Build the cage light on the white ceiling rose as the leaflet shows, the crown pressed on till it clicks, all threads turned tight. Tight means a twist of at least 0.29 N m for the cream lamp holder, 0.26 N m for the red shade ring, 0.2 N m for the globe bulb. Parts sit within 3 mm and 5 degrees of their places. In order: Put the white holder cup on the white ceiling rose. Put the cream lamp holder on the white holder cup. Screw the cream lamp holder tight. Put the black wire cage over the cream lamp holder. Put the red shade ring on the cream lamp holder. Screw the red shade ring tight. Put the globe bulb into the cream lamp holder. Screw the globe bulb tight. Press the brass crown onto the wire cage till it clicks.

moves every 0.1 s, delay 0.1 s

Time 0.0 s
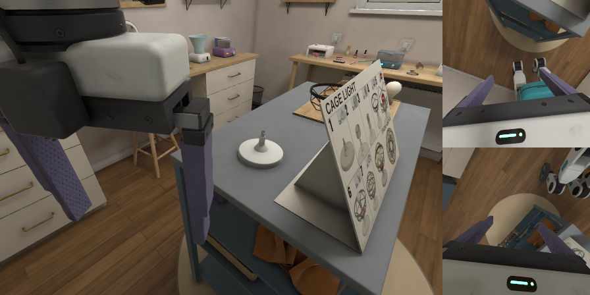C535 R636565269500600500402500520128e563508283 L478551287500600500598500480128e404498289 E511535

hold
Re498491496
Re496478488
Re495470482
Re496469480
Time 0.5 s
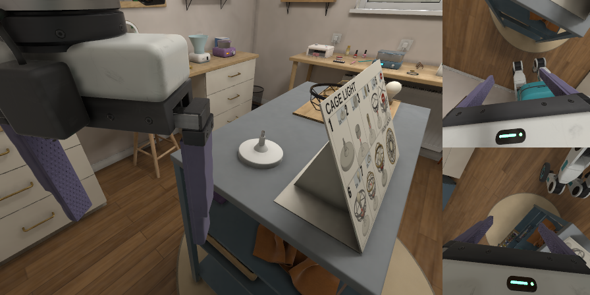C535 R636565269499600500402499520128e561500279 L478551287500600500598500480128e404498289 E511535

Re498470478
Re500471476
Re502473475
Re504475474
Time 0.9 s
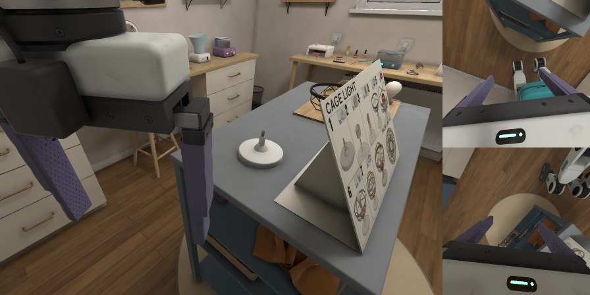C535 R636565269500600500402500519128e561487268 L478551287500600500598500480128e404498289 E511535

R498497500e502478476
R493493501e495486484
R485487503e485493492
R478481505e477496494
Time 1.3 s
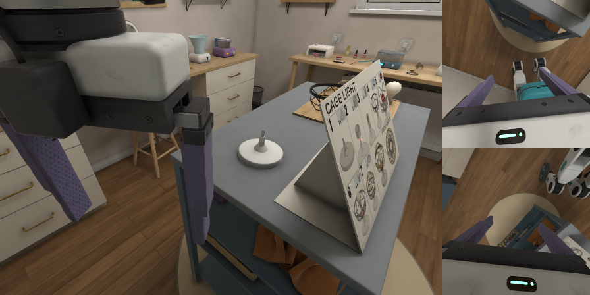C535 R632562270500600500402500519128e559481261 L478551287500600500598500480128e404498289 E511535

R474476505
R472475505
R476479505e478496491
R483485504e487493487
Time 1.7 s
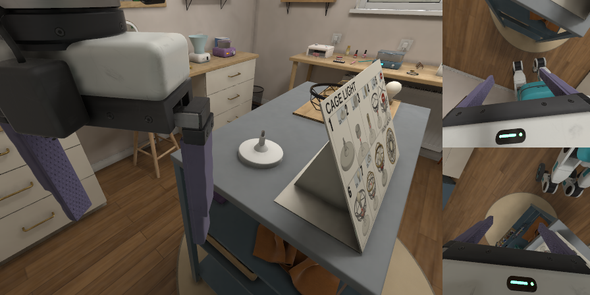C535 R622553272500600500402500519128e549480259 L478550287500600500598500480128e404498289 E511535

R490491502e494493488
hold
hold
R500500500
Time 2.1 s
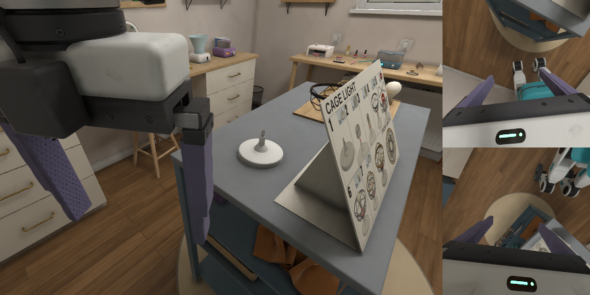C535 R618549273500600500402500519128e545478255 L478551287500600500598500480128e404498289 E511535

hold
R500498500 L500498500
R500494500e500493500 L500493500e500493500
R500487500e500485500 L500487500e500486500
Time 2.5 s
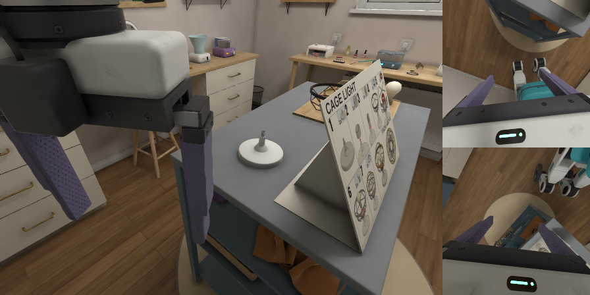C535 R618549273500600500402500519128e546478255 L478550287500600500598500480128e404497289 E511535

R500481500e500480500 L500481500e500480500
R500476500e500479500 L500476500e501478500
R500474500e500479500 L500474500e501478499
R500477500e500480500 L500477500e500479500
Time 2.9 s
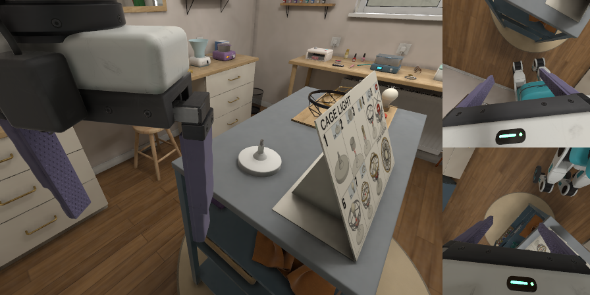C535 R618548273500600500402500519128e546478254 L478549287500600500598500480128e405497289 E511535

R500480500e500480500 L500480500e500480500
R500481500e500480500 L500481500e500480500
R500481500e500480500 L500481500e500480500
R500480500e500480500 L500480500e500480500
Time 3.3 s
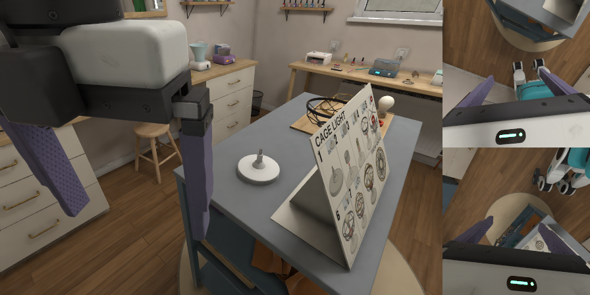C535 R618548273500600500402500519128e546478254 L478549287500600500598500480128e405497289 E511535

R500480500e500480500 L500480500e500480500
R500481500e500480500 L500481500e500480500
R500481500e500480500 L500481500e500480500
R500482500e500480500 L500482500e500481501
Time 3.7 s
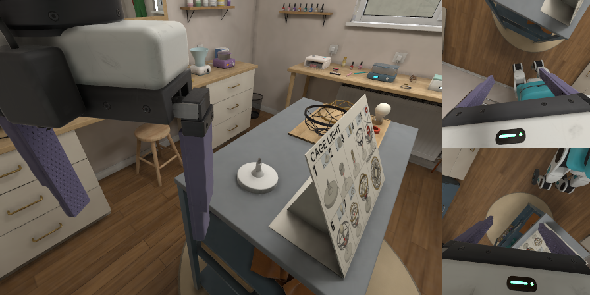C535 R618548273500600500402500519128e546478254 L478549287500600500598500480128e405497289 E511535

R500487499e500481501 L500487500e499483501
R500494500e500489501 L500494500
hold
hold
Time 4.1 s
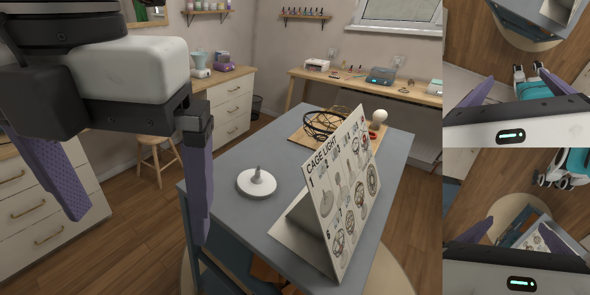C535 R618550273500600500402500519128e546478255 L478551287500600500598500480128e404498289 E511535

hold
hold
hold
Re502496493
Re505490485
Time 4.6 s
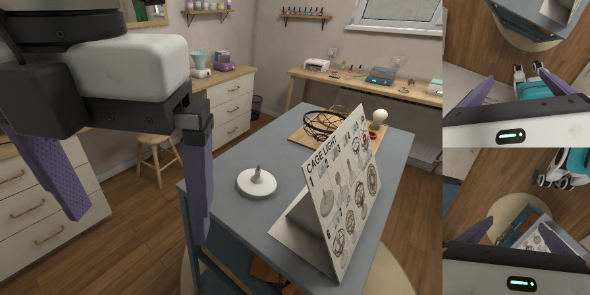C535 R618549273500600500402500519128e546477253 L478551287500600500598500480128e404498289 E511535

Re507488480
R500500499e506489482
Re503494491
hold
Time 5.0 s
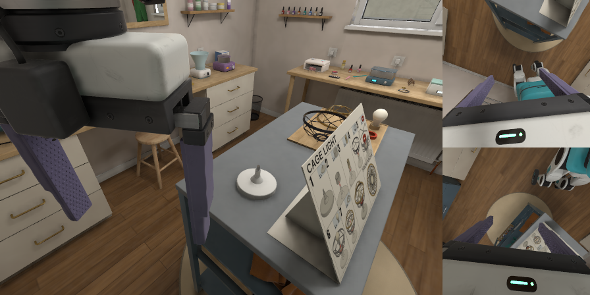C535 R618550273500600500402500519128e548473247 L478551287500600500598500480128e404498289 E511535

hold
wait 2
B501500503
B503500510
B506500519
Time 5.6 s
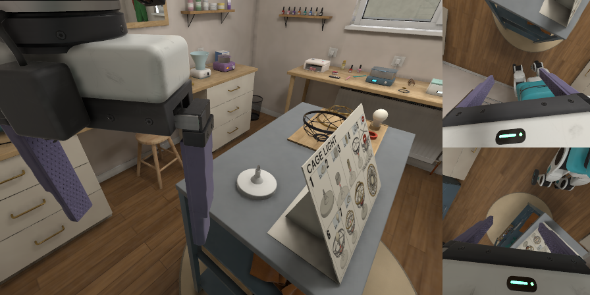C535 R618550273500600500402500519128e548473248 L478551287500600500598500480128e404498289 E511535

B510500529
B513500538
R500500502 L499500501 B515501546
B517501554
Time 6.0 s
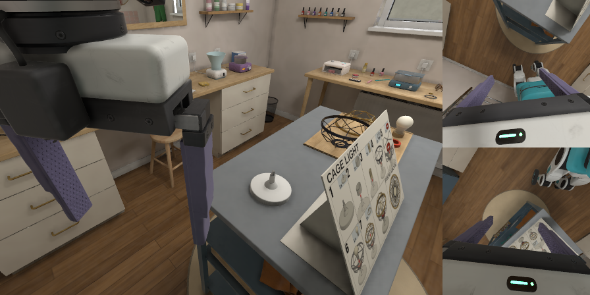C535 R618550273500600500402500519128e548473249 L478551287500600500598500480128e403498288 E511535

R499499501 B520501561
B522501566
B523502571
B524502575
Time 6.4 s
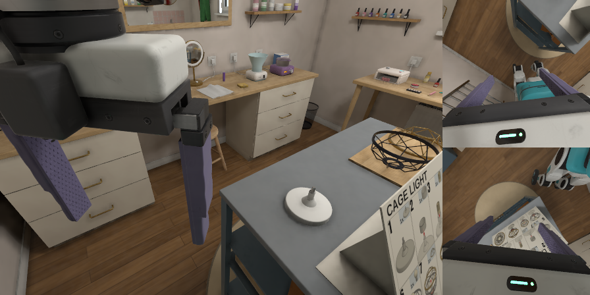C535 R618550273499600500402500519128e547473250 L478551287500600500598500480128e402498288 E511535

B526502578
R499500500 B526502580
L500500500 B526502580
B526502579
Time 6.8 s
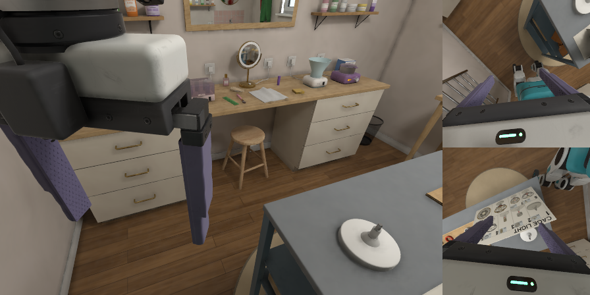C535 R618550273499600500402499519128e547473250 L478551287500600500598500480128e402498287 E511535

B525502577
B524502574
B522501569
B521501564
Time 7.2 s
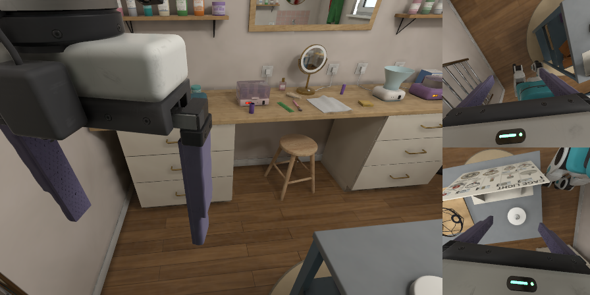C535 R618550273500600500402500519128e548473250 L478551287500600500598500480128e402498288 E511535

B519501558
B516501551
B513500543
B511500534
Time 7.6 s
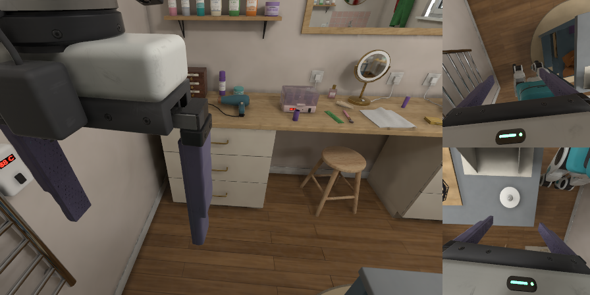C535 R618550273500600499402500519128e548473249 L478551287500600500598500480128e403498288 E511535

R501500498 B509500525
L501500500 B505500515
R501500499 B502500506
L501500499 B505500501
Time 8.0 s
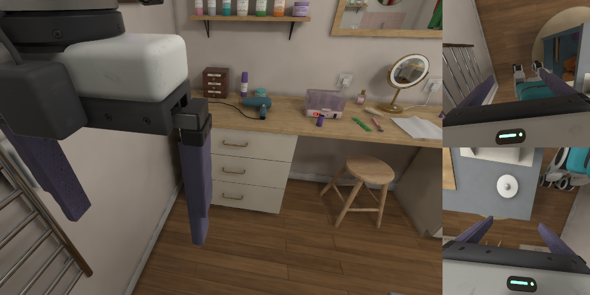C535 R618550273500600500402500519128e548473247 L478551287500600500598500480128e404498289 E511535

B513500500
B523500500
B532500500
B540500501
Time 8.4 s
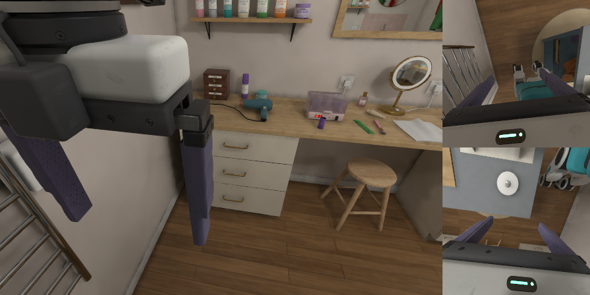C535 R618550273500600500402500519128e549473249 L478551287500600500598500480128e405498291 E511535

B547500501
L500500501 B554500501
B559500501
B563500501
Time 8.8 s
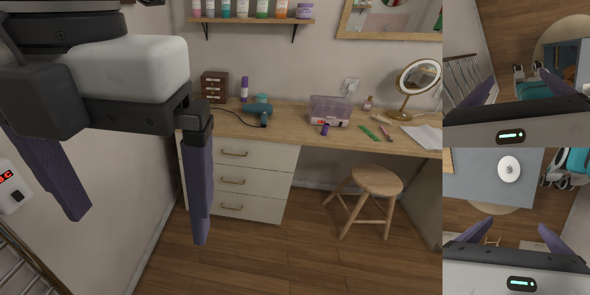C535 R618550273500600500402500519128e549473251 L478551287500600500598500480128e405498293 E511535

B566500501
B568500501
B568500501
B567500501
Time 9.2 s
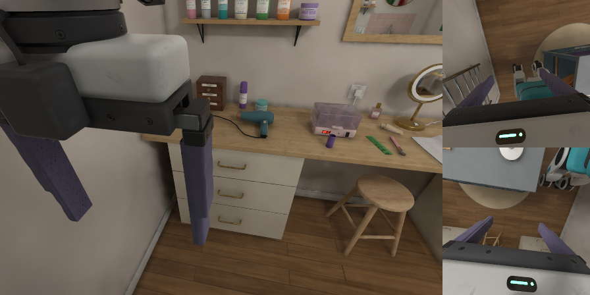C535 R618550273500600500402500519128e549473251 L478551287500600500598500480128e405498293 E511535

B565500501
B562500500
B557500500
B551500501
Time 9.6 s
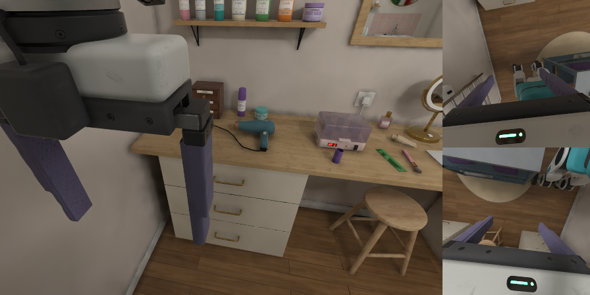C535 R618550273500600500402500519128e548473247 L478551287500600500598500480128e404498289 E511535

B544500501
B537500501
B529500500
B520500500
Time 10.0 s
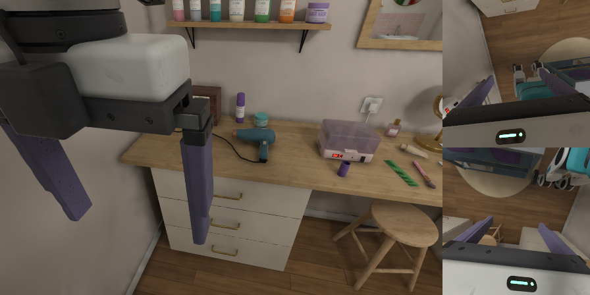C535 R618550273500600500402500519128e548473247 L478551287500600500598500480128e404498289 E511535

B510500500
B503500499
B502500495
B505500489
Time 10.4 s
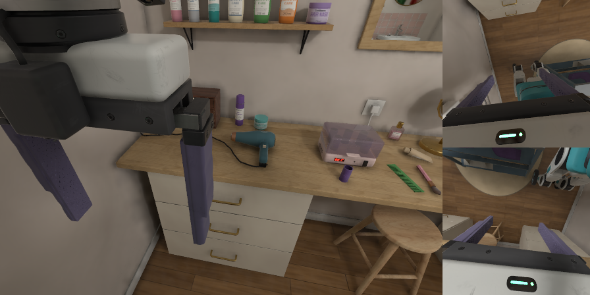C535 R618550273500600500402500519128e548473247 L478551287500600500598500480128e404498289 E511535

B509500482
B513500476
R500500500 B516500470
B519500464
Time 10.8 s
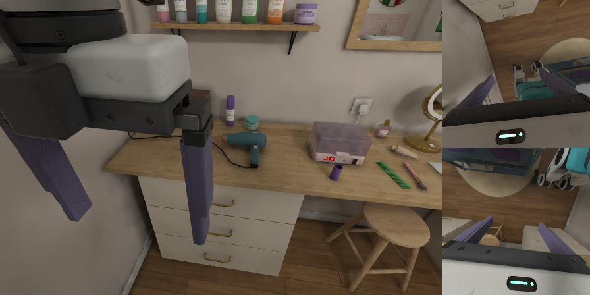C535 R618550273500600500402500519128e549473248 L478551287500600500598500480128e406498291 E511535

R501500500 B522499459
R501500500 B524499454
B526499449
L501500500 B529498444
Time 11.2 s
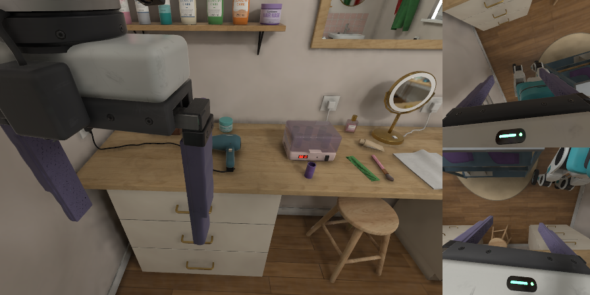C535 R619550272500600500402500519128e549473247 L478551287500600500598500480128e406498292 E511535

B531498440
R501501500 B533498436
B535498432
B537498428
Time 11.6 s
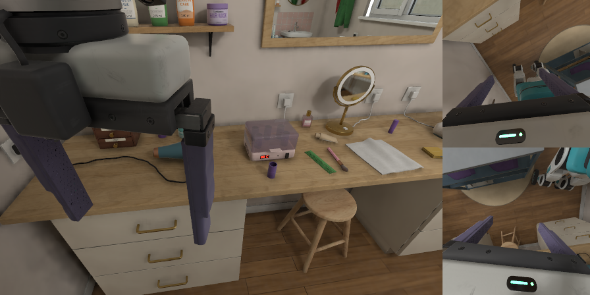C535 R619550272500600500402500519128e550473248 L479551287500600500598500480128e407498294 E511535

B539497425
B540497422
R501501500500501500500 B541497420
B542497419
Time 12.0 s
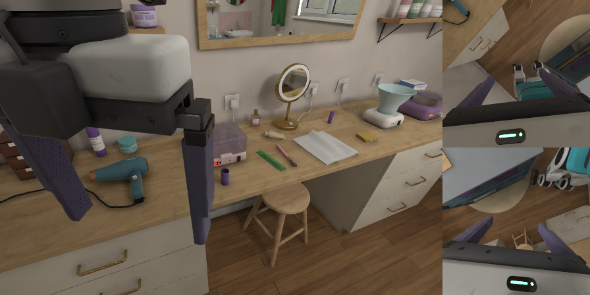C535 R619550272500600500402500520128e550473248 L478551287500600500598500480128e408498294 E511535

B542497418
B543497416
L501500500 B543496416
B543496416
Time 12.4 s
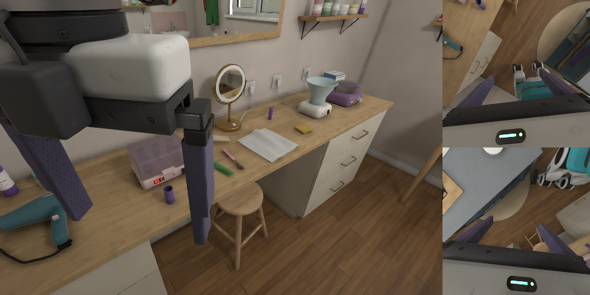C535 R619550272500600500402500520128e550473248 L479551287500600500598500480128e408498295 E511535

B543497416
B543497417
B542497419
B541497420
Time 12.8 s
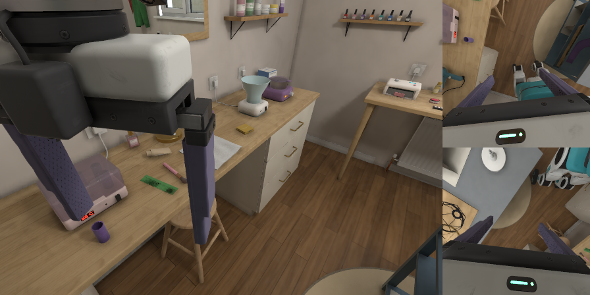C535 R619550272500600500402500520128e550473248 L479551287500600500598500480128e408498294 E511535

B540497422
B538497425
B536498428
B535498432
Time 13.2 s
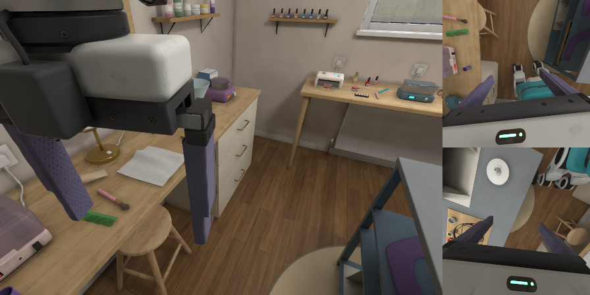C535 R619550272500600500402499520128e550473247 L479551287500600500598500480128e407498293 E511535

B534498436
B532498439
B529498443
B526499448
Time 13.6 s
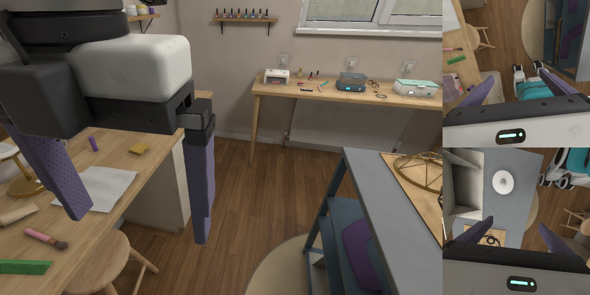C535 R619550272499600500402499520128e549473247 L479551287500600500598500480128e407498292 E511535

B523499454
R499499500 L499500499 B521499459
B519500464
B516500470
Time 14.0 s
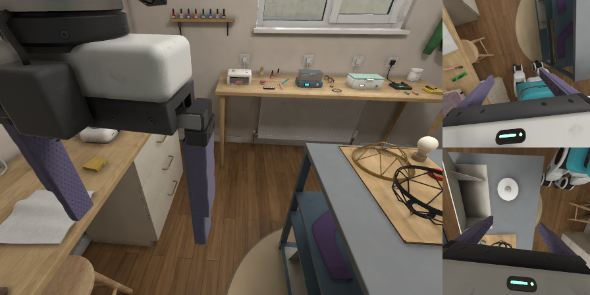C535 R618550272500600500402499520128e549473247 L478551287500600500598500480128e406498291 E511535

B512500476
R500500500500499500500 B509500482
R500500500 L499500499 B506500488
L499500500 B503500494
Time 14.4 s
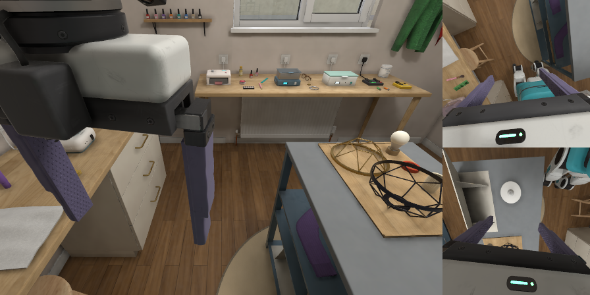C535 R618550272499600500402499520128e548473247 L478551287500600500598500480128e404498289 E511535

hold
hold
hold
hold
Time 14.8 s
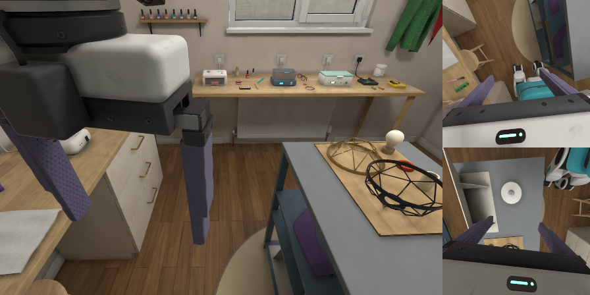C535 R618550273499600500402499519128e549473247 L478551287500600500598500480128e404498289 E511535

hold
B505500502
B518500507
B534500512
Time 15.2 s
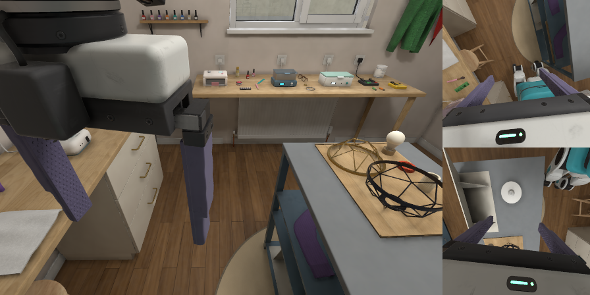C535 R619549273500600501402499519128e549473248 L478551287500600501598500480128e405498290 E511535

B545501516
B550501518
B546501517
B536500513
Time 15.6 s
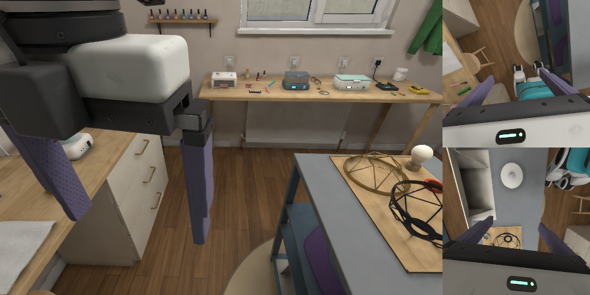C535 R618550272499600500402499519128e548473247 L478551287500600500598500480128e404498289 E511535

B520500507
hold
hold
B499500500
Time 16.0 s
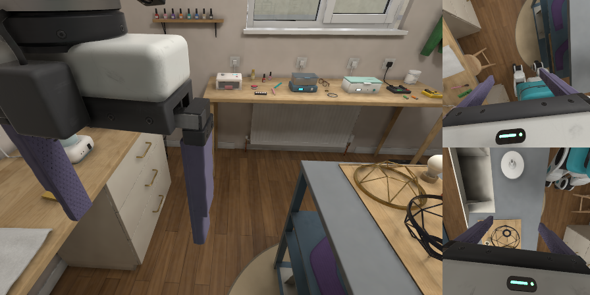C535 R618550273499600500402499519128e549473248 L478551287500600500598500480128e404498289 E511535

B502500501
B504500502
B505500502
B506500502
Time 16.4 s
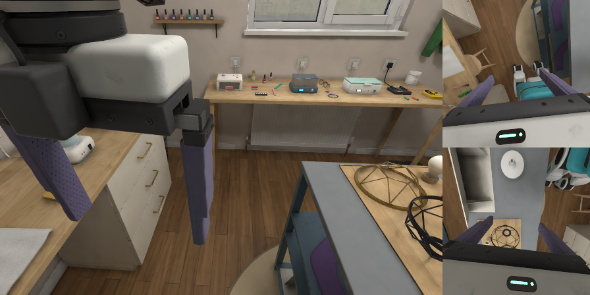C535 R618550273499600500402499519128e548473247 L478551287500600500598500480128e404498289 E511535

B507500502
B508500503
B508500503
B508500503
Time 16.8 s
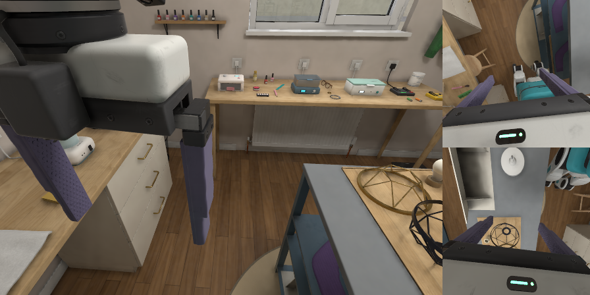C535 R618550273499600500402499519128e548473247 L478551287500600500598500480128e404498289 E511535

B508500503
B509500503
B510500503
B510500504
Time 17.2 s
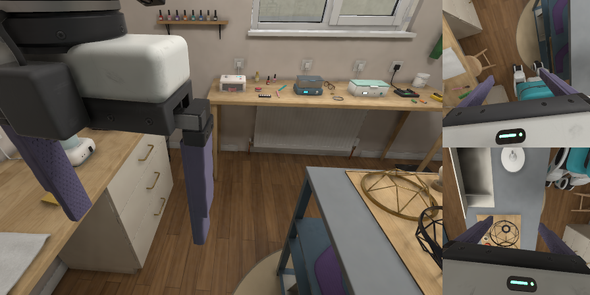C535 R618550273499600500402499519128e548473247 L478551287500600500598500480128e404498289 E511535

B510500504
B511500504
B511500504
B511500504
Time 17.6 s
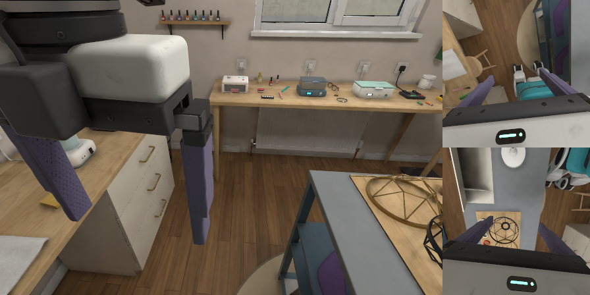C535 R618550273499600500402499519128e548473247 L478551287500600500598500480128e404498289 E511535

B510500504
B510500504
B510500504
B510500503
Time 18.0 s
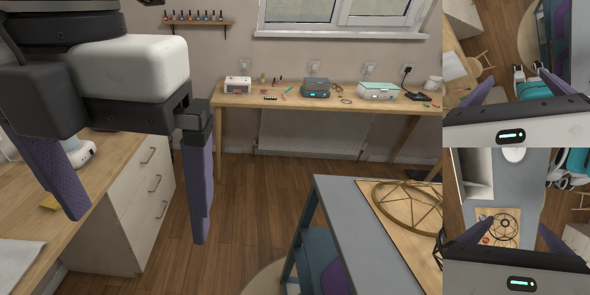C535 R618550273499600500402499519128e548473247 L478551287500600500598500480128e404498289 E511535

B510500503
B509500503
B509500503
B508500503
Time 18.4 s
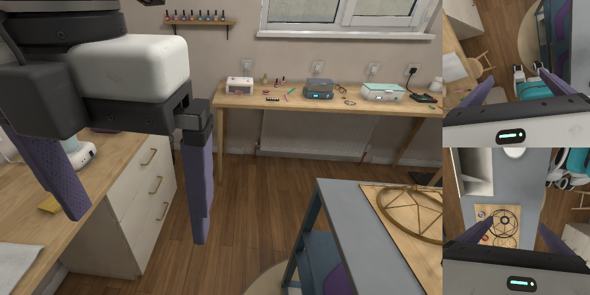C535 R618550273499600500402499519128e548473247 L478551287500600500598500480128e404498289 E511535

B507500503
B506500503
B506500502
B505500502
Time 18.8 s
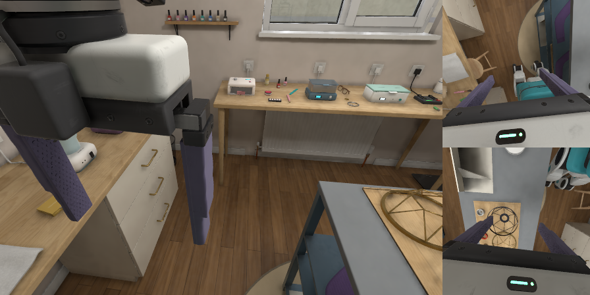C535 R618550273499600500402499519128e548473247 L478551287500600500598500480128e404498289 E511535

B505500502
B504500501
hold
B501500501
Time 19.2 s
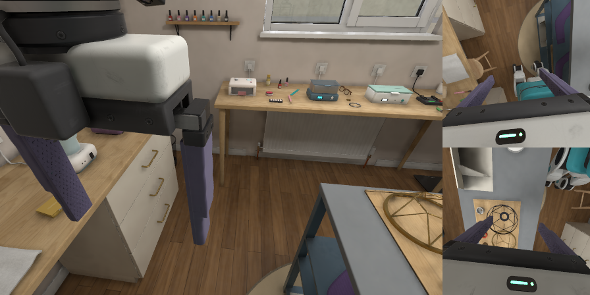C535 R618550272499600500402499519128e548473247 L478551287500600500598500480128e404498289 E511535

hold
hold
hold
hold
hold
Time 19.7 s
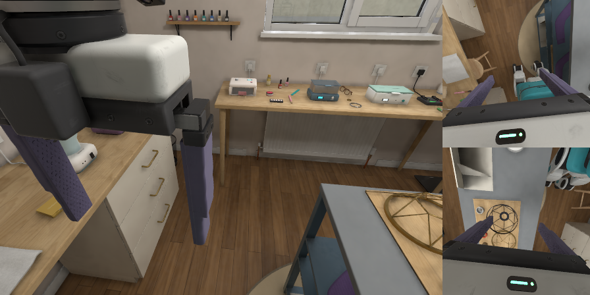C535 R618550273499600500402499519128e548473247 L478551287500600500598500480128e404498289 E511535

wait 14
B500500501
B500500510
B500500525
R499500501 L499500500 B500500538
B500500540
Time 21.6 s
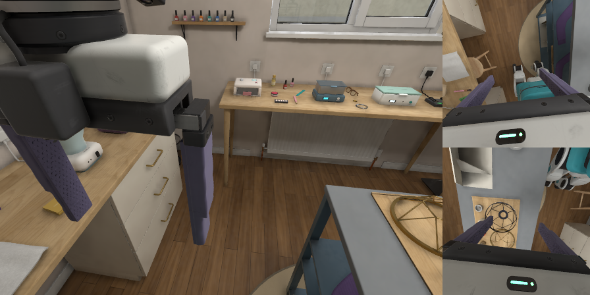C535 R618550273499600500402499519128e548473248 L478551287500600500598500480128e403498288 E511535

B500500529
B502500512
R502500499 B509500501
B521500498
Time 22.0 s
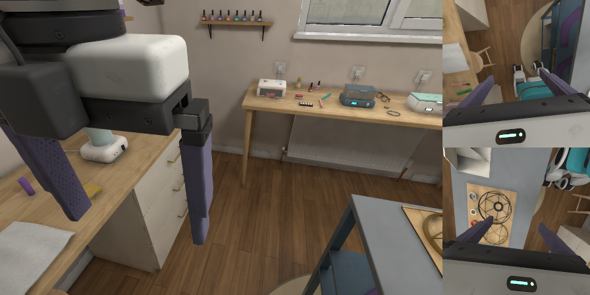C535 R618550273500600500402500519128e549473248 L478551287500600500598500480128e405498290 E511535

R500501502 B534500499
B546500500
B554500500
B559500500
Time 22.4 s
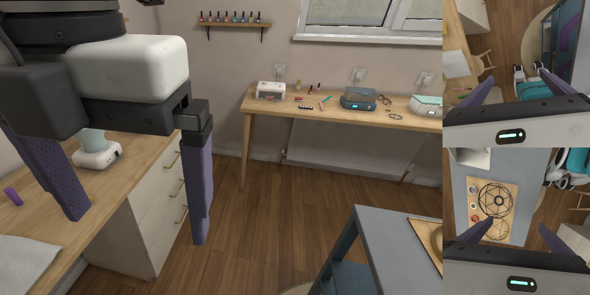C535 R618550273500600501402499519128e549473251 L478551287500600500598500480128e405498293 E511535

B561500500
B561500500
B557500500
B550500500
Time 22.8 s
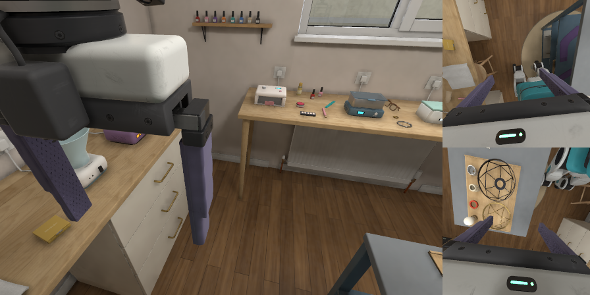C535 R618550273499600500402499519128e548473247 L478551287500600500598500480128e404498289 E511535

B540500500
B528500500
B515500500
B504500499
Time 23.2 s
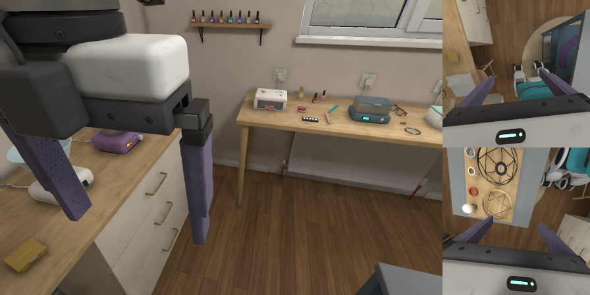C535 R618550272499600500402499519128e548473247 L478551287500600500598500480128e404498289 E511535

B499500496
B499500491
B500500486
B501500481
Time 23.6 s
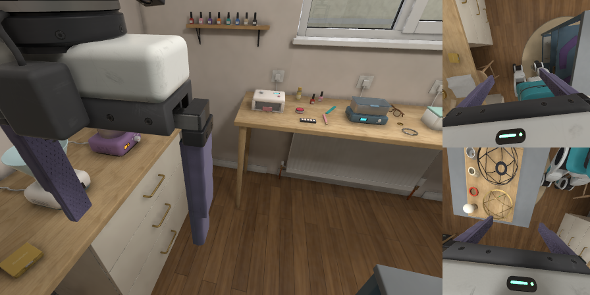C535 R618550273500600500402499519128e549473247 L478551287500600500598500480128e405498290 E511535

B501500476
R501500499 L501500500 B501500471
R501500499 L501500500 B500500467
B500500463
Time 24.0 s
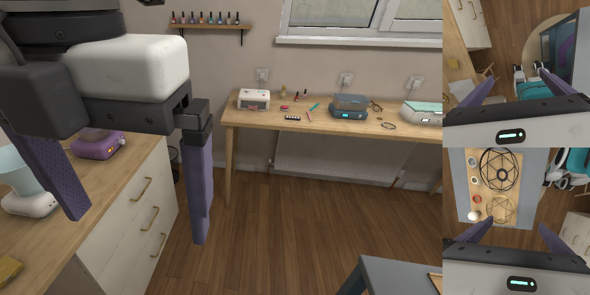C535 R619550272500600500402499519128e549473246 L478551287500600500598500480128e406498291 E511535

B500500458
B500500453
B500500449
B500500446
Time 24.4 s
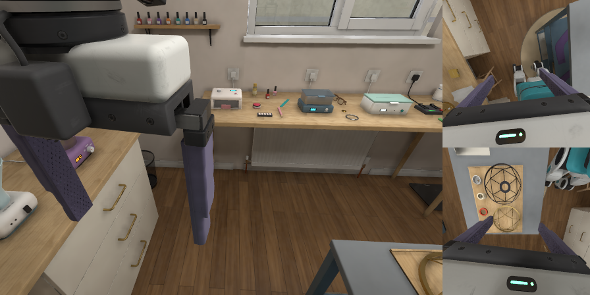C535 R619550272499600500402499519128e549473246 L478551287500600500598500480128e406498291 E511535

R500500499 B500500442
B500500438
B500500435
L501500500 B500500432
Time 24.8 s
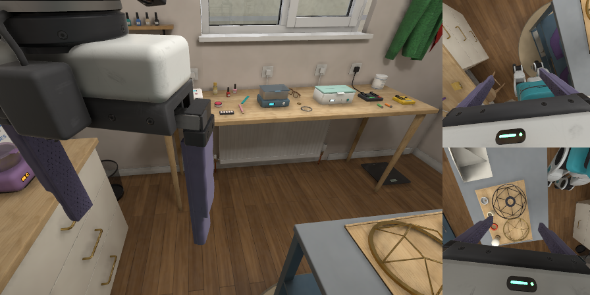C535 R619550272499600500402499519128e549473246 L478551287500600500598500480128e407498292 E511535

B500500429
B500500426
B500500424
B500500422
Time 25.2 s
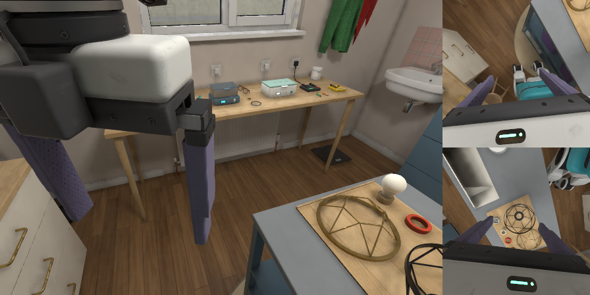C535 R619550272499600500402499519128e550473245 L479551287500600500598500480128e407498292 E511535

B500500420
B500500418
B500500417
B500500416
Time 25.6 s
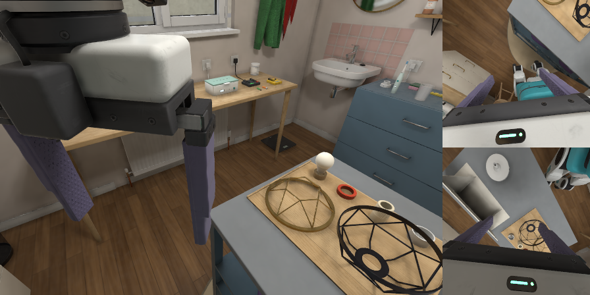C535 R619550272499600500402499519128e550473245 L479551287500600500598500480128e407498292 E511535

B500500415
B500500414
B500500414
B500500415
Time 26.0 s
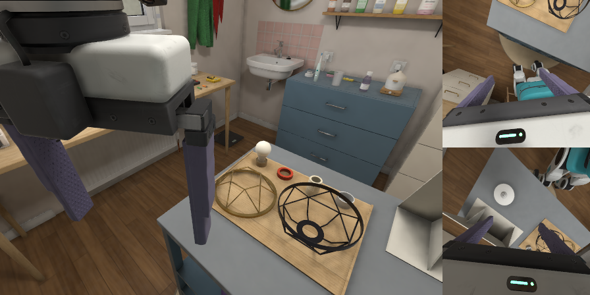C535 R619550272499600500402499519128e550473245 L479551287500600500598500480128e407498292 E511535

B500500415
B500500416
B500500417
B500500418
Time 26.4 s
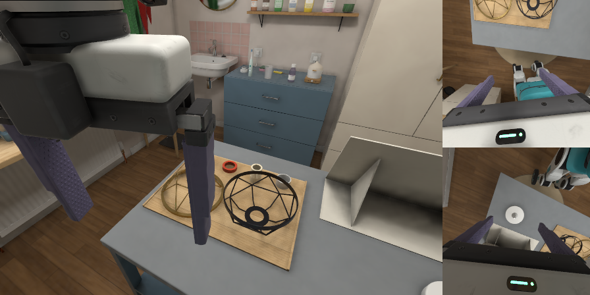C535 R619550272499600500402499519128e550473245 L479551287500600500598500480128e407498292 E511535

B500500419
B500500421
B500500424
B500500426
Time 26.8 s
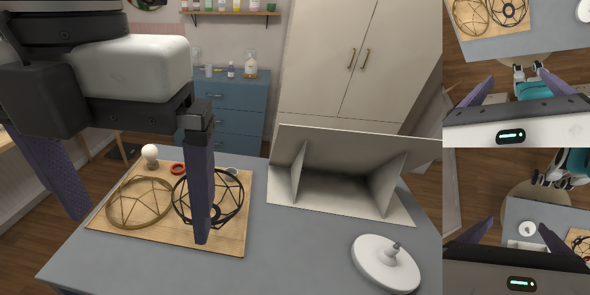C535 R619550272499600501402499519128e549473245 L479551287500600500598500480128e407498292 E511535

B500500428
B500500431
B500500435
B500500438
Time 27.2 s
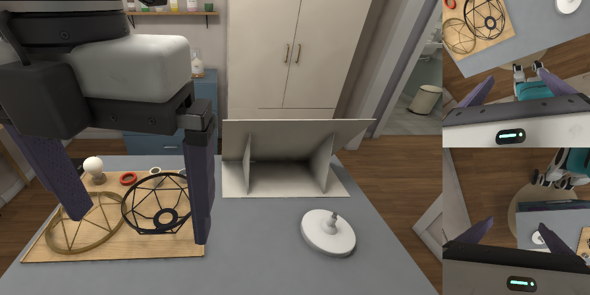C535 R619550272499600501402499519128e549473246 L479551287500600500598500480128e407498292 E511535

B500500441
B500500445
B500500449
B500500453
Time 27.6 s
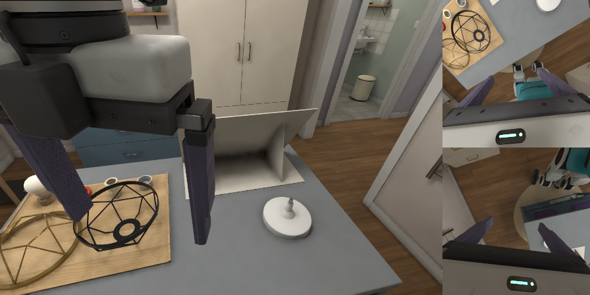C535 R619550272499600500402499519128e548473247 L479551287500600500598500480128e405498289 E511535

L499500500 B500500457
B500500461
B500500466
R500500501 B500500471
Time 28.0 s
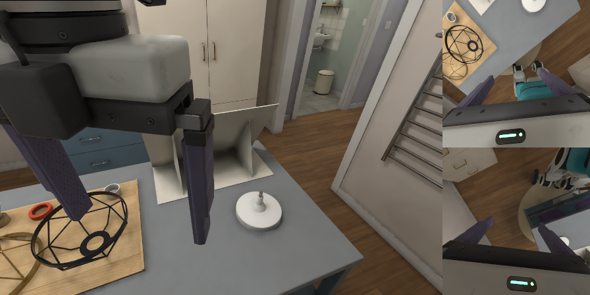C535 R619550272499600500402499519128e549473246 L478551287500600500598500480128e405498290 E511535

B500500476
B500500480
B500500485
R499500501 B500500490
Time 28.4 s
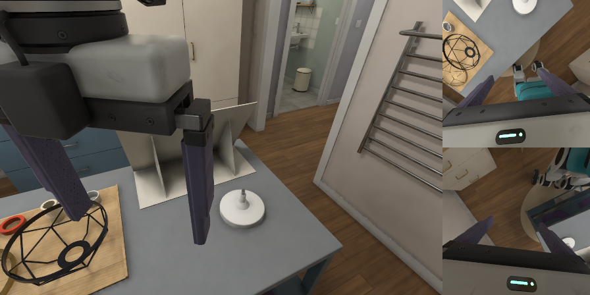C535 R619550272499600500402499519128e549473247 L478551287500600500598500480128e405498290 E511535

B500500495
L499500500
hold
hold
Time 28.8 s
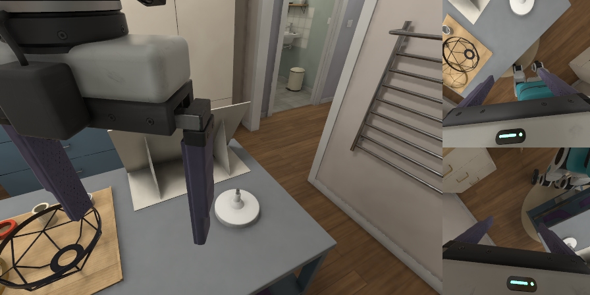C535 R618550273499600500402499519128e548473247 L478551287500600500598500480128e404498289 E511535

hold
E503501
E521505
E551513
E582520
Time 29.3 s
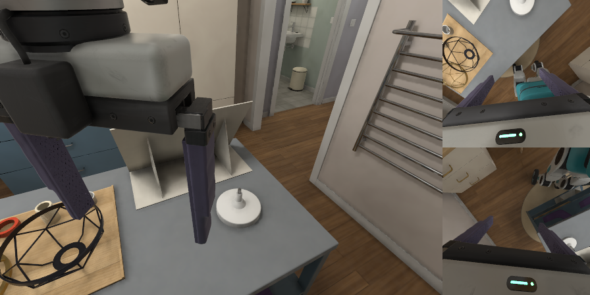C536 R620549267499600500403499524128e549473245 L481551288500600500597500476128e407498294 E514536

E598524
E593523
E568517
hold
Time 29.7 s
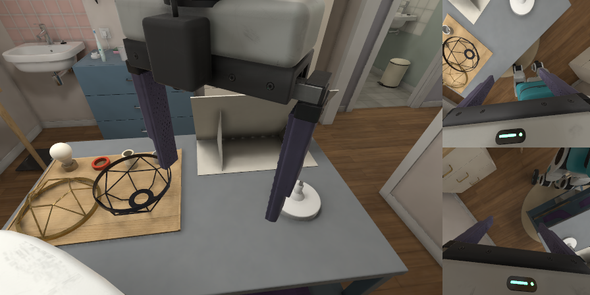C541 R625548219500600500419499559128e551471226 L504549291500600500580500441128e439496325 E536541

hold
hold
hold
hold
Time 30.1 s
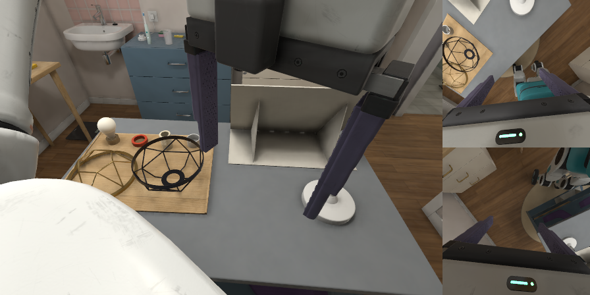C543 R624547208500600500425499566128e551471222 L510548291500600500575500434128e447495330 E541542

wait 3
R500500499
R501501497500502500500
R501502495499503501500
R501503493499503501500e505503505
R502503492499504501500e506505507
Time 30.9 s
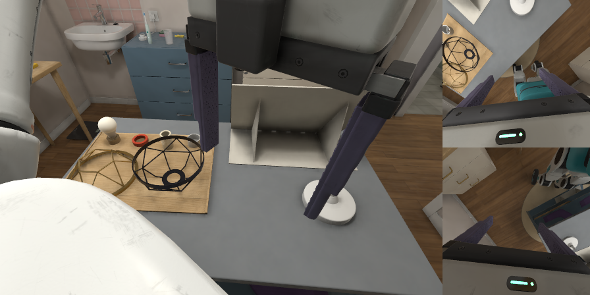C543 R624548207499600500427499568128e551471222 L510548291500600500575500434128e447495330 E541542

R501503490499506501500e507505507
R502504488498507501500e509505507
R502504486498507501500e510506508
R502504484497508501500e511508509
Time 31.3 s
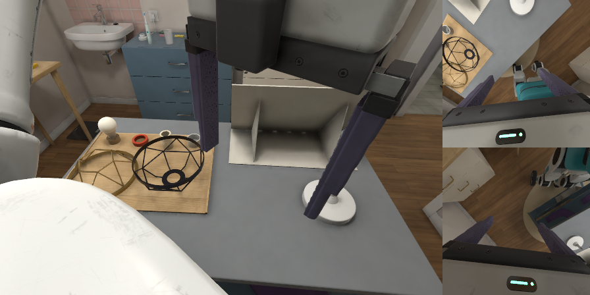C543 R625549202497600498433500575128e556474226 L510548291500600500575500434128e447495330 E541542

R502504482497509501500e512509510
R502503481496510501500e513511511
R501502479496510501500e514512512
R501501478495511500500e515513513
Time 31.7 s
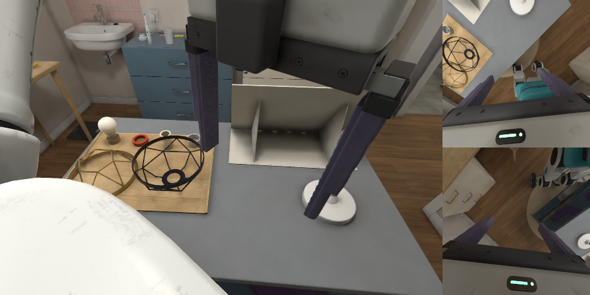C543 R626550195495600494443502582128e560477229 L510548291500600500575500434128e447495330 E541542

R501500477495512499500e515515513
R500499476494512499500e516517513
R500497475493512499500e517519514
R501495475492512498500e517521514
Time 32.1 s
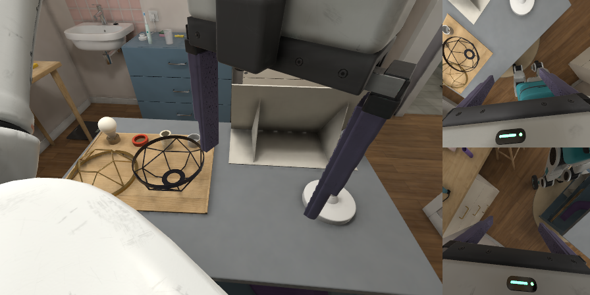C543 R626550184494599487461510591128e569485236 L510548291500600500575500434128e447495330 E541542

R500493476492512497500e516523514
R499490476491512496500e516525514
R499487477489512495500e516527514
R500485479489512495500e516530514
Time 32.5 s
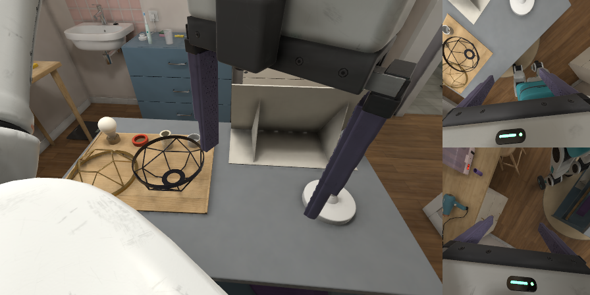C543 R626546173496597475479524595128e576496242 L510548291500600500575500434128e447495330 E541542

R500482482488511494500e516532513
R500479484487510493500e515534512
R500476488486509492500e513535511
R501473493485507491500e512538510
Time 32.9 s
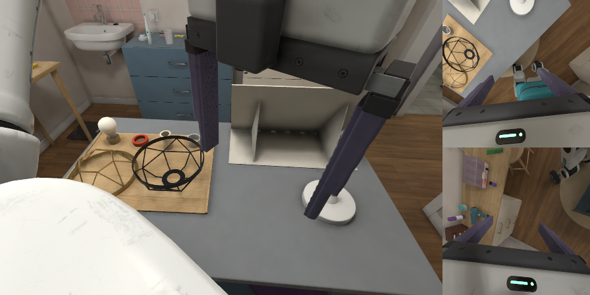C543 R626538165500590457498543590128e582510247 L510548291500600500575500434128e447495330 E541542

R502472498483506491500e511541509
R502471503483504491500e510543507
R503471510482502491500e509543504
R504471516481500491500e506544503
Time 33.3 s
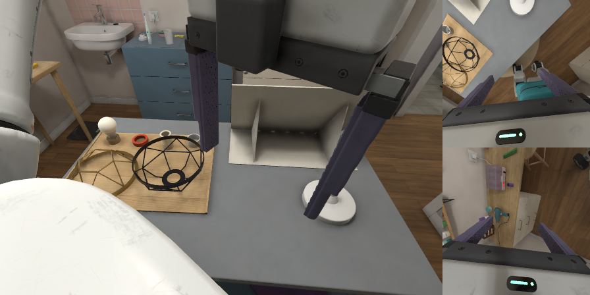C543 R627525165509576436512563577128e587529250 L510548291500600500575500434128e447495330 E541542

R505472522480499490500e505546501
R505473526480498490500e507547495
R504472526478497489500e506545492
R502469523477497487500e508542487
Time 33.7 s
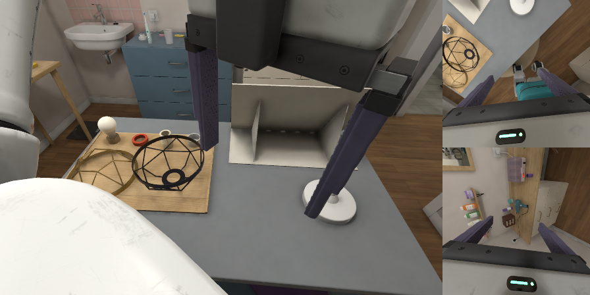C543 R629512175520551416522581554128e589549249 L510548291500600500575500434128e447495330 E541542

R499465524475497486500e511541481
R498464529473496485500e511540477
R497467537471494486500e510541473
R496473547470492487500e509539470
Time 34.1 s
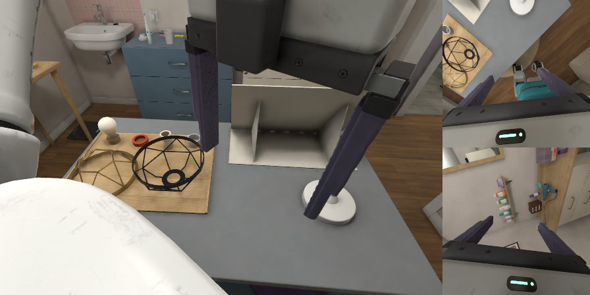C543 R628498188533509406539589522128e593567239 L510548291500600500575500434128e447495330 E541542

R496481558469490488500e506538468
R495491567468487490500e503537466
R493503573467486492500e502534463
R491513575468484493500e502530461
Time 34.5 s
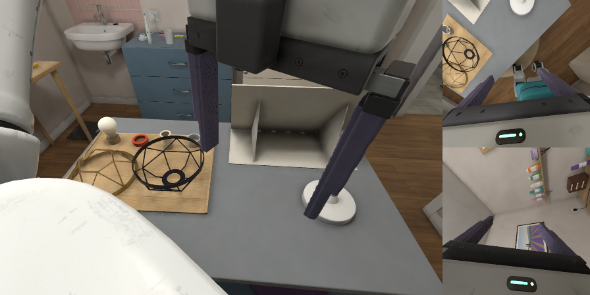C543 R627491211544465418552585491128e595580229 L510548291500600500575500434128e447495330 E541542

R487521573468483495500e504523461
R482526568469483497500e506516461
R479530564469483498500e508509461
R477538564466482499500e509505460
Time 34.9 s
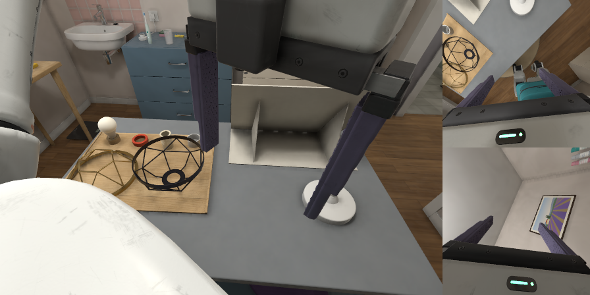C543 R620502247558427464565568466128e597591207 L510548291500600500575500434128e447495330 E541542

R475548577459481499500e507505462
R477548587458481497500e500506474
R482540585464482497500e496506487
R486535578470483498500e495505495
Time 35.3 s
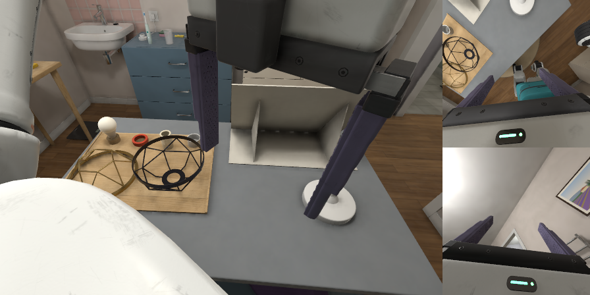C543 R610522281557422526578542453128e597594196 L510548291500600500575500434128e447495330 E541542

R486536570474482499500e494506498
R484538563477481500500e495506498
R481541556478480501500e495505498
R477541549480479501500e495505498
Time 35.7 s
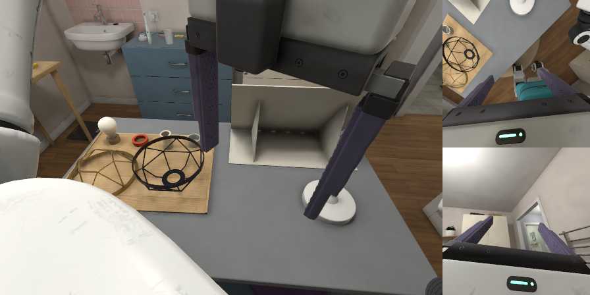C543 R603539311544440567590525463128e594597196 L510548291500600500575500434128e447495330 E541542

R473540542482479502500e495504499
R470539535484479503500e495504500
R468537527486479503500e496504499
R467534520488479503500e496504499
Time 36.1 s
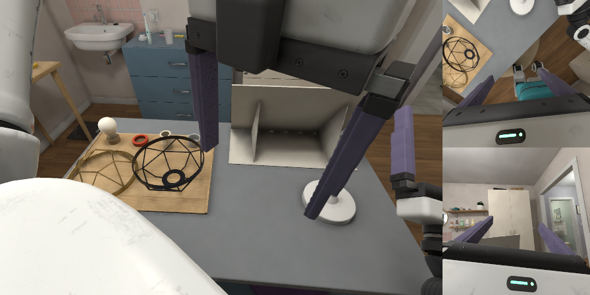C543 R590558328521462590597522487128e592599195 L510548291500600500575500434128e447495330 E541542

R466530515490480504500e496503500
R466527510492481504500e497502500
R469525504493481503500e498502498
R474523499493483501500e500501497
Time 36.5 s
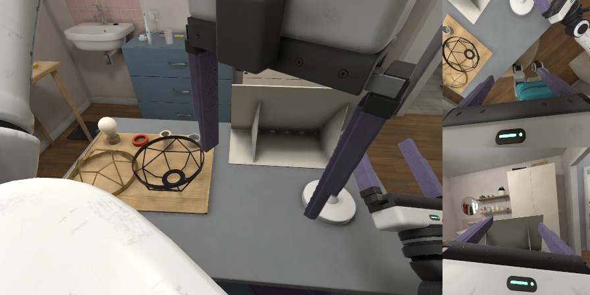C543 R576570333497474597596526510128e590601195 L510548291500600500575500434128e447495330 E541542

R480521496494485499500e502499496
R489522493495487498500e504498495
R496522491496489495500e505497493
R503523489496491493500
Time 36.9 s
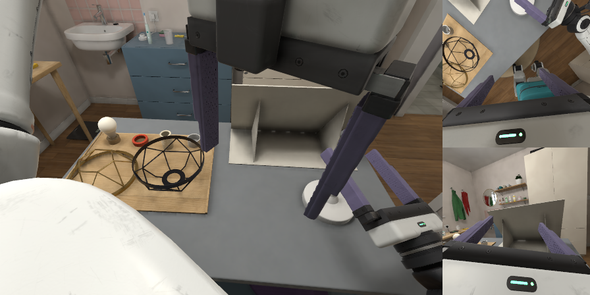C543 R567581331472484595591528531128e590601192 L510548291500600500575500434128e447495330 E541542

R509523488496493491500
R514524487496494490500
R518522486496495490500
R519521485496496490500
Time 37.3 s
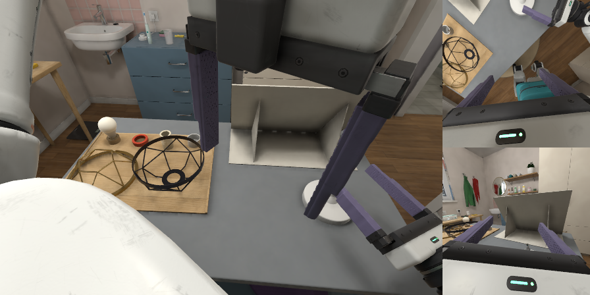C543 R572592326461494592590517539128e593598188 L510548291500600500575500434128e447495330 E541542

R518519486497497491500
R518517486497497492500
R517515487497497492500
R515512488498498493500
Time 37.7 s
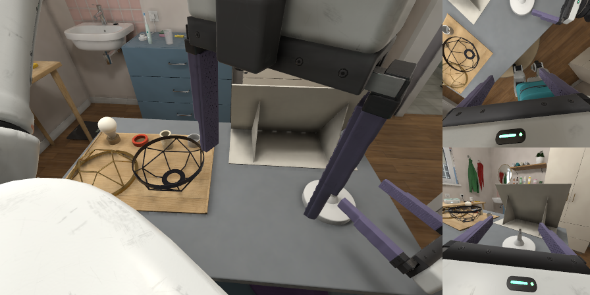C543 R580600319456504590590507543128e596595184 L510548291500600500575500434128e447495330 E541542

R513510490498499495500
R510509491498499496500
R507506493499498497500
R505504496499499498500
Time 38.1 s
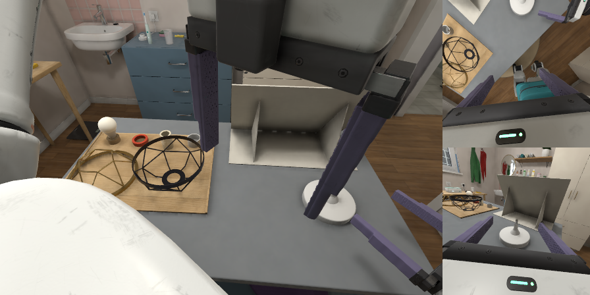C543 R585604315455510589589501545128e598594182 L510548291500600500575500434128e447495330 E541542

R503502498
hold
hold
hold
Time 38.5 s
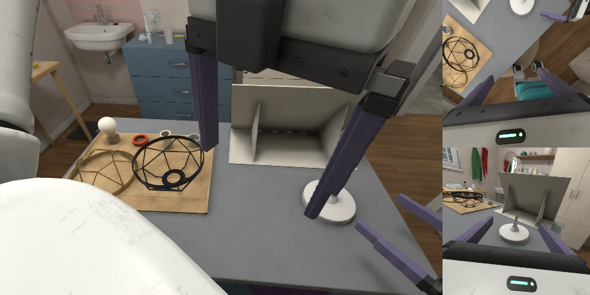C543 R586605314454511588589500546128e598594182 L510548291500600500575500434128e447495330 E541542

hold
L500501498498498500500
L500502495496496501500
L500503493493494501500
L500503490490492502500
L499503487487490503500
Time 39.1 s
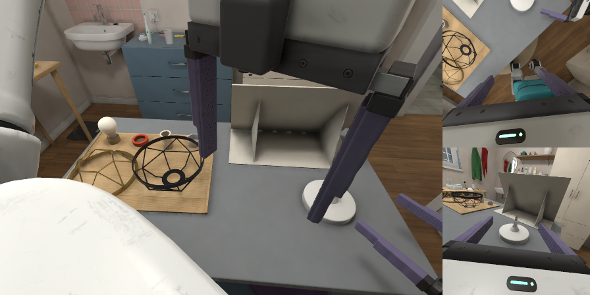C543 R586605314454511588589500546128e598594182 L510549289499600492579496439128e447497332 E541542

L500503484485487504500
L501501482483484505500e498515509
L502499480480482507500e497518510
L503496480478480509500e496520510
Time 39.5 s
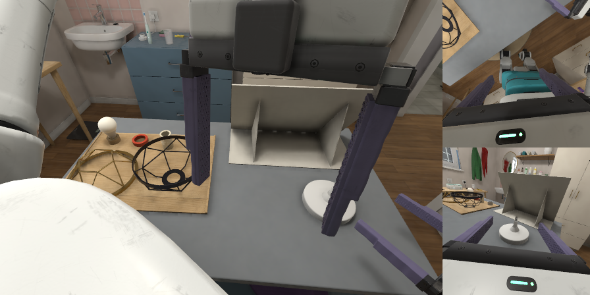C543 R586605314454511588589500546128e598594182 L510550281497595468591490460128e446503335 E541542

L505492480476477511500e494521510
L508488480473475513500e492522509
L511484483471474516500e492525509
L515480488469473520500e491525508
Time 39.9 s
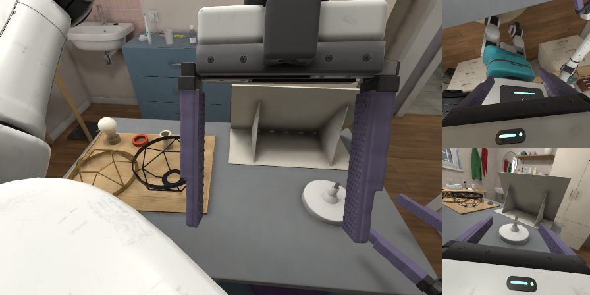C543 R586605314454511588589500546128e598594182 L513546272499575434600499497128e443513339 E541542

L519476495467471523500e489527507
L523473503465471527500e487529506
L527472514462471530500e485529504
L532474527459471533500e482529502
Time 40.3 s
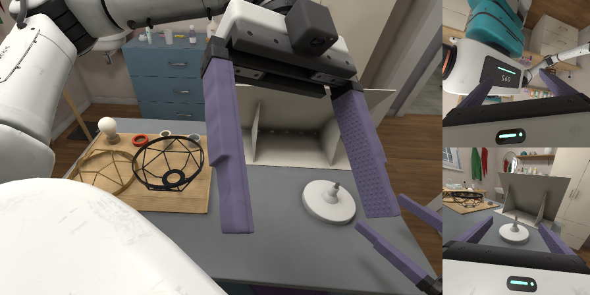C543 R586604314454511588589500546128e598594182 L522535272514535407585544529128e438525342 E541542

L535479541456472536500e480528500
L536487555453474538500e479528498
L535497569449476539500e478527496
L532509582445477539500e476525493
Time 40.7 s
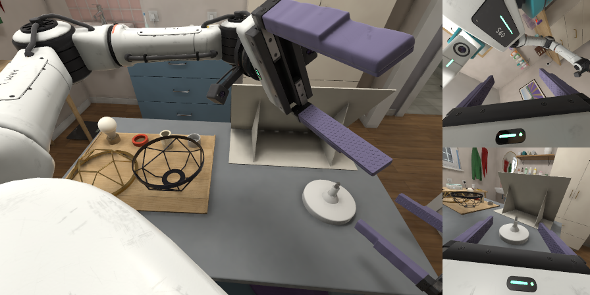C543 R586604314454511588589500546128e598593182 L537527292547487413534594504128e429537341 E541542

L525522591441479538500e474522491
L515533593439482535500
L506539588439485529500
L499539577441487522500
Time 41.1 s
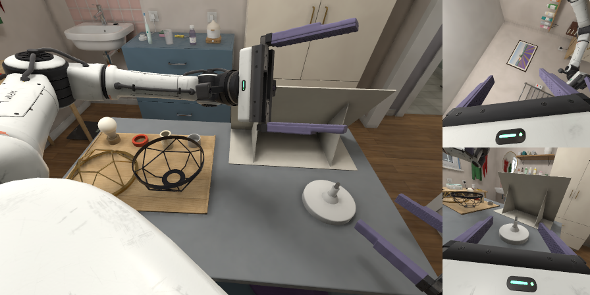C543 R586605314454511588589500546128e598594182 L546538331583464458493568427128e419545337 E541542

L495536565444489516500e486503493
L493532554447491511500e490498495
L492528546450492507500e492497496
L493529539453492505500e492498496
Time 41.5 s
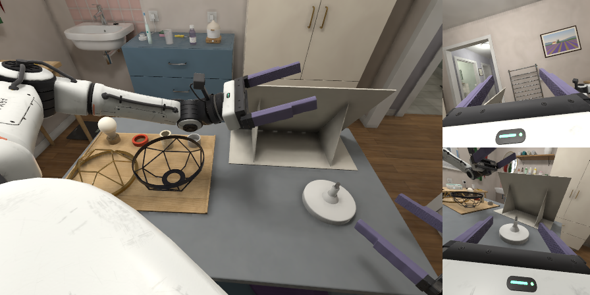C543 R586605314454511588589500546128e598594182 L544554359595468503499489401128e414545335 E541542

L494533535457491504500e496498498
L495543533462490508500e497496499
L496557532473489517500e501495501
L497559528491492527500
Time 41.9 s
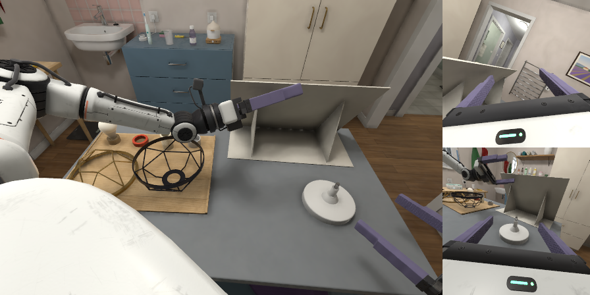C543 R586605314454511588589500546128e598594182 L541571374594489531516434426128e413544334 E541542

L496555523508499533500
L493547521519505535500
Re500500500 L488544522524509536500e506498503
L484536522525513535500
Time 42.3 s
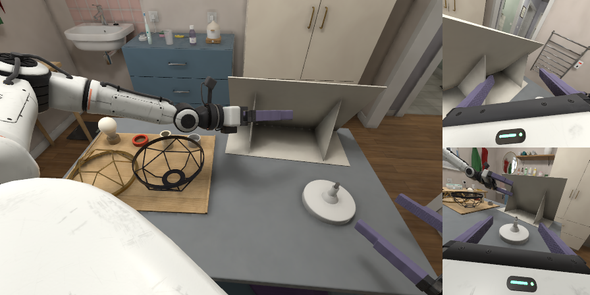C543 R586605314454511588589500546128e598594182 L539594384590529533543462418128e416542336 E541542

L478532522524514533500
L475528521522516532500
L472524520520518531500
L469520519518518529500
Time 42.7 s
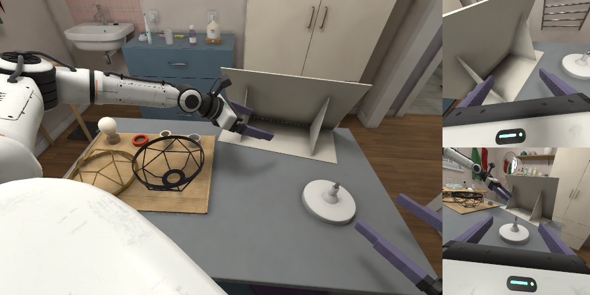C543 R586605314454511588589500546128e598594182 L529607393574560530528514405128e418542337 E541542

L467516517515518528500
L464514515513518527500
L463511512510519525500
L463508509508518523500
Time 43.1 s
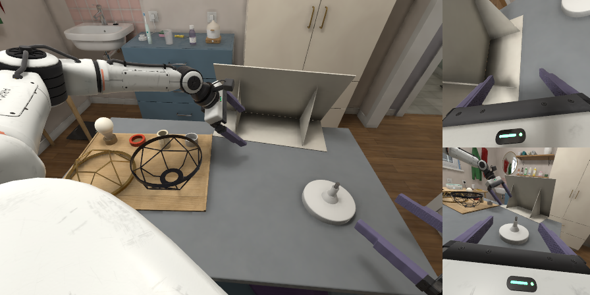C543 R586605314454511588589500546128e598594182 L515614400554580526488538408128e421541338 E541542

L463506507505518522500
L464504505503517520500
L466502502502516518500
L467501500500516517500e503500502
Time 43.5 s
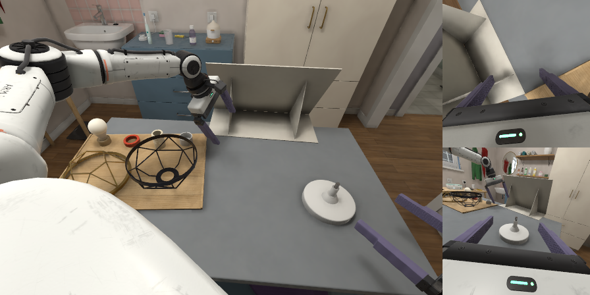C543 R586605314454511588589500546128e598594182 L500615402533592520451535420128e423539339 E541542

L470498499498515515500e505501502
L475496497498514513500e504500502
L477495496497513511500
L478495496496512510500
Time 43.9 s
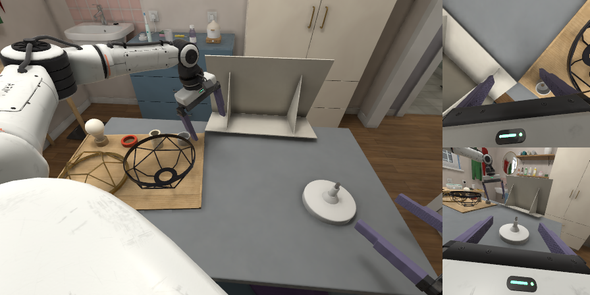C543 R586605314454511588589500546128e598594182 L487614401516598512427520434128e424539340 E541542

L481494496496511508500
L484495496497510507500
L486495496497509506500
L488496496497508505500
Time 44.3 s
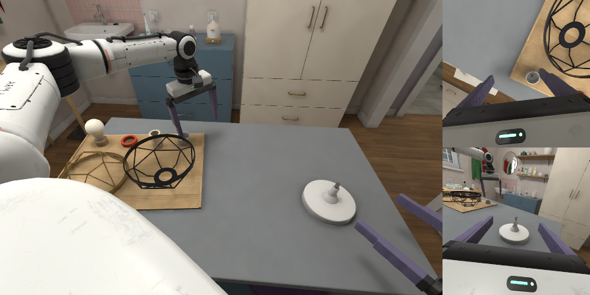C543 R586605314454511588589500546128e598594182 L479612400506600505416508447128e426538340 E541542

L490496497497506504500
L493497497498504503500
L495498498498502502500
L497499499499501501500
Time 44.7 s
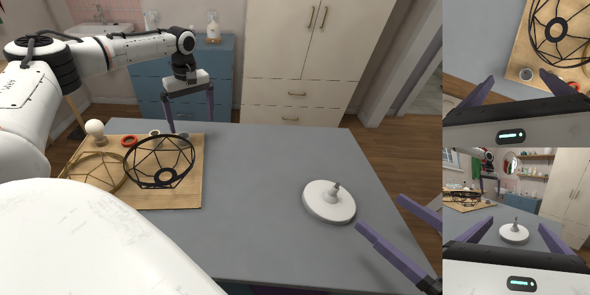C543 R586605314454511588589500546128e598594182 L475611398501600501411501454128e426537340 E541542

hold
hold
hold
L500497500
L499492500500499500500
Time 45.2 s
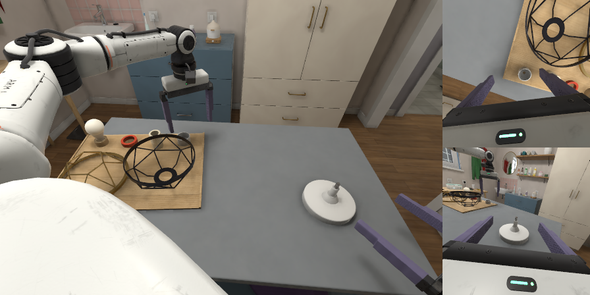C543 R586605314454511588589500546128e598594182 L475610398500600500411500454128e426537340 E541542

L496486501500492501500
L493482502500484500500
L487483502500476500500
L482489503500471500500
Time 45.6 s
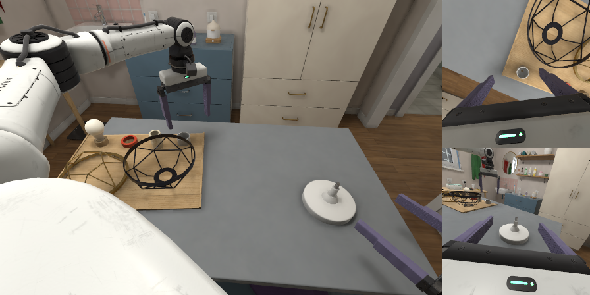C543 R586605314454511588589500546128e598594182 L472604399500600500420500440128e424536340 E541542

L484504503500469500500
L489518503500469500500
L494524501499474500500
L497522500499480500460
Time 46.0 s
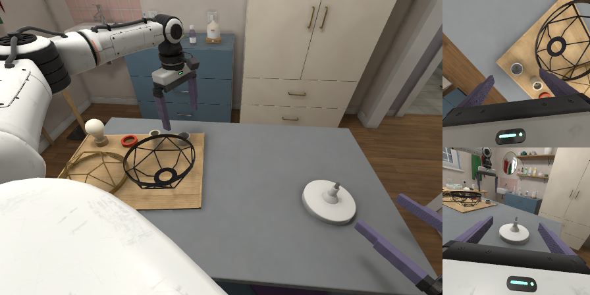C543 R586605314454511588589500546128e598594182 L466607400500600500456500410128e422538339 E541542

L499517500500489500460
L500512500501496500460
hold
L500502500500500500460
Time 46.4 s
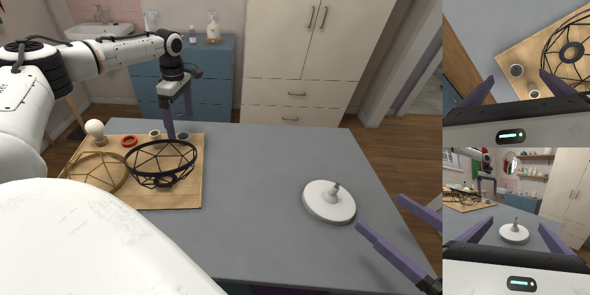C543 R586605314454511588589500546128e598594182 L466614400500600500469500405116e422539339 E541542

L500500500500500500460
L501500500
hold
hold
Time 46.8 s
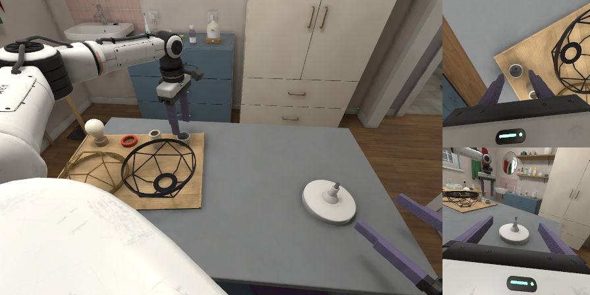C543 R586605314454511588589500546128e598594182 L466614400500600500470500405065e422539339 E541542

hold
hold
R499501501500500500460 L500501500
R497505506500500500460 L500509500
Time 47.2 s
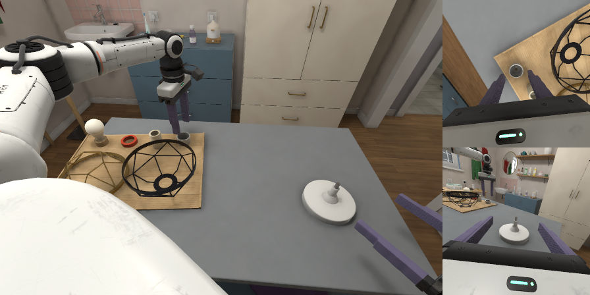C543 R586605314454511588589500546128e598594182 L466614400500600500469500405065e422539339 E541542

R494510513500500500460 L500517500
R490517521 L500524500
R487522527500500499500 L500527500
R486523530500500499460 L500523500
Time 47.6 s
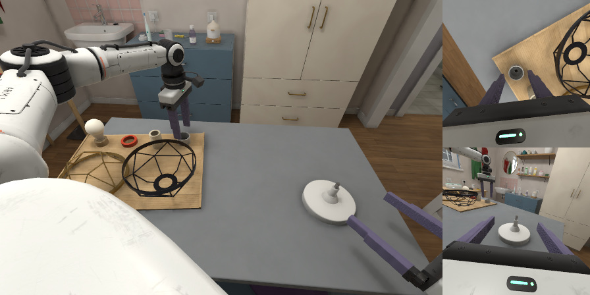C543 R583610321454511588589500546098e594598191 L466622400500600500469500405065e423543339 E541542

R486520529500500500460 L500516500
R487514527 L500510500
R488509524 L500506500500500500460
R489505521 L500502501500500500460
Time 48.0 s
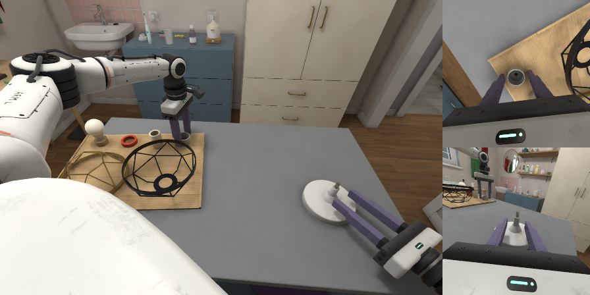C543 R577618333453510588588500547048e588600204 L466629400500600500469500405065e424544339 E541542

R491502518 L500500500500500500460
R494501512
R497501506 L500500500500500500460
L500500500500500500490
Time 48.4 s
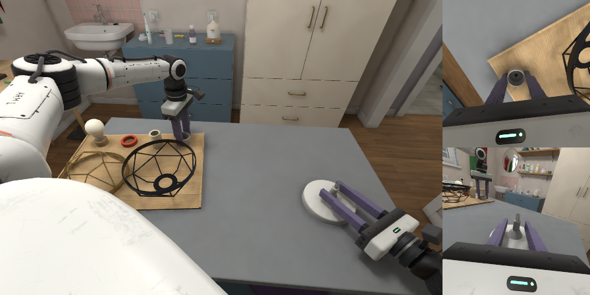C543 R573619340454511588588500547048e586600209 L466629400500600500469500405047e424544339 E541542

L500500500500500500490
R500500500500500500460 L500500500500500500490
R500500500500500500460
R500500500500500500460
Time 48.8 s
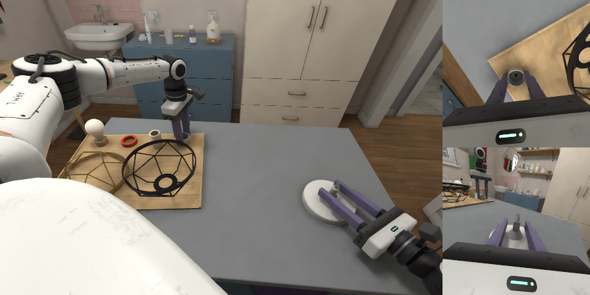C543 R573619340454511588589500546038e586600209 L466629400500600500469500405046e424544340 E541542

R500500500500500500462
hold
hold
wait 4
R500502500 L500490500
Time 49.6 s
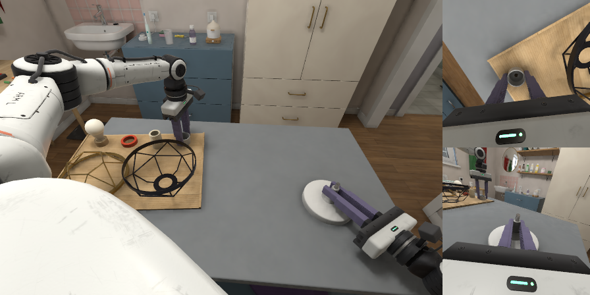C543 R573619340454511588589500546017e586600209 L466629400500600500469500405046e424544340 E541542

R500505500 L500479500
R500507500 L501466499
R500510500 L502457497e494485499
R500512500 L506451493e496482498
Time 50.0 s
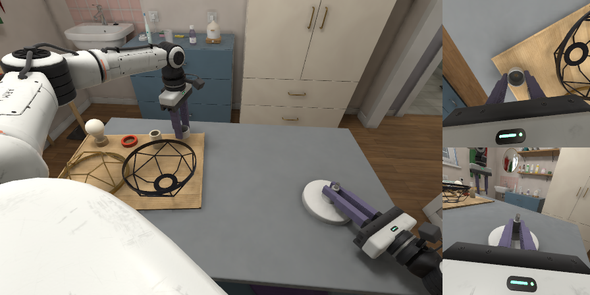C543 R573619341453510588588500547017e586600210 L467615399500600500469501405046e422540339 E541542

R500514500 L510451488
L516455481499499501500
L522461474
L528472467
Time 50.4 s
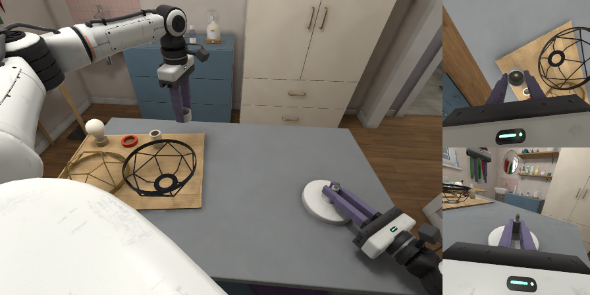C542 R573619341453509588588500547017e585601211 L473594391500600501470501405046e420534338 E541542

L532482462
L534492459499499500500
L536500458e506495502
L538505459
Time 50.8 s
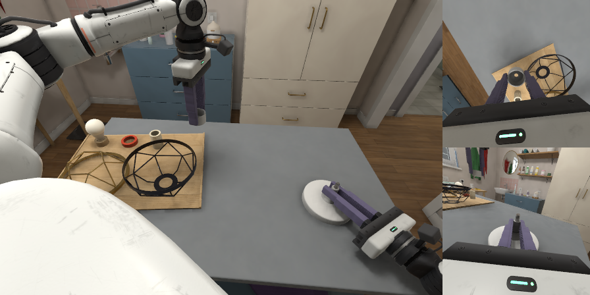C542 R573619341453508588588500547017e585601211 L487589373499600501471501404046e422533339 E541542

L539506461
L542508463498499499500
L544508466
L546507470e534494508
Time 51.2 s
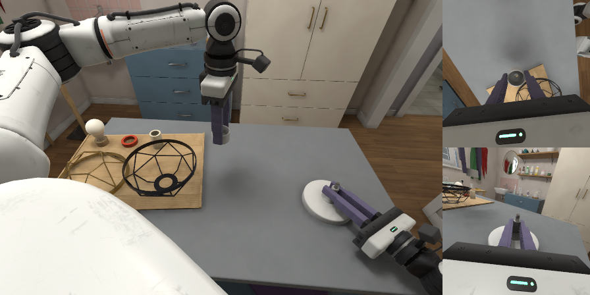C542 R573619341453508588588500547017e585601211 L505592356500600500472500404046e432532342 E541542

L548507473
L550507477
L551507481500499500500
L552507485
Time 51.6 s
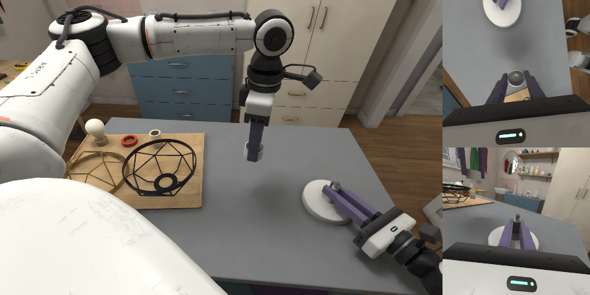C542 R573619341453508588588500547017e585601210 L526594345499600500473500404046e452530345 E541542

L554506487
L555507490e550500492
L555508493500499499500e550501488
L555509494e551503483
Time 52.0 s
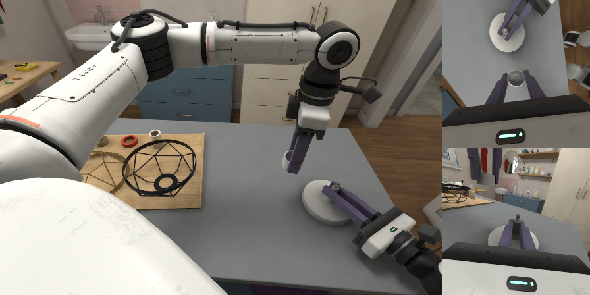C542 R573620341453508588588500547017e585601211 L550598340499600500474499404046e476531341 E541542

L554510494e551504478
L549511495
L542512496
L529514499
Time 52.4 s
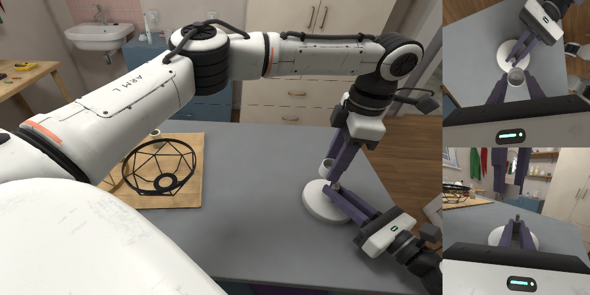C542 R573618341453508588588500547017e585601210 L571601337499600499474499403046e497533330 E541542

L517514501
L508509502
hold
hold
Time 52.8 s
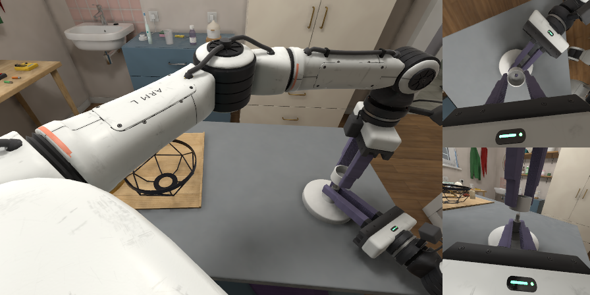C542 R573618341454508588588500547017e585601210 L576604336500600500474500403046e501535327 E541542

hold
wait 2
L501502503
hold
hold
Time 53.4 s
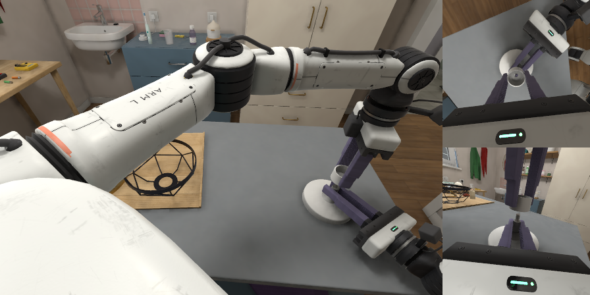C542 R573618341453508588588500547017e585601210 L576605337500600500474500403046e501536327 E541542

hold
L500504501
L500508501
L500508501
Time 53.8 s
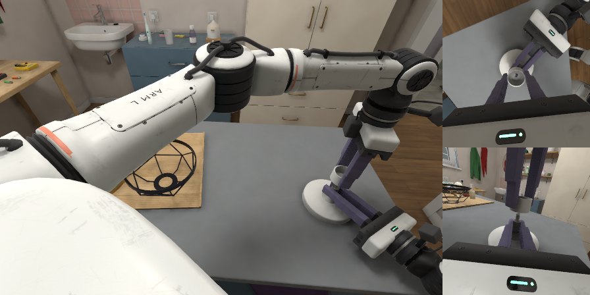C542 R573618341453508588588500547017e585601210 L576606337500600500474500403046e501536327 E541542

L500507501
L500507501
L501508501
L501509501
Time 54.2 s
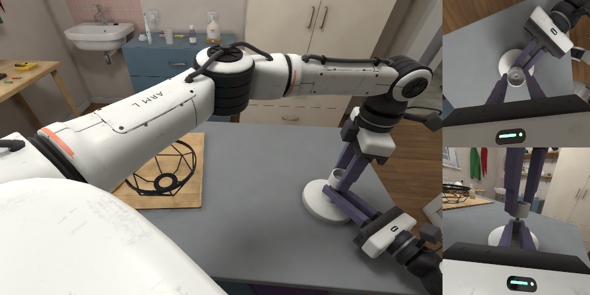C542 R573618341453508588588500547017e585601210 L575609337500600500474500403046e501538327 E541542

L501510501
L501509501
L501508501
L500505501
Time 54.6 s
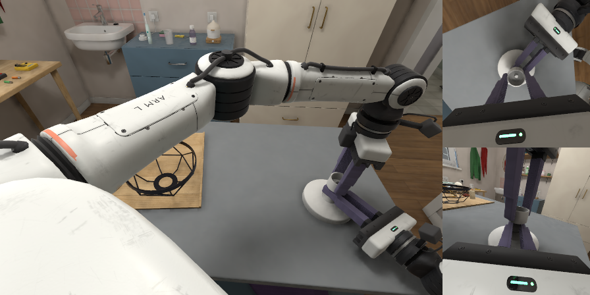C542 R573618341454508588588500547017e585601210 L576612336500600500474500403046e501540327 E541542

L500503501
hold
hold
L500503501500500500514
hold
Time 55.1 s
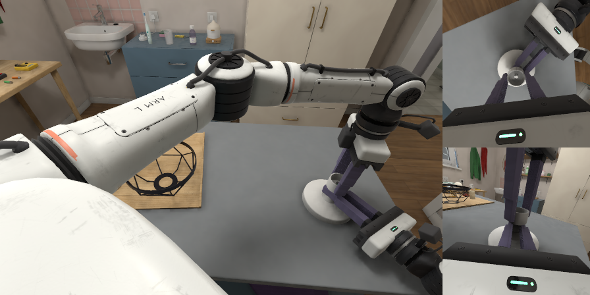C542 R573618341454508588588500547017e585601210 L576612336500600500474500403046e501540328 E541542

hold
hold
L500495502
L500484502
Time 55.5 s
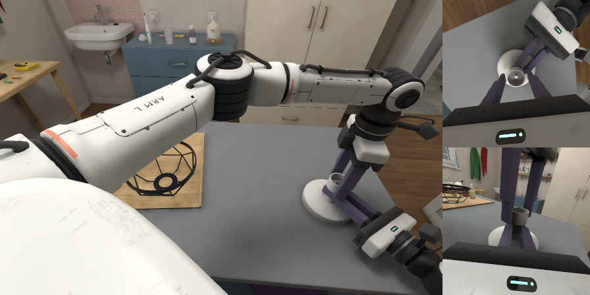C542 R573618341454508588588500547017e585601210 L575612336500600500474500403060e501539328 E541542

L494476504499498500500e494483505
L482473510500494500500e480481514
L469477516500491500497e468485521
L459485519499489500500
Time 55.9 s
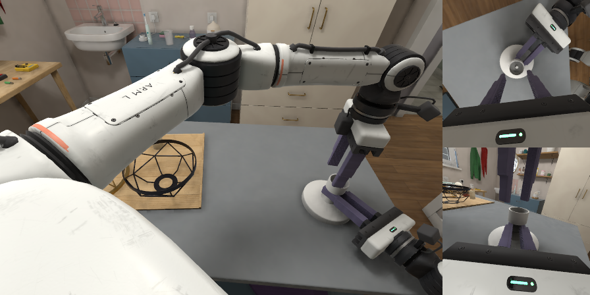C542 R573619341453508588588500547017e585601211 L568602340501600501482501402060e492533333 E541542

L454492521499488501500
L453496523499486501500
L452499523499485501500e455497515
L452501522499484501500e454496511
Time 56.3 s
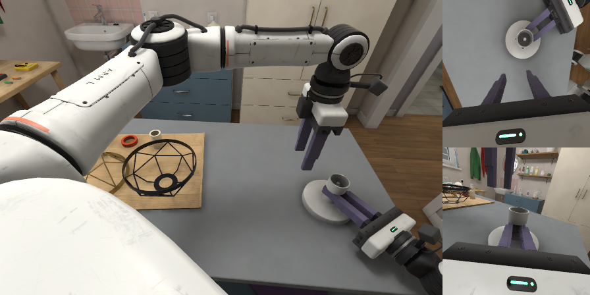C542 R573619341453508588588500547017e585601210 L547598349501600501502501400057e472531342 E541542

L452502522499483501500
L453503522499483501500
L453502523499483501500
L452503523499482501500
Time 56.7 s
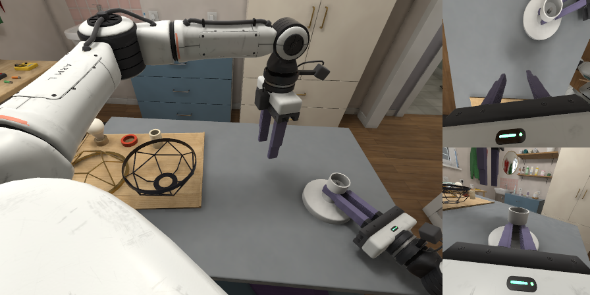C542 R573618341453508588588500547017e585601210 L526598359501600500528500404057e452531345 E541542

L452503522500482501500
L453503522500482501500e460501495
L453502523499482500500e462500493
L453503523499482500500e466501492
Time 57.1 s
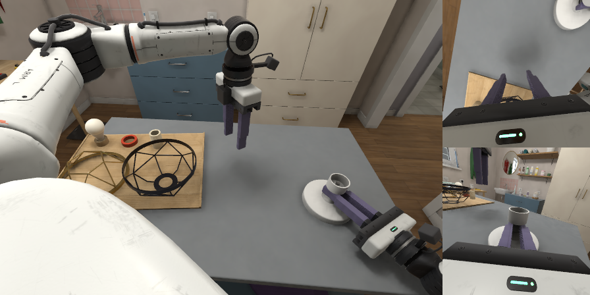C542 R573619341453508588588500547017e585601211 L504599368501600500554499416057e433533343 E541542

L452504522500482501500
L453502522500482501500
L453502523500482501500
L453503523500483501500
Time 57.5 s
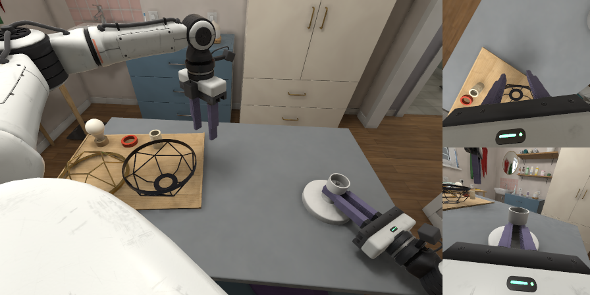C542 R573619341453508588588500547017e585601210 L483600377501600500575500434057e419535338 E541542

L453503522500484501500
L452503522500484500500
L452505523500485500500
L453506523500487501500
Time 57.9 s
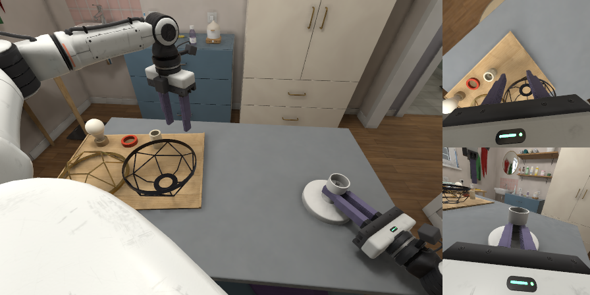C542 R573619341453508588588500547017e585601211 L462601387501600500589499454057e410537333 E541542

L456507521500488501500
L460509519500490501500
L469511515500493501500
L480512511500496500500
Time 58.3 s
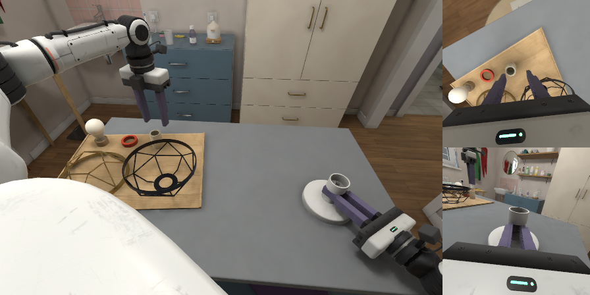C542 R573619341453508588588500547017e585601210 L445605394500600499595499467057e407538330 E541542

L490510506500498500500
L497505503501499501500
hold
L501501501
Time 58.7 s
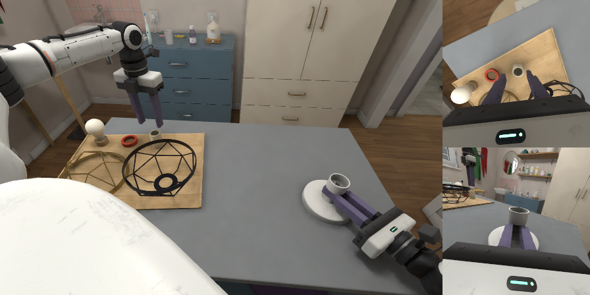C542 R573619341454508588588500547017e585601211 L442607396500600500595500469057e406539330 E541542

hold
L502506501
L504514500
L504522499
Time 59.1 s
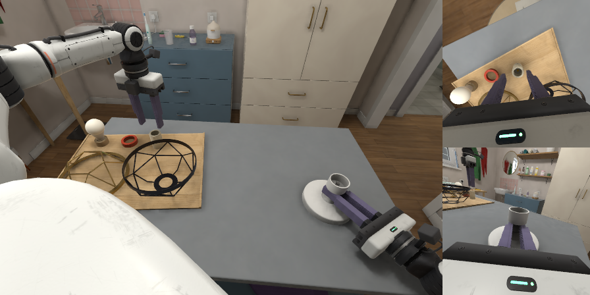C542 R573619341454508588588500547017e585601211 L442608396500600500595500469057e406539330 E541542

L503527500e501501502
L502526501e502501502
L501521501e501502502
L500515500e500502501
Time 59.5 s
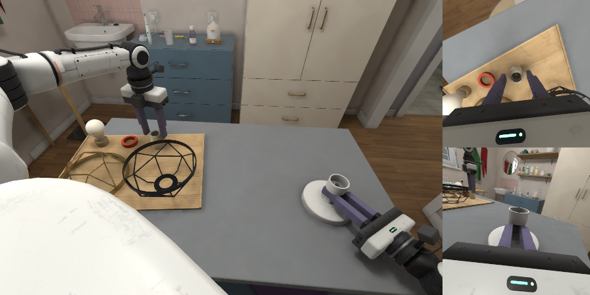C542 R573619341453508588588500547017e585601211 L443620395500600500595500469057e407541331 E541542

L501509501e501501501
Le501500501
L500502501
hold
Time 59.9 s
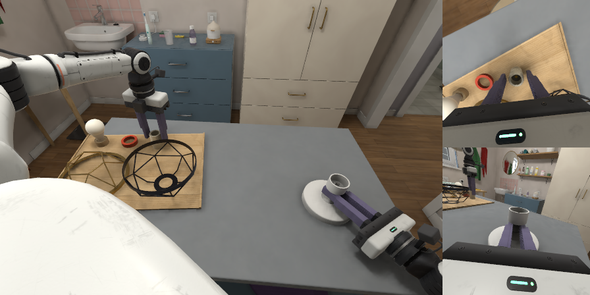C542 R573619341453508588588500547017e585601211 L443622395500600500595500469057e407541331 E541542

L500502501499500500460
L501501501499500500460
L501501501500500500460
hold
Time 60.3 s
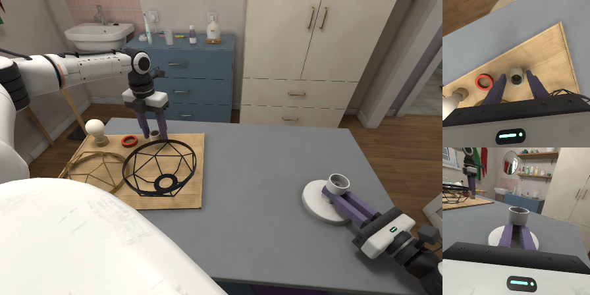C542 R573619341453508588588500547017e585601211 L443622395500600500595500469045e407541331 E541542

L500501501500500500460
L500501501500500500490
L500501501500500500490
L501501501500500500490
L501501501
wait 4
L501492501
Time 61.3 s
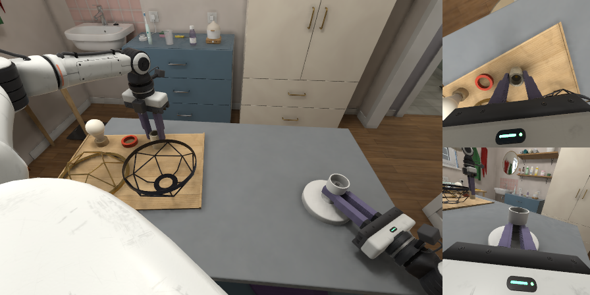C542 R573619341454508588588500547017e585601211 L443622395500600500595500469038e407541331 E541542

L502481500499499500500
L505469499499496500500
L508461498500494500500
L515457495500492500500
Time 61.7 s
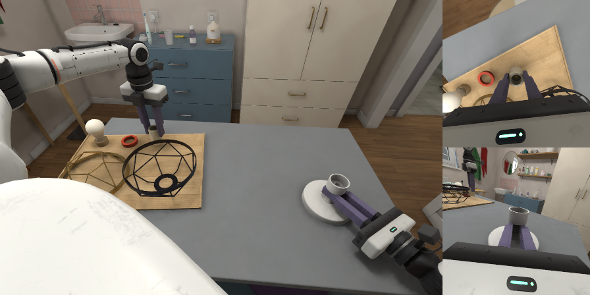C542 R573619341453508588588500547017e585601211 L444612395501600500596500473038e406539330 E541542

L523458491499491500500
L532464488499490501500
L539472485499489501500
L544480482499489500500e515492509
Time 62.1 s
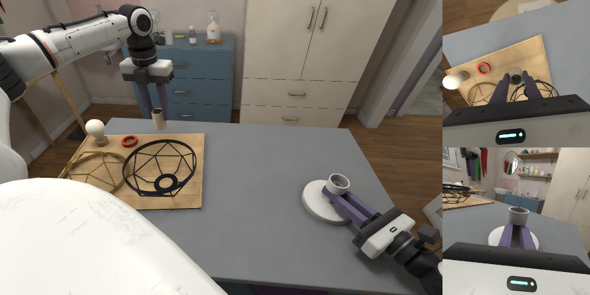C542 R573619341453508588588500547017e585601211 L455595390500600501599500487038e409536332 E541542

L547487481499488499500e515490508
L548494480499487500500
L548498480499487500500
L549501480499487500500
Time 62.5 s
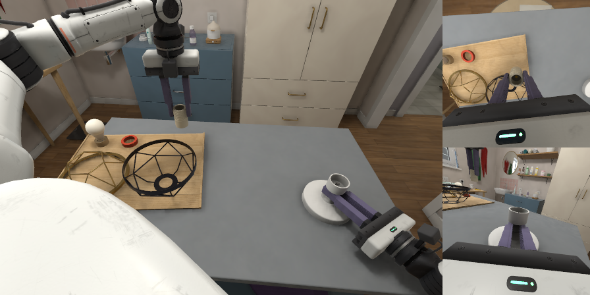C542 R573619341453508588588500547017e585601211 L476589381499600500600501506038e418533337 E541542

L549502480500487499500
L549502480500486499500
L548501480500486499500e530492509
L548502480499486500500
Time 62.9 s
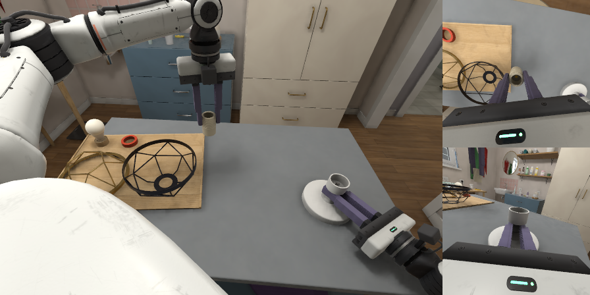C542 R573619341453508588588500547017e585601211 L497589371500600500596500527038e431530342 E541542

L549502480499486500500
L549502480500486499500
L548501480500487499500
L548501481500487499500e541494501
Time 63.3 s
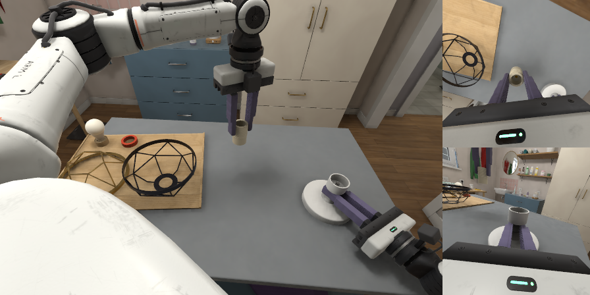C542 R573619341454508588588500547017e585601211 L518590362500600500589500546038e448528344 E541542

L549502481500487500500e542493498
L549502480500487500500
L548502480500488499500
L548502480500488499500
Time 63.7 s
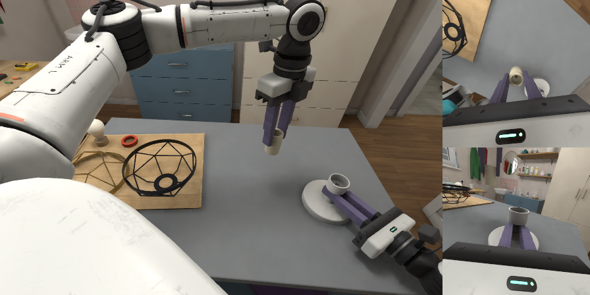C542 R573619341454508588588500547017e585601211 L539590352499600500578501563038e468527342 E541542

L549503480500489499500
L549504480500490500500
L548505481500490500500e545498478
L543507483500492499500e540499478
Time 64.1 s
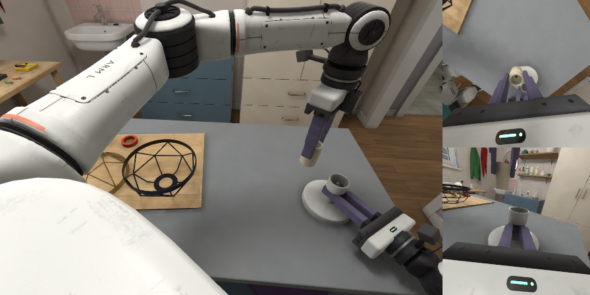C542 R573619341454508588588500547017e585601210 L560591343499600499566501575038e489527335 E541542

L537509486501494499500e535505479
L526511491501496499500
L516511495500498499500
L507507499
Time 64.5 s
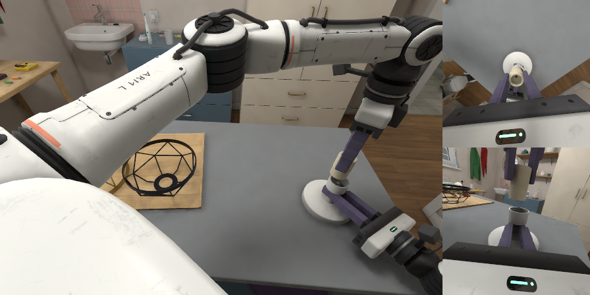C542 R573619341454508588588500547017e585601211 L574595337500600500559500580038e500529327 E541542

L503503501
hold
hold
L500505501
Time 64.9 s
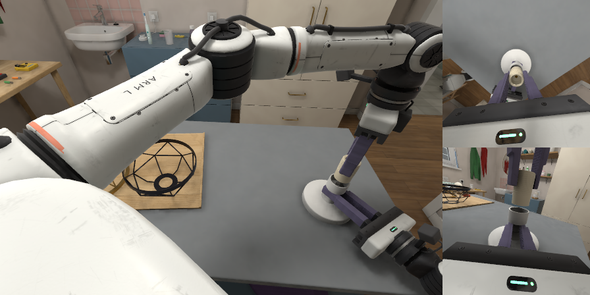C542 R573619341454508588588500547017e585601210 L575596337500600500559500581038e501530327 E541542

L500509501
L500509501
L500507502
L500507502
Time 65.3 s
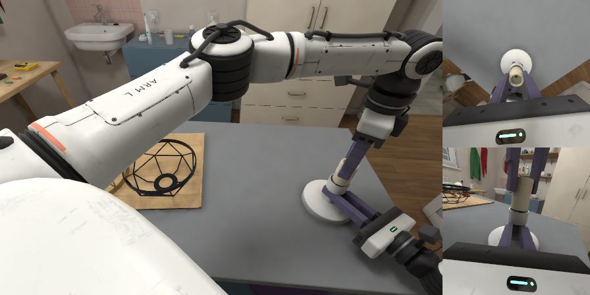C542 R573619341454508588588500547017e585601210 L575599336500600500559500581038e500531328 E541542

L500508501
L501509501
L501510501
L501511501
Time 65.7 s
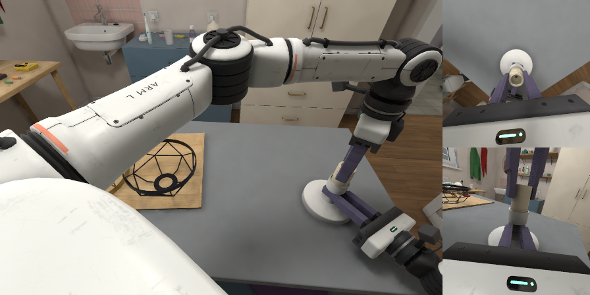C542 R573619341454508588588500547017e585601210 L575602336500600500559500581038e500533328 E541542

L500510501
hold
hold
L500504501500523500500
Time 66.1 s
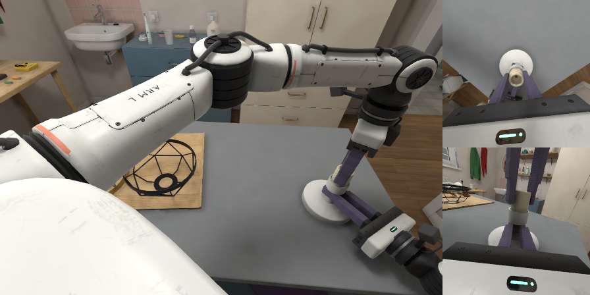C542 R573619341454508588588500547017e585601211 L575604337500600500559500581038e500534328 E541542

L500504501500546500500e499501501
L500503501500554500500
L500503501500555500500
L500503501500555500500
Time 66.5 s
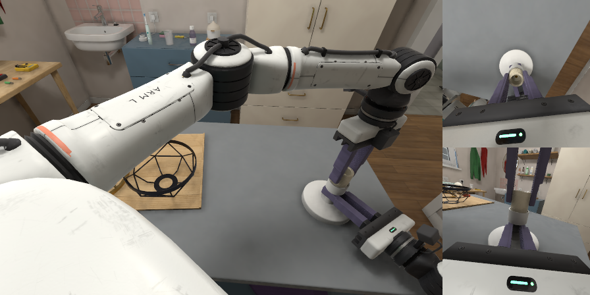C542 R573620341454508588588500547017e585601211 L575605337500600500598500519038e501536328 E541542

L500503500500556500500e500500500
L500503500500556500500
L499503500500555500500
L499503501500555500500
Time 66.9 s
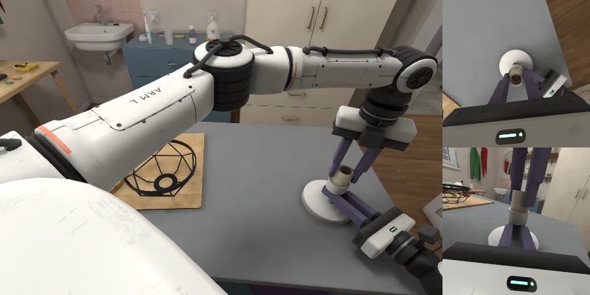C542 R573619341454508588588500547017e585601211 L575604337500600500580500440038e501536328 E541542

L499503501500556500500e498501501
L499503501500556500500
L499503501500555500500
L499503501500555500500e498500501
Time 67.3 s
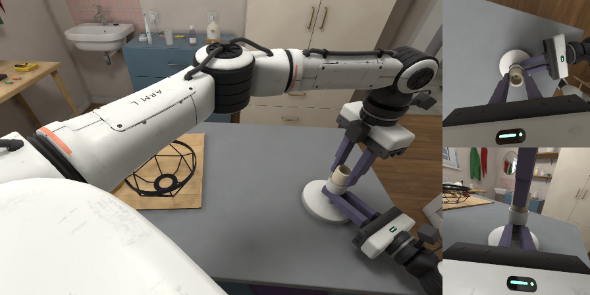C542 R573619341454508588588500547017e585601211 L576604336500600500510500400038e501537327 E541542

L498503502500556500500
L499503502500556500500
L499503502500555500500
L499502502500555500500e498498501
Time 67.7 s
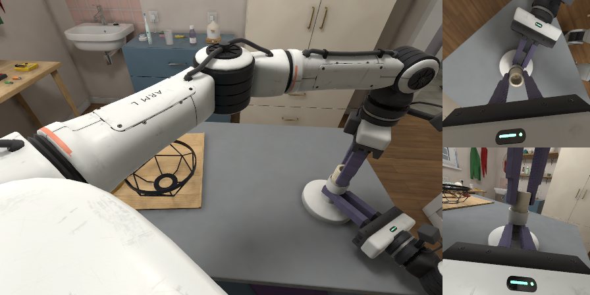C542 R573619341454508588588500547017e585601211 L576604336500600500433500426038e501537327 E541542

L499502502500555500500
L499502503500555500500
L499502503500556500500
L500502503500555499500e499499502
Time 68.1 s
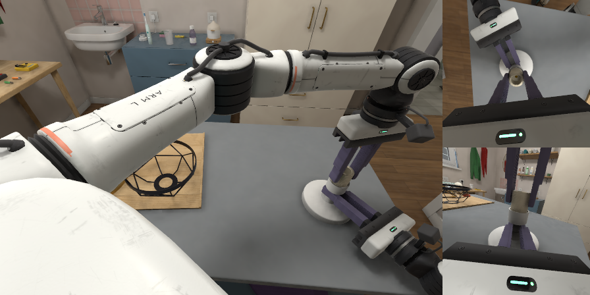C542 R573619341454508588588500547017e585601211 L575604336500600500400500500038e501537328 E541542

L500502503500555499500
L500502503500555499500
L501502503500555499500
L501502503500555499500e500499501
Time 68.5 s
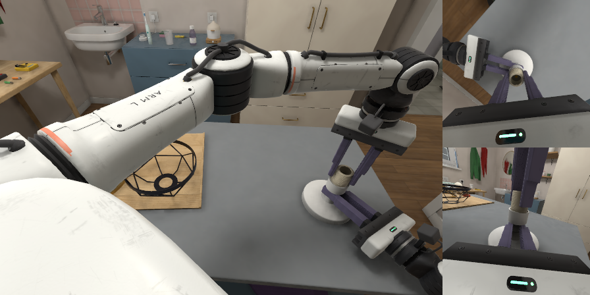C542 R573619341454508588588500547017e585601211 L575605336500600500425500567038e501537328 E541542

Re501500498 L501502502500551500511
L501502502500532500500
hold
hold
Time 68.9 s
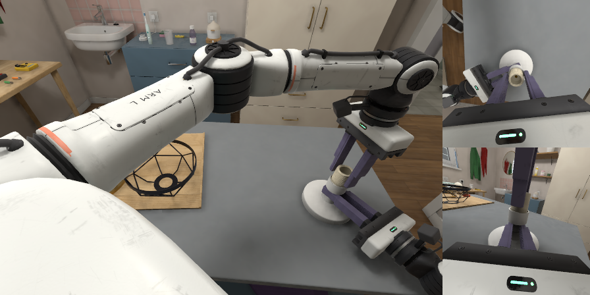C542 R573619341454508588588500547017e585601210 L575605336500600500476500597049e501536328 E541542

L501501501500496500500
L501501501500477500500
L501501501500457500500
L501501501499448500500
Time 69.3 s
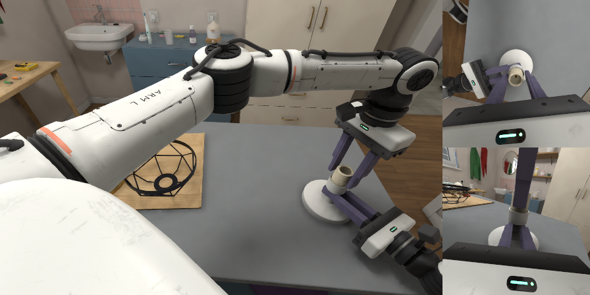C542 R573619341454508588588500547017e585601211 L575605337500600501445499583049e501537328 E541542

L500501501499446500500
L500501501500445500500
L501501501500446500500e500497500
L501501501500446500500
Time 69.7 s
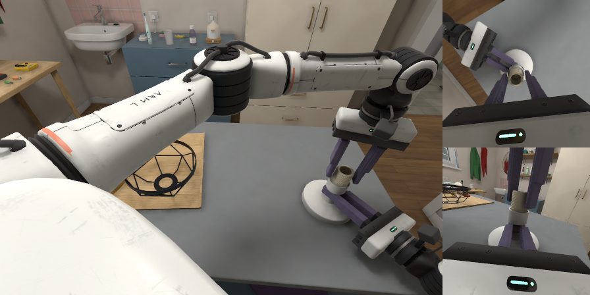C542 R573619341454508588588500547017e585601210 L575605336500600500401500516049e501537328 E541542

L501501502500446500500
L500502501499446500500
L500501501499445500500e501497500
L500501501500445501500
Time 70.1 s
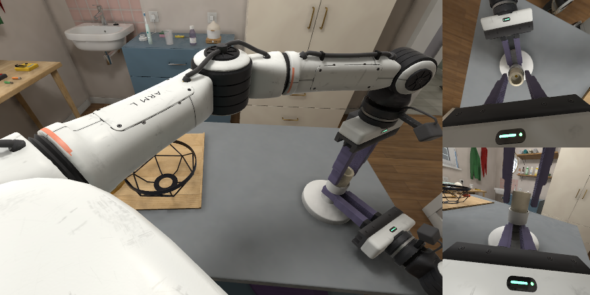C542 R573619341454508588588500547017e585601210 L575604336500600500421500438049e501536328 E541542

L501500501500446501500
L501500501500446500500
L500501501500446500500e498498501
L500502501499446500500
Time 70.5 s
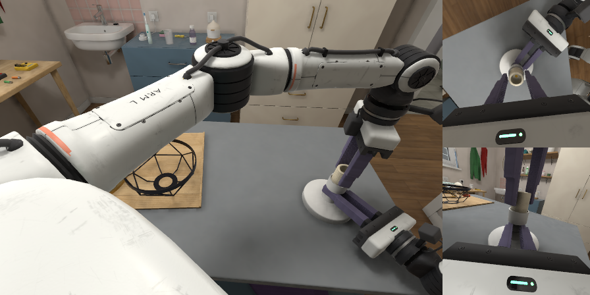C542 R573619341454508588588500547017e585601210 L575604336500600501492501400049e501536328 E541542

L501502501499446500500
L501502501499446500500e499498500
L501501501500446500500
L500500502500445500500
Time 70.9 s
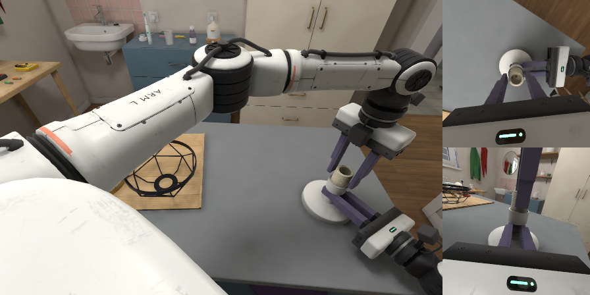C542 R573619341454508588588500547017e585601211 L575605337500600500568500426049e501536328 E541542

L501500501499445500500e499499500
L501501501499446500500
L501501501500446500500e500498500
L500501501500446500500
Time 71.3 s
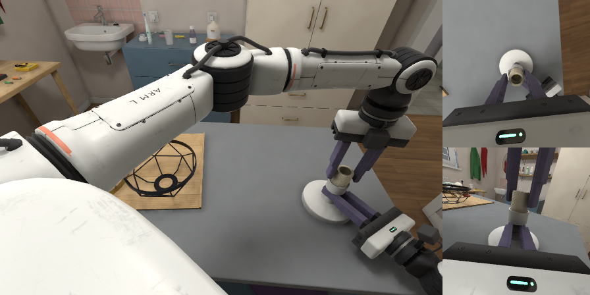C542 R573619341453508588588500547017e585601211 L575605337500600500600500500049e501536328 E541542

L501501501499446500500e501497499
L501502501499446500500
L501501501500446500500
L500500501500446500500
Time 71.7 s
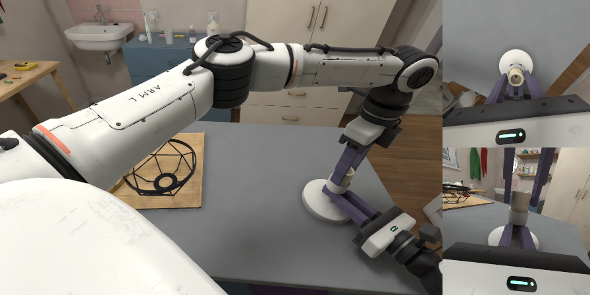C542 R573618341454508588588500547017e585601210 L575604336500600500568500574049e501534327 E541542

L500501501499449500500e500495500
L500501501499468500500
L501501502500489500500
hold
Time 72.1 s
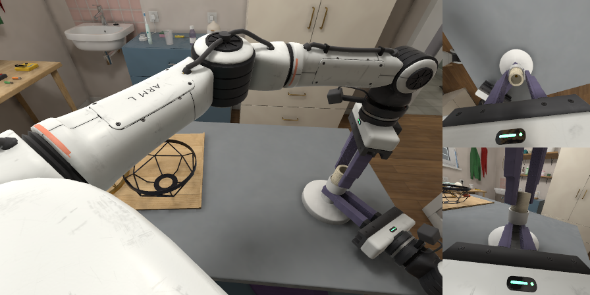C542 R573619341454508588588500547017e585601211 L575604337500600500525500597049e501533328 E541542

L501502501500501500460
L501501501500501500460
L500501501500500500460
hold
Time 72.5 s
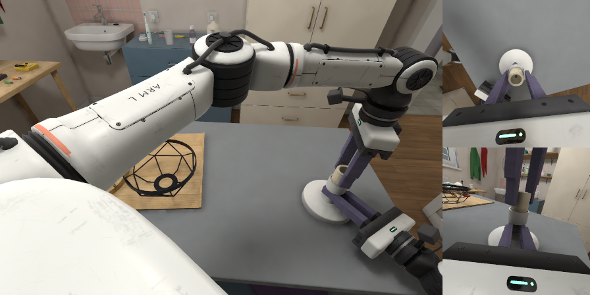C542 R573619341454508588588500547017e585601211 L575605337500600500525500597049e501533328 E541542

hold
L501501501500500500462
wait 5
L501501501500523500500
L501501501500546500500
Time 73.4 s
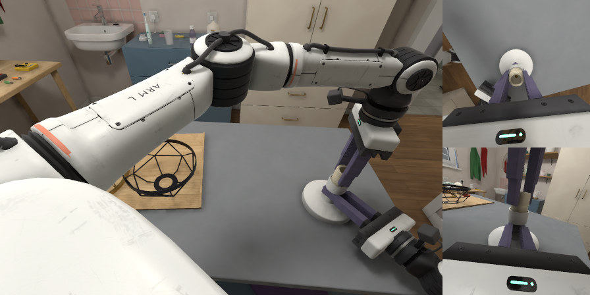C542 R573619341454508588588500547017e585601211 L575605336500600500529499596038e501534328 E541542

L501501501500554500500
L501501501500554500500
L501501501500554500500e500500500
L501501501500555500500
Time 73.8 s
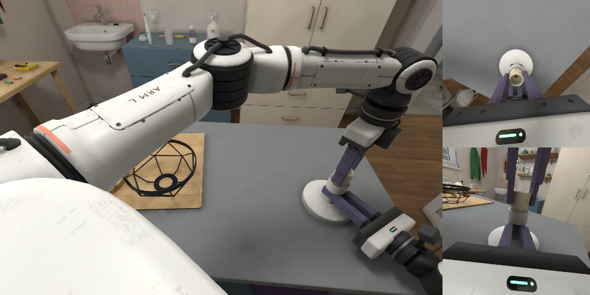C542 R573619341454508588588500547017e585601210 L575605336500600500584500554038e501535328 E541542

L501501501500555500500
L500501501500555500500
L500501501500554500500e499500500
L500501501500554500500
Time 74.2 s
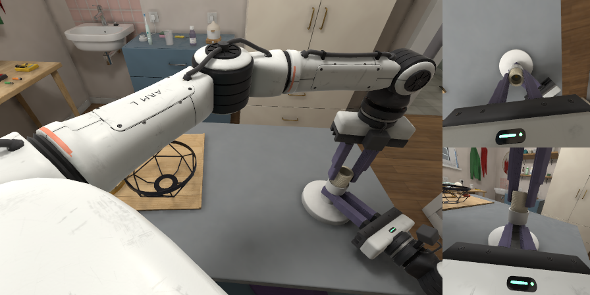C542 R573620341454508588588500547017e585601211 L575605337500600500596500474038e501537328 E541542

L500502501500555500500
L500502501500555500500e499500500
L500502501500554500500
L500502501500554500500
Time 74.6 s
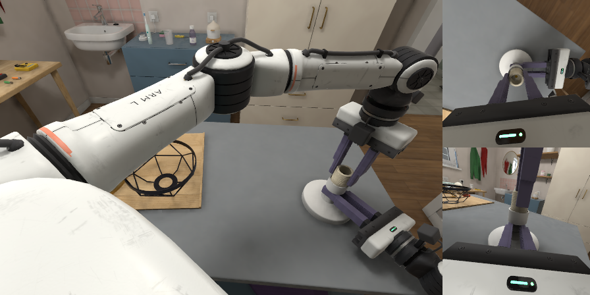C542 R573619341454508588588500547017e585601211 L575605336500600500536500407038e501536327 E541542

L500502501500555499500e498499502
L500502501500555499500
L500502502500554500500
L500502502500554500500
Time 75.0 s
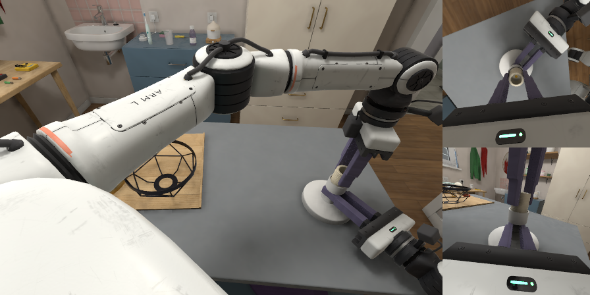C542 R573619341454508588588500547017e585601211 L575605336500600500465500406038e501537327 E541542

L500502502500555500500e497500501
Re501501498 L500502502500555500500
L500502502500554500500e499500500
L500502502500554500500
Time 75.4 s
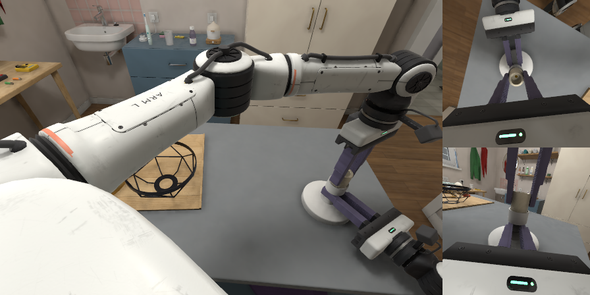C542 R573619341454508588588500547017e586601211 L575605336499600500404499472038e501537327 E541542

L500502502500554499500
L500502502500555499500e497500503
L501502502500555500500
L501502502500554499500
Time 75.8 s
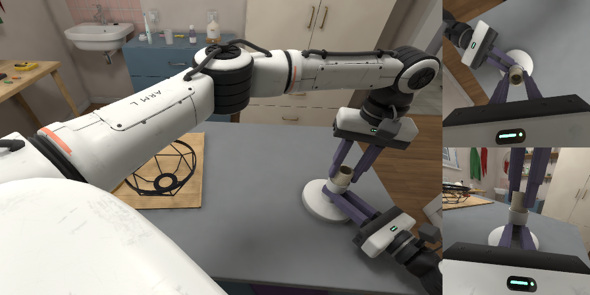C542 R573620341453508588588500547017e585601211 L575605336500600500415499552038e501538327 E541542

L501502502500554499500
L501502502500551500511e499498500
L501502502500532500500
hold
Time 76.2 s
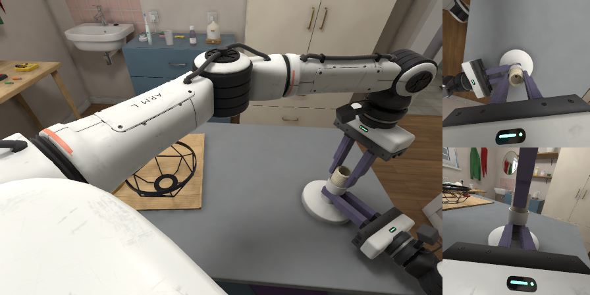C542 R573619341454508588588500547017e585601211 L575605336500600500474499596038e501537328 E541542

hold
hold
hold
L501501500500496500500
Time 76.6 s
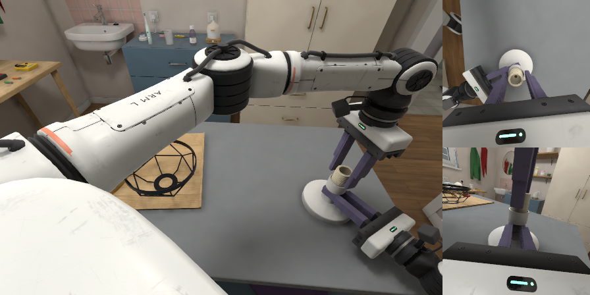C542 R573619341454508588588500547017e585601210 L575605337500600501477499597049e501537328 E541542

L501501500499477500500
L501501501499457500500
L500501502500448500500
L500501501500446500500e498497501
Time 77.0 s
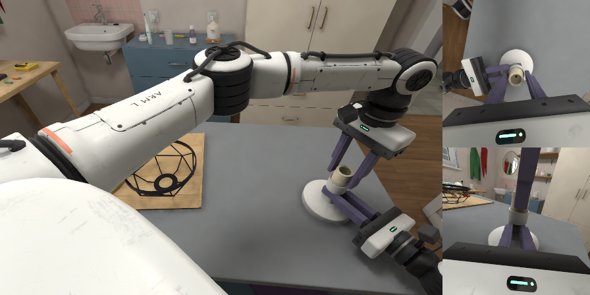C542 R573619341454508588588500547017e585601210 L575605337500600500438500578049e501538328 E541542

L501501501500446500500
L501501502500446500500
L500502501499445500500
L500501501500445500500e500497500
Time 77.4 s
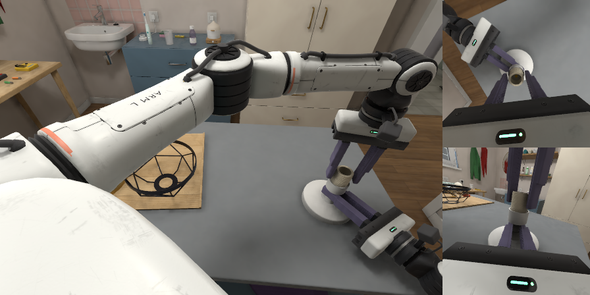C542 R573619341454508588588500547017e585601211 L575605337500600500400500507049e500538328 E541542

L501501501500446501500
L501500501499446500500
L500501501499446500500
L500501501500446500500e501497500
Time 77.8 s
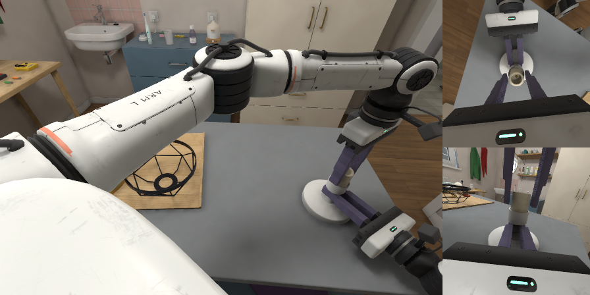C542 R573619341454508588588500547017e585601211 L575605337500600500427500431049e501537328 E541542

L501501501500446501500
L501501501499446500500
L501501501499445500500
L500501501500445500500e501496500
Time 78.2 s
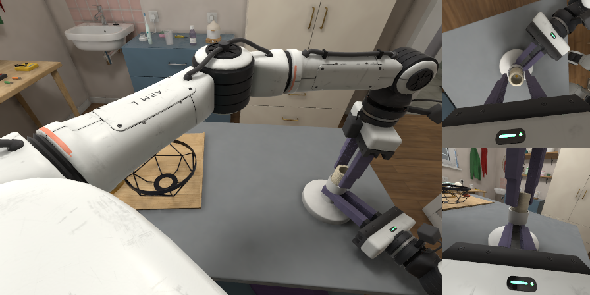C542 R573619341454508588588500547017e585601211 L575605337500600500501500400049e501537328 E541542

L500501500500446500500
L501501501500446500500
L501501502499446500500
L501501501499446500500e499499500
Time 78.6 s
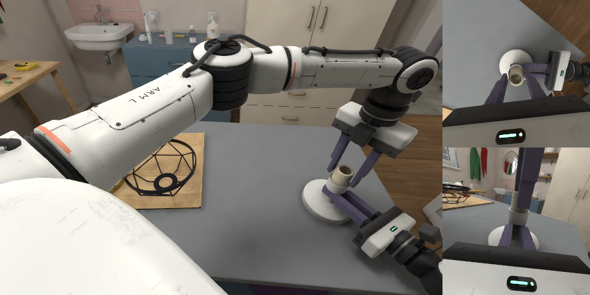C542 R573618341454508588588500547017e586600210 L575604337500600500574500433049e501536328 E541542

L500501501499446500500
L500501501500446500500e501496500
L501502501500446500500
L501501501500446500500
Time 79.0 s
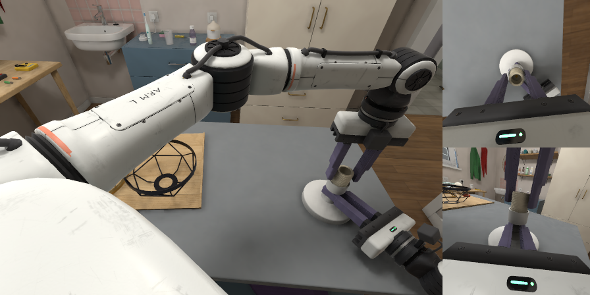C542 R573619341454508588588500547017e585601210 L575605337500600500600500499049e501535328 E541542

L500501501499445500500
L501501501499445500500e501497499
L501501501500446500500
L501501501500450500500
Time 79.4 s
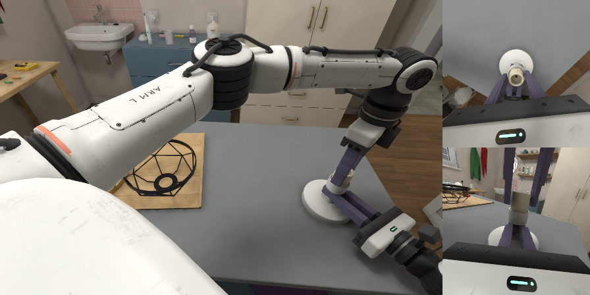C542 R573618341454508588588500547017e586600210 L575604337500600500560500580049e501534327 E541542

L500500501500469500500
L500501502500489500500
hold
L501501501500500500460
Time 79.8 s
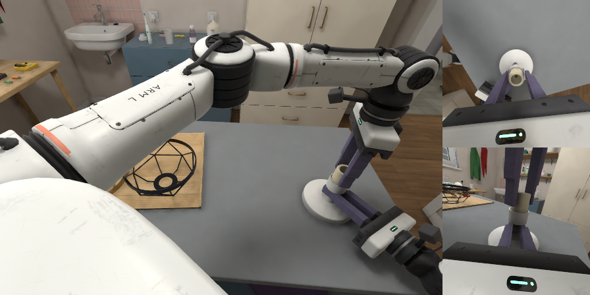C542 R573618341454508588588500547017e586600210 L575604337500600501526499597049e501534328 E541542

L501501501500500500460
L501501501499500500460
hold
hold
L500501502500501500490
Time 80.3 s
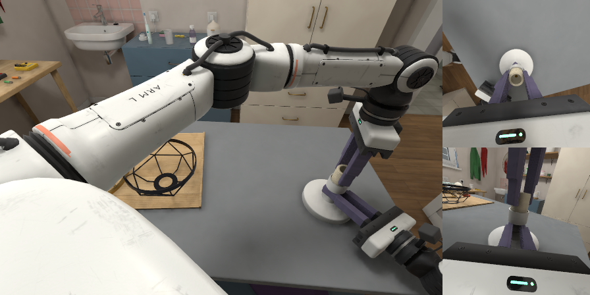C542 R573618341454508588588500547017e586600210 L575604336500600500526500597038e501534327 E541542

L500501501501500500490
L501501501501500500490
hold
hold
L500501501500500500500
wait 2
L501501501500523500500
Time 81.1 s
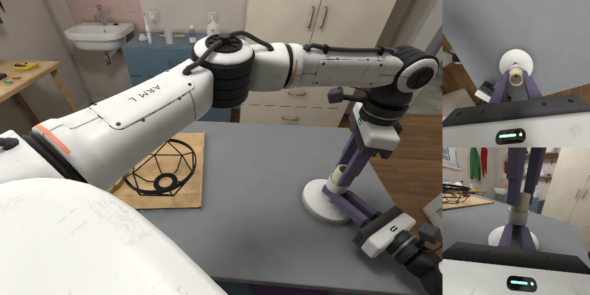C542 R573618341454508588588500547017e585600210 L575604336500600500527500596038e501534328 E541542

L501502501500546500500e499500500
L501502501500554500500
L500502501500554500500
L500502501500554500500e500500500
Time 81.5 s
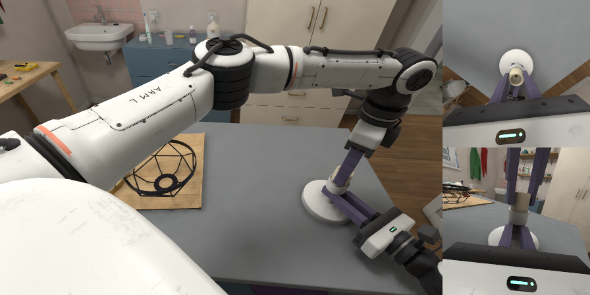C542 R573619341453508588588500547017e585601211 L575605336500600500580500561038e501536328 E541542

L500502501500554500500
L501502501500554500500
L501502501500554500500
L500502501500554499500e500500502
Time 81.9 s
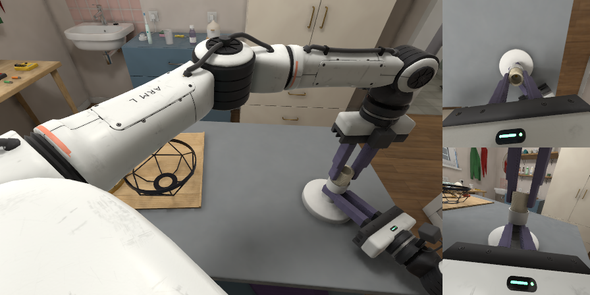C542 R573618341454508588588500547017e586600210 L575604336500600500599500483038e501535327 E541542

L500502501500555499500
L500502501500555499500
L500502501500554500500
L500502501500554500500e501498500
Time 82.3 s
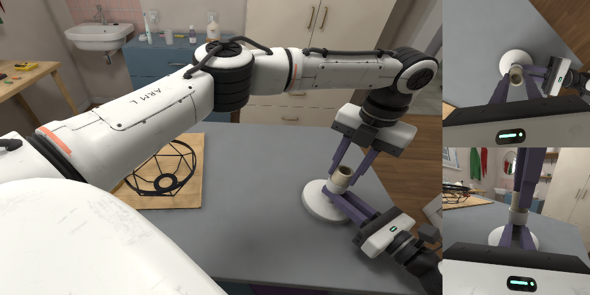C542 R573619341453508588588500547017e585601211 L575605336500600500554500416038e501536328 E541542

L500502501500554500500
L500502501500554500500
L500502501500555500500
L500502501500555500500e499501501
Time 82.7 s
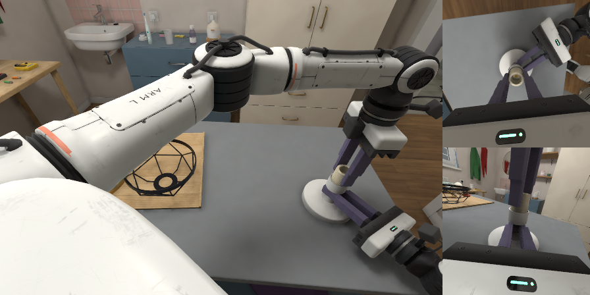C542 R573618341454508588588500547017e586600210 L575604336500600500475500403038e501536328 E541542

L500502501500554500500
L500502501500554500500
L500502501500554500500e498500501
L500502501500554500500
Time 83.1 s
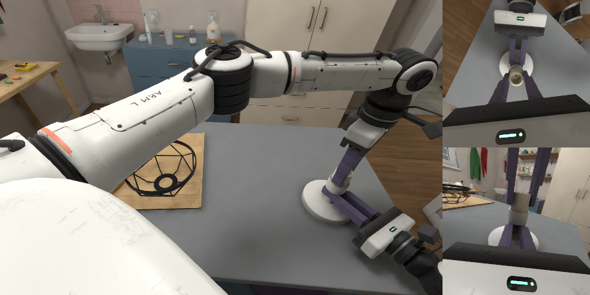C542 R573619341453508588588500547017e585600211 L575605336500600500412500453038e501537328 E541542

L500503501500554500500
L500503501500554500500
L500503501500555500500e498499501
L500503501500555500500
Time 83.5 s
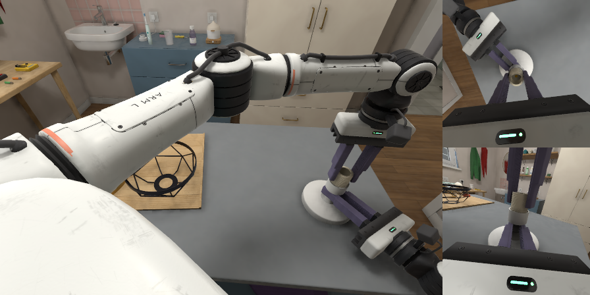C542 R573620341453508588588500547017e585600211 L575606336500600500405500532038e501538328 E541542

L500503501500554500500
L500503501500554500500
L501503501500550500511
Re500501499 L501503501500531500500e499498500
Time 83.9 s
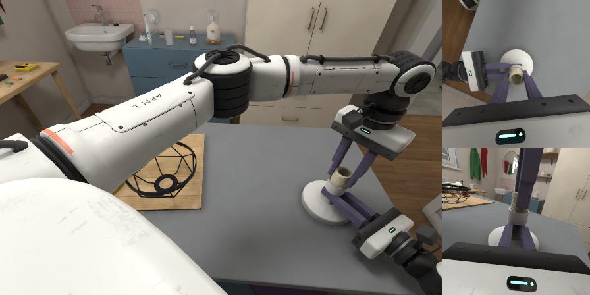C542 R573620341453508588588500547017e585601211 L575606336500600500459500591038e501539328 E541542

L500503501500511500500
hold
hold
L501501502
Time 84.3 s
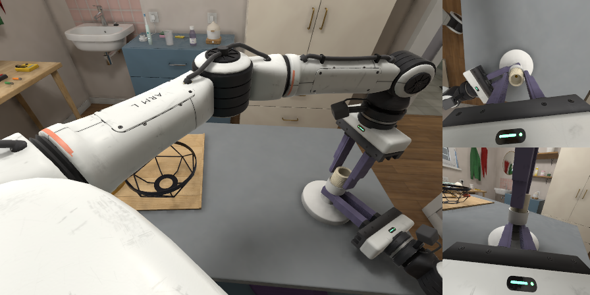C542 R573620341453508588588500547017e585601211 L575606336500600500477500597049e501538328 E541542

L501500502500496500500
L501500501500479500500
L501501501500460500500
L501501501500451500500
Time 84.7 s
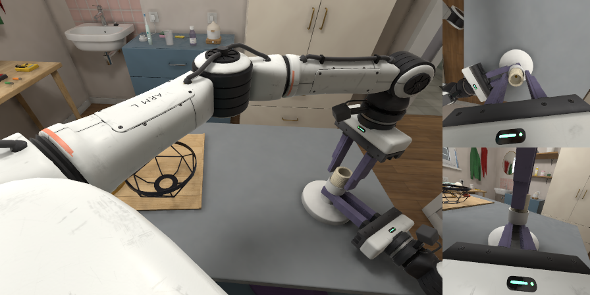C542 R573620341453508588588500547017e585601211 L575606336500600500456500590049e501539328 E541542

L501501501500449500500e500497499
L501501501500449500500
L501500501500450500500
L500500501499450500500
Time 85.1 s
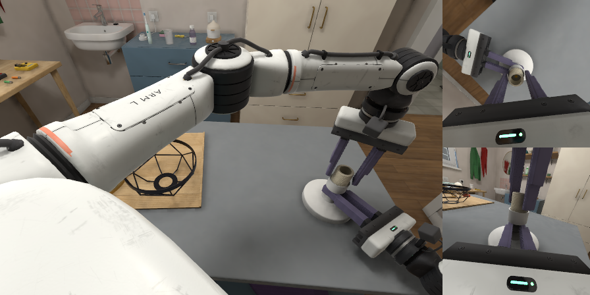C542 R573618341454508588588500547017e585600210 L575604336500600501406500534049e501536328 E541542

L500502501499449500500
L501502501500449500500e500498500
L501501501500450500500
L500500501500450500500
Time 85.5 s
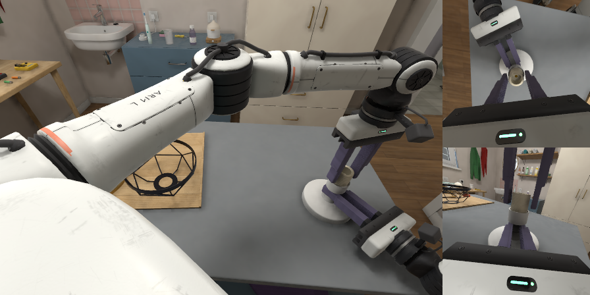C543 R573619341453508588588500547017e585601211 L575605336500600500409500459049e501537328 E541542

L500502501499449501500e499499499
L501501501499449500500
L501500501500453500500
L500501501500471501500
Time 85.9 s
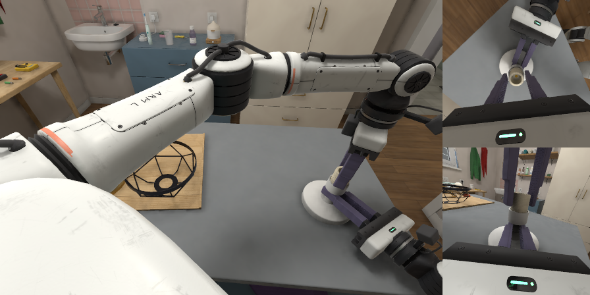C542 R573620341453508588588500547017e585601211 L575606336500600500463500407049e501538328 E541542

hold
L501501501500499500500
L501501501500500500460
L500501501500500500460
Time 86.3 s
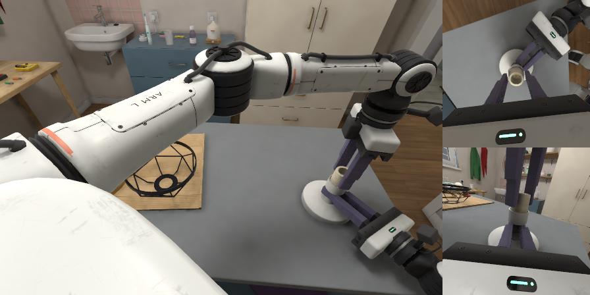C542 R573620341453508588588500547017e585601211 L575606336500600500479500402049e501538328 E541542

L500501501499500500460
L501501501499500500461
L501501501500504500500
L501502501500522500500
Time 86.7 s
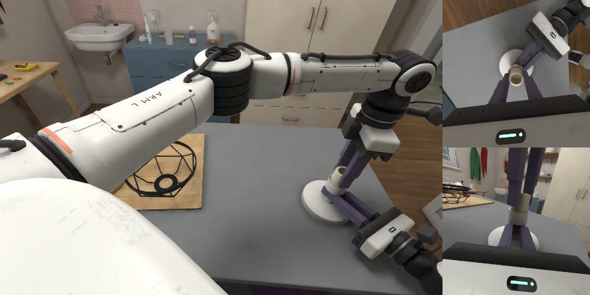C542 R573620341453508588588500547017e585601211 L575606336500600500479500402038e501538328 E541542

L501502501500541500500e499499500
L500502501500549500500
L501502501500550500500
L501502501500551500500e499498500
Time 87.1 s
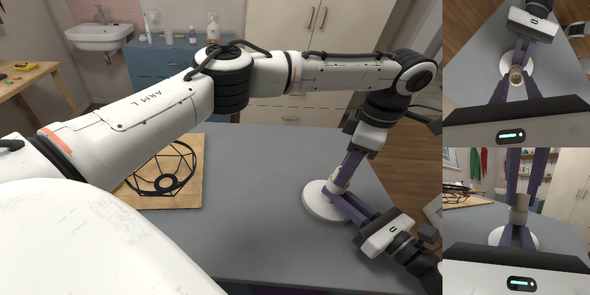C542 R573619341453508588588500547017e585601211 L575605337500600500427500431038e501537328 E541542

L501502501500551500500
L500502501500550500500
L500502501500551500500
L500502501500551500500
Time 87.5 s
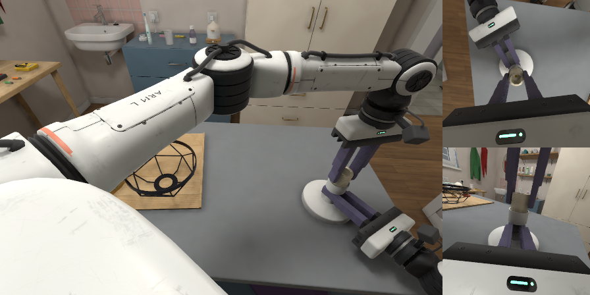C542 R573619341453508588588500547017e585601211 L575605336500600500400500501038e501538328 E541542

L500502501500551500500e501499500
L500503501500551500500
L500503501500547500500
L500503501500530500500
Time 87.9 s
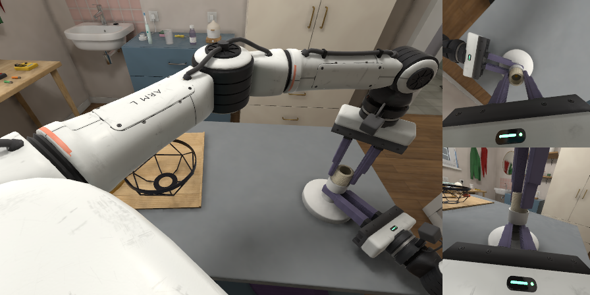C542 R573618341454508588588500547017e586600210 L575604337500600500429500570038e501537328 E541542

hold
hold
hold
L501502502500515500500
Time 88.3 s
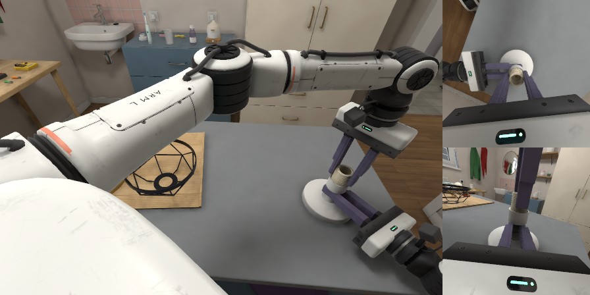C542 R573618341454508588588500547017e586600210 L575604336500600500441500581038e501537328 E541542

L501502502500527500500
L500502501500520500500
L501502501
hold
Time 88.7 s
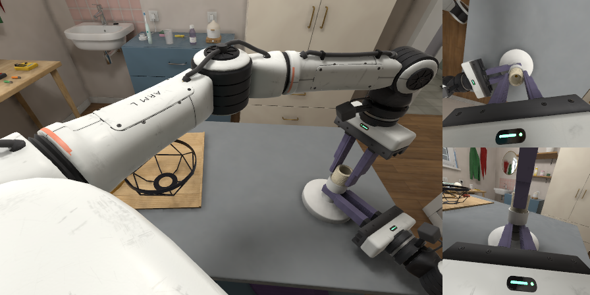C542 R573618341454508588589500546017e585601210 L575604336500600500462500593038e501537328 E541542

hold
L501502501500502500513
hold
hold
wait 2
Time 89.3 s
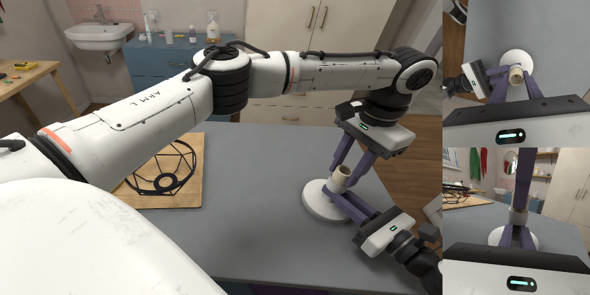C542 R573618341454508588589500546017e586601210 L575605336500600500463500593051e500538328 E541542

hold
L501495501e500493500
L500485502
L496475502500498500500
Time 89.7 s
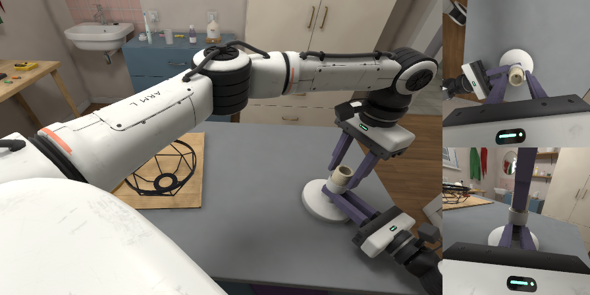C543 R573620341454508588588500547017e585601211 L575604336500600501464500593051e500537328 E541542

L488468503499494500500
L476467506499490500475
L462475508500486501500e462486521
L453485509500484501500e454490523
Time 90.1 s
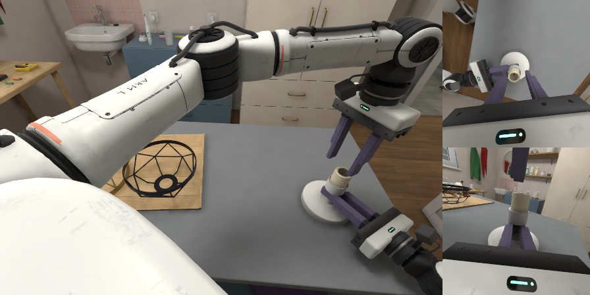C542 R573620341453508588588500547017e585601211 L567591338501600501454500589051e490530335 E541542

L450493509499482501500e451495521
L449499510498481501500e450500518
L449503510499480501500e451502514
L449506510499479501500e450503510
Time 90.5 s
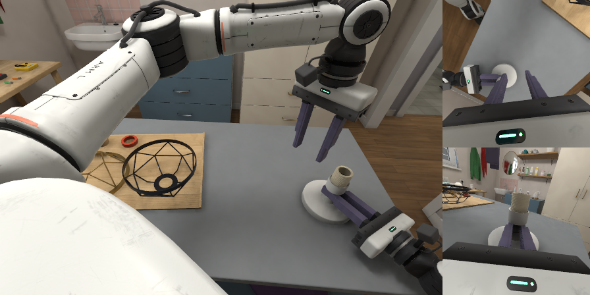C542 R573619341453508588588500547017e585601211 L545587342501600501431500573051e467529343 E541542

L449507510499479501500e449503506
L448507509499479501500
L448507509499479501500
L449507510499479501500
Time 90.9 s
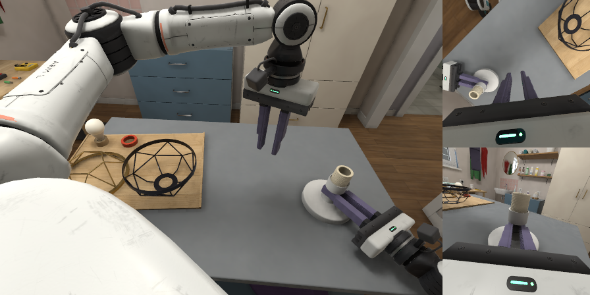C543 R573619341453508588588500547017e585601211 L525589345501600501414501551026e450530344 E541542

L449508510499480501500
L449509510499481501500
L450510510499483501500
L453511509499485501500
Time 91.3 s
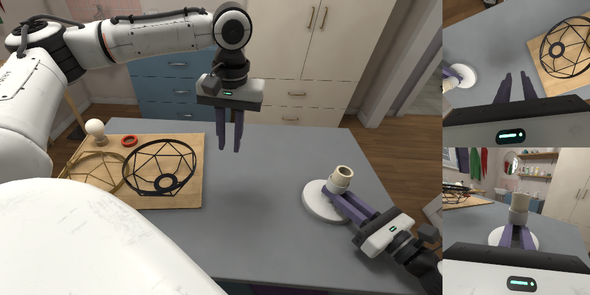C543 R573619341453508588588500547017e585601211 L500592350501600501402501519026e423534339 E541542

L458512508500488501500
L468513507500491501500
L480513505499495501500
L490511503499498501500
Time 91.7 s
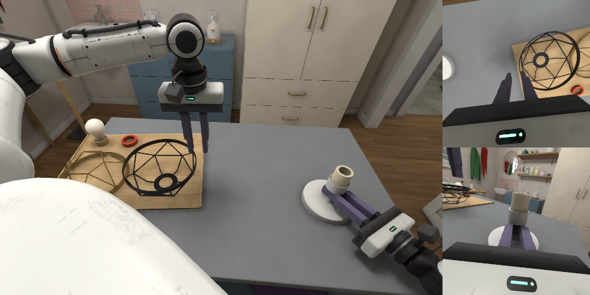C542 R573619341453508588588500547017e585601211 L483597353501600500400501503026e410537333 E541542

L496506502500499501500
L500502501
hold
hold
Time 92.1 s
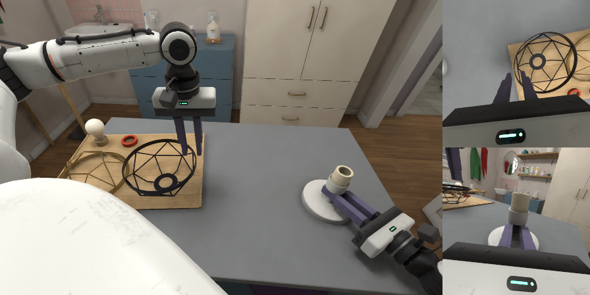C542 R573619341453508588588500547017e585601211 L481599353500600500400500501026e409538332 E541542

hold
L502508501
L504517500
L504523500
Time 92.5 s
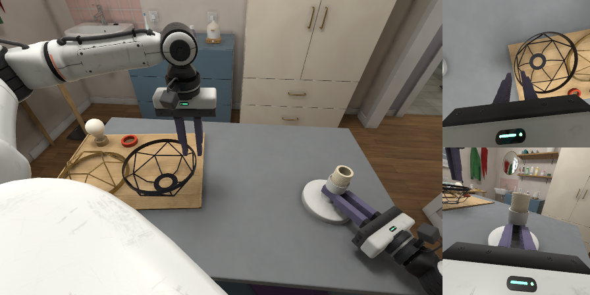C542 R573619341453508588588500547017e585601211 L482601353500600500400500501026e410538333 E541542

L503525500e501502500
L501522501e502500499
L501516501
L501509501
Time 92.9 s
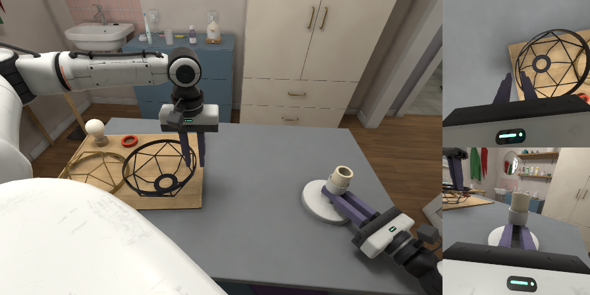C542 R573619341453508588588500547017e585601211 L483610352500600500400500501026e410539333 E541542

L500505501
L500503501
hold
hold
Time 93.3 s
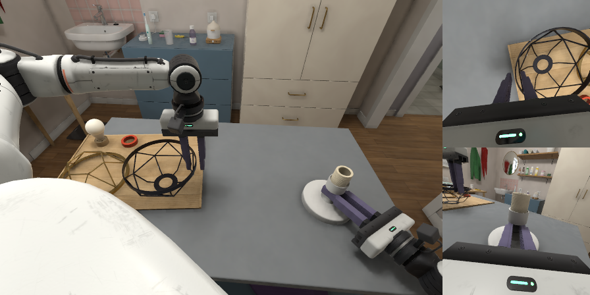C542 R573619341453508588588500547017e585601211 L483613353500600500400500501026e410540333 E541542

L501501501500500500474
hold
hold
hold
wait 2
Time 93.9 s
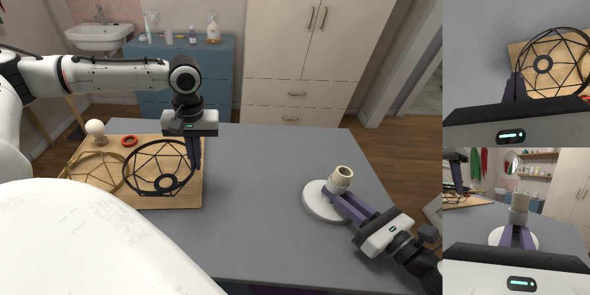C542 R573619341453508588588500547017e585601211 L483613353500600500400500501002e410540333 E541542

hold
hold
L501494501
L502487501500498500500
L505479501500492501500
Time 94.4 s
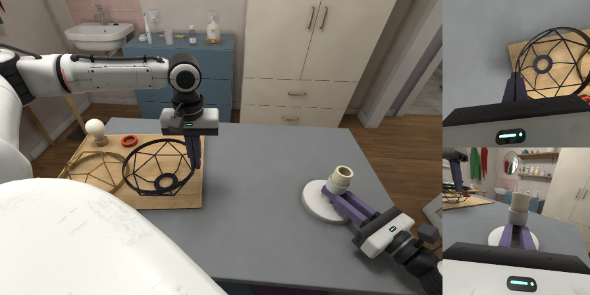C543 R573619341453508588588500547017e585601211 L483610352501600500400501500002e410539333 E541542

L509472501500486501500
L516470501499480501500
L521472501499476500500
L526475501500474500500
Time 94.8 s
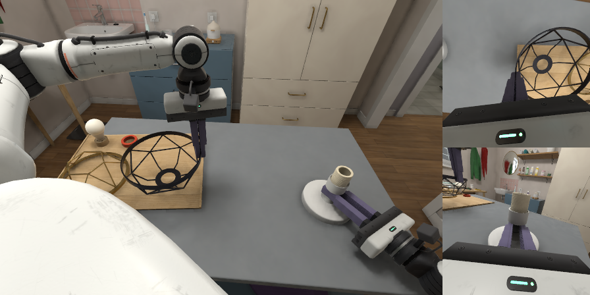C543 R573619341453508588588500547017e585601211 L489598352500600500404500471002e416536336 E541542

L529477501500472501500
L531480501500469501500e532488512
L532482501500467501500e532486510
L533484501500467500500e531487508
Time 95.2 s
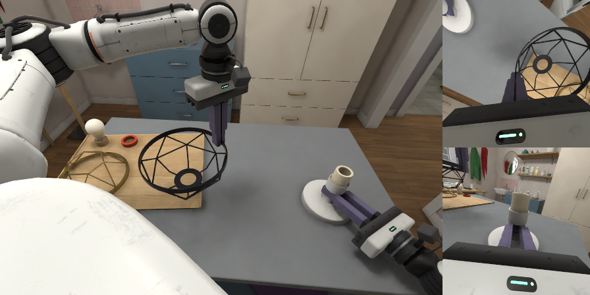C543 R573619341453508588588500547017e585601211 L502588352500600500428500431002e429531341 E541542

L534485501500466500500
L534486501500465500500
L535487500500465500500
L535488501500465500500
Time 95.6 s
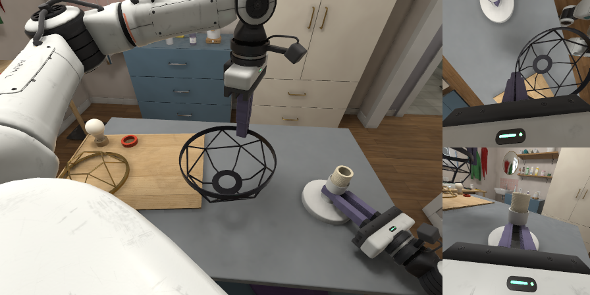C543 R573619341453508588588500547017e585601211 L517582352500600500473500404002e444527343 E541542

L536489501499465500500e536489500
L536489501499466500500e536489498
L536490501500467500500e535490496
L536491501500469500500e535491494
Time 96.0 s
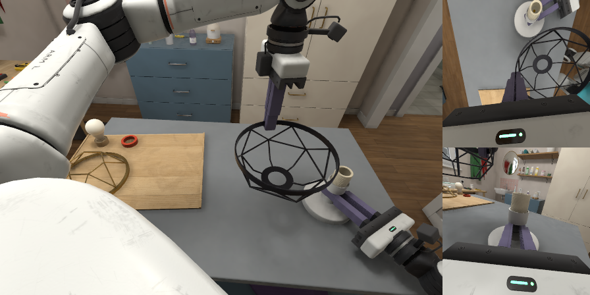C542 R573619341453508588588500547017e585601211 L532577352500600500525500403002e460523343 E541542

L536492501500470500500e536492492
L536494501500472499500e535494491
L536496501500474499500e535495489
L533502501500478499500e532498489
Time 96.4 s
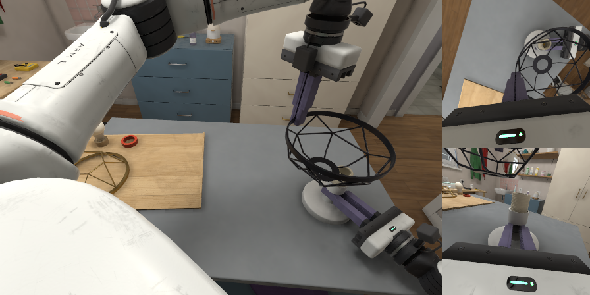C542 R573619341453508588588500547017e585601211 L548574352500600500564500423002e476519338 E541542

L528507500500483500500
L518511501500490500500
L509511501499496499500
L503507502
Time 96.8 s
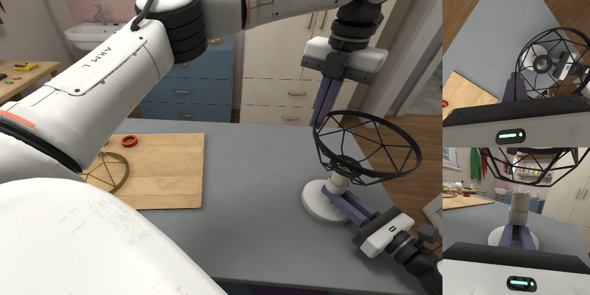C542 R573619341453508588588500547017e585601211 L556577352499600500576501435002e484521335 E541542

hold
L501501501500500499500
hold
hold
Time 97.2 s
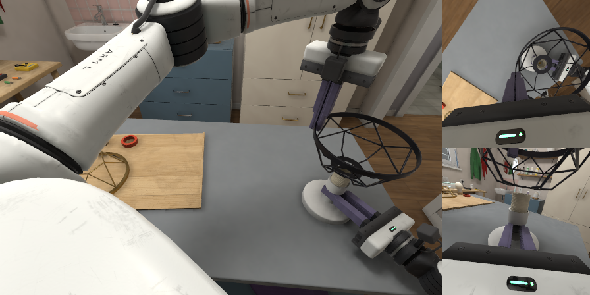C542 R573619341453508588588500547017e585601211 L556578352500600500576500435002e484521336 E541542

L500503500
L500505500
L501506501
L501506501
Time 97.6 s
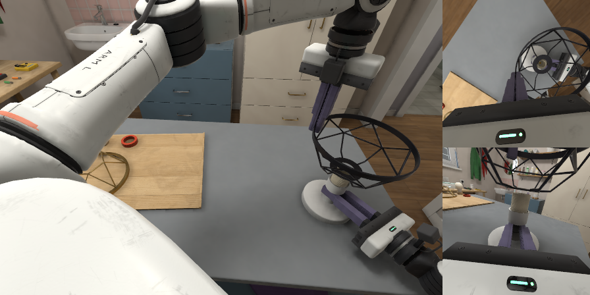C543 R573619341453508588588500547017e585601211 L556580352500600500576500435002e483522336 E541542

L501507500
L501508501
L501509501
L500509501
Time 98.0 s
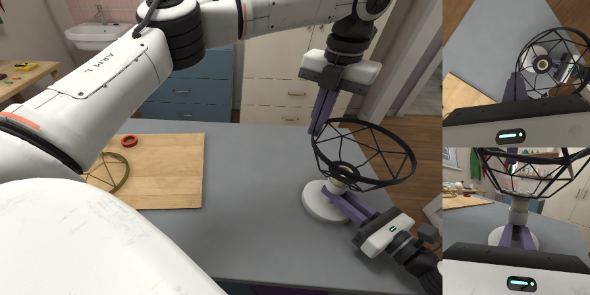C543 R573619341453508588588500547017e585601211 L556583352500600500576500435002e483524337 E541542

L500509501
L501509501
L501509501
L501509501
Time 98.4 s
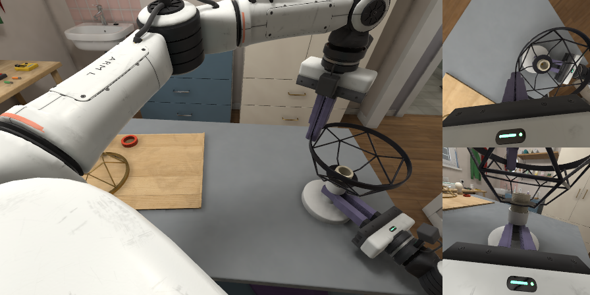C543 R573619341453508588588500547017e585601211 L556586352500600500576500435002e483526337 E541542

L501510501
L501509501
L501505501
hold
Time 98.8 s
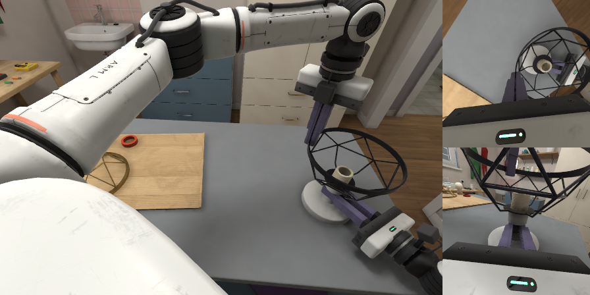C543 R573619341453508588588500547017e585601211 L556590352500600500576500435002e483527338 E541542

hold
L500501501500500500520
hold
hold
L501501501
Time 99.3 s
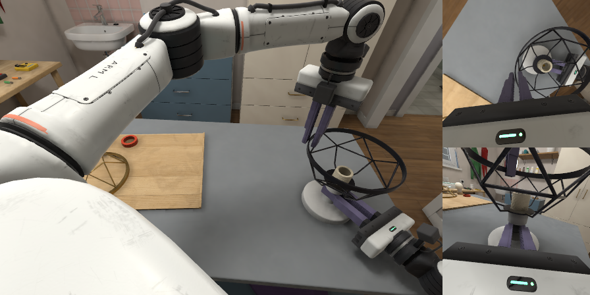C542 R573619341453508588588500547017e585601211 L556590352500600501576500435022e482527338 E541542

hold
hold
L501495501
L500484501e502490498
L492477503499498500500e494485500
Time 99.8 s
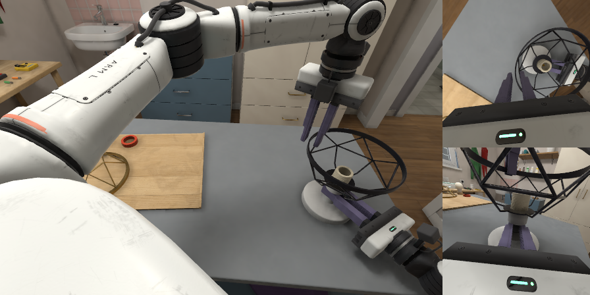C543 R573619341453508588588500547017e585601211 L556586352500600500576500435022e483525337 E541542

L478477508499496500500
L464484514500494500540
L454495518500491500540
L450505519499490501540
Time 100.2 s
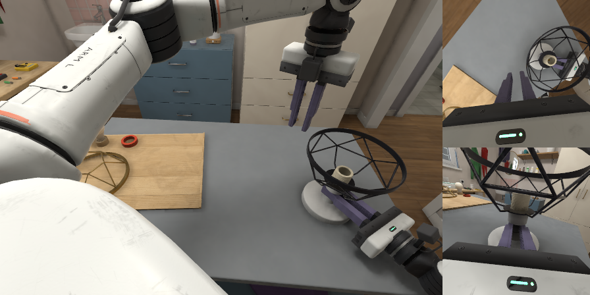C542 R573619341453508588588500547017e585601211 L542579357501600500582500443022e468522341 E541542

L449510518499489501540
L450513518499489501540e453505504
L450514518500488501528
L450514518500487501500
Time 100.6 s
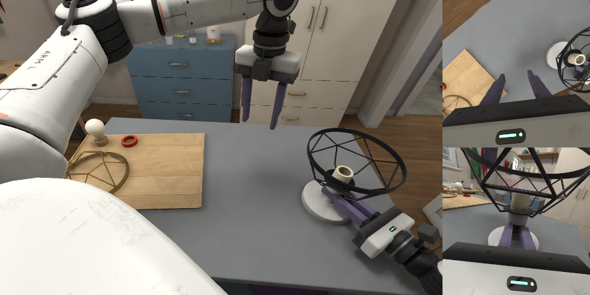C543 R573619341453508588588500547017e585601211 L519584365501600500591500458073e447525343 E541542

L450515518499487501500
L450516519499486500500
L450515519500486500500
L450515518500486501500e463507489
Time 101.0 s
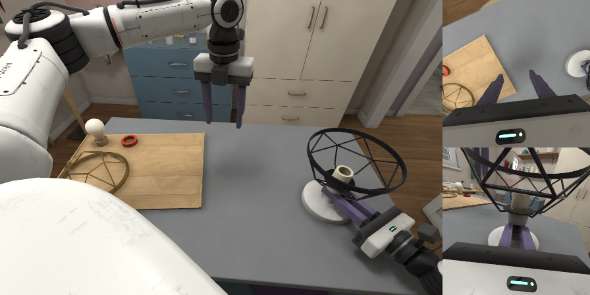C543 R573619341453508588588500547017e585601211 L497590372501600500597499478073e428530341 E541542

L451515517499486501500
L451515518500486501500
L450515519500486501500
L450515519500486500500
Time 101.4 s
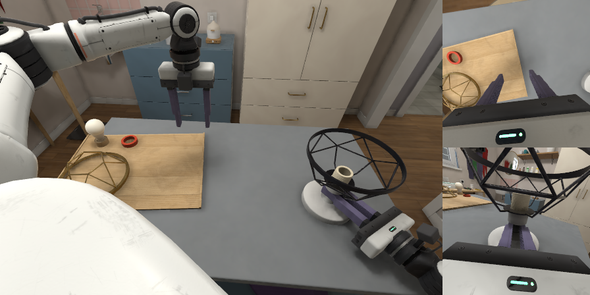C543 R573619341453508588588500547017e585601211 L477596379500600500600500496073e417533337 E541542

L450514518500486500500
L450515518500486501500
L450515519500487501500
L451515518500488501500
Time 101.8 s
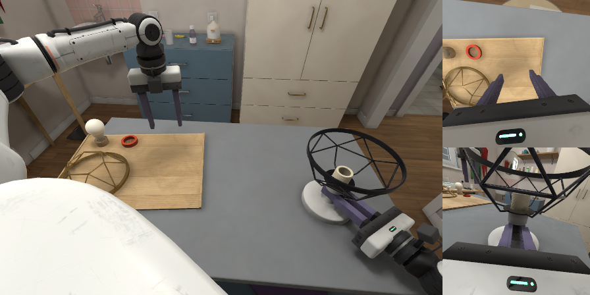C543 R573619341453508588588500547017e585601211 L452603388501600500598499520073e405538329 E541542

L451515518500488501500
L450516518500488500500
L450518518500489500500
L454519517500491501500
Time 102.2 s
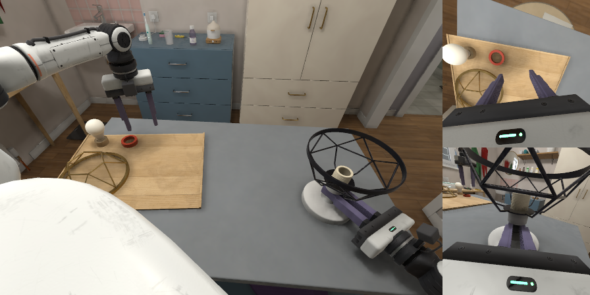C542 R573619341453508588588500547017e585601211 L430610395501600499593499537073e401539326 E541542

L460519515501492501500
L470518512501494501500
L481516508
L491512505500499501500
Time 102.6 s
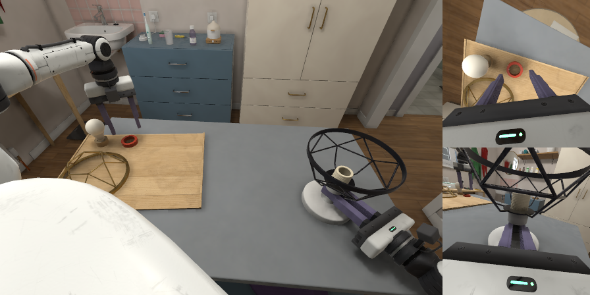C543 R573619341453508588588500547017e585601211 L416617400501600499589500545073e402540327 E541542

hold
L500501501
hold
hold
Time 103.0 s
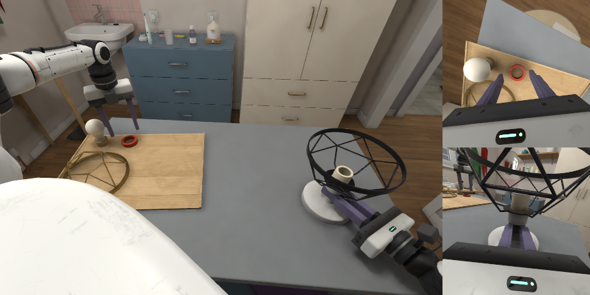C542 R573619341453508588588500547017e585601211 L415618400500600500589500545073e403541327 E541542

hold
hold
L501501500
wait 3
L502507500
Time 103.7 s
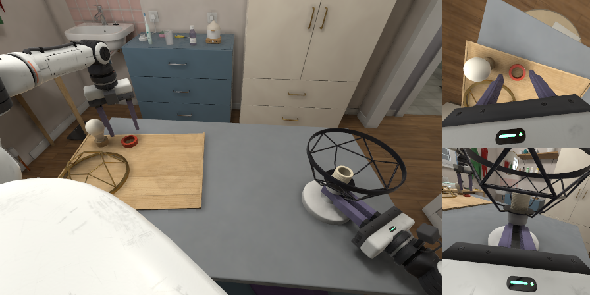C542 R573619341453508588588500547017e585601211 L415618400500600500589500545073e402541327 E541542

L503514499
L504519499
L503521499
L502518500
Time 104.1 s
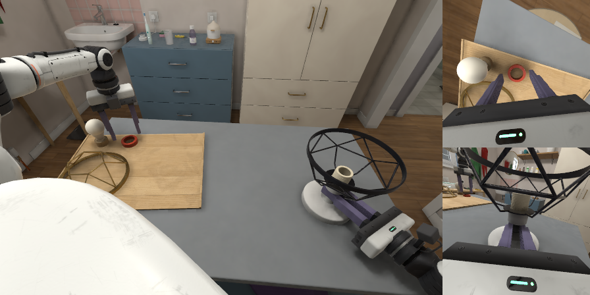C542 R573619341453508588588500547017e585601211 L416625399500600500589500545073e403542328 E541542

L500513501
L500508501
L501504501
L501502501
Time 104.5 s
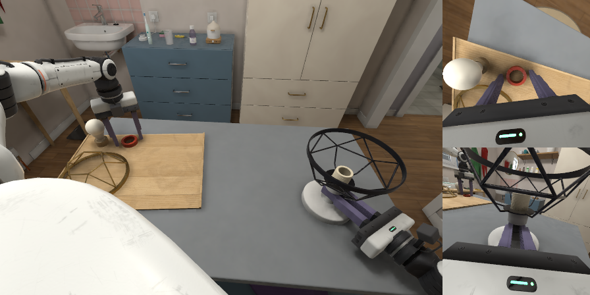C543 R573619341453508588588500547017e585601211 L416629399500600500589500545073e404542328 E541542

hold
hold
L501501501500500500460
L501501501500500500460
L500501501500500500460
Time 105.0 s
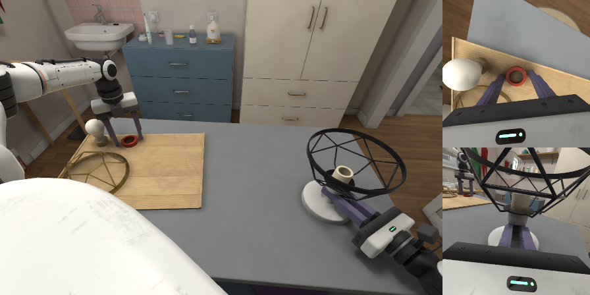C542 R573619341453508588588500547017e585601211 L416630399500600500589500545072e404542328 E541542

L500501501500500500460
L501500501500500500490
L501500501500500500490
L500501501500500500490
L500501501
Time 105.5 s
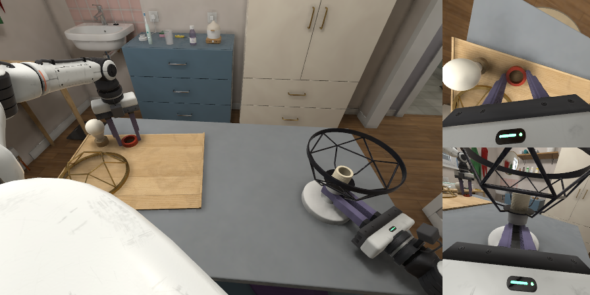C542 R573619341453508588588500547017e585601211 L416630399500600500589500545054e404542328 E541542

hold
hold
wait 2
L504492499
L509484497500499500500
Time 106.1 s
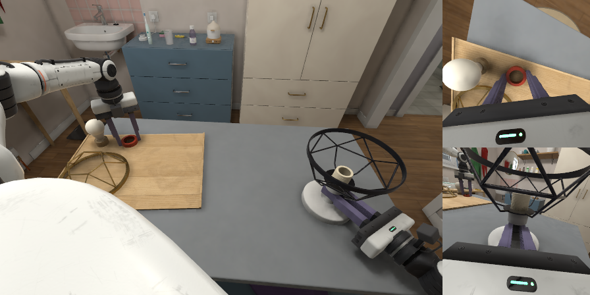C543 R573619341453508588588500547017e585601211 L417628399500600500589500545054e403542328 E541542

L520479493
L532477488499498500500
L541477485499497500500
L546480483499497500500
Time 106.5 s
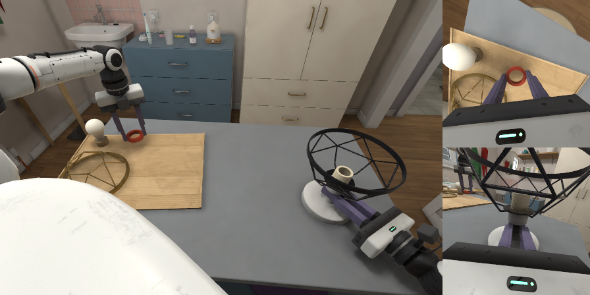C542 R573619341453508588588500547017e585601211 L429618394500600501588499548054e400541325 E541542

L548482482499497500500
L549482482499496500500
L549483482499496500500
L549484482499496499500
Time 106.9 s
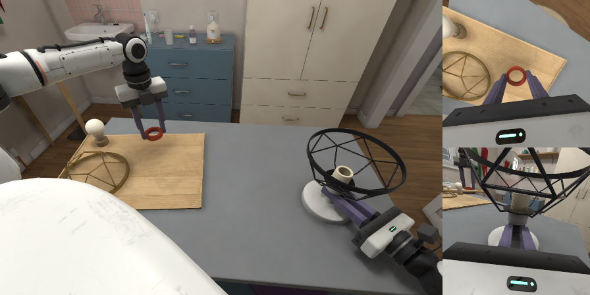C542 R573619341453508588588500547017e585601211 L447611387500600501585500553054e402540327 E541542

Re500501499 L549485482499496499500e515494511
L548485482499496500500
L548483482500496500500
L549484482500495500500
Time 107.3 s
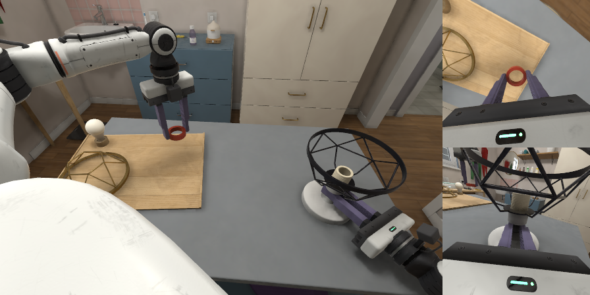C542 R573619341453508588588500547017e585601211 L469603379500600500582500558054e408538332 E541542

L549484482499495499500
L549484482499496499500
L549485482500496500500
L549485482500495500500e534488512
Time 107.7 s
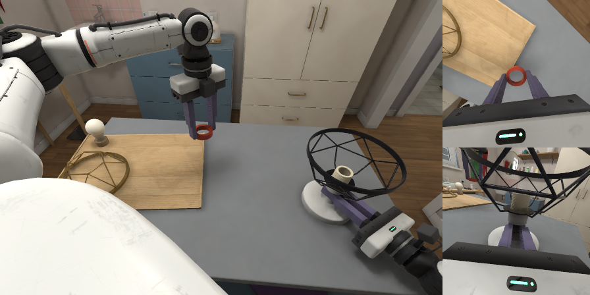C542 R573619341453508588588500547017e585601211 L493595369500600501577500564054e424535340 E541542

L549484482499495500500
L548483483499495499500
L548484482500495499500
L548484482500495500500
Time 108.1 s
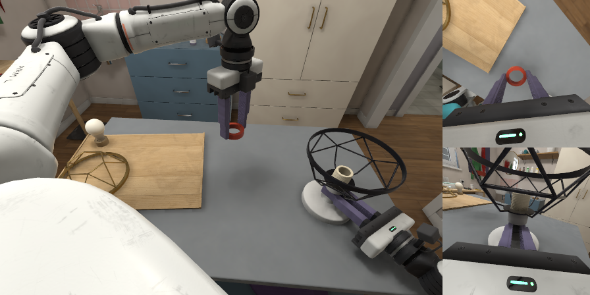C543 R573619341453508588588500547017e585601211 L514587361500600500571500570054e441530344 E541542

L549485482500496500500
L549484482500496499500e544486498
L549484483500496499500
L549484483500496500500
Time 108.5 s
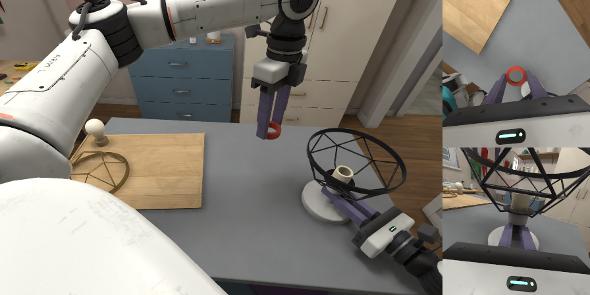C543 R573619341453508588588500547017e585601211 L532581353500600500567500574054e456526344 E541542

L549486482500496500500
L550488482500496499500
L550494482500496499500
L550502482501496499500
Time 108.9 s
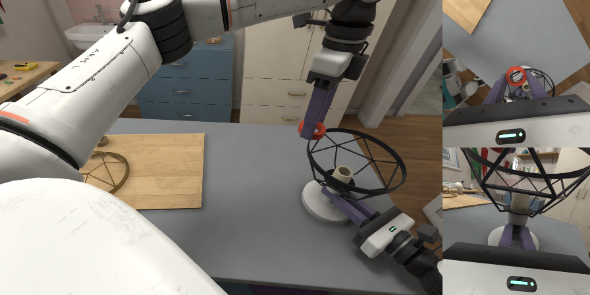C542 R573619341453508588588500547017e585601211 L556574344500600499561501579054e483522336 E541542

L547515483501496499500e542504478
L541527486501497499500e537508479
L528536492500498499500
L516539496500498499500
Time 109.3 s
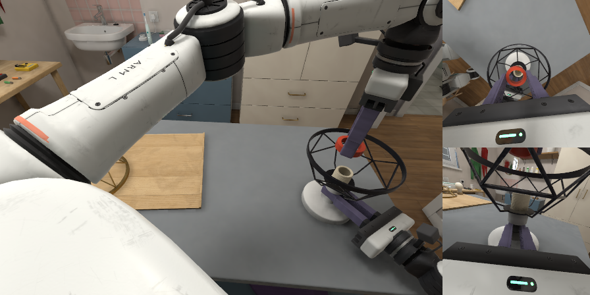C542 R573619341453508588588500547017e585601211 L573584337500600500558500582054e499525327 E541542

L507533500
L503523501500499500500
L501512501
hold
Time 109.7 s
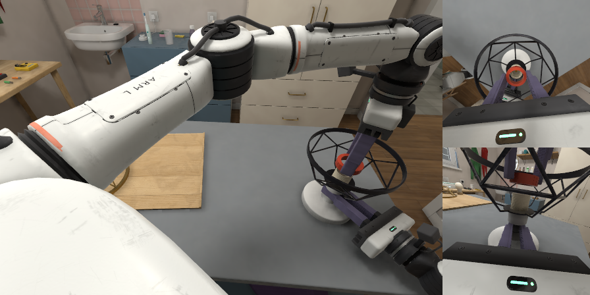C543 R573619341453508588588500547017e585601211 L575594336500600500556500583054e501531327 E541542

hold
L501501501
L501502501
L501505501
L501507501
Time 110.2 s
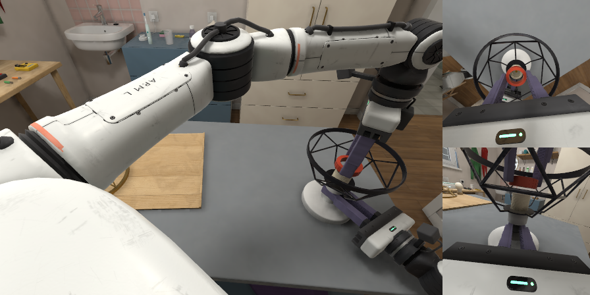C542 R573619341453508588588500547017e585601211 L575595336500600500556500583054e501531327 E541542

L501507501
L501506501
L500507501
L500509501
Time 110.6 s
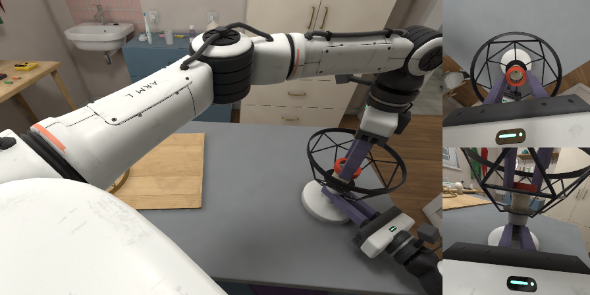C542 R573619341453508588588500547017e585601211 L575597336500600500556500583054e501532327 E541542

L500510502
L501509501
L501509501
L501509501
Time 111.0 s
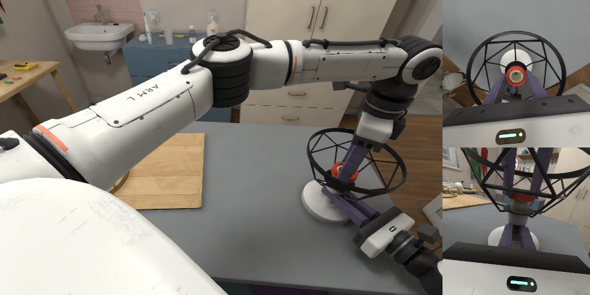C543 R573619341453508588588500547017e585601211 L575601336500600500556500583054e501534328 E541542

L500509501
L500508501
L501506501
hold
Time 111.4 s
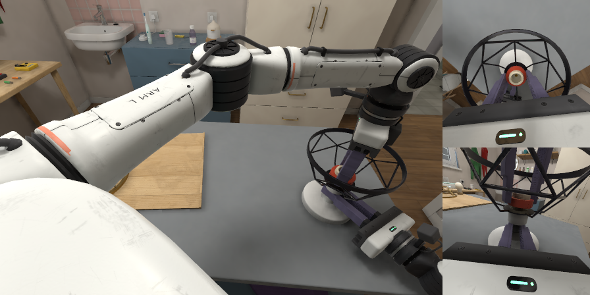C542 R573619341453508588588500547017e585601211 L575604337500600500556500583054e501536328 E541542

hold
L501503501500522500500e501497500
L501503501500543500500
L501503501500551500500
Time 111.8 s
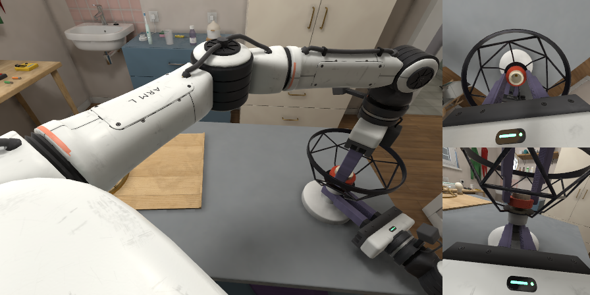C542 R573619341453508588588500547017e585601211 L575604337500600500579500561054e501535328 E541542

L501503501500551500500
L501503501500551500500
L501503501500552500500e499499500
L501503500500552500500
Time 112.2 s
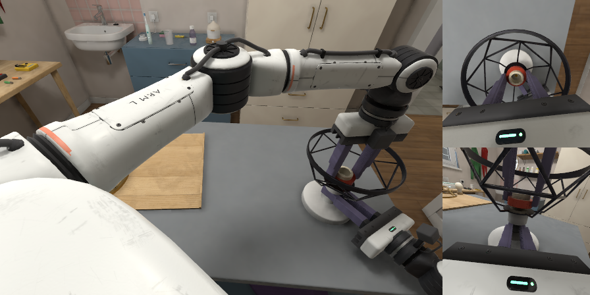C542 R573619341453508588588500547017e585601211 L575604337500600500599500488054e501536328 E541542

L501503500500552500500
L500503500500552500500
L500503501500551500500
L500503501500551500500e502499500
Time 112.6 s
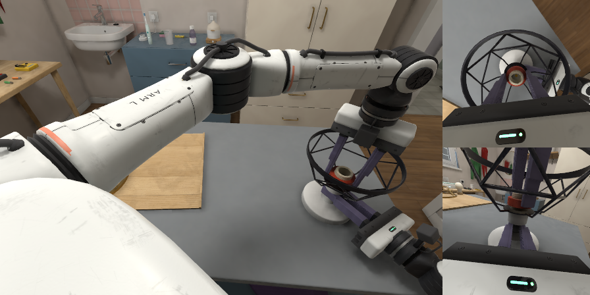C542 R573619341453508588588500547017e585601211 L575604336500600500562500422054e500537328 E541542

L500503501500552500500
L500503501500552500500
L500503501500551501500
L500503501500551501500
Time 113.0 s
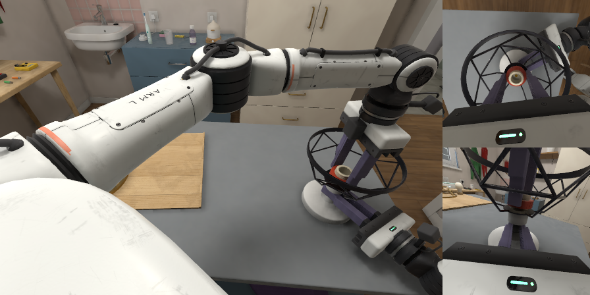C542 R573619341453508588588500547017e585601211 L575604336500600500490500401054e501537328 E541542

L500503501500552500500e501498500
L500503501500552500500
L500502501501552500500
L500502501501551500500
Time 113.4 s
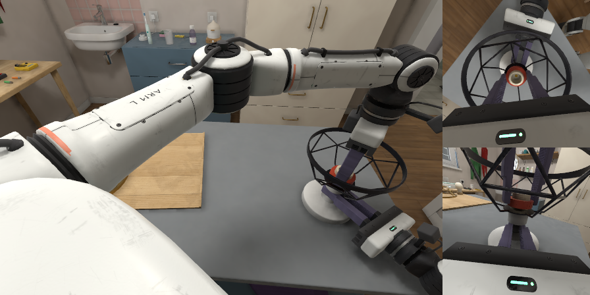C542 R573619341453508588588500547017e585601211 L575604336500600500422500437054e501537328 E541542

L500502501500551500500
L500502501500551500500e501498500
L500502501501551500500
L500502501501552500500
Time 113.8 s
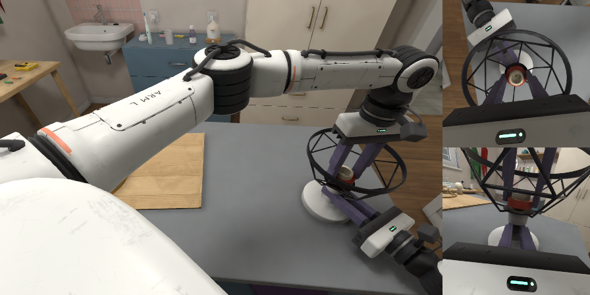C542 R573619341453508588588500547017e585601211 L575604336500600500400500499054e501537328 E541542

L500502501500552500500
L501502501500551500500
L501502501500551500500e500499500
L501502501499551500500
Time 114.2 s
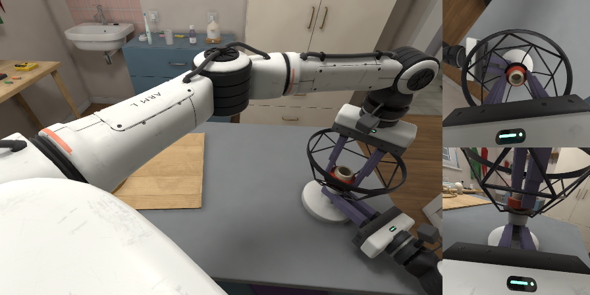C542 R573619341453508588588500547017e585601211 L575604336500600501436499577054e501537328 E541542

L501502501500547500511
L501502501500530500500
hold
hold
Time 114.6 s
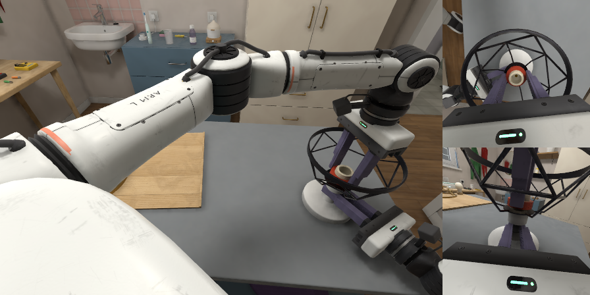C543 R573618341453508588588500547017e585600211 L575604336500600500477500597054e501537328 E541542

hold
hold
L500500501500496500500
L500500501500477500500e498498501
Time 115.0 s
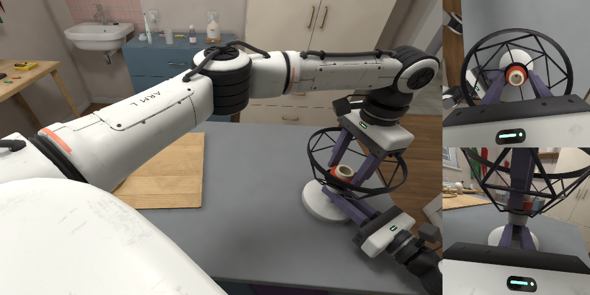C543 R573618341453508588588500547017e585600211 L575604336500600501474500597065e500538328 E541542

L501501501500457500500
L501502501499448500500e502497499
L501501501499446500500
L501500501500445500500
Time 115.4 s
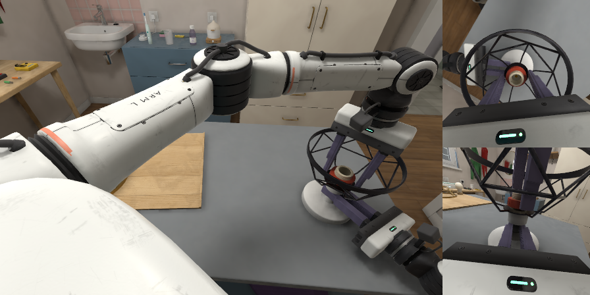C542 R573618341453508588588500547017e585601211 L575604336500600500417500555065e501537328 E541542

L500501501500445500500
L500501501500446500500
L500501501500446500500e502498500
L501501501499446500500
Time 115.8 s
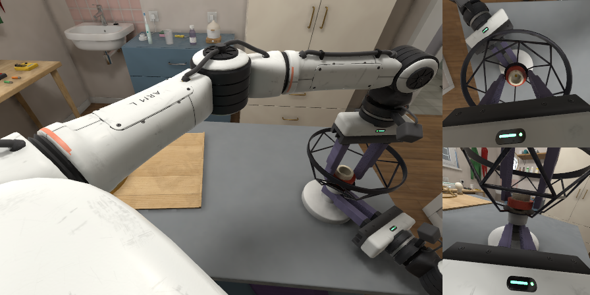C543 R573619341453508588588500547017e585601211 L575604336500600501403500476065e500537328 E541542

L501501501499446500500
L500502501500446501500e500499499
L501501501500446501500
L501501501500446500500
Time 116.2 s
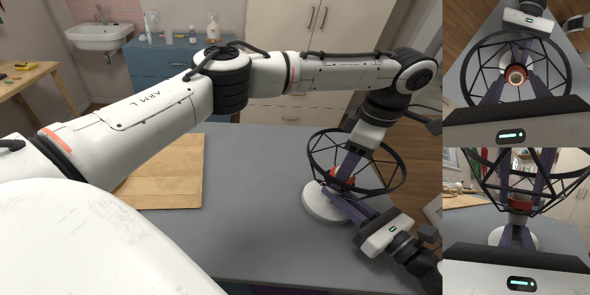C543 R573620341453508588588500547017e585601211 L575605337500600500452500412065e501538328 E541542

L500501500499445500500e498499501
L501500501499445500500
L501500501500446500500
L500502500500446500500e499498501
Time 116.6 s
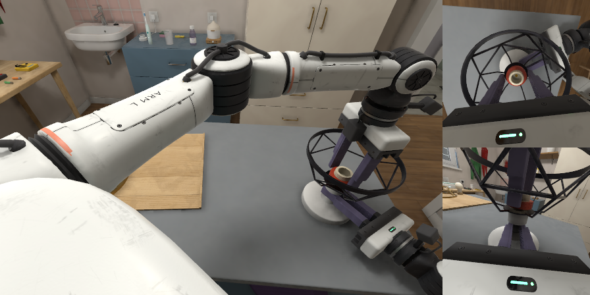C542 R573620341453508588588500547017e585601211 L575605336500600500532500405065e501538328 E541542

L500501501499446500500
L501500502499446500500
L501501501499446500500e500498500
L501502500500446500500
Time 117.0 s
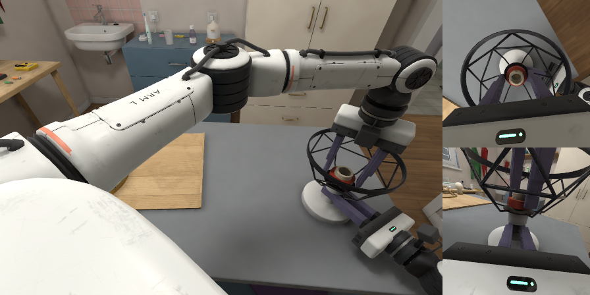C543 R573619341453508588588500547017e585601211 L575604336500600500587500450065e500537328 E541542

L500501501500446500500
L500501501499446500500
L501501501499445500500e502496499
L501501501500445500500
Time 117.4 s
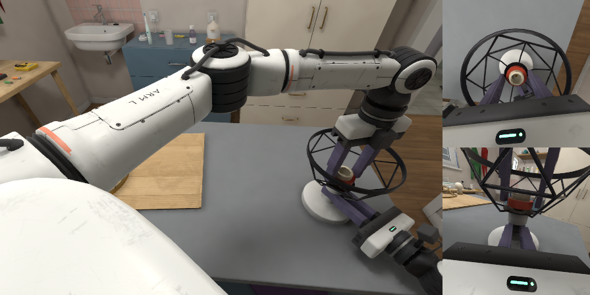C543 R573619341453508588588500547017e585601211 L575604336500600500592500540065e500536328 E541542

L501500501500446500500
L500501501499446500500
L501501501499450500500
L501501501500469500500
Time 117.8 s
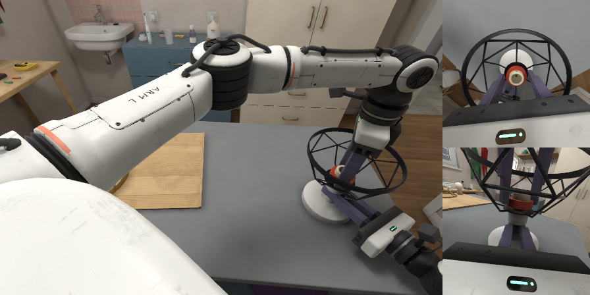C543 R573619341453508588588500547017e585601211 L575604336500600500535500594065e500535328 E541542

L501501501500489500500
hold
L500501501500500500460
L500501501500501500460
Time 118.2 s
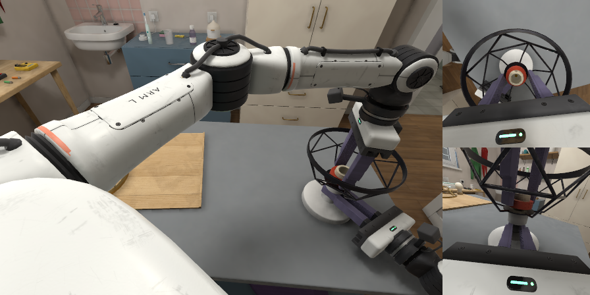C543 R573619341453508588588500547017e585601211 L575604336500600500525500597065e500536328 E541542

L501501501500501500460
hold
L501501501500500500460
L501501501500500500490
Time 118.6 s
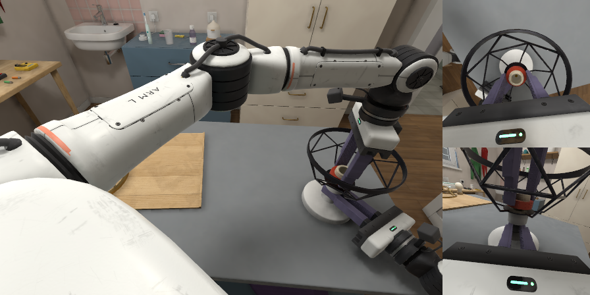C543 R573619341453508588588500547017e585601211 L575604336500600500526499597054e500536328 E541542

L501501501500500500490
L501501501500500500490
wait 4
L501501501500523500500e500497500
L501501501500546500500
L501501501500554500500
L501501500500554500500
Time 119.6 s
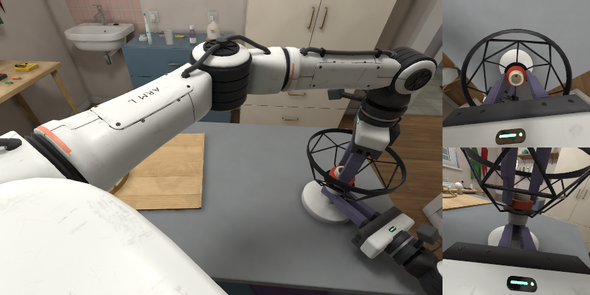C543 R573619341453508588588500547017e585601211 L575605336501600500565499576054e500536328 E541542

L501502500500554500500e502499499
L501502500500554500500
L501502500500555500500
L500502500500555500500
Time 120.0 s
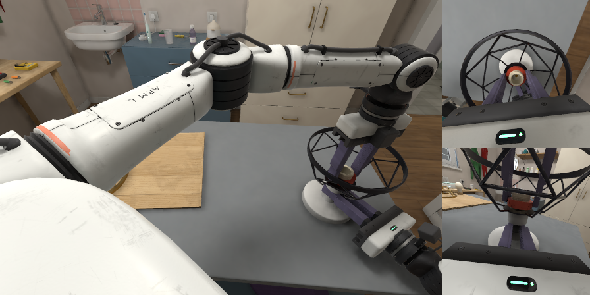C543 R573618341453508588588500547017e585600210 L575603337500600500600500504054e500535328 E541542

L500502500500554500500e501499500
L500502500500554500500
L500502500500555500500
L500502500500555500500
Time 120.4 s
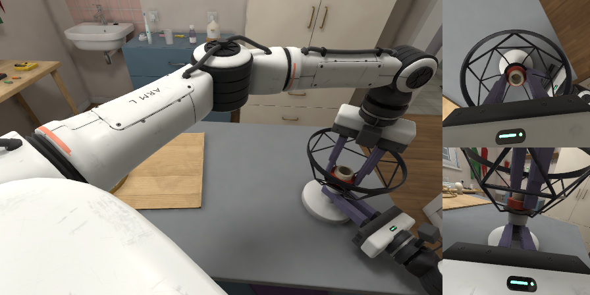C543 R573619341453508588588500547017e585601211 L575604337500600500571500429054e501536328 E541542

L500502500500554500500e501499500
L500502501500554500500
L500502501500555500500
L500502501501555500500
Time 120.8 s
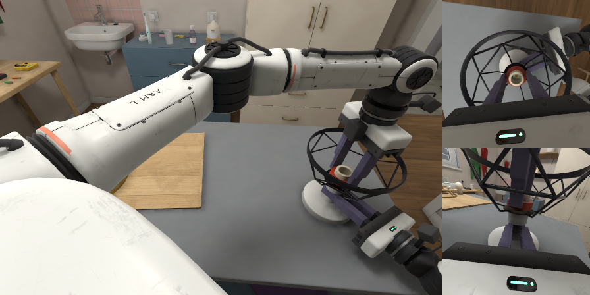C542 R573619341453508588588500547017e585601211 L575604336500600500495500400054e501537328 E541542

L500502501501554500500
L500502501500554500500e500499500
L500502501500555500500
L500502501501555500500
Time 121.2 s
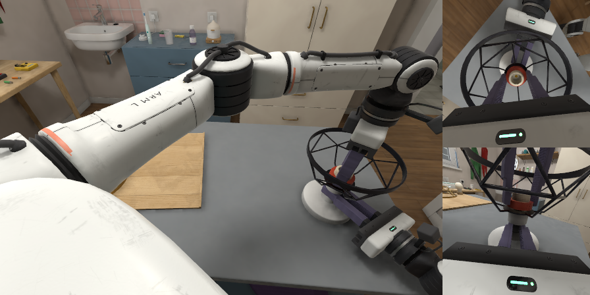C542 R573619341453508588588500547017e585601211 L575605336500600499431499428054e501537328 E541542

L500502502501554500500
L500502502500554500500e497499501
L500502502500555499500
L500502502500555499500
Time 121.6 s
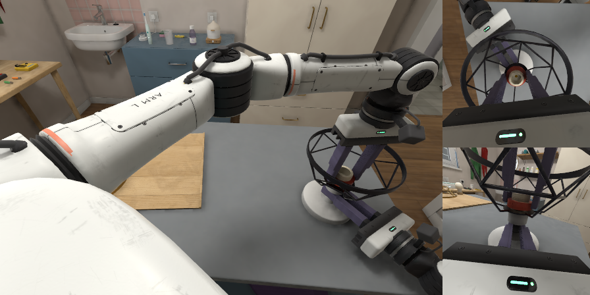C542 R573620341453508588588500547017e585601211 L575605336499600500401499513054e501538328 E541542

L501502502500554500500
L501503502500554500500e498498500
L501503501500554499500
L501503501500551500511
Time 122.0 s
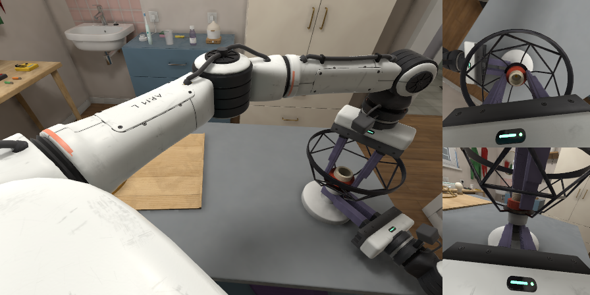C542 R573619341453508588588500547017e585601211 L575605336500600501443499582054e501538328 E541542

L501503501499532500500
hold
hold
hold
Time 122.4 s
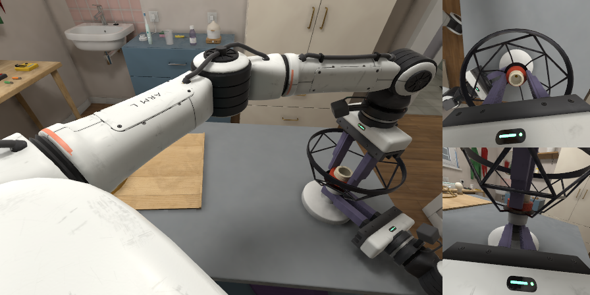C542 R573619341453508588588500547017e585601211 L575606336500600500478500598065e500539328 E541542

L501500501500500500500
L501500501500496500500
L501501501500477500500
L501501501500457500500e499499500
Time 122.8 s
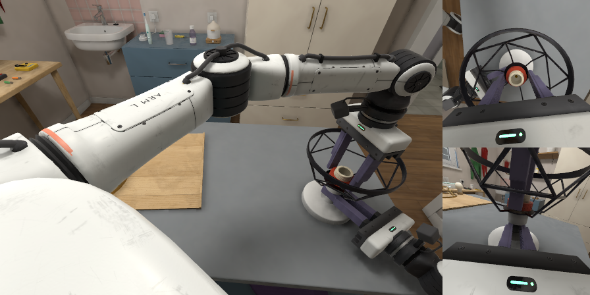C542 R573619341453508588588500547017e585601211 L575605336500600500471500596065e500539328 E541542

L500501501500447500500
L500501501500446500500
L501501501499446500500e501498499
L501501501499446500500
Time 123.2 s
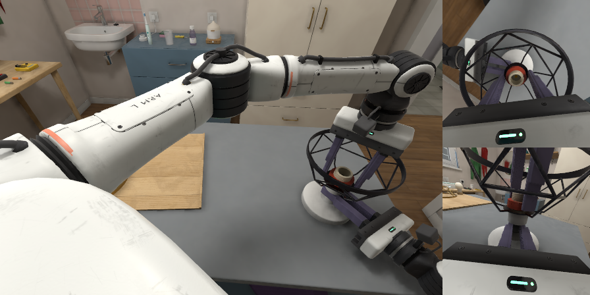C542 R573620341453508588588500547017e585601211 L575606336500600501412500547065e501539328 E541542

L501500501500446500500
L500501501500445500500e501497500
L500501501500445500500
L500501501499446500500
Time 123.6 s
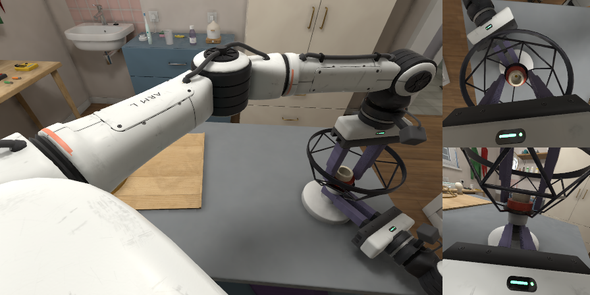C542 R573619341453508588588500547017e585601211 L575605337500600501406500467065e500537328 E541542

L501501501499446500500
L501501501499446501500
L501501500499446501500e502497498
L501501501500446500500
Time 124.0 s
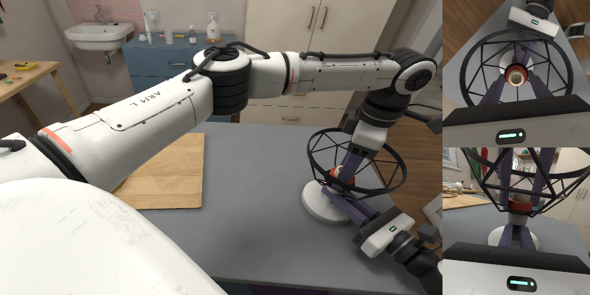C542 R573619341453508588588500547017e585601211 L575605336500600500460500408065e501537328 E541542

L500501501500446500500
L500501500499446500500
L501501501500446500500e500499500
L501501501500445501500
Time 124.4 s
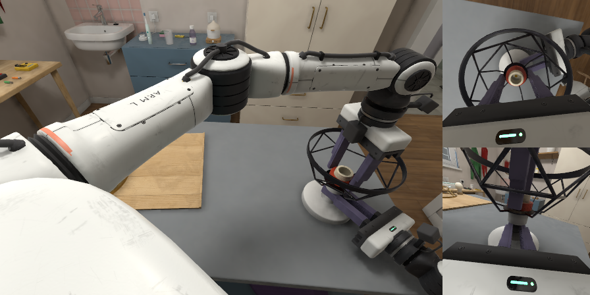C543 R573619341453508588588500547017e585601211 L575605336500600500540500409065e500537328 E541542

L500501501499445500500e501497500
Re501501497 L500501501499446500500
L501500501500446500500
L501500501500446500500
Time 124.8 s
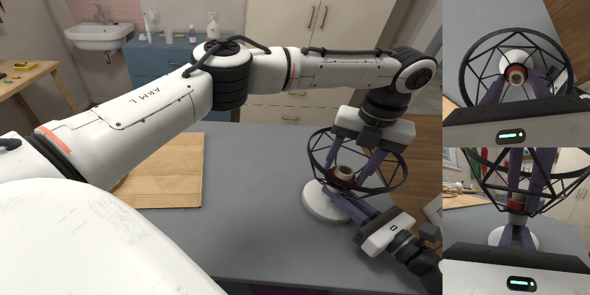C543 R573619341453508588588500547017e585600211 L575605336500600500595500468065e501535328 E541542

L500503501499446500500
L501501501499446500500
L501501501500446500500
L501501501500446500500e500496500
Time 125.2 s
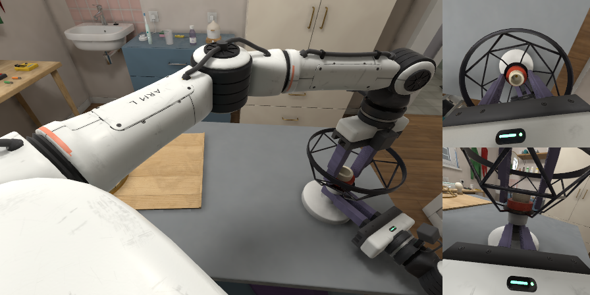C543 R573619341453508588588500547017e585601211 L575605336500600500588500548065e501537328 E541542

L500501501500446500500
L501500501500449500500
L501501501500468500500
hold
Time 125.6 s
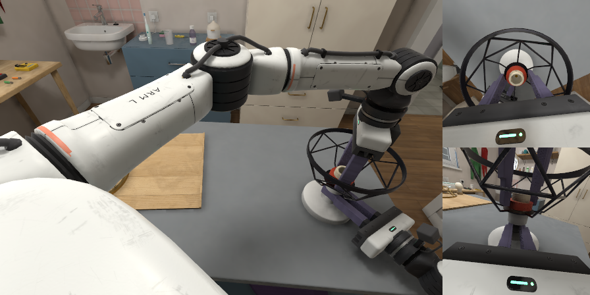C542 R573619341453508588588500547017e585601211 L575605336500600500536500593065e501536328 E541542

hold
L500501501499500500460
L500501501499500500460
L501501501500500500460
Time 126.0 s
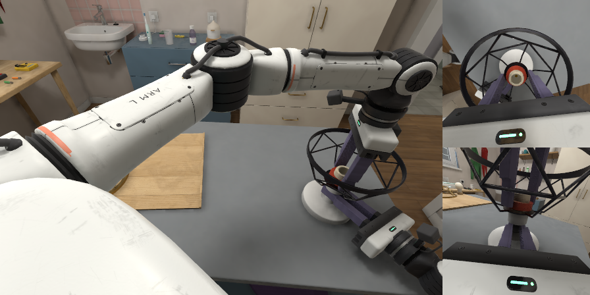C542 R573619341453508588588500547017e585601211 L575605336500600500527500596065e500536328 E541542

hold
L501501501500500500460
L501501501500500500490
L501501501500500500490
L501501501500500500490
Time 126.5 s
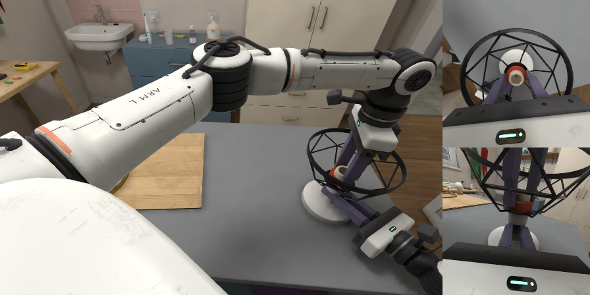C543 R573619341453508588588500547017e585601211 L575605336500600500527500596055e500536328 E541542

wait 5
L501501501500523500500
L501501501500546500500
L501502501500554500500e499500500
L501502501500554500500
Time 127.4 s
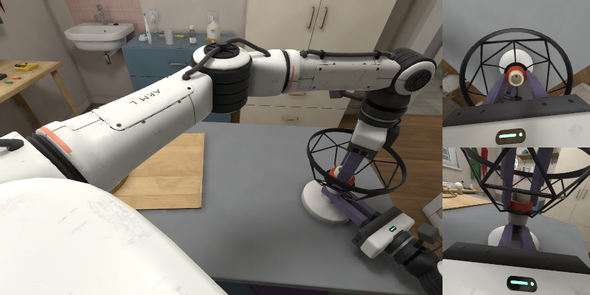C543 R573619341453508588588500547017e585601211 L575605336500600500573500568055e500536328 E541542

L501502501500554500500
L501502501500555500500
L500502501500555500500e501499500
L500502501500554500500
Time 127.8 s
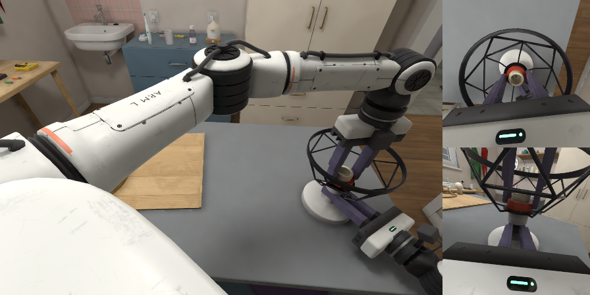C542 R573619341453508588588500547017e585601211 L575605336500600500600500492055e501537328 E541542

L500502500500554500500
L500502500500554500500
L500502500500555500500e500498500
L500502501500555500500
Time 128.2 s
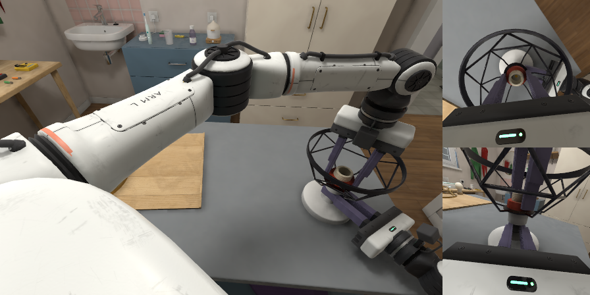C543 R573619341453508588588500547017e585601211 L575605336500600500570500429055e501538328 E541542

L500502501500554500500
L500502501500554500500
L500502501500554500500
L500502501500554500500e501498500
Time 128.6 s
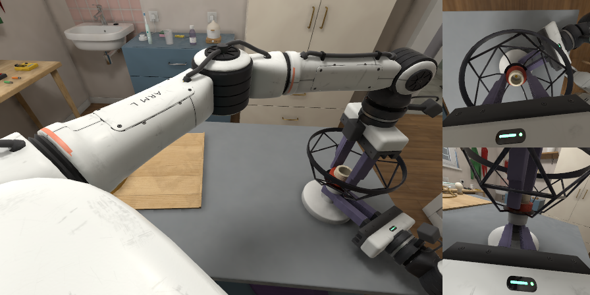C542 R573619341453508588588500547017e585601211 L575605336500600500485500401055e501538328 E541542

L500502501500555500500
L500502501500555500500
L500502501500554500500
L500502501500554500500e498501501
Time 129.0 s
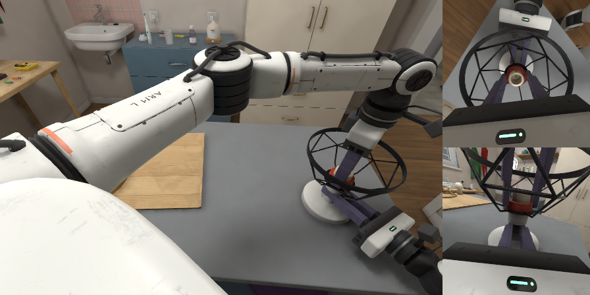C543 R573619341453508588588500547017e585601211 L575605336500600500417500444055e501538328 E541542

L500502501500554500500
L500502501500554500500
L500503501500555500500e498499500
L500503501500555500500
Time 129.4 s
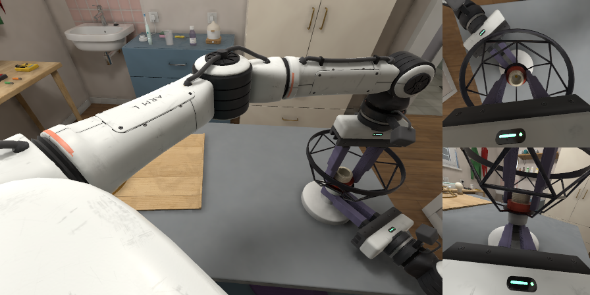C542 R573619341453508588588500547017e585601211 L575606336500600500403500524055e501538328 E541542

L500503501500554500500
L501503501500554500500
L501503501500554500500e499499500
L501503501500551500511
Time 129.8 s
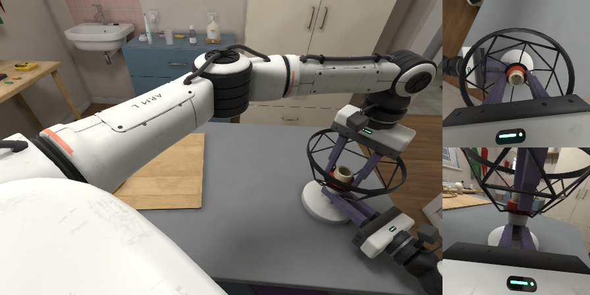C542 R573619341453508588588500547017e585601211 L575606336500600500451500587055e501538328 E541542

L501503501500532500500
hold
hold
L501500502500496500500
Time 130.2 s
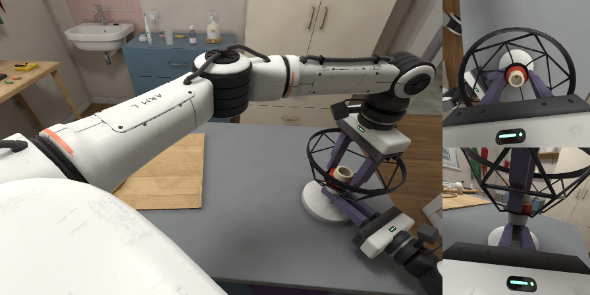C543 R573619341453508588588500547017e585601211 L575606336500600500478500597066e501539328 E541542

L500500501500477500500
L501500501500457500500
L501501501500448500500e499499500
L501501501500446500500
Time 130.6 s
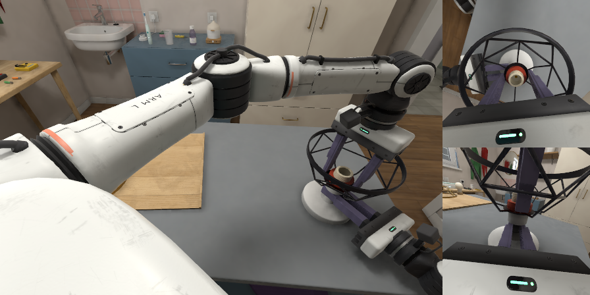C543 R573619341453508588588500547017e585601211 L575606336500600500438499579066e501539328 E541542

L500501501500446500500
Re500502498 L501501501499446500500e500498500
L501501501500446500500
L501501501500446500500
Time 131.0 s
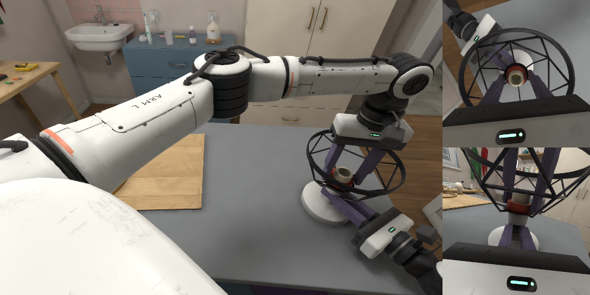C543 R573620341453508588588500547017e585601211 L575606337500600500400500498066e501539328 E541542

L500501500500446500500
L500501501500446500500e500498500
L501501501499446500500
L501500501499450500460
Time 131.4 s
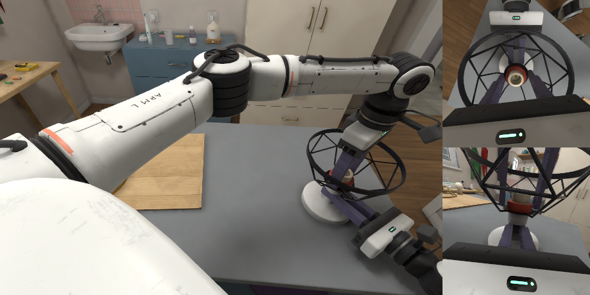C542 R573619341453508588588500547017e585601211 L575606336500600500433500425066e501538328 E541542

L500500501500469501460
L500501501500489500460
L501501501500498500460
L501501501500503500490
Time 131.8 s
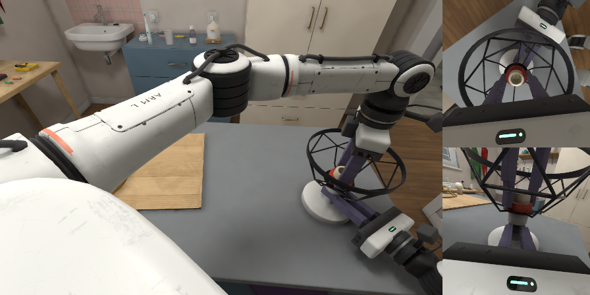C543 R573619341453508588588500547017e585601211 L575606336500600500457500410054e501539328 E541542

L501501501500520500490e499498500
L501501501500537500490
L501502500500544500500
L501502500500546500500
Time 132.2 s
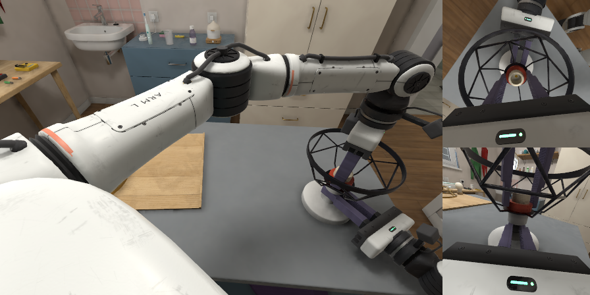C543 R573619341453508588588500547017e585601211 L575606337500600500421500438054e501539328 E541542

L501502500500546500500e499499500
L501502500500546500500
L501502500500546500500
L500502500500546500500
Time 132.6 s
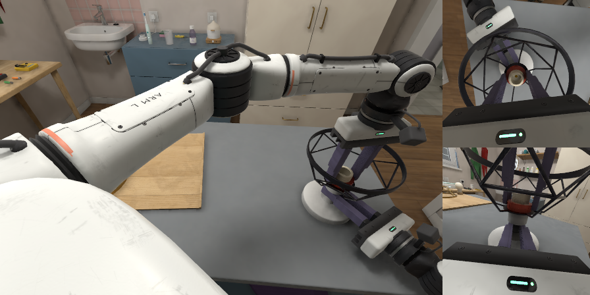C543 R573619341453508588588500547017e585601211 L575606337500600500400500503054e501539328 E541542

L500502500500546500500e499499501
L500502500500546500500
L500502500500545500500
L500502500500542501500
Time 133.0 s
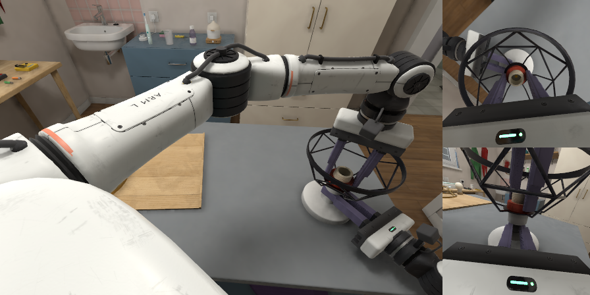C543 R573619341453508588588500547017e585601211 L575606337501600501425500566054e500539328 E541542

L500502500499527501500
hold
L500502501500504500500
hold
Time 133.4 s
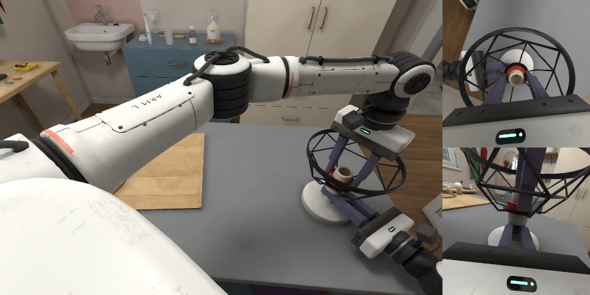C542 R573619341454508588589500546017e585601211 L575606336500600500441500581055e501539328 E541542

hold
L500502501500502500513
hold
hold
hold
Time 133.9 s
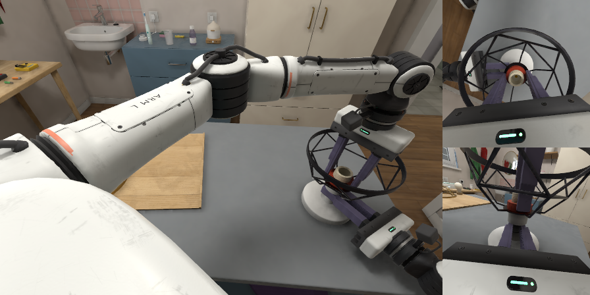C542 R573619341454508588589500546017e585601211 L575606336501600501442500582058e500539328 E541542

hold
hold
L501499501
L501490501
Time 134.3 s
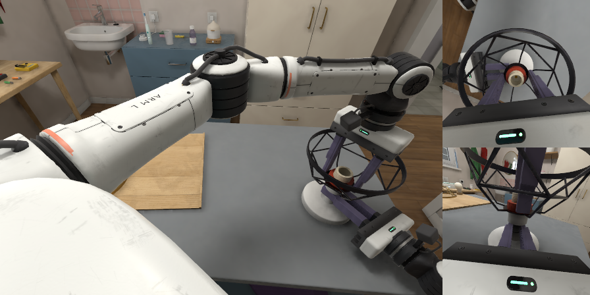C542 R573619341454508588589500547017e585601211 L575606336500600501443500582068e500539328 E541542

L501478501e501485499
L499465502499497501500e502478497
L496457503499494501500
L490453505500491500500
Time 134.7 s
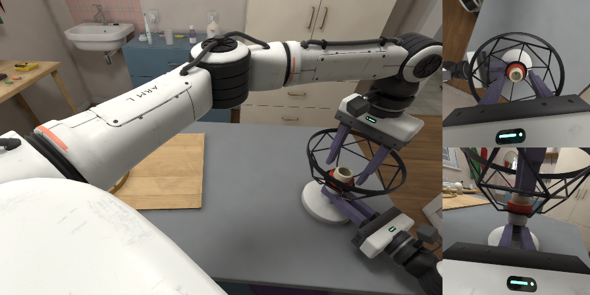C542 R573619341454508588588500547017e585601211 L574594337500600500441500581068e500531328 E541542

L481454508500488500509
L471460511500486500500
L462469514499485501500e465482517
L455480517499484501500
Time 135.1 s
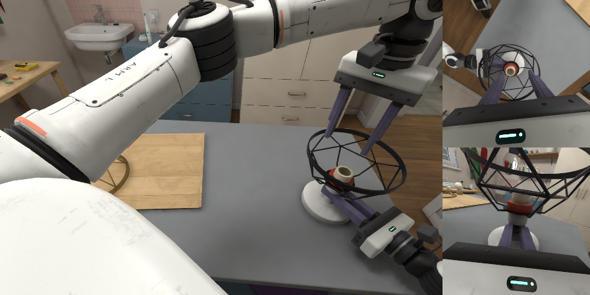C542 R573619341454508588588500547017e585601211 L564575340501600501427500568068e488522334 E541542

L450490518499483501500
L449498518499483501500
L449504519499482501500
L449507519499481501500
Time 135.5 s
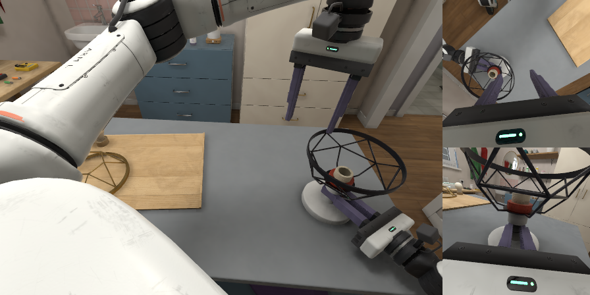C543 R573619341453508588588500547017e585601211 L542571348501600501412500547077e467523342 E541542

L449508518499481501500e451506507
L449509518499481501500e451504503
L449508519500480501500
L449508519500479501500
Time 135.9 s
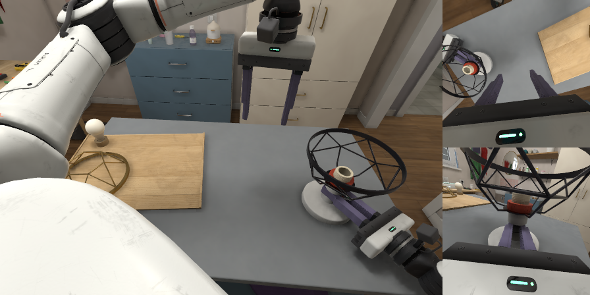C542 R573619341453508588588500547017e585601211 L519574355501600500402501519077e445526343 E541542

L449508518499479501500
L449508518499479501500
L449508519499479501500
L450508519500479501500
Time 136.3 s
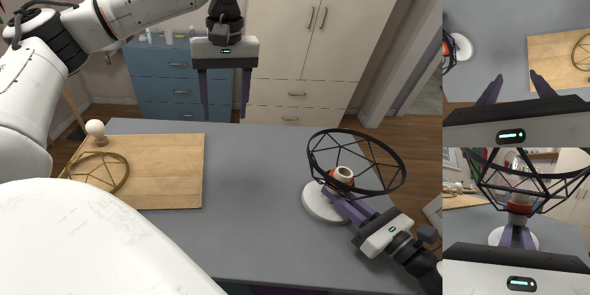C543 R573619341453508588588500547017e585601211 L497577363500600500401500487077e426531340 E541542

L450508519500479501500
L449508518500479501500
L449508519500479500500
L449508519500480500500
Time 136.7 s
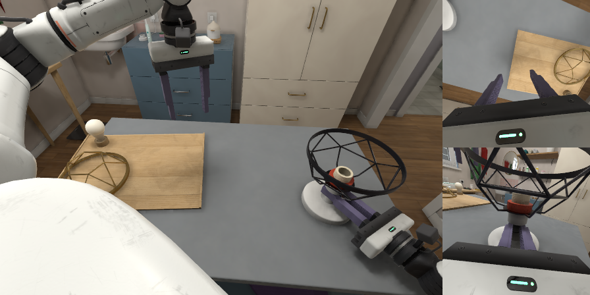C543 R573619341453508588588500547017e585601211 L474580371500600500410500456077e410535333 E541542

L449508519500480501500
L450507518499480501500
L450507518500480501500
L449508519500481501500
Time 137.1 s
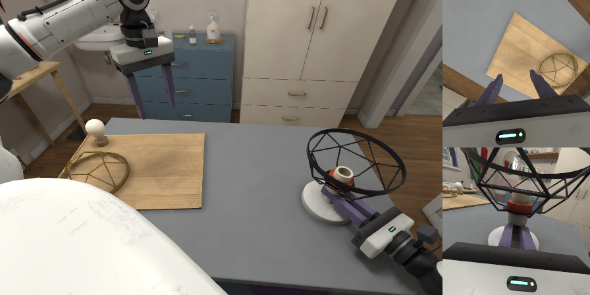C542 R573619341453508588588500547017e585601211 L454583378500600500426500433077e403537327 E541542

L449508519500481501500
L450508519500482500500
L450508519501483501500
L449508518501483501500
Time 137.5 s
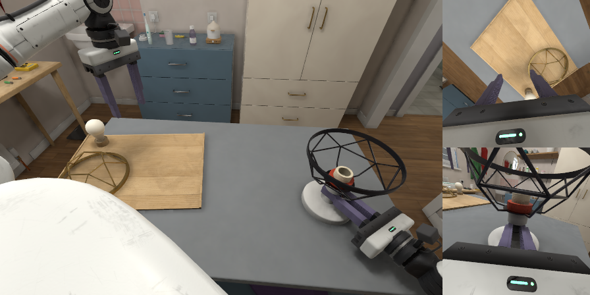C543 R573619341453508588588500547017e585601211 L428586386501600499451500413077e396539321 E541542

L449508518500484501500
L449510519500485501500
L452511519501486501500
L456512517501488501500
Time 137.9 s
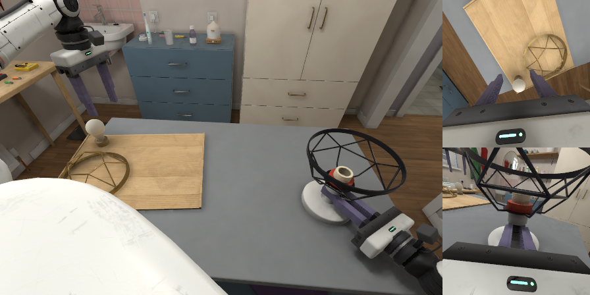C543 R573619341453508588588500547017e585601211 L405590394501600499473500404077e397539322 E541542

L462513515500491501500
L474514511500494501500
L486513508501497501500
L494508505
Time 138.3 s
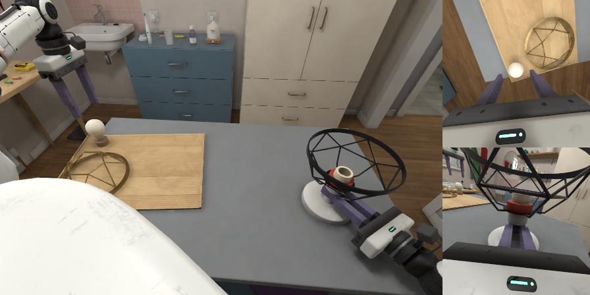C543 R573619341453508588588500547017e585601211 L391596398501600499486499401077e401539326 E541542

hold
hold
hold
L504508500
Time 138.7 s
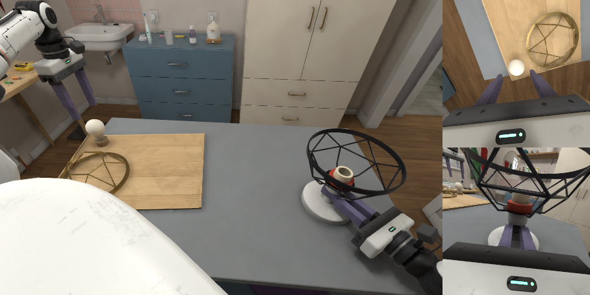C542 R573619341453508588588500547017e585601211 L390597399500600500486500401077e401539326 E541542

L506517499
L505526499
L503531500
L501530501
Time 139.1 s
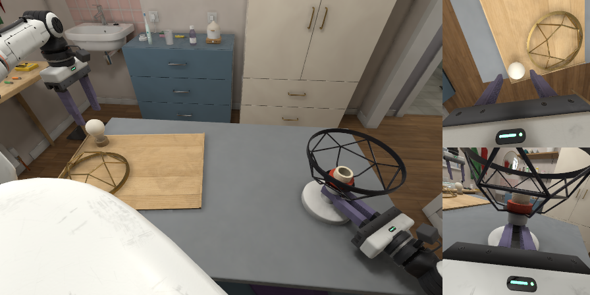C542 R573619341453508588588500547017e585601211 L391605399500600500486500401077e399540324 E541542

L501526501
L501520501
L501515501
L500510501
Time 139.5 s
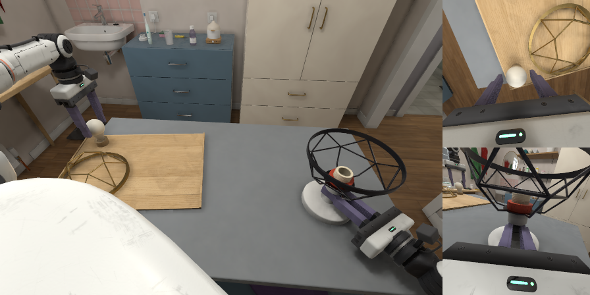C543 R573619341453508588588500547017e585601211 L391616399500600500486500401077e399541324 E541542

L501506501
hold
hold
L500500501500500500475
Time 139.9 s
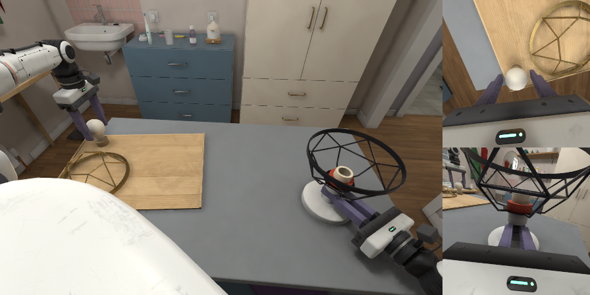C542 R573619341453508588588500547017e585601211 L392618399500600500486500401077e400541325 E541542

hold
hold
L501501501
hold
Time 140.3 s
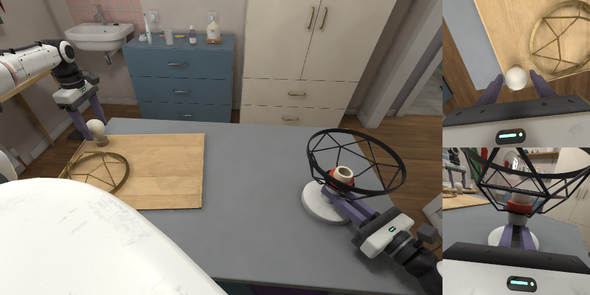C542 R573619341453508588588500547017e585601211 L391618399500600500486500401057e400541325 E541542

hold
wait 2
L501489501
L503478500500499500500
L515473496500496500500
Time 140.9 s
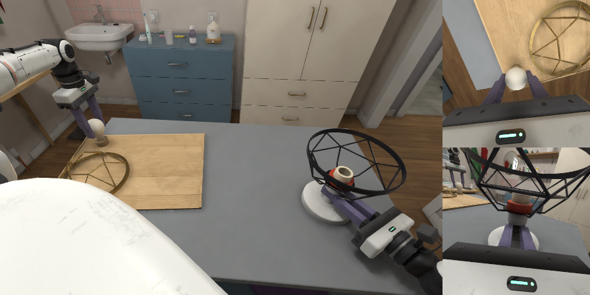C543 R573619341453508588588500547017e585601211 L392614399500600500486500401056e399541324 E541542

L529472491499492500500
L539475487499489500500
L546480485499486500500
L550483485499484500500
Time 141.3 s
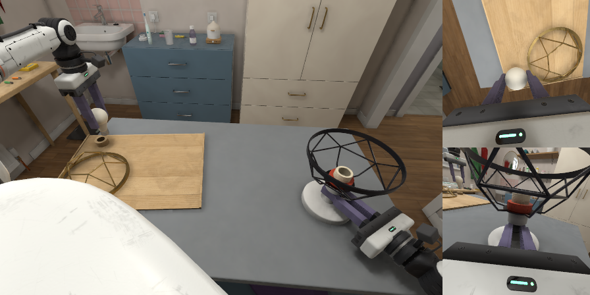C542 R573619341453508588588500547017e585601211 L405603394499600501500501400056e394539319 E541542

L551485484499483499500
L551486484499482499500
L552487484499481499500
L553487484498481499500
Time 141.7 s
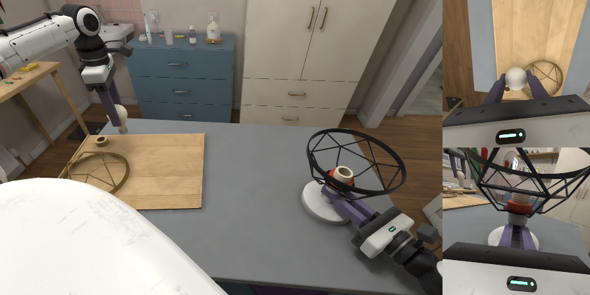C542 R573619341453508588588500547017e585601211 L426596387499600501526501403056e395539320 E541542

L552487483498480499500
L551487483499479499500
L551487484499478499500
L551487484499478500500e520497517
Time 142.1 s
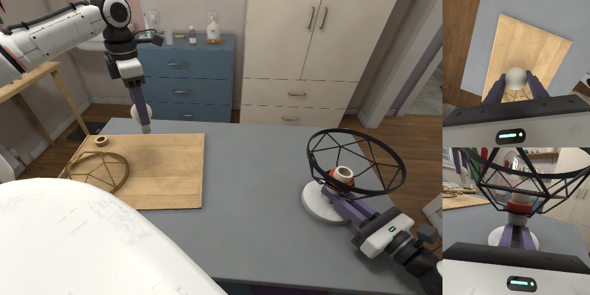C542 R573619341453508588588500547017e585601211 L448589379500600501554501416056e401539326 E541542

Re499498499 L551487484499477500500e523495518
L551487484499477499500e526495518
L551487485499477499500e528496518
L551487484499476500500e531495518
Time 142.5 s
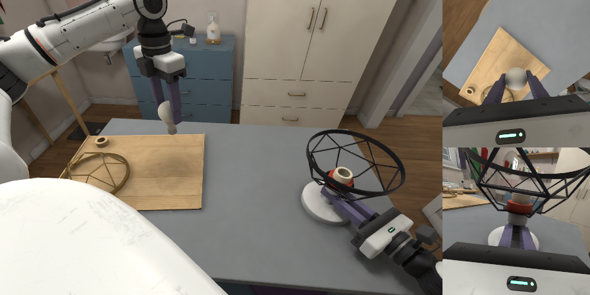C542 R573620341453508588588500547017e585601211 L468585373500600500577500436056e409538332 E541542

L551487484500476500500e534492517
L551487484500476500500e537492516
L551487485499476499500
L551487484499476499500
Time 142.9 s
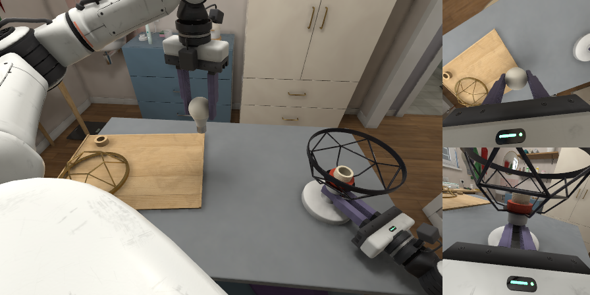C542 R573619341453508588588500547017e585601211 L493577364500600500596500472056e428533341 E541542

L550487484500476500500e540483508
L551487484500476500500e540476504
L551487485500477499500e541476501
L551487485500478499500e544482499
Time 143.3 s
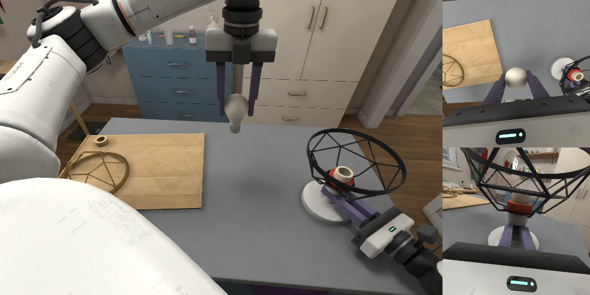C542 R573619341453508588588500547017e585601211 L515571357499600500600501508056e447525343 E541542

L550487485500478499500e544484496
L551487484500478499500
L551487484500479499500
L551489484500480500500
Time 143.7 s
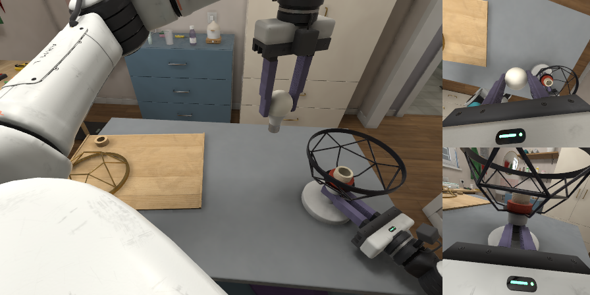C542 R573619341453508588588500547017e585601211 L534565350500600500593500537056e463520342 E541542

L552491485500480500500
L552498485501481499500
L551506485501482499500
L547518486501484499500
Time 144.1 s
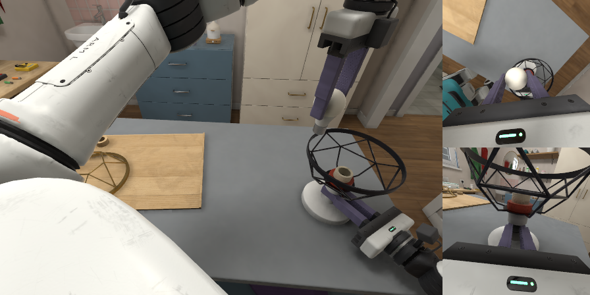C542 R573619341453508588588500547017e585601211 L559562342500600500575500566056e491516330 E541542

L541529488500485499500e534511480
L528537493500487499500e521513489
L516540498500489500500
L508533500500493500500
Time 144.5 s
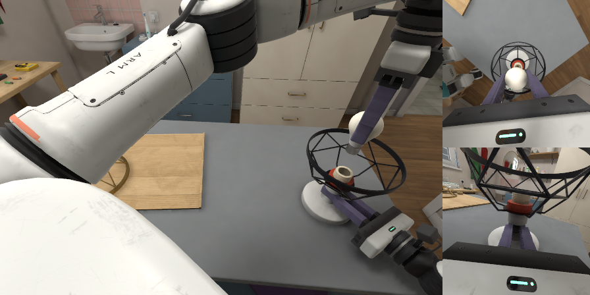C542 R573619341453508588588500547017e585601211 L574574337500600500559500581056e502522324 E541542

L504523501500496499500
L501512501
L500505501
hold
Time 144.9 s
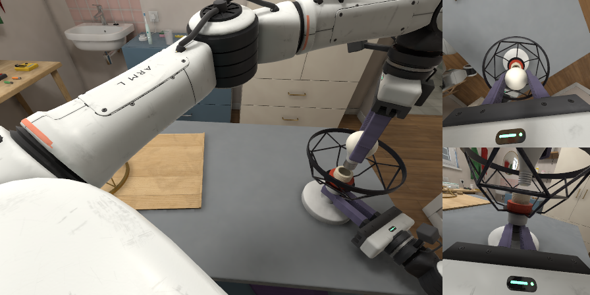C543 R573619341453508588588500547017e585601211 L575582336501600500555499584056e501525325 E541542

hold
L500504502
L500507502
L501508502
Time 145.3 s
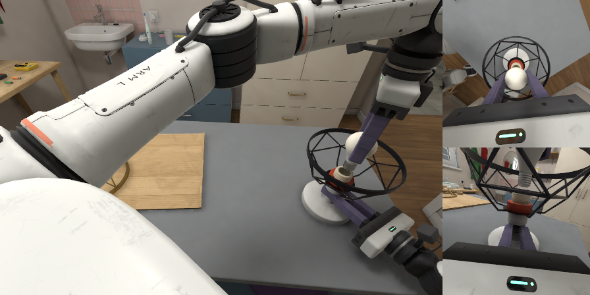C542 R573619341453508588588500547017e585601211 L575583336501600500555500584056e501526326 E541542

L501507501
L501507501
L501509501
L501510501
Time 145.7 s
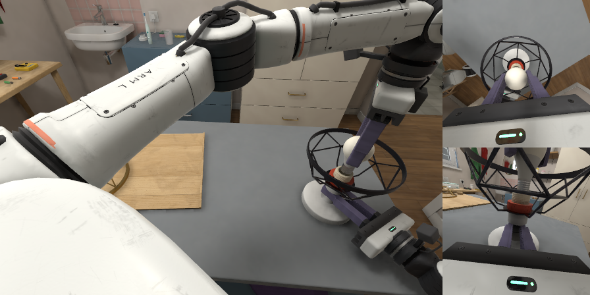C542 R573619341453508588588500547017e585601211 L575586336501600500555500584056e501527326 E541542

L501510501
hold
hold
L501504501500521500500
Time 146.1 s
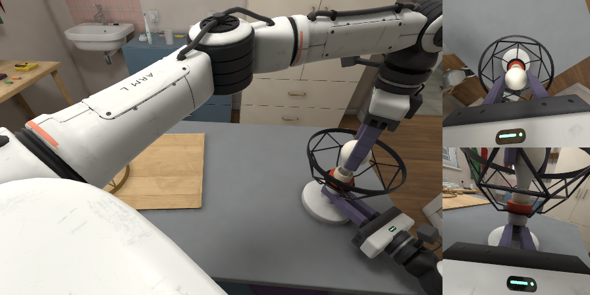C542 R573619341453508588588500547017e585601211 L575588336501600500555500584056e501528327 E541542

L501504501500543500500
L501504501500551500500e500500500
L501503501501552500500e501498500
L501503501501552500500
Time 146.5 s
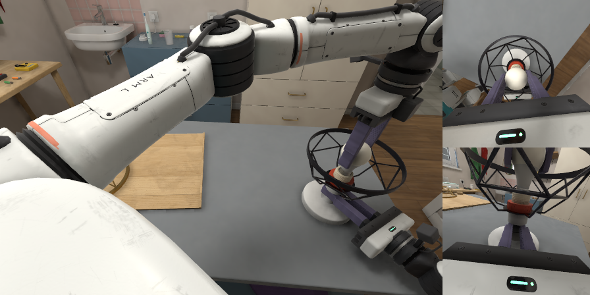C542 R573619341453508588588500547017e585601211 L575589336501600500593500538056e501528327 E541542

L501503501500552500500
L501503501500552500500
L501503501500552500500e500500500
L501503501500552500500
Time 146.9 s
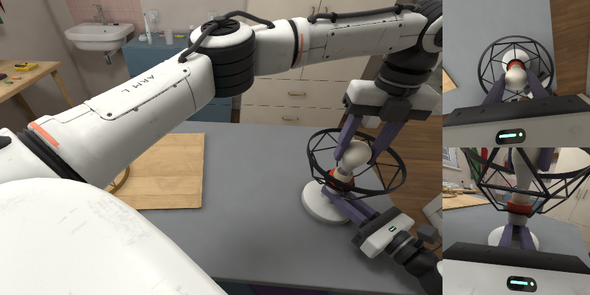C542 R573619341453508588588500547017e585601211 L575589336500600500592500462056e501529327 E541542

L501503501500552500500
L500503501500552500500
L500503501500551500500
L501503501500551500500e499499500
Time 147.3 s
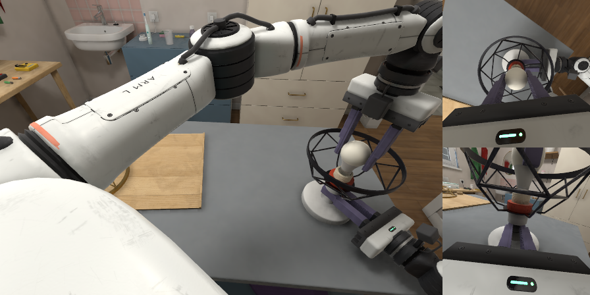C542 R573619341453508588588500547017e585601211 L575589336500600500539500408056e501530327 E541542

L501503501500552500500
L500503501500552500500
L500503501500552500500
L500503501501552500500
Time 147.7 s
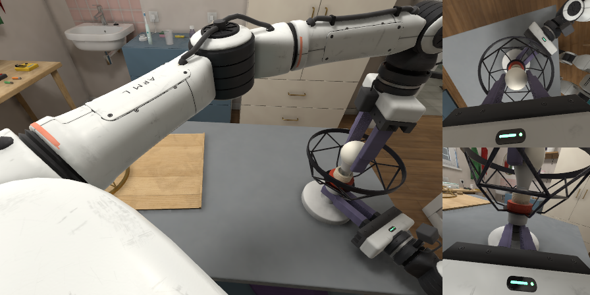C542 R573619341453508588588500547017e585601211 L575589336500600500463500407056e501531327 E541542

L500503501501552500500e499499501
L501503501500552500500
L501502501500551500500
L500502501501551500500
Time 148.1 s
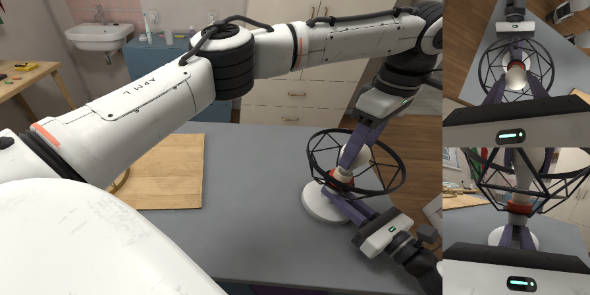C542 R573619341453508588588500547017e585601211 L575589336500600500408500460056e502531327 E541542

L500502501501552500500e500498501
L501502501500552500500
L501502501500551500500
L501502501500551500500
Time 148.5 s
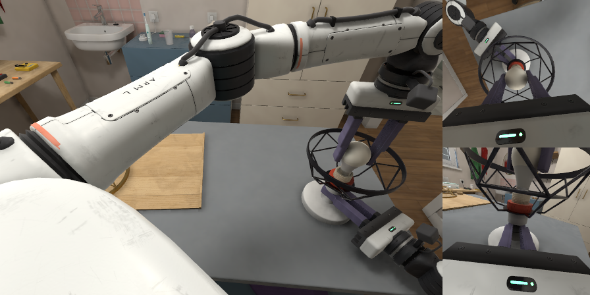C542 R573619341453508588588500547017e585601211 L575589336500600500407500536056e501531327 E541542

L501502501500551500500
L501502501500551500500e498499501
L500502501500548500511
L501502501500530500500
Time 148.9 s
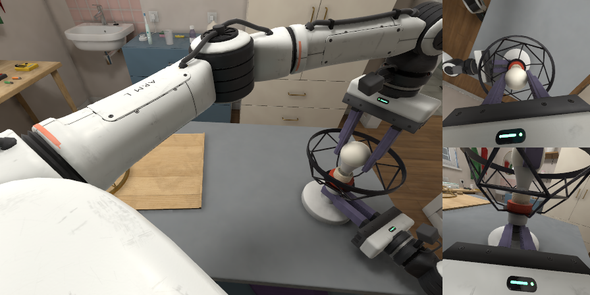C542 R573620341453508588588500547017e585601211 L575590336500600500458500591056e501532327 E541542

hold
hold
hold
hold
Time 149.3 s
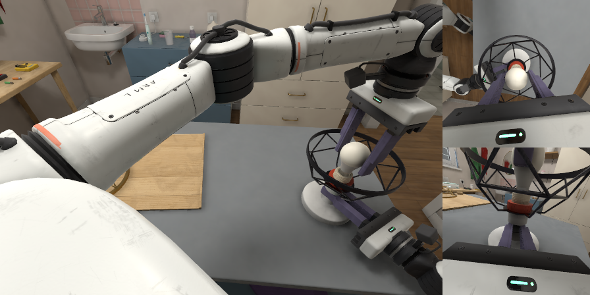C543 R573620341453508588588500547017e585601211 L575590336500600500475500597067e501532327 E541542

L500501501500496500500
L500501501500477500500
L501501501499457500500
L501501501499448501500e503497497
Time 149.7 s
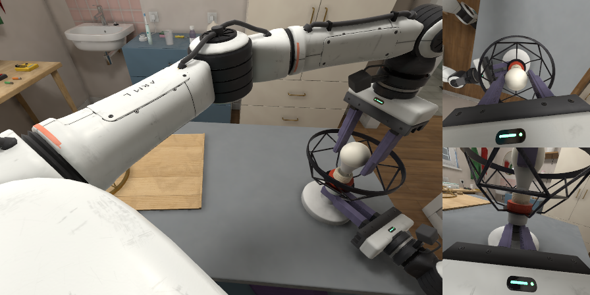C542 R573620341453508588588500547017e585601211 L575590336501600500444500583067e501532327 E541542

L501501501500446501500
L501500501500446500500
L501500501500446500500
L500501502500445500500e501496500
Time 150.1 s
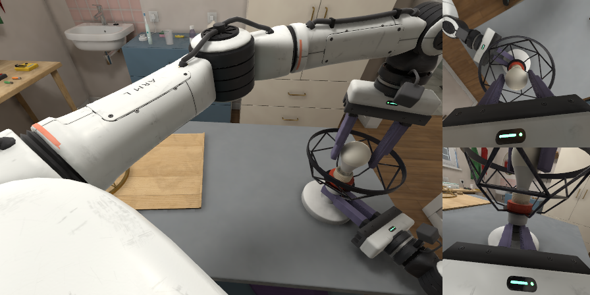C542 R573619341453508588588500547017e585601211 L575589336500600500403500525067e501531327 E541542

L501502501500445500500
L501501501500446500500
L501501501499446500500
L501501501499446500500
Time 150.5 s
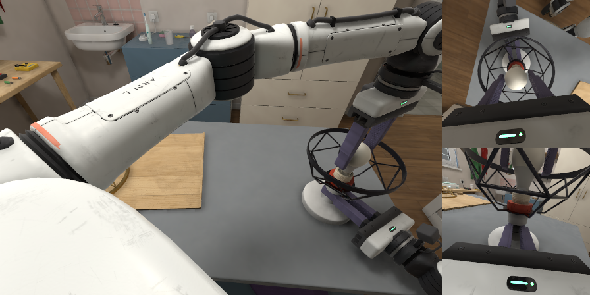C542 R573619341453508588588500547017e585601211 L575589336500600500422500437067e501531327 E541542

L500501501500446500500e499497501
L500501501500446501500
L501500501499446500500
L501501500499446500500
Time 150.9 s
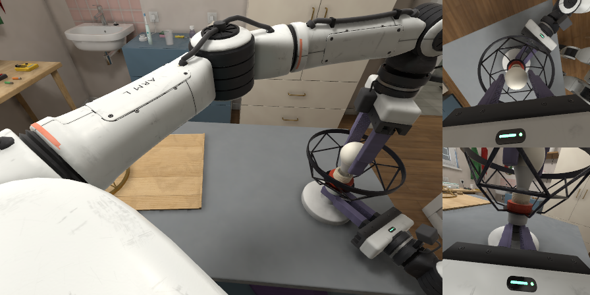C542 R573620341453508588588500547017e585601211 L575590336500600500483500401067e501530327 E541542

L500501501500445500500e501496500
L501501501500445500500
L501501501499446500500
L501502501499446500500
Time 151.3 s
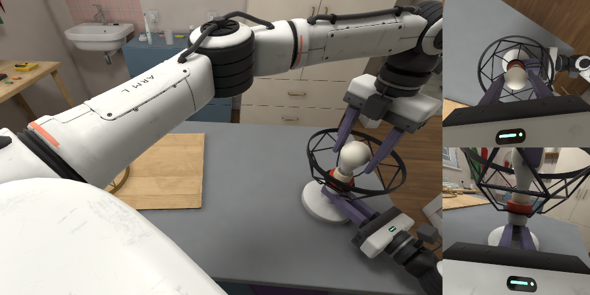C542 R573619341453508588588500547017e585601211 L575589336500600500569500428067e501530327 E541542

L501501501500446500500e500498500
L501501501500446500500
L501501501499446500500
L500501501499446500500e501497500
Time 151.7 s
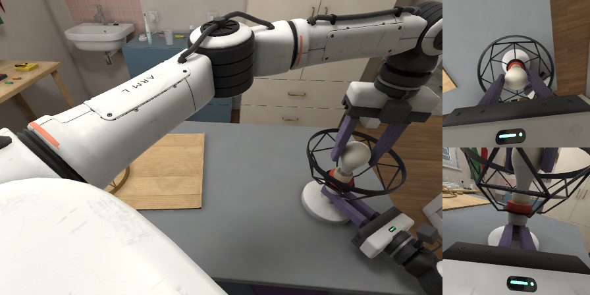C542 R573619341453508588588500547017e585601211 L575589336500600500600500502067e501530327 E541542

L501501501500446500500
L501501501500446500500
L501501501499446500500
L501501501499446500500e498498500
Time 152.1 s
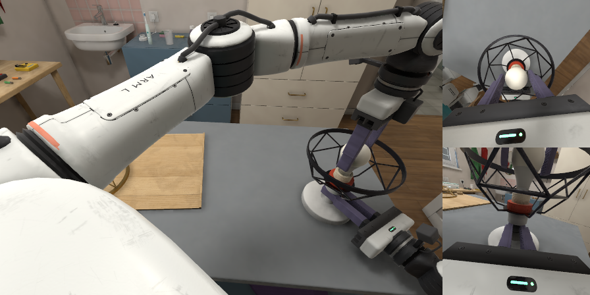C542 R573619341453508588588500547017e585601211 L575589336500600500567500574067e501529327 E541542

L501501501500449500500
L500501502500468500500
L501501501
L501501501
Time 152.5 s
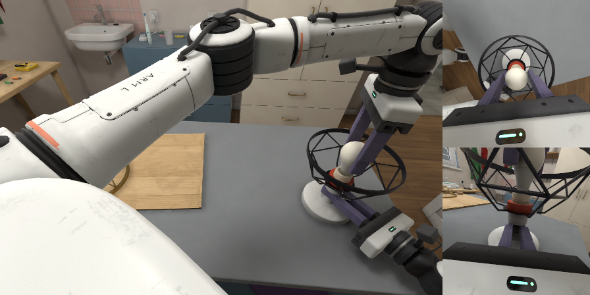C542 R573619341453508588588500547017e585601211 L575589336500600500524500597067e501528327 E541542

L501501501500500500485
hold
hold
hold
hold
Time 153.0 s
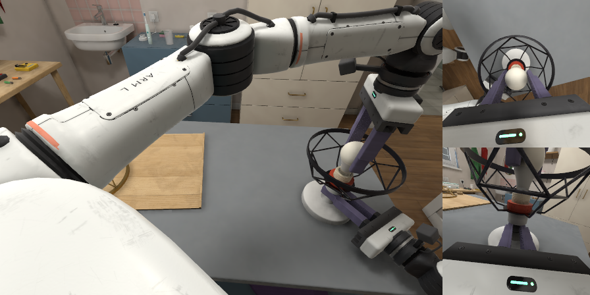C543 R573619341453508588588500547017e585601211 L575589336500600500524500597057e501528327 E541542

hold
L501501501500500500495
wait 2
L501501501500523500500
L501501501500547500500
L501501501500554500500e499499500
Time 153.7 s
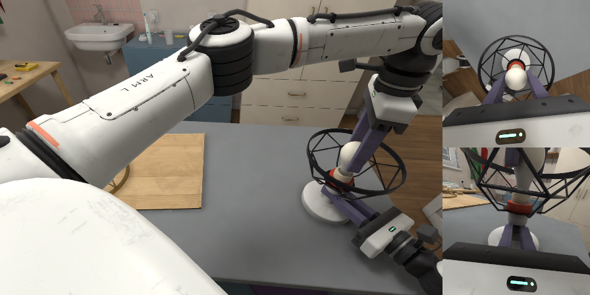C543 R573619341453508588588500547017e585601211 L575589336501600500555500583056e501529327 E541542

L501501501500554500500
L501501501500555500500
L501501501500555500500
L501501501500554500500e501499499
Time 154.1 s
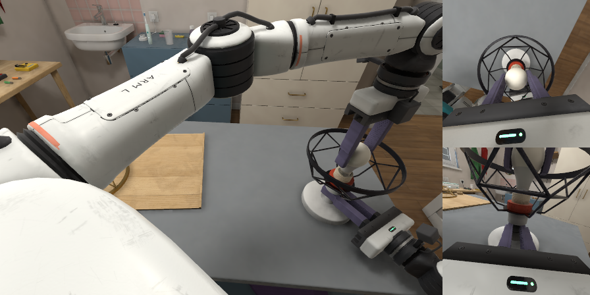C543 R573619341453508588588500547017e585601211 L575589336500600500599500516056e501530327 E541542

L501501501501554500500
L500502501501555500500
L500502501500555500500
L500502501500554500500e500500501
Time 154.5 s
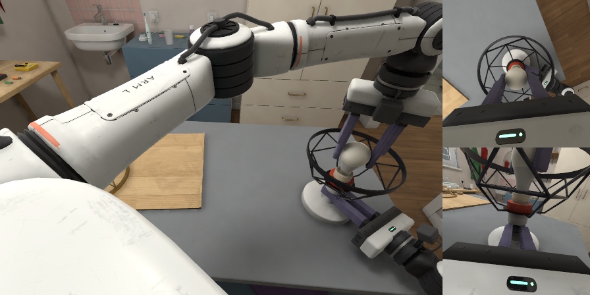C543 R573619341453508588588500547017e585601211 L575589336500600500578500438056e501530327 E541542

L500502501500554500500
L500502501500555501500
L500502501500555501500
L500502501500554500500e501498500
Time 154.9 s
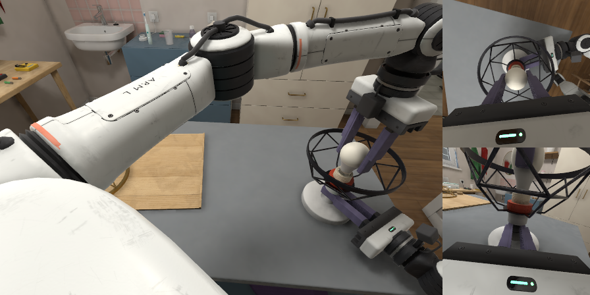C542 R573619341453508588588500547017e585601211 L575590336500600500507500400056e501531327 E541542

L500502501500554500500
L500502501500555500500
L500502501500555500500
L500502501500554500500
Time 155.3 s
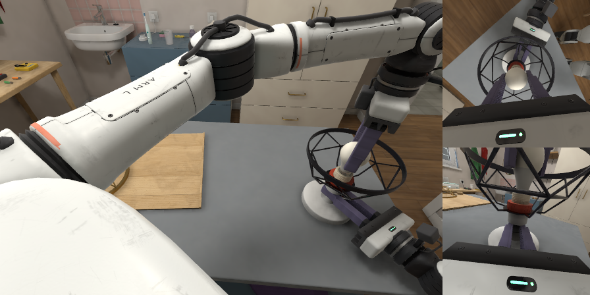C543 R573619341453508588588500547017e585601211 L575590336500600500431500427056e501531327 E541542

L500502501501554500500e500499501
L500502501501555500500
L500502501500555500500
L501502501500554500500
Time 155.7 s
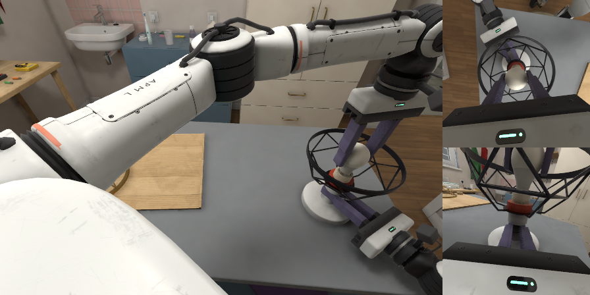C542 R573619341453508588588500547017e585601211 L575590336500600500400500491056e501531327 E541542

L501502501500554500500e500499500
L501502501500555500500
L501502501500555500500
L501502501500555500500
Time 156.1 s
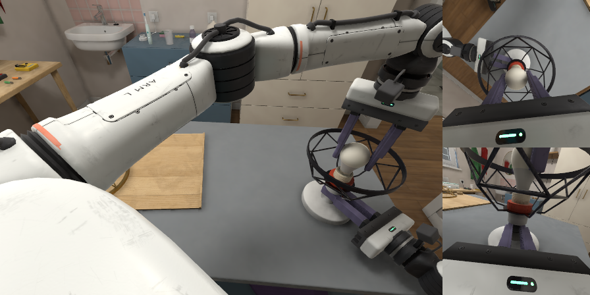C542 R573619341453508588588500547017e585601211 L575590336500600501426499568056e501531327 E541542

L501502501500551500511e498500501
L501502501500531500500
L501502501499511500500
hold
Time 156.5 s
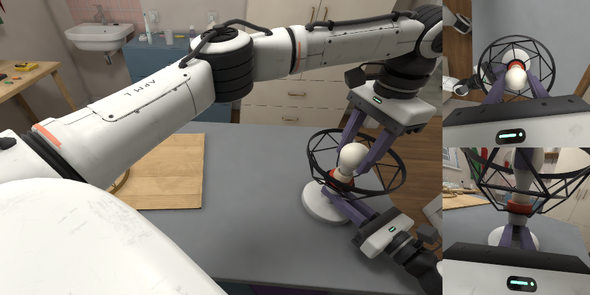C542 R573619341453508588588500547017e585601211 L575590336500600500477500597067e501532327 E541542

hold
hold
L500501501500496500500
L500501501500477500500
L501501502500456500500
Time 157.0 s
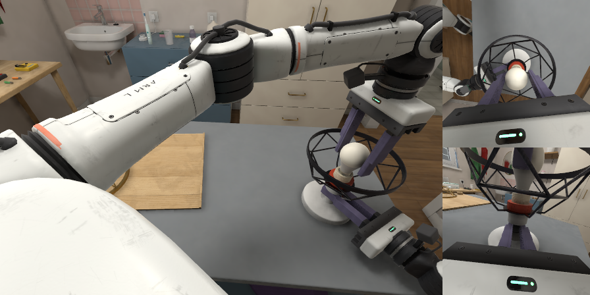C542 R573619341453508588588500547017e585601211 L575590336500600500475500597067e501532327 E541542

L501501501500447501500e501497498
L501501501500446501500
L501501501500446500500
L501501501500446500500
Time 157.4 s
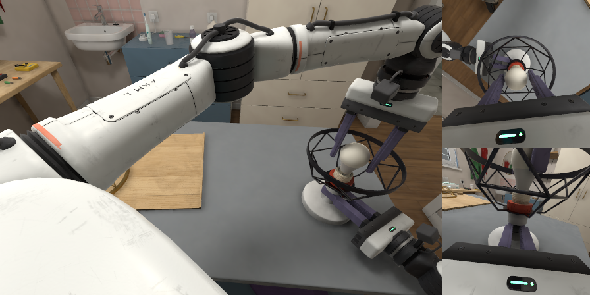C542 R573619341453508588588500547017e585601211 L575590336500600500411500546067e501532327 E541542

L500501501500446500500e501497500
L501501501499445500500
L501501501499445500500
L501501501500446500500
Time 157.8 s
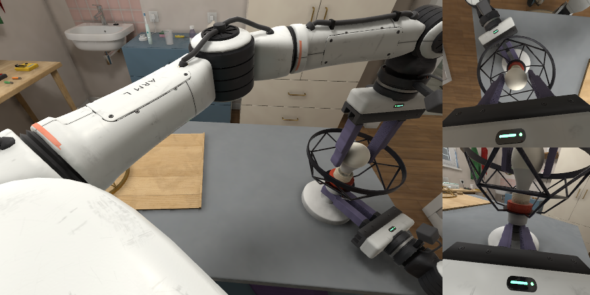C542 R573619341453508588588500547017e585601211 L575590336500600500406500466067e501531327 E541542

L501501501500446500500e501496500
L500501501500446500500
L500500501499446500500
L501501501499446500500
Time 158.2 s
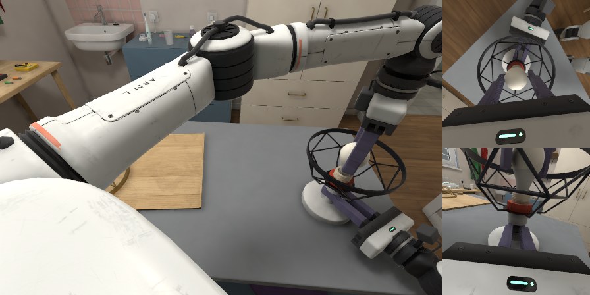C542 R573619341453508588588500547017e585601211 L575590336500600501452501412067e501530327 E541542

L501501501499446501500
L501501501499446501500e501496498
L501501501500446500500
L501501501500446500500
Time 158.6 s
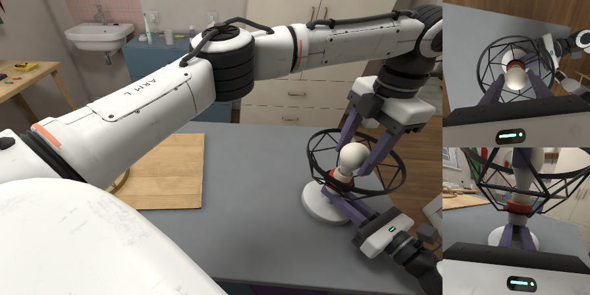C542 R573619341453508588588500547017e585601211 L575590336500600500542500409067e501530327 E541542

L500501501499445500500
L501501501500445500500
L501501501500446500500e500497500
L501501501499446500500
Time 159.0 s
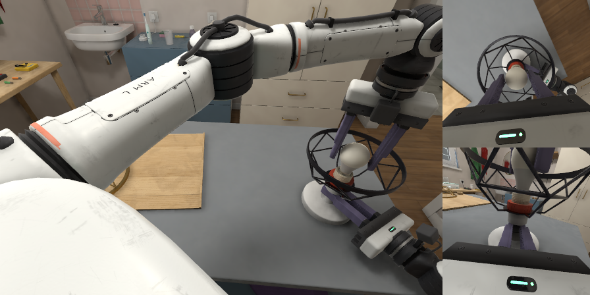C543 R573619341453508588588500547017e585601211 L575590336500600500595500469067e501530327 E541542

L500501501499446500500
L500502501499446500500
L501501501500446500500e499497500
L501501501500446500500
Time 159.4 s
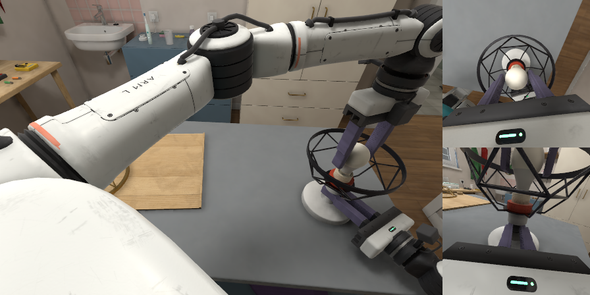C543 R573619341453508588588500547017e585601211 L575590336501600500587500549067e501529327 E541542

L501501501500446500500
L501501501499449500485e502496499
L501501501499469500500
L501500501500489500500
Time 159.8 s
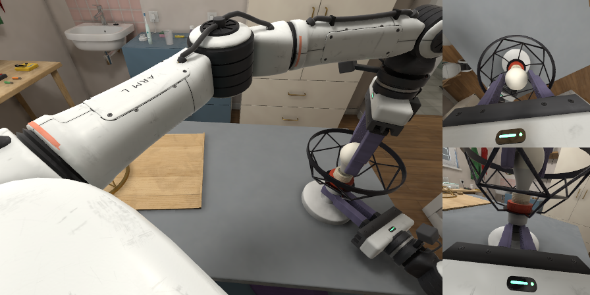C543 R573619341453508588588500547017e585601211 L575590336500600500529500596066e501528327 E541542

hold
hold
L501501501500501500495
hold
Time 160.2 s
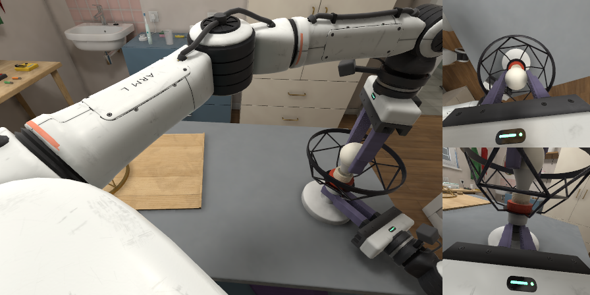C543 R573619341453508588588500547017e585601211 L575590336500600500526500597056e501528327 E541542

hold
L500501501500523500500
L500501501500546500500
L501501501500553500500
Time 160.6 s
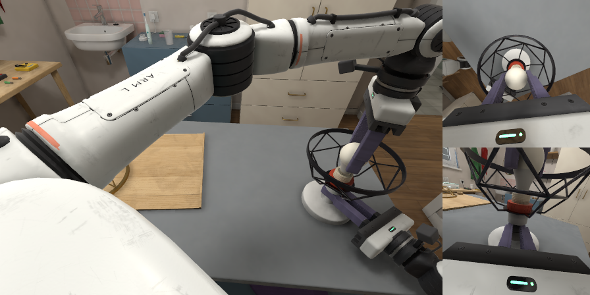C543 R573619341453508588588500547017e585601211 L575590336500600500557500582056e501529327 E541542

L501501501500554500500
L501502501500554500500e498501500
L500502501500554500500
L501502501500554500500
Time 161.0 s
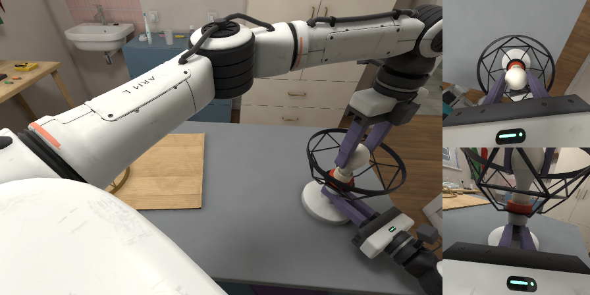C542 R573619341453508588588500547017e585601211 L575590336500600500599500515056e501530327 E541542

L501502501500555500500e498500500
L501502501500555500500
L501502501500554500500
L500502501500554500500
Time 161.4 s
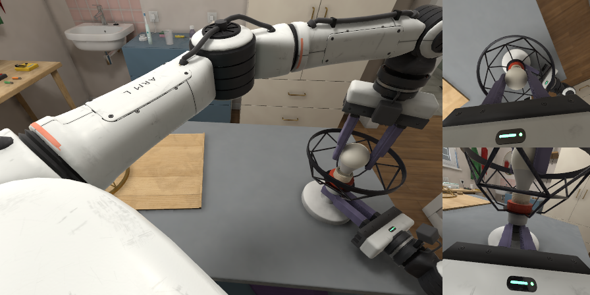C542 R573619341453508588588500547017e585601211 L575590336500600500578500437056e501530327 E541542

L500502501500554500500e499500501
L500502501500554500500
L501502501500554500500
L501502501500554500500
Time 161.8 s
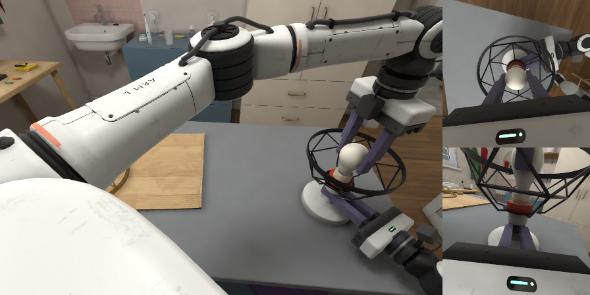C542 R573619341453508588588500547017e585601211 L575590336500600500507500400056e501531327 E541542

L500502501500555500500e499499501
L500502501500555500500
L500502501500554500500
L500502501500554500500
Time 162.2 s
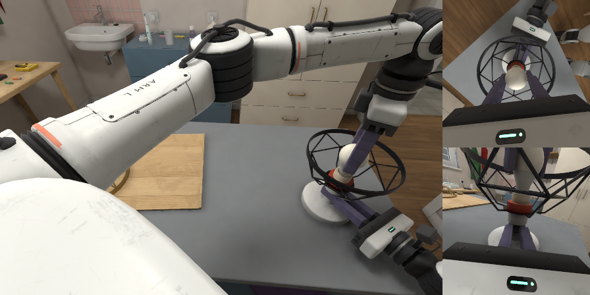C542 R573620341453508588588500547017e585601211 L575591336500600500431500428056e501532327 E541542

L501502501500554500500e501498499
L501502501500554500500
L500502501501554500500
L500502501500555500500
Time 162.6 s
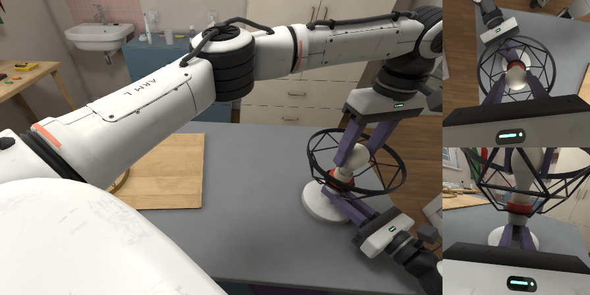C542 R573619341453508588588500547017e585601211 L575590336500600500400500491056e501531327 E541542

L500502501500555500500
L501502501500554500500e500499500
L501502501500554500500
L500503501500554500500
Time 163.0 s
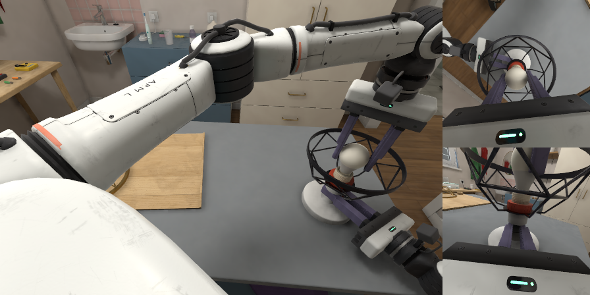C542 R573619341453508588588500547017e585601211 L575591336500600501433500575056e501531327 E541542

L500503501500550500511
L500502501500531500500
L500502501500511501500
hold
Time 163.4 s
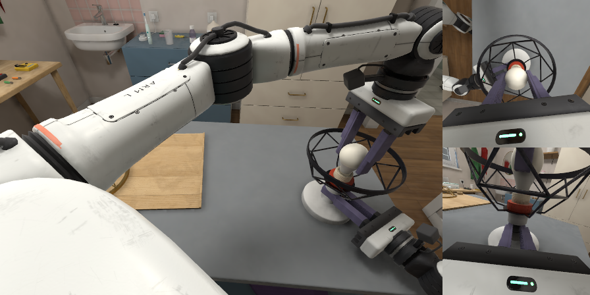C542 R573619341453508588588500547017e585601211 L575591336500600500476500597057e501532327 E541542

L501502501500500500500
hold
L501501501500496500500
L501501501500478500500e500496500
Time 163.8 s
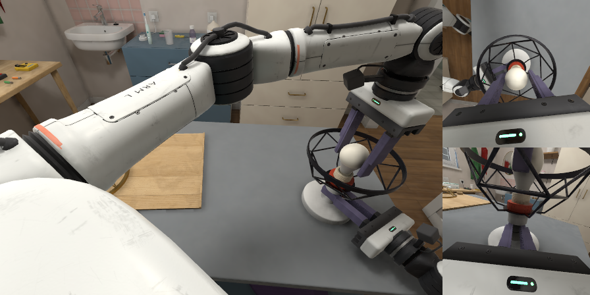C543 R573619341453508588588500547017e585601211 L575591336500600500475500597067e501532327 E541542

L501501501499459500500
L500500501499450500500
L500501501500449500500
L501501501500449500500e500497500
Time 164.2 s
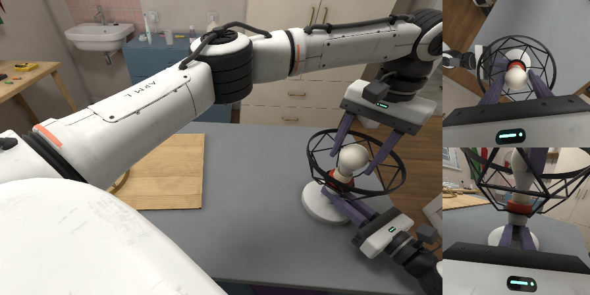C543 R573619341453508588588500547017e585601211 L575591336500600500418500558067e501532327 E541542

L501501501500448500500
L501500501499448500500
L501501501499449500500
L501501501500449501500e500499498
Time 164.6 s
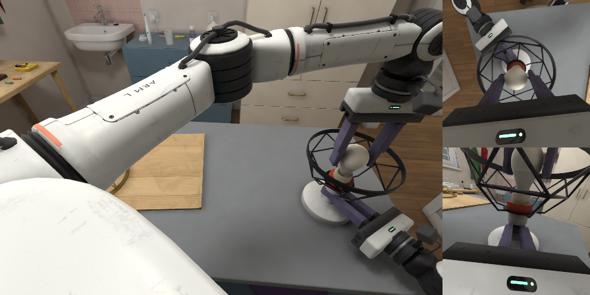C543 R573620341453508588588500547017e585601211 L575591336500600500401501483067e501532327 E541542

L501501501500449501500
L501501501499449500500
L500501501499452500485e500497500
L500501501500470500500
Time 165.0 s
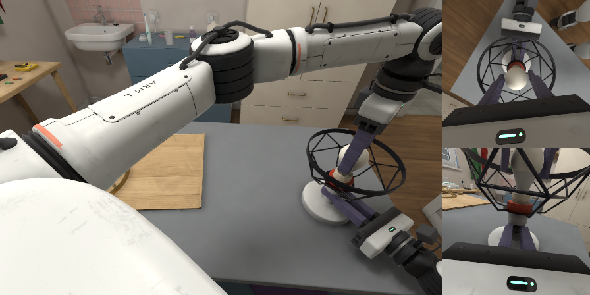C543 R573619341453508588588500547017e585601211 L575591336500600500440500420067e501531327 E541542

L501501501500490500500
L501501501
hold
hold
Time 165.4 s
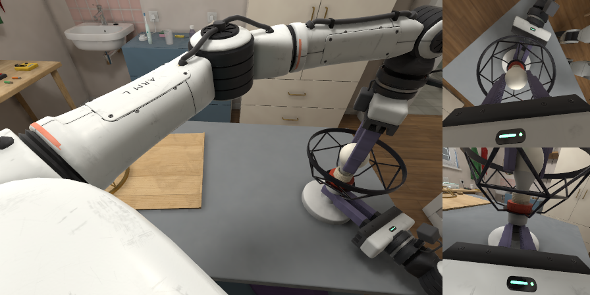C543 R573619341453508588588500547017e585601211 L575590336500600500448500415056e501530327 E541542

L501501501500503500500
L501501501500522500495
L501501501500542500500
L501502501500550500500
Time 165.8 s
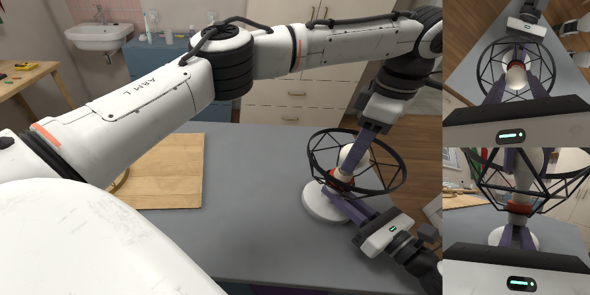C543 R573619341453508588588500547017e585601211 L575591336500600500430500429056e501531327 E541542

L501502501500551500500
L501502500500552500500e500498500
L501502500500552500500
L500502501500552500500
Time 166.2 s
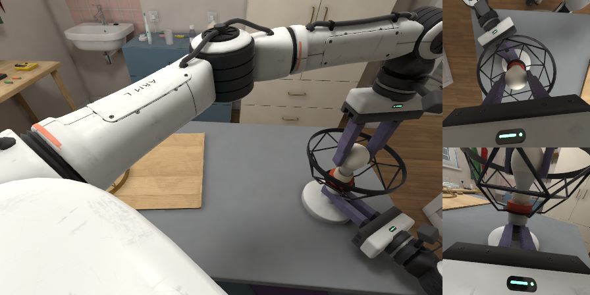C543 R573619341453508588588500547017e585601211 L575591336500600500400500509056e501531327 E541542

L500502501500552500500
L500502500500552500500
L500502500500548500500e499499501
L500502501500530500500
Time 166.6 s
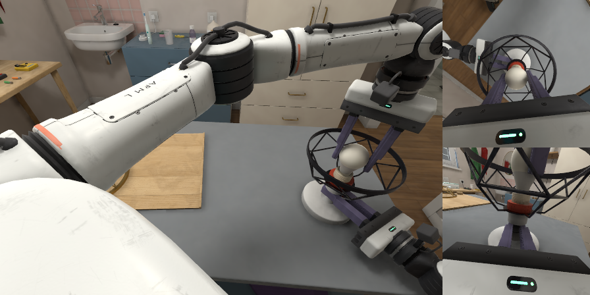C543 R573619341453508588588500547017e585601211 L575591336500600501434500575056e501532327 E541542

L501502501500512500500
hold
hold
L501502501500501500513
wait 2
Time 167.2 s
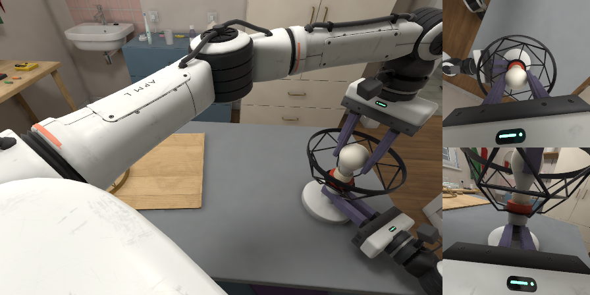C542 R573619341453508588588500547017e585601211 L575591336500600501441500581056e501532327 E541542

hold
hold
hold
L500499501
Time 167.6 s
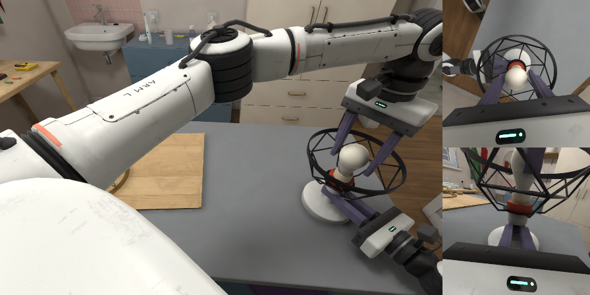C542 R573619341453508588588500547017e585601211 L575591336500600501441500581069e501532327 E541542

L500490501
L500478501
L496466502499498501500
L489460503499494501500
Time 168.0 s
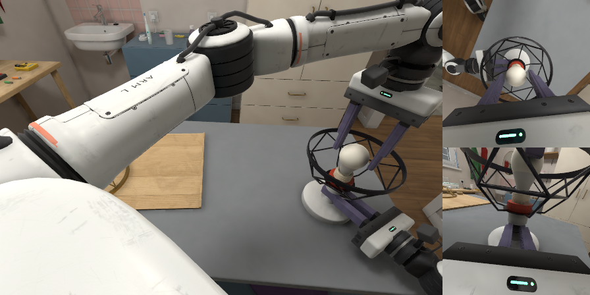C542 R573619341453508588588500547017e585601211 L574582336500600500440500580069e501527326 E541542

L475463504500492500500
L462470506500491500540e463484522
L453482508500490500540e455489525
L449493508499489501540e450496524
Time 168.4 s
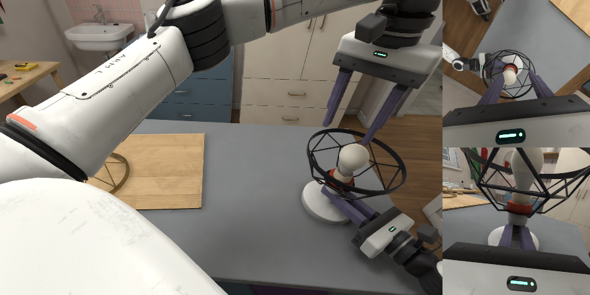C542 R573619341453508588588500547017e585601211 L559569338501600501430500572069e486521335 E541542

L447502508499488501540e446496520
L446507508499487501522e445498516
L446511508499487501500e446506513
L447513508499487501500e447509509
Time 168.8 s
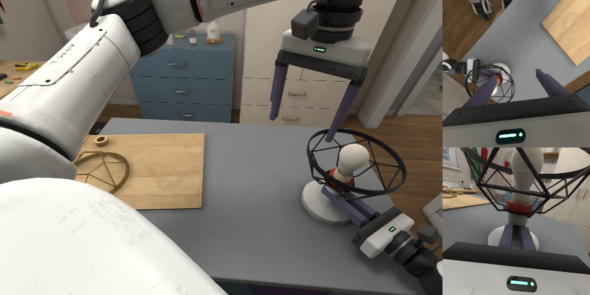C542 R573619341453508588588500547017e585601211 L538570341501600501419500559109e468520341 E541542

L447514508499486501500e448510505
L447513508499486501500e449511501
L447513508498486501500e450512497
L447514508498485501500e450512493
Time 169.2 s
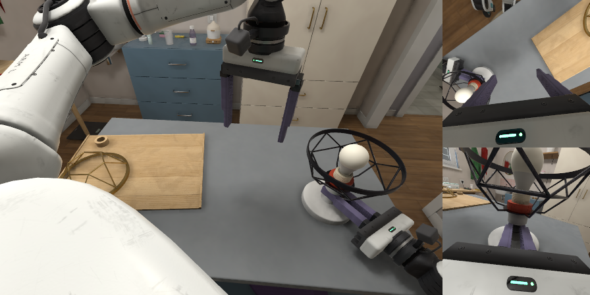C542 R573619341453508588588500547017e585601211 L512575345501600501408500539112e439526343 E541542

L447513507499485501500e451512489
L448513507500486501500e452512485
L448513508500486501500e453513481
L448512508499485501500e455514478
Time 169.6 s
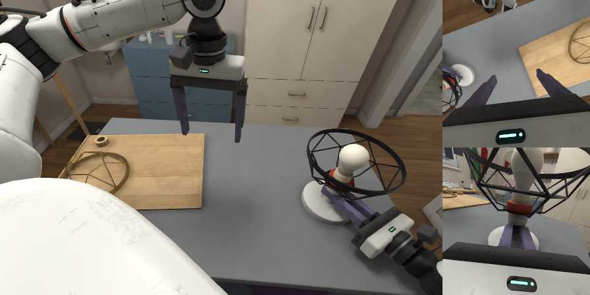C542 R573619341453508588588500547017e585601211 L489581347501600501402501517112e416532336 E541542

L448512508499485501500e457515475
L448512508499485501500
L448512508500486501500
L448512508500486501500
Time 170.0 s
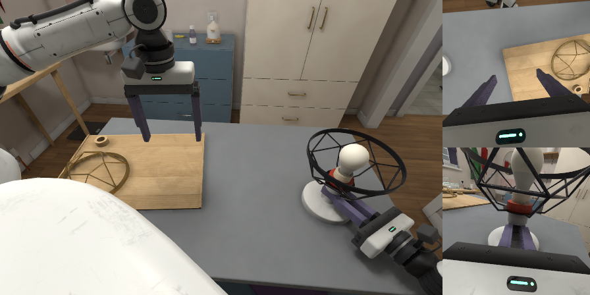C543 R573619341453508588588500547017e585601211 L468585350501600500400501497112e402537327 E541542

L448512508500486501500
L448512508500487501500
L448512508500487501500
L448512508500488501500e482510469
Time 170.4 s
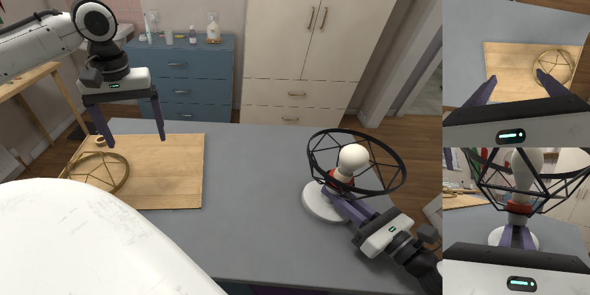C543 R573619341453508588588500547017e585601211 L442591354501600500403501474112e386542307 E541542

L448512508500488501500
L449513508500488501500
L449514508500489501500
L449515507500490501500e492506477
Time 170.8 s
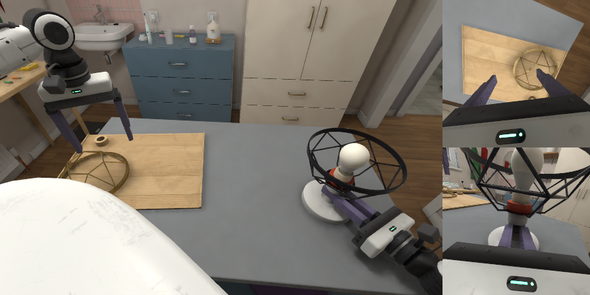C543 R573619341453508588588500547017e585601211 L419596357500600500409500458112e380544295 E541542

L455516507500492500500
L462517506500494500500
L473516504500495501500
L485514503
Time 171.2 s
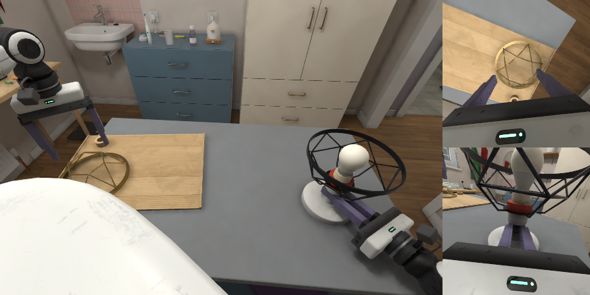C543 R573620341453508588588500547017e585601211 L402604359501600500414501448112e378547289 E541542

L494508502
hold
hold
hold
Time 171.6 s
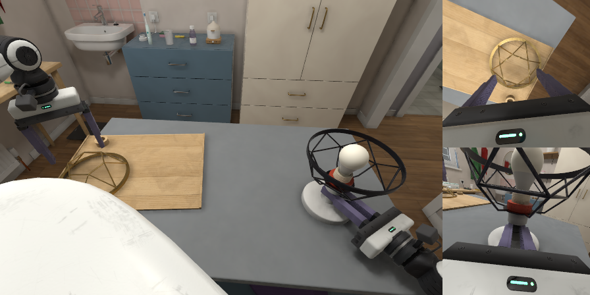C542 R573620341453508588588500547017e585601211 L400605359500600500415500448112e377547288 E541542

L503508500
L504516500
L503521500
L502522500e500504499
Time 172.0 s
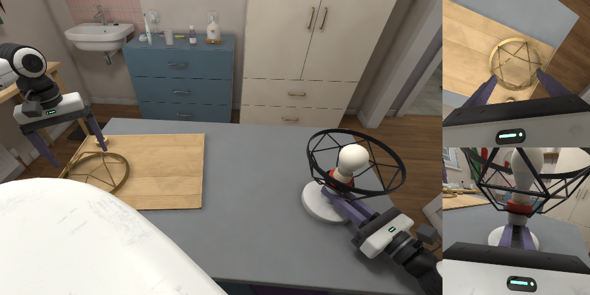C543 R573620341453508588588500547017e585601211 L401611359500600500415500448112e377547288 E541542

L502518500
L502513501
L501509501
L501506501
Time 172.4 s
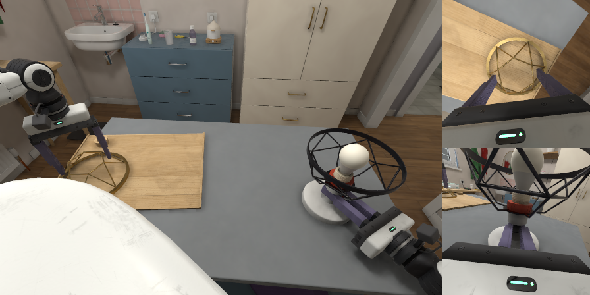C542 R573619341453508588588500547017e585601211 L401617358500600500415500448112e377547287 E541542

hold
hold
L500500501500499500460
L500500501500499500460
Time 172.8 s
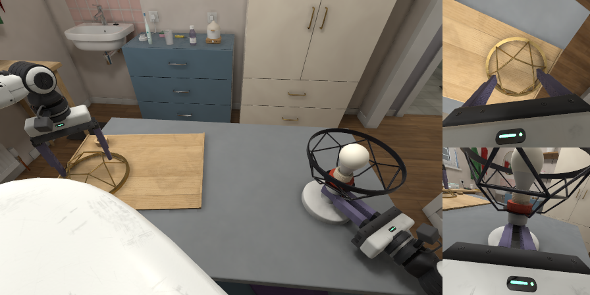C542 R573619341453508588588500547017e585601211 L401618358500600500415500448112e377547287 E541542

L501500501500500500460
hold
L501501500500500500460
L500501501500500500490
L500501501500500500490
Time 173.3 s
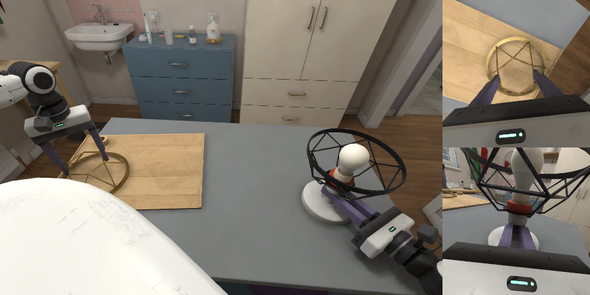C542 R573619341453508588588500547017e585601211 L401618358500600500415500448093e377547287 E541542

L501501501500500500490
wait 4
L502491501
L506481500
L517473498
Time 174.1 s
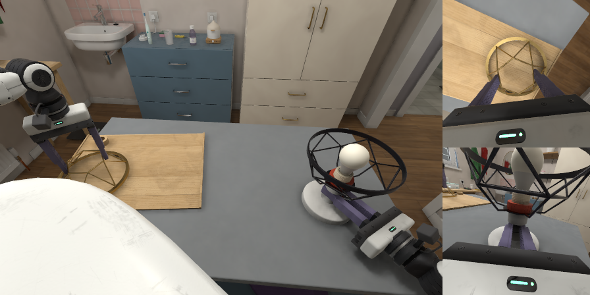C543 R573619341453508588588500547017e585601211 L402613358500600500415500448093e377547287 E541542

L529469497500499501500e503500510
L539470496e505500516
L546473496499499500500e506498520
L550477495499498499500e509496525
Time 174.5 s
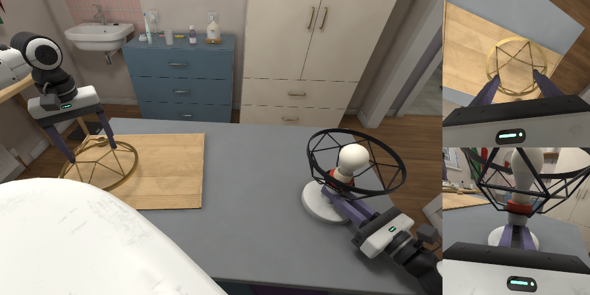C542 R573619341453508588588500547017e585601211 L418601356499600501416500446093e379546293 E541542

L552479495e512495529
L552481495499499500500
L552482494499499500500
L553483494500498499500
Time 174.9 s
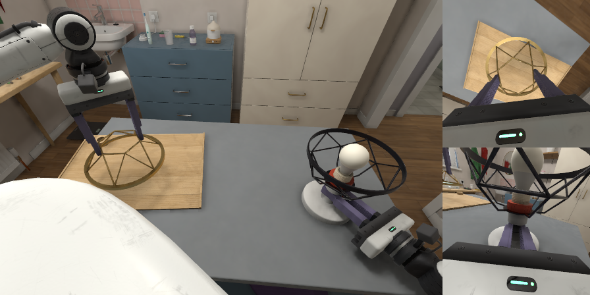C543 R573619341453508588588500547017e585601211 L441592353499600500417499444093e385543307 E541542

L553484495500498499500
L553484495499498500500
L553484494499498500500
L553483494500498499500
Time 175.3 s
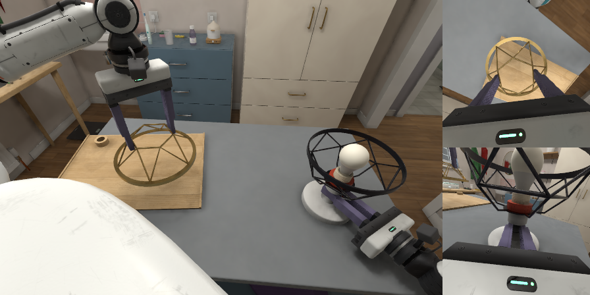C543 R573619341453508588588500547017e585601211 L464584350499600500419499441093e398538323 E541542

L552483495500498499500
L552483495e542483528
L553483495500498500500e542480524
L553483495e545482521
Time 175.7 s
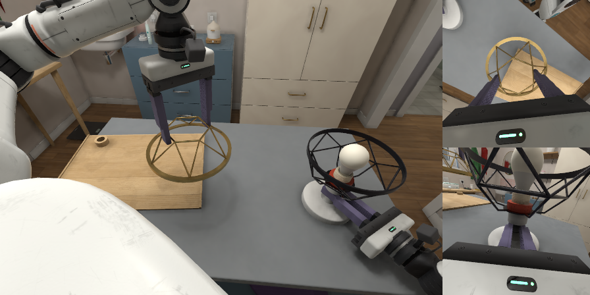C543 R573619341453508588588500547017e585601211 L487577348499600500421499439093e416531336 E541542

L553484494500498499500
L553484495500498499500
L553483495500498499500
L553483494500498499500
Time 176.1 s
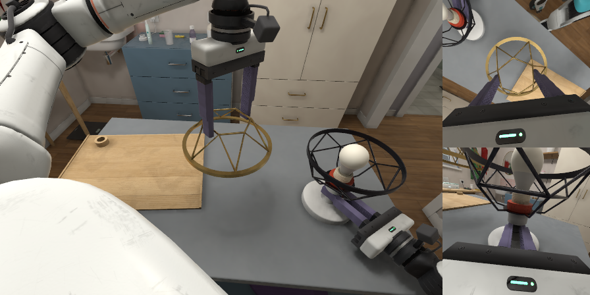C543 R573619341453508588588500547017e585601211 L507570345499600500423499437093e433526341 E541542

L552484494500498500500e548478499
L552484495500498500500e548474494
L553483496501498499500e548478491
L553483495e550484488
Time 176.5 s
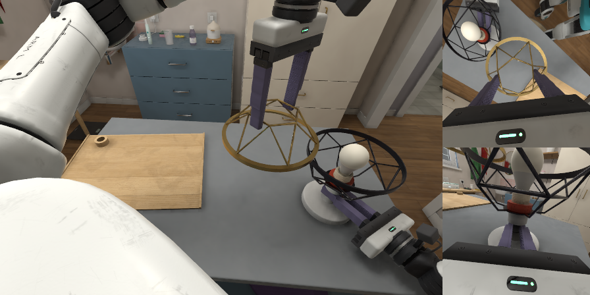C543 R573619341453508588588500547017e585601211 L532562342499600500425499434093e461515340 E541542

L553485495501499499500e551488484
L553487495500498499500e552491480
L554491496e553493475
L554499496501499499500
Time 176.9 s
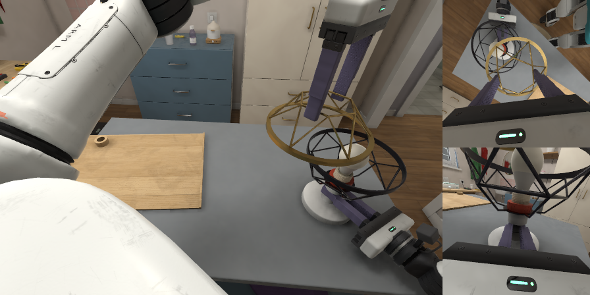C543 R573619341453508588588500547017e585601211 L556555338499600499426499432093e485510331 E541542

L552509496
L542521497501499499500
L529530499
L515528502500499500500
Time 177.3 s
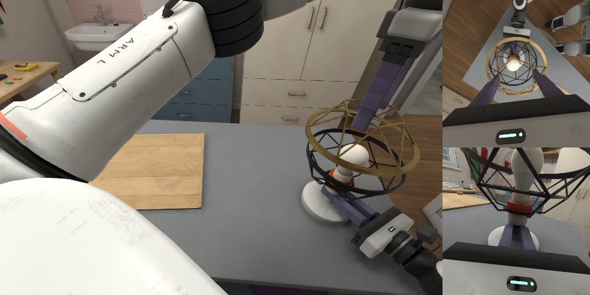C542 R573619341453508588588500547017e585601211 L574563336500600500427500431093e503515320 E541542

L506522503
L502513502
hold
hold
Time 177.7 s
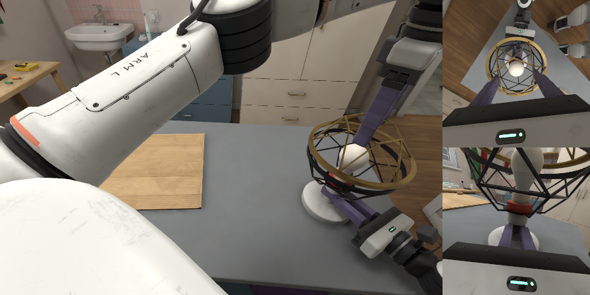C543 R573619341453508588588500547017e585601211 L575569336500600500428500431093e504518321 E541542

L500500501500500500500
hold
hold
L501504502
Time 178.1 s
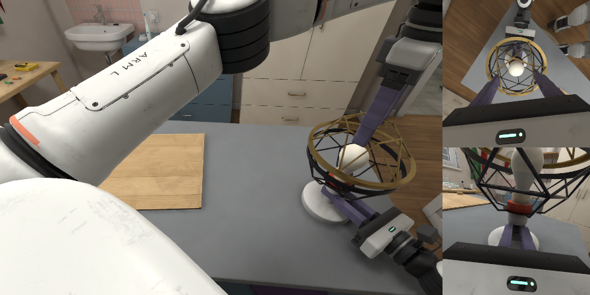C543 R573619341453508588588500547017e585601211 L575569336500600500428500431093e504518321 E541542

L501508502500499500500
L501508502
L501506502
L501506501
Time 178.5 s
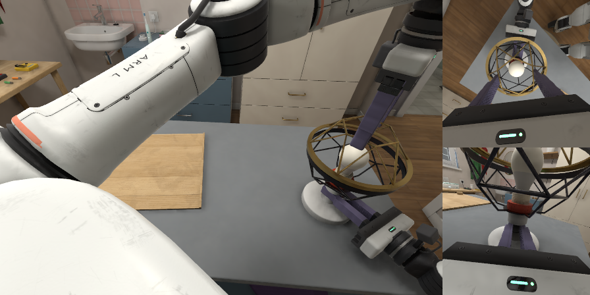C543 R573619341453508588588500547017e585601211 L575571337500600500429500430093e503519322 E541542

L501508501
L501508501
L501508501
L501509501
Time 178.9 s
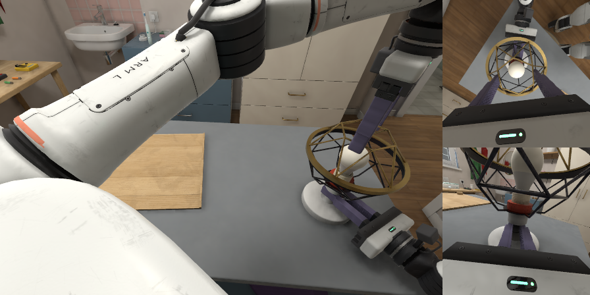C542 R573619341453508588588500547017e585601211 L575573337500600501428501430093e503520323 E541542

L501511501
L501511502e500500501
L501510502e499501501
L501506502e501502500
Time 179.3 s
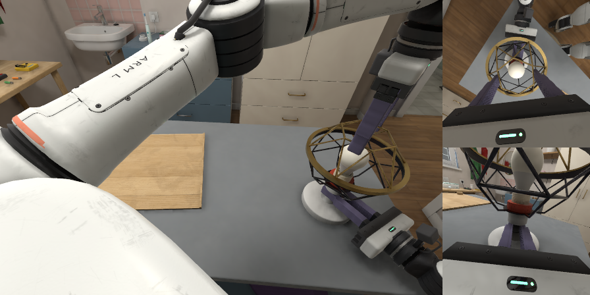C542 R573619341453508588588500547017e585601211 L575574337500600501428501430093e503520323 E541542

L501502502
L501498502
L501495502
L501494501
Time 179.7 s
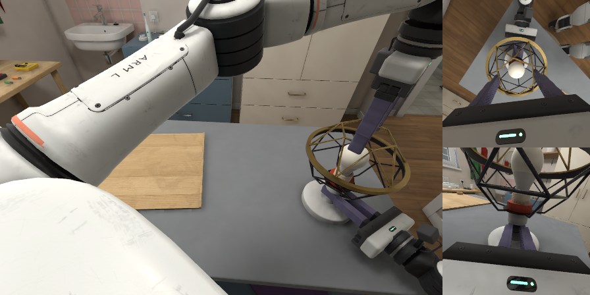C543 R573619341453508588588500547017e585601211 L575573336500600500428500430093e502519323 E541542

hold
hold
R502508498 L501497501
R502502498497501498533 L501501501500500500521
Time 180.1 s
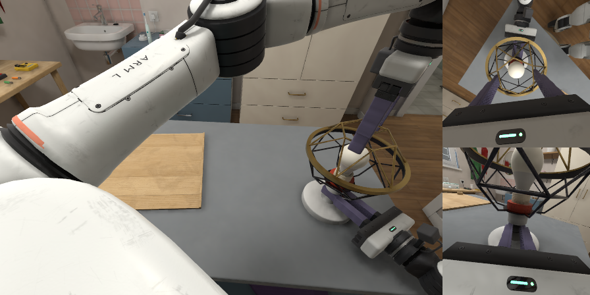C543 R573619341453508588588500547017e585601210 L575573336500600500428500430093e503519322 E541542

R501501498
hold
hold
hold
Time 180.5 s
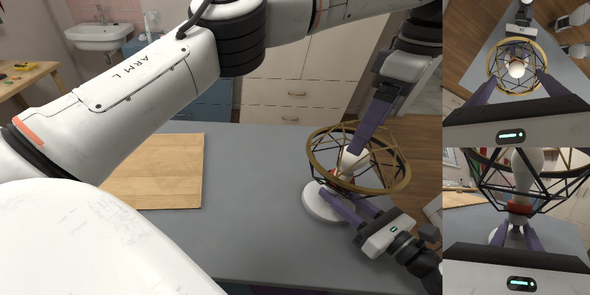C543 R573619340454511588589500546050e586600209 L575573336500600500428500430114e503519322 E541542

hold
R501500499 L500499500
R504499493 L500491500
R508499485 L499480500
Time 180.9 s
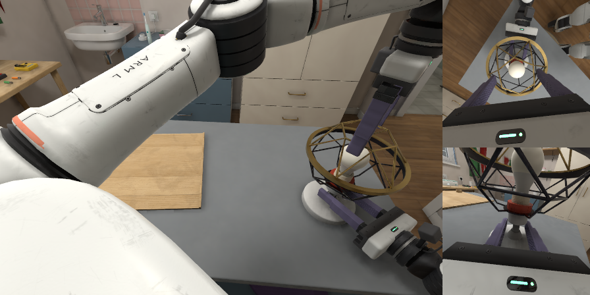C543 R573619340454511588589500546050e586600208 L575573336500600500428500430114e503519322 E541542

R514497474 L495471497
R517495467 L488466493
R519492463 L477467488e476480511
R519490462 L468472484e466481518
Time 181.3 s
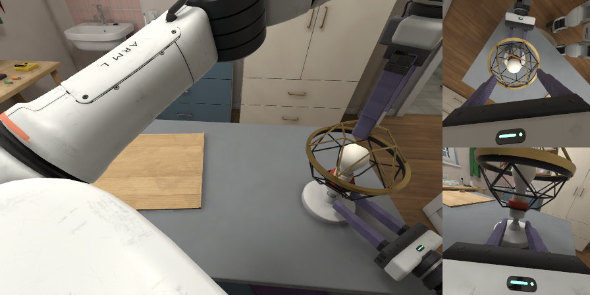C543 R581617326455511588589500546050e591600194 L570558333500600500428500430114e498512322 E541542

R520487462 L462479481e462485520
R519486463 L460484479e460485517
R516488470 L458489479e459485514
R511491479 L457492478e460489512
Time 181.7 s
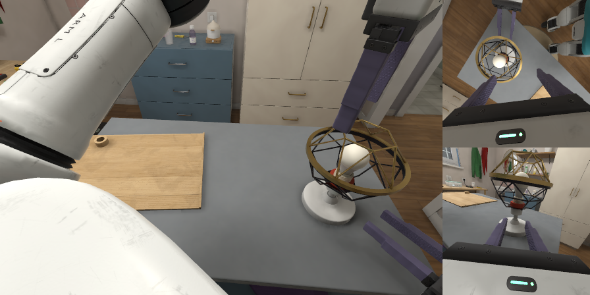C543 R589612310454511588589500546050e595596180 L553551325501600501428501430114e480505330 E541542

R505496490 L457494478e463494510
R501499497 L457495477e465498509
L457496477e466498507
L457496478e467498505
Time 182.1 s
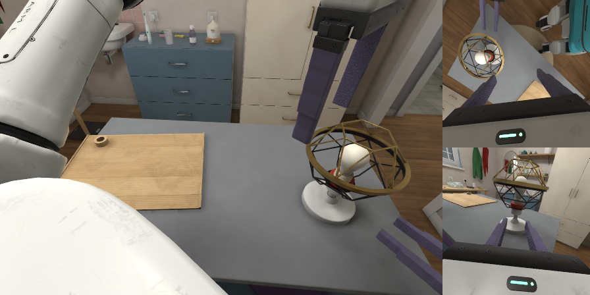C543 R590610307454511588589500546050e595595177 L534548315501600501428501430114e464503334 E541542

L461496480e470499503
L466497482
L474498486
L482499490
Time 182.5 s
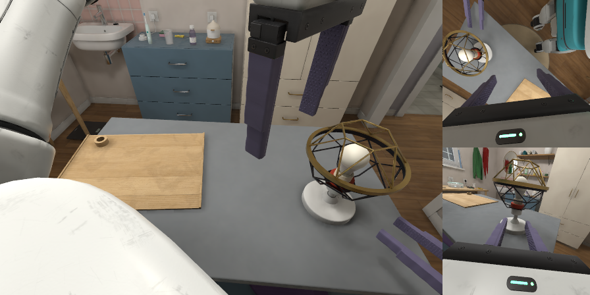C543 R590610307454511588589500546050e596595178 L519546308500600501428501430114e453502335 E541542

L491499495
hold
hold
hold
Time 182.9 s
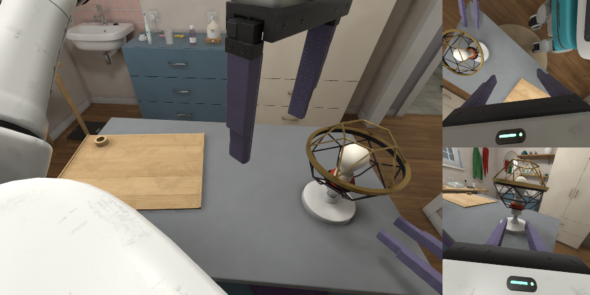C543 R590610307454511588589500546050e595595178 L517546306500600500428500430114e451502335 E541542

hold
hold
hold
L500500499
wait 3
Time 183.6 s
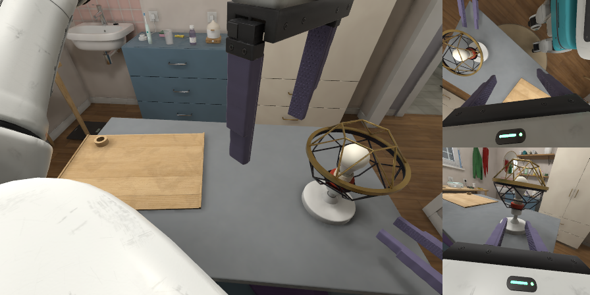C543 R590610307454511588589500546050e595595178 L517546306500600500428500430114e451502335 E541542

B500500498
B500500491
B500500481
L500500500 B500500471
R501500499 B500500462
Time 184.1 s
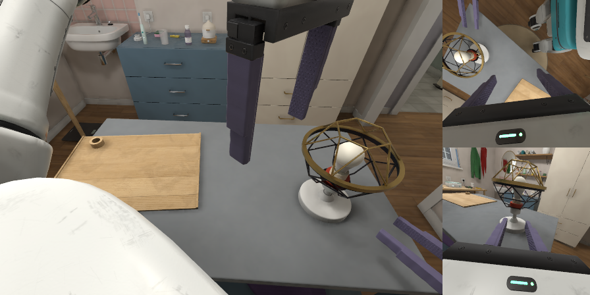C543 R590610307454511588589500546050e595595176 L517546306500600500428500430114e453502335 E541542

B500500454
L501500500 B500500446
B500500439
L501500499 B500500433
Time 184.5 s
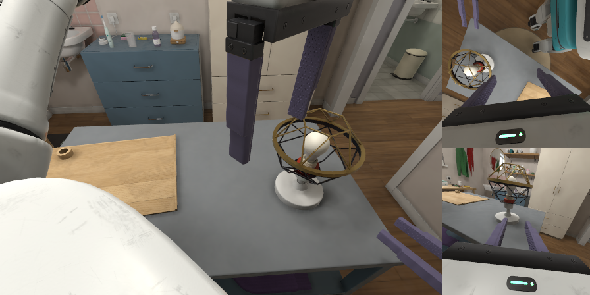C543 R591610307454511588589500546050e596595177 L517546306500600500428500430114e452502335 E541542

R501500500 B500500428
B500500424
R500500499 B500500422
B500500421
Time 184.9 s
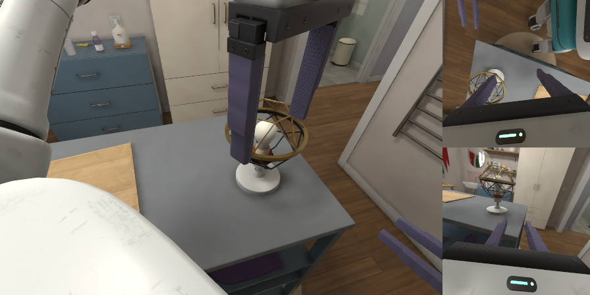C543 R591610307454511588589500546050e594595174 L517546306500600500428500430114e455502336 E541542

R500500500 B500500421
B500500422
B500500424
B500500428
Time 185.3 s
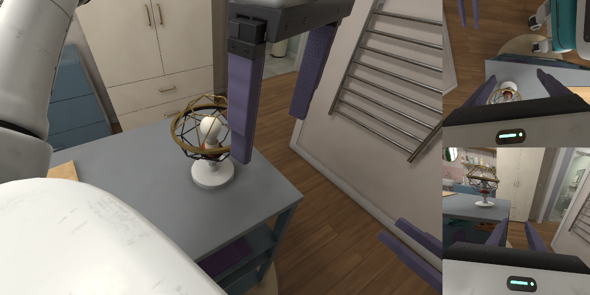C543 R591610307454511588589500546050e594595174 L517546306499600500428500430114e455502336 E541542

B500500433
B500500440
B500500447
R499500501 B500500454
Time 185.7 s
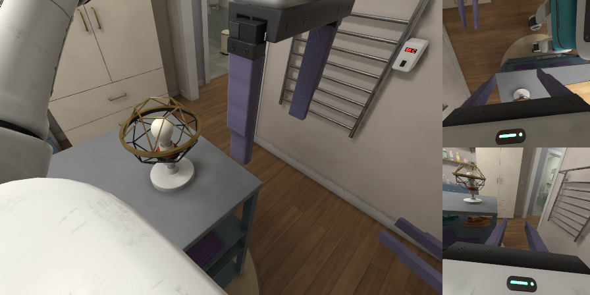C543 R591610307454511588589500546050e595595175 L517546306499600500428500430114e454502336 E541542

B500500462
B500500471
L499500501 B500500481
R499500501 B500500491
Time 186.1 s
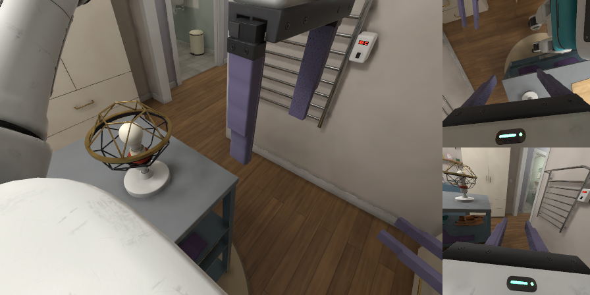C543 R591610307454511588589500546050e595595177 L517546306499600500428500430114e452502335 E541542

hold
L499500500
hold
hold
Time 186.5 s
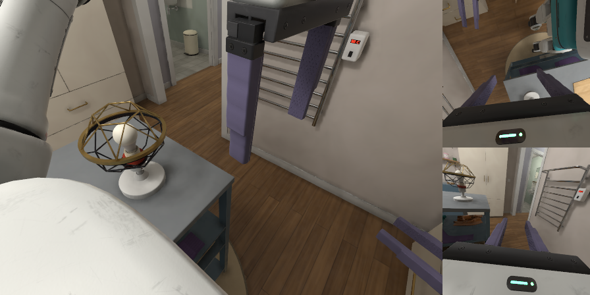C543 R590610307454511588589500546050e595596178 L517546306500600500428500430114e451502335 E541542

hold
R500499499
R498497496
R495494490500501499500
R491490484500502499500
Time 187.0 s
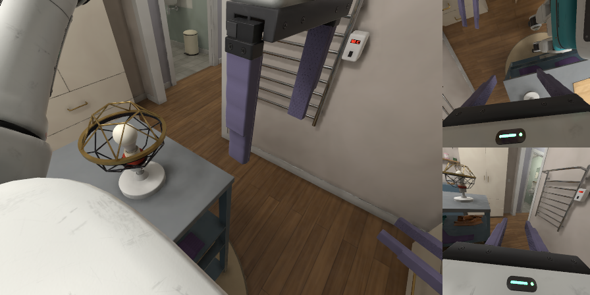C543 R589609305455511588589499546050e596595175 L516546306500600500428500430114e451502335 E541542

R486486480
R480483477
R475481475
R472480475
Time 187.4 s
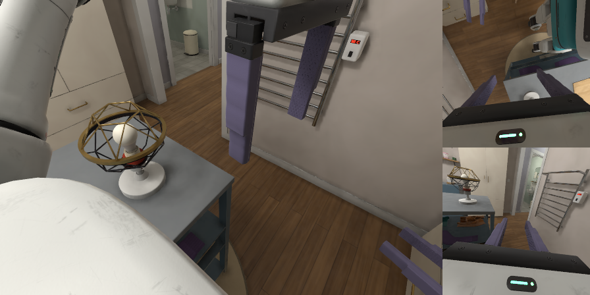C543 R581602295456512589590499544050e596590162 L516546306500600500428500430114e451502335 E541542

R471480477
R472483480501498501500
R477487485
R486491491
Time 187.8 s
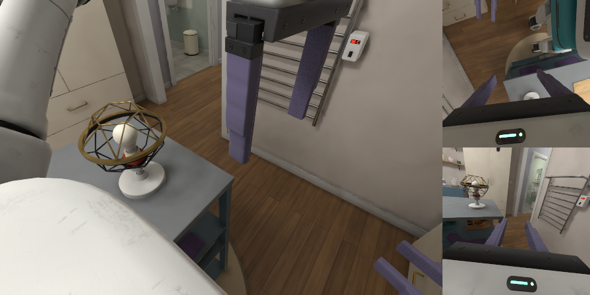C543 R570595287455511589589499545050e596585153 L517546306500600500428500430114e451502335 E541542

R494496496
R499499500500499501500
hold
hold
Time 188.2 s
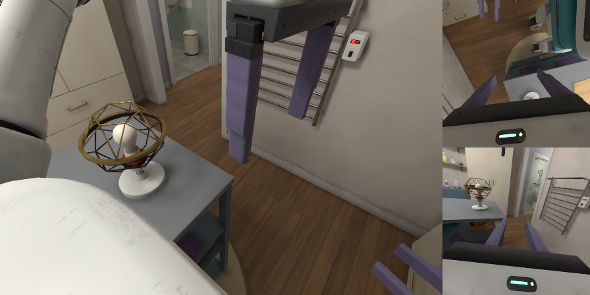C543 R568593286454511588589500546050e596583151 L516546306500600500428500430114e451502335 E541542

hold
R499500500e496505500
Re488515501
Re481522502
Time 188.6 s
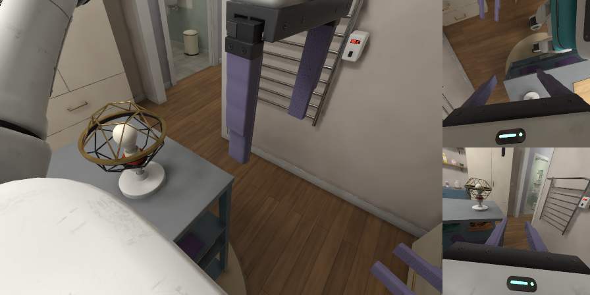C543 R568593286454511588589500546050e593586151 L517546306500600500428500430114e451502335 E541542

Re476525504
Re473527506
Re471528509
Re470528512
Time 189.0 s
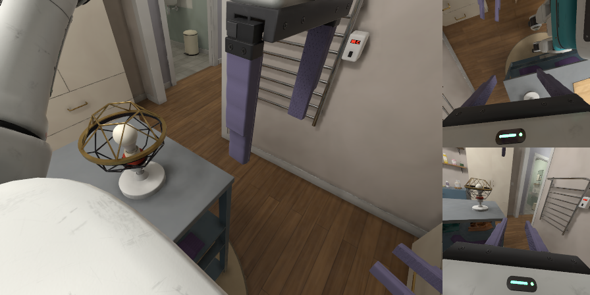C543 R568593286454510588589500546050e582598154 L517546306500600500428500430114e451502335 E541542

Re468527516
Re466525520
Re465523523
Re465521526
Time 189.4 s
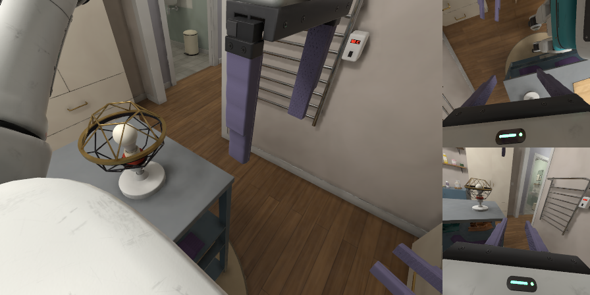C543 R568593286454510588589500546050e567609162 L517546306500600500428500430114e451502335 E541542

Re465519530
Re471514528
hold
R501500500e496502505
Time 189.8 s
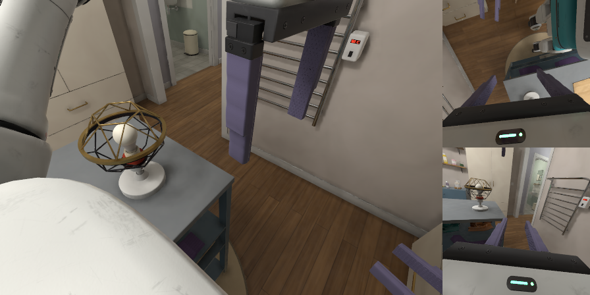C543 R568593286454510588589500546050e555615172 L517546306500600500428500430114e451502335 E541542

hold
hold
hold
B502500500
B508500500
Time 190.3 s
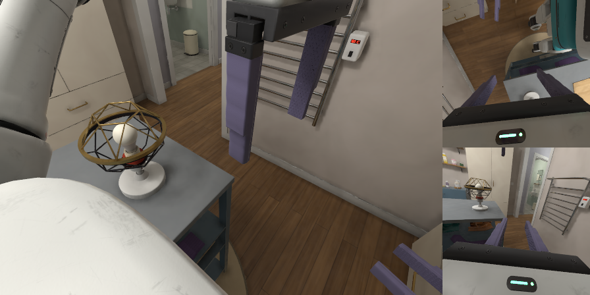C543 R568593286454511588589500546050e555615173 L517546306500600500428500430114e452502335 E541542

B516500500
B525500500
B533500500
B540500500
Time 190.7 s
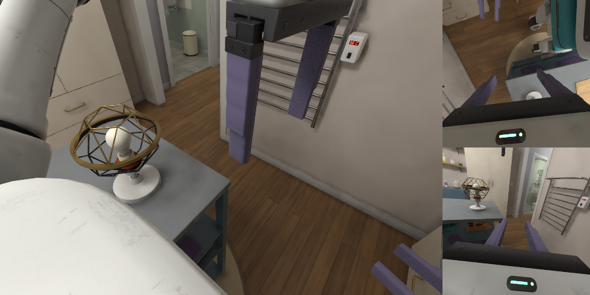C543 R568593286454511588589500546050e555615173 L517546306500600500428500430114e452502335 E541542

B547500500
B553500499
B558500499
B562500500
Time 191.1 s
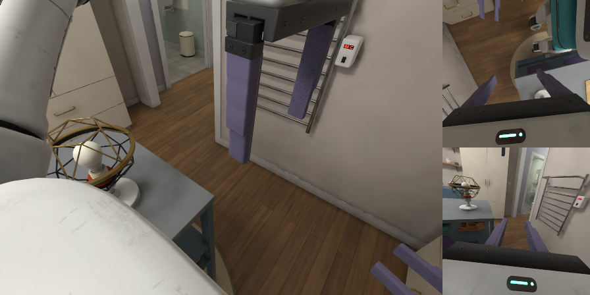C543 R568593286454511588589500546050e555615172 L517546306500600500428500430114e452502335 E541542

B566500500
B568500500
B569500499
B569500499
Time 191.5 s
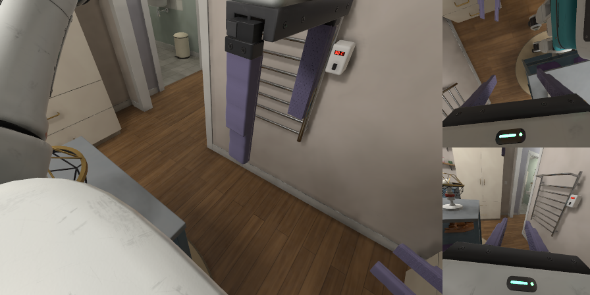C543 R568593286454511588589500546050e555615172 L517546306500600500428500430114e451502335 E541542

B568500500
B566500500
B563500499
B559500499
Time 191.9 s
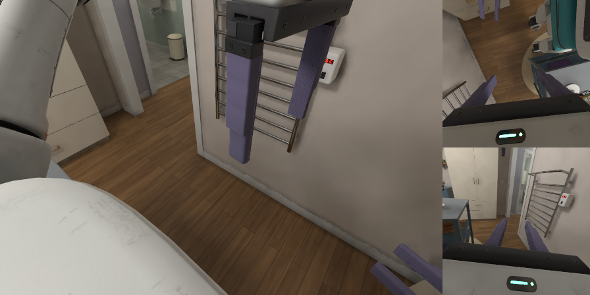C543 R568593285454511588589500546050e555615172 L516546306500600500428500430114e451502335 E541542

B554500500
B548500500
B542500500
B535500500
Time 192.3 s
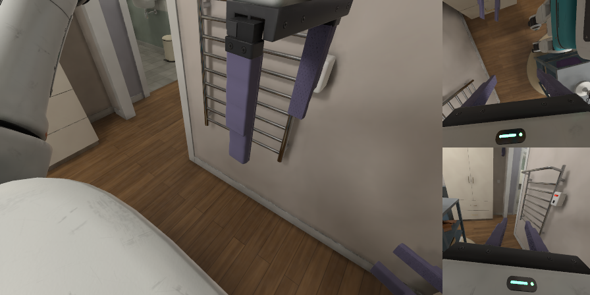C543 R568593285454511588589500546050e555615172 L516546306500600500428500430114e451502335 E541543

B527500500
B518500500
B510500500
B504500501
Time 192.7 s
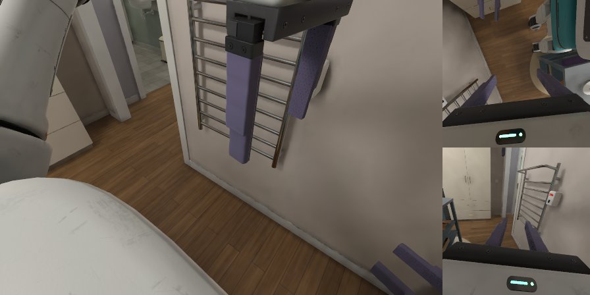C543 R568593285454511588589500546050e555615172 L516546306499600500428500430114e451502335 E541543

B503500505
B506500512
R500500501 B511500519
B516500525
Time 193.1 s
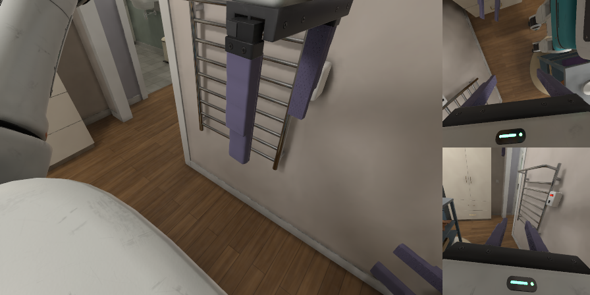C542 R568593286454511588589500546050e556615174 L517546306500600500428500430114e451502335 E541542

B520501531
B523501537
R499500501 L499500501 B525501544
B528501549
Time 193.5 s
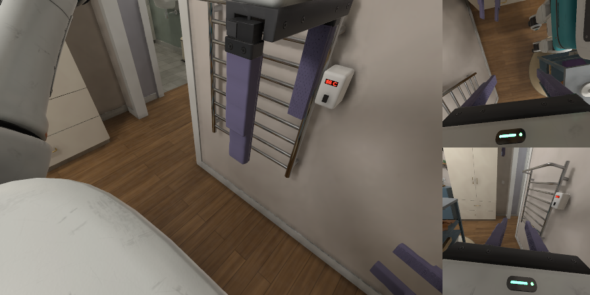C543 R568593286454511588589500546050e557615175 L516546306500600500428500430114e450502335 E541542

B532501554
B535502559
B538502564
B540503568
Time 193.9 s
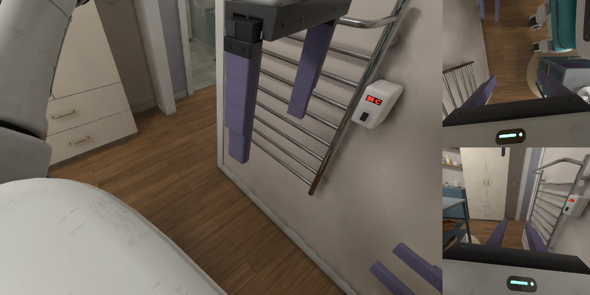C543 R567593286454510588589500546050e555615173 L516546306500600500428500430114e451502335 E541542

B542503571
B544503574
B545503577
B546503580
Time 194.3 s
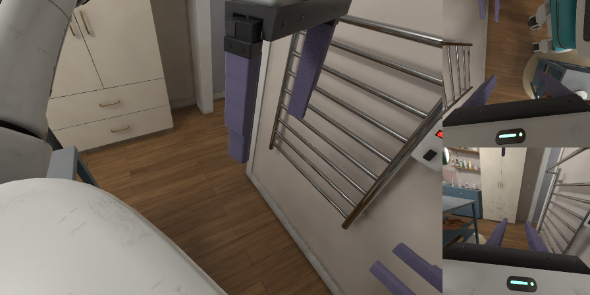C543 R568593286454510588589500546050e558615177 L516546306500600500428500430114e449502336 E541542

R499500501 B548504582
L499500500 B549504583
L499501501 B549504583
B549504583
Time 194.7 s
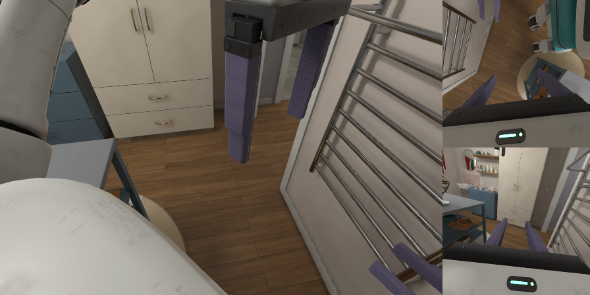C543 R567593286454511588589500546050e555615173 L516546306500600500428500430114e451502335 E541542

B548504583
B548503582
B547503581
B546503579
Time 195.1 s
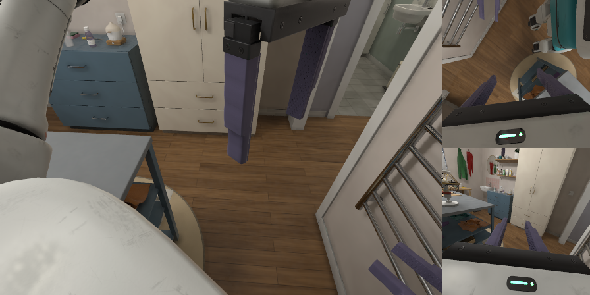C543 R567593286454511588589500546050e558615177 L516546306500600500428500430114e449502336 E541542

B545503576
B543503573
B541503570
R500500499 B539503566
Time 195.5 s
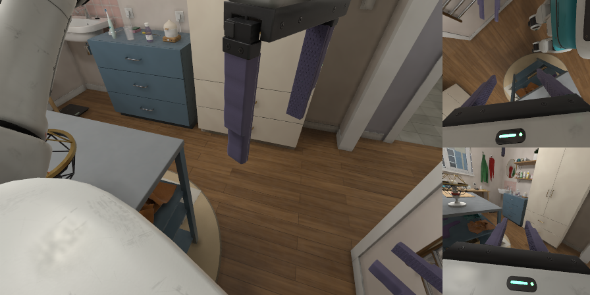C543 R567593286454511588589500546050e557615176 L516546306500600500428500430114e449502336 E541542

B536502562
B533502557
L500499499 B531501552
B528501546
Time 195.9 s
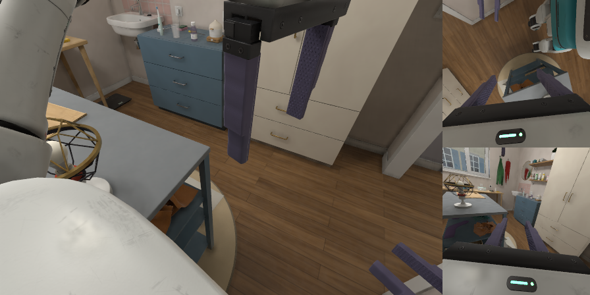C543 R567593286454511588589500546050e555615172 L516546306500600500428500430114e451502335 E541542

L501500500 B524501541
B520501535
R500499499 B517500529
B513500522
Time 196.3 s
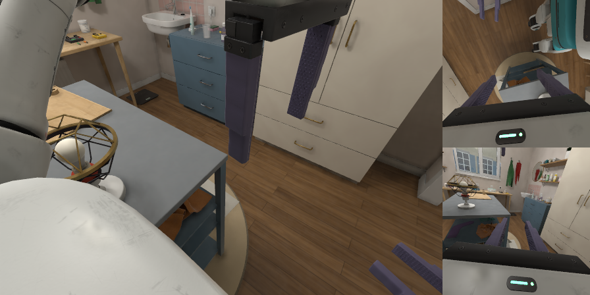C543 R567593286454511588589500546050e556615174 L516546306500600500428500430114e451502335 E541542

B509500516
R500500499 L500500499 B505500509
hold
hold
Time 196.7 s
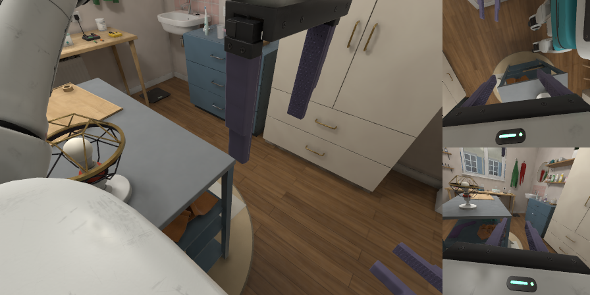C543 R568593286454511588589500546050e555615172 L516546306500600500428500430114e451502335 E541542

hold
hold
hold
B502500500
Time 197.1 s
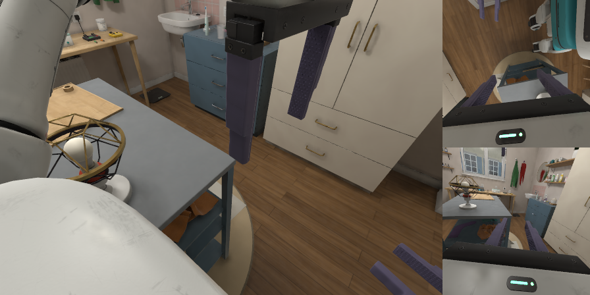C543 R568593286454511588589500546050e555615172 L516546306500600500428500430114e451502335 E541542

B508500500
B516500500
B524500499
B530500499
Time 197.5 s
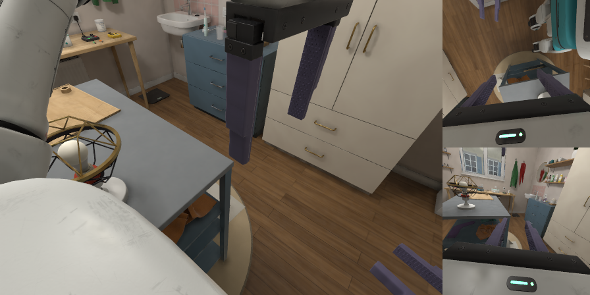C543 R568593286454511588589500546050e555615172 L517546306500600500428500430114e452502335 E541542

B537500499
B543500499
B549500499
B554500498
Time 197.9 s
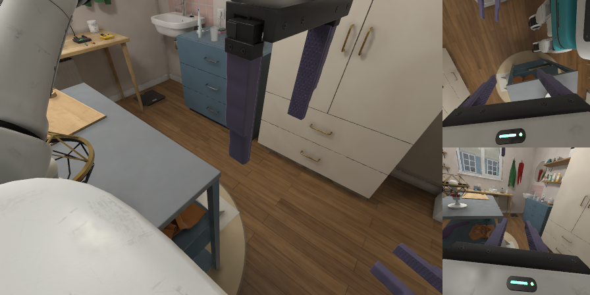C543 R568593286454511588589500546050e555615172 L517546306500600500428500430114e451502335 E541542

B558500498
B562500498
B565500498
B568500498
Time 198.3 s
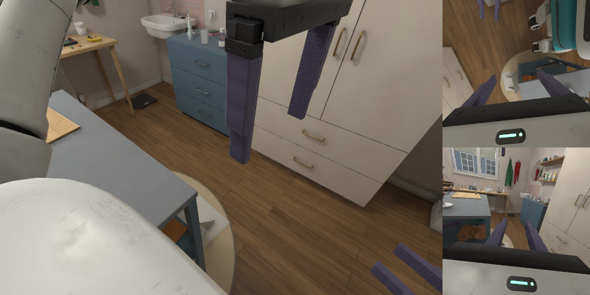C543 R568593286454511588589500546050e553615170 L517546306500600500428500430114e449502332 E541542

B570500498
B571500498
B571500498
B570500499
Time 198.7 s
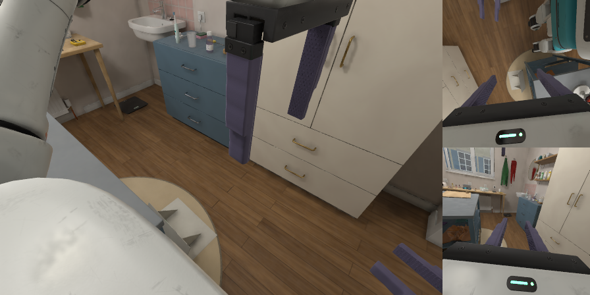C543 R568593286454511588589500546050e552615169 L516546306500600500428500430114e449502332 E541542

B568499499
B566499498
B563500498
B560500498
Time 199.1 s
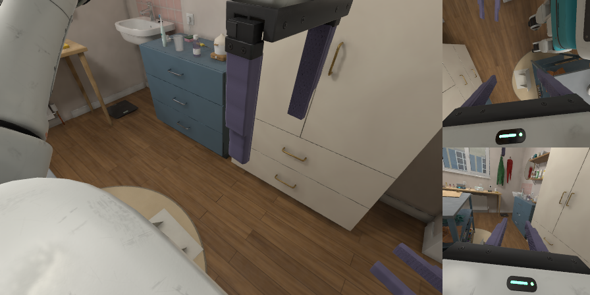C543 R568593286454511588589500546050e555615172 L516546306500600500428500430114e451502335 E541542

B556500498
B550500499
B544500499
B539500499
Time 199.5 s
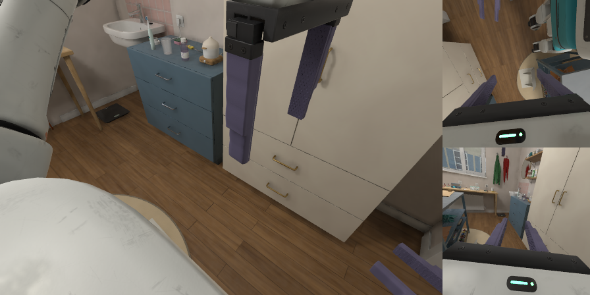C543 R568593286454511588589500546050e555615172 L516546306500600500428500430114e451502335 E541543

B533500499
B526500499
B518500499
B511500500
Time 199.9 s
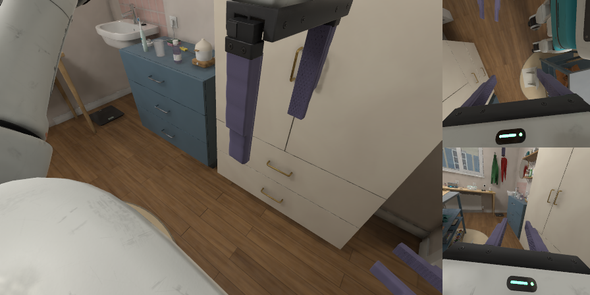C543 R568593286454511588589500546050e554615171 L516546306499600500428500430114e450502334 E541543

hold
hold
hold
hold
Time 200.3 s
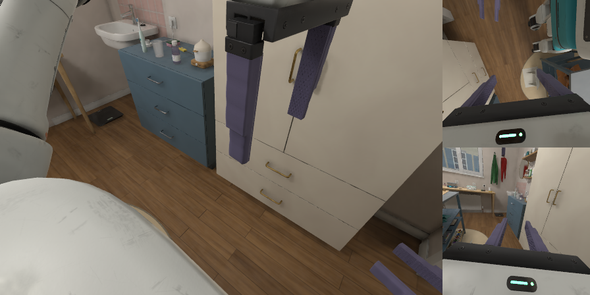C543 R568593286454511588589500546050e555615172 L517546306500600500428500430114e452502335 E541542

hold
B501500501
B505500506
B512500515
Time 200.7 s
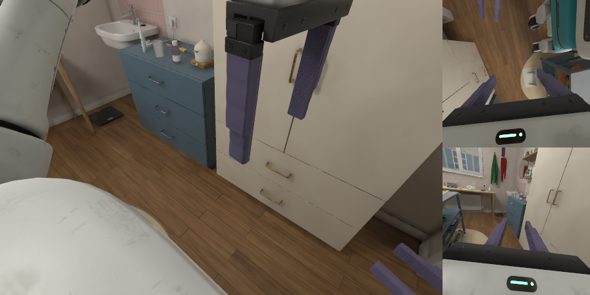C542 R568593286454511588589500546050e555615173 L517546306500600500428500430114e452502335 E541542

B521500525
B529501534
B537502543
R499500501 L499500501 B543502552
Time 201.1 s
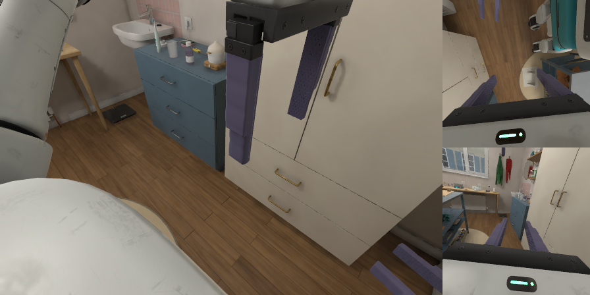C542 R568593286454510588589500546050e555615173 L516546306500600501428500430114e451502335 E541542

B549502560
R500500501 B554503566
B559504570
B562505574
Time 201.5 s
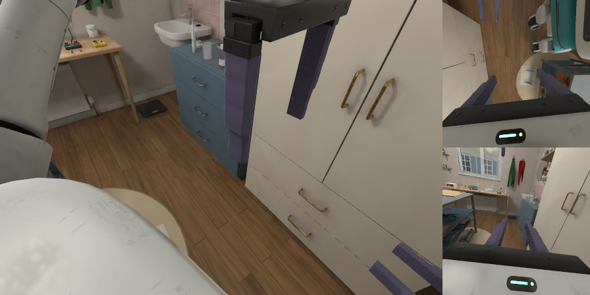C542 R567593286454510588589500546050e551615168 L516546306500600500428500430114e452502334 E541542

R500501501 B564505577
B565505579
B565505579
B564505578
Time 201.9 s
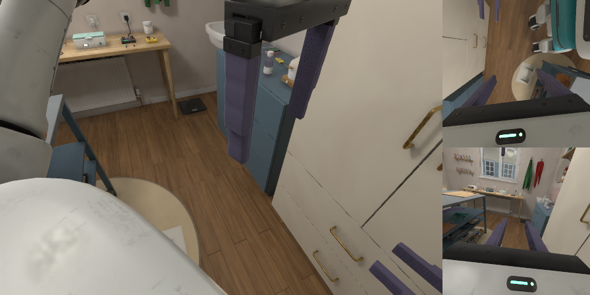C543 R567593286454510588589500546050e555615173 L516546306500600500428500430114e451502335 E541542

B562504576
B560504573
B556503567
B551503561
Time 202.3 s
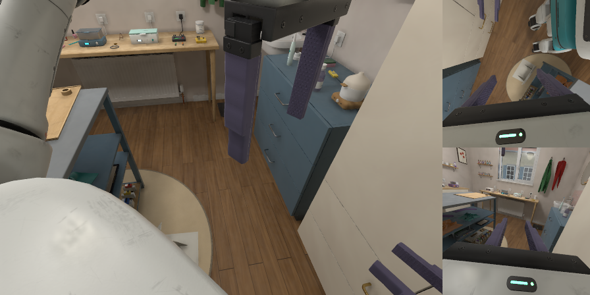C543 R567593286454511588589500546050e555615172 L516546306500600500428500430114e451502335 E541542

B545502554
B538502547
B531501538
B523501529
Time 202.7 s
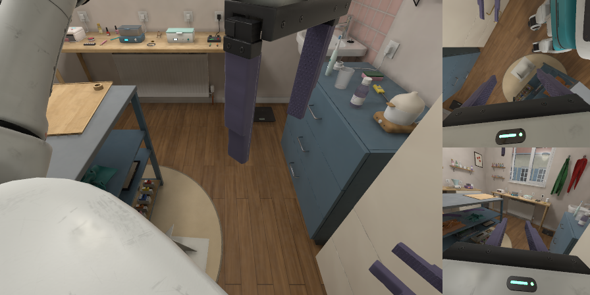C543 R567593286454511588589500546050e555615172 L516546306500600500428500430114e451502335 E541543

L500500499 B516500519
R500499498 B508500509
hold
hold
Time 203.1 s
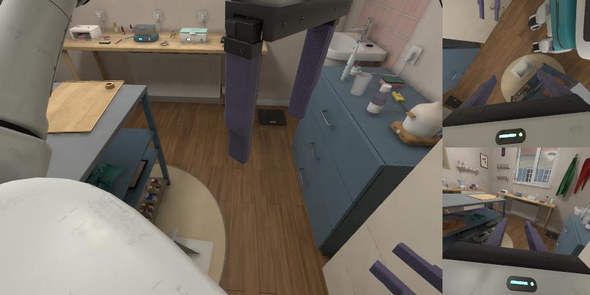C543 R568593286454511588589500546050e555615172 L516546306500600500428500430114e451502335 E541543

hold
hold
L495510503500502501460
L488521506501504503460
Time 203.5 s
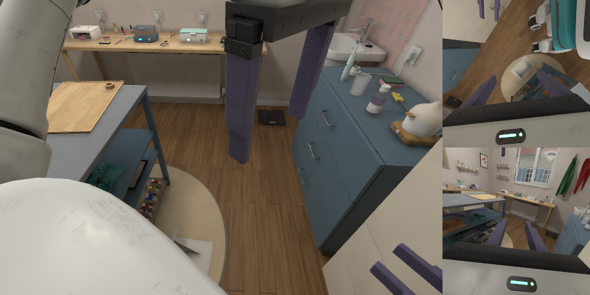C543 R568593286454511588589500546050e555615172 L515548307499600500428500431114e450503336 E541542

L481533510502506504460
L476542513502507505500
L474545514502508506500e480522508
L474545514502509506460e480521506
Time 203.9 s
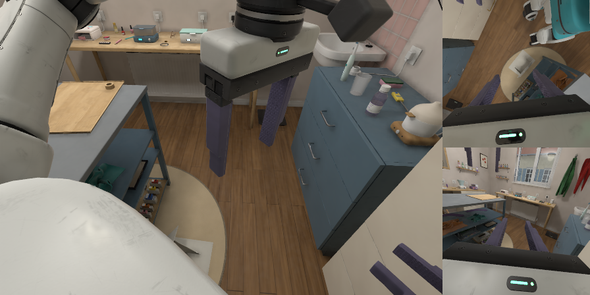C543 R568593286454511588589500546050e555615172 L506565312492600504421496439074e444512339 E541542

L474545514502509506470
L473546514502508506500
L474546514503508505500
L474545514503509505500
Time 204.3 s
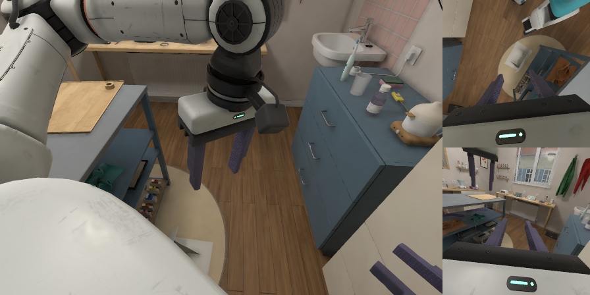C543 R568593286454511588589500546050e555615172 L494585318484598508414491450051e435523341 E541542

L474545514502509506500e482521500
L474545514502508506500e485518498
L474545514503508506500
L474545514503509505500
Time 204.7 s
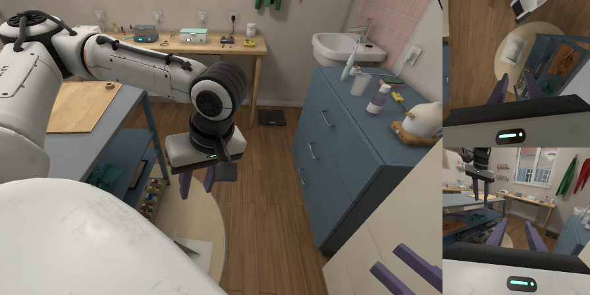C543 R568593286454511588589500546050e555615172 L483605324477596514409484461044e428532341 E541542

L474545514502509505500
L474545514503508506500
L475545514503508505500
L475545515503509505500e490514496
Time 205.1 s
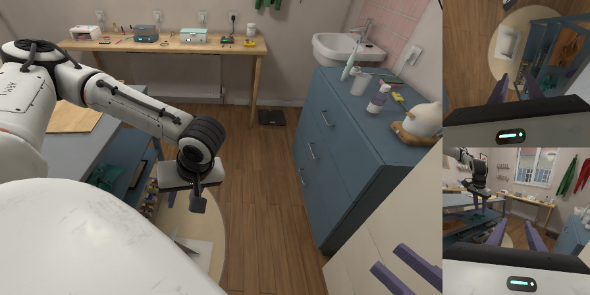C543 R568593286454511588589500546050e555615172 L471625330471593521407477472044e422541339 E541542

L474545515502509505500e496511497
L474544514502508505500
L475544514503508505500e497518497
L475545514503509505500e498520497
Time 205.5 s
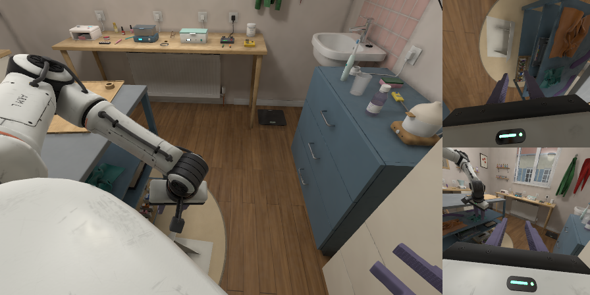C543 R568593286454511588589500546050e555615172 L461643336467591527406471482044e421545338 E541542

L475545515502509505500e499522496
L475544515502509505500e501522496
L475544514503509505500e503523496
L476544514503509505500e502524495
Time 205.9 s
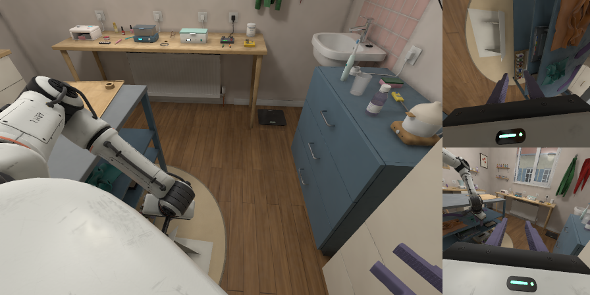C543 R568593286454511588589500546050e555615172 L449666343463586536408462495044e421557336 E541542

L476545514502508505500
L475545514502508505500
L476544515502509505500
L477542514502509505500e507528491
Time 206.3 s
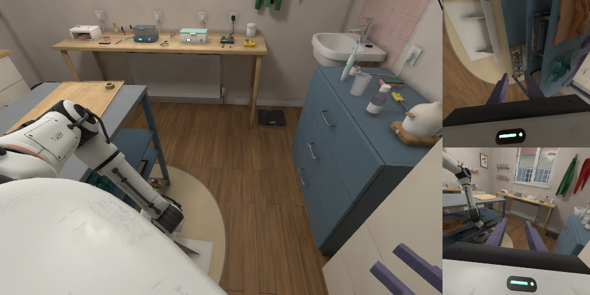C543 R568593286454511588589500546050e555615172 L438686350460581543411454506044e426568335 E541542

L481534510502507504500
L486524507501505502500
L494512504
hold
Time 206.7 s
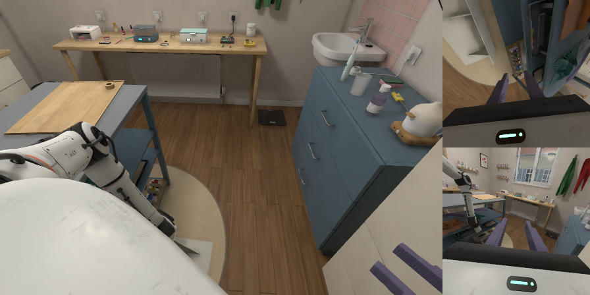C543 R568593286454511588589500546050e555615172 L431697353460578548414450511044e428575332 E541542

L500500500500500500500
L500500500
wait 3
R500501500
R500503500 L500503500
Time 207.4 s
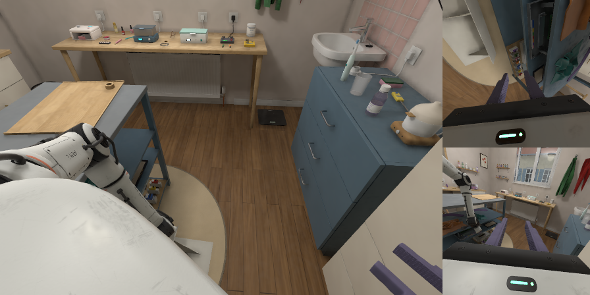C543 R568593286454511588589500546050e555615172 L431697353461578548414450512044e428576332 E541542

R500507500e500507500 L500507500e500507500
R500511500e501512500 L500511500e499511500
R500514500e501516500 L500513500e499514501
R500516500e501518500 L500516500e500517500
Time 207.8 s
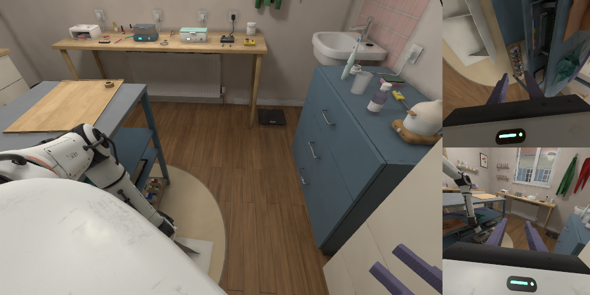C543 R568593286454511588589500546050e555616172 L431697353461578548414450512044e428577332 E541542

R500520500e500520500 L500520500e500520500
R500523500e499521500 L500523500e501523499
R500526500e498521499 L500526500e503525499
R500524500e499521499 L500525500e502524499
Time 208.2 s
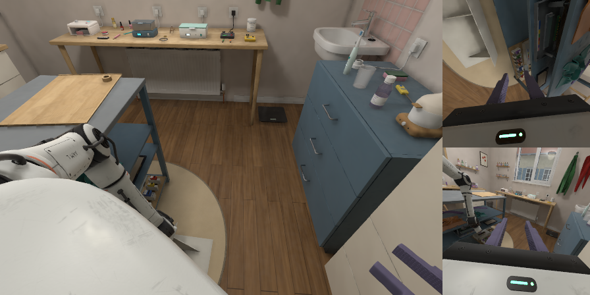C543 R568594286454511588589500546050e554616172 L432698353461578548414450512044e429578331 E541542

R500522500e499521500 L500522500e500522499
R500521500e500521500 L500520500e500520500
R500521500e500521500 L500520500e500520500
R500520500e500521500 L500520500e500520500
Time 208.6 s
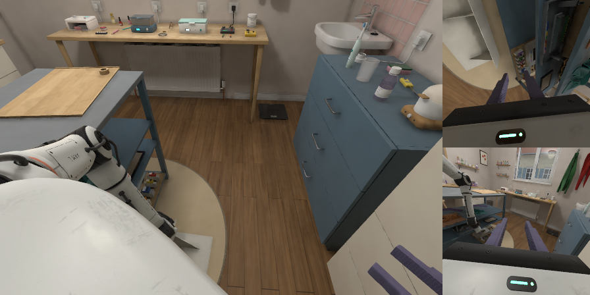C543 R568595286454511588589500546050e554616172 L431699353460578548414450512044e429578331 E541542

R500520500e500520500 L500521500e500521500
R500520500e501520500 L500520500e500520500
R500521500e500520500 L500520500e500520500
R500520500e500520500 L500520500e500520500
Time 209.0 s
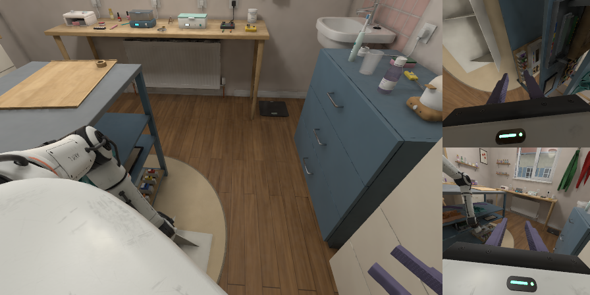C543 R568595286454511588589500546050e554616172 L431699353461578548414450512044e429578331 E541542

R500519500e500520500 L500520500e499520500
R500519500e501520500 L500519500e499519500
R500521500e500520500 L500520500e500520500
R500521500e500520500 L500520500e500520500
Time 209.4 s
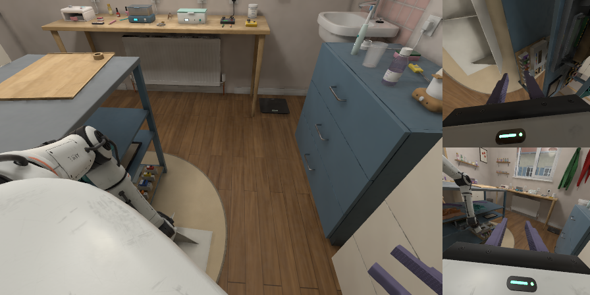C543 R568595286454511588589500546050e554616172 L431699353461578548414450512044e429578331 E541542

R500520500e500520500 L500520500e500520500
R500519500e501520500 L500519500e500519500
R500518500e501520500 L500519500e500519500
R500520500e500520500 L500521500e500520500
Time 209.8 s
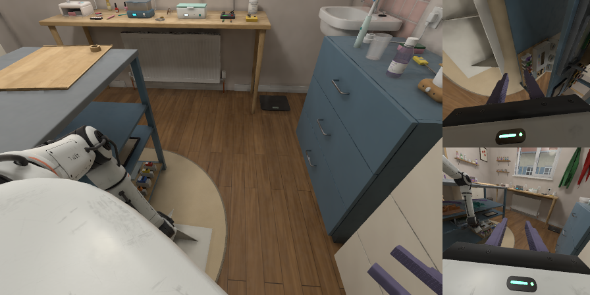C543 R568595286454511588589500546050e554615172 L432699353461578548414450512044e429577331 E541542

R500520500e500520500 L500520500e500520500
R500520500e500520500 L500519500e499519500
R500520500e500520500 L500520500e500520500
R500521500e500520500 L500521500e500521500
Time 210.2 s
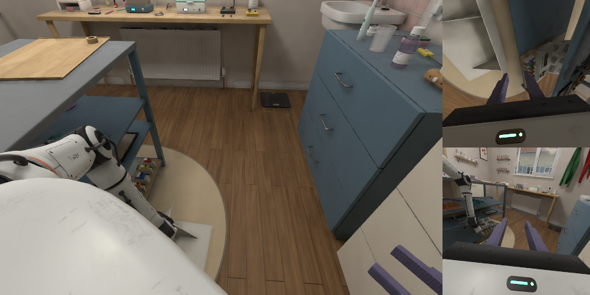C543 R568595286454511588589500546050e554616172 L431699353461578548414450511044e429578331 E541542

R500519500e500520500 L500520500e499520500
R500519500e500520500 L500519500e499519500
R500519500e500520500 L500519500e500519500
R500521500e500520500 L500520500e501520500
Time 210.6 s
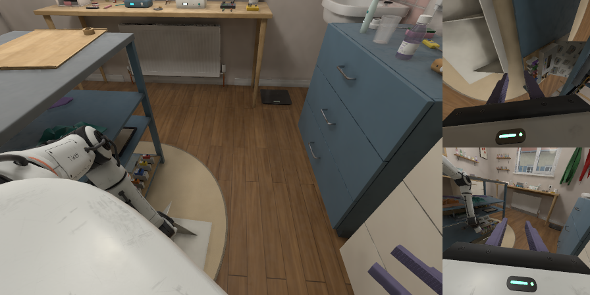C543 R568595286454511588589500546050e554616172 L431699353461578548414450512044e429578331 E541542

R500520500e500520500 L500520500e500520500
R500521500e500520500 L500520500e500520500
R500519500e500520500 L500519500e500520500
R500519500e500520500 L500519500e500519500
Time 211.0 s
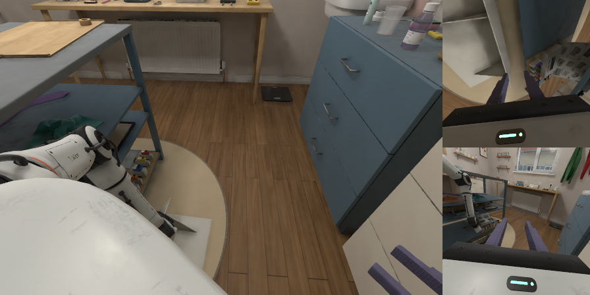C543 R568595286454511588589500546050e554616172 L431699353460578548414450512044e429578331 E541542

R500520500e500520500 L500520500e500520500
R500520500e501520500 L500520500e499520500
R500517500e502520501 L500517500e498518501
R500512500e503519501 L500513500e497514502
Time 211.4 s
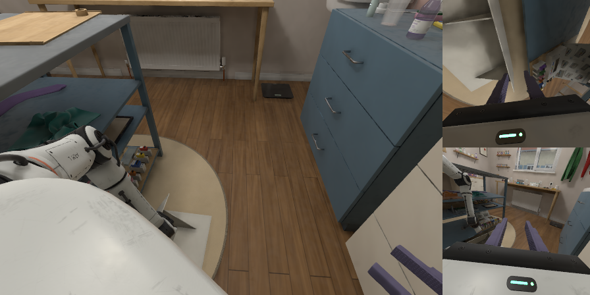C543 R568595286454511588589500546050e554616172 L432698353461578548414450512044e429578331 E541542

R500509500e502513501 L500509500e498510501
R500506500e500507500 L500506500e500506500
R500503500
hold
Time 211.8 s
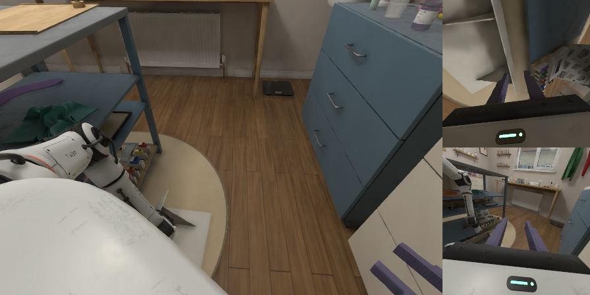C543 R568593286454511588589500546050e555615172 L431697353460578548414450512044e428576332 E541542

hold
L500506498
L501513496
L501520493
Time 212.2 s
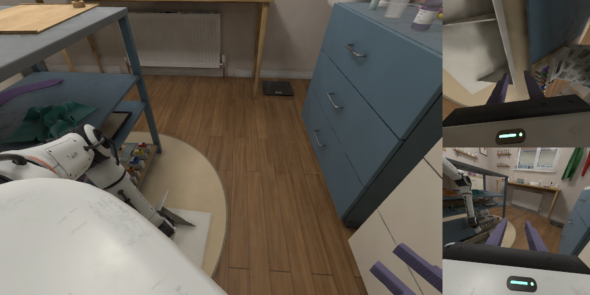C543 R568593286454511588589500546050e555615172 L432700352461578548414450512044e430578331 E541542

L501525492
L499526495
L496524501
L493521506
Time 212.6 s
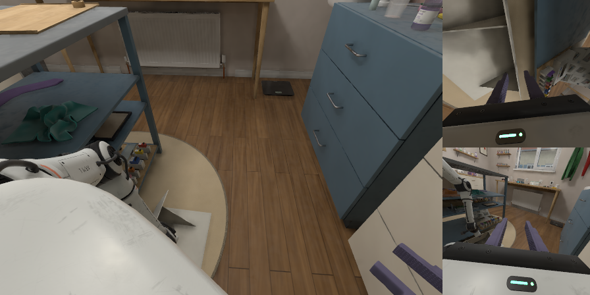C543 R568593286454511588589500546050e555615172 L431710351460578548414450511044e435586327 E541542

L492519510
L492518511
L492517510
L493514509
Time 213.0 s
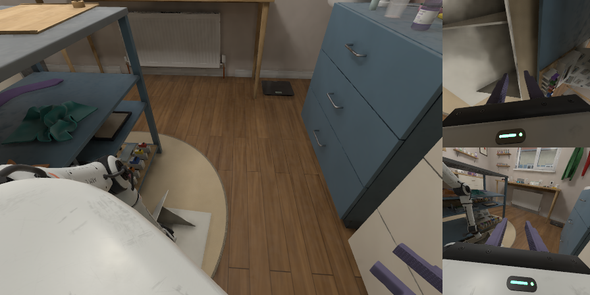C543 R568593286454511588589500546050e555615172 L427718355460578548414450511044e438592323 E541542

L495511506
L497507504
L497504502
L499502502
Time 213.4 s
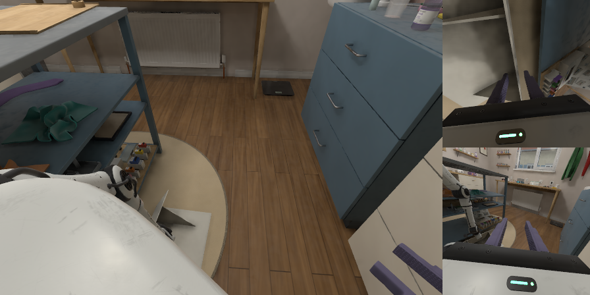C543 R568593286454511588589500546050e555615172 L426722357460578548414450512044e439595320 E541542

hold
hold
L500500499500500500460
L500500500500500500460
L500500500500500500460
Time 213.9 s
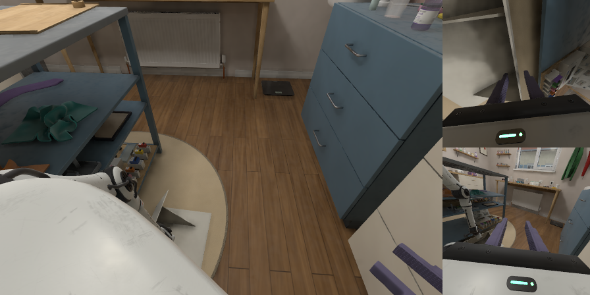C543 R568593286454511588589500546050e555615172 L426722357461579548414450512042e439595320 E541542

L500500500500500500468
hold
hold
hold
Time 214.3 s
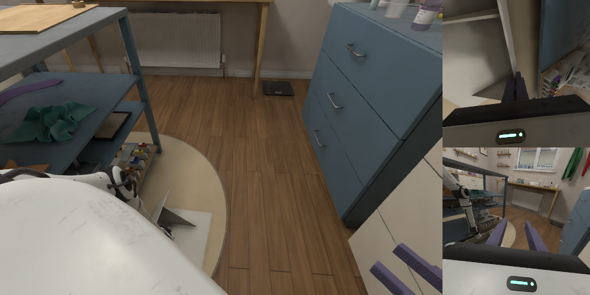C543 R568593286454511588589500546050e555615172 L425722357461579548414450512003e439595320 E541542

hold
hold
hold
L502496500
L503489500
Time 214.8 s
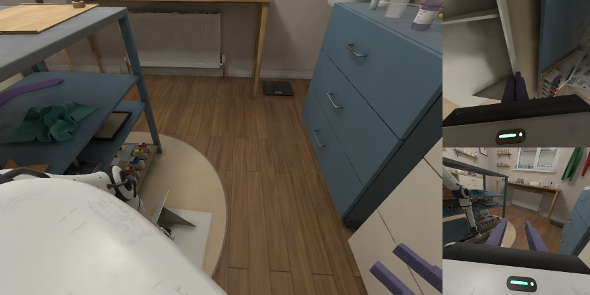C543 R568593286454511588589500546050e555615172 L425722357461579548414450512003e439595320 E541542

L502480501
L502475500
L503472500
L504473500e490478514
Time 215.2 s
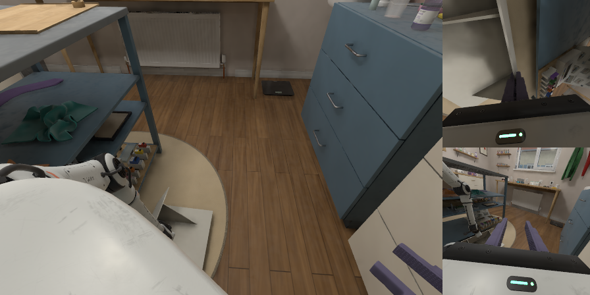C543 R568593286454511588589500546050e555615172 L427713357461579548414450512003e433586327 E541542

L503479500
L502485500
L501492500
hold
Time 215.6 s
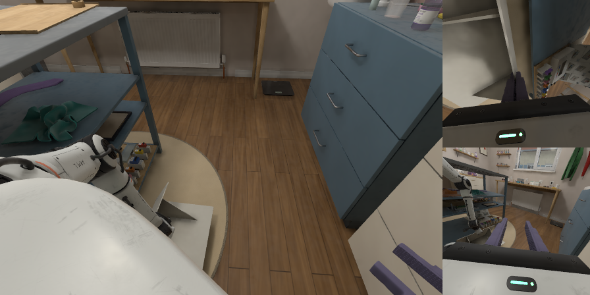C543 R568593286454511588589500546050e555615172 L428705357460578548414450512003e431580330 E541542

hold
hold
R500498500 L500498500
R500495500e500495500 L500495500e500494500
R500491500e499490500 L500490500e500490500
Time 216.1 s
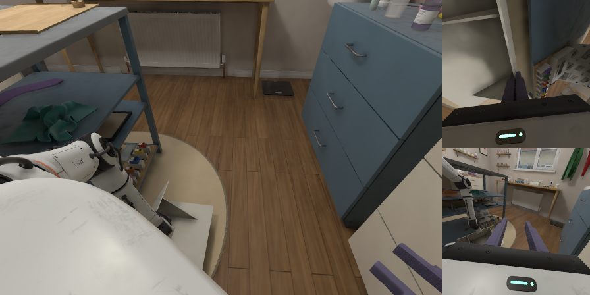C543 R568593286454511588589500546050e555614172 L428704357460578548414450512003e431580330 E541542

R500488500e499487500 L501487500e500487500
R500485500e500484500 L500485500500500499500e500484500
R500482500e500481500 L500481500e500481500
R500478499e500479500 L500477500e499478501
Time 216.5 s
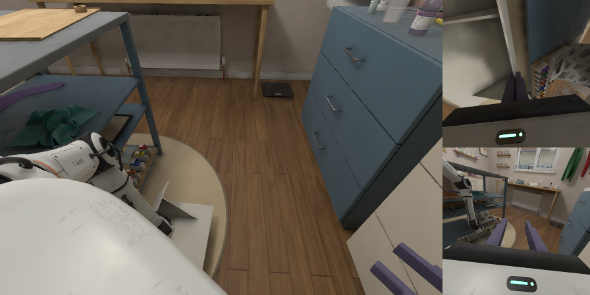C543 R568593286454511588589500546050e555614172 L428705357461579548414450512003e431579330 E541542

R500476499e502479500 L501474500e498476501
R500474500e503479501 L500473500e497475501
R500477500e501479501 L500477500e499478500
R500479500e500479500 L500479500e500480500
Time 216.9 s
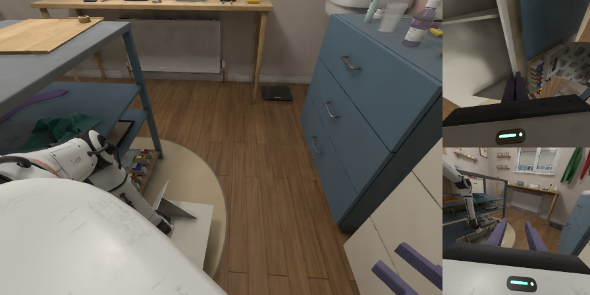C543 R568591286454511588589500546050e556614173 L428703357461579548414450512003e430578330 E541542

R500480500e500480500 L500479500e500480500
R500480500e500480500 L500479500e499480500
R500479500e500480500 L500478500e499479500
R500480500e500480500 L500479500e500480500
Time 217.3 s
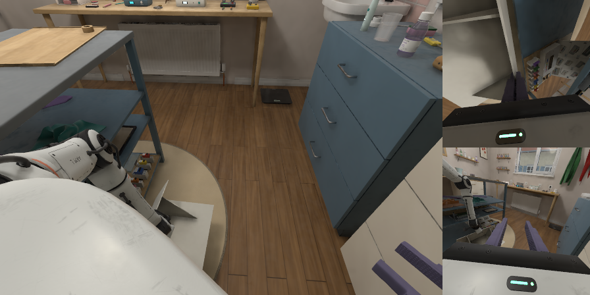C543 R568591286454511588589500546050e556614173 L428703357461579548414450512003e430578330 E541542

R500482500e499480500 L500481500e501481500
R500481500e500480500 L500480500e501481500
R500480500e500480500 L500479499e500480500
R500480500e500480500 L500480500e500480500
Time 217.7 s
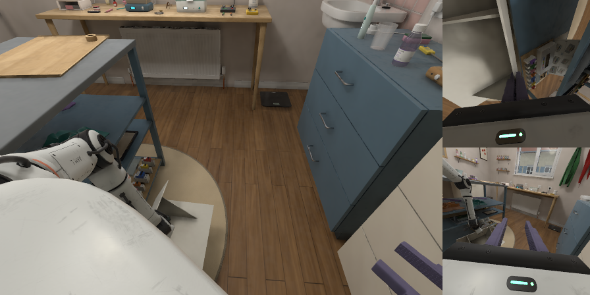C543 R568592286454511588589500546050e556615172 L428703357461579548414450512003e430579330 E541542

R500479500e500480500 L500479500e499480500
R500479500e500480500 L500479500e499480500
R500480499e500480500 L500479500e500480500
R500481500e499480500 L500480500e500481500
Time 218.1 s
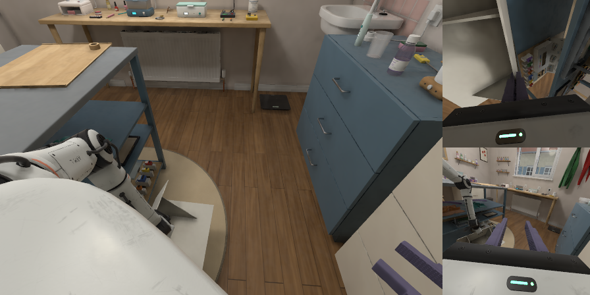C543 R568591286454511588589500546050e556614173 L428703357461579548414450512003e430578330 E541542

R500481500e499480500 L501480500e501481499
R500480500e500479500 L500479500e500480500
R500480500e500479500 L500479500e500480500
R500479500e500479500 L500478500e499479500
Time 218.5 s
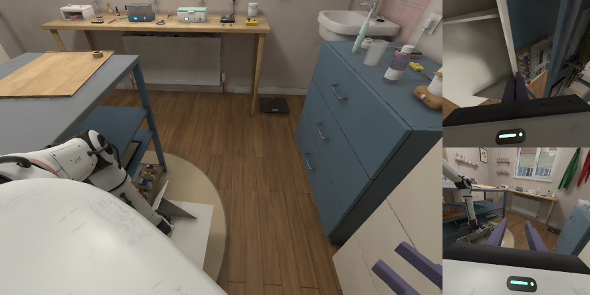C543 R568592286454511588589500546050e556614172 L428703357461579548414450512003e430578330 E541542

R500478500e500479500 L500478500e499479500
R500478500e500479500 L500477500e500478500
R500479500e500479500 L500478500e500479500
R500479499e500479500 L500479500e500480500
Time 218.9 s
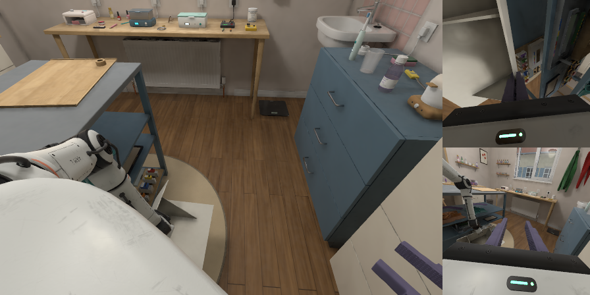C543 R568591286454511588589500546050e556614173 L428703357461579548414450512003e430578330 E541542

R500480499e500480500 L500479499e500480500
R500481500e500480500 L501480499e501481500
R500481500e500480500 L501479500e500480500
R500480500e500480500 L500479500e500480500
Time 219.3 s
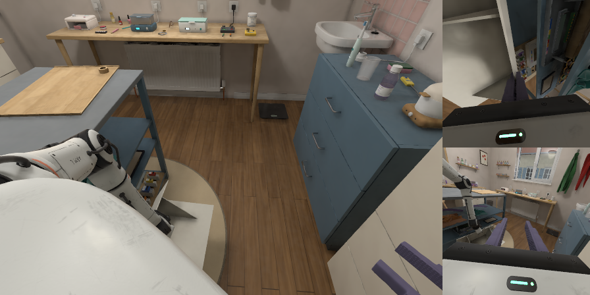C543 R568592286454511588589500546050e556614172 L428703357461579548414450512003e430578330 E541542

R500479500e500480500 L500479500e499480500
R500479500e500480500 L500479500e500480500
R500480500e500480500 L500480500e500480500
R500481500e499480500 L500480500e500481499
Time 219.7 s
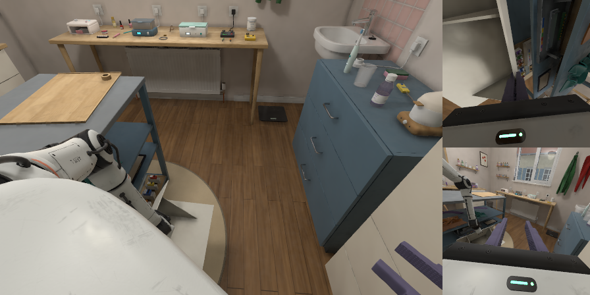C543 R568591286454511588589500546050e556614172 L428703357461579548414450512003e430578330 E541542

R500483500e498480500 L500482500e502482499
R500487500e497480499 L500485500e504485498
R500490500e498486499 L501489500e502489499
R500493499e500493500 L501493500e500494499
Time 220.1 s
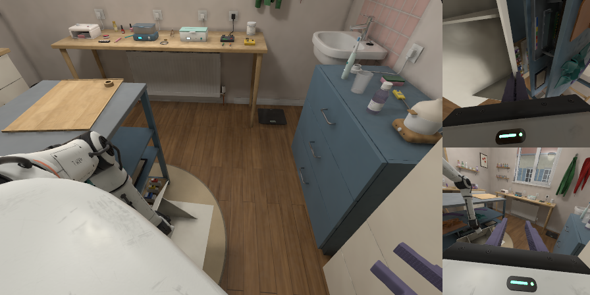C543 R568593286454511588589500546050e555614172 L428705357461579548414450511003e431580330 E541542

Re500498500
hold
R500499500
L500498500
hold
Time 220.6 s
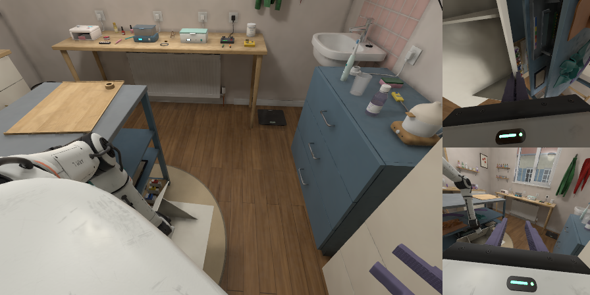C543 R568593285454511588589500546050e555615172 L428705357461579548414450512003e431580330 E541542

L500498500
L501491501
L503481503
L504469505
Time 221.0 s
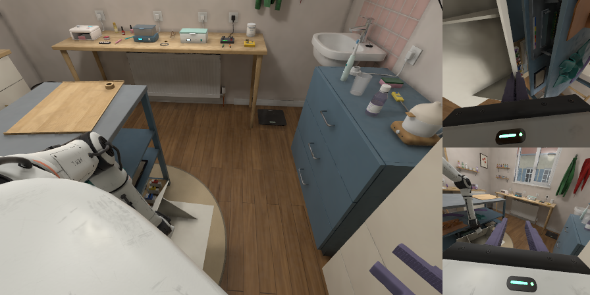C543 R568593285454511588589500546050e555615172 L428702357461579548414450512003e429577331 E541542

L505459506500501500500
L506454508
L507453508501501500500
L507453508501501500500
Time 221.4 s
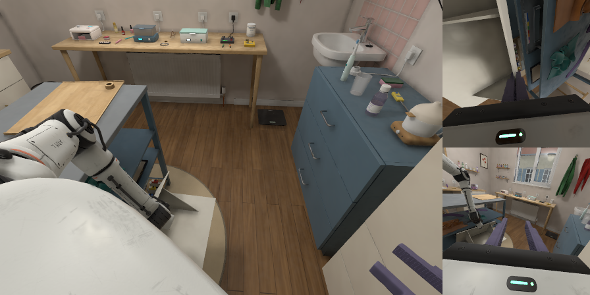C543 R568593286454511588589500546050e555615172 L430687360462579548414451513003e421567333 E541542

L507453508501502500500
L507453509
L506453508501501501500
L506453508
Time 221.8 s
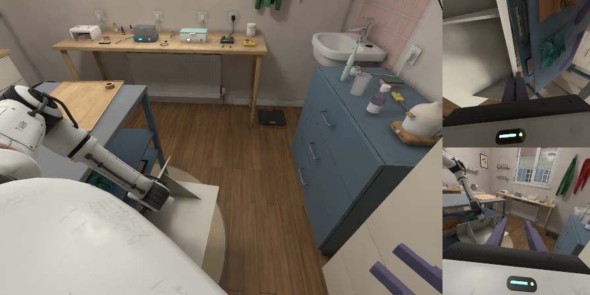C543 R568593286454511588589500546050e555615172 L434666363463579549414451515003e411555331 E541542

L506454508501501500500
L507454509
L507453509501501500500
L509454509501502500500
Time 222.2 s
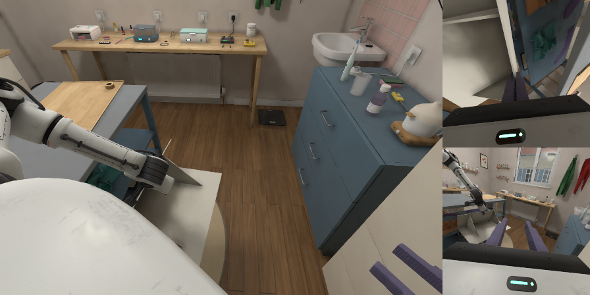C543 R568593286454511588589500546050e555615172 L437643367463579550415450517003e400545325 E541542

L510457509501502500500
L515461510501503500500
L521466511501504500500
L527473512501505500500
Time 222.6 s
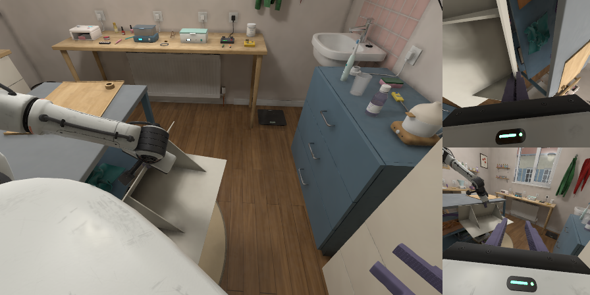C543 R568593286454511588589500546050e555615172 L442625371465578552416450520003e398542323 E541542

L533479514500506499500
L537482515500507499500e520498518
L539484515501508499500e524497518
L540484515502508500500
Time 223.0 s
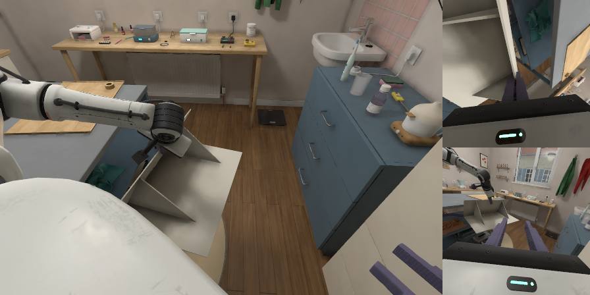C543 R568593286454511588589500546050e555615172 L455617376470579554418450527003e404543328 E541542

L540485514501508500500
L540485515500508499500
L540485515500508499500
L540485514500508499500
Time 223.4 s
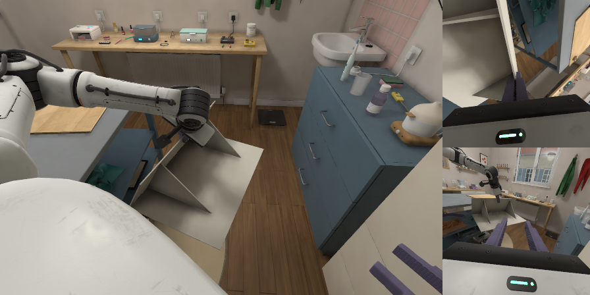C543 R568593286454511588589500546050e555615172 L472610383476578558422450536003e415542335 E541542

L540484514501508499500
L540484514501508499500
Re500500501 L540484515501508499500e528492509
L540485515500508499500
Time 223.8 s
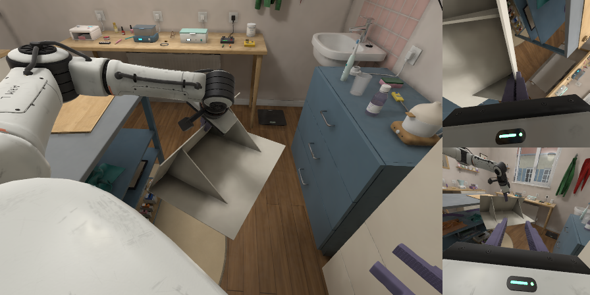C543 R568593286454511588589500546050e555615172 L492603390485578560427450547003e430539341 E541542

L540485514500508499500
L540484514501508499500
L540484514501508500500
L539484514501507500500
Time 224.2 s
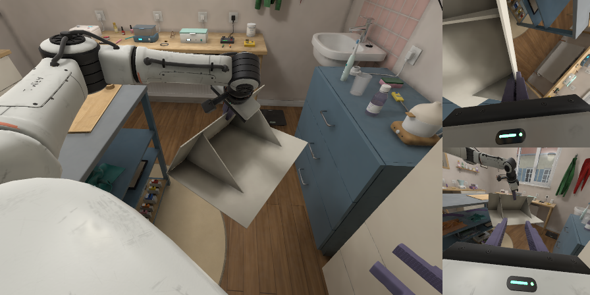C543 R568593286454511588589500546050e555615172 L507598396491578561432450554003e439537343 E541542

L540484513501507499500
L540485513500508499500
L539485514500508499500
L532487512501507499500
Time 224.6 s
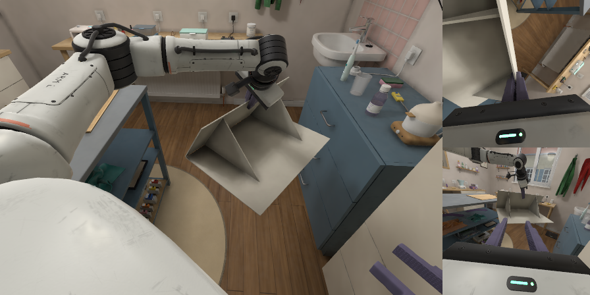C543 R568593286454511588589500546050e554615172 L527591403499579562440450562003e456535344 E541542

L524490508501505499500
L513493504
hold
hold
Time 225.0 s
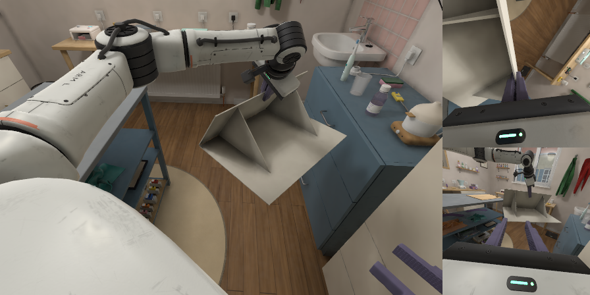C543 R568593286454511588589500546050e554615172 L536587406503578562443450565003e461534344 E541542

hold
hold
hold
B498500504
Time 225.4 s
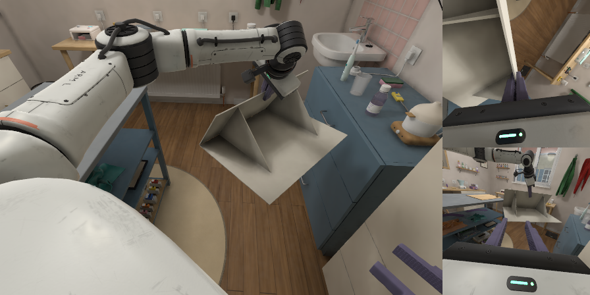C543 R568593286454511588589500546050e554615172 L536587406503578562443450565003e461534344 E541542

B494500513
B490500525
R499499500 L498499500 B486500536
L498499500 B482499546
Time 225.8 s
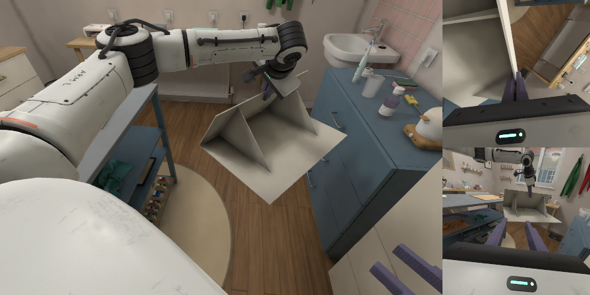C543 R567593286454511588589500546050e554615172 L536587406503578562443450565003e461534344 E541542

B478499554
L498498499 B476499562
R499500500 B474498568
L499499500499500500500 B472498573
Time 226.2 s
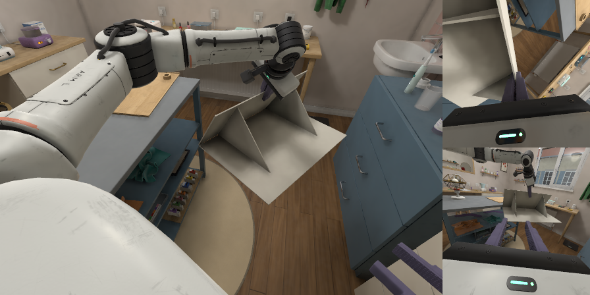C543 R568593286454511588589500546050e555615172 L535588406503578562443450565003e461534344 E541542

B470498576
R499499499 B469498578
B470498577
B471498575
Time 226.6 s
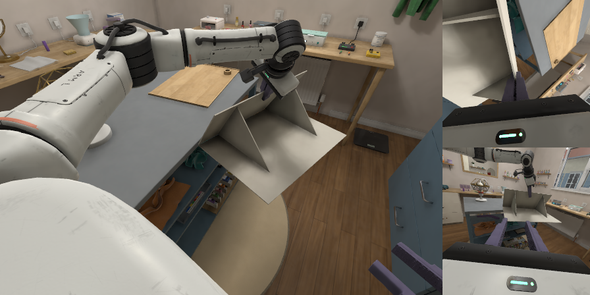C543 R567593286454511588589500546050e555615173 L535587406503578562443450566003e461534344 E541542

B472498571
B474498566
B477498560
B480499552
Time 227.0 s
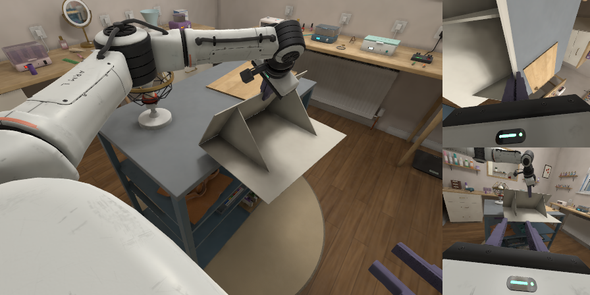C543 R567593286454511588589500546050e555615172 L535587406503578562443450566003e465534346 E541542

B484500542
R501500499 L501499499 B488500532
L502499500 B492500521
L503499499 B496500510
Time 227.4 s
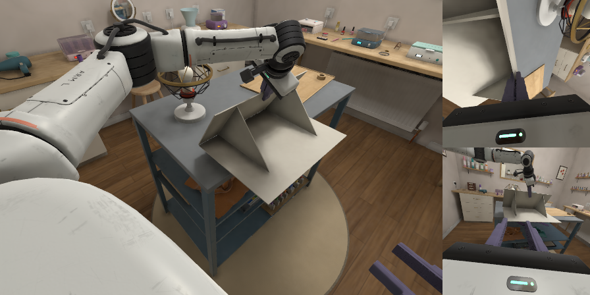C543 R568593286454511588589500546050e555615172 L535587406503579562443450566003e462534344 E541542

hold
hold
R501500500
L500499500
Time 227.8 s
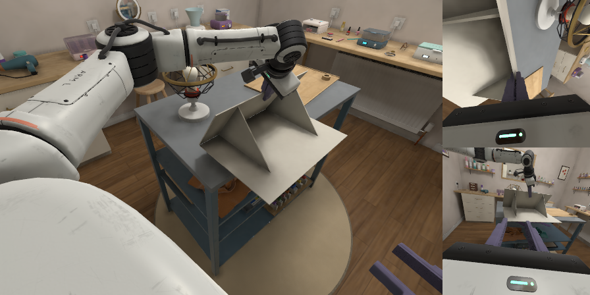C543 R567593286454511588589500546050e554615172 L536587406503579562443450566003e461534344 E541542

hold
hold
L497504503
L494509506
L490514510500501500500
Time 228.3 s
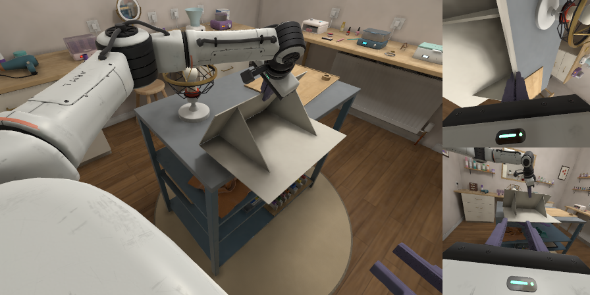C543 R568593286454511588589500546050e555615172 L535589408503578562443450566003e461535344 E541542

L489517512
L490517510
L495514506
L498511502
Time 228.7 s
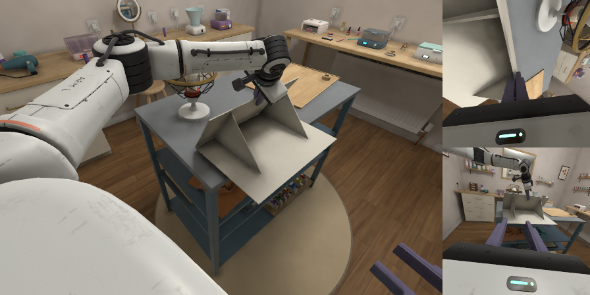C543 R568593286454511588589500546050e555615172 L531597412504578562444450566003e458539344 E541542

L499508500
L499506499
L500504499
hold
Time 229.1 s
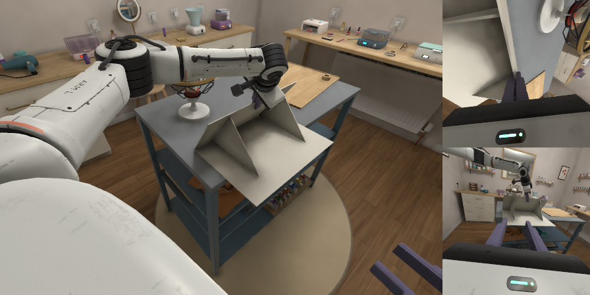C543 R568593286454511588589500546050e555615173 L531600412503578562444450566003e458540344 E541542

L501502500
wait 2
L500501500500500500533
L500500499
L500495496
L500488491
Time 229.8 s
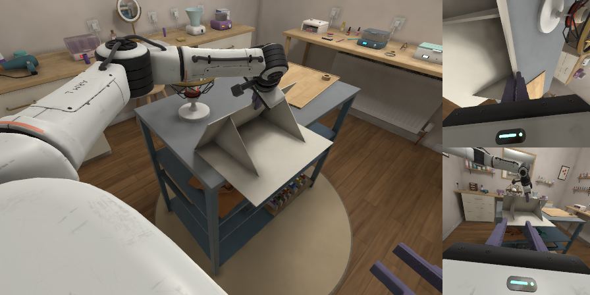C543 R568593286454511588589500546050e555615172 L531599411503579562445450566026e458540344 E541542

L499480485
L499475480500500500514
L498477476501501500500
L497484473503503500500
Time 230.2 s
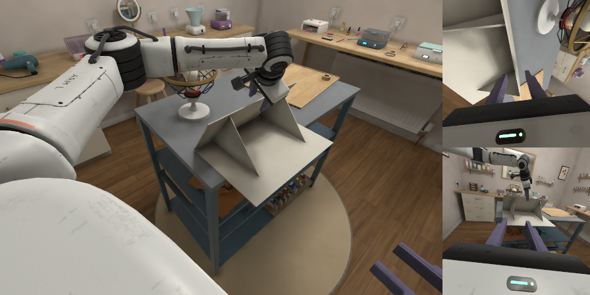C543 R568593286454511588589500546050e555615173 L530589403504578563445449566050e454536345 E541542

L494496469506506501500
L492507464508508502500
L492514461510509502500e482503499
Re500500500 L492517460511510502500e485506499
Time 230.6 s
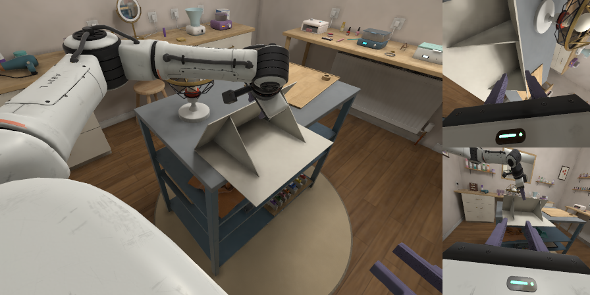C543 R568593286454511588589500546050e555615173 L528589389509571570452442566050e447536344 E541542

L491517459511510502500
L491516459510510502500
L492517459510511502500
L493517458511511502500
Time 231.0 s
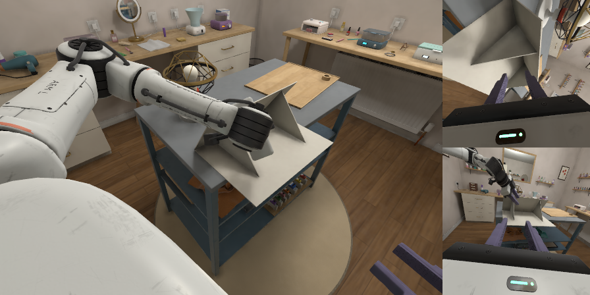C543 R568593286454511588589500546050e555615173 L523598369521557579465429561050e442541344 E541542

L492517458511510501500
L492516459511510501500
L492516462511510502500
L493517466512511502500
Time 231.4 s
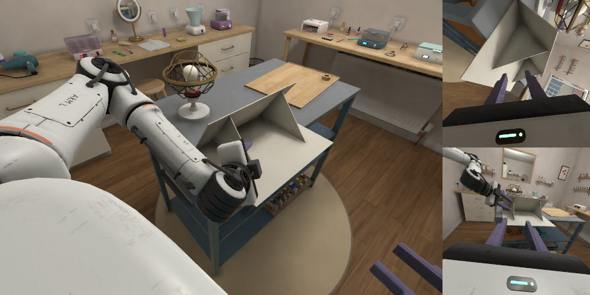C543 R568593286454511588589500546050e555615173 L520605351533544584476418552050e446550344 E541542

L494517473512512502500e509525495
L494517479512512502500e497530492
L494518485513512502500e487530491
L495519490513512502500e481525491
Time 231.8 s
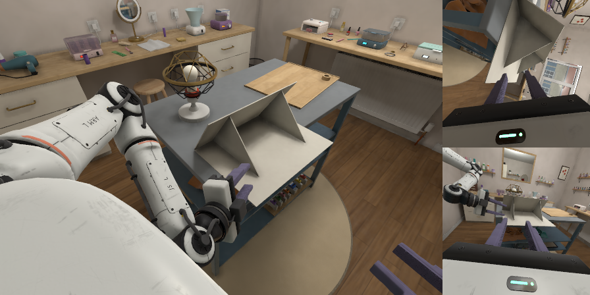C543 R568593286454511588589500546050e555615173 L517613341547529583487409539050e446562341 E541542

L495518492513512501500e478521490
L495518492513513501500e477518489
L495519491514513502500e476515490
L495519490514513502500e477514489
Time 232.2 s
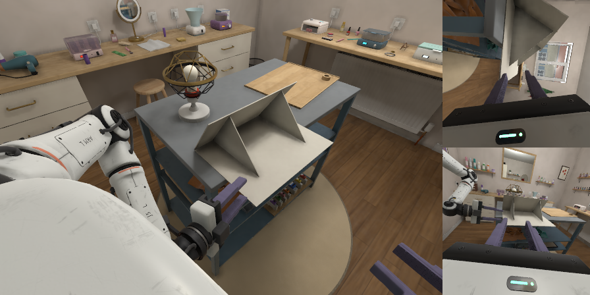C543 R568593286454511588589500546050e555615172 L515621337562514578495402521050e436571336 E541542

L495519491513513502500e478512489
L495518491512513502500e481509490
L496514493510510501500e487507492
L497510495507507501500e493505495
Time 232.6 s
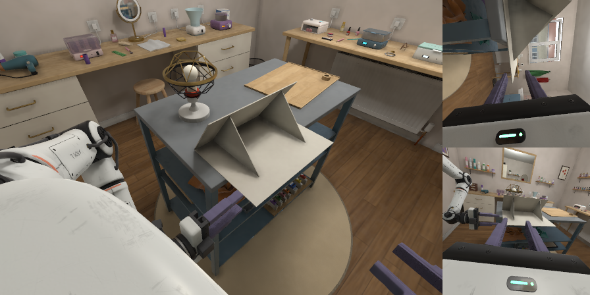C543 R568593286454511588589500546050e555615172 L513628334574502567499400503050e429576332 E541542

L498506497503504501500e496502498
hold
L500500500500500500500
hold
L501500501
L504501504
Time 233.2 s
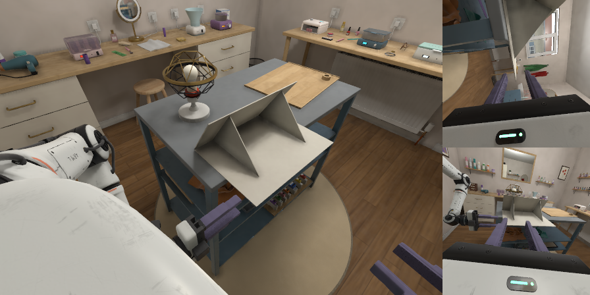C543 R568593286454511588589500546050e555615173 L512630333577500564500400500050e428576331 E541542

L508502507e500501499
L513504511e499503498
L517505515
L519504516
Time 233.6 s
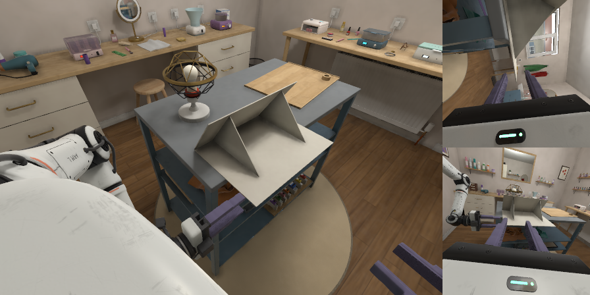C543 R568593286454511588589500546050e555615173 L517631337577500564500400500050e429577331 E541542

L520501516
L518500515
L516500514
L512500510
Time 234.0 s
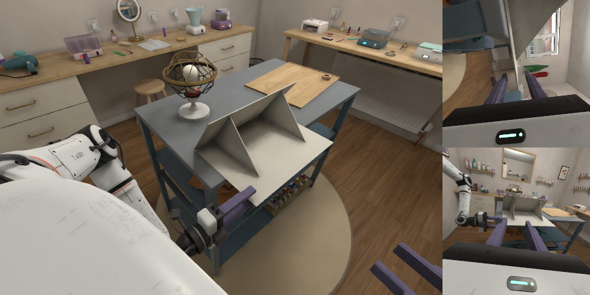C543 R568593286454511588589500546050e555615173 L525632344577500564500400500050e433577332 E541542

L507500505
hold
L500500501
L500500500500500500460
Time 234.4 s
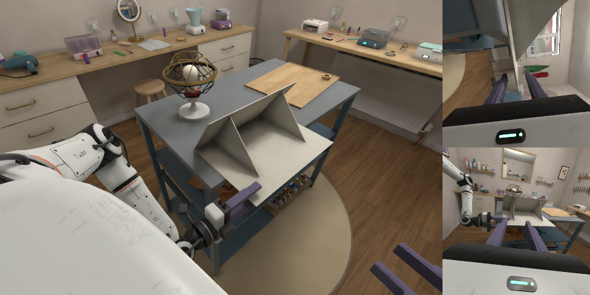C543 R568593286454511588589500546050e555615173 L527632346577500564500400500050e434577333 E541542

L500500500500500500460
L500500500500500500460
hold
L500500500500500500469
hold
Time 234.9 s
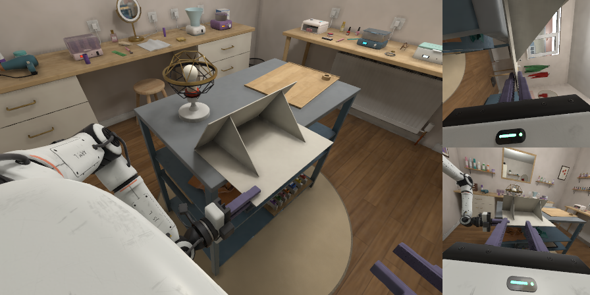C543 R568593286454511588589500546050e555615173 L527632346577500564500400500010e434577333 E541542

hold
hold
hold
hold
L500494500498500498500
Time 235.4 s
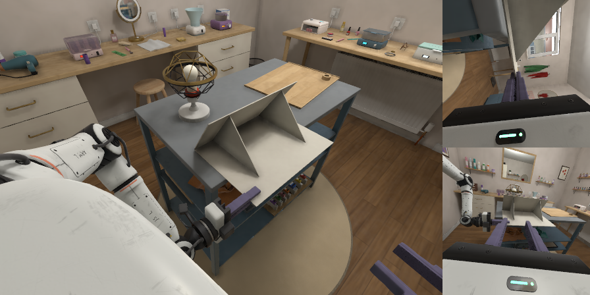C543 R568593286454511588589500546050e555615173 L528631346577500564500400500003e434577333 E541542

L500487500495500496500
L499481501493500495500
L499480501493500495500
L499479502493500494500
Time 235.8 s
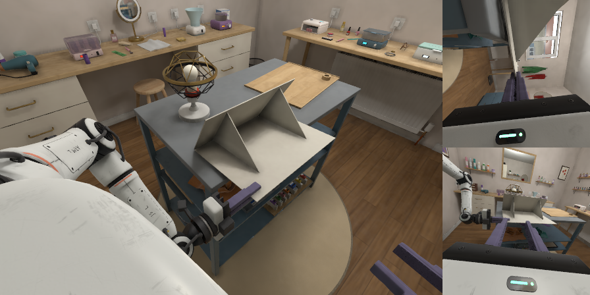C543 R568593286454511588589500546050e555615173 L527624346577500564493401508003e430573334 E541542

L498478503492500493500e491486503
L497476504492500493500
L496475504492500493500
L495474506491500493500
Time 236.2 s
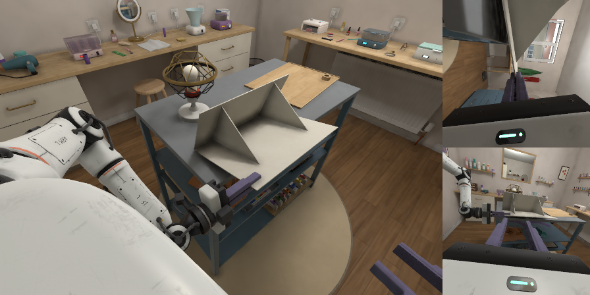C543 R568593286454511588589500546050e555615172 L526614348577500564483404520003e424566334 E541542

L495473507491500492500
L493473508491500492500
L493472509490500492500
L493472509490500491500
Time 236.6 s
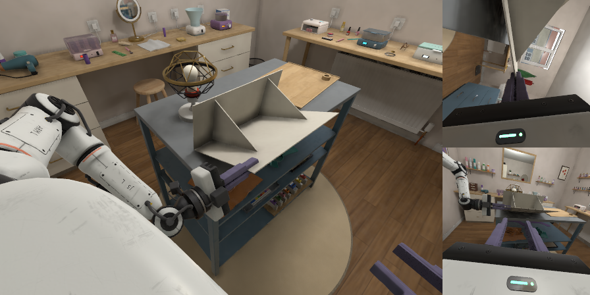C543 R568593286454511588589500546050e555615173 L523602351577500564472410534003e415558333 E541542

L493472508490500491500
L494473507489500491500
L494473506489500490500
L494474506489500490500
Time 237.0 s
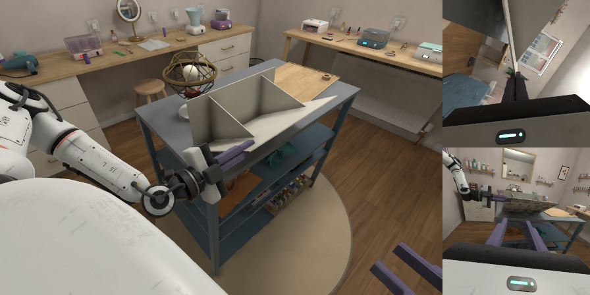C543 R568593286454511588589500546050e555615173 L520591354576500564461420546003e408553330 E541542

L495476506490500491500
L497485503494501494500
L499495501498501498500
hold
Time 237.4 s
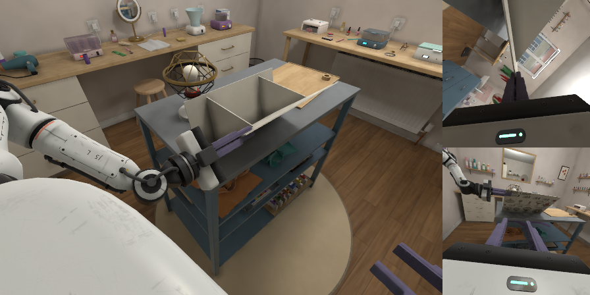C543 R568593286454511588589500546050e555615173 L519583356577500564453431556003e402547326 E541542

hold
L498490503495500496500
L495480506490500492500
L494478507488501490500
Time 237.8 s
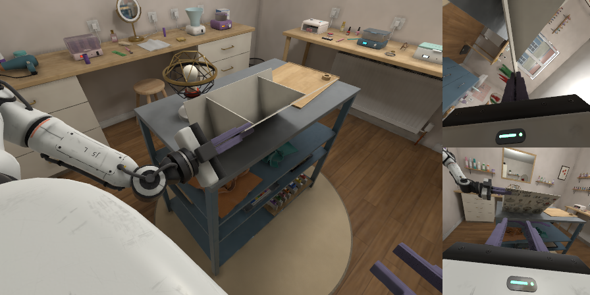C543 R568593286454511588589500546050e555615172 L517579357577500564449439561003e399545324 E541542

L494480508489500490500
L493482508489500490500
L492483509488500490500
L491485510488500490500
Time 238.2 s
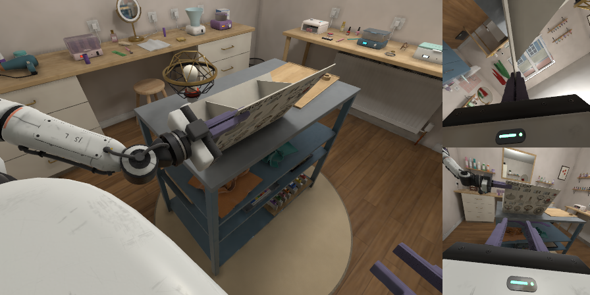C543 R568593286454511588589500546050e555615173 L514571361577500564442459570003e393541318 E541542

L491488511489500490500
L490490512489500490500
L489491513489500491500
L487493515489499491500e490499487
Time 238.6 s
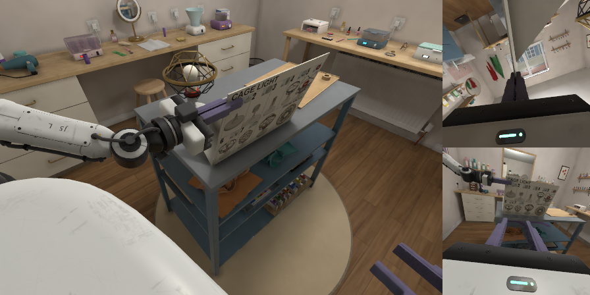C543 R568593286454511588589500546050e555615172 L510566367577500564438481576003e389538313 E541542

L487496515489499491500e491502489
L486498517489500491500
L485499518490500492500
L482502520491498492500
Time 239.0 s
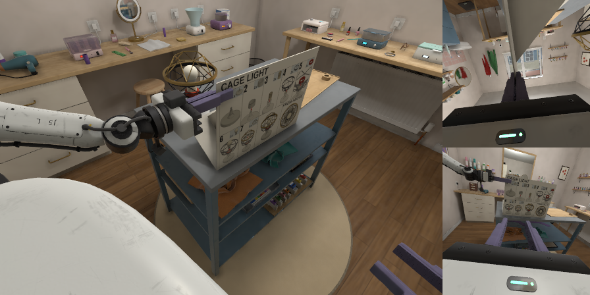C543 R568593286454511588589500546050e555615172 L504565374578500563437503578003e385539307 E541542

L481502521490497493500
L480504523490498493500
L480505523491498493500
L481506522492497494500
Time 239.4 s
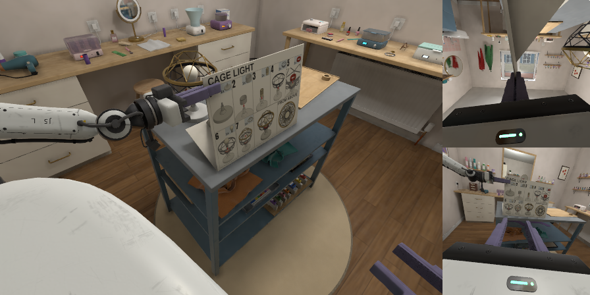C543 R568593286454511588589500546050e555615173 L497566382577500563438520576003e384539305 E541542

L482507520492497494500
L483509518492498494500
L484508518492499495500
L485509517493498495500
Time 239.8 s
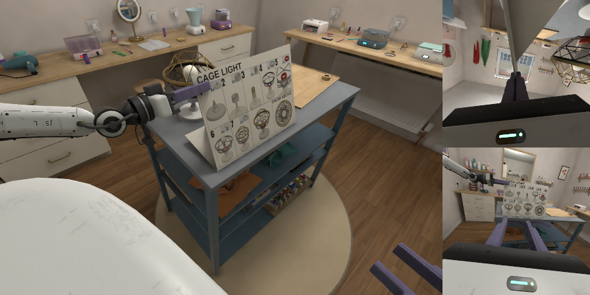C543 R568593286454511588589500546050e555615172 L490570391577500564441538571003e384540305 E541542

L486509515493498496500
L488509514494498496500
L489508512495499497500
L493504507497499499500
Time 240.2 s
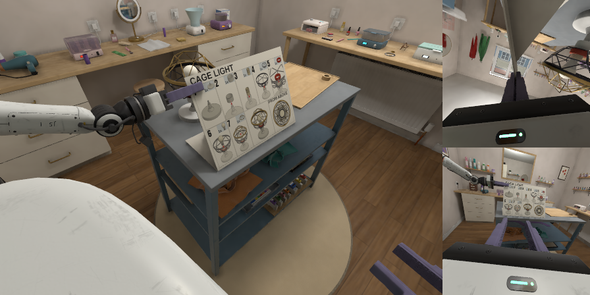C543 R568593286454511588589500546050e555615172 L485574397577500564444549567003e385540306 E541542

L497501503
hold
hold
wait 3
L498501502
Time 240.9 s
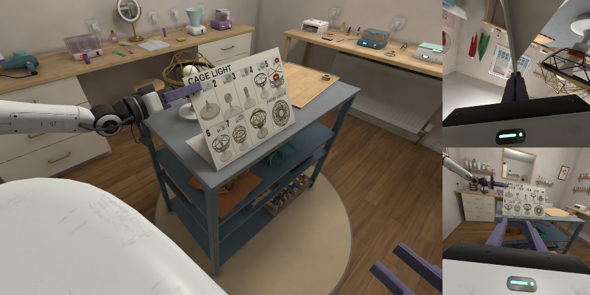C543 R568593286454511588589500546050e555615173 L484574397577500564444550567003e385540307 E541542

L498501502499499501500
hold
hold
L499501501500500500540
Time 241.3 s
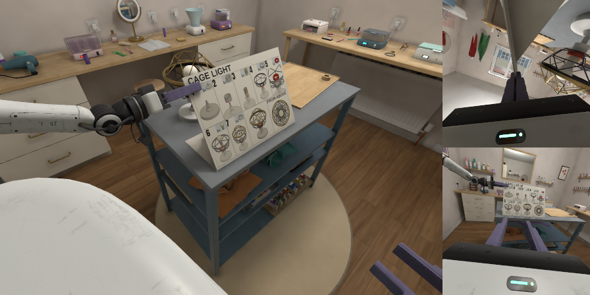C543 R568593286454511588589500546050e555615173 L484574397577500564444550567003e385540307 E541542

L499501501500500500540
L499501501499500500540
L499501501499499500540
L500500501500499500537
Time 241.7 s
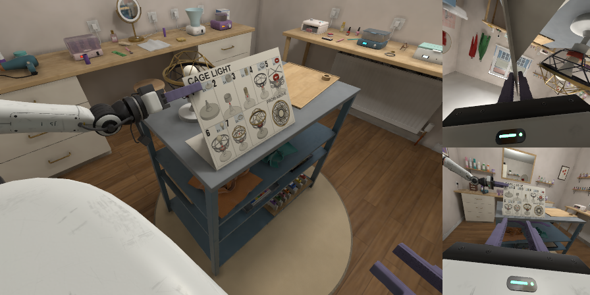C543 R568593286454511588589500546050e555615172 L484574398577500564444550566035e385540307 E541542

hold
hold
hold
L499499499
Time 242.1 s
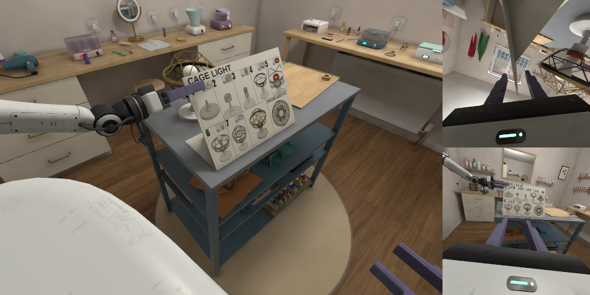C543 R568593286454511588589500546050e555615172 L484574398576500565444550566050e385540307 E541542

L495499495
L489500491
L483500485e490499482
L477501481
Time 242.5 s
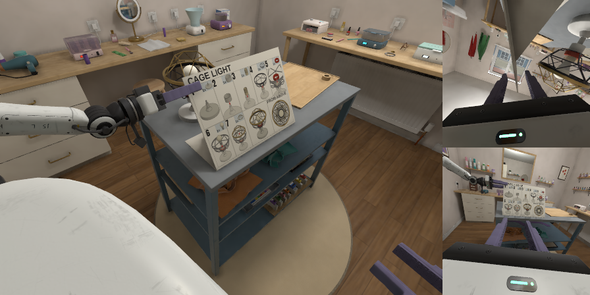C543 R568593286454511588589500546050e555615172 L480574395576500565444550566050e384539304 E541542

L474501478
L473503477
L473505476
L473507477e494490477
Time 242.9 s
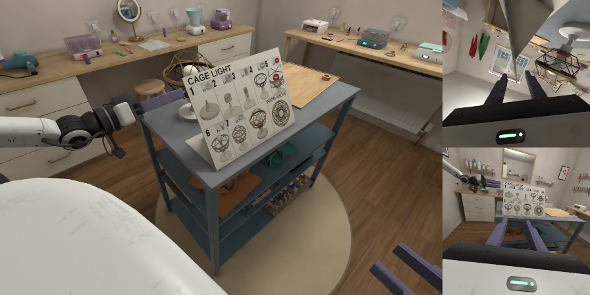C543 R568593286454511588589500546050e555615172 L467575384576500565444550566050e378534290 E541542

L477507481
L484506487
L492503493
hold
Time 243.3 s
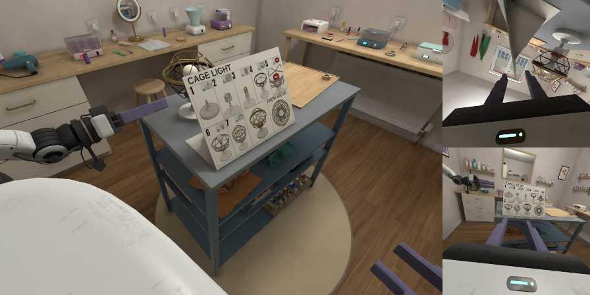C543 R568593286454511588589500546050e555615173 L460577378576500565444550566050e377530284 E541542

hold
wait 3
L501501500
hold
hold
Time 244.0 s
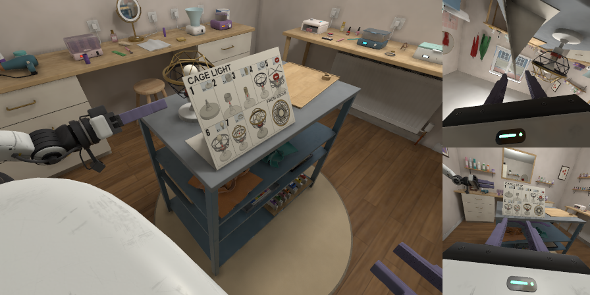C543 R568593286454511588589500546050e555615173 L460577378576500564444550566050e377531285 E541542

hold
hold
hold
hold
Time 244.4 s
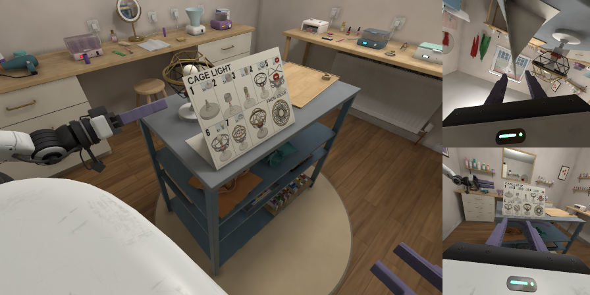C543 R568593286454511588589500546050e555615173 L460577378576500564444550566050e377531285 E541542

hold
hold
hold
hold
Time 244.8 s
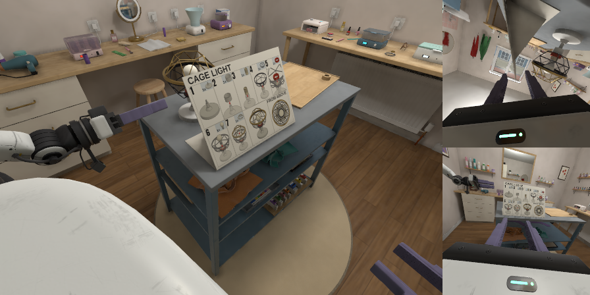C543 R568593286454511588589500546050e555615173 L460577378576500564444550566050e377531285 E541542

done
